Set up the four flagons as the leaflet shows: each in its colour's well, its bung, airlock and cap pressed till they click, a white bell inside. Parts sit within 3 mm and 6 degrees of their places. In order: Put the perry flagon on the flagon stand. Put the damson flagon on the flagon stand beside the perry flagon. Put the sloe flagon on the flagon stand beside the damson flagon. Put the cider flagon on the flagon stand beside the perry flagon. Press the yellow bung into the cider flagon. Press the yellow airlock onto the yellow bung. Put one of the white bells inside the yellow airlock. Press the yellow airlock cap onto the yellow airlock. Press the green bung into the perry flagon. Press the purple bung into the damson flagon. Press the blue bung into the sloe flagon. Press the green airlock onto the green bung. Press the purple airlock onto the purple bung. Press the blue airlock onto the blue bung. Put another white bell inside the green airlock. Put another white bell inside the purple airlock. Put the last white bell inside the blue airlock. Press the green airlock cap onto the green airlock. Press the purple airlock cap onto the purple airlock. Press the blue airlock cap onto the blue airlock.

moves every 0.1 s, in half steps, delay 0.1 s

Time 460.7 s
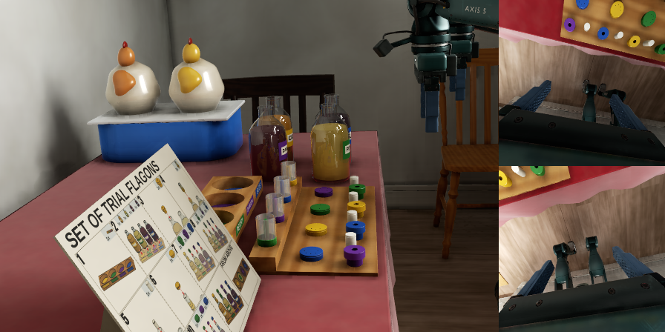C515 R622567623501600501518499598110e644522694 L581563533501600500519500598110e627518475

hold
R500496500 L500496500
R500486500e500486500 L500486500e500486500
R500472500e500472500 L500472500e500472500
R500460500e500460500 L500460500e500460500
R500450500e500454500 L500450500e500456502
R500446500e500452498 L500446500e500452502
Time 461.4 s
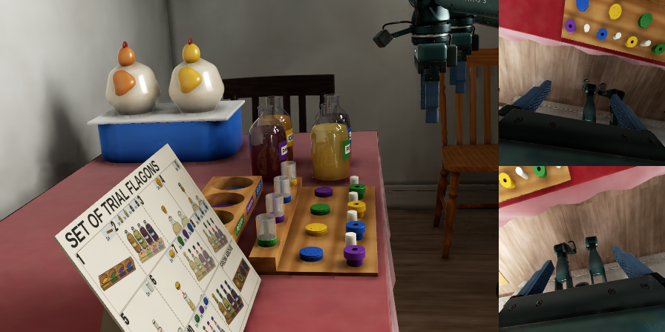C515 R623561623501600501518499598110e644517694 L581558533501600500519500598110e627513475

R500452500e500454500 L500452500e500456500
R500456500e500456500 L500456500e500456500
R500460500e500458500 L500460500e500456500
R500460500e500458500 L500460500e500458500
R500458500e500458500 L500458500e500458500
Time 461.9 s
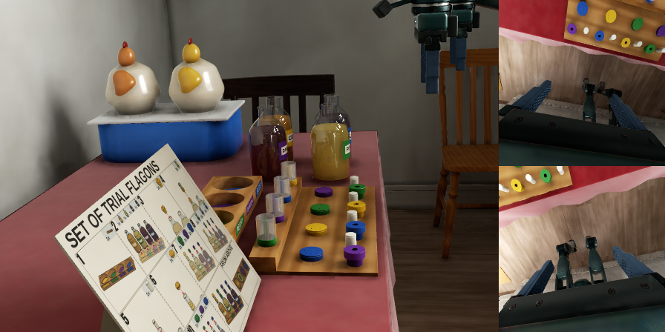C515 R622549623501600501518499598110e644505694 L581545533501600500519500598110e627502476

R500458500e500458500 L500458500e500458500
R500456500e500458500 L500456500e500458500
R500460500e500458500 L500460500e500458500
R500460500e500458500 L500460500e500458500
R500458500e500458500 L500458500e500458500
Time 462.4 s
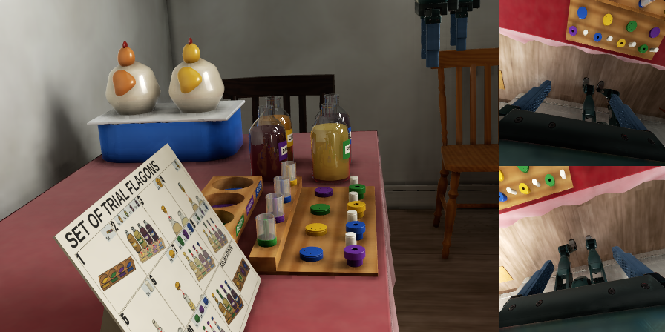C515 R622538623501600500518499598110e644494694 L581534533501600500519500598110e627491476

R500462500e500460500 L500460500e500460500
R500472500e500466502 L500472500e500464498
R500486500e500480502 L500488500e500478498
hold
L500500500
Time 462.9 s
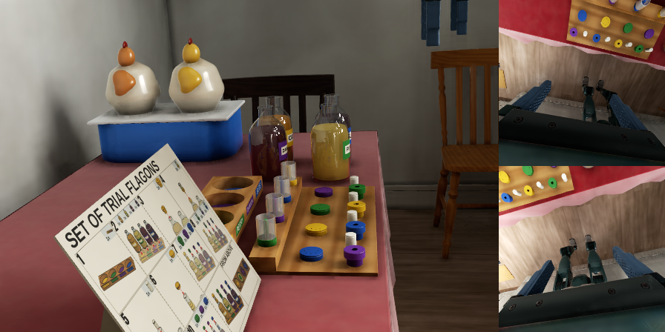C515 R622530623501600500518499598110e644485694 L581526533501600500519500598110e627481475

hold
hold
hold
B502502502
B507506506
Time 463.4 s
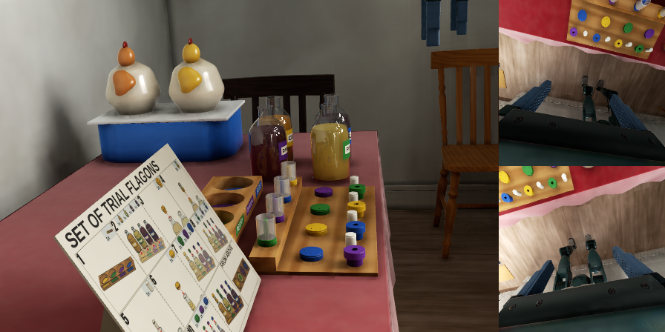C515 R622530623501600501518499598110e644486694 L581526533501600500519500598110e627481475

B513512512
B519518517
B524524522
B529528527
B532532531
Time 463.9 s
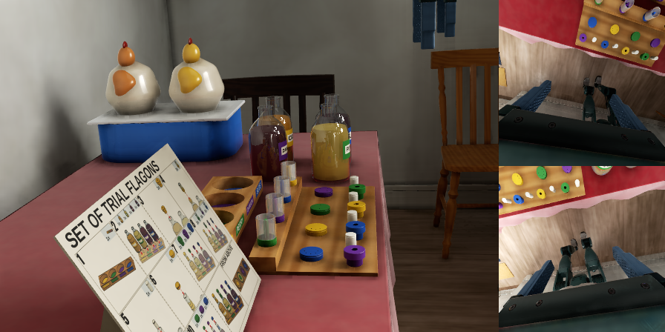C515 R610530612501600500513499599110e631485686 L574526520501600500513500599110e624481466

B535535533
B538537535
B540539537
B540540538
B539539538
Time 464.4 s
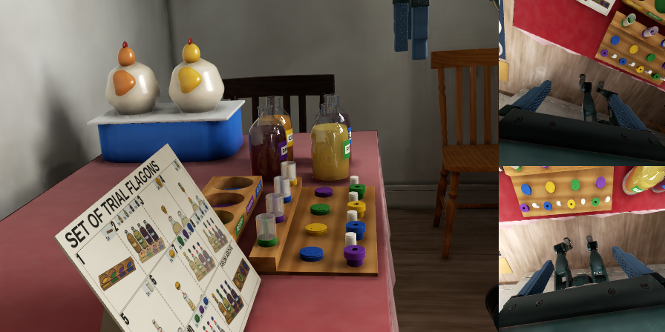C515 R585530585501600501500499600110e598485661 L561526489501600500501500600110e618481443

B538538537
R502500500 B537536535
B534533531
B530529528
B526526524
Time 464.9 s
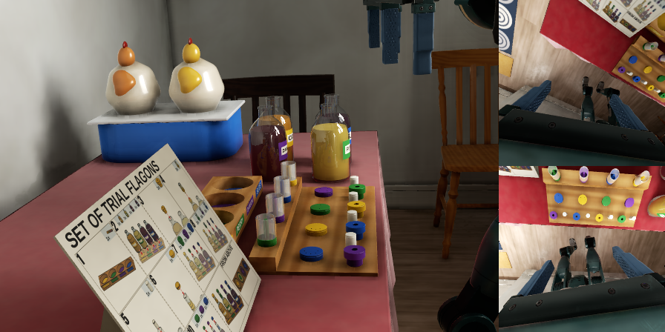C515 R564530554501600501488499599110e566485631 L552526456501600500488500599110e614481417

B521521520
B516515515
B510509510
hold
hold
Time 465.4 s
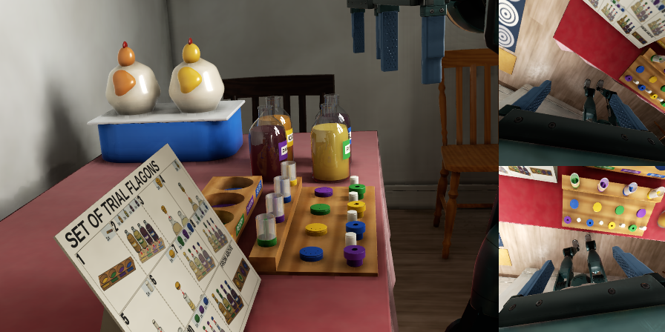C515 R556530540501600501482499598110e551485614 L550526441501600500482500598110e614481404

hold
B501500500
R503502497499504496500
R509504496494508490500
R518504494489514485500e505506520
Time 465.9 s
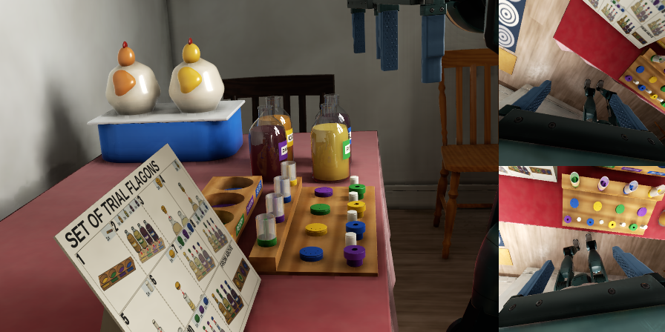C515 R556530540502600500484500599110e551486614 L550526441501600500482500598110e613481404

R527502492485520478500e508508525
R534500488480526471500e511512531
R537496484476534461500e515518541
R540488479474542455500e518518544
R539478474471548448500e522524546
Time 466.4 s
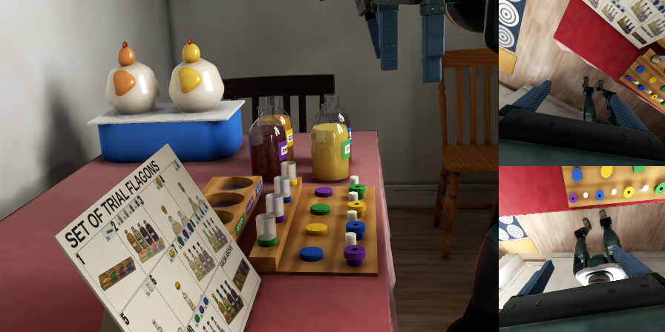C515 R564530536525595480510518598110e553488621 L550526441501600500482500598110e613481404

R534466469471556442500e527524552
R523450466469564433500e533526557
R508434467469570425500e539526559
R484422472469576416500e545528560
R458414479468580410500e553526562
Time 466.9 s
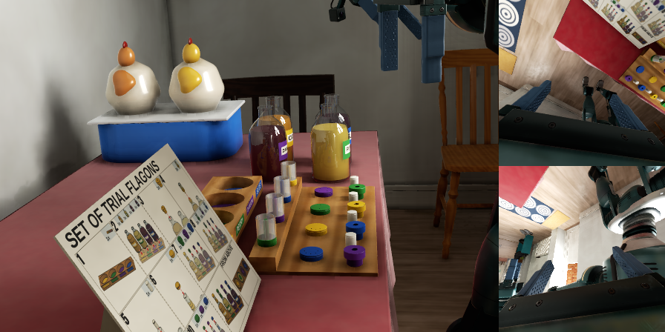C515 R570517528548560436571517569110e561494634 L550526441501600500482500598110e613481404

R426412492468584402500e559524562
R396418512468588395500e565528561
R368428536465590389500e572526559
R348450568464590386500e578520554
R334480600460592383500e582520551
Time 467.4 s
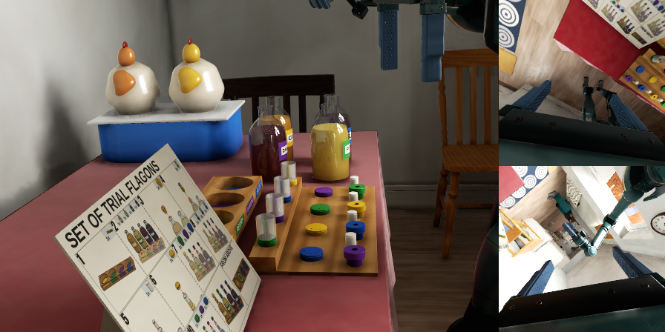C515 R545497531508504400584446504110e577501649 L550526441501600500482500598110e613481404

R335510631458592383500e586514545
R350546661454592382500
R373578685452592385500
R403606705451592389500
R439622720449594395500e591494522
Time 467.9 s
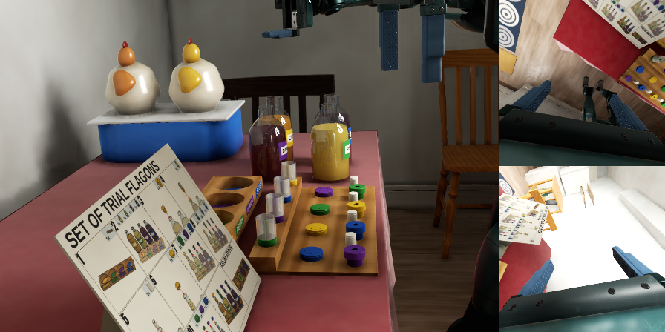C515 R508507570430503429491401505110e599504660 L550526441501600500482500598110e613481404

R476632727450596401500e589494515
R512630721453594413500e584494510
R544620710457590422500e576490502
R571606690459584430500e574488499
R590592666462578437500
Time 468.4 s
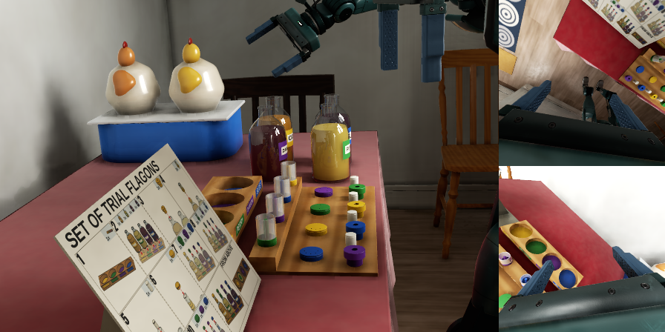C515 R509539626416553487455445570110e622502663 L550526441501600500482500598110e613481404

R601574637466572444500
R605560612469566451500
R604548587471558458500
R598536565474548463500
R585524549476542470500
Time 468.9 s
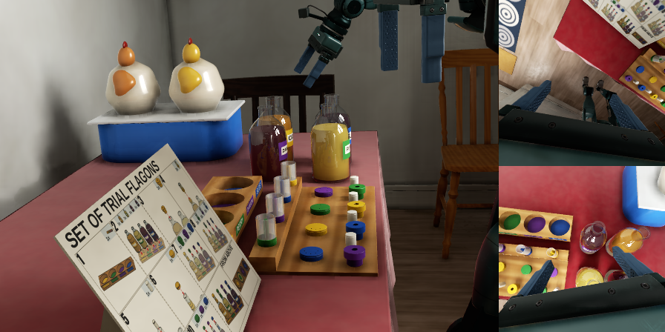C515 R536556657447585508492485599110e637498661 L550526441501600500482500598110e613481404

R570516533481534475500
R556512524484526480500
R542508514489518487500
R525504508494510492500
hold
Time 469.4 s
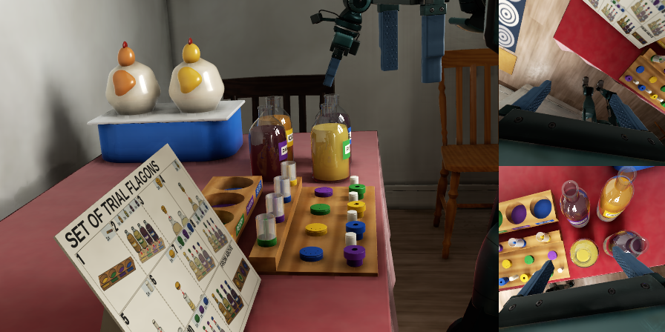C515 R551560664465594506515500599110e644494659 L550526441501600500482500598110e613481404

hold
R498500500500500500500
hold
hold
R496512501
R491526502500500500460e485508504
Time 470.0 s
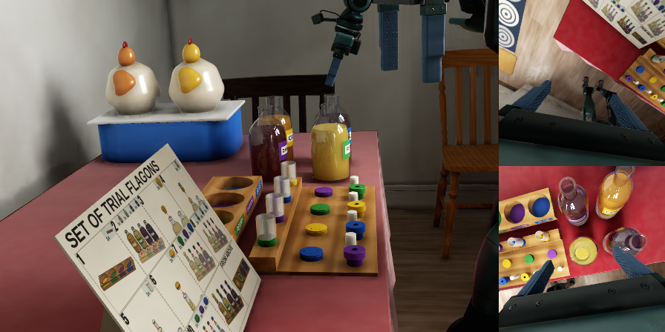C515 R552560664466594505516500599110e644494659 L550526441501600500482500598110e613481404

R485540503500502500460e478512507
R479548503500502500460e469510509
R481544504500500500467e473508508
R487532503
R493516502
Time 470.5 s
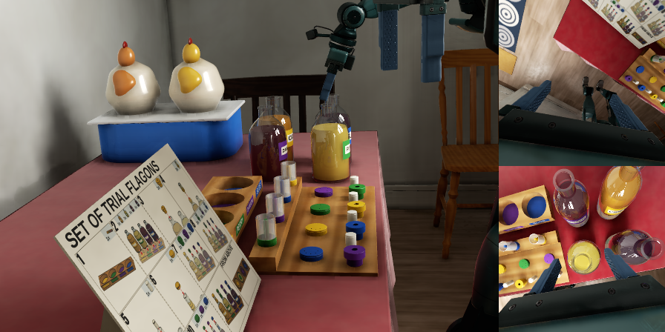C515 R548570665466594505517500599077e638496661 L550526441501600500482500598110e613481404

R498506500
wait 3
R500500500
hold
R503510497
R508520492
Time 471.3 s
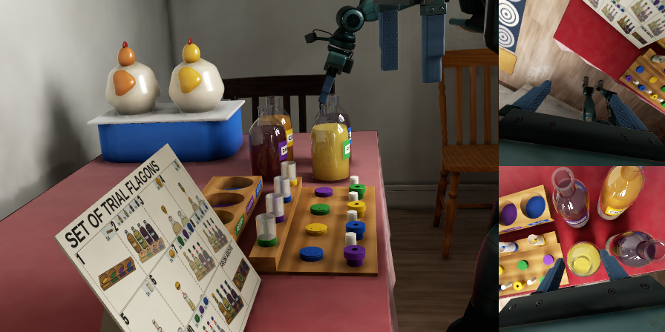C515 R547572665466594506517500599066e637497661 L550526441501600500482500598110e613481404

R508530492
R505534497
R500534500
R500530500
R500520500
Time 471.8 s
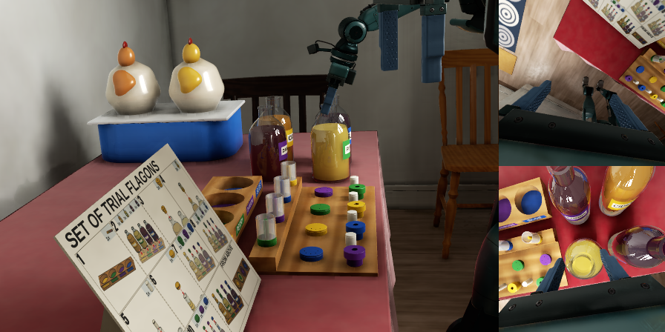C515 R548580663466594506517500599066e636497662 L550526441501600500482500598110e613481404

hold
hold
R500500500500500500467
hold
hold
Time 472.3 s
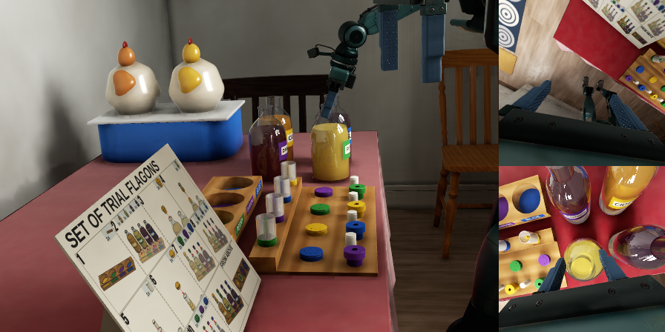C515 R548581663466594506517500599058e634497662 L550526441501600500482500598110e613481404

hold
hold
R502500500
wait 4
R500476500
R497452495
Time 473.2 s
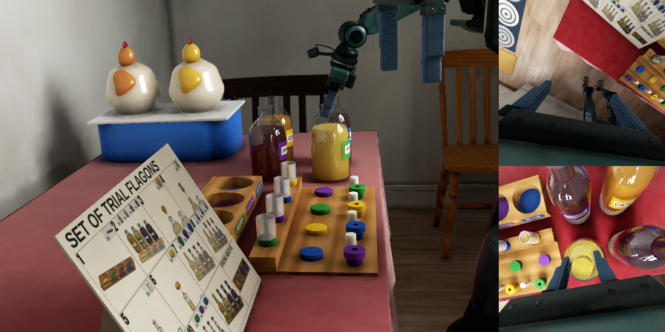C515 R548581663466594506517500599043e635497662 L550526441501600500482500598110e613481404

R480418481e509502498
R464400461e496508501
R450392443
R443406431
R434424422
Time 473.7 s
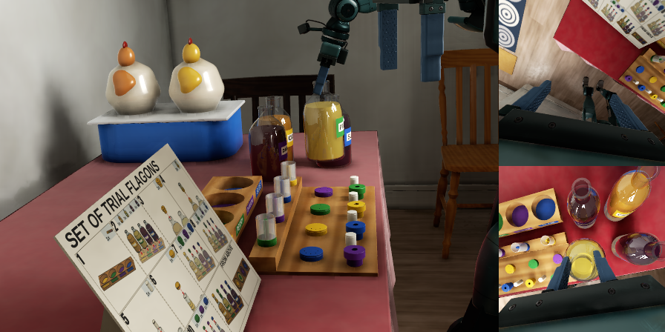C515 R541563655468595506517500599043e634497662 L549526442501600500482500598110e613481404

R431438418
R428450413
R431460411
R429470411
R429476411
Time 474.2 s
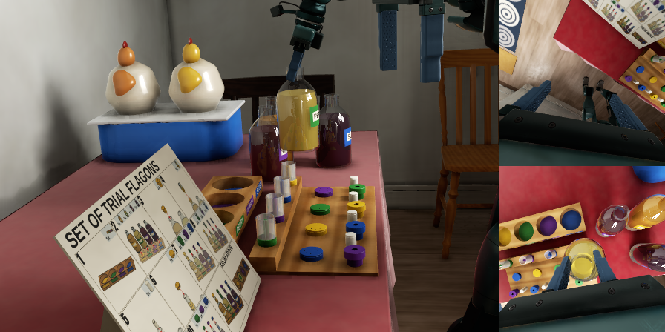C515 R523552634467594506517500599043e612501663 L549526442501600500482500598110e613481404

R429484409
R431488409
R429492409
R430494407
R432498407e408512439
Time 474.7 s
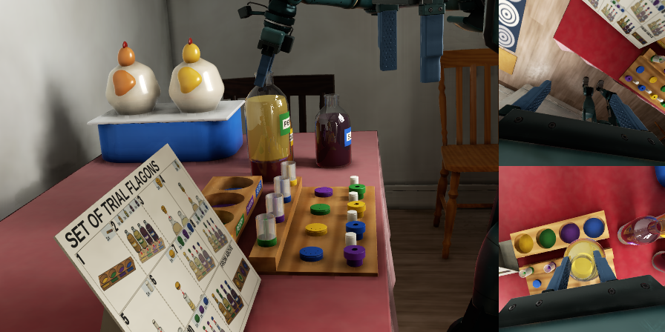C515 R504551611467594506517500599043e585507654 L549526442501600500482500598110e613481404

R431502409e417510435
R433504412e421508427
R433506412e425506420
R430510413e432508416
R430514413e439508411
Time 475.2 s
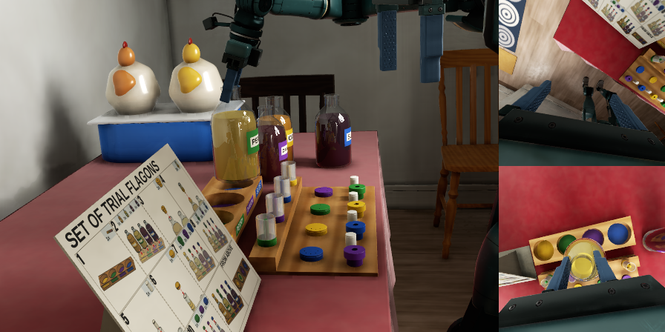C515 R485555588467594506517500599043e562510636 L549526442501600500482500598110e613481404

R437524421e447510411
R449532432e460508420
R467534457500500500500e476512445
R484528480e487512468
R497512497e497508489
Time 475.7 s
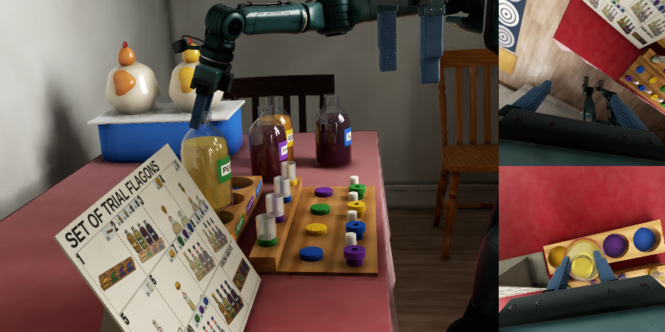C515 R471565571466594506517500599043e550514615 L549526441501600500482500598110e613481404

Re499500498
hold
R504488499
hold
hold
hold
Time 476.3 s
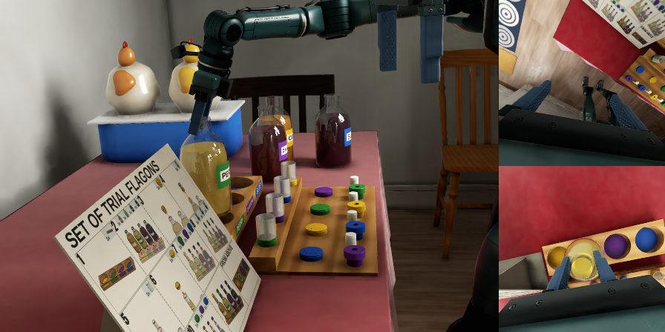C515 R471567571467594506517500599043e549515614 L549526441501600500482500598110e613481404

hold
hold
R505486497
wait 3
R503500503
R504510507
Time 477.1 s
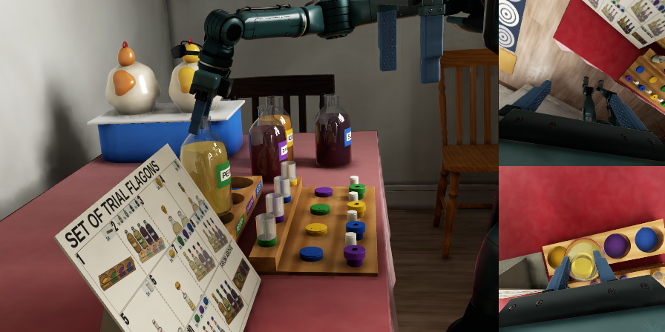C515 R471566571467594506517500599043e550515614 L549526441501600500482500598110e613481404

R504512507
R503506503
R502508499e500500500
R502514499e499502498
R502516499e500504498
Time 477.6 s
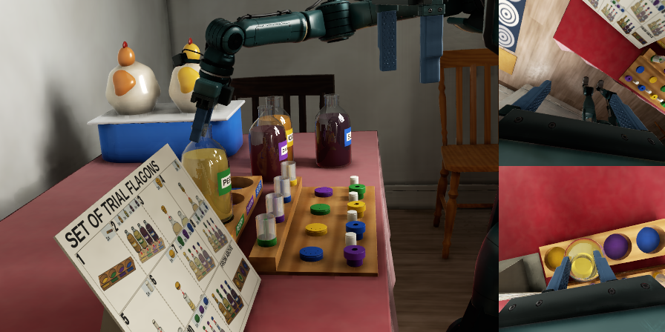C515 R471571572466594506517500599043e550517614 L549526441501600500482500598110e613481404

R504514499e500508498
R504512499e500508498
R504508499e500508498
R502504499e499502498
R502502499e499502498
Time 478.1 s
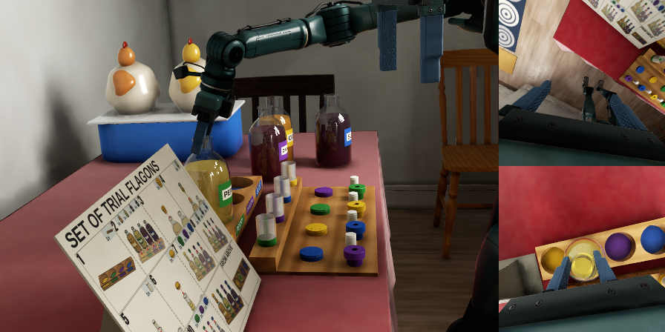C515 R471578572467594506517500599043e550520614 L549526441501600500482500598110e613481404

Re500498500
hold
hold
hold
R500502500500500500517
hold
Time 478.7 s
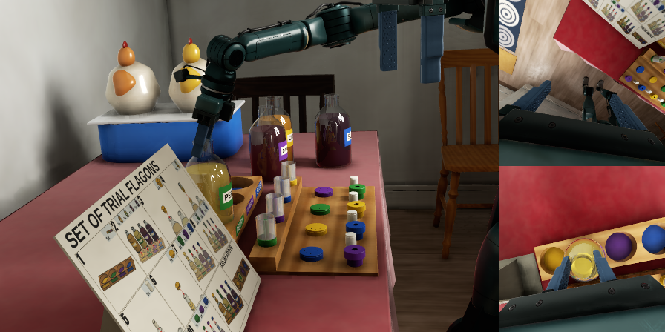C515 R471579572467594506517500599043e550520613 L549526441501600500482500598110e613481404

hold
hold
hold
hold
hold
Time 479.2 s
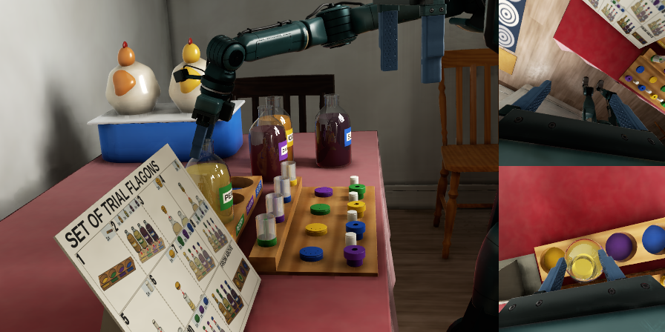C515 R471579572466594506517500599060e550520613 L550526441501600500482500598110e613481404

hold
hold
hold
R500502500
hold
R500502500
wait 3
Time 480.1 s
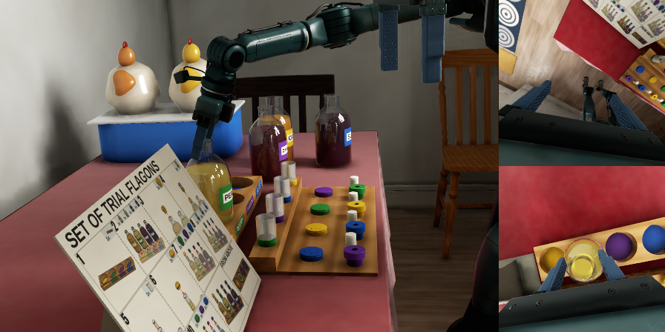C515 R471580572467594506517500599060e550521613 L550526441501600500482500598110e613481404

R521490497
R544480496
R562472507
R570472525500500500506e529484567
R565474553e542482580
R557478580e550482582
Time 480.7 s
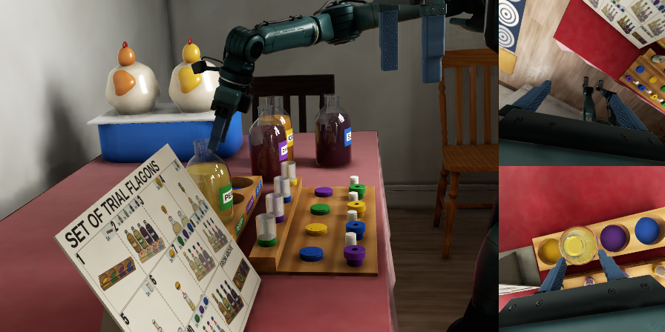C515 R483575574466594506517500599063e555519623 L550526441501600500482500598110e613481404

R545480595e557482580
R537484602e560480574
R530484604
R528482604
R526482605
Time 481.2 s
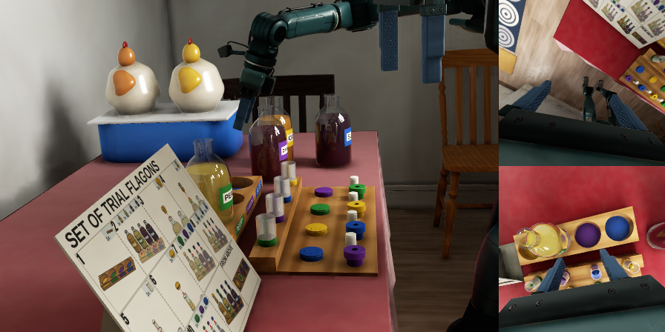C515 R494570597466594506517500599066e570514643 L550526441501600500482500598110e613482404

R524484605
R522484604
R522484604
R522484606
R522486606
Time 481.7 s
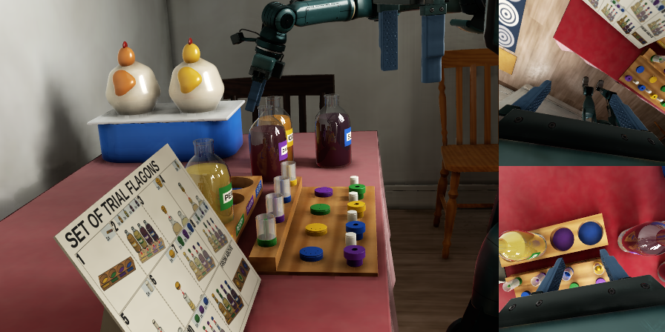C515 R501565624466594506517500599066e586510655 L550526441501600500482500598110e613481404

R520490606
R520492606
R517496607
R516504605
R511516599
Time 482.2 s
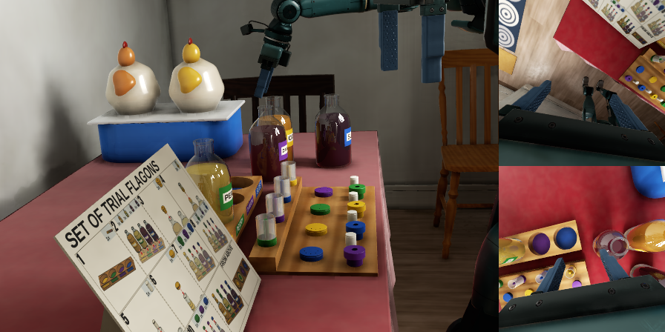C515 R506563652466594506517500599066e599506660 L550526441501600500482500598110e613481404

R505528590
R497536563500500498500
R492536535
R493522513
hold
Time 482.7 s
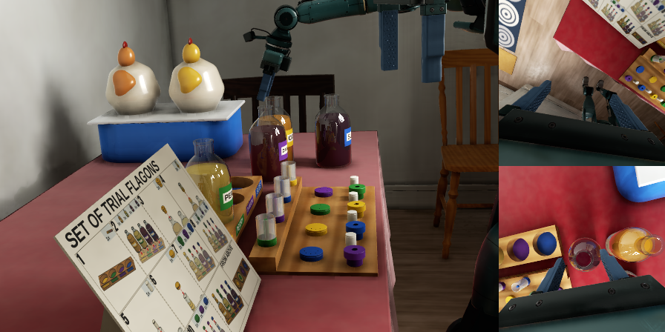C515 R507570671467594505516500599066e599506660 L550526441501600500482500598110e613481404

hold
hold
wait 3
R498500500
hold
R499500498
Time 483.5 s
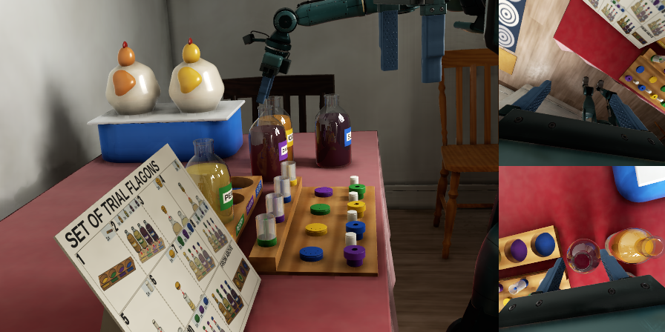C515 R507570672467594506517500599066e598507660 L550526441501600500482500598110e613481404

hold
hold
hold
R500512498
R503526495
R501538494
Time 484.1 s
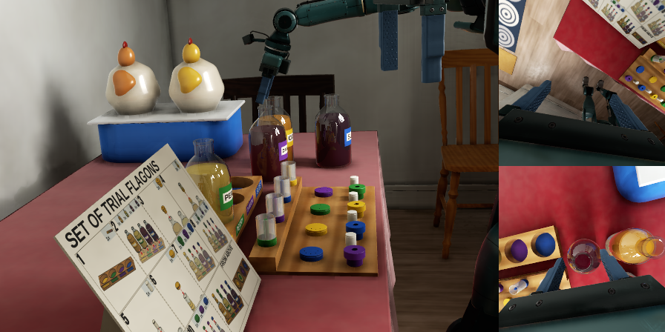C515 R506571671467594506517500599066e598507660 L550526441501600500482500598110e613481404

R501540496
R500536500
R501530502
R501518502
R500506500
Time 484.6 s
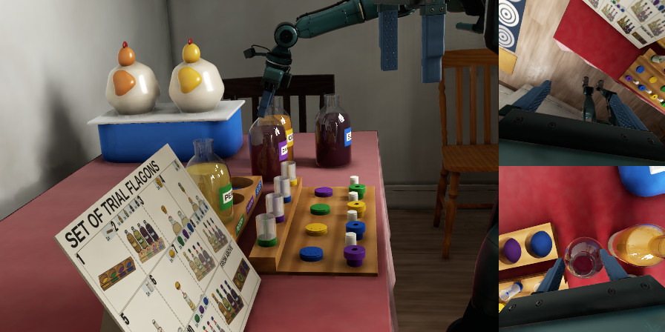C515 R507580670467594506517500599066e597509659 L550526441501600500482500598110e613481404

hold
R500500498500500500468
hold
hold
hold
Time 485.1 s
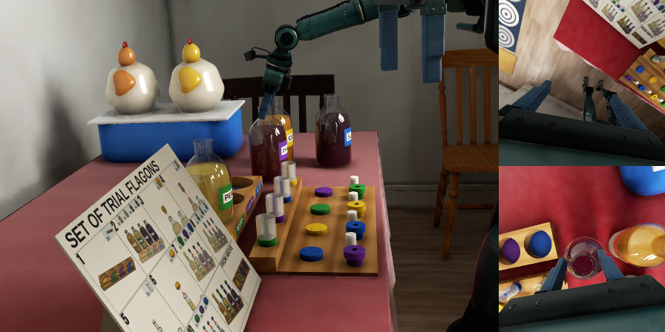C515 R507581670467594506517500599053e597509659 L550526441501600500482500598110e613481404

hold
hold
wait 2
R499478498
R496456493
R485430476
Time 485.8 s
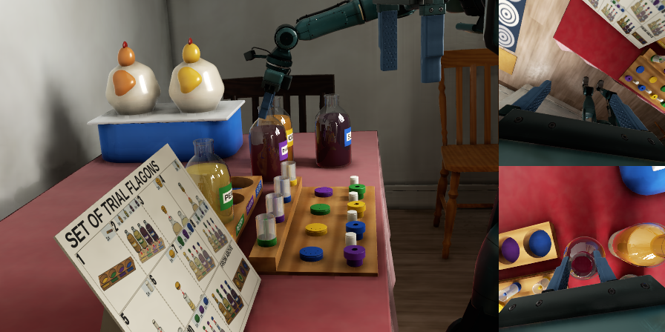C515 R507581670469595506517500599043e597509659 L549526442501600500482500598110e613481404

R477416451
R469416425
R462430411e469496491
R458446401e459498484
R458460399e450504478
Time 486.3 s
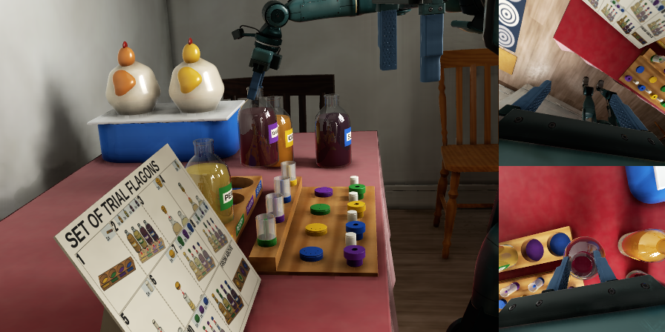C515 R499565655468595506517499599043e593508658 L549526442501600500482500598110e613481404

R457466397e443508472
R457470397e440506467
R457478395e439504463
R459482396e440506459
R459490396e438506452
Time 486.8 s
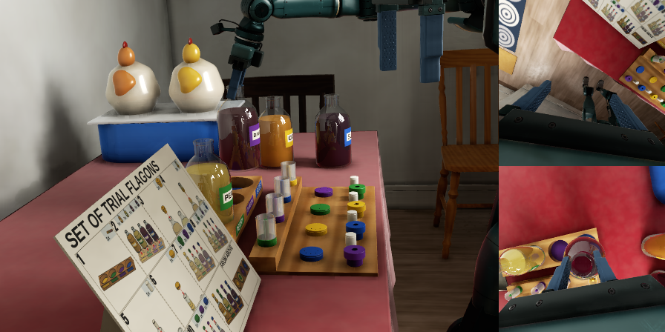C515 R488560628468594506517499599043e578509650 L549526442501600500482500598110e613481404

R459496397e437508446
R463510407e447508448
R470522421e456510452
R482528448e471512466
R492524471e484512480
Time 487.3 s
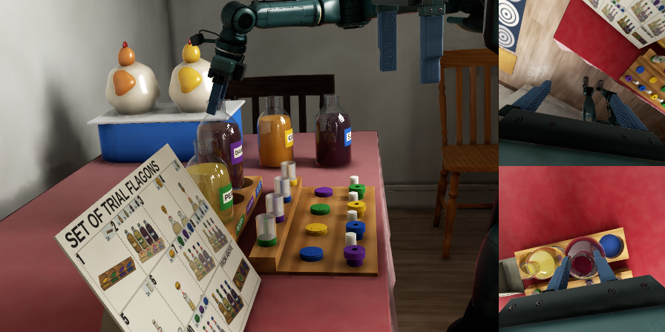C515 R477565605467594506517500599043e564512637 L549526441501600500482500598110e613481404

R502512492e494508492
Re500500500
hold
hold
hold
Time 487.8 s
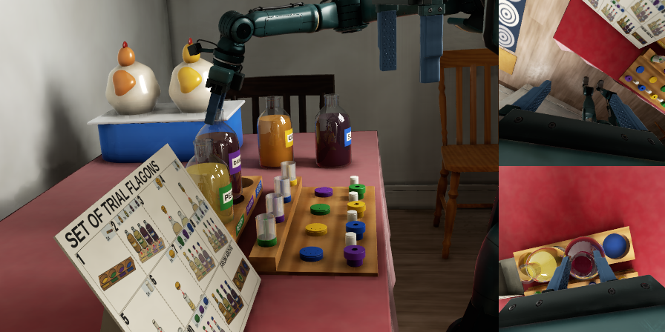C515 R477569603467594506517500599043e562514635 L549526442501600500482500598110e613481404

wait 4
R504486499
hold
hold
hold
R505492497
R507496496
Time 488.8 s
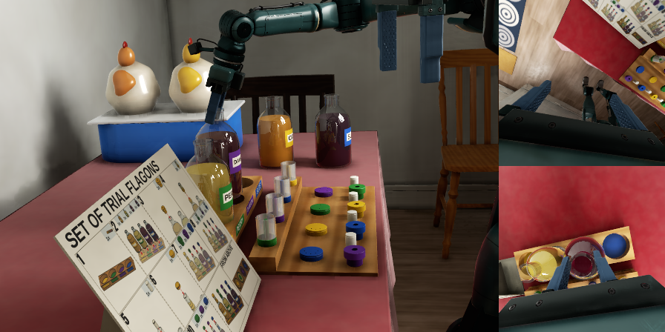C515 R477568603467594506517500599043e562514635 L549526442501600500482500598110e613481404

R507500498
R504502499
R502508499
R502514499
R502516499
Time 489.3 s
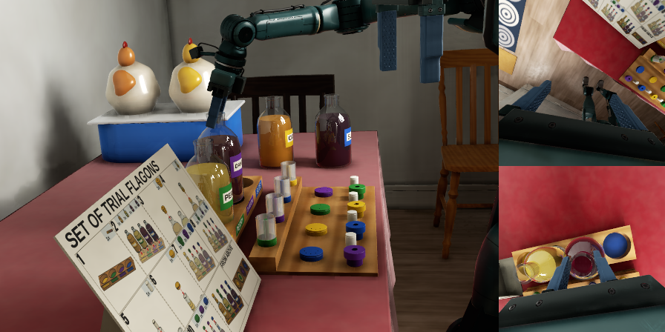C515 R477571603467594506517500599043e562515635 L549526442501600500482500598110e613481404

R502514499
R502510499
R504510499
R504506499
R503500497
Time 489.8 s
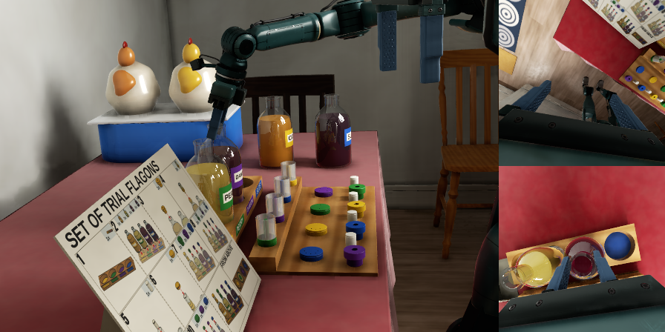C515 R477578603467594506517500599043e562518634 L549526441501600500482500598110e613481404

R502494499
hold
hold
R502502499500500500517
hold
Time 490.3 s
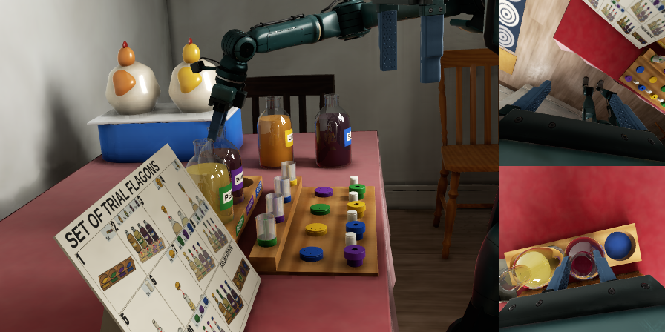C515 R477579603467594506517500599043e562518634 L549526441501600500482500598110e613481404

hold
R501506502
hold
hold
hold
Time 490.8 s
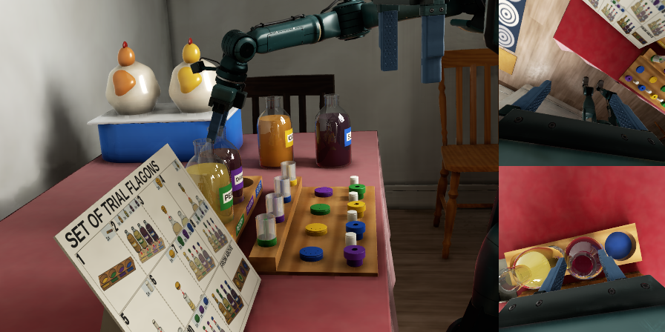C515 R477579603467594506517500599060e562519634 L550526441501600500482500598110e613481404

hold
hold
R500502500
hold
R500502502
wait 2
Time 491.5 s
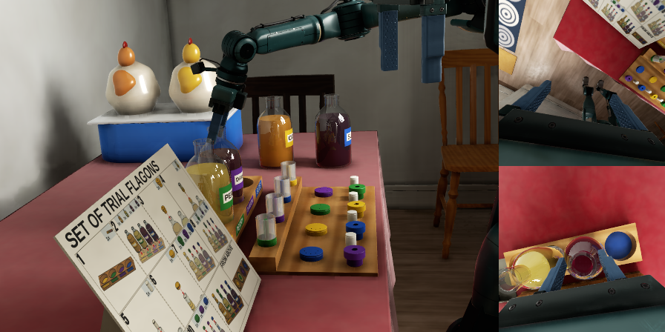C515 R477579603467594506517500599060e562519634 L550526441501600500482500598110e613481404

R500500500
R511494497
R532486493e519484525
R555476503
R571472521
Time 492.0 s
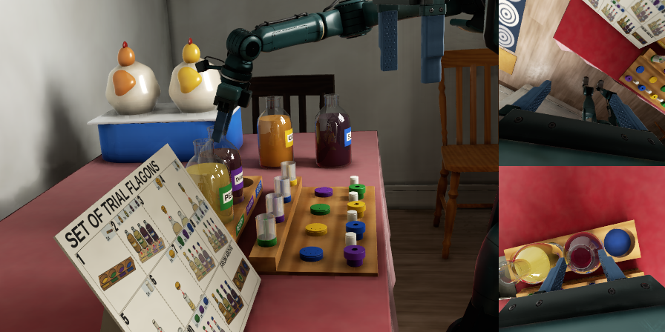C515 R482578602467594506517500599060e563518636 L550526441501600500482500598110e613481404

R578474542500502500506
R578478562
R574480576
R571484583
R568486586
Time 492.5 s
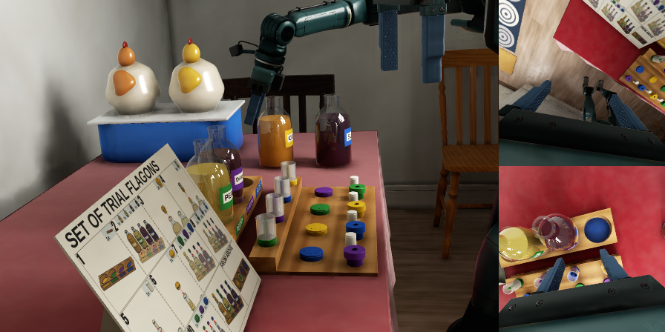C515 R501571616467594506517500598066e580512651 L550526441501600500482500598110e613481404

R563486587
R563488589
R560488591
R560488591
R560486591
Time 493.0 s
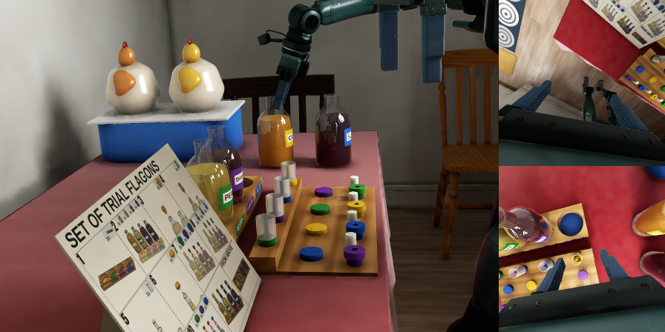C515 R518568639467594506517500598066e603504661 L550526441501600500482500598110e613481404

R560486591
R560486591e577478504
R560488591
R560486591
R561488589
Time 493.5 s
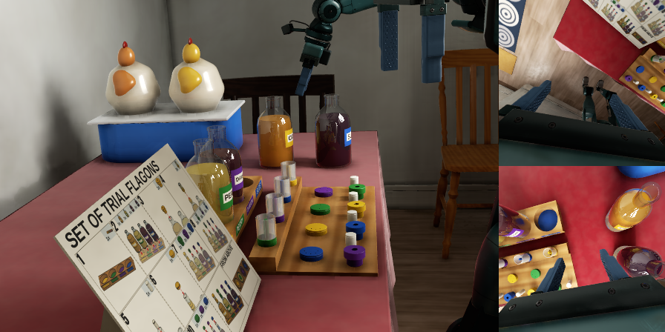C515 R534564662467594506517500598066e624497663 L550526441501600500482500598110e613481404

R561488589
R561492589
R560496591
R555508589e530508495
R543524585
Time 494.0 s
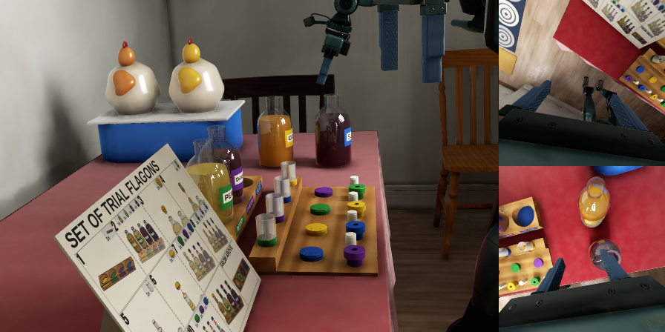C515 R550562685467594506518500598066e637494661 L550526441501600500482500598110e613481404

R527536568
R510540546
R499530520
R497516505
R500502502
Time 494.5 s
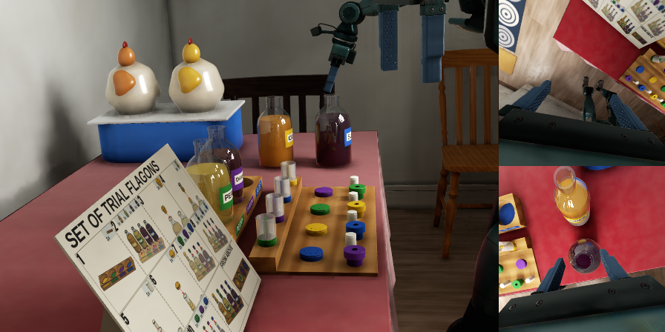C515 R554570698467594506517500598066e636497661 L550526441501600500482500598110e613481404

hold
R500500500
R500500500500498500500
hold
R500500500
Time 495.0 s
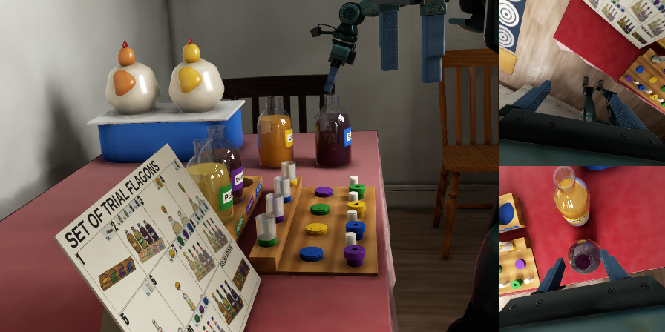C515 R554570698467594506517500599066e636497661 L550526441501600500482500598110e613481404

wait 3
R498500500
hold
R498500500
hold
hold
R502522499
R502544499
R502554499
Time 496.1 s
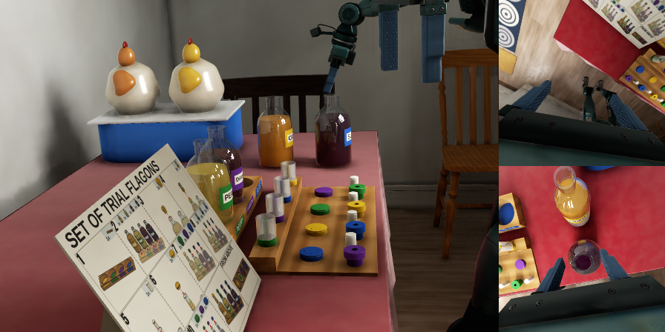C515 R554572698467594506517500599066e636497662 L550526441501600500482500598110e613481404

R502546499
R502528499
hold
hold
R500500500500500500468
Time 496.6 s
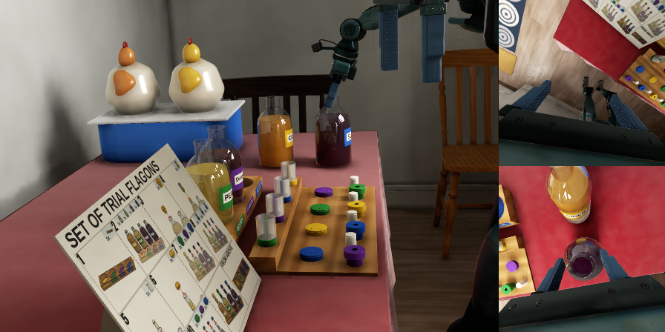C515 R554581698467594506517500599066e633499662 L550526441501600500482500598110e613481404

hold
hold
hold
hold
hold
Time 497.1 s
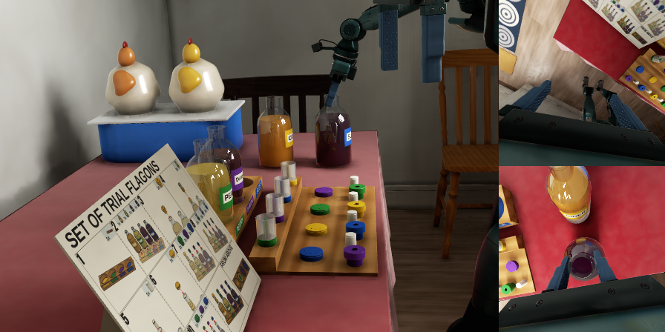C515 R555581698467594506517500599043e633499662 L550526441501600500482500598110e613481404

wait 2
R499480498
R495458495
R478436482
R459428463
R440428442
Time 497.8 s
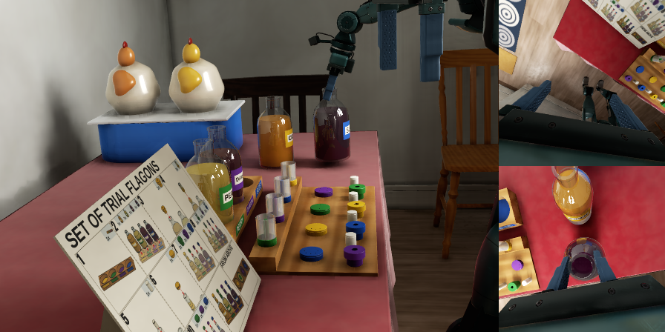C515 R552575695469595506517499599043e634497662 L550526442501600500482500598110e613481404

R428440433
R420454429
R419466427
R419472425
R419476425
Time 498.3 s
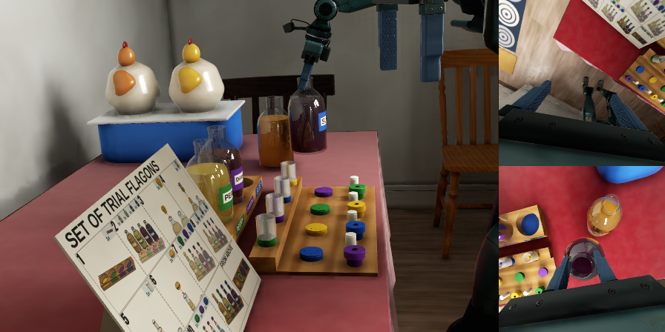C515 R532565678468595506517499599043e625497663 L549526442501600500482500598110e613481404

R419478425
R419476425
R420478423
R419476425
R419476425
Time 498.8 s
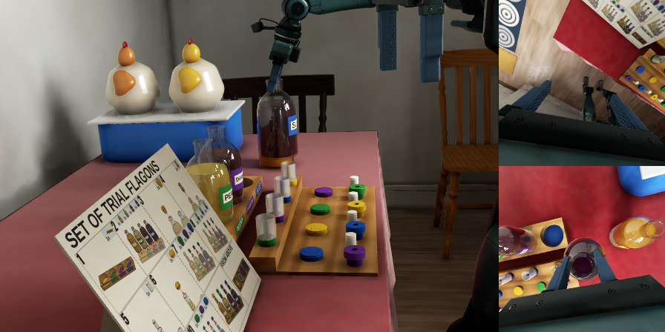C515 R511562659468595506517499599043e606503662 L549526442501600500482500598110e613481404

R419478425
R420484423e416512465
R421492425
R430506434
R442522443
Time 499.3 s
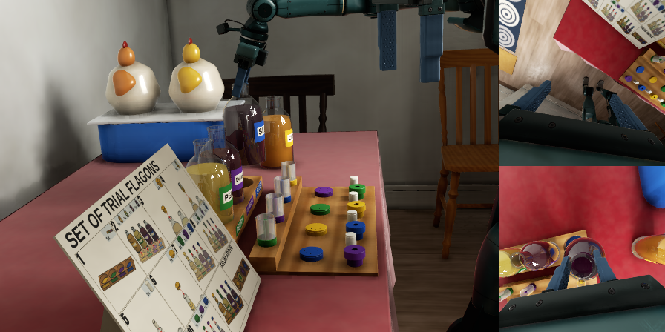C515 R489561641467594506517500599043e584508653 L549526442501600500482500598110e613481404

R462528462
R482524479
R499510494
R504496499500500500500
hold
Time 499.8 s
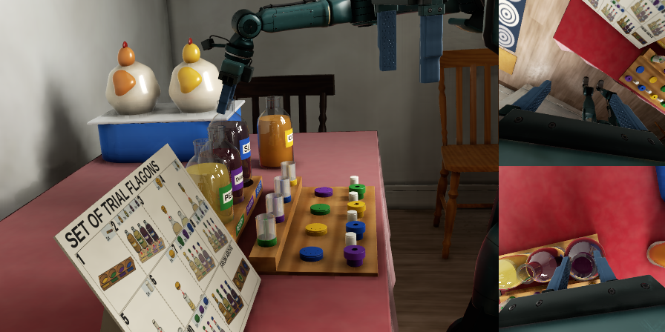C515 R482569634467594506517500599043e574512647 L549526442501600500482500598110e613481404

R502488499
hold
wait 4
R507486498
hold
hold
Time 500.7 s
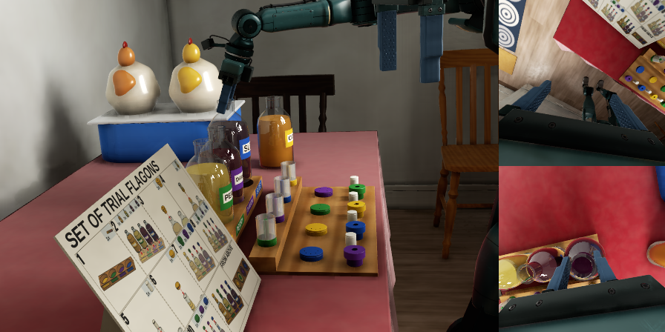C515 R482569634467594506517500599043e574512647 L549526442501600500482500598110e613481404

hold
hold
R501492496
R501494494
R501500494
R503504497
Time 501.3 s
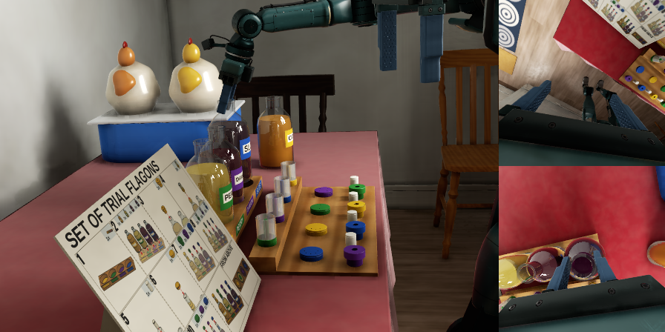C515 R482569634467594506517500599043e574512647 L549526442501600500482500598110e613481404

R504508499
R504512499
R502514499
R502514499
R502512499
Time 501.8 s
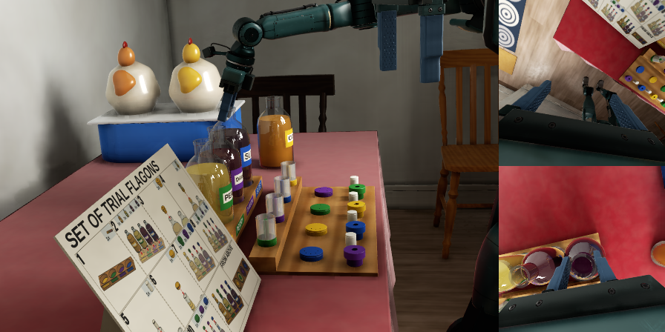C515 R482574633467594506517500599043e574514646 L549526442501600500482500598110e613481404

R504510499
R502504499
R502500499
R502496499
hold
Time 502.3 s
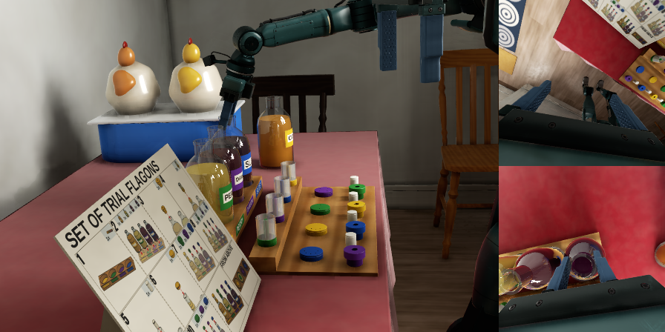C515 R482579633467594506517500599043e573516646 L549526442501600500482500598110e613481404

hold
R502504499500500500517
hold
hold
hold
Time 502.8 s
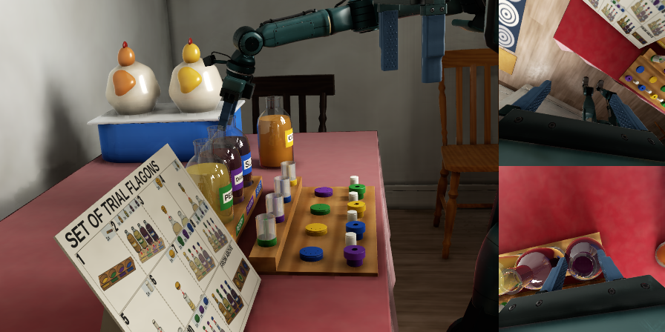C515 R482579633467594506517500599060e573516645 L550526441501600500482500598110e613481404

hold
hold
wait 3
R500502502
hold
hold
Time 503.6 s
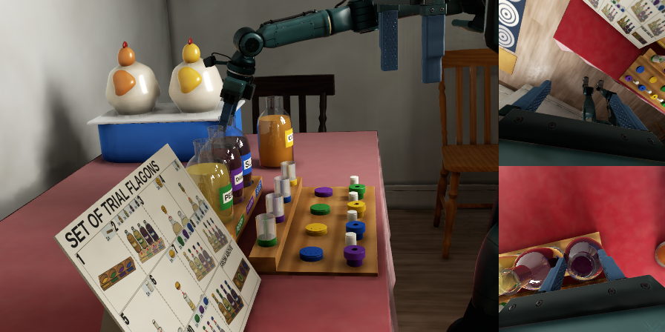C515 R482580633467594506517500599060e573516645 L550526441501600500482500598110e613481404

hold
R521490497
R546478497
R567470514
R570468535500500500506
R566468565
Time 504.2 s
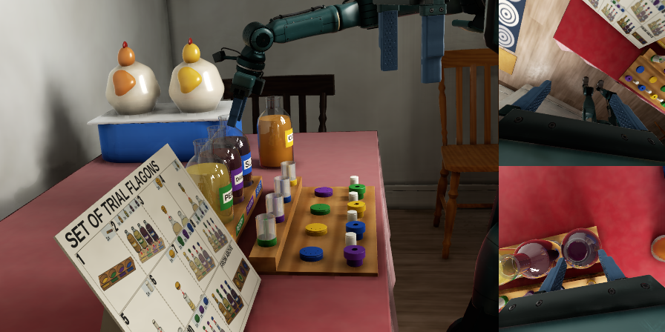C515 R490576634467594506517500599060e580513651 L550526441501600500482500598110e613481404

R557470586
R548472600
R539474604
R532476606
R528478607
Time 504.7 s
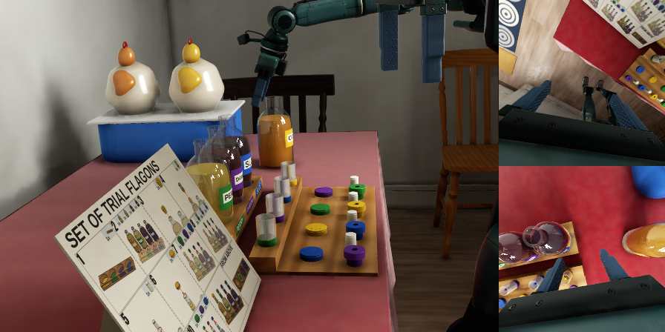C515 R504568656467594506517500599066e597507659 L550526441501600500482500598110e613481404

R525482609
R525484611
R522490612
R520496612
R514510604
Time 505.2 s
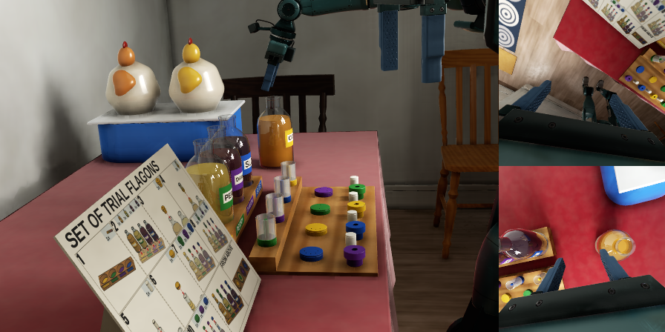C515 R511564684467594506517500599066e601505661 L550526441501600500482500598110e613481404

R508522595
R501532566
R493534537
R492524515
hold
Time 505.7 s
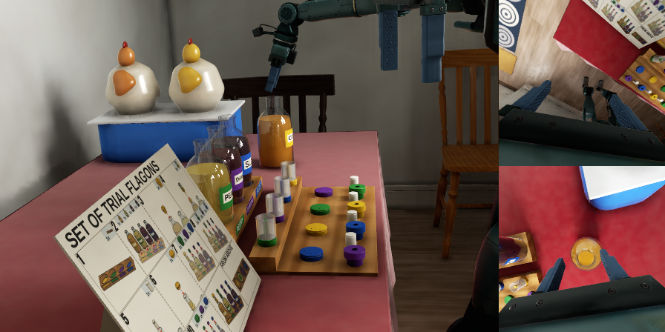C515 R513569704467594505517500599066e591510657 L550526441501600500482500598110e613481404

hold
hold
hold
hold
hold
R500514500
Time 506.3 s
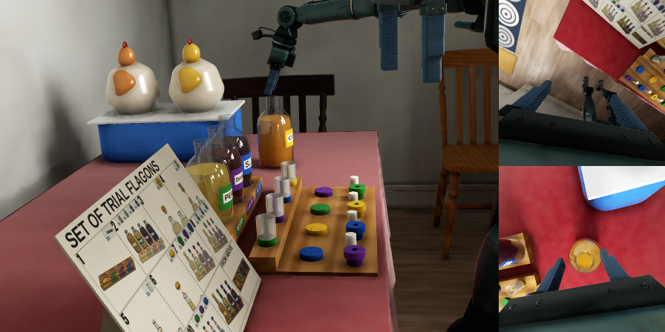C515 R512570705467594506517499599066e590510657 L550526441501600500482500598110e613481404

R500530502
R500540502
R501540502
R502534500
R502528500
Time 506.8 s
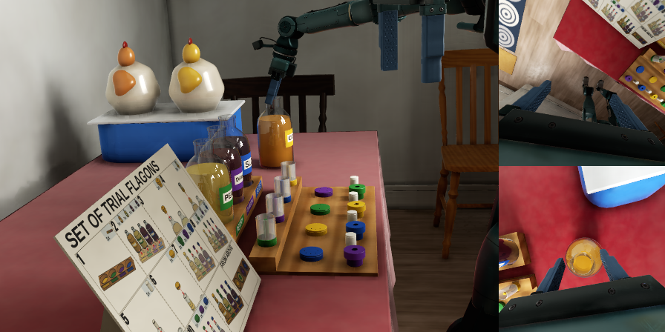C515 R513578705467594506517500599066e589513656 L550526441501600500482500598110e613481404

R500516500
R500506502
hold
R500500500500500500468
hold
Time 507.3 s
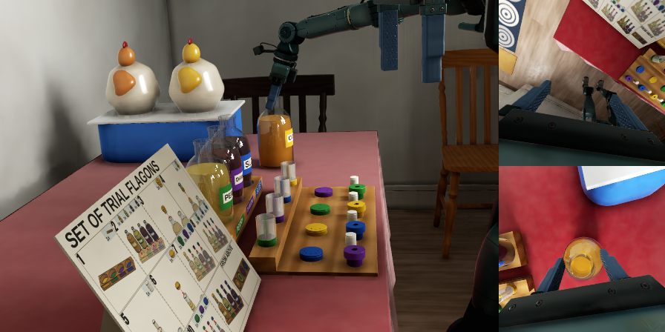C515 R513581705467594506517499599065e587515655 L550526441501600500482500598110e613481404

hold
hold
hold
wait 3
R500478498
R500456492
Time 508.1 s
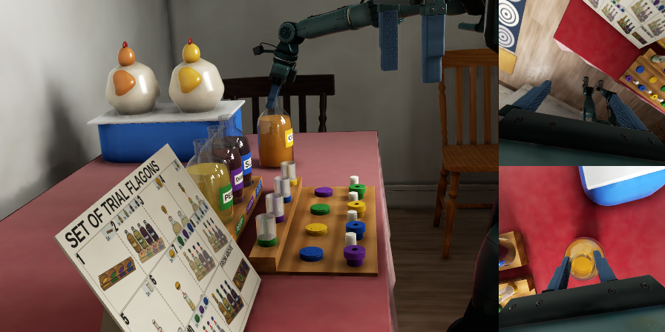C515 R513581705467594506517500599043e587515655 L550526441501600500482500598110e613481404

R501430471
R501418443
R506416415
R507426401
R505440394
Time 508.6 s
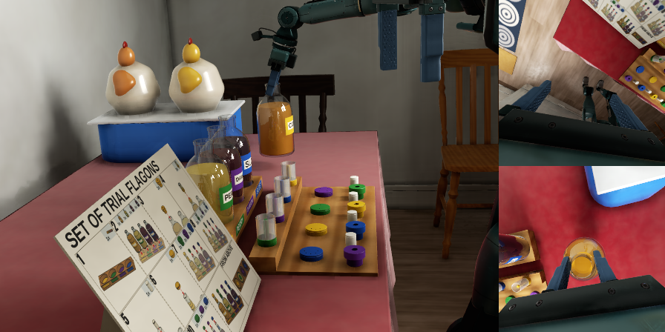C515 R513569695468595507517499599043e598507660 L549526442501600500482500598110e613481404

R504450390
R503456387
R503460387
R502462389
R501464387
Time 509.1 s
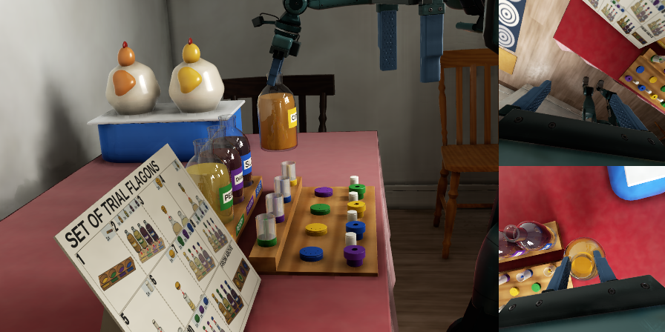C515 R514559667468595507517499599043e607502662 L549526442501600500482500598110e613481404

R501468385
R501472385
R499474385
R499474385
R497476384
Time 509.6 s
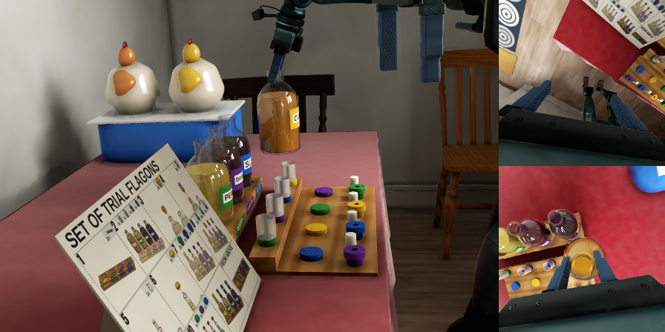C515 R514553638468594507517499598043e602504661 L549526442501600500482500598110e613481404

R497478386e439518479
R495480386e433518471
R493480385e426520464
R491484385e422520456
R488484386e420518448
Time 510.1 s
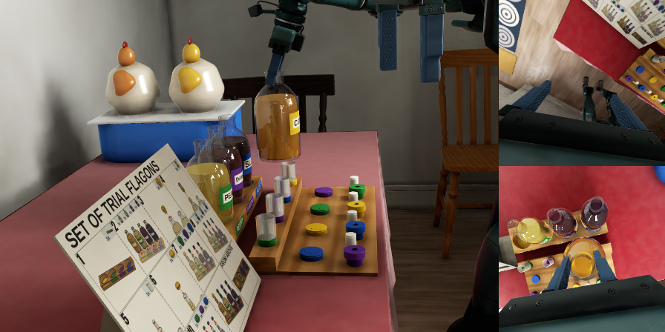C515 R512550609468594507517499599043e586510654 L549526442501600500482500598110e613481404

R486486388e420518440
R482486387498500501500e422516432
R478490388e424512424
R473490389e428508417
R469492390e433508410
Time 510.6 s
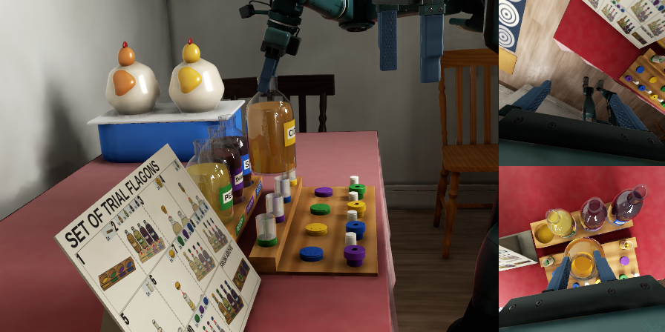C515 R507549580467594506517500598043e565514638 L549526441501600500482500598110e613481404

R464494393e440500407
R455498398e449500405
R445500404e456496403
R432504414e464494403
R425512428e471490407
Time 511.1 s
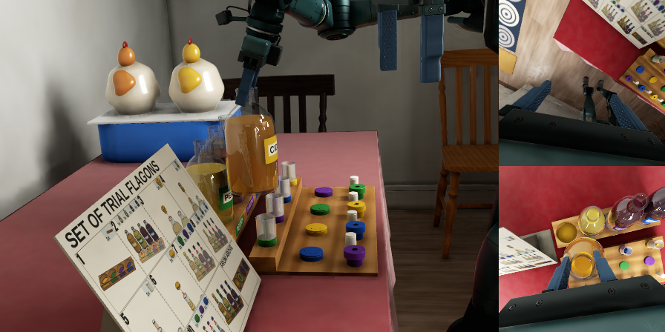C515 R495551553467594506517500598043e550516613 L549526441501600500482500598110e613481404

R414520448e478490410
R409530468e484496412
R414542490e492502424
R429548503e496502439
R456544510
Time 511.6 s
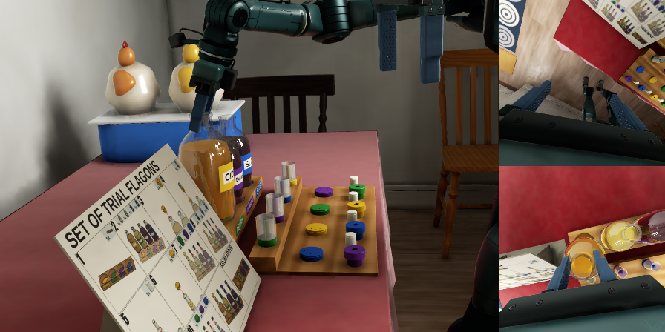C515 R473560541467594506517500598043e544515590 L549526441501600500482500598110e613481404

R479532509
R495514505
hold
hold
hold
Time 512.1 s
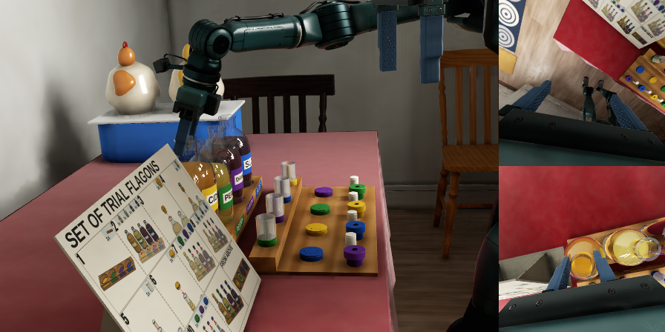C515 R466570542467594506517500599043e545518584 L549526441501600500482500598110e613481404

hold
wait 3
R502488499500500500500
R504486499
R505484497
hold
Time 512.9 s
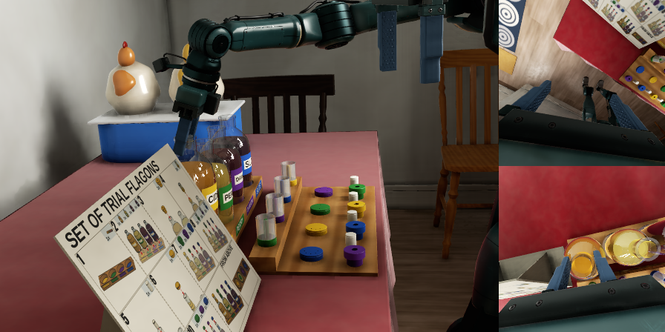C515 R466569542467594506517500599043e545517584 L549526441501600500482500598110e613481404

hold
hold
R505494497
R509498496
R509502496
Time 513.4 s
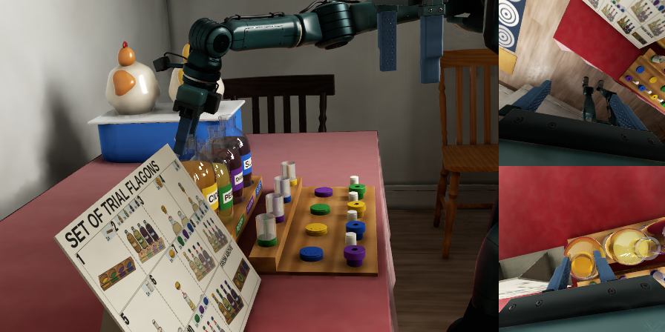C515 R467569542467594506517500599043e545517584 L549526441501600500482500598110e613481404

R505504497
R502510499
R502514499
R504516501
R504516501
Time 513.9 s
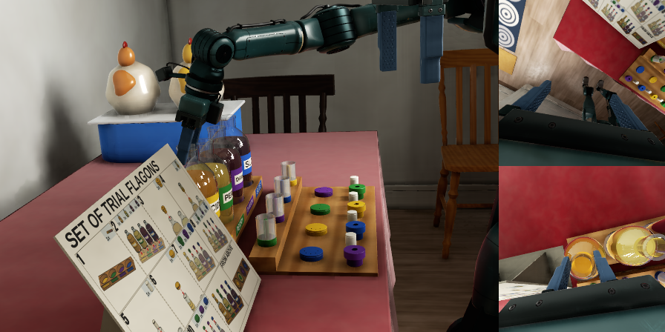C515 R467574542467594506517500599043e545520584 L549526441501600500482500598110e613481404

R504512499
R504508499
R504504499
R502502500
hold
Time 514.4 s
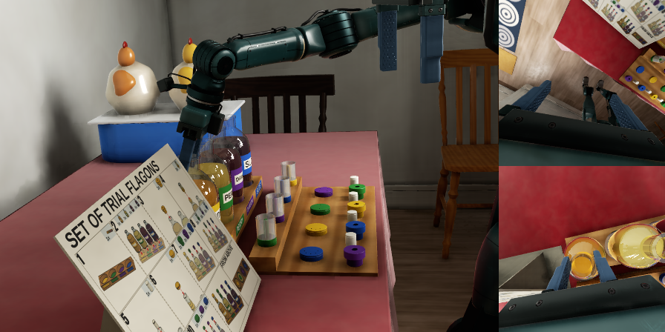C515 R467579542467594506517500599043e546522583 L549526441501600500482500598110e613481404

hold
hold
R502510500500500500517
hold
hold
hold
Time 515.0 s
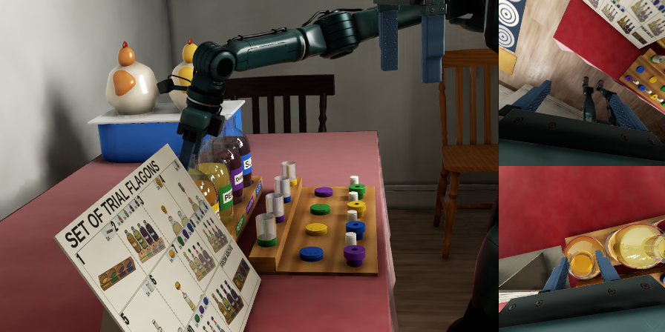C515 R467580541467594506517500599054e546523583 L550526441501600500482500598110e613481404

hold
hold
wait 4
R500502500
hold
R500502500
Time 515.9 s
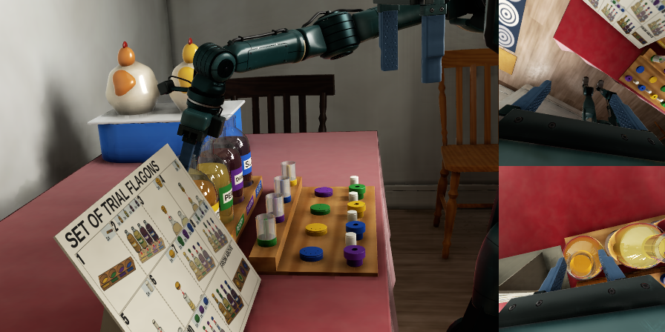C515 R467580542467594506517500599060e546523583 L550526441501600500482500598110e613481404

hold
hold
R524490495
R551480494
R579482505e505508581
R596492519500500500497e512512594
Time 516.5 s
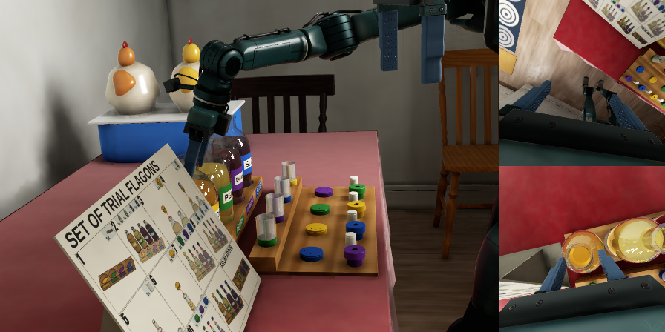C515 R472578541467594506517500599060e546524588 L550526441501600500482500598110e613481404

R605510536e522518598
R604522546
R603530552
R600532553
R600534555
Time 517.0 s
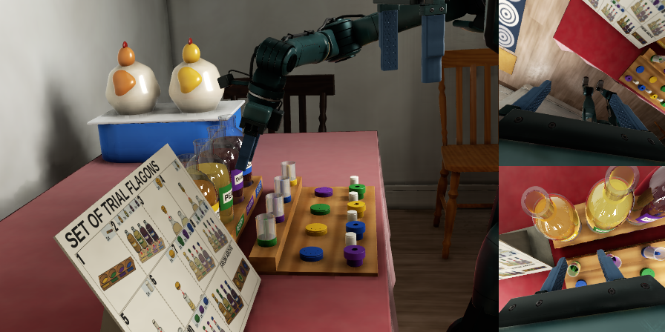C515 R498581549466594505517500599057e552529612 L550526441501600500482500598110e613481404

R602534555e546510575
R602536555e547504571
R600536555
R598540555
R596540554
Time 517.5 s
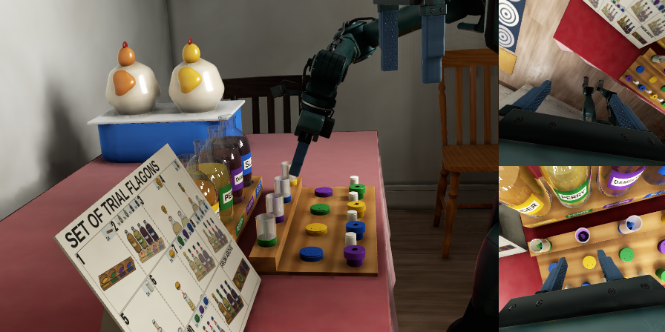C515 R524589563467594505517500599057e565532632 L550526441501600500482500598110e613481404

R594544554
R592550553
R584560551
R571564548502500500500e545496534
R543562535
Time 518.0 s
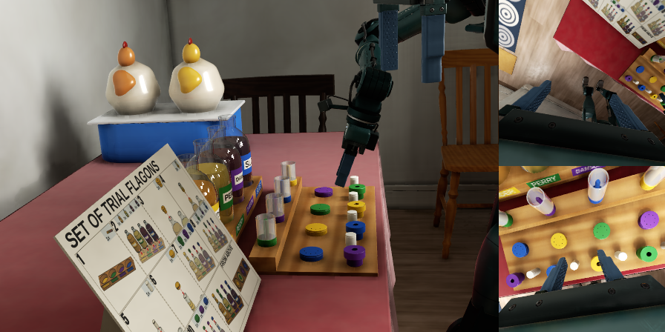C515 R548602577467594505517500599057e580532645 L550526441501600500482500598110e613481404

R516550520
R500530510
R499510504
hold
hold
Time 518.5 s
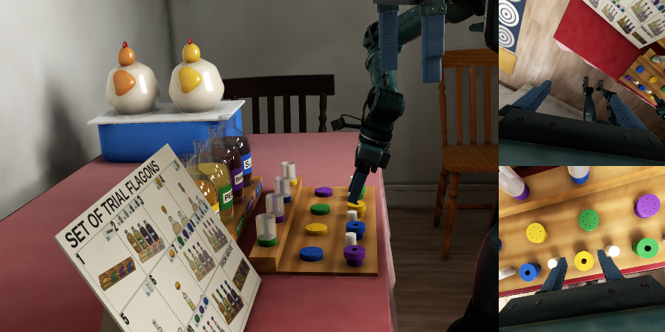C515 R553612582467594506517500599057e584533648 L550526441501600500482500598110e613481404

R500500500
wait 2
R502512500
R502524500
R504530501
R504524501
R502514499
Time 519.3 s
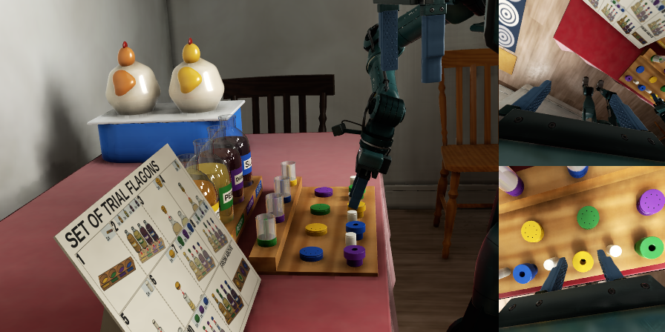C515 R554616582467594506517499599057e585535647 L550526441501600500482500598110e613481404

hold
hold
R500500500500500500473
hold
hold
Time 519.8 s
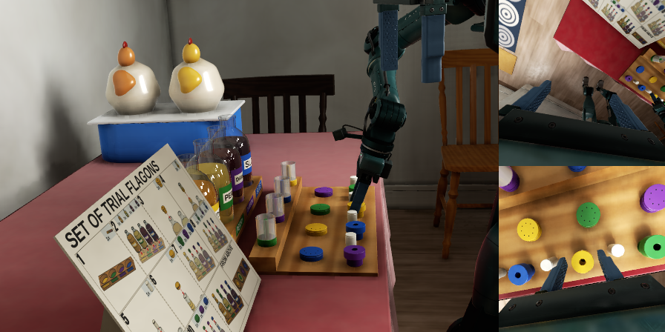C515 R554618582467594506517500599054e585536646 L550526441501600500482500598110e613481404

hold
hold
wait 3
R496474499
R489448495
R465430481
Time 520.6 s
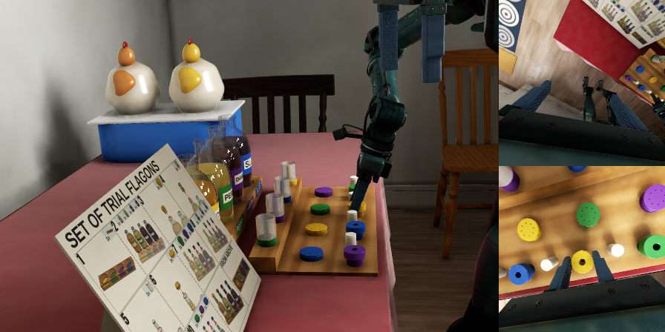C515 R554616582467594506517500599039e585535647 L550526441501600500482500598110e613481404

R443426470
R427426462e451484474
R420432458
R414438455
R414442455
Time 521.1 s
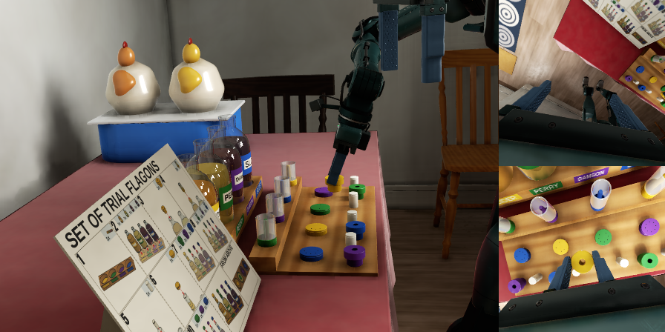C515 R539598575467594506517500599039e576531643 L550526441501600500482500598110e613481404

R412442454
R412442454
R413444452
R413446452e450480443
R412444454
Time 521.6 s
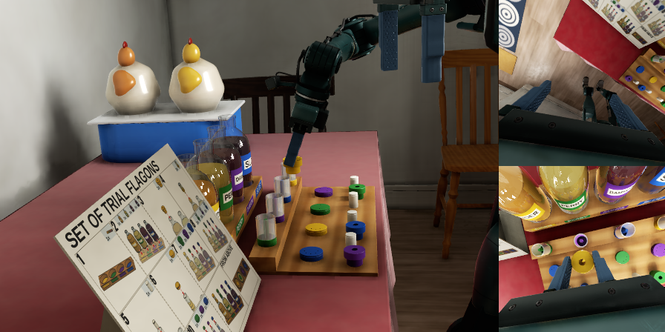C515 R516583563467594506517499599039e562529629 L550526441501600500482500598110e613481404

R412442454
R414444455498500500500
R412444454
R412446456
R407450457
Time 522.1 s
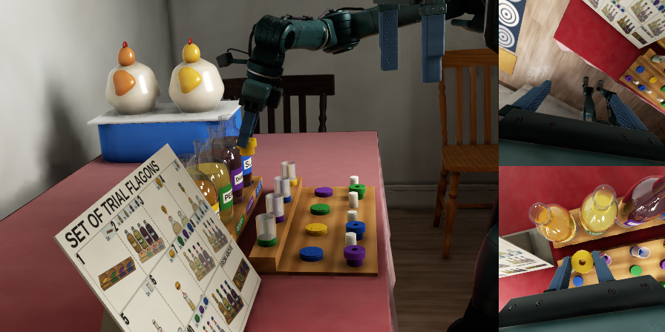C515 R494569551468595506517500599039e550523612 L550526441501600500482500598110e613481404

R405466460
R406482465
R423502477
R447514491
R473514500
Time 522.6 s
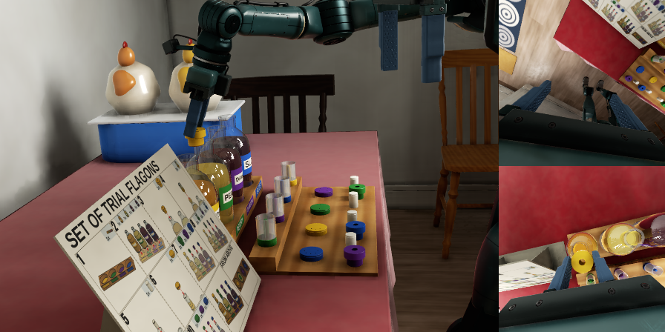C515 R470561542468595506517500599039e544516588 L550526441501600500482500598110e613481404

R489506502
hold
hold
hold
hold
hold
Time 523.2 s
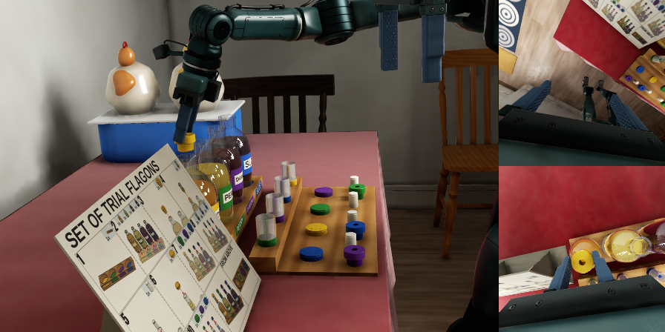C515 R467563542467594506517500599039e544516584 L550526441501600500482500598110e613481404

R502502500
R504506501
R502508500
R500510500
R500510498
R500510498e501498502
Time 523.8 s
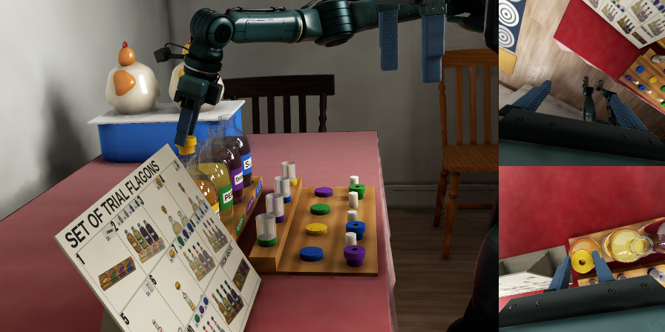C515 R467565542467594506517500599039e544516585 L550526441501600500482500598110e613481404

R500508500
R500508502
hold
hold
hold
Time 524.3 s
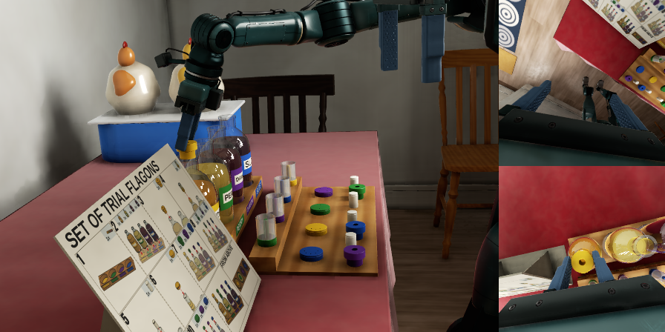C515 R467567542467594506517500599039e544517585 L550526441501600500482500598110e613481404

R500510500
R500518500
R498524500
R496522499
R498524501
R498532501
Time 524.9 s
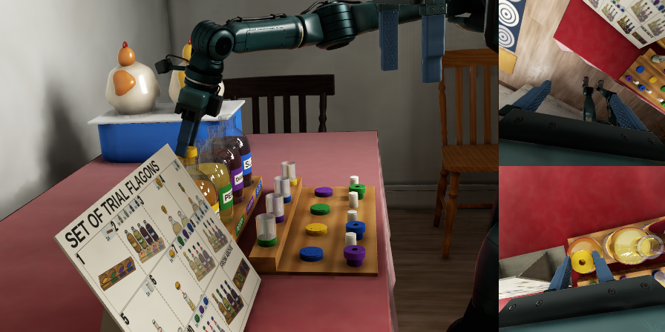C515 R467570541467594506517500599039e545518584 L550526441501600500482500598110e613481404

R498534501
R498530501
R500516502
R501502502
R502496500
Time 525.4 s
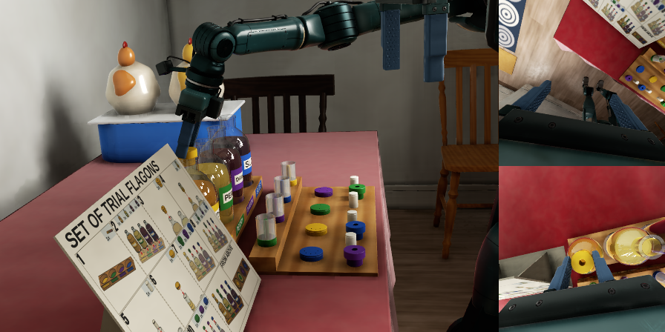C515 R467571541466594506517500599039e545519584 L550526441501600500482500598110e613481404

R502492500
R502490500
hold
hold
R502490500500500500515
hold
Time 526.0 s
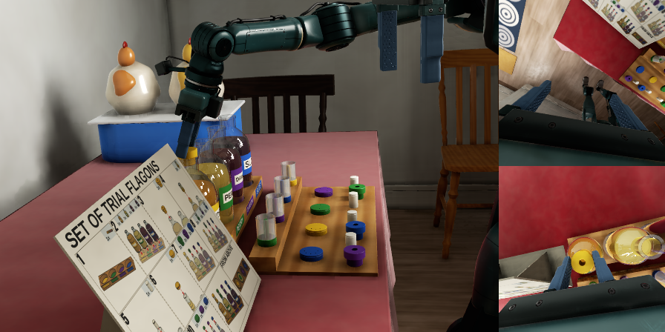C515 R467571542467594506517500599039e545519585 L549526441501600500482500598110e613481404

hold
hold
hold
hold
hold
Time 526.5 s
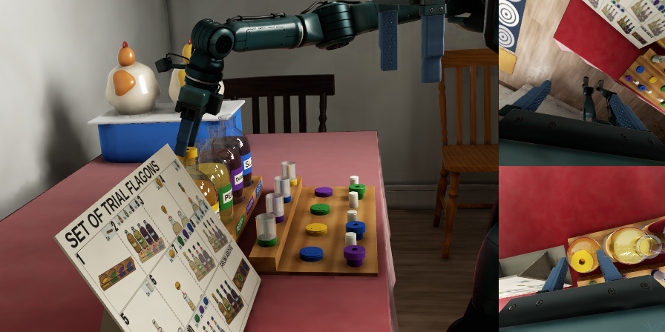C515 R467569542467594506517500599054e545518585 L550526441501600500482500598110e613481404

R523492497
R546482497
R565480514
R572488536500500500504e511506589
R571502562
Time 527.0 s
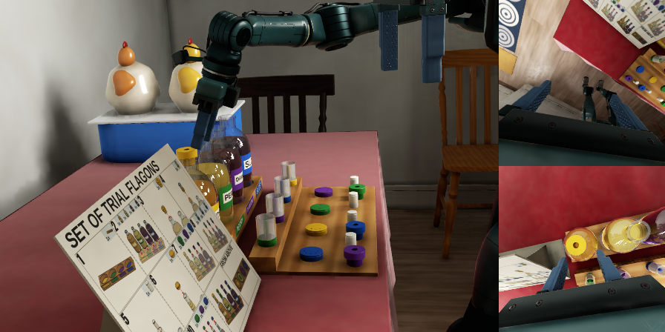C515 R477566543466594506517500599054e545519593 L550526441501600500482500598110e613481404

R568514584
R561524595
R554526599
R550530601
R545532603
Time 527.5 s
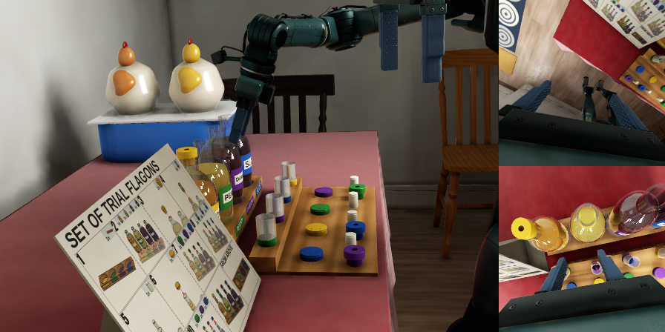C515 R493570565466594505517500599058e554523620 L550526441501600500482500598110e613481404

R543532603e561492587
R543530601
R548530600
R548530598
R546530600
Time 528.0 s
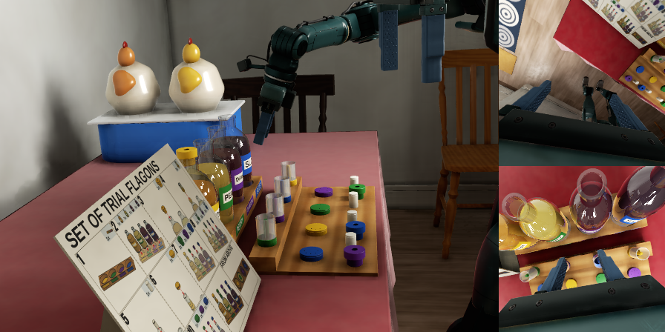C515 R505578591467594505517500599058e571521642 L550526441501600500482500598110e613481404

R544530599
R543534601
R540540598
R533550592
R523556584
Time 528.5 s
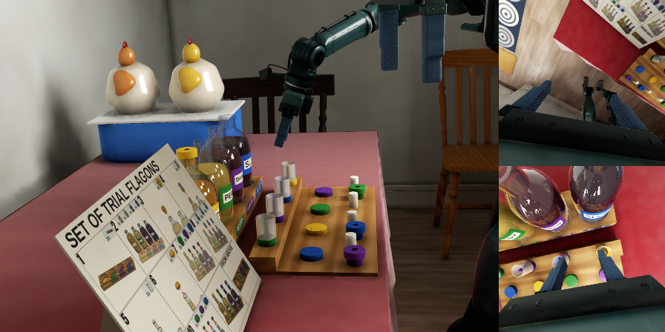C515 R517588616467594505517500599058e591515656 L550526441501600500482500598110e613481404

R508554560
R498544533502500500500
R495526511
hold
hold
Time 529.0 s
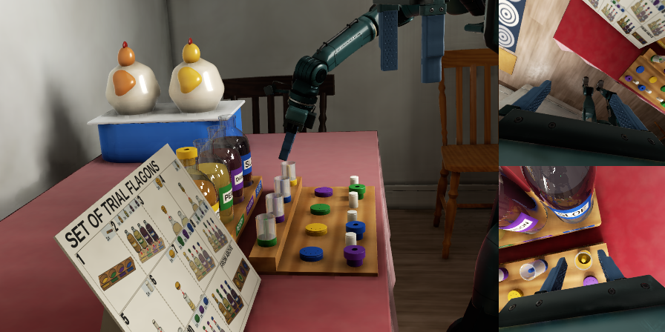C515 R518598627467594506517500599058e595514658 L550526441501600500482500598110e613481404

hold
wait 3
R500522500
R500542500
R500552500
R500544500
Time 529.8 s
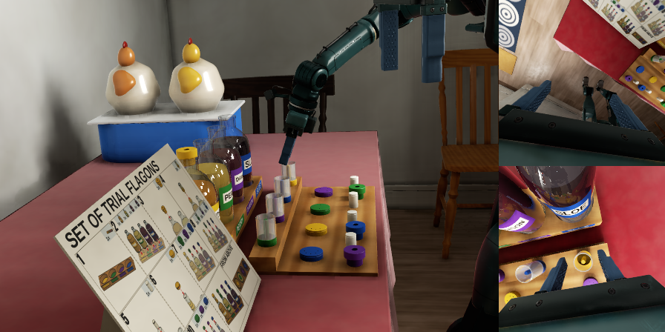C515 R518602627467594506517500599058e594515657 L550526441501600500482500598110e613481404

R500526498
hold
R500500500
R500500500500500500470
hold
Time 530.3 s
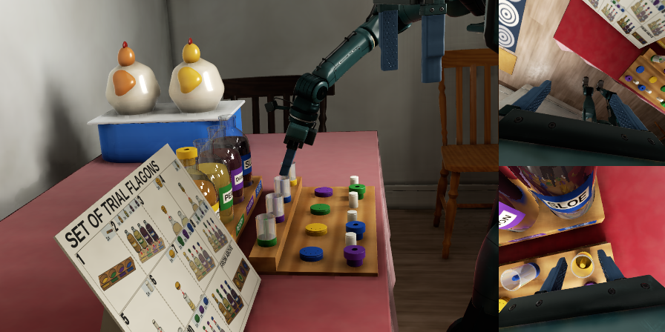C515 R518608627467594506517500599058e592518656 L550526441501600500482500598110e613481404

hold
hold
hold
hold
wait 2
R500474500
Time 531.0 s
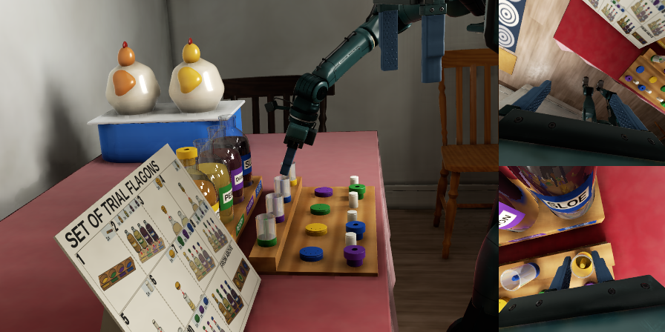C515 R518608627467594506517500599037e592518656 L550526441501600500482500598110e613481404

R500446500
R496422493
R492416482
R477416459
R466424436e464502485
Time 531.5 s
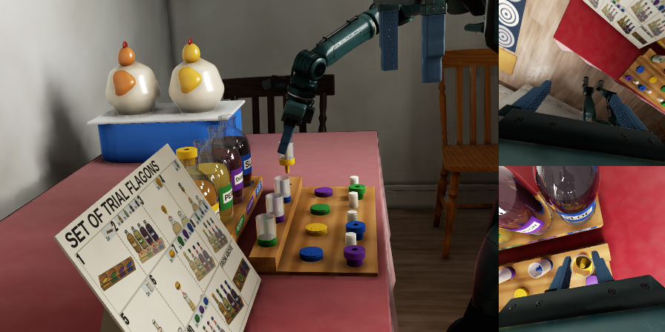C515 R517592624467594506517500599037e595513658 L550526441501600500482500598110e613481404

R458434420
R455440413
R454446411
R452448410
R452450408
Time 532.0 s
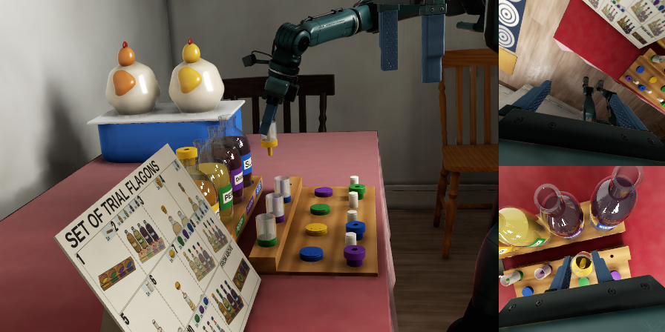C515 R506576603467594506517500599037e582517651 L550526441501600500482500598110e613481404

R455452407
R455452407
R455454407e430492425
R453454406
R454452409
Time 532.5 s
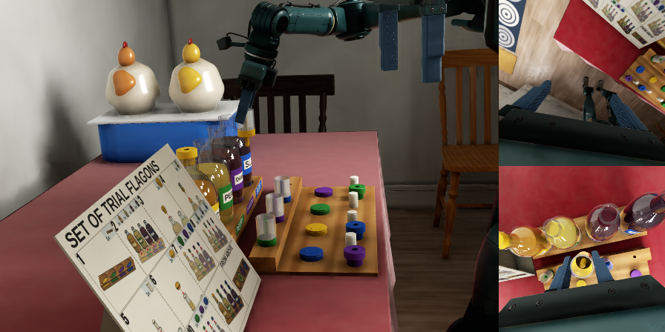C515 R493563579467594506517499599037e562519634 L550526441501600500482500598110e613481404

R454452409
R452452408
R450454408
R446458409498500501500
R438472415
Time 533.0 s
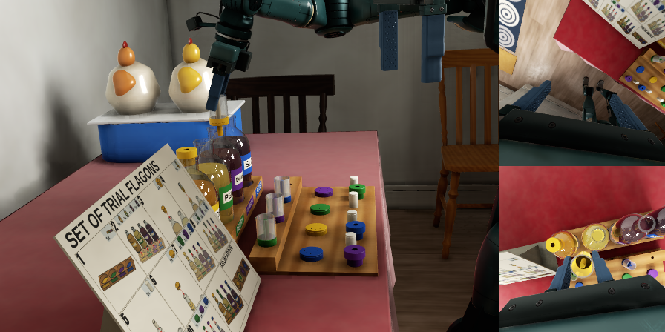C515 R480551556467594506517499599037e548514610 L550526441501600500482500598110e613481404

R433488426
R442508449
R455520473
R475518494
R489508502
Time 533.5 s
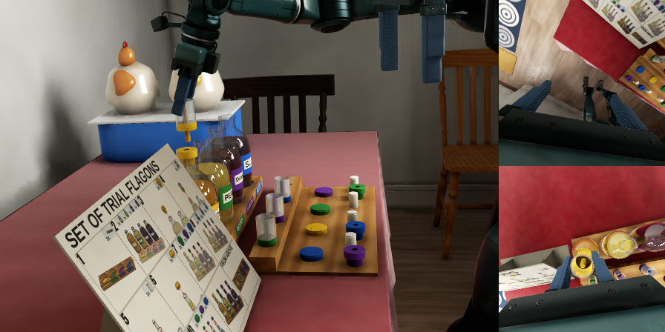C515 R467551542467594506517500599037e544509585 L550526441501600500482500598110e613481404

R498502501500500500500
hold
hold
hold
hold
R501506502
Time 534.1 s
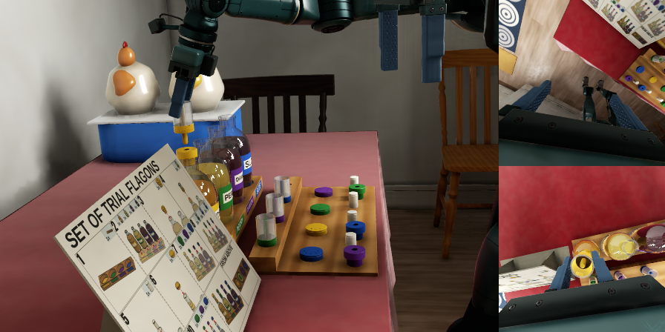C515 R466551542467594506517500599037e544509584 L550526441501600500482500598110e613481404

R502510500
R502514500
R500512500
R500512500
R500510500
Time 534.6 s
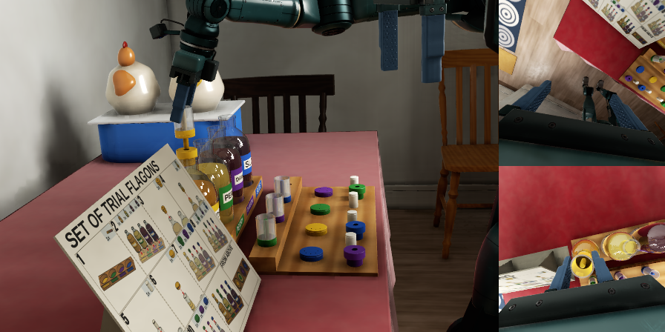C515 R466554542467594506517500599037e544511584 L550526441501600500482500598110e613481404

hold
hold
hold
R500512500
R500524500
R500530500
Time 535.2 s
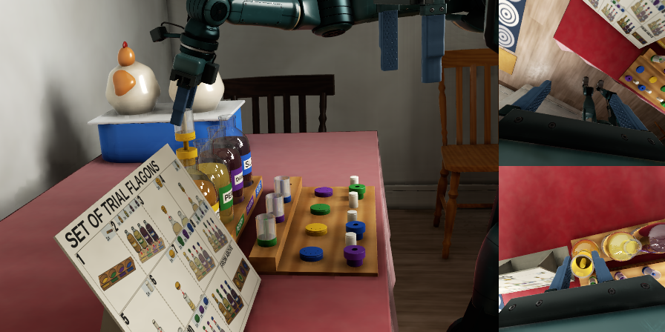C515 R466556542467594506517500599037e544512584 L550526441501600500482500598110e613481404

R498528500
R498528501
R498530501
R496532501
R495530503
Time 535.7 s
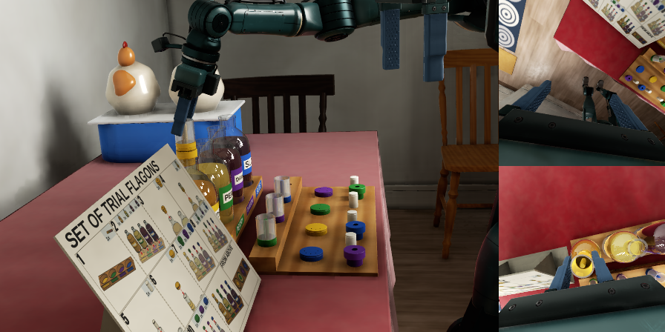C515 R466560542466594505517500599037e544514584 L550525441501600500482500598110e613481404

R497520503e499498506
R500512502e497498505
hold
R500510502
hold
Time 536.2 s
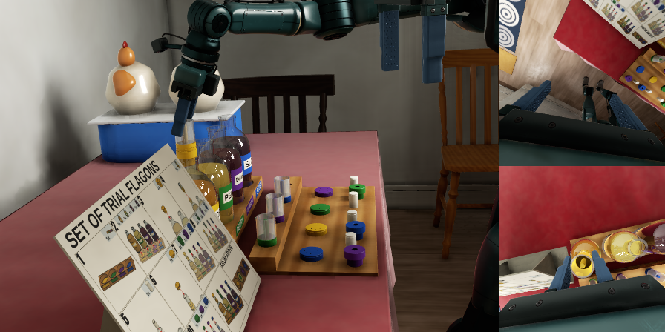C515 R466560542466594506517500599037e544513584 L550526441501600500482500598110e613481404

hold
R500510502500500498517
hold
hold
hold
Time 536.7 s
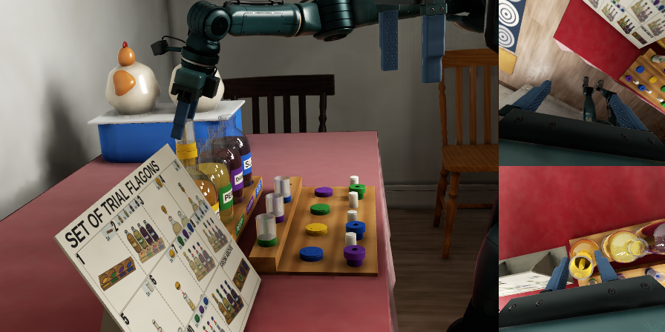C515 R466562542467594506517499599051e544514584 L550526441501600500482500598110e613481404

hold
hold
hold
R519490496
R545482492
R572490491
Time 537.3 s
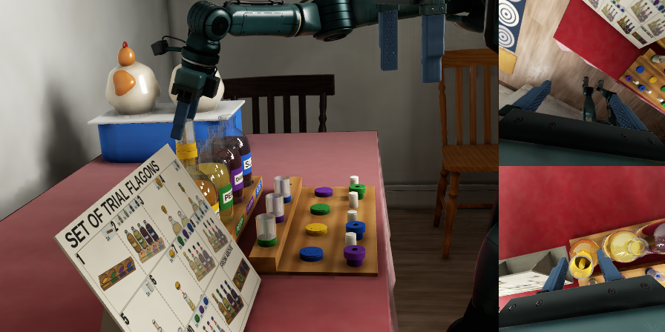C515 R467561542467594506517500599054e544514585 L550526441501600500482500598110e613481404

R589506491500500500482
R596524492e511526558
R596540492
R596554494
R594560496
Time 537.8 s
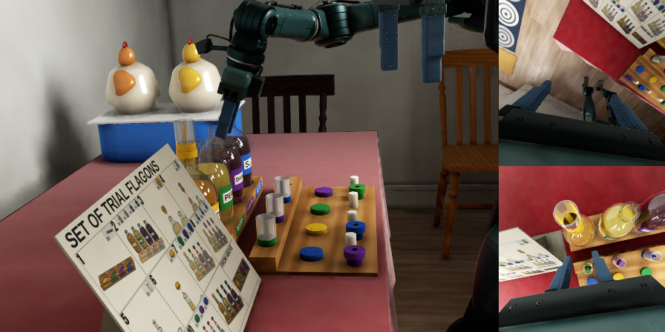C515 R489563539466594506517500599036e546520600 L550526441501600500482500598110e613481404

R592562495
R590562495
R590564495e518534521
R589562497
R590560495
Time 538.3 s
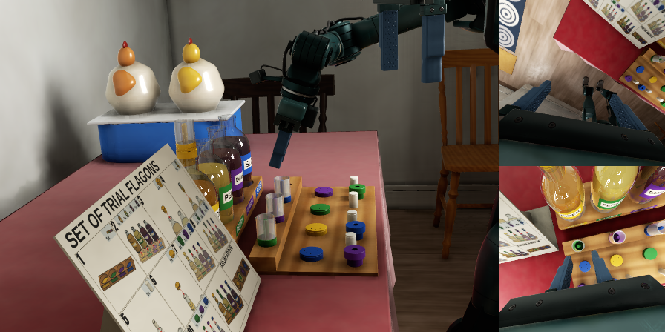C515 R513579538467594506517500599036e551530607 L550526441501600500482500598110e613481404

R589562497
R585566496
R581570497
R571576497e522540495
R558578498e520536495
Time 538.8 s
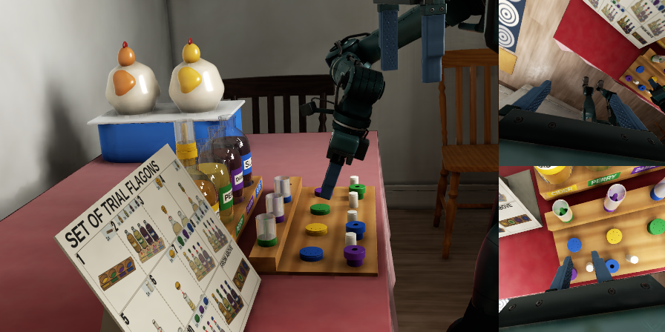C515 R536596537467594506517500599036e557541609 L550526441501600500482500598110e613481404

R533568500e517528496
R512550501
R500528502
R500510500500500500500
hold
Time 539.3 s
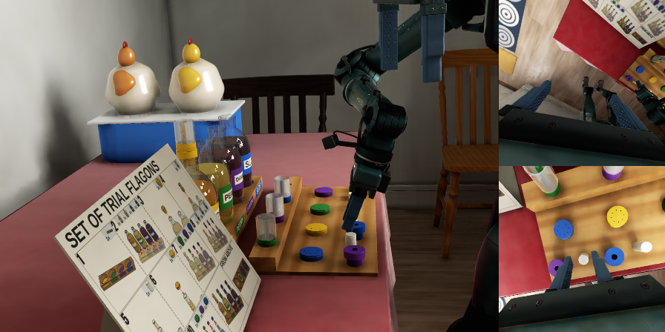C515 R544611537467594506517500599036e561547608 L550526441501600500482500598110e613481404

hold
hold
R500510502
R500522502
R500526500
R498520500
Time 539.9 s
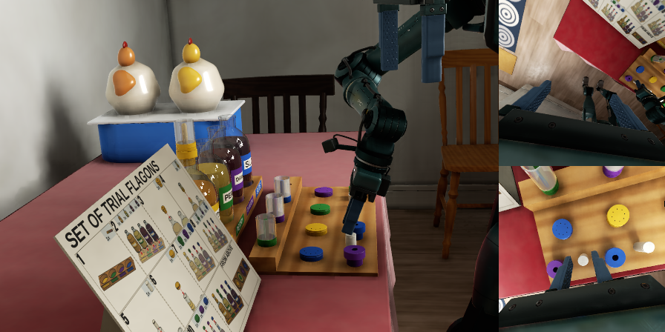C515 R544613537467594506517500599036e561548608 L550526441501600500482500598110e613481404

hold
R500504500
hold
R500500500500500500475
R500500500
hold
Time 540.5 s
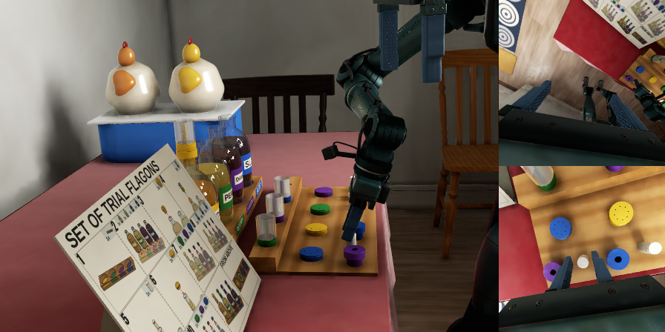C515 R543615537467594506517500599035e562549607 L550526441501600500482500598110e613481404

hold
hold
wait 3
R498476500
R492450500
R473426502e476464506
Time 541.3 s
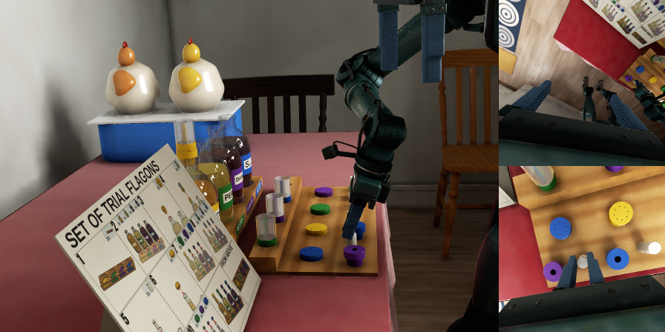C515 R543614537467594506517500599020e562549607 L550526441501600500482500598110e613481404

R454418503e472454506
R437414503e472452504
R429418503e475454502
R427420503e476456498
R425420503e478456497
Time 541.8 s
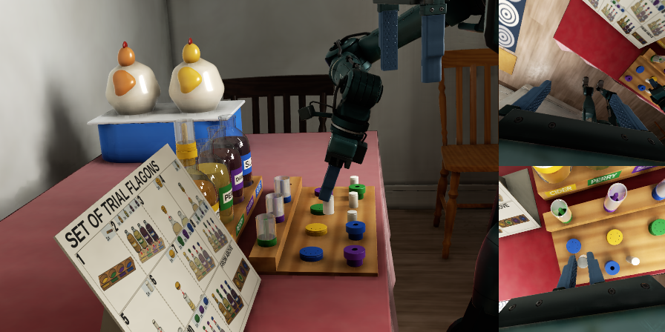C515 R531593537467594506517500599020e555538609 L550526441501600500482500598110e613481404

R425420503e479454493
R425420503
R427420503
R427422505
R425422504
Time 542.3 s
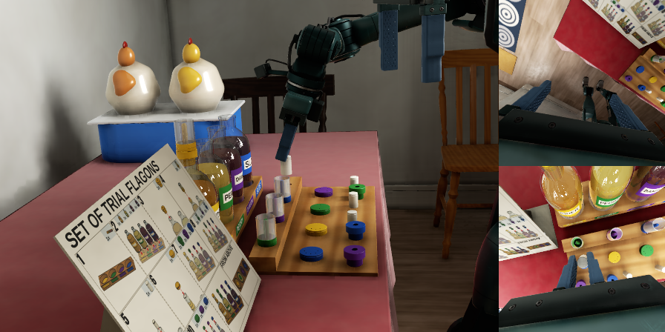C515 R512573538467594506517500599020e550527607 L550526441501600500482500598110e613481404

R425422503
R423422502
R421424504
R416430506
R414436506e488446458
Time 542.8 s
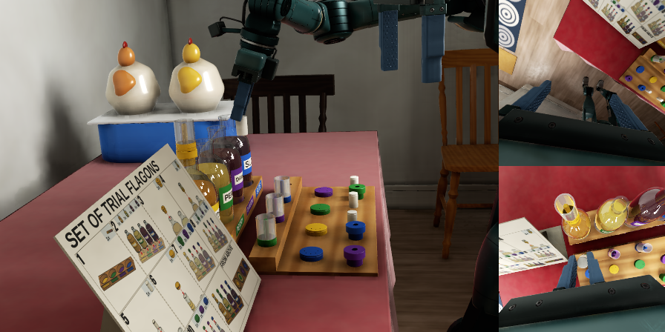C515 R492553539467594506517499599020e546515600 L550526441501600500482500598110e613481404

R410452507
R410468507
R428494507
R451510507
R474512504
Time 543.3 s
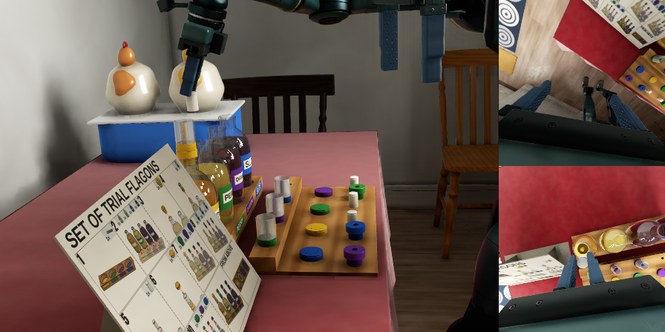C515 R470542541468594506517500599020e543505587 L550526441501600500482500598110e613481404

R489506502
hold
hold
hold
hold
hold
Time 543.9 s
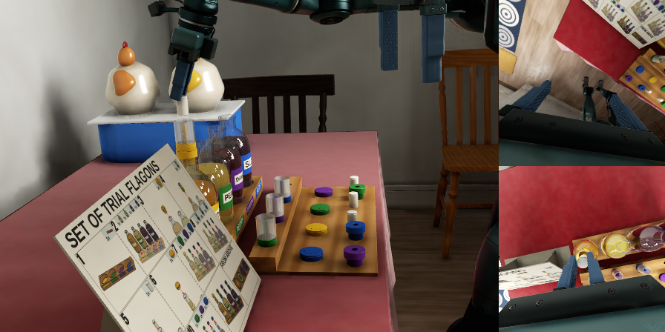C515 R467544542467594506517499599020e543505584 L550526441501600500482500598110e613481404

R500504498
R500510498
R500518498
R500520500
R500522500
R500524500
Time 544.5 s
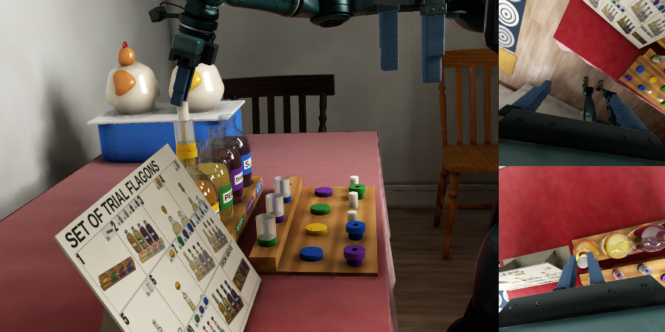C515 R467547541467594506517500599020e543507584 L550526441501600500482500598110e613481404

R500524500
R500520500
R500514500
R500512502
hold
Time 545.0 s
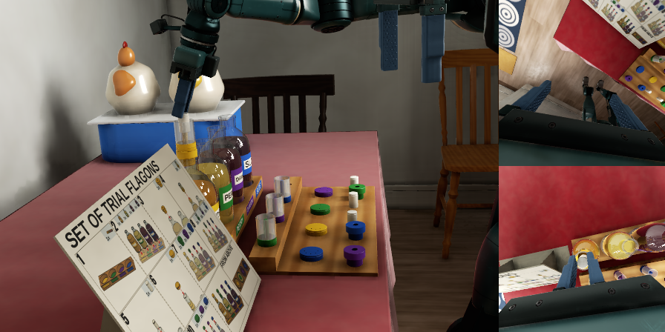C515 R467552541467594506517500599020e544509584 L550526441501600500482500598110e613481404

R500502500
hold
hold
hold
R500500500500500500512
hold
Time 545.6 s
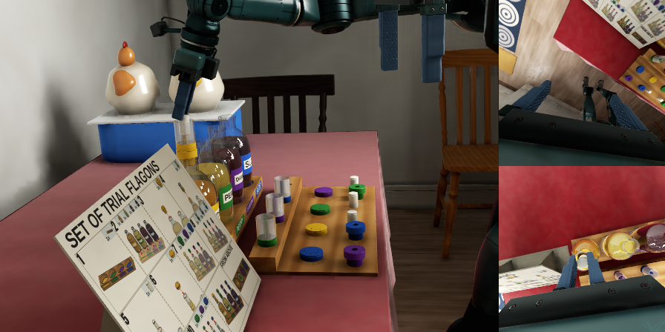C515 R467553542467594506517500599020e544510584 L550526441501600500482500598110e613481404

hold
hold
hold
hold
hold
R521490497
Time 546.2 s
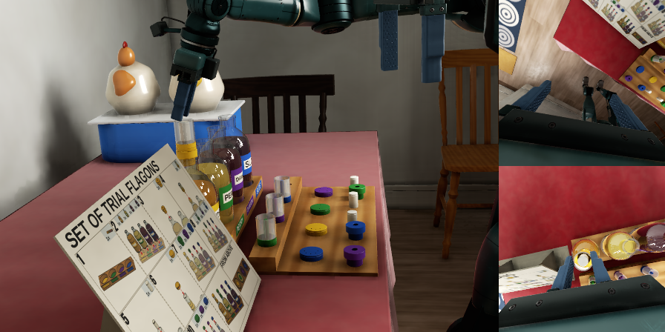C515 R467553542467594506517500599032e544510584 L550526441501600500482500598110e613481404

R545482494
R566492498
R581510505498500500530e508522570
R587538515e513530575
R585558523500500498500
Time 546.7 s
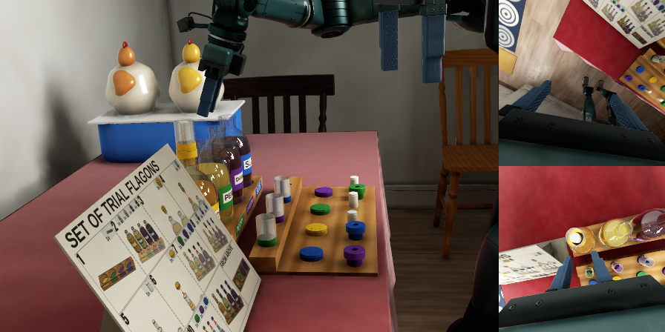C515 R481552541466594506517500599040e544513595 L550526441501600500482500598110e613481404

R582574528
R575578529
R571584530
R569584529
R569584531
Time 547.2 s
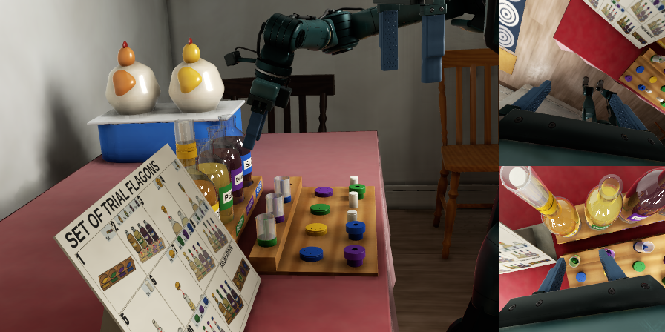C515 R501572548467594506517500599062e551524612 L550526441501600500482500598110e613481404

R569580531e532530545
R571580530e533528543
R569582529e534528539
R567586531
R561586529
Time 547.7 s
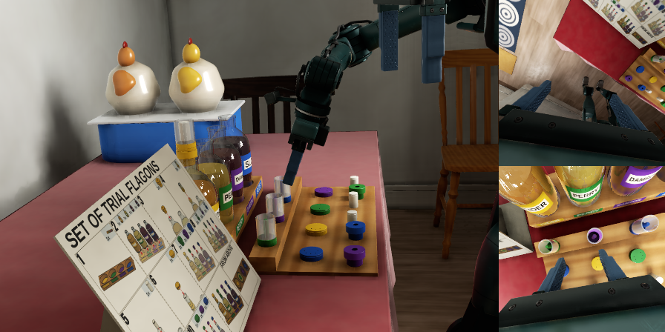C515 R519593556467594506517500599062e560533623 L550526441501600500482500598110e613481404

R553590527
R539588524
R520574519
R505554512
R499528504
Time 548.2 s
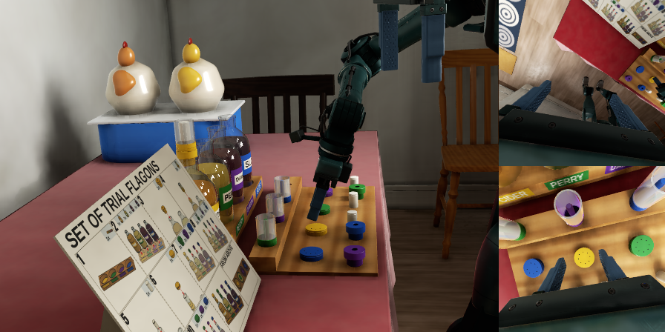C515 R529614562467594506517500599062e568541628 L550526441501600500482500598110e613481404

hold
hold
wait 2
R498514500
R498526500e498506491
R500530500e498506491
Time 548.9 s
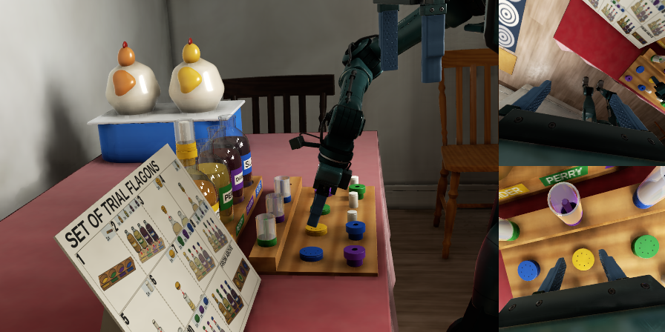C515 R529617562467594506517500599062e569543628 L550526441501600500482500598110e613481404

R498524501
R502516500
hold
hold
R500500500500500500474
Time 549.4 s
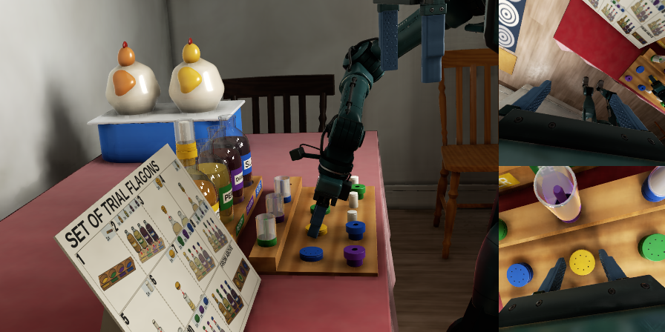C515 R529622562467594506517500599062e569544626 L550526441501600500482500598110e613481404

hold
hold
hold
hold
hold
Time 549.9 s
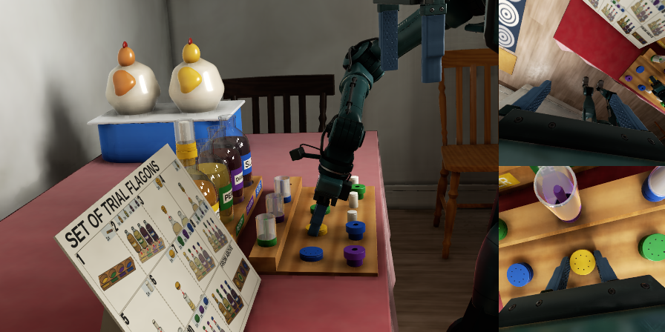C515 R529622562467594506517500599045e569544626 L550526441501600500482500598110e613481404

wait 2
R496474499
R491446496
R476420488
R463408483
R450402478e465462483
R444404474e462460477
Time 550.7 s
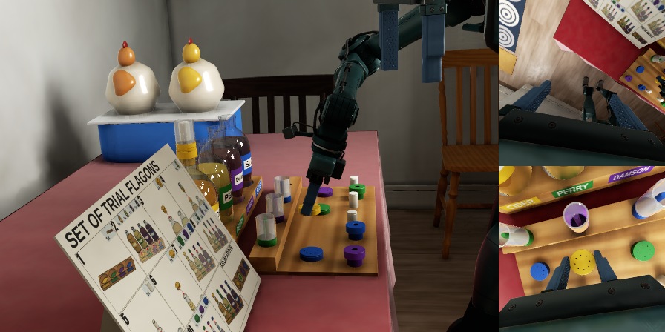C515 R525607560467594506517500599045e566539627 L550526441501600500482500598110e613481404

R441406473e462462470
R441406471e464464469
R441408473e465464465
R439406473e466460463
R439408473
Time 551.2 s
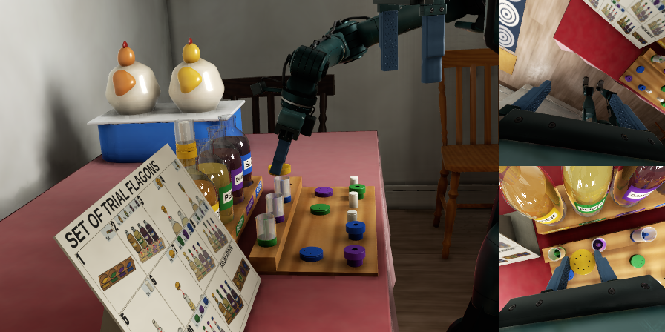C515 R510583554467594506517500599045e556529620 L550526441501600500482500598110e613481404

R437408472
R432414473
R428416474
R424422473
R418430474
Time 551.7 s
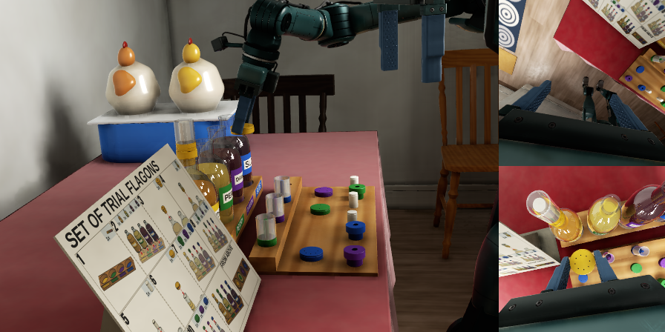C515 R492560547468594506517500599045e548518608 L550526441501600500482500598110e613481404

R411448476
R406468481
R424496490
R447514498
R473516502
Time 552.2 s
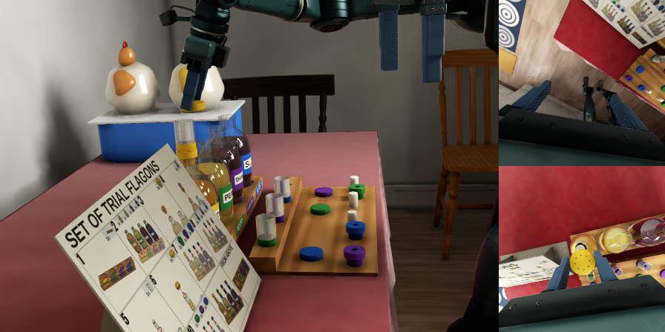C515 R471548542468595506517500599045e544509588 L550526441501600500482500598110e613481404

hold
hold
R500502500
hold
hold
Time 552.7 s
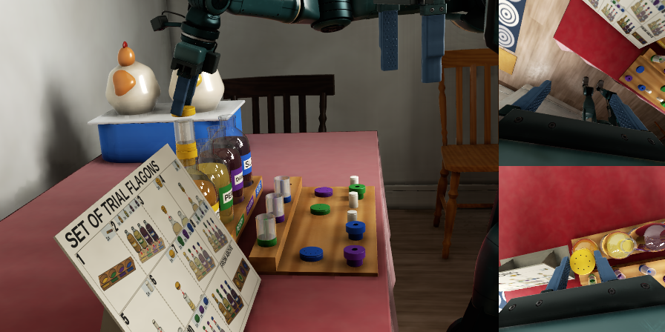C515 R467550542467594506517500599045e544509585 L550526441501600500482500598110e613481404

hold
R500504498
R500510498
R500512498
R500512500
R498510500
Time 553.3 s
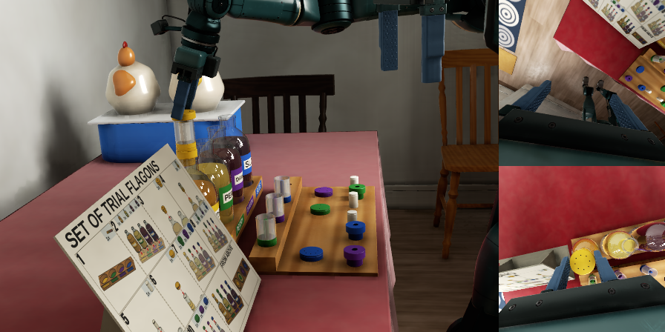C515 R467552541467594506517500599045e544510585 L550526441501600500482500598110e613481404

R500510500
R500506500
hold
R500500500
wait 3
R500510500
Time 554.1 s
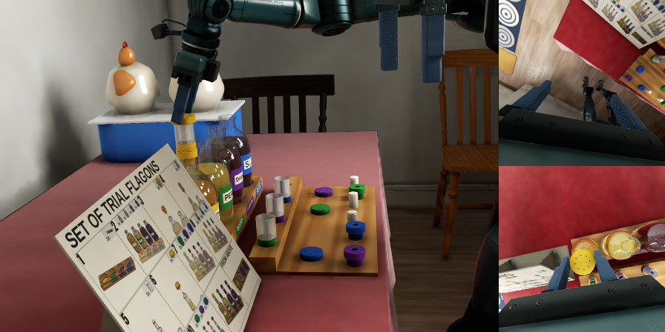C515 R467554541467594506517500599045e544511585 L550526441501600500482500598110e613481404

R498518500e501500502
R498524501
R496526501
R498526501
hold
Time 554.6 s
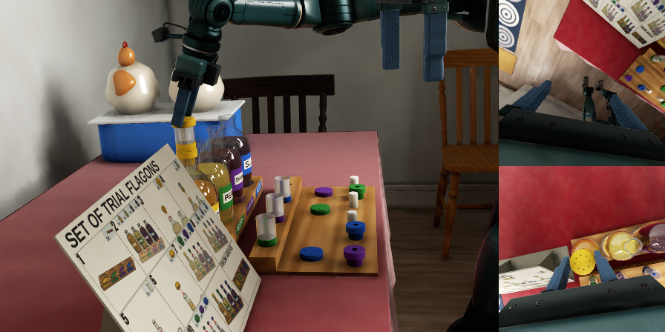C515 R467555541466594506517500599045e544511585 L550525441501600500482500598110e613481404

R498518501
R500512500
R500510500
hold
hold
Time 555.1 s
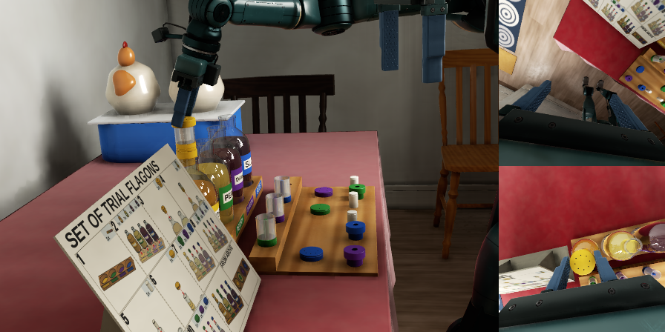C515 R467556541466594506517500599045e544511585 L550526441501600500482500598110e613481404

R500510500500500498515
hold
hold
hold
hold
hold
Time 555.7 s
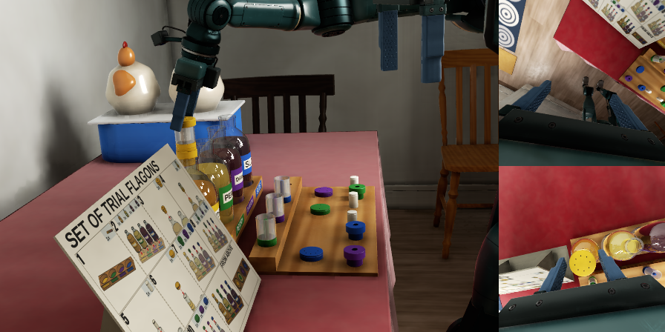C515 R467557541467594506517499599060e544511585 L550526441501600500482500598110e613481404

hold
R521490497
R547482495
R570484507
R583498524
R589516542
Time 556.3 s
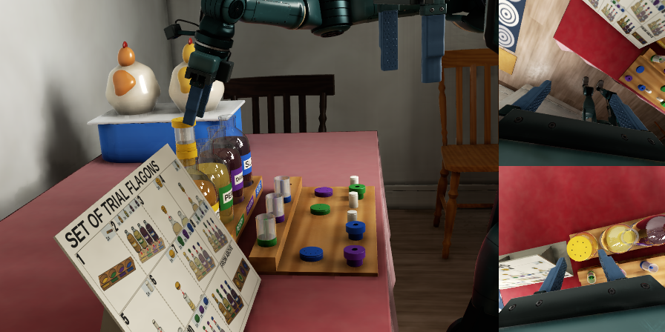C515 R475554541467594506517499599060e544512592 L550526441501600500482500598110e613481404

R590532555e527528599
R585542564e534528597
R583546567e541524594
R578548568
R578550570
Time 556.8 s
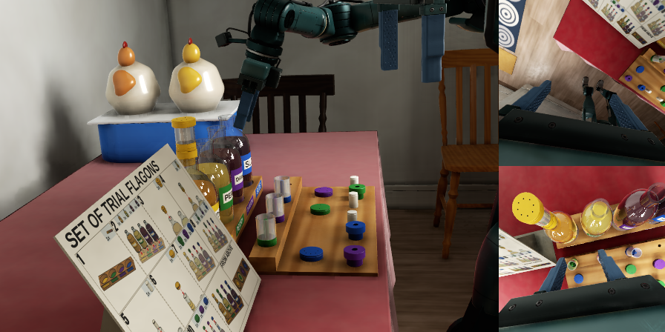C515 R498562555466594506517500599060e552519617 L550526441501600500482500598110e613481404

R576552570
R576552570
R576550570
R576550570
R576548570
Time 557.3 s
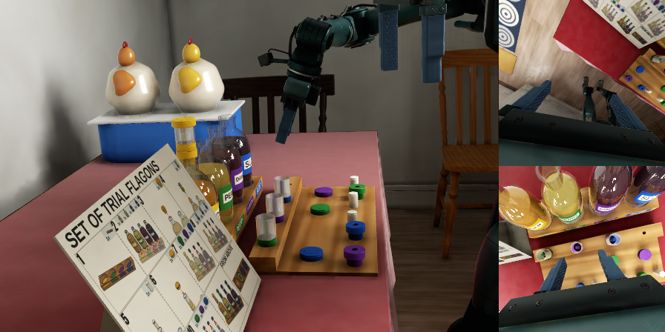C515 R518575572467594506517500599060e567523638 L550526441501600500482500598110e613481404

R576548568500500500500
R576548568
R576548568
R576548568
R576550568
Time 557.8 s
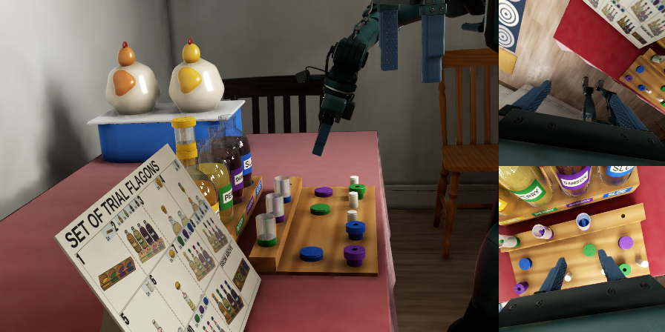C515 R538587590467594506517500599060e587519654 L550526441501600500482500598110e613481404

R572554567
R568558566
R559564564
R548570557
R527564540
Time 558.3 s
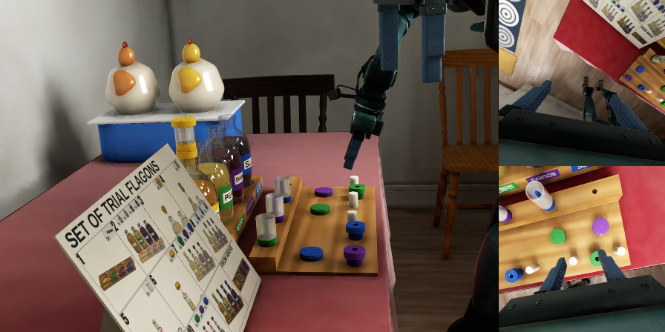C515 R556601607467594505517500599060e602509661 L550526441501600500482500598110e613481404

R509550523
R500528508
hold
hold
hold
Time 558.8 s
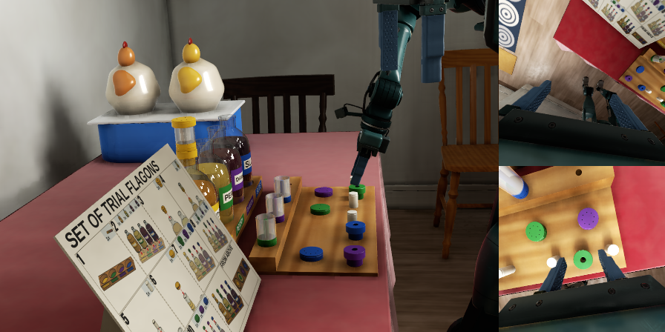C515 R560612613467594506517500599060e603511661 L550526441501600500482500598110e613481404

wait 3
R500512500
R500526500
R500530500
R500524500
R502514500
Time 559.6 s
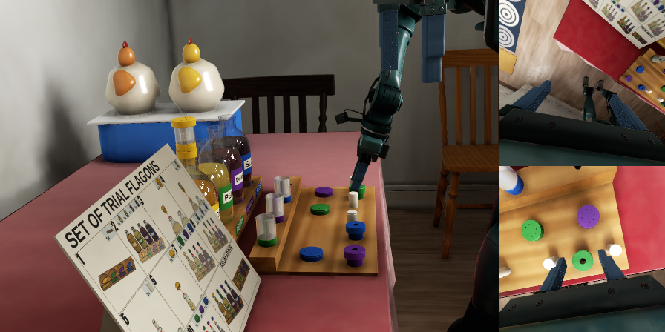C515 R559616613467594506517500599060e601514660 L550526441501600500482500598110e613481404

hold
hold
R500500500500500500470
hold
hold
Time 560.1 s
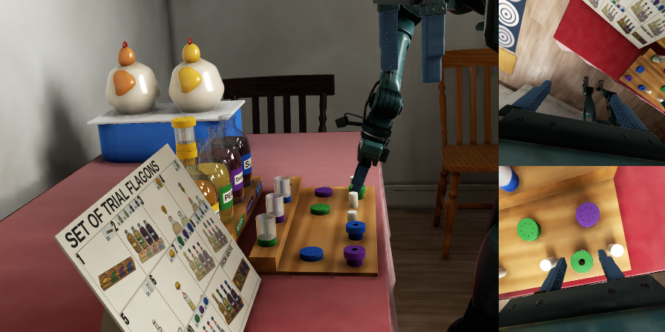C515 R560618613467594506517500599055e601515660 L550526441501600500482500598110e613481404

hold
hold
hold
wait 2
R495476497
R487448493
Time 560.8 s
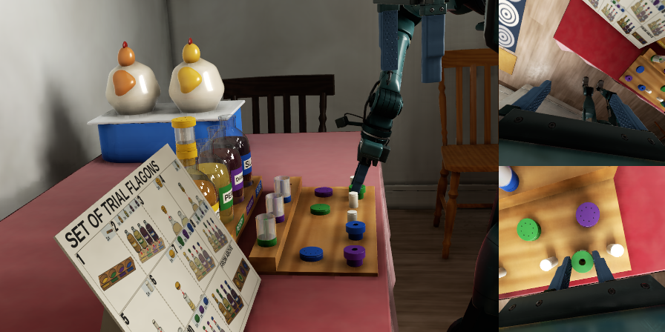C515 R560618613467594506517500599039e601515660 L550526441501600500482500598110e613481404

R467428484
R445424472
R427428462
R420434456
R416438455e449522480
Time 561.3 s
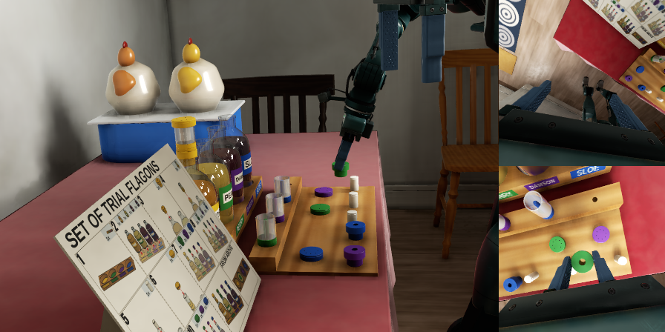C515 R547600606467594506517500599039e600511660 L550526441501600500482500598110e613481404

R415440453
R412442454
R414446455
R412446454
R413444452
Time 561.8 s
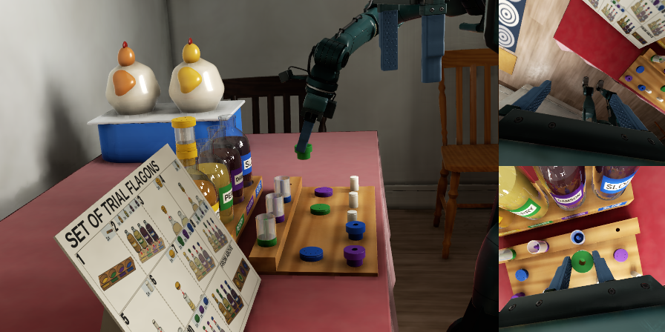C515 R525585595467594506517500599039e586517653 L550526441501600500482500598110e613481404

R413444452
R413444452
R413444452e432494440
R414444455
R412448456
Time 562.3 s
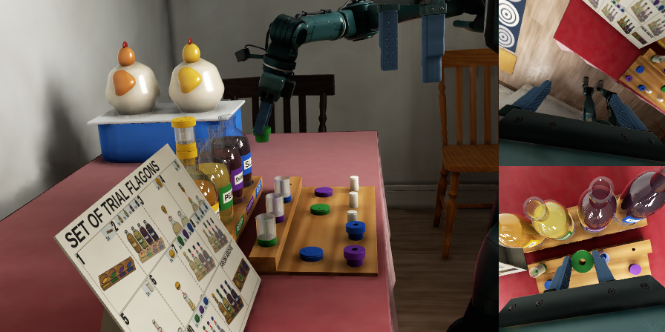C515 R502570582467594506517500599039e568520640 L550526441501600500482500598110e613481404

R409452458
R407466459
R408482465
R425502478
R447514491
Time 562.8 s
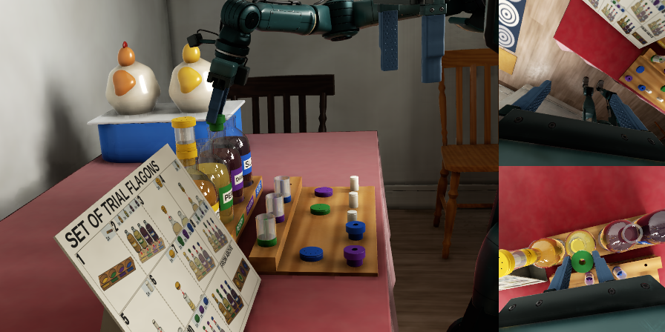C515 R478561572467594506517500599039e553517621 L550526441501600500482500598110e613481404

R473514500
R491508502
hold
hold
hold
hold
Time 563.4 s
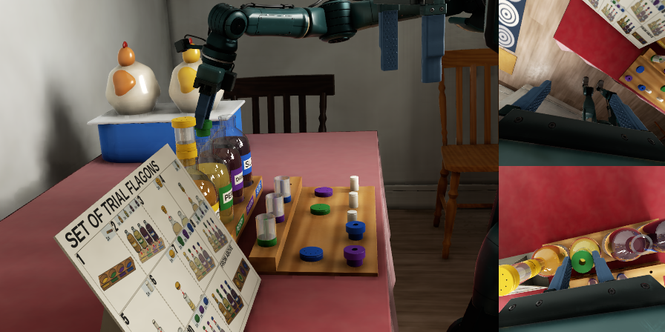C515 R473564572467594506517500599039e550518615 L550526441501600500482500598110e613481404

hold
R498504500
R498508501
R498512500
R500512500
R500512500
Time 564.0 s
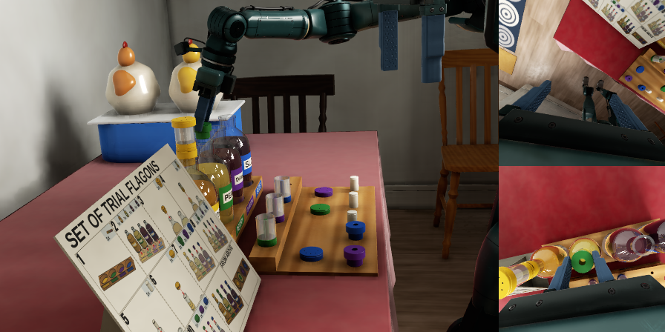C515 R473565572467594506517500599039e550518615 L550526441501600500482500598110e613481404

R500510500
R500506500
hold
R500500500
hold
R500502500
R500510500
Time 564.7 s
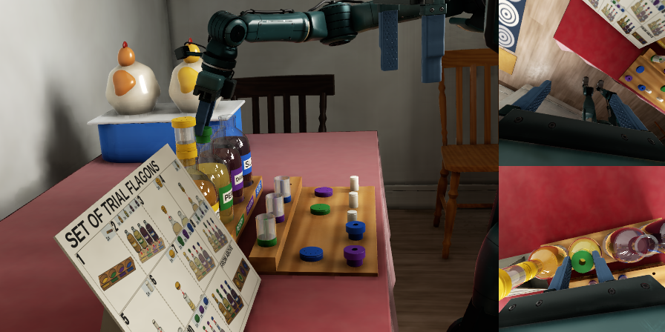C515 R473567572467594506517500599039e551519614 L550526441501600500482500598110e613481404

R500518500
R500522500
R498524501
R498524501e499502498
R496534501
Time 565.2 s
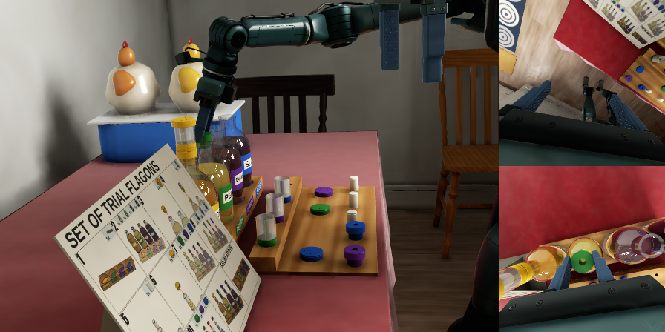C515 R473570572466594506517500599039e551521614 L550526441501600500482500598110e613481404

hold
hold
R500516502
R502502500
R502496500
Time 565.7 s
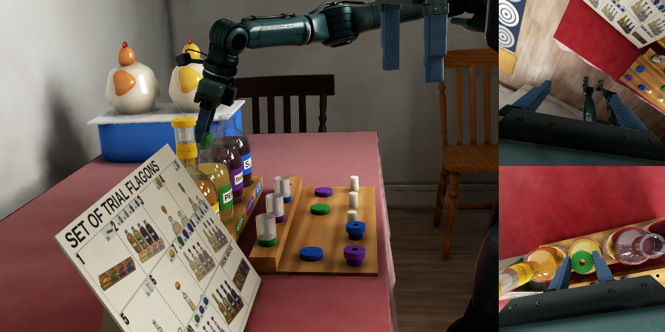C515 R473571572466594506517500599039e551520614 L550526441501600500482500598110e613481404

R502492500
hold
hold
R502492500500500500515
hold
R502496500500500498500
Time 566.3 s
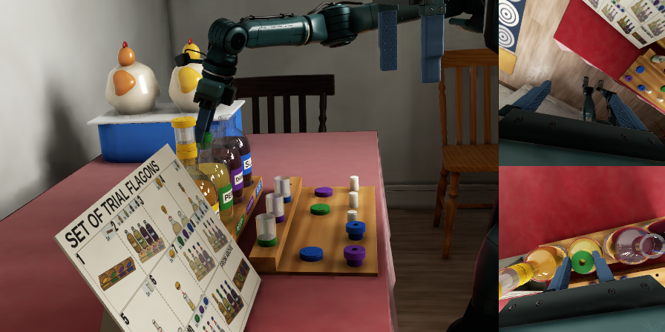C515 R473570572466594506517500599044e551520615 L549526441501600500482500598110e613481404

hold
hold
hold
hold
R524490495
R548482489
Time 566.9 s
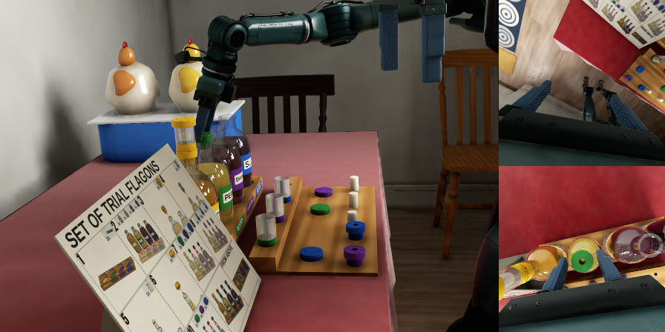C515 R473570572467594506517500599054e551520614 L550526441501600500482500598110e613481404

R572488476
R587502463500500500504
R592520450
R590534444e507518504
R587546439e502522492
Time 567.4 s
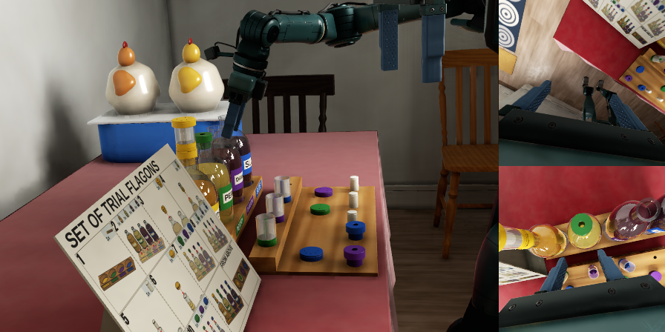C515 R491568565466594506517500599058e554522621 L550526441501600500482500598110e613481404

R583548438
R581550437
R577550436
R577552436
R579552437
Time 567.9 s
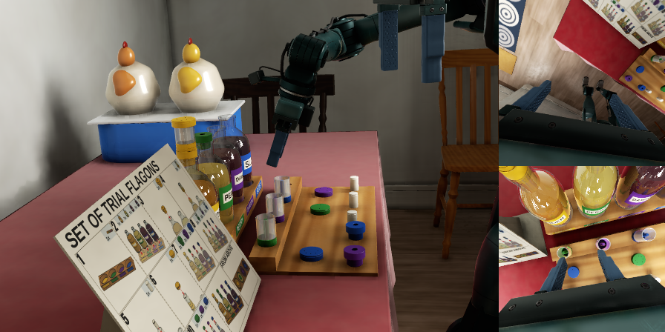C515 R512581548467594506517500599058e554529616 L550526441501600500482500598110e613481404

R580550435
R579550437e501538447
R579554437e503538443
R574560440e510542443
R565568444e516546442
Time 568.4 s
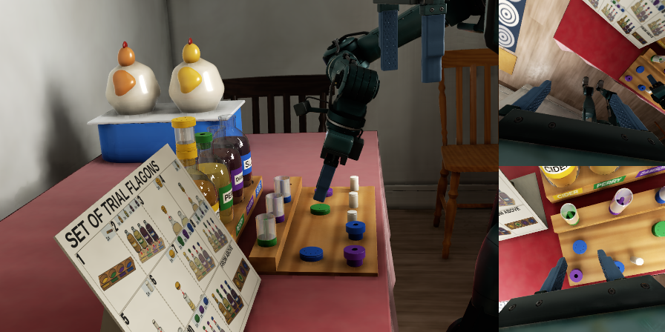C515 R533594532467594506517500599058e555540604 L550526441501600500482500598110e613481404

R551572451e519544449
R529566466e517534465
R508552483e513522480
R499528496
R500510500
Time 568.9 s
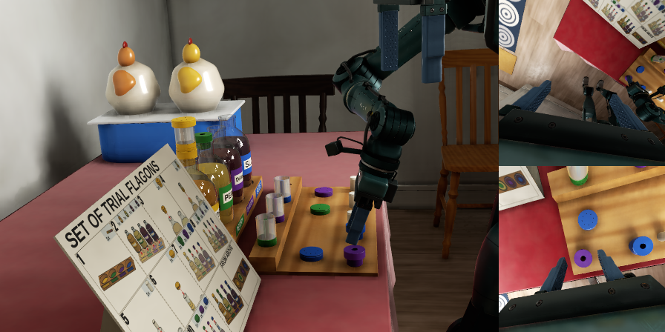C515 R543611521467594506517500599058e558549592 L550526441501600500482500598110e613481404

hold
hold
hold
R500512500
R500524500
R502528500
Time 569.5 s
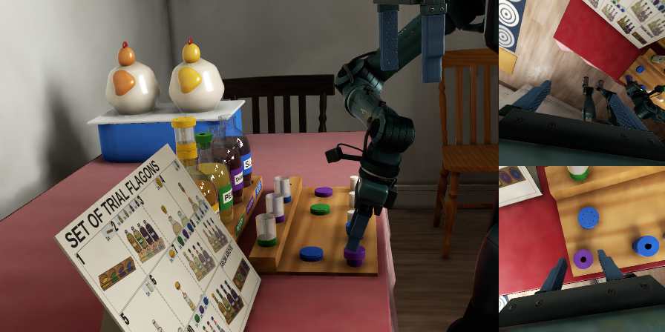C515 R543613521467594506517500599058e559550592 L550526441501600500482500598110e613481404

R500524500
R500514500
hold
hold
R500500500500500500472
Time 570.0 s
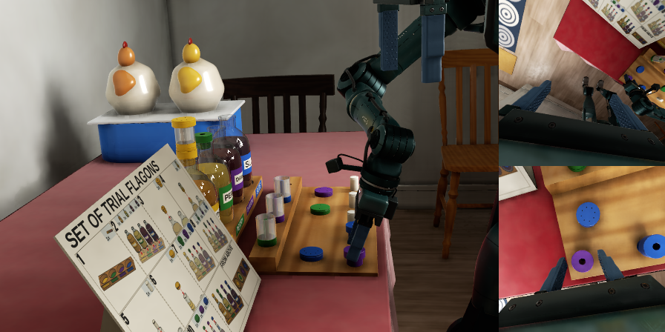C515 R543617521467594506517500599058e560552592 L550526441501600500482500598110e613481404

hold
hold
hold
hold
hold
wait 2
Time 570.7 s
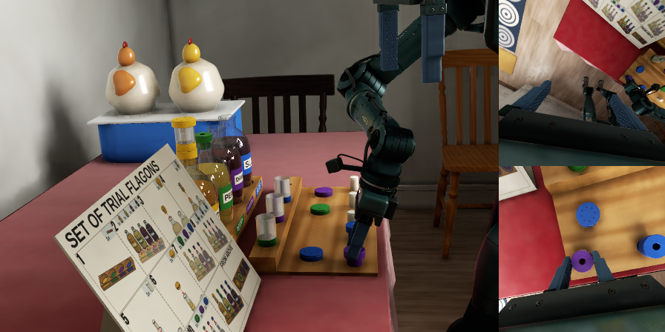C515 R543617521467594506517500599039e560552592 L550526441501600500482500598110e613481404

R499476504
R493450511
R476432529e479464534
R461428550e477454552
R452430564e482452566
R448438572e491456570
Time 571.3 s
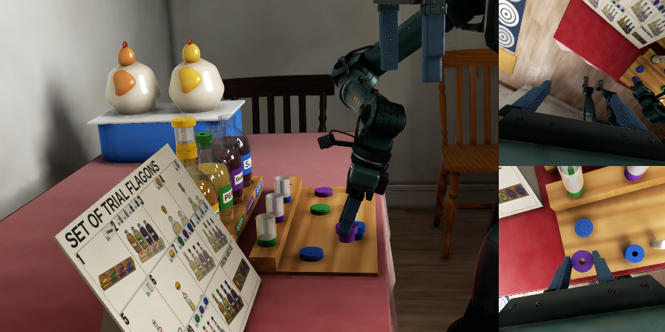C515 R539605527467594505517500599039e557546599 L550526441501600500482500598110e613481404

R444444577e499456572
R442448579e503456571
R442450579e506456567
R442450579e511456564
R441452581
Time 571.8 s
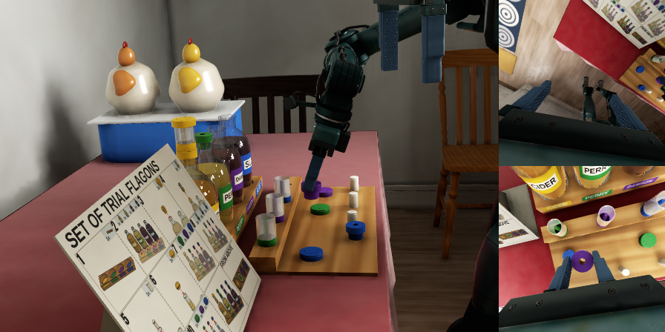C515 R525590547467594506517500599039e557534617 L550526441501600500482500598110e613481404

R440450580
R441452581
R442448579
R444448579
R442448579
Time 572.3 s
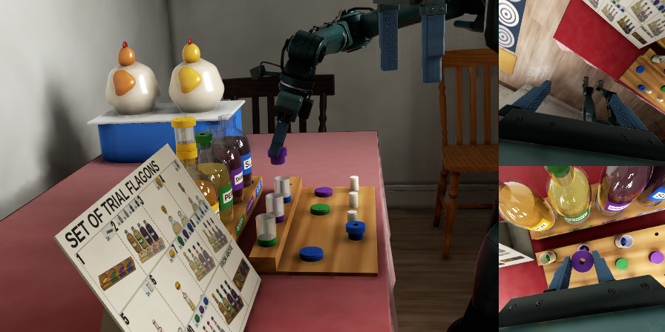C515 R510578567467594506517500599039e562524631 L550526441501600500482500598110e613481404

R442450579
R440450578e509468521
R438454578e506468516
R436460579
R432474576
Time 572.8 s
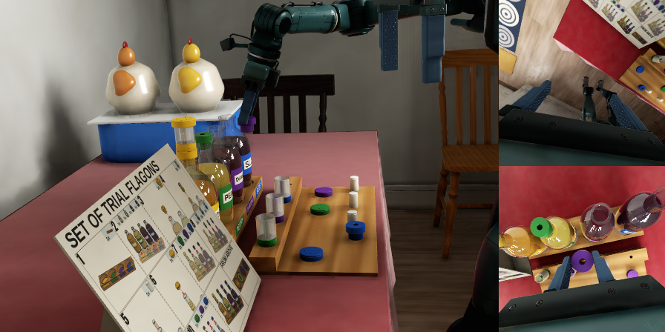C515 R494565588467594506517500599039e565516638 L550526441501600500482500598110e613481404

R430488567
R441506548
R458516527
R479514511
hold
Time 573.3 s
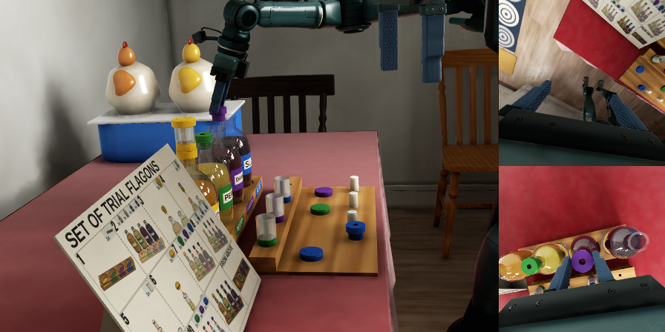C515 R479563603467594506517500599039e563515636 L550526441501600500482500598110e613481404

hold
hold
hold
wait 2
R500506498
R499510498
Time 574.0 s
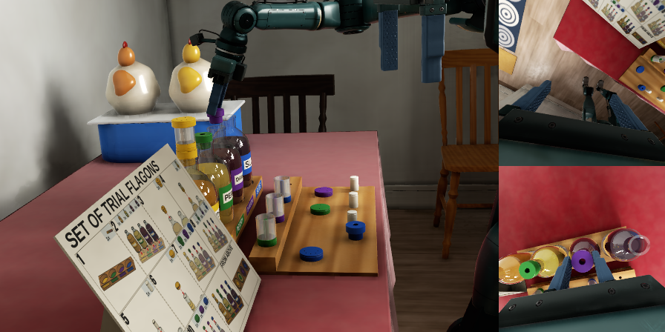C515 R478563603467594506517500599039e563515635 L550526441501600500482500598110e613481404

R499512498
R500512500
R500512500
R500510500
R500506500
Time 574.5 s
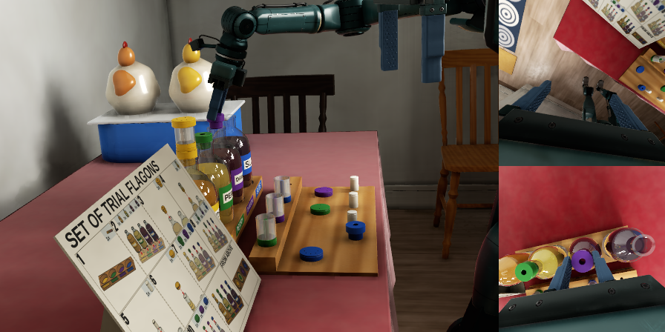C515 R478567603467594506517500599039e563516635 L550526441501600500482500598110e613481404

hold
R500500500
hold
R500502500
R500510500
R500518500
R498522500
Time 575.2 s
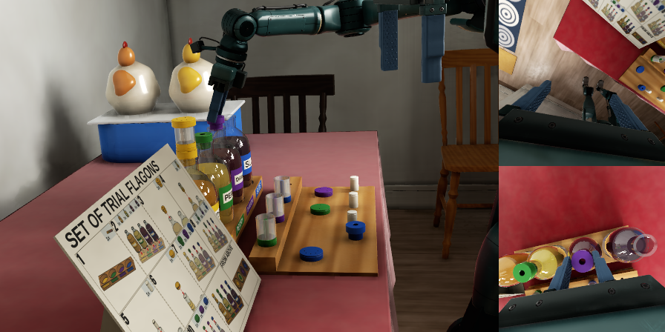C515 R478568603467594506517500599039e563517635 L550526441501600500482500598110e613481404

R498524500
R498528500
R496536501
hold
R498530501
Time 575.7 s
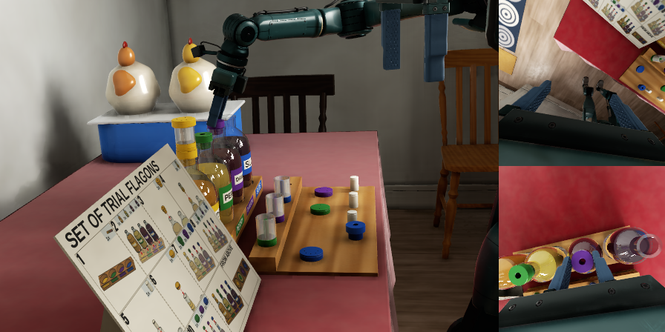C515 R478570603465594506517500599040e563518635 L550526441501600500483500598110e613481404

R500514500
R502502500
R502496500
R502492499
R502490499
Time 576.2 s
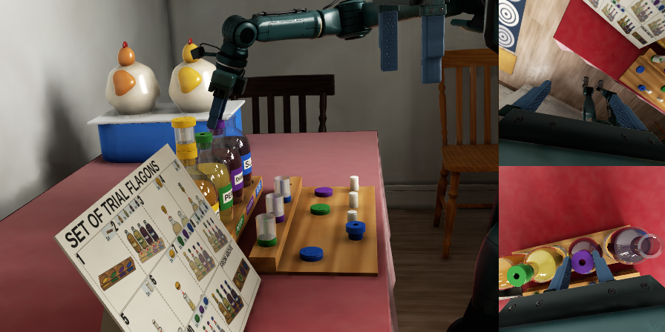C515 R478571603467594506517500599039e563518635 L549526441501600500482500598110e613481404

hold
hold
R502490500500500500515
hold
hold
hold
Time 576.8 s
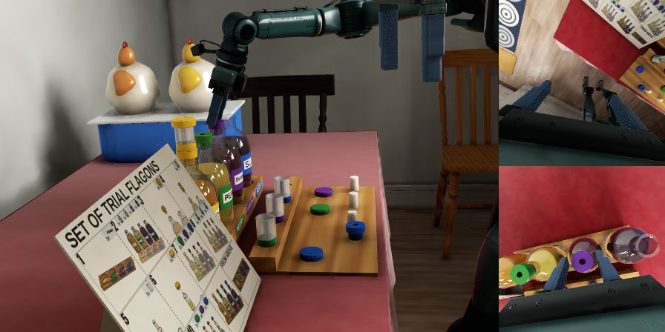C515 R478569603466594506517500599054e563518635 L550526441501600500482500598110e613481404

hold
hold
R500502498
hold
hold
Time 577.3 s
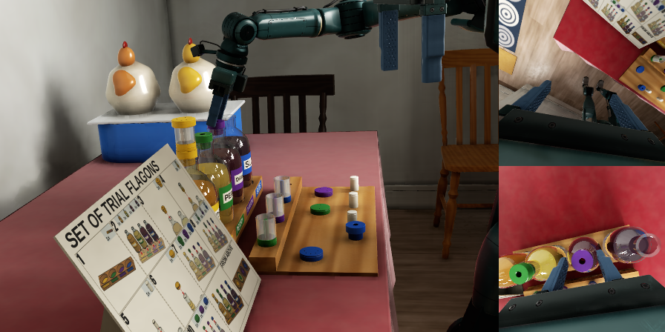C515 R478570603467594506517500599054e563518635 L550526441501600500482500598110e613481404

hold
R523490497
R547482491
R573486479e534490539
R585500463500500500504e533494535
R590518450e528498527
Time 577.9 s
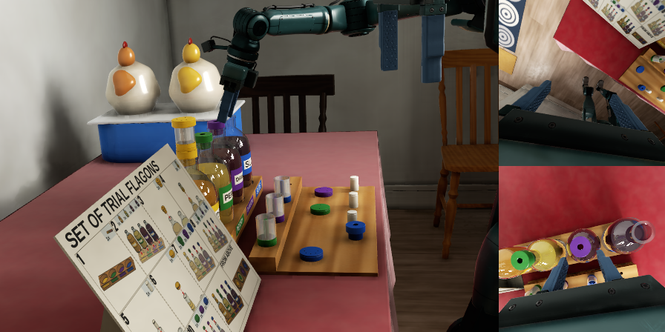C515 R487567600467594506517500599054e567517640 L550526441501600500482500598110e613481404

R590534442
R587544439
R583548438
R579552437
R577552436
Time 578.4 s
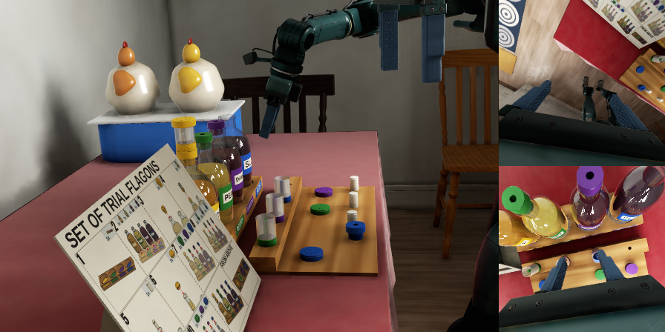C515 R509575586467594506517500599058e572519644 L550526441501600500482500598110e613481404

R578552434
R580550435
R579550437
R579550437e484542463
R577554438e484546455
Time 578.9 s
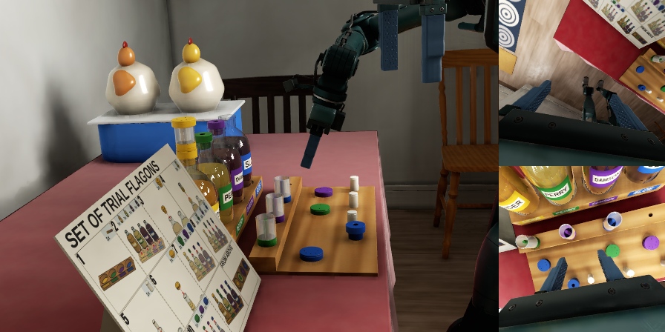C515 R530588569467594506517500599058e569529638 L550526441501600500482500598110e613481404

R574560440e487552450
R565568444
R553574449
R531566466
R510552484
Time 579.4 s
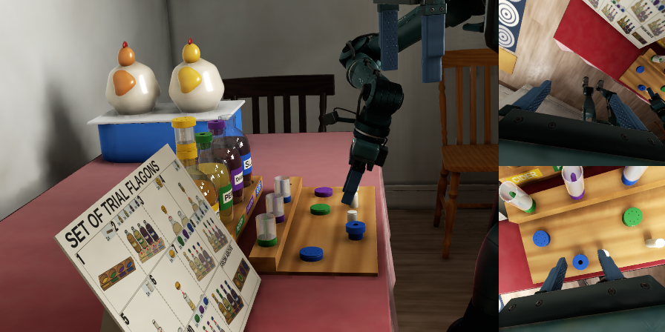C515 R547605554467594506517500599058e567543625 L550526441501600500482500598110e613481404

R499528496
hold
hold
R500500500
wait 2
R500512500
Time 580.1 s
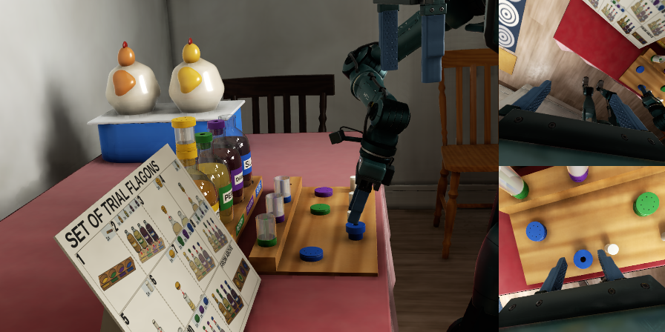C515 R549612552467594506517500599058e568546623 L550526441501600500482500598110e613481404

R500526500
R500530500
R500524500e499504494
R500514500
hold
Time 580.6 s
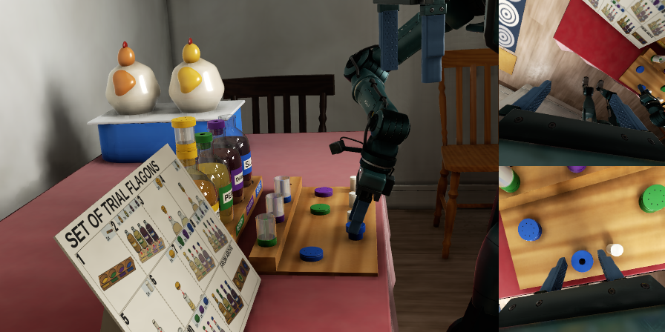C515 R549617552467594506517500599058e568548622 L550526441501600500482500598110e613481404

R500500500
R500500500500500500472
hold
hold
hold
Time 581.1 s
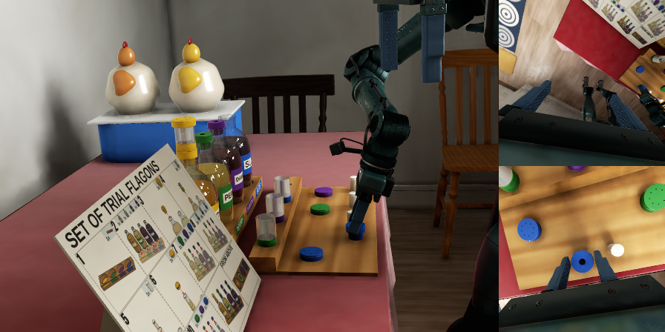C515 R549618552467594506517500599040e568548622 L550526441501600500482500598110e613481404

hold
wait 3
R498476501
R494448507
R482426524
R469420542
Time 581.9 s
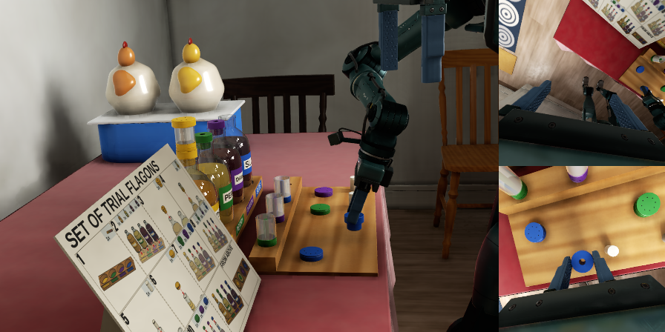C515 R548611553467594505517500599039e568546623 L550526441501600500482500598110e613481404

R453422559e501438556
R447432567e508434560
R443442575
R442446577
R440450580
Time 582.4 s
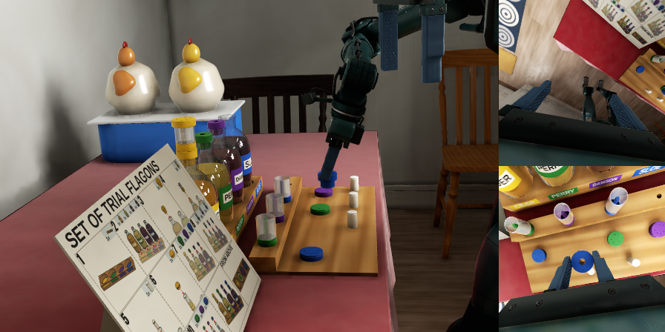C515 R535593569467594506517500599039e570531637 L550526441501600500482500598110e613481404

R437452582
R439456582
R439456582
R439456582
R439456582
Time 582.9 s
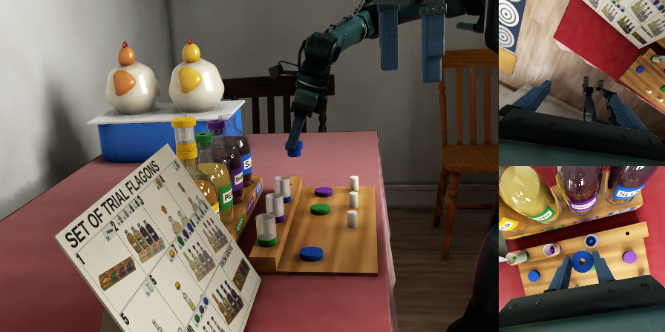C515 R520581590467594505517500599039e578520649 L550526441501600500482500598110e613481404

R441454582
R441454582e512472511
R441454582
R441452582
R440452580
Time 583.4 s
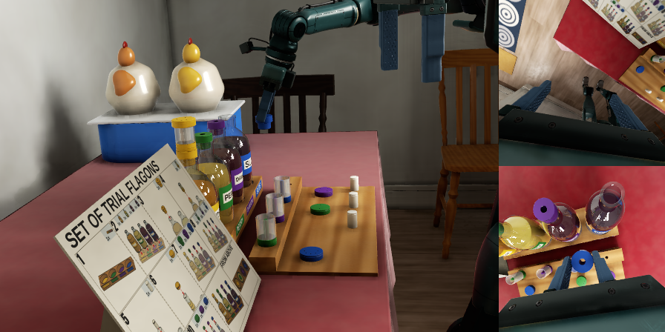C515 R504569612467594505517500599039e583513653 L550526441501600500482500598110e613481404

R438456578
R433470574
R432486570
R441506548
R458518527
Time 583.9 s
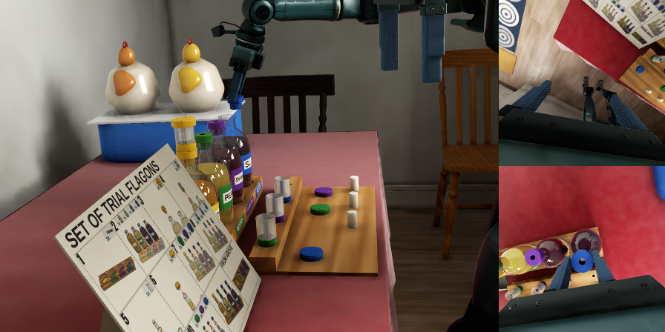C515 R487561631467594505517500599039e579512650 L550526441501600500482500598110e613481404

R477516511
hold
hold
hold
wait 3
R499502498
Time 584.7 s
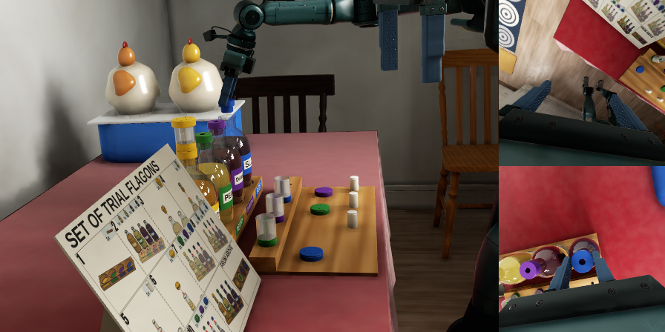C515 R483564634467594506517500599039e575513647 L550526441501600500482500598110e613481404

R499504498
R499506498
R500508500
R500508500
R500508500
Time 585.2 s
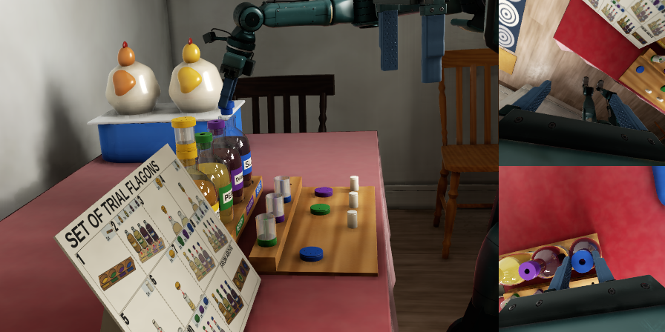C515 R483565633467594506517500599039e575513647 L550526441501600500482500598110e613481404

R500510500
R500510500
R500506500
hold
hold
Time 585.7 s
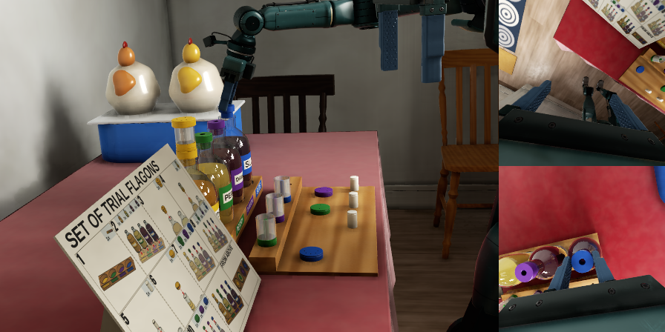C515 R483567633467594506517500599039e575514647 L550526441501600500482500598110e613481404

R500510500
R500520500
R498524500
R498522500
R498526501
R496534501
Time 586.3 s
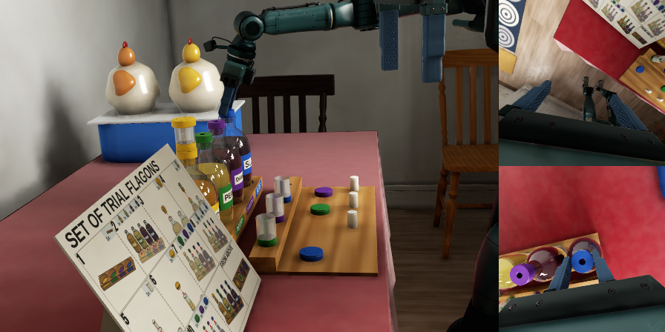C515 R483570633466594506517500599039e574515647 L550526441501600500482500598110e613481404

R498536501
R498530501
R500516500
R502502500
R502496500
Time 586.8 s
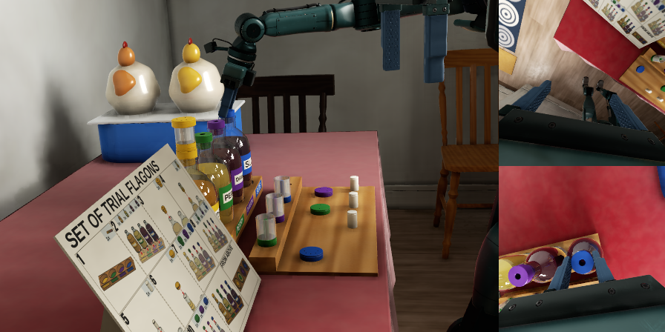C515 R483571633466594506517500599039e574516647 L550526441501600500482500598110e613481404

R502492499
R502490499
hold
hold
R502490500500500500515
Re500490502
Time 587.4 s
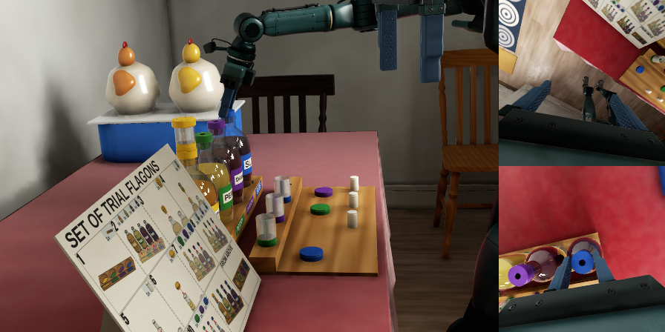C515 R483571633467594506517500599039e575515647 L549526442501600500482500598110e613481404

hold
hold
R500504500
hold
hold
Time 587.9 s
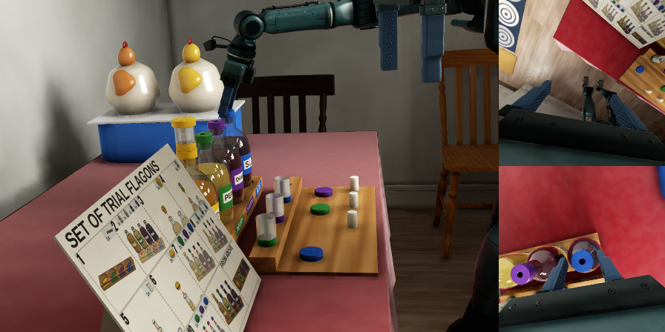C515 R483570633467594506517500599054e575514647 L550526441501600500482500598110e613481404

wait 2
R522492495
R546482488
R559480469
R557488444500500500504
R547502417
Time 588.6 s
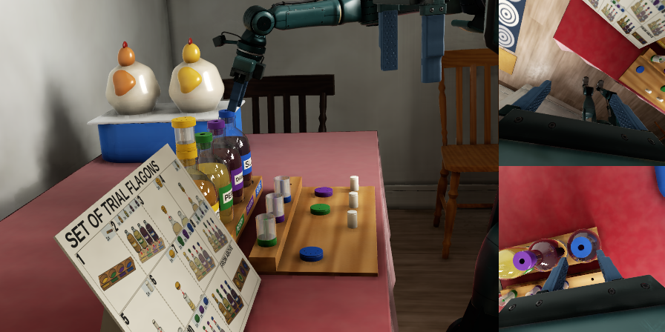C515 R491567630467594506517500599054e580513651 L550526441501600500482500598110e613481404

R536512402
R526520391
R519526389
R514530390e454518462
R510532391
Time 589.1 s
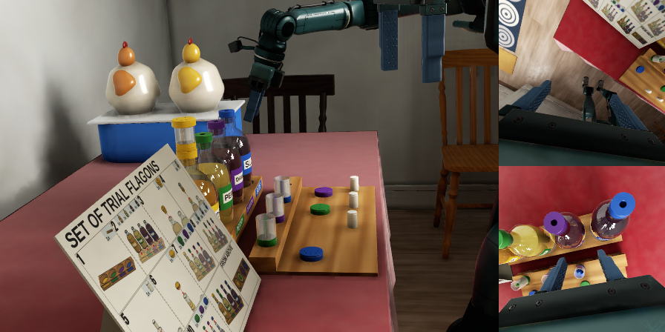C515 R499570605466594506517500599058e577515648 L550526441501600500482500598110e613481404

R508530391
R510532391
R510528391
R512528392e451524431
R512528390
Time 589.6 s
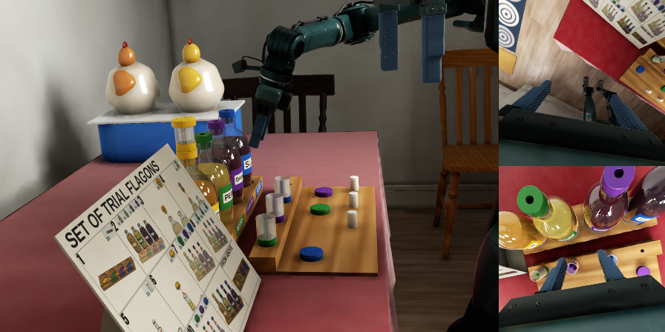C515 R502578577467594506517500599058e564522635 L550526441501600500482500598110e613481404

R510528391
R509534393
R507540395
R501550402e476528412
R496556413e483526416
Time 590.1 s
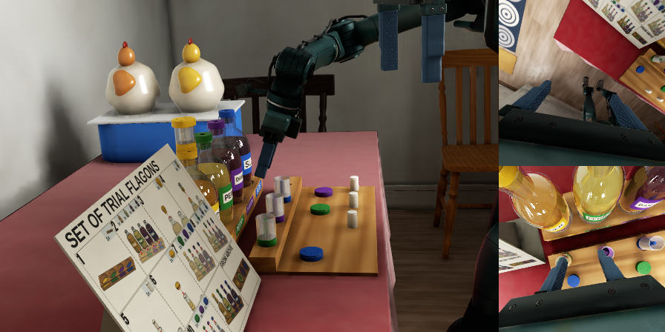C515 R504586549467594506517500599058e554530614 L550526441501600500482500598110e613481404

R492552440e492522438
R489544469
R490526491
R496510499
hold
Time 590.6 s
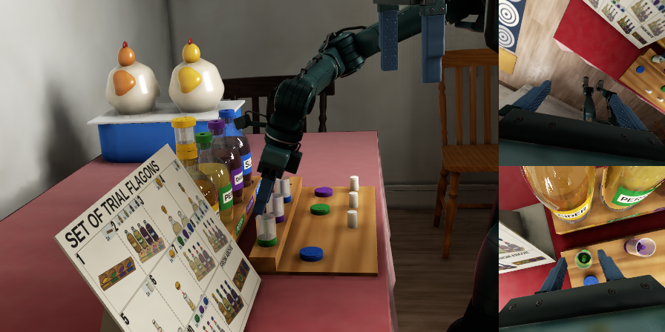C515 R502598535467594506517500599058e551535600 L550526441501600500482500598110e613481404

hold
hold
R500522502
R500542502
R500552502
R500542502
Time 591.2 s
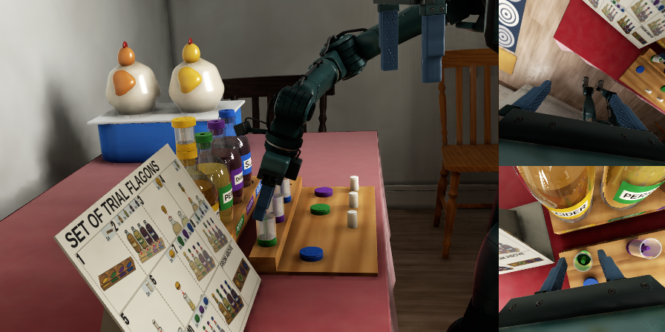C515 R502602536467594506517500599058e552537599 L550526441501600500482500598110e613481404

R500526502
hold
hold
R500500500500500500470
R500500500
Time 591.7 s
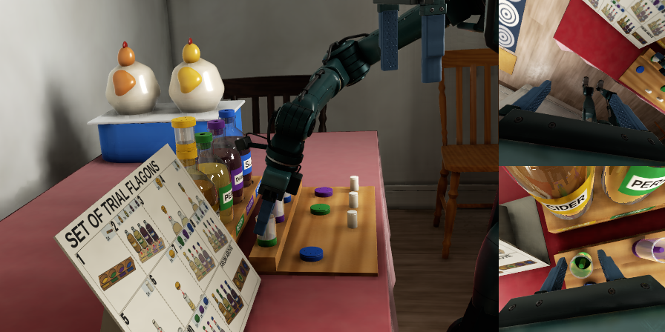C515 R502608536467594506517500599058e553539598 L550526441501600500482500598110e613481404

hold
hold
hold
hold
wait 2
R500472500
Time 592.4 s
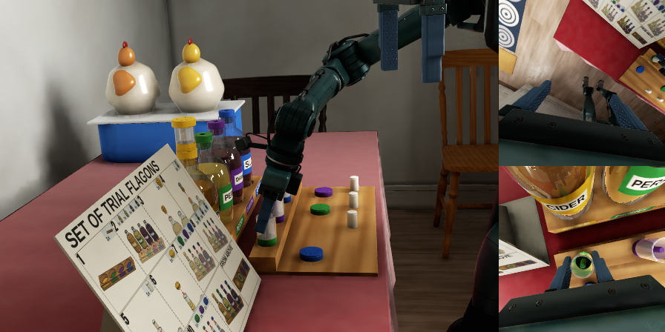C515 R502608536467594506517500599037e553539598 L550526441501600500482500598110e613481404

R500444500
R494414507e485460521
R490402516e484452525
R478396532e486448532
R468402548
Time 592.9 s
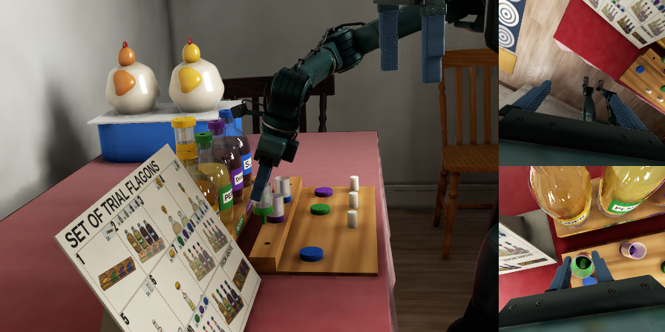C515 R500590538466594506517500599037e551533602 L550526441501600500482500598110e613481404

R461406559
R461410560
R461412560
R458414562
R453416565
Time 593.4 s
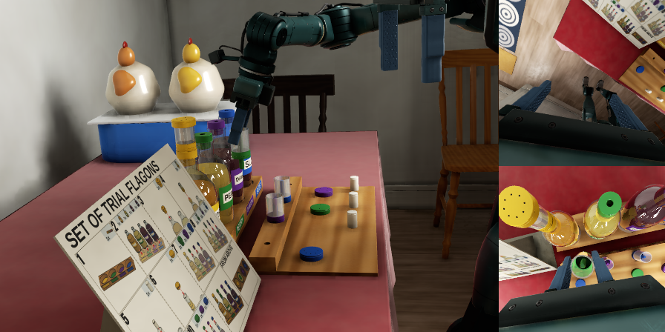C515 R491566553467594506517500599037e550521612 L550526441501600500482500598110e613481404

R449422566e499452520
R441436566e496456509
R434456560e495472497
R441486548
R456508528
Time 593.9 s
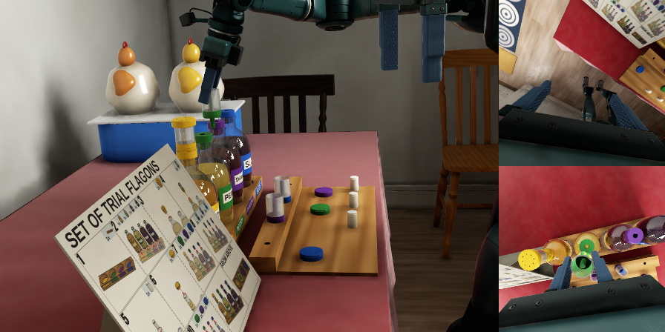C515 R476550570467594506517500599037e550511616 L550526441501600500482500598110e613481404

R477512511
R491506504
hold
R500500500
hold
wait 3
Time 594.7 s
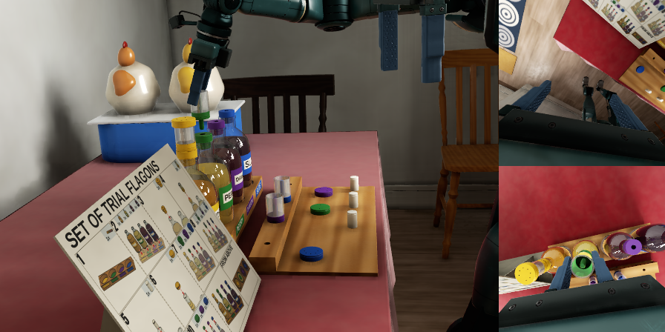C515 R471552572467594506517500599037e549511614 L550526441501600500482500598110e613481404

R500504500
R502510500
R502512500
R500512502
R500512500
R500512500
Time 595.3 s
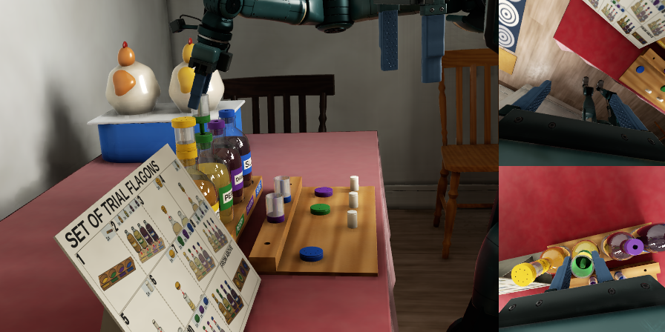C515 R472554572467594506517500599037e549512614 L550526441501600500482500598110e613481404

hold
hold
hold
R500512500
R500522500
R500530500
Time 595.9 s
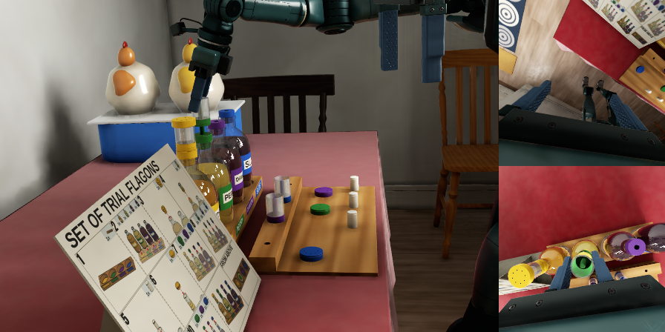C515 R472556572467594506517500599037e549513614 L550526441501600500482500598110e613481404

R498528500
R498528501
R498530501
R496532501
R496530501
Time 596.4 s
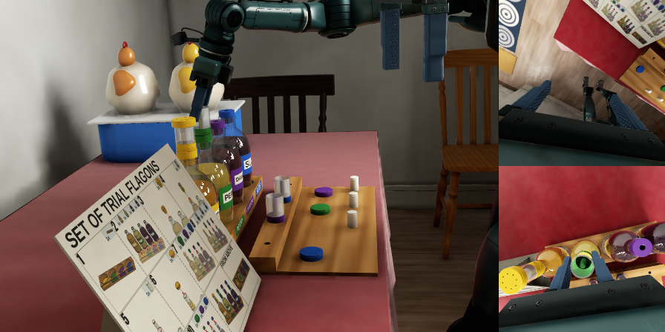C515 R472560572466594506517500599037e550515614 L550526441501600500482500598110e613481404

R498520501
R500512502
R500510500
hold
hold
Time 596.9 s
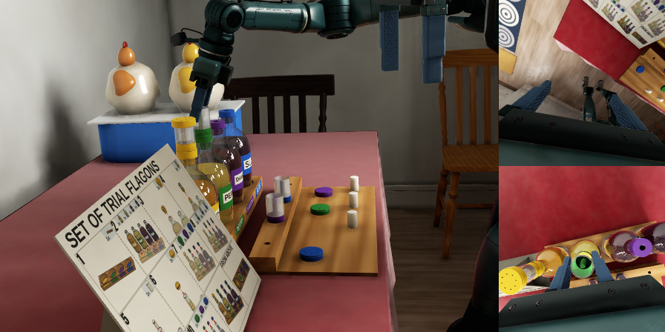C515 R472560572466594506517500599037e550515614 L550526441501600500482500598110e613481404

R500510500500500498517
hold
hold
hold
R500498500
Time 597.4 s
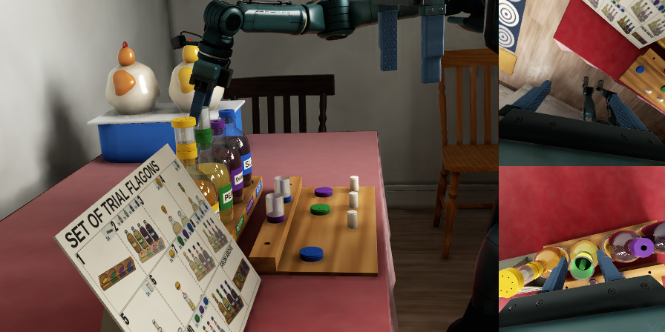C515 R471562572467594506517499599054e550516614 L549526441501600500482500598110e613481404

hold
hold
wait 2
R519492496
R541484493
R562492492e519498542
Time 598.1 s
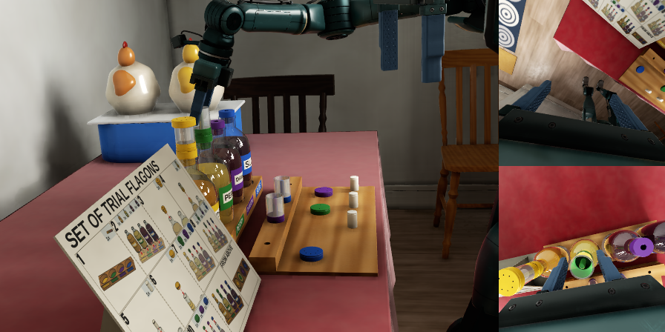C515 R473561572467594506517499599054e550516615 L550526441501600500482500598110e613481404

R573510489
R577536488
R578556486498500500504
R573570487
R566578489
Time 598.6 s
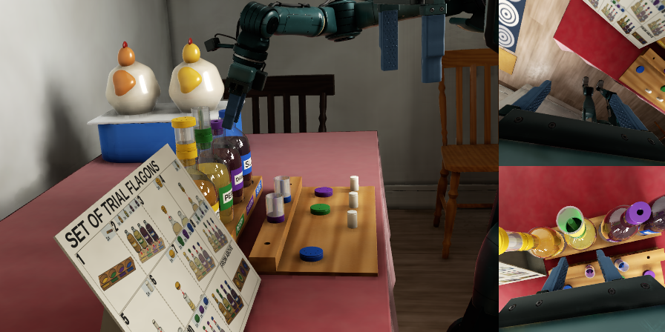C515 R491566569467594506517500599055e556519625 L550526441501600500482500598110e613481404

R560584492
R551588492e516530510
R541588493
R530586495
R517570496
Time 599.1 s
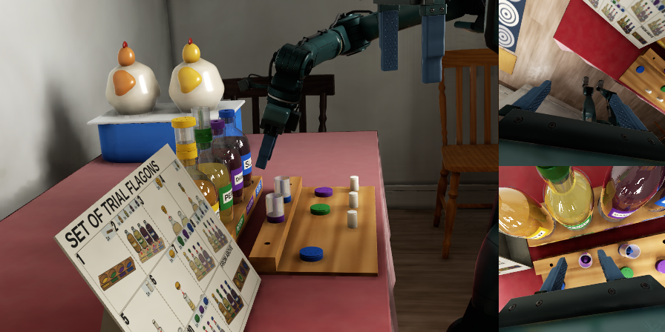C515 R505587567467594506517500599058e561528629 L550526441501600500482500598110e613481404

R504550501
R498526501
R498510500502500500500
hold
R500498500
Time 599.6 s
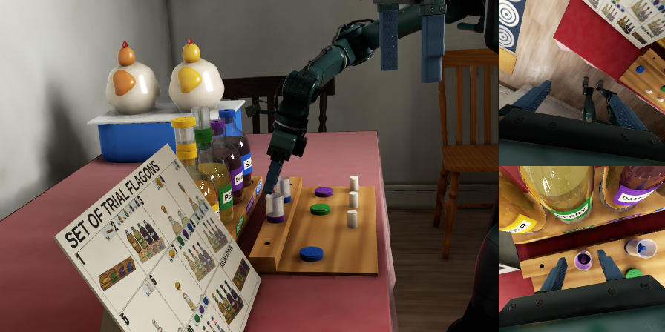C515 R507599566467594506517500599058e562533627 L550526441501600500482500598110e613481404

hold
hold
hold
R500520500
R500542500
R502552500
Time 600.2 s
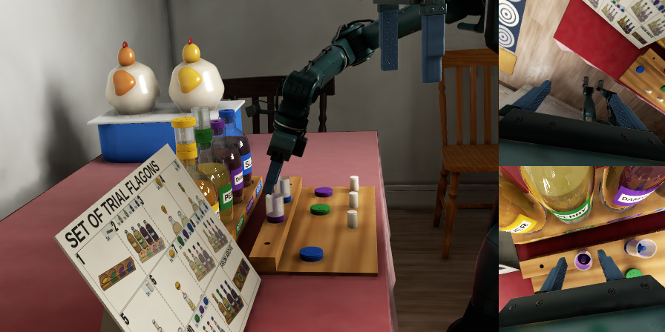C515 R507599566467594506517500599058e562533627 L550526441501600500482500598110e613481404

R500542502
R502526500
hold
hold
R500500500500500500470
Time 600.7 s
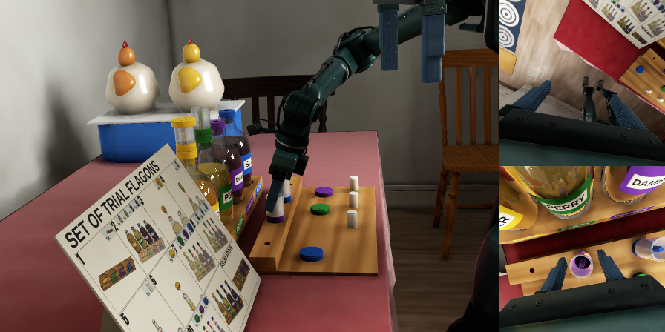C515 R508608566467594506517500599058e563537625 L550526441501600500482500598110e613481404

hold
hold
hold
hold
hold
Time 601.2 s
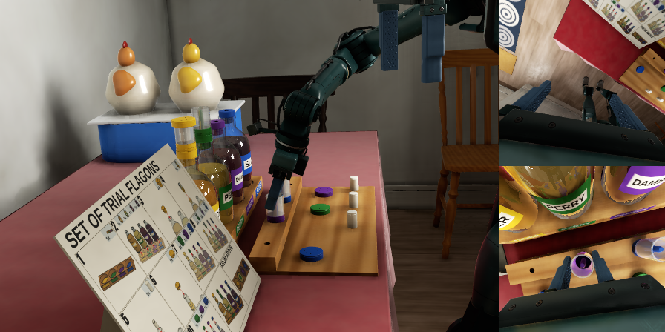C515 R508608566467594506517500599037e563537625 L550526441501600500482500598110e613481404

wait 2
R500472500e496482507
R500444502e493470513
R494414507
R490402516
R478396532
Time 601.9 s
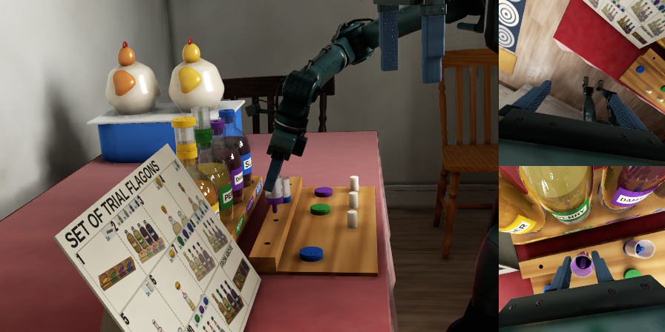C515 R507595567466594506517500599037e562532628 L550526441501600500482500598110e613481404

R468402548
R461406559
R460410562
R460412564e508454525
R458414564
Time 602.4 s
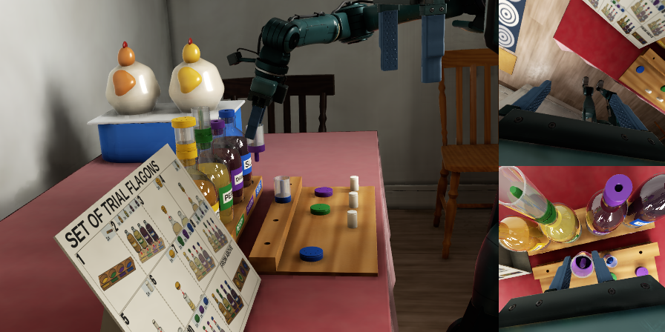C515 R498571581467594506517500599037e564521635 L550526441501600500482500598110e613481404

R453416565
R449424566
R441438566
R436456561500500500500
R442486544
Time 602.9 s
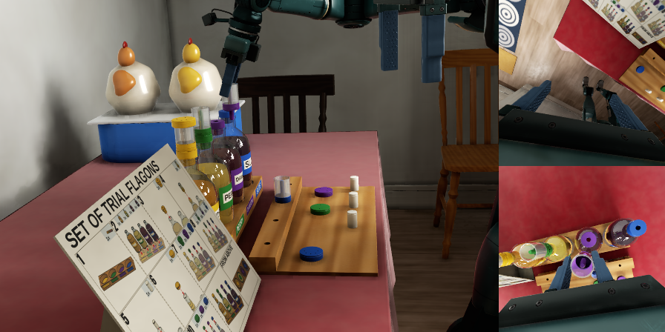C515 R485551598467594506517500599037e564512638 L550526441501600500482500598110e613481404

R454506528
R474512512
hold
hold
hold
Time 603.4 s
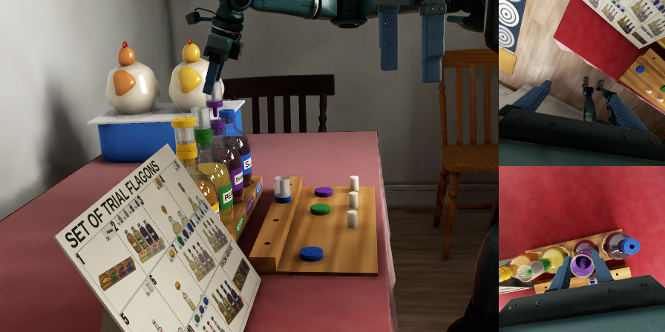C515 R477552603467594506517499599037e561511634 L550526441501600500482500598110e613481404

hold
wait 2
R498504500
R498510500
R498512500
R500512500
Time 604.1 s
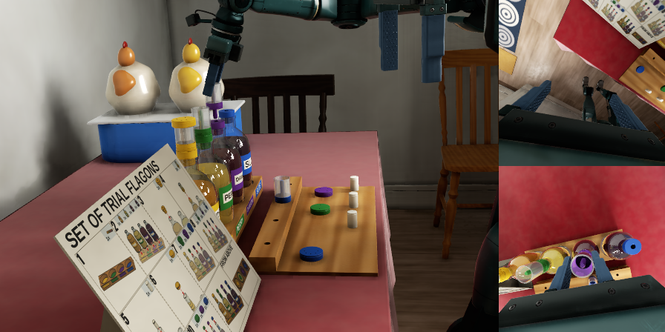C515 R477553603467594506517499599037e561512634 L550526441501600500482500598110e613481404

R500510500
R500510500
R500506500
hold
hold
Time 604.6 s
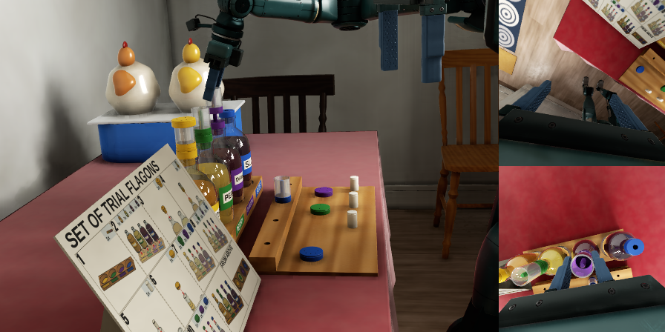C515 R477555603467594506517499599037e561513634 L550526441501600500482500598110e613481404

R500512500
R500524500
R500530500
R498528500
R498528500
R496530501
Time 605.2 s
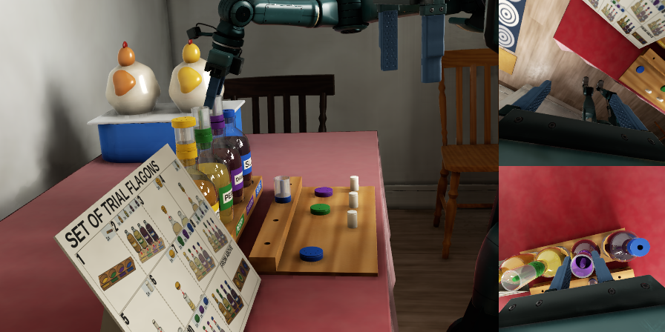C515 R477560603467594506517499599037e561515634 L550526441501600500482500598110e613481404

R496532501
hold
R498522501e501500502
R500514500e503494505
R500512500e501498502
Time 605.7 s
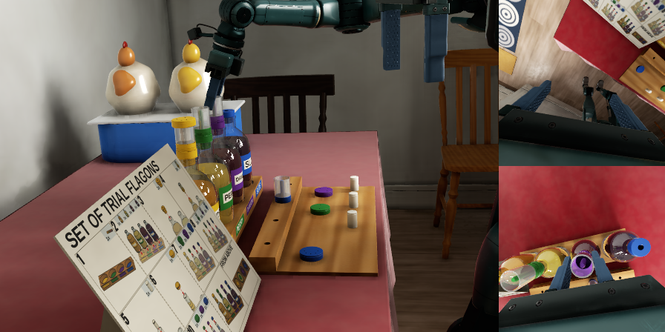C515 R477560603466594506517500599037e561515634 L550526441501600500482500598110e613481404

hold
hold
R498512500499500498517
hold
hold
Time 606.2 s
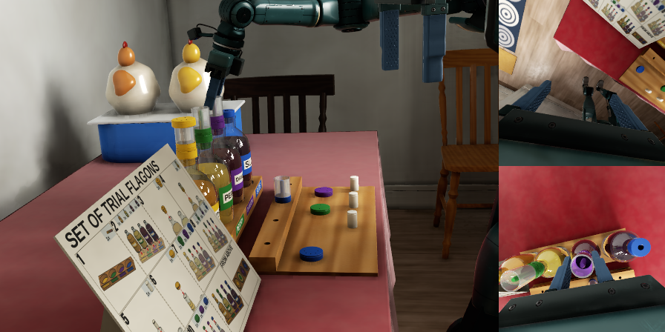C515 R477561603467594506517500599041e562514634 L550526441501600500482500598110e613481404

hold
hold
hold
hold
R519490496
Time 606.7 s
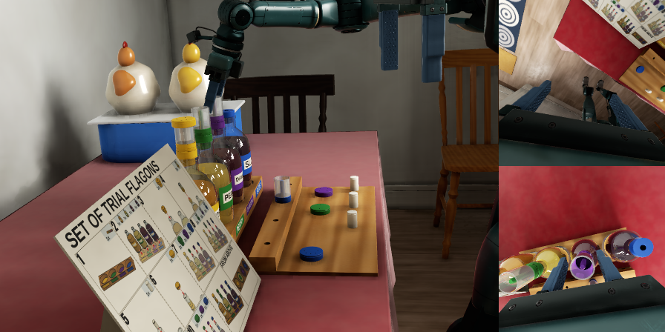C515 R477562603467594506517500599054e561514634 L550526441501600500482500598110e613481404

R543484494
R562492490
R573510489
R577534488500500500500
R577554488500500500504
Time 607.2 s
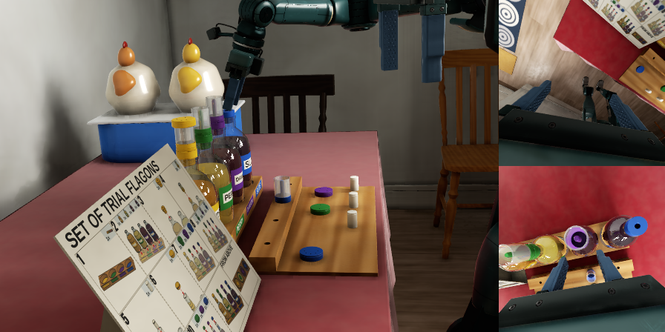C515 R490561601467594506517500599054e568514641 L550526441501600500482500598110e613481404

R573570489
R568576490
R560584490
R552588490
R541590493e512518503
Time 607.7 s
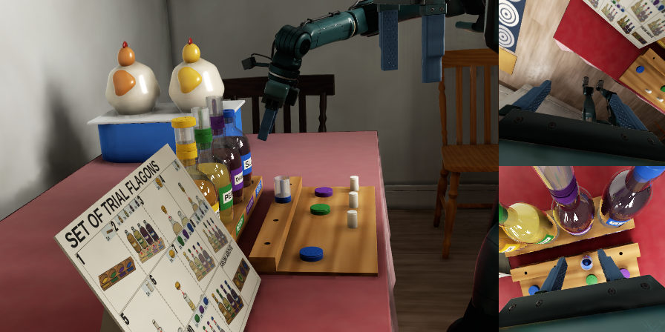C515 R508580598467594506517500598058e577518648 L550526441501600500482500598110e613481404

R530586495e506518499
R515570497e499520494
R504550499e496516493
R498524501
hold
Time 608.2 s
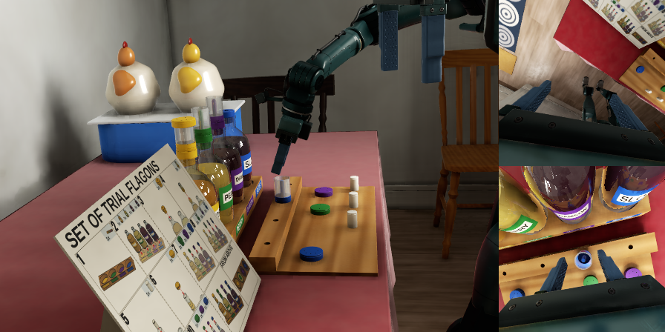C515 R513598597467594506517500599058e579523648 L550526441501600500482500598110e613481404

R500500500
R500500500
hold
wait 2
R500520500
R500542500
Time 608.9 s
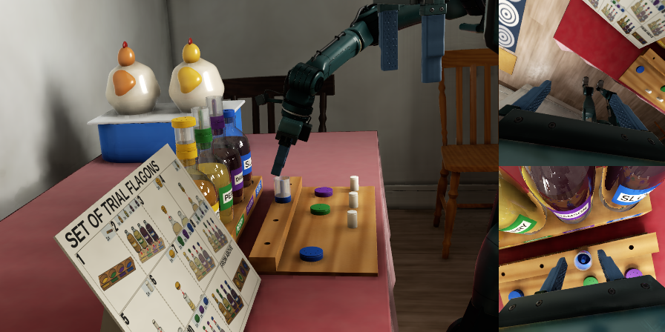C515 R513599597467594506517500599058e578523647 L550526441501600500482500598110e613481404

R500552498
R500544498
R502526500
hold
R500500500
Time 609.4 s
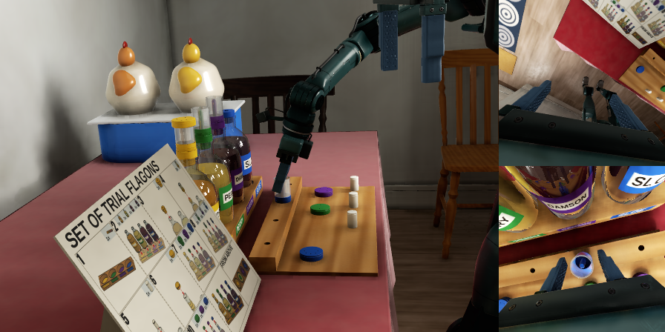C515 R513608597467594506517500599058e577528645 L550526441501600500482500598110e613481404

R500500500502500500470
hold
hold
hold
hold
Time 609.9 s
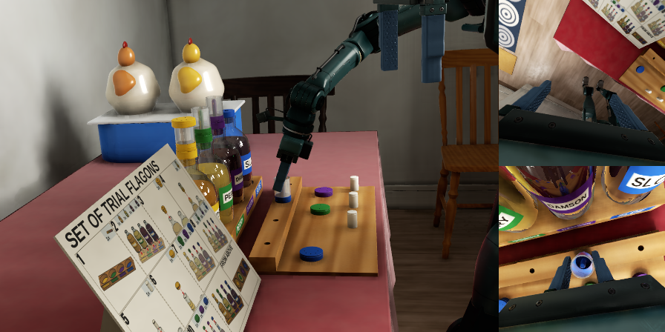C515 R513608597467594506517499599038e577528645 L550526441501600500482500598110e613481404

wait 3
R500474500
R500444502
R494414507
R490402516
R478398532
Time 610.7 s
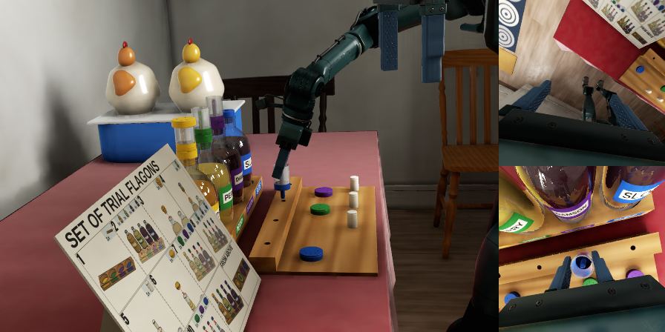C515 R513598597467594506517499599037e579524647 L550526441501600500482500598110e613481404

R468402548
R461406559
R460408562
R460412562
R458414564500500500500e499468504
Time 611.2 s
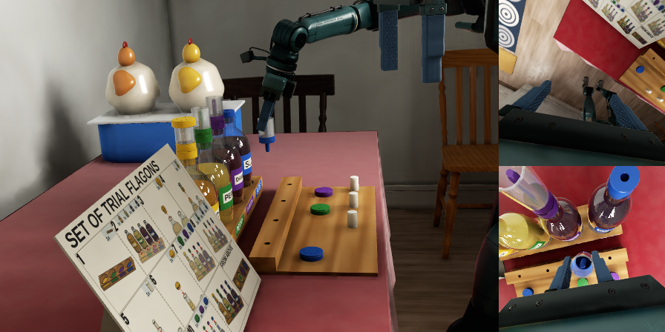C515 R505573609467594506517500599037e582515652 L550526441501600500482500598110e613481404

R453418565e492476498
R449422568e483484492
R441438566500500500500e471492483
R434454560e464492477
R442484544
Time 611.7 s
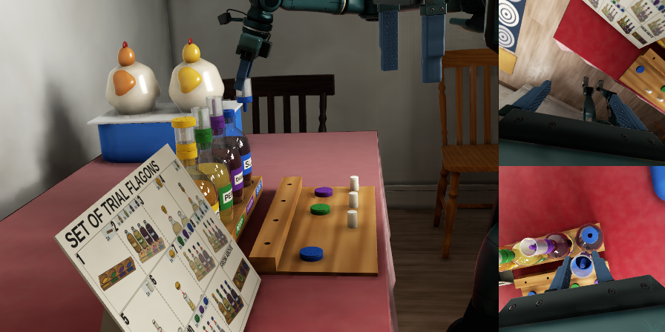C515 R492553627467594506517500599037e579510651 L550526441501600500482500598110e613481404

R454508528
R474514512
hold
hold
hold
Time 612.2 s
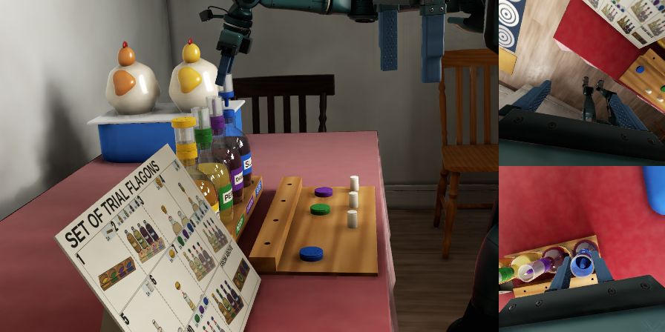C515 R482552633467594506517500599037e573510647 L550526441501600500482500598110e613481404

hold
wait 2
R498504501
R498508501
R498510500
R500512500
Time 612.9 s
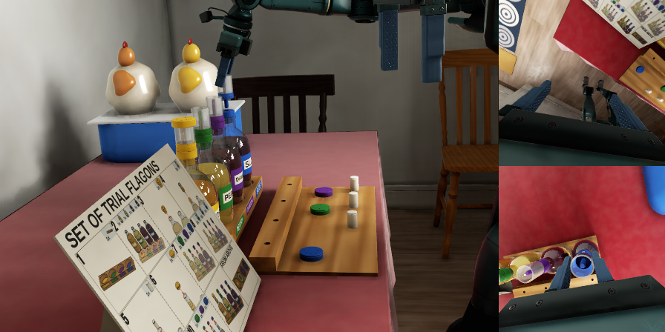C515 R482553633467594506517500599037e573510646 L550526441501600500482500598110e613481404

R500512500
R500510500
hold
R500502500
hold
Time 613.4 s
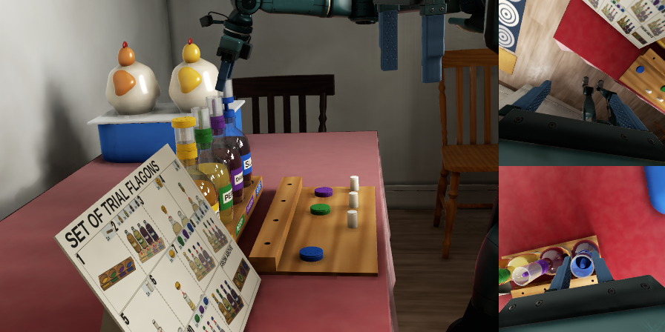C515 R482555633467594506517500599037e573511646 L550526441501600500482500598110e613481404

hold
R500512500
R500522500
R500528500
R500528500
R498528500
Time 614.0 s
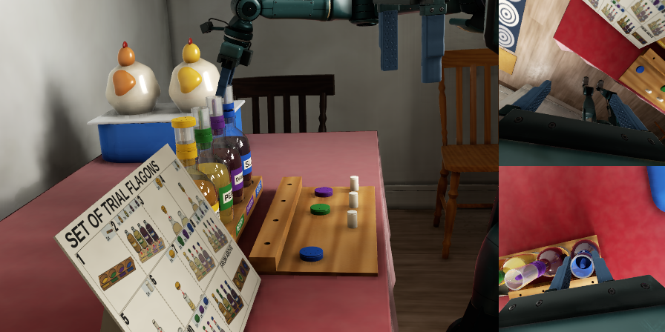C515 R482560633467594506517500599037e573512646 L550526441501600500482500598110e613481404

R498530501
R496532501
R496528501
R498520500
R500512500
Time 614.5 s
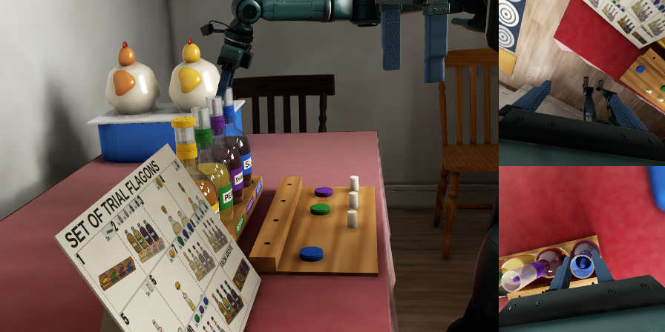C515 R482560633466594506517500599037e573513646 L550526441501600500482500598110e613481404

R500510500
hold
R500510500
hold
R500510500499500498517
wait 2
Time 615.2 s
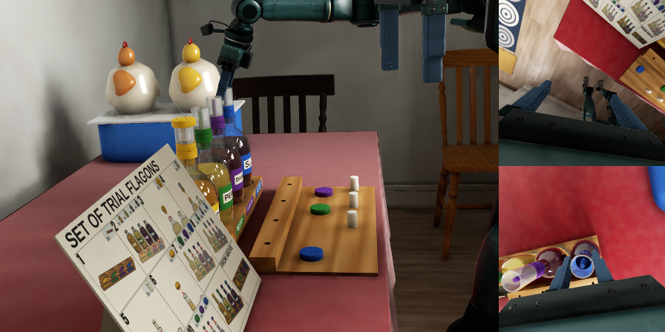C515 R482560633466594506517500598039e573513646 L550526441501600500482500598110e613481404

hold
hold
hold
hold
R521490497
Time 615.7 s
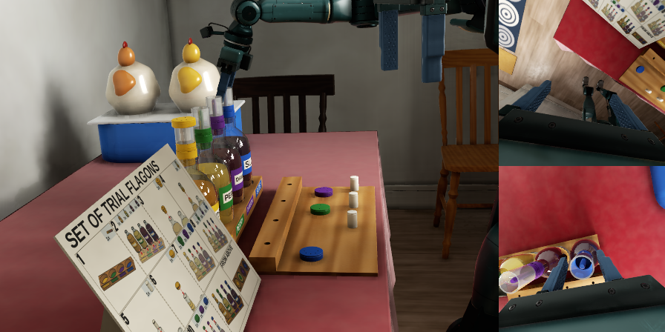C515 R482562633467594506517500599054e573513646 L550526441501600500482500598110e613481404

R547482491
R570486476
R580500460500500500482
R582520444
R578536434
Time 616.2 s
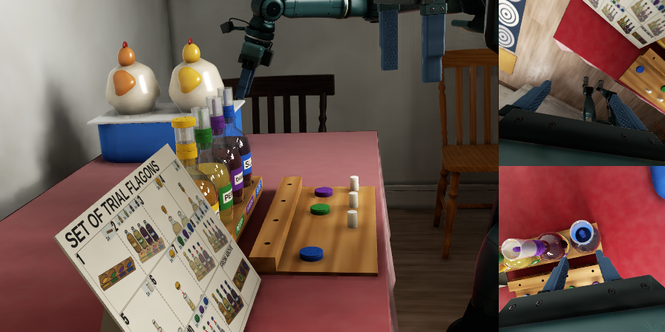C515 R496560627467594506517500599047e583511653 L550526441501600500482500598110e613481404

R575546430
R571552429
R569554426
R565554425e497508497
R565554425e489512493
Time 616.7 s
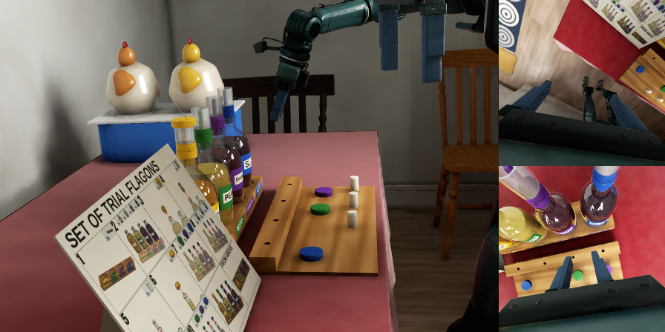C515 R515572609467594506517500598036e589512656 L550526441501600500482500598110e613481404

R565554425500500500500e482520488
R567554428
R565554427
R567554428
R567554428
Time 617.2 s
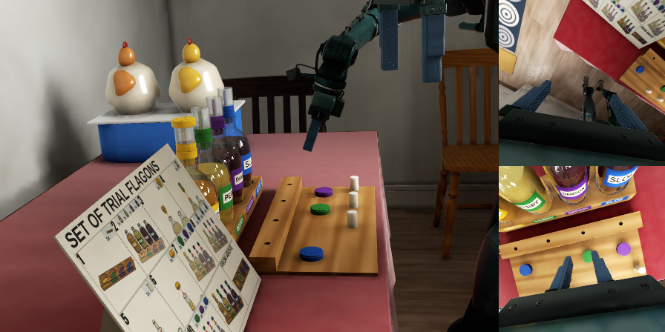C515 R532586589467594506517500598036e584518652 L550526441501600500482500598110e613481404

R565556427
R561562428
R551570434e471560452
R540574444e477558451
R522566462e486544464
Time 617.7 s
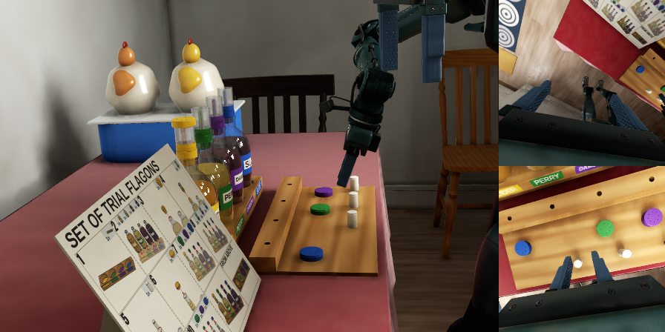C515 R547602571467594506517500598036e576533642 L550526441501600500482500598110e613481404

R507552481
R497528495
R498510500
hold
hold
hold
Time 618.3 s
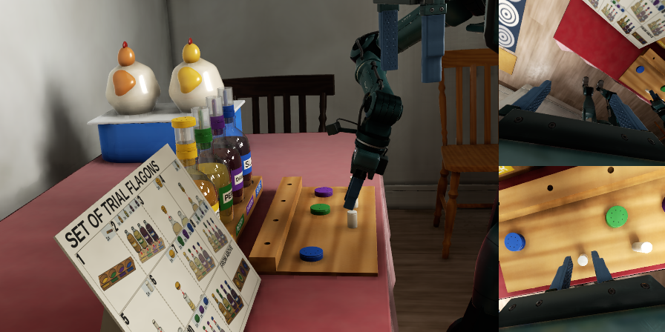C515 R549611567467594506517500598036e575540636 L550526441501600500482500598110e613481404

R500510500
R500520498
R502524499
R500520500
R500512500
R500504500
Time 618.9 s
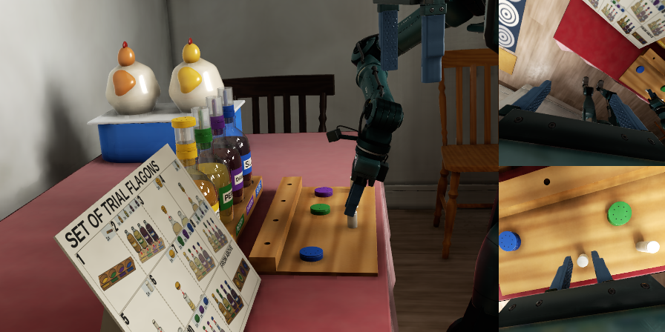C515 R549615567467594506517500598036e575542636 L550526441501600500482500598110e613481404

hold
R500500500500500500475
hold
R500500500
hold
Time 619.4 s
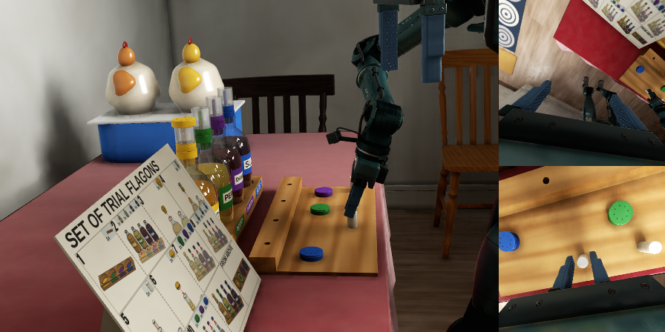C515 R549616567467594506517500598025e575542635 L550526441501600500482500598110e613481404

hold
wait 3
R498476501
R492450500
R471428501
R452418501
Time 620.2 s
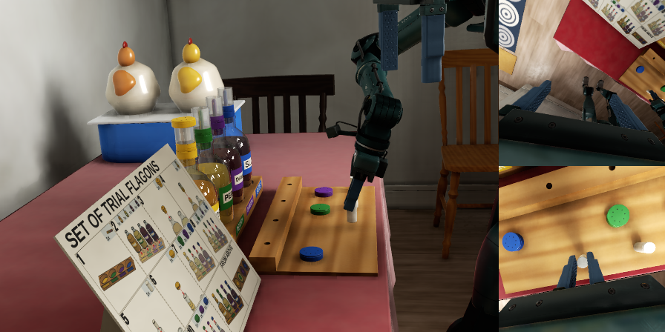C515 R548611567467594506517500599020e575540636 L550526441501600500482500598110e613481404

R437414503e474454504
R431418504
R427420503
R425420503
R425420503
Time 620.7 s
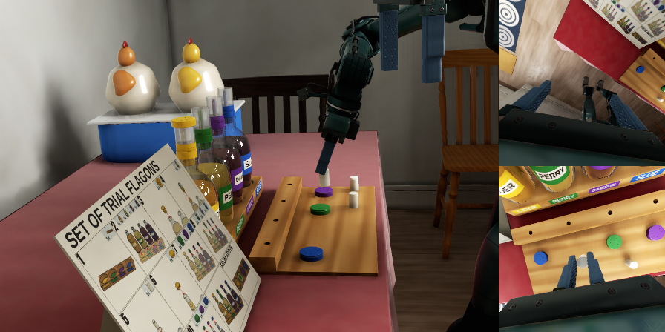C515 R533590568467594506517500598020e569530637 L550526441501600500482500598110e613481404

R425420503
R427420503
R425420503
R425422503e472464479
R425422503
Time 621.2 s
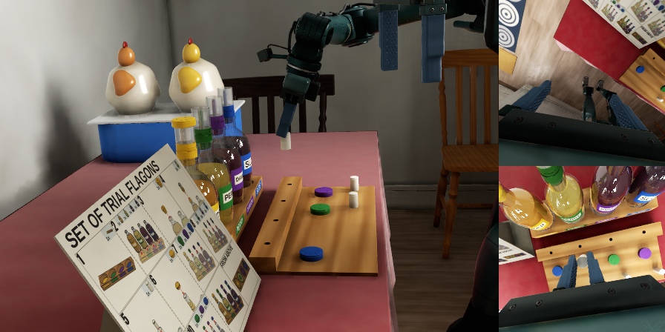C515 R513569569467594506517500599020e563522634 L550526441501600500482500598110e613481404

R425424504
R421426504
R417430505
R414438506
R410450507
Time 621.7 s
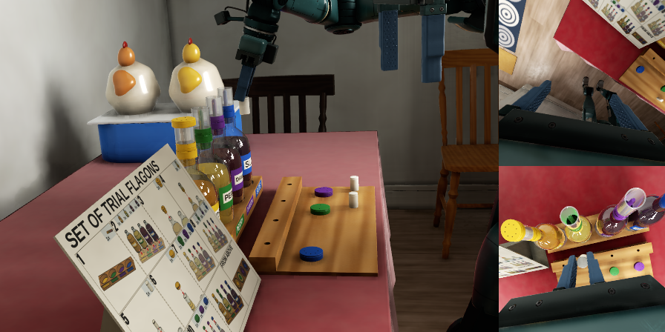C515 R493549570467594506517500598020e555513626 L550526441501600500482500598110e613481404

R410468507
R426494507
R449512506
R474512504
hold
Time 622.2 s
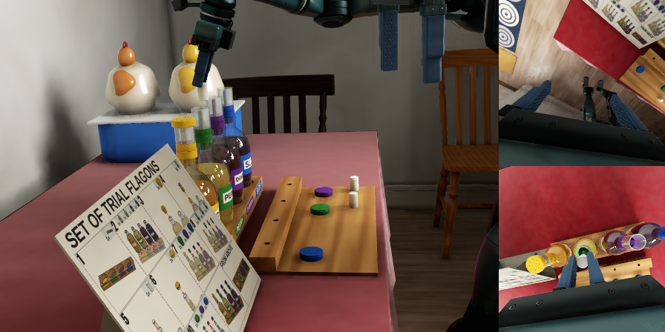C515 R473543572467594506517500598020e549509614 L550526441501600500482500598110e613481404

R500502500
hold
hold
hold
hold
R500504500
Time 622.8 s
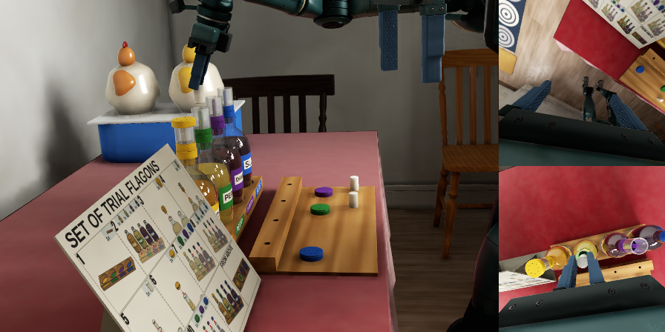C515 R472544572467594506517500598020e549509613 L550526441501600500482500598110e613481404

R500510500
R500518500
R500522500e500502502
R500524500
R500522500
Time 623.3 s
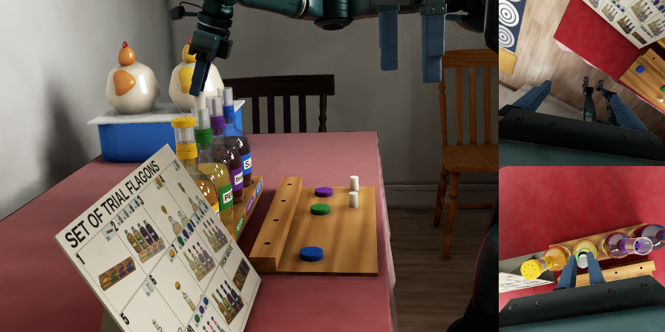C515 R472548572467594506517499598020e549510614 L550526441501600500482500598110e613481404

R500522500
R500518500
R500514500
R500512500
hold
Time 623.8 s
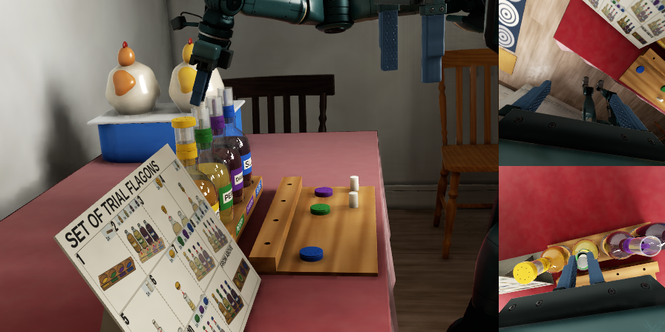C515 R472553572467594506517500598020e549512614 L550526441501600500482500598110e613481404

hold
hold
R500500500500500500512
hold
hold
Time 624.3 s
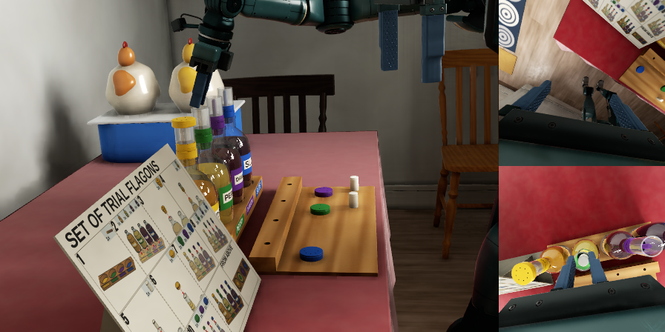C515 R472553572467594506517500598030e549513614 L550526441501600500482500598110e613481404

hold
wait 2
R521490497
R547482495
R570488498
R585506506500500500504
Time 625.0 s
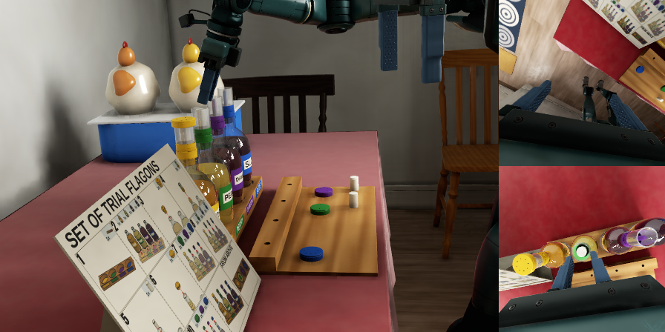C515 R478551571466594506517500598032e551513617 L550526441501600500482500598110e613481404

R593528516
R595544523e545514569
R592554528
R587560531
R585566533
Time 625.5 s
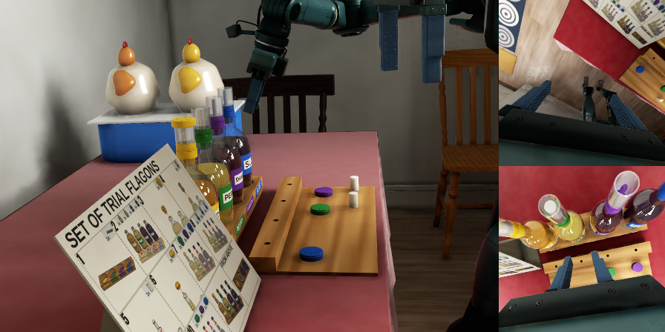C515 R502560576466594506517500599036e561516633 L550526441501600500482500598110e613481404

R583568532
R583566532
R583564532
R585564533
R583564532
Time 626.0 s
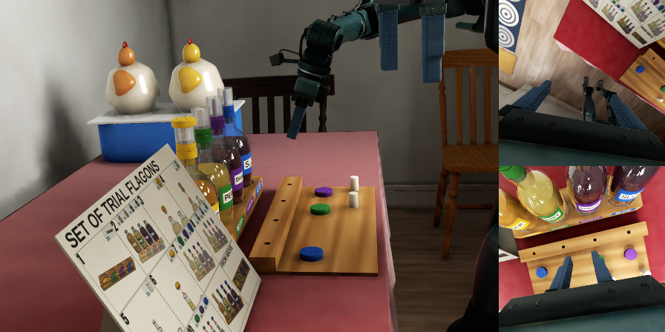C515 R524577584466594506517500598036e576520647 L550526441501600500482500598110e613481404

R583564532
R583564532
R583568532
R577572531
R565576530
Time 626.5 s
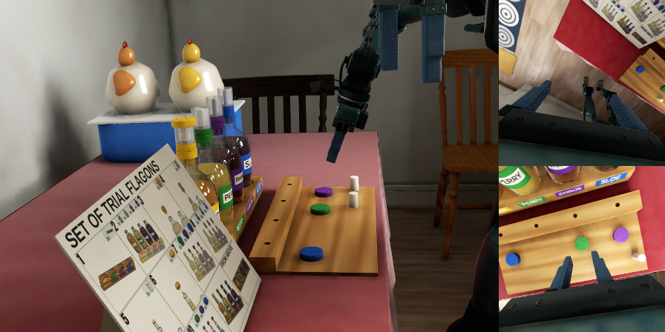C515 R545594593467594506517500598036e590519655 L550526441501600500482500598110e613481404

R553578527
R530568520
R509552513
R499528506
hold
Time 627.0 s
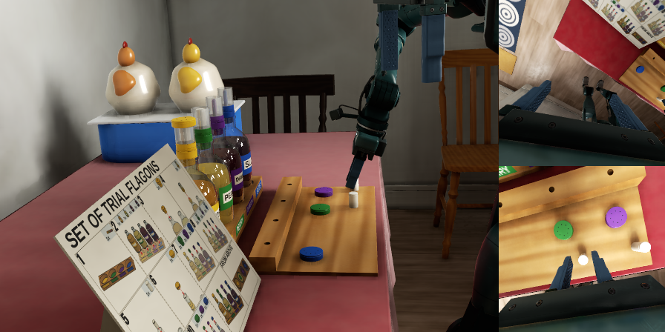C515 R554611598467594506517500598036e595521656 L550526441501600500482500598110e613481404

hold
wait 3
R500510500e491500496
R502520499
R500524498
R502520499
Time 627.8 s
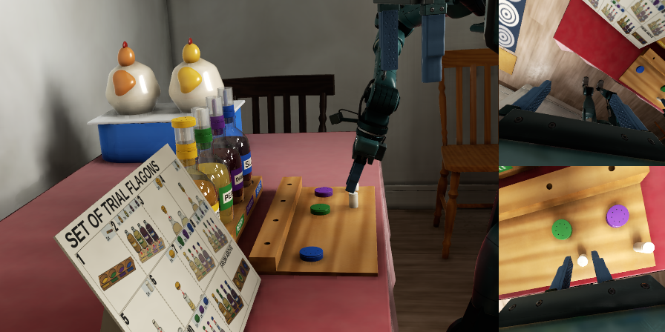C515 R554613598467594506517500598036e593522656 L550526441501600500482500598110e613481404

R500512500
hold
hold
R500498498500500500475
hold
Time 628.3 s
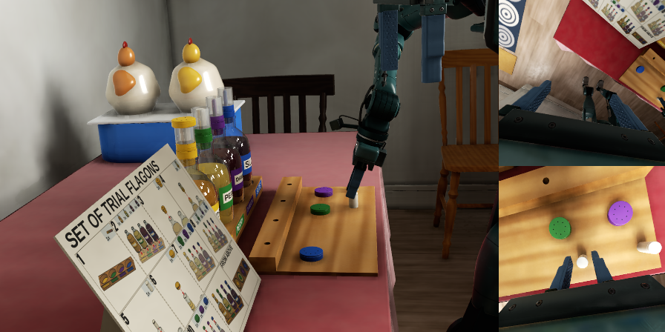C515 R554616598467594506517500598036e593524655 L550526441501600500482500598110e613481404

R500500500
hold
hold
hold
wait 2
R498476501
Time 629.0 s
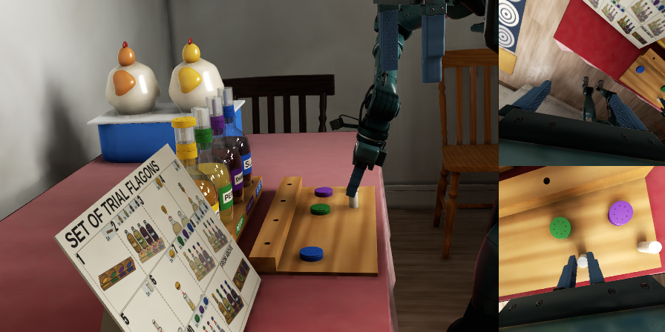C515 R555615597467594506517500598020e593524655 L550526441501600500482500598110e613481404

R491450502
R473428500
R454416501
R438412501
R431416504
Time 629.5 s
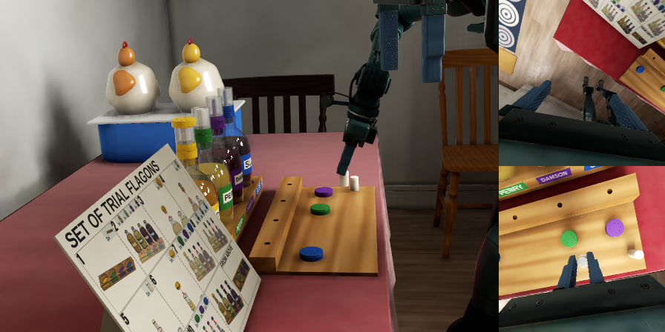C515 R548600598467594506517500598020e594518657 L550526441501600500482500598110e613481404

R427420505
R425422504
R423424502
R423424502
R423424504
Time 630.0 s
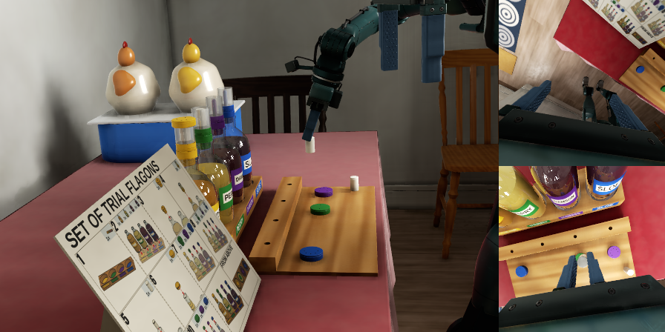C515 R529579599467594506517500599020e591514656 L550526441501600500482500598110e613481404

R423424504
R423422504e460492480
R423422504500500500500e455490475
R423422504e452492470
R425426504e449490465
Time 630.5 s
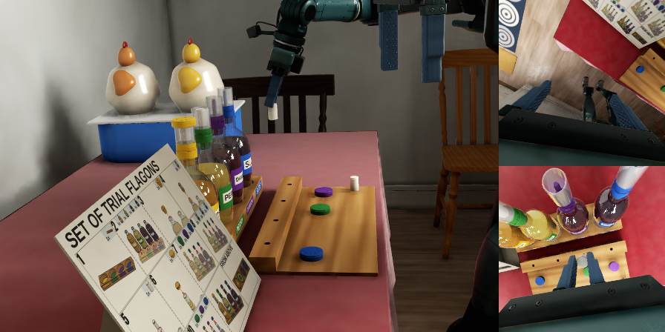C515 R508559600467594506517500599020e581513651 L550526441501600500482500598110e613481404

R420428505
R417434505
R410450505
R410468507
R428492507
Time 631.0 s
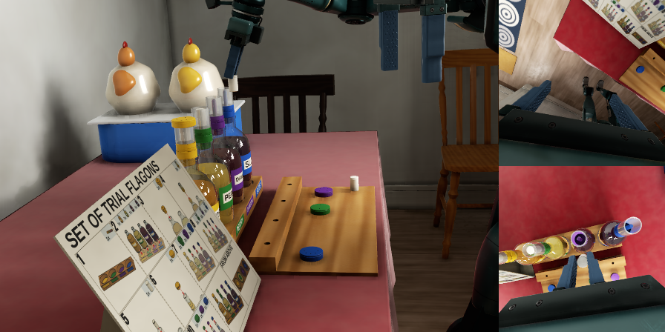C515 R487543602468594506517500599020e567510641 L550526441501600500482500598110e613481404

R449510506
R474514504
hold
hold
hold
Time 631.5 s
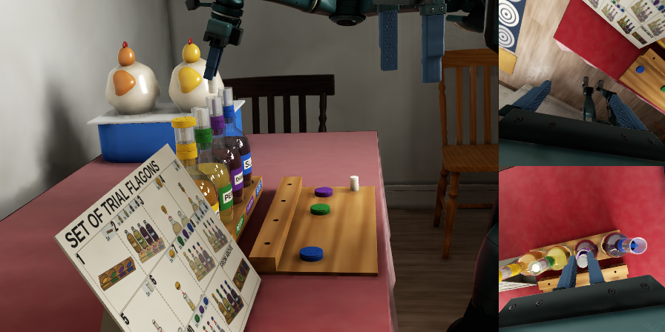C515 R478544603467594506517500599020e560510634 L550526441501600500482500598110e613481404

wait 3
R500504500
R500510502
R500516502
R500520500
R500522498
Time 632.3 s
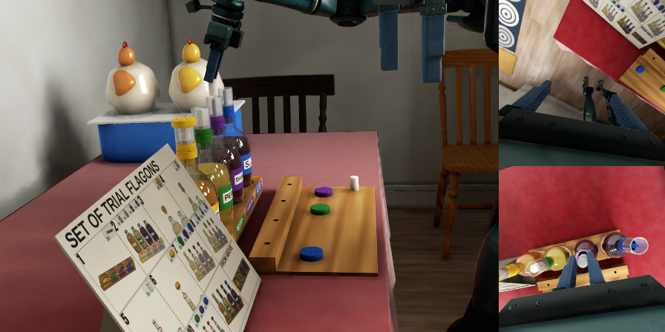C515 R478546603467594506517500599020e561510634 L550526441501600500482500598110e613481404

R500524500
R500522500
R500518500
R498514500
R500512500
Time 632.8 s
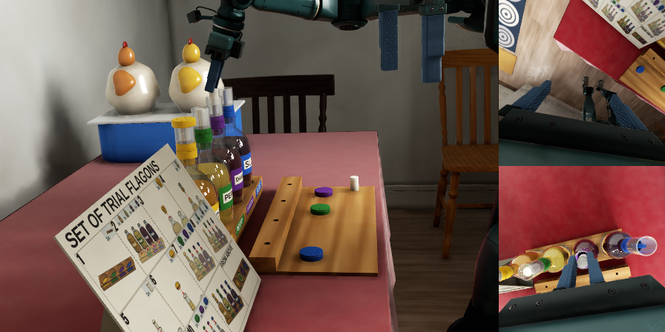C515 R478551603467594506517500599020e561513634 L550526441501600500482500598110e613481404

R500508500
hold
hold
hold
R500498500500500500512
hold
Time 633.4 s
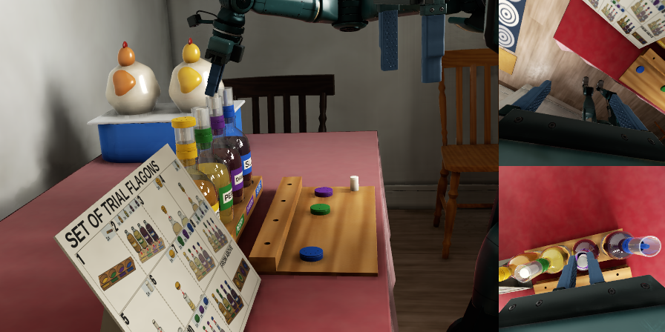C515 R478553603467594506517500599020e561513634 L550526441501600500482500598110e613481404

R500500500
hold
hold
hold
R521490497
R547482495e524486530
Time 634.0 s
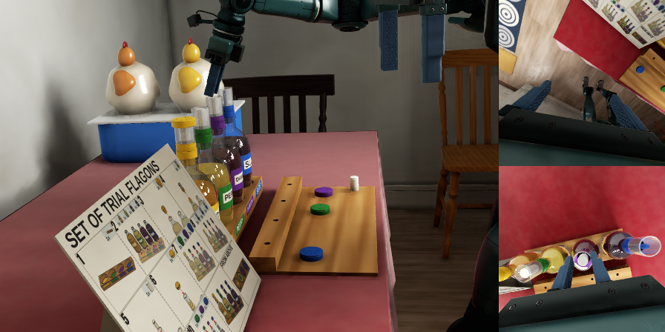C515 R478553603467594506517500599032e561513634 L550526441501600500482500598110e613481404

R572488499
R585504506500500500504
R593528514
R593542523
R590554528
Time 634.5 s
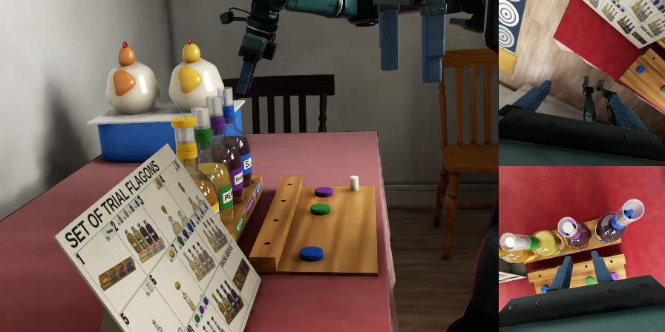C515 R498554604466594506517499599036e573512646 L550526441501600500482500598110e613481404

R588562529
R585566531
R585566533
R583564532
R583564532
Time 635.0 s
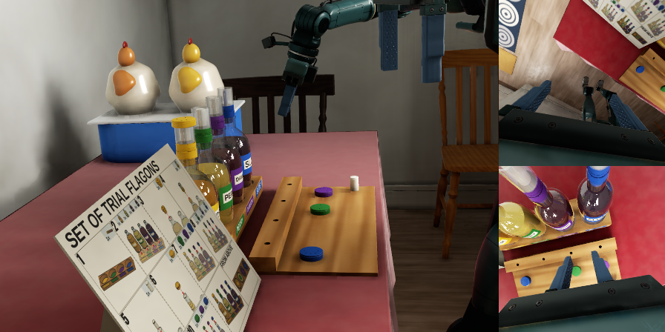C515 R521570612467594506517500599036e593510658 L550526441501600500482500598110e613481404

R583564532
R585564533
R585564533
R583564532
R581566532
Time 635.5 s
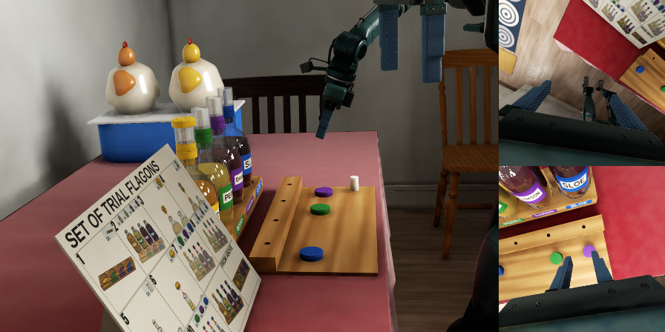C515 R542587620467594506517500598036e609501662 L550526441501600500482500598110e613481404

R575572530
R567578529
R553580527
R530568520
R508550510
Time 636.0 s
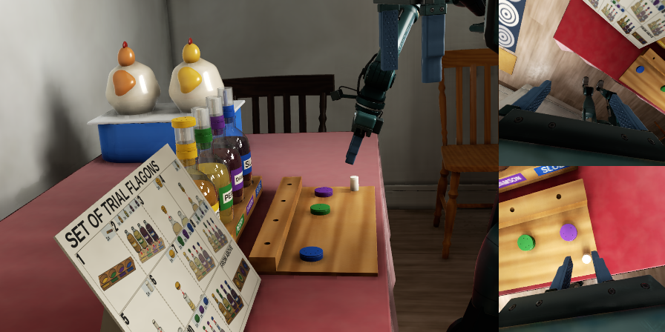C515 R560606627467594506517500598036e612498663 L550526441501600500482500598110e613481404

R499528504
hold
hold
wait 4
R498500501
hold
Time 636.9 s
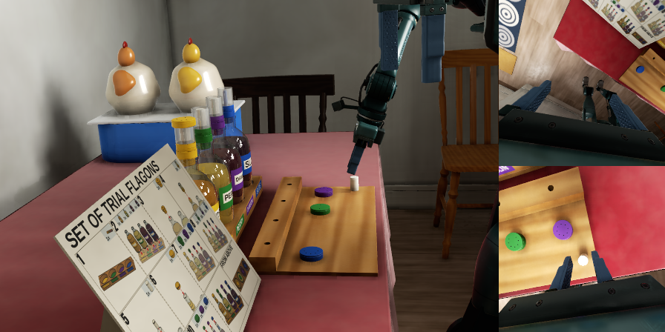C515 R560611628467594506517500598036e610502662 L550526441501600500482500598110e613481404

hold
hold
R500510500
R502520499
R502524499
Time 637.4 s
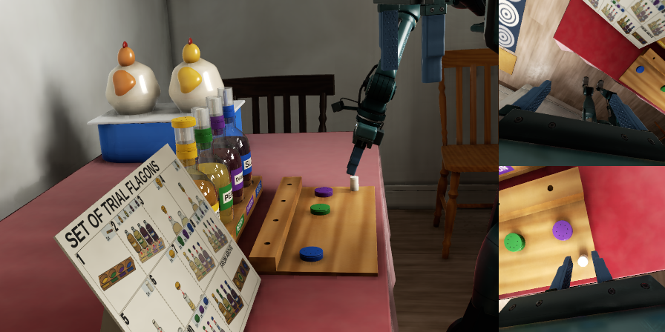C515 R559612628467594506517500598036e609502662 L550526441501600500482500598110e613481404

R502520500
R500512500
hold
hold
R500500500500500500475
hold
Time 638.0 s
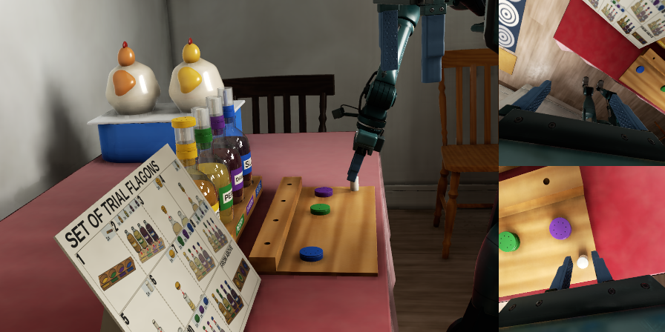C515 R560615628467594506517500598036e607505662 L550526441501600500482500598110e613481404

hold
hold
hold
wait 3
R498476501
R491450502
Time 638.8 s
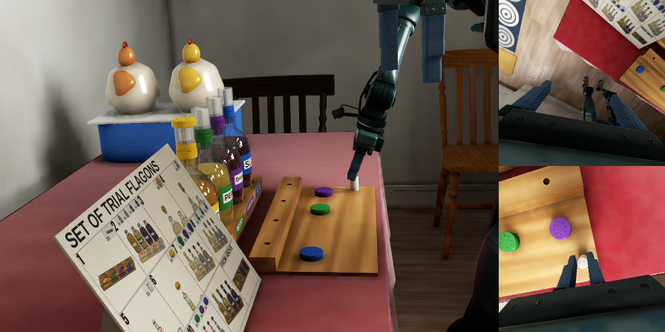C515 R560615628467594506517500598020e607505662 L550526441501600500482500598110e613481404

R473426502
R454416501e532470504
R440414502
R430416502
R425420503
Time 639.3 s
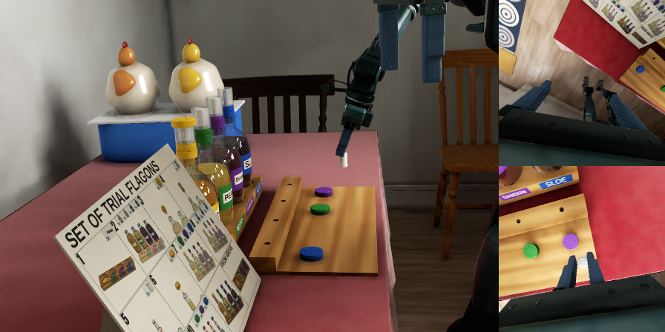C515 R551598629467594506517500598020e614498663 L550526441501600500482500598110e613481404

R423422504
R423424504
R423424504
R423424502
R423422502
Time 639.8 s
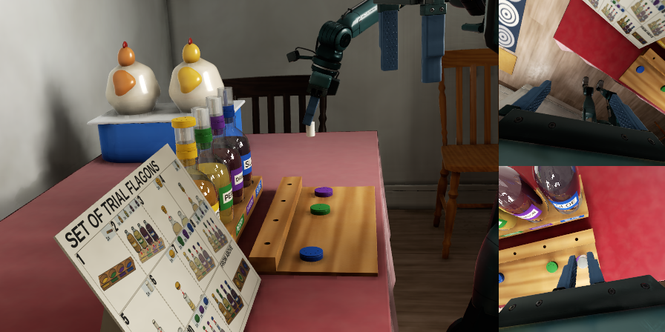C515 R531577630467594506517500599020e611500662 L550526441501600500482500598110e613481404

R423422504
R425424504
R425424504
R423424504
R419428503e423516469
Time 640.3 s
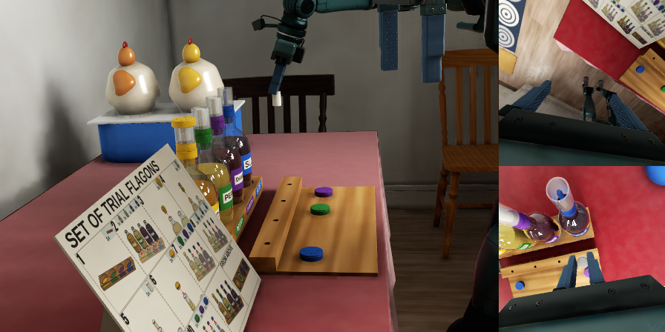C515 R511557631467594506517500599020e598506660 L550526441501600500482500598110e613481404

R415434504e419508462
R410448507
R412468507
R428494507
R449510506
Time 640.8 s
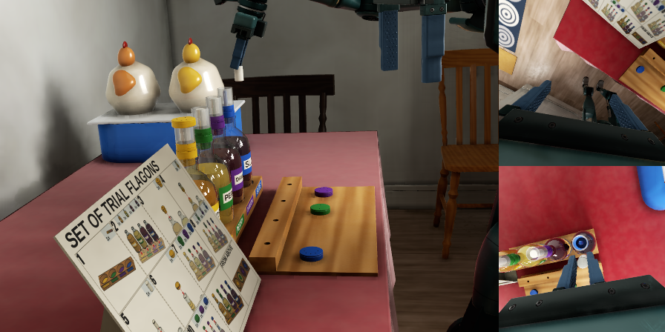C515 R489542632467594505517500599020e577509649 L550526441501600500482500598110e613481404

R474514504
R491506502
R500502502500500500500
hold
hold
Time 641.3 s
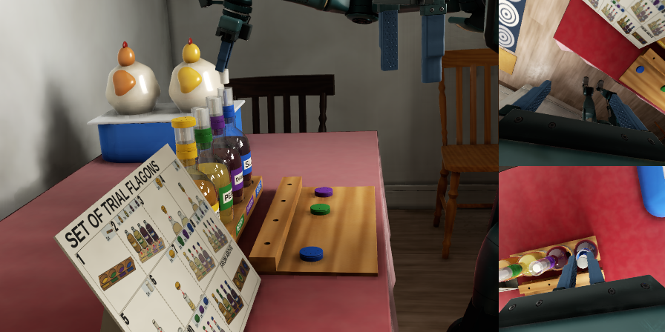C515 R482544633467594506517500599020e572510645 L550526441501600500482500598110e613481404

hold
hold
R500504500
R498510500
R498518500
R500522500
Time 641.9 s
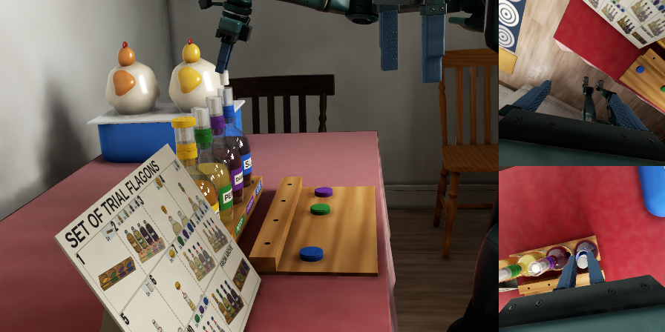C515 R482545633467594506517500599020e572510645 L550526441501600500482500598110e613481404

R500524500
R500522502
R500520500
R500520500
R500516500
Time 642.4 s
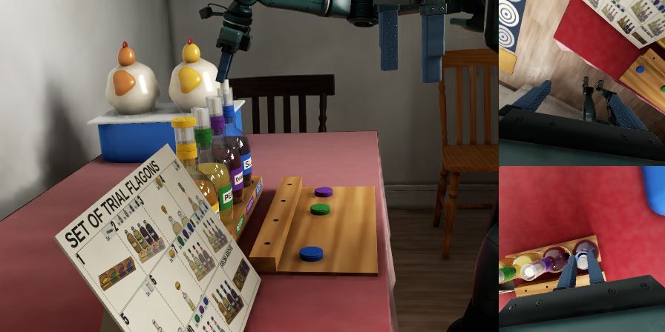C515 R482551633467594506517500599020e573512646 L550526441501600500482500598110e613481404

R500510502
R500506500
hold
hold
hold
R500500500500500500512
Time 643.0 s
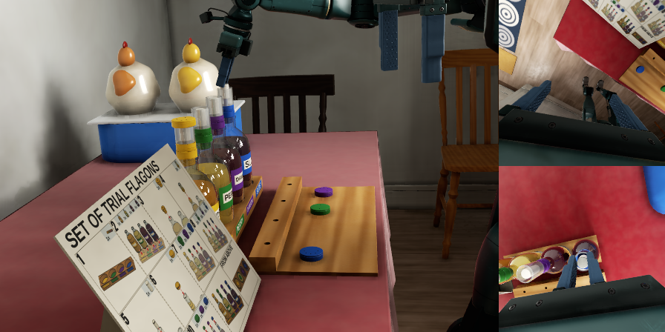C515 R482553633467594506517500599020e573513646 L550526441501600500482500598110e613481404

hold
hold
hold
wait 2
R521490497
R546482490
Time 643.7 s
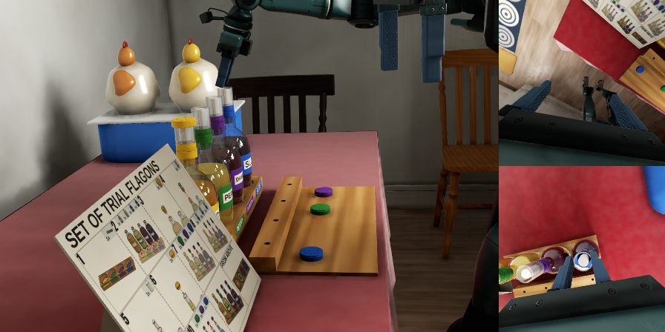C515 R482553633467594506517500599032e573513646 L550526441501600500482500598110e613481404

R566490481
R575510471500500500530
R575538461
R573558452
R568572449
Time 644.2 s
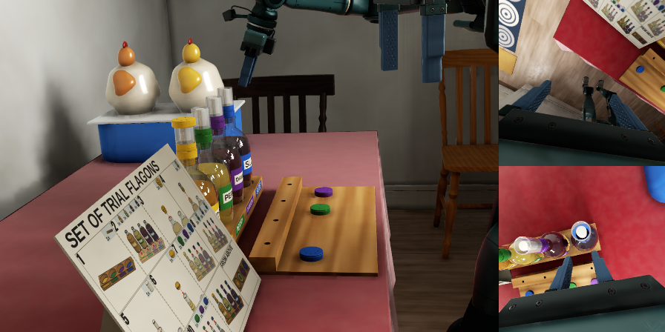C515 R498554627466594506517500599041e585511654 L550526441501600500482500598110e613481404

R562578449
R558582448
R555582450
R555582450
R556582448
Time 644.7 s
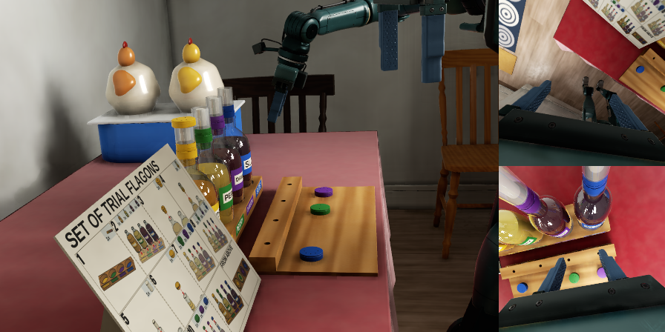C515 R514574614467594506517500598062e591513657 L550526441501600500482500598110e613481404

R556580448e493520494
R555580450e488522491
R553582451
R551586453
R541590458
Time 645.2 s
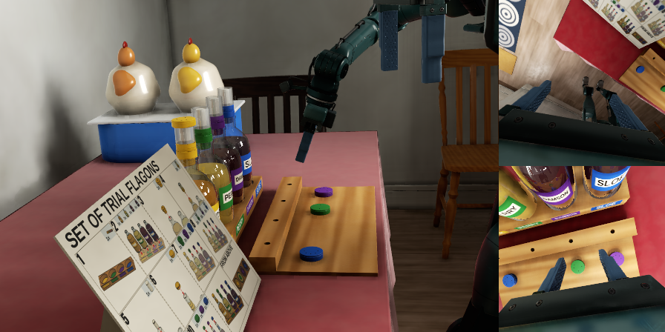C515 R529595601467594506517500599062e589519655 L550526441501600500482500598110e613481404

R529588464
R514576477
R501554488
R499528498
hold
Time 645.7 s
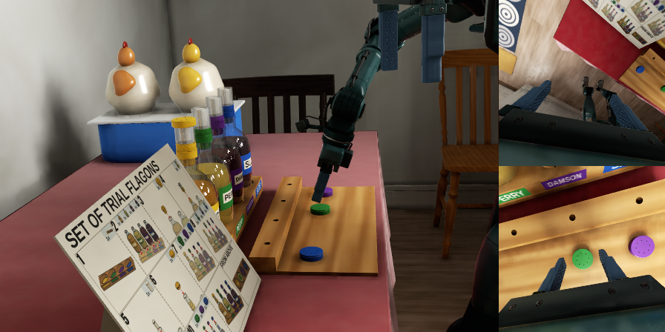C515 R535615593467594506517500598062e586531649 L550526441501600500482500598110e613481404

hold
hold
hold
R500512500
R500526500
R502530500
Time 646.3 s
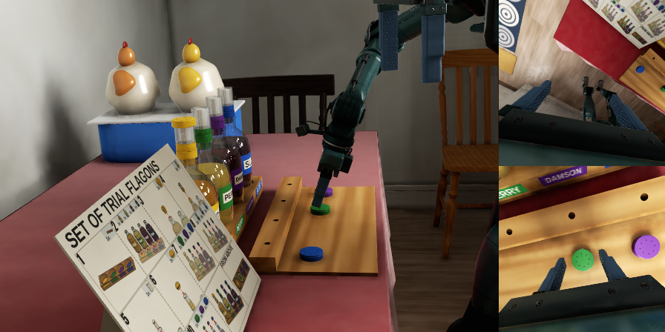C515 R535618593467594506517500599062e585532649 L550526441501600500482500598110e613481404

R500524500
R500514498
R500506500
hold
R500500500500500500474
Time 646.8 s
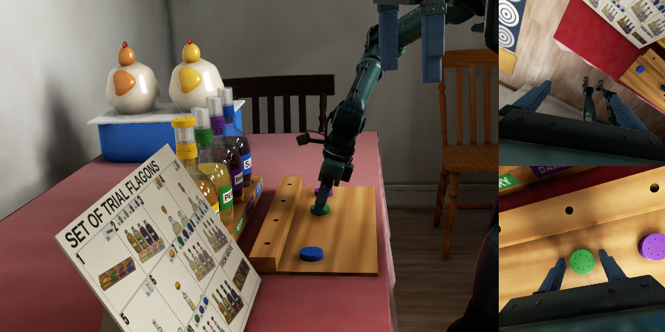C515 R535622593467594506517500599062e585534647 L550526441501600500482500598110e613481404

hold
hold
hold
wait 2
R498474500
R492446498
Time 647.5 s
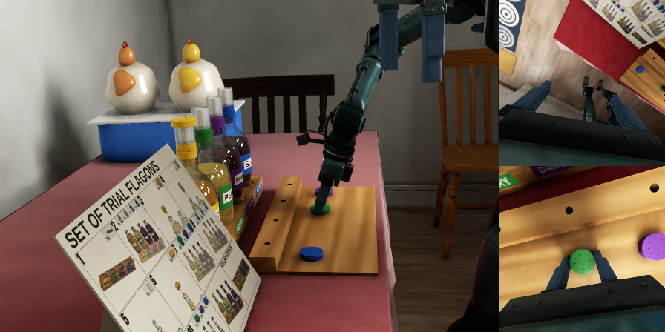C515 R535622593467594506517500599045e585534647 L550526441501600500482500598110e613481404

R475420492
R459410482
R446404477e469474491
R441408473
R439408473
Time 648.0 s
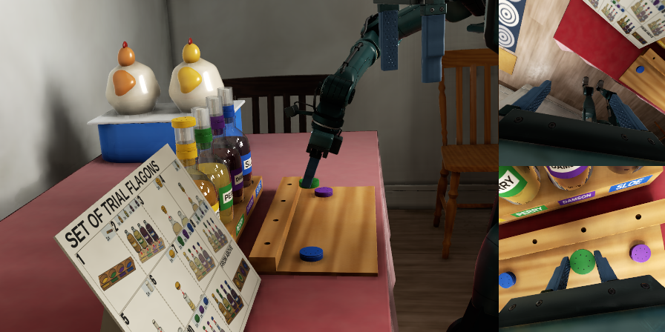C515 R527602590467594506517500599045e582528648 L550526441501600500482500598110e613481404

R439408473
R437408472
R437408472
R437408472
R439408473e452474462
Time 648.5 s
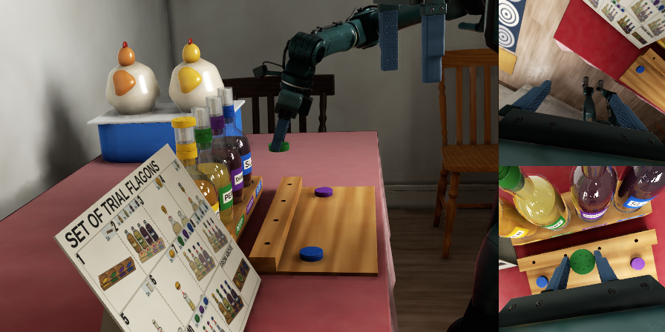C515 R511579583467594506517500599045e571524642 L550526441501600500482500598110e613481404

R437412472
R432414473
R426420474
R418426474
R411446476
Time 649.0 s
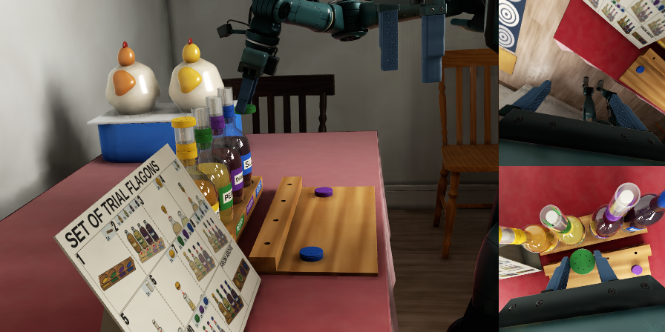C515 R493556576467594506517500599045e559518630 L550526441501600500482500598110e613481404

R408468482
R424496490
R448514496
R473516502
R489508502
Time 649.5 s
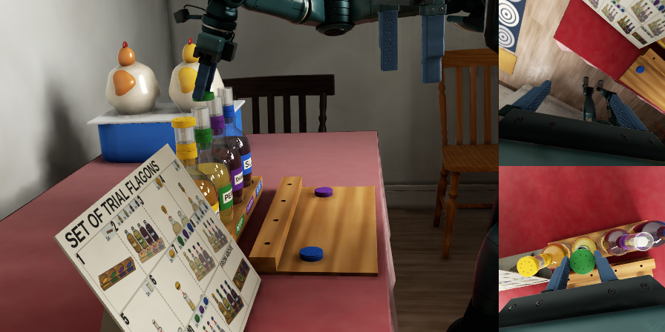C515 R474549572467594506517500599045e549513614 L550526441501600500482500598110e613481404

hold
hold
hold
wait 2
R502504500
R502510499
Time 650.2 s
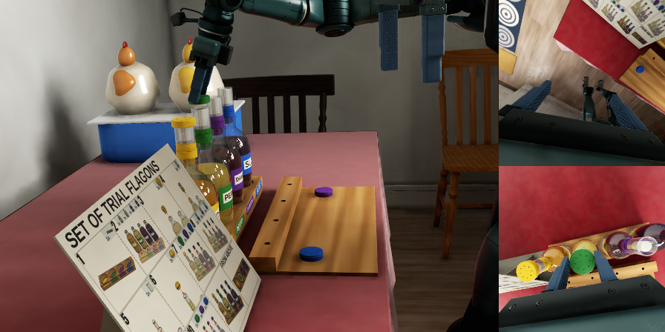C515 R472550572467594506517500599045e549514613 L550526441501600500482500598110e613481404

R500512498
R500512500
R500512500
R500510500
R500506500
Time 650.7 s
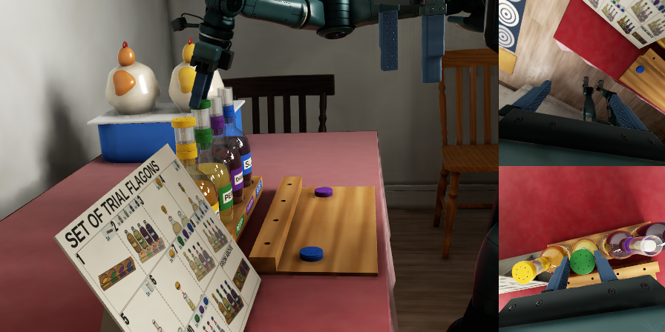C515 R473553572467594506517500599045e549515614 L550526441501600500482500598110e613481404

hold
hold
hold
R500510500e500496502
R498518500
R498522501
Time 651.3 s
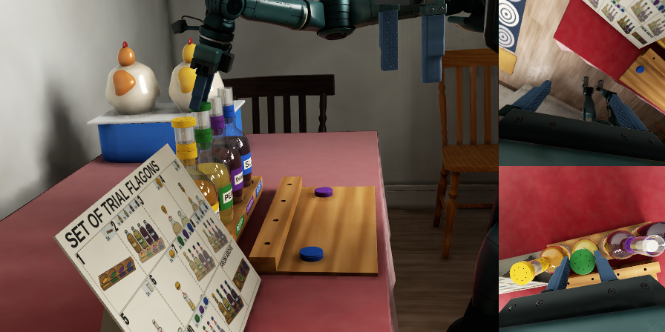C515 R473555572467594506517500599045e550515614 L550526441501600500482500598110e613481404

R498526501
R498528501
R498526501
R498520501
R500512502
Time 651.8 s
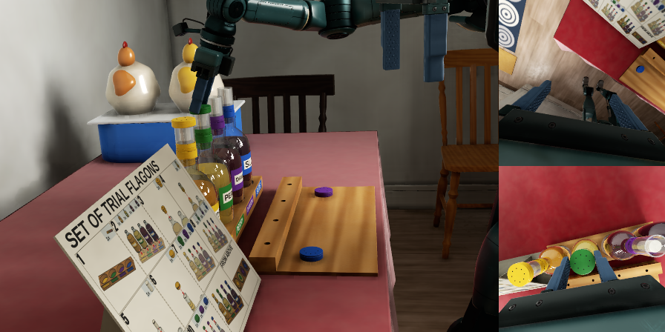C515 R472555572466594506517500599045e550516614 L550526441501600500482500598110e613481404

hold
hold
R500510500
hold
R500510500500500498515
hold
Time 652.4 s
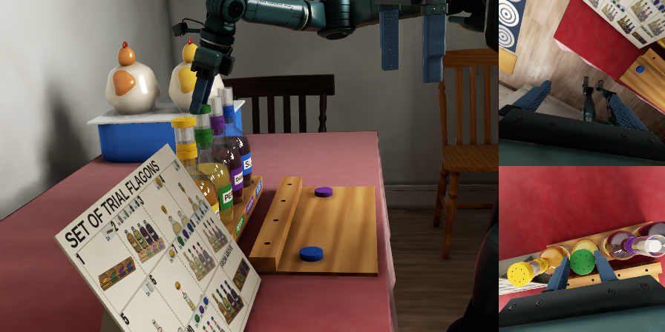C515 R472555572466594506517500599045e550516614 L550526441501600500482500598110e613481404

hold
hold
R500500500
hold
hold
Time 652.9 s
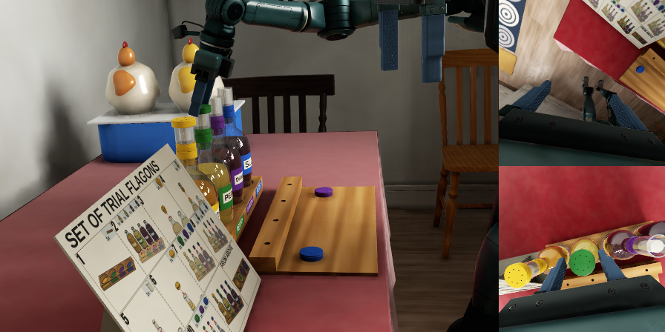C515 R472557572467594506517500599060e550516614 L550526441501600500482500598110e613481404

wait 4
R524490495
R548482495
R568488506
R580504519500500500503
R584528537
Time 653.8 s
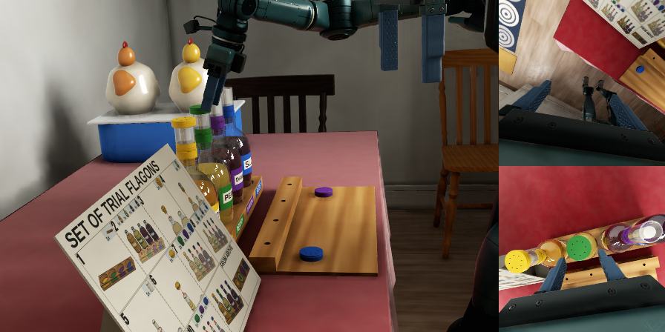C515 R481554572466594506517500599060e552517620 L550526441501600500482500598110e613481404

R582546551
R577558558e561510579
R572562561
R567566562
R565568563
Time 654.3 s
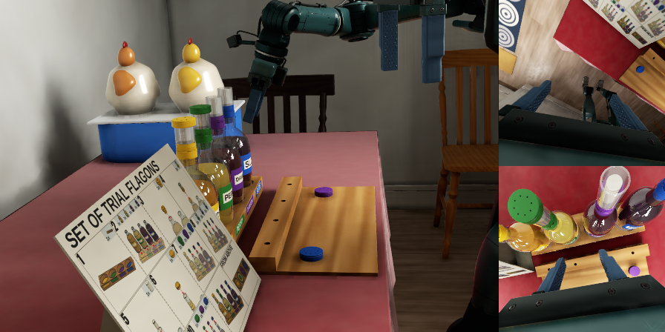C515 R501566584466594506517500599063e567520639 L550526441501600500482500598110e613481404

R565568563
R565568563
R565566563
R567564562
R567564562
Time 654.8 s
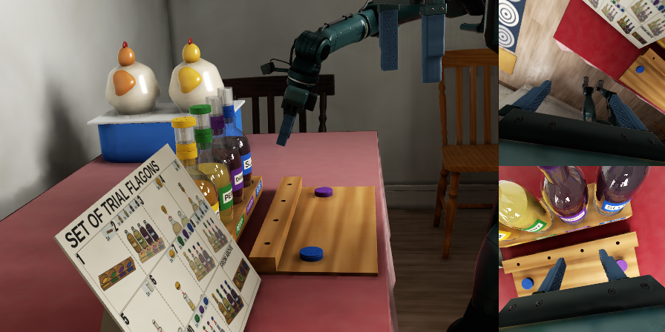C515 R518583600467594506517500599063e585519653 L550526441501600500482500598110e613481404

R565566561
R563570563
R560574560
R550578555
R537580550
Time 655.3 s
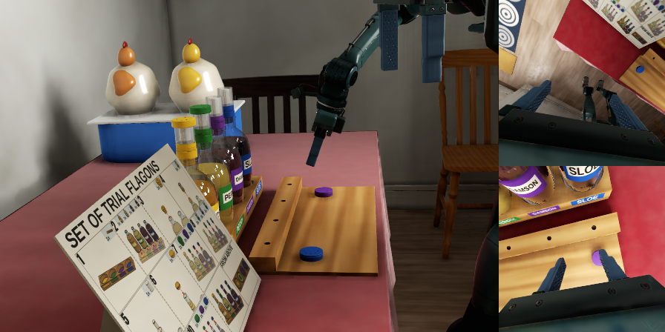C515 R535601615467594506517500599063e599512660 L550526441501600500482500598110e613481404

R520568536
R504552519
R498528508
hold
hold
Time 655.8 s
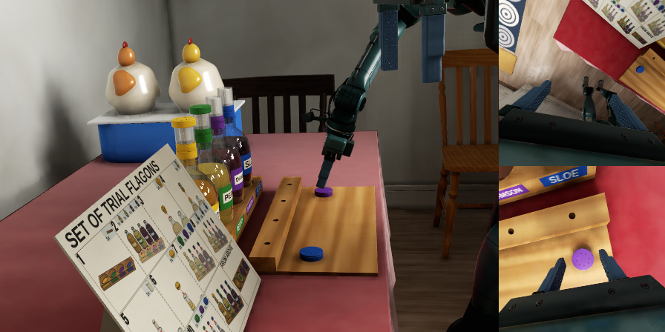C515 R540616623467594505517500599063e599515659 L550526441501600500482500598110e613481404

hold
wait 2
R500512500
R500524498
R502530499
R500524498
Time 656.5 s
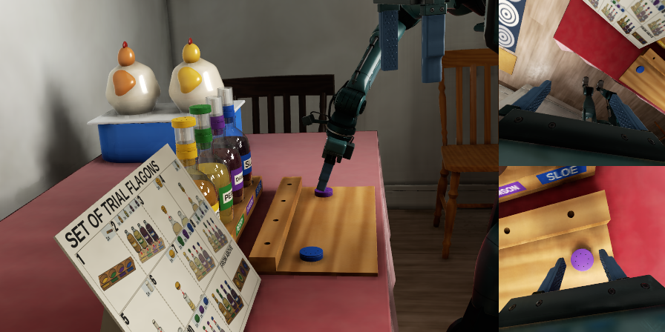C515 R540619623467594506517500599063e599516659 L550526441501600500482500598110e613481404

R502514499
hold
R500500500
R500500500500500500473
hold
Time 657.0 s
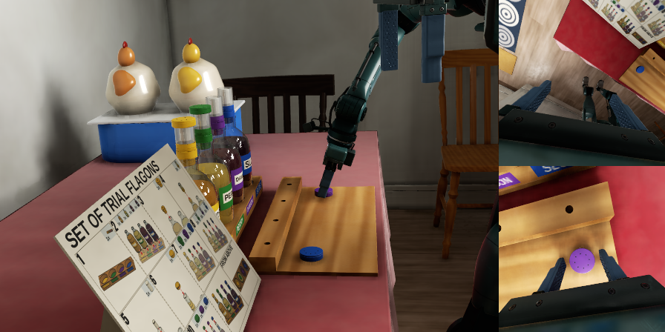C515 R541622623467594506517500599063e598518658 L550526441501600500482500598110e613481404

R500500500
hold
hold
hold
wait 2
R498474500
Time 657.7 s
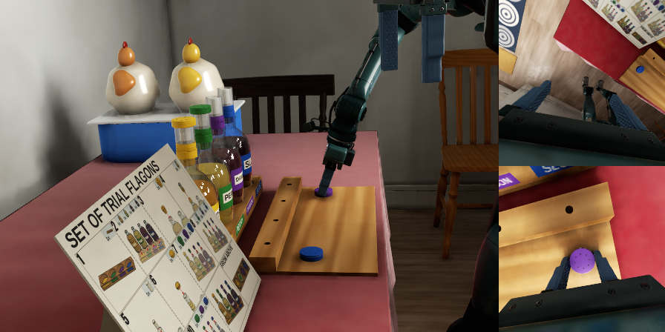C515 R541622623467594506517500599045e598518658 L550526441501600500482500598110e613481404

R493446496
R476422490
R459410484
R445406481
R440408475
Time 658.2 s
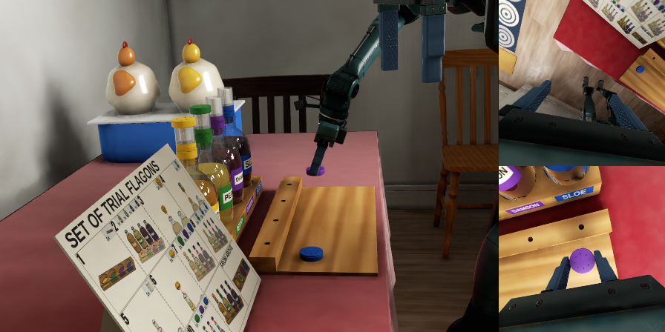C515 R535605621467594506517500599045e600512660 L550526441501600500482500598110e613481404

R439408473
R439408473
R439410473e466502488
R439410473
R436408474
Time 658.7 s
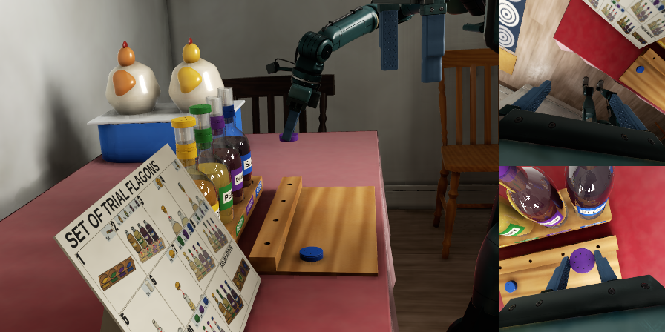C515 R518581614467594506517500599045e594512658 L550526441501600500483500598110e613481404

R438410475
R434410474
R432414473
R426420474
R420428474
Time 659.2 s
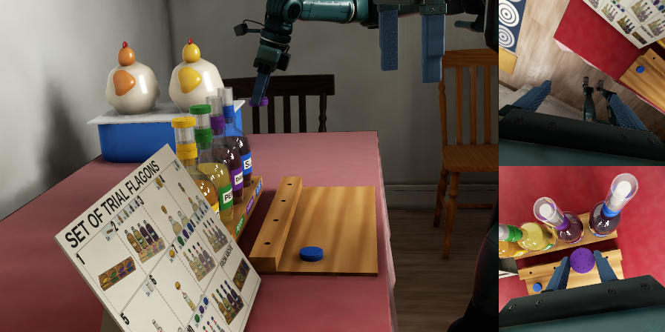C515 R501558607467594506517500599045e580514651 L550526441501600500482500598110e613481404

R411446476
R410468480e433490438
R425496488
R448514496
R473516500
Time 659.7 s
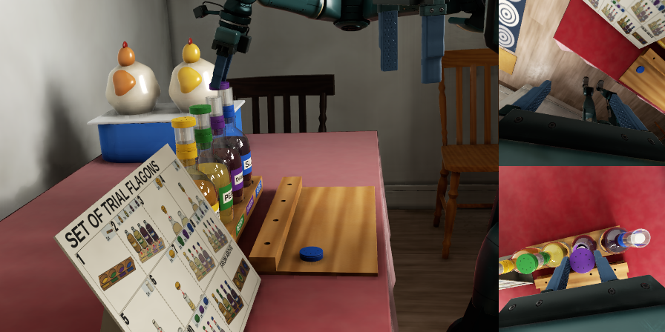C515 R480549603467594506517500599045e563513636 L550526441501600500482500598110e613481404

R491508502
hold
hold
hold
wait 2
R500504500
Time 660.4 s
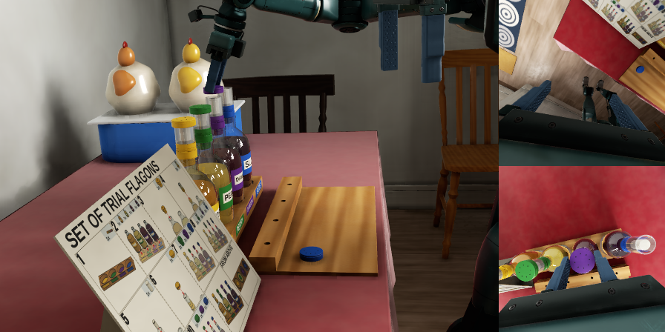C515 R478550603467594506517500599045e562514634 L550526441501600500482500598110e613481404

R498510500
R498512500
R500512500
R500512500
R500510500
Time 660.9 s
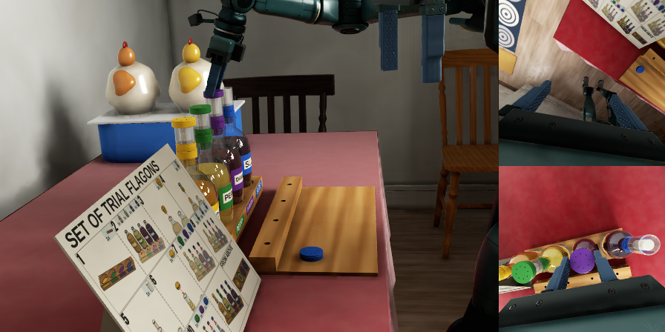C515 R478553603467594506517500599045e562515634 L550526441501600500482500598110e613481404

R500506500
hold
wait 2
R500510500
R498518500
R498524501
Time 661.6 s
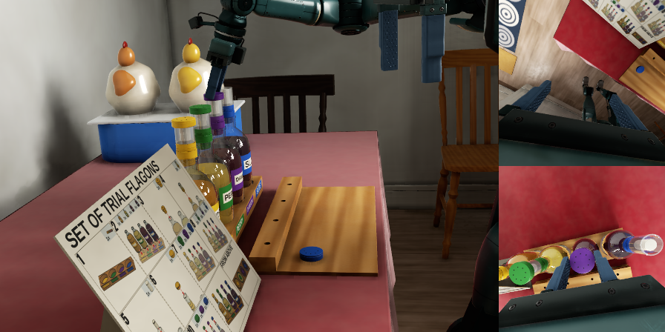C515 R478555603467594506517500599045e562516635 L550526441501600500482500598110e613481404

R498528501
R498528501
hold
R498520501
R500514500
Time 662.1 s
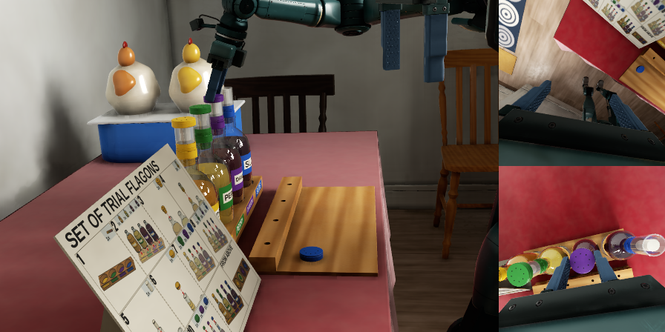C515 R478555603465593506517500599045e562516635 L550526441501600500482500598110e613481404

R500512500
hold
hold
R500512500500500498515
hold
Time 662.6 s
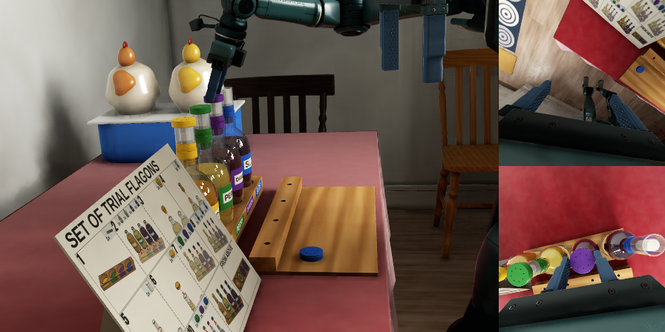C515 R478555603466594506517500599045e562516635 L550526441501600500482500598110e613481404

hold
hold
hold
hold
hold
R521490497
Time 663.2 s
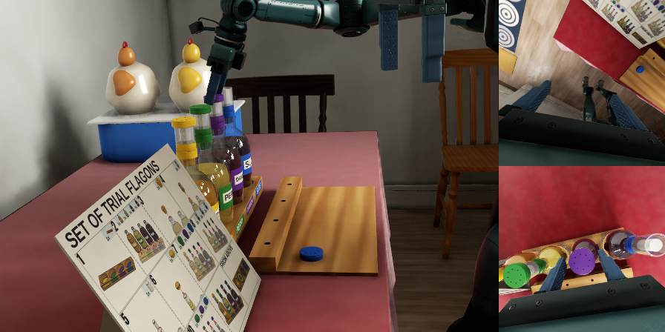C515 R478557603467594506517500599060e562517634 L550526441501600500482500598110e613481404

R546482490
R563488476
R568504457499500498503
R566528438e514510512
R561544428500500500500e502514499
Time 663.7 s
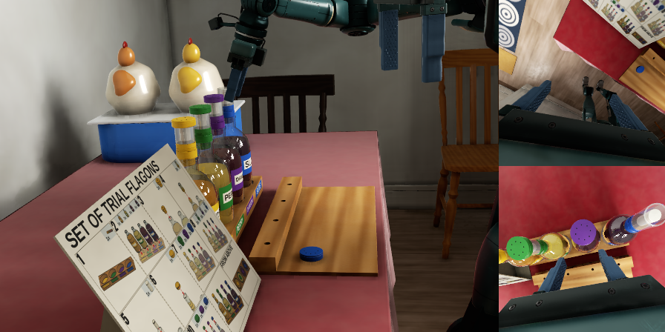C515 R491555596467594506517500599063e567517639 L550526441501600500482500598110e613481404

R556558423e495522488
R548562419
R544566420
R542568420
R542568422
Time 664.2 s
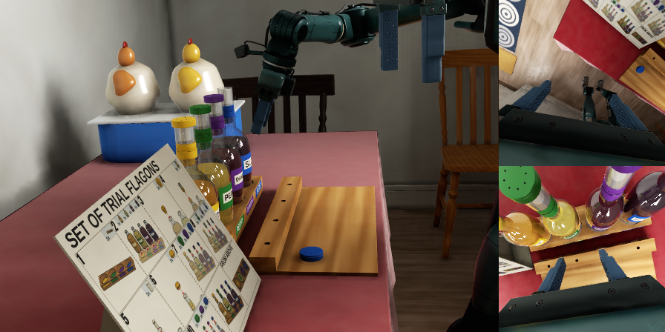C515 R504571576467594506517500599063e565523636 L550526441501600500482500598110e613481404

R540566421
R542566420
R542566420
R544564418e485540443
R542564420e488538439
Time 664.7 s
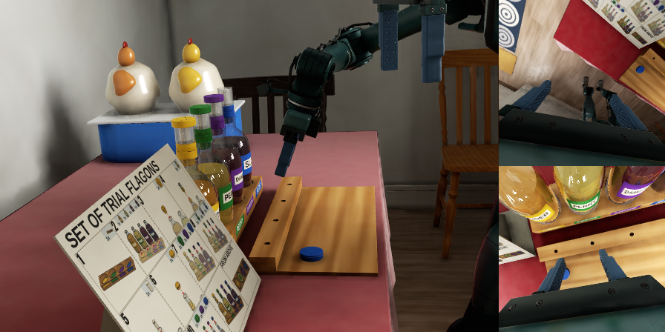C515 R515588555467594506517500599063e561534624 L550526441501600500482500598110e613481404

R540568421e493542437
R537574425e499544434
R529578433
R520580441
R509570461
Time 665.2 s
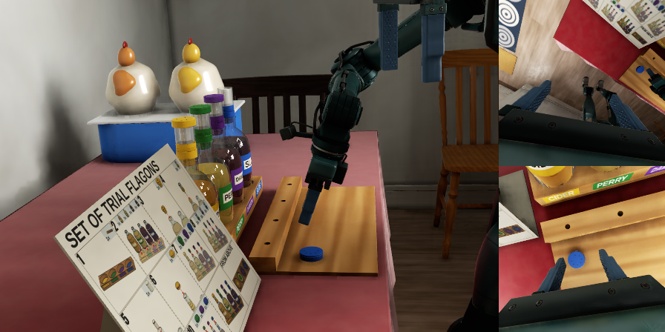C515 R524607536467594506517500599063e559545607 L550526441501600500482500598110e613481404

R498552481
R495526495
hold
R500500500
hold
hold
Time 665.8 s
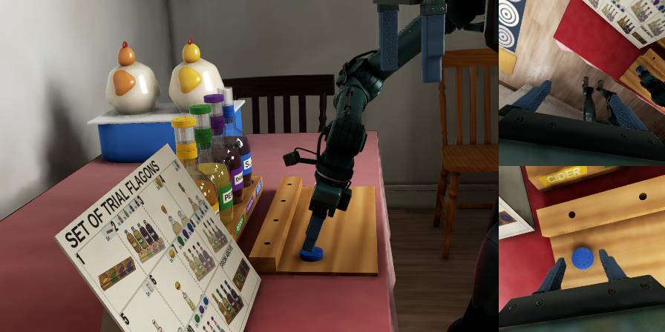C515 R524616532467594506517500599063e561550600 L550526441501600500482500598110e613481404

R500512500
R498524500
R498530500
R500524502
R502514500
R500506500
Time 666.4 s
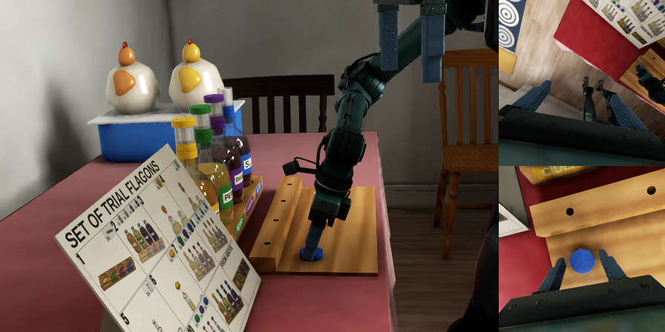C515 R524621532467594506517500599063e562552599 L550526441501600500482500598110e613481404

hold
R500500500500500500473
hold
hold
hold
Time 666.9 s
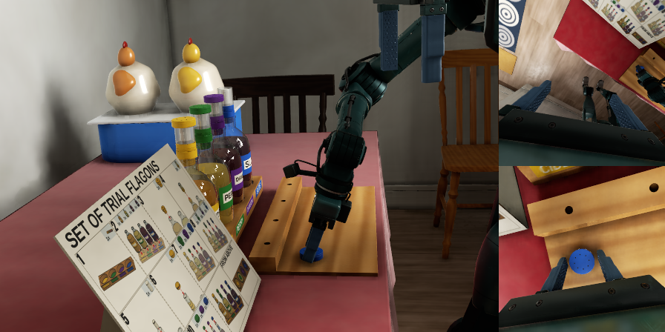C515 R524622532467594506517500599051e562552599 L550526441501600500482500598110e613481404

hold
hold
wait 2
R497476503e490486508
R495450511e483476519
R488428532
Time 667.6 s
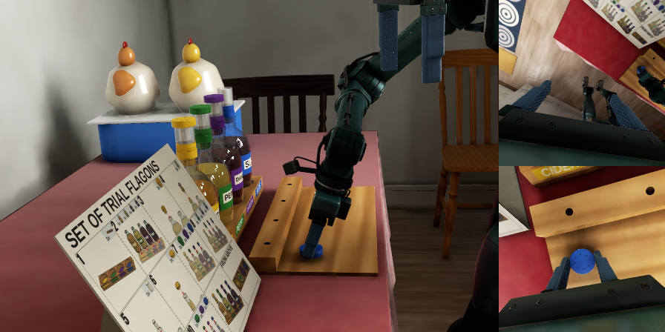C515 R524619532466594506517500599045e562552600 L550526441501600500482500598110e613481404

R481422555
R474422572
R471428579
R469434585
R469436587e510450570
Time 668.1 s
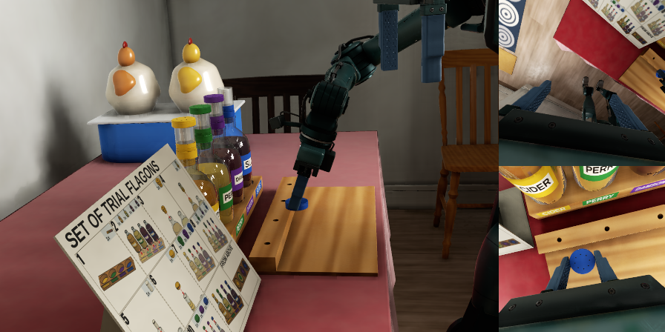C515 R518599548466594505517500599045e560542615 L550526441501600500482500598110e613481404

R471436588e514448569
R471438588e519452564
R470440589e524454561
R468440589
R470440589
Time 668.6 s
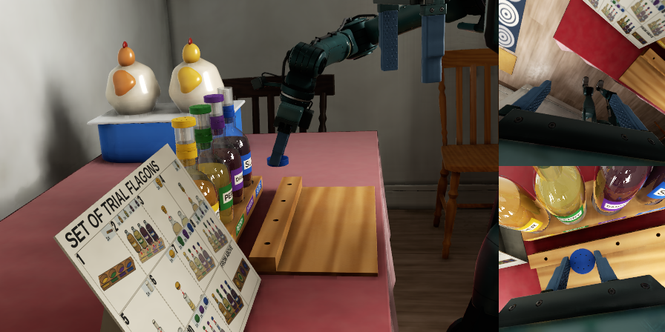C515 R511583571467594506517500599045e565530632 L550526441501600500482500598110e613481404

R470440589
R470440589
R470440589
R471440588
R471438588
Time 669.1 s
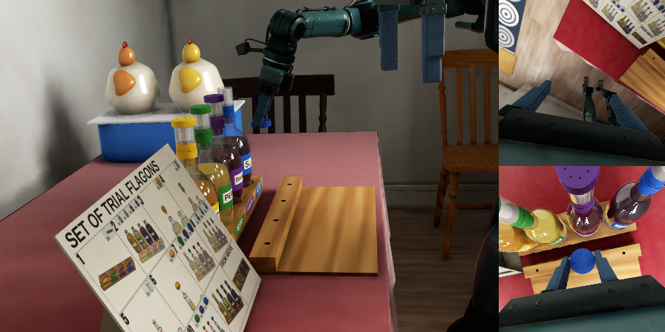C515 R503568595467594506517500599045e573520645 L550526441501600500482500598110e613481404

R470438589
R470440589
R466444589
R460448589
R453462585e489482495
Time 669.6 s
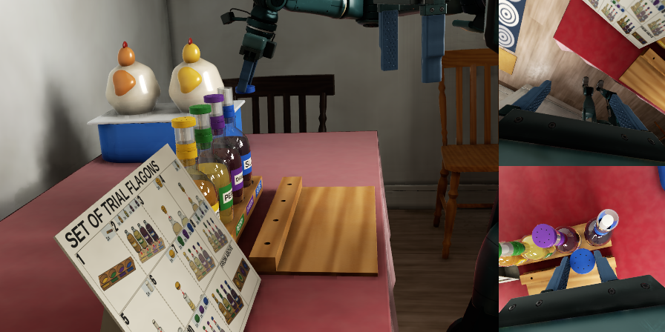C515 R495552618467594506517500599045e578513650 L550526441501600500482500598110e613481404

R448478578
R453500557
R463516532
R478516513
hold
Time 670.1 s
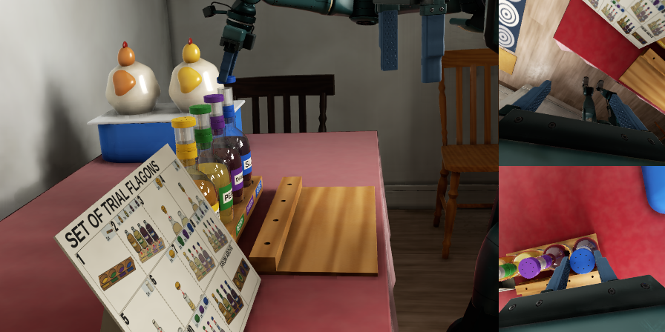C515 R484550633467594506517500599045e574511647 L550526441501600500482500598110e613481404

hold
hold
hold
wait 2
R498506500
R498510500
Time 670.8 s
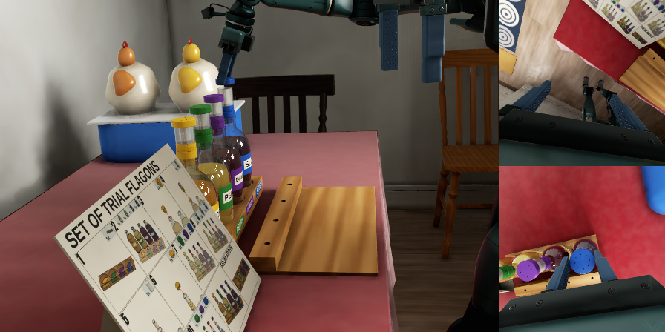C515 R483550633467594506517500599045e574512647 L550526441501600500482500598110e613481404

R498512500
R500510500
R500510500
R500510500
R500508500
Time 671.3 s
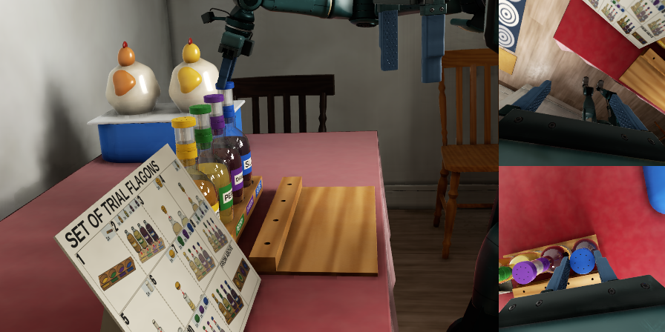C515 R483553633467594506517500599045e574512647 L550526441501600500482500598110e613481404

hold
hold
hold
R500508500
R498518500
R498524501
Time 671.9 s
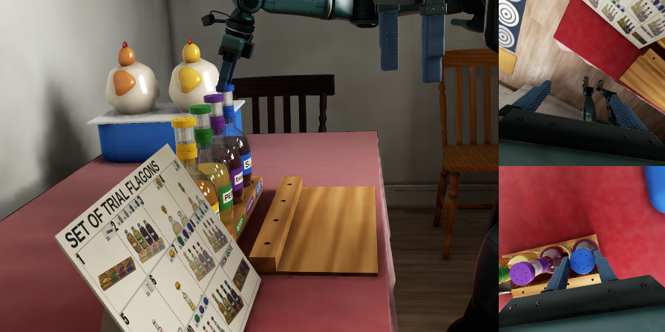C515 R483555633467594506517500599045e574513647 L550526441501600500482500598110e613481404

R498528501
R498528501
R498526501
R500520500
R500512500
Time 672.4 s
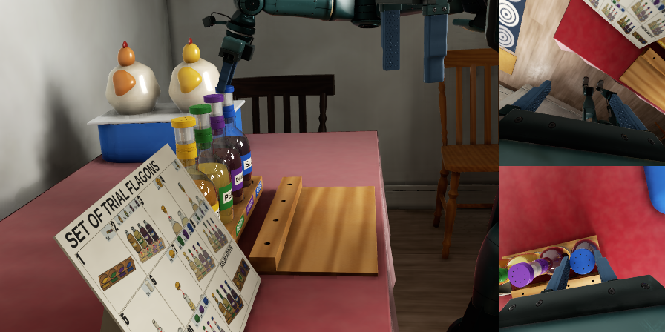C515 R483555633465594506517500598045e574513647 L550526441501600500482500598110e613481404

hold
hold
hold
R500510500501500496515
hold
hold
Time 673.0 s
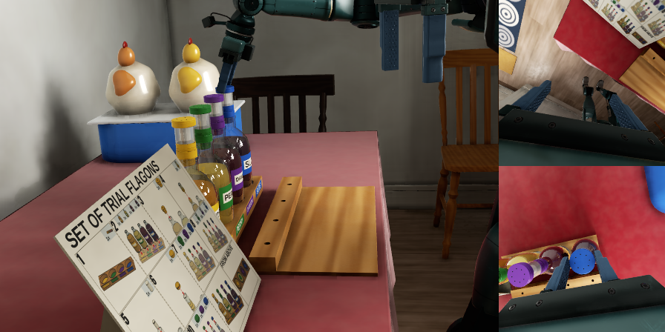C515 R483556633467594506517500598051e574514647 L550526441501600500482500598110e613481404

hold
hold
hold
hold
R524490495
R551476492
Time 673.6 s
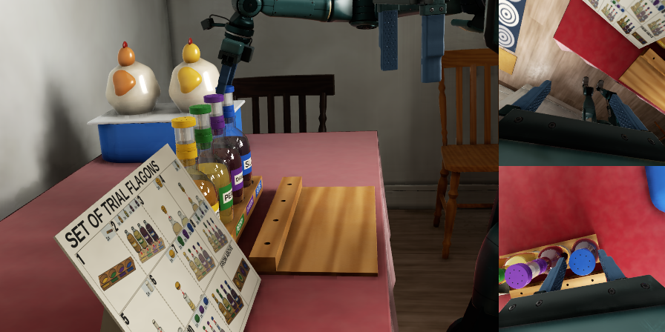C515 R483557633467594506517499598060e574514646 L550526441501600500482500598110e613481404

R579464490
R594456486500500500520
R601454483
R599456483498500500500
R579464486
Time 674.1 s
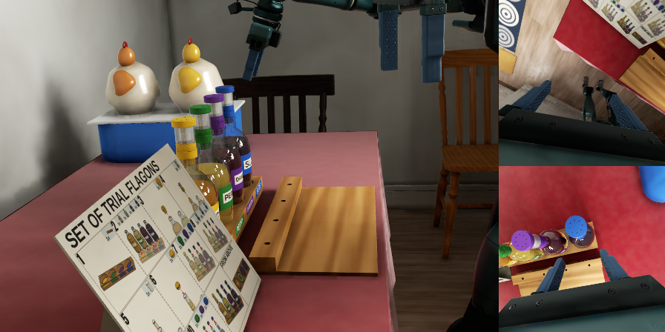C515 R502548630467594507517499598070e589509656 L550526441501600500482500598110e613481404

R556474491
R528488494
R511496498
hold
hold
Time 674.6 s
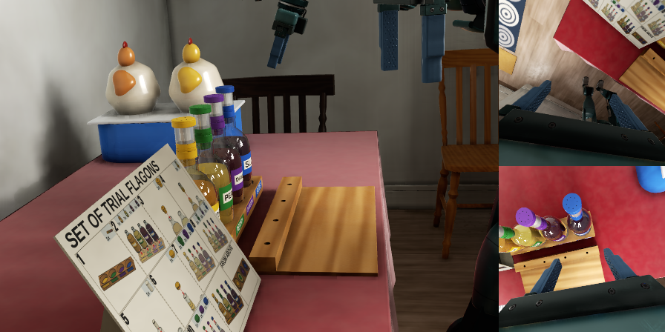C515 R515542627467594506517500598080e598505660 L550526441501600500482500598110e613481404

hold
hold
hold
hold
hold
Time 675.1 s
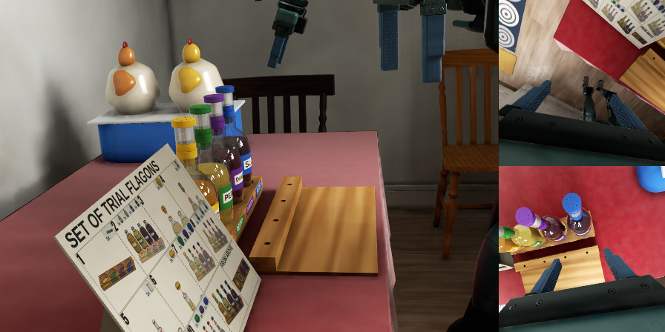C515 R515542628467594506517500598080e598505660 L550526441501600500482500598110e613481404

hold
hold
hold
hold
hold
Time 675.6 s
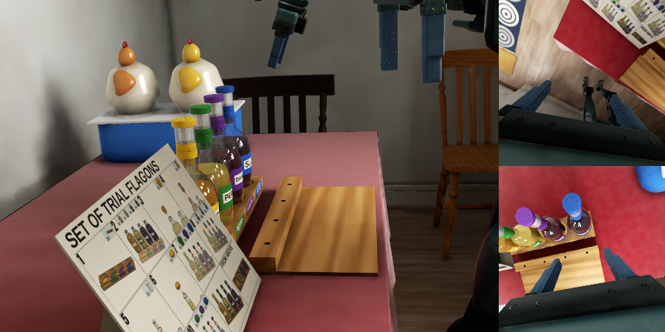C515 R515542628467594506517500598080e598505660 L550526441501600500482500598110e613481404

done
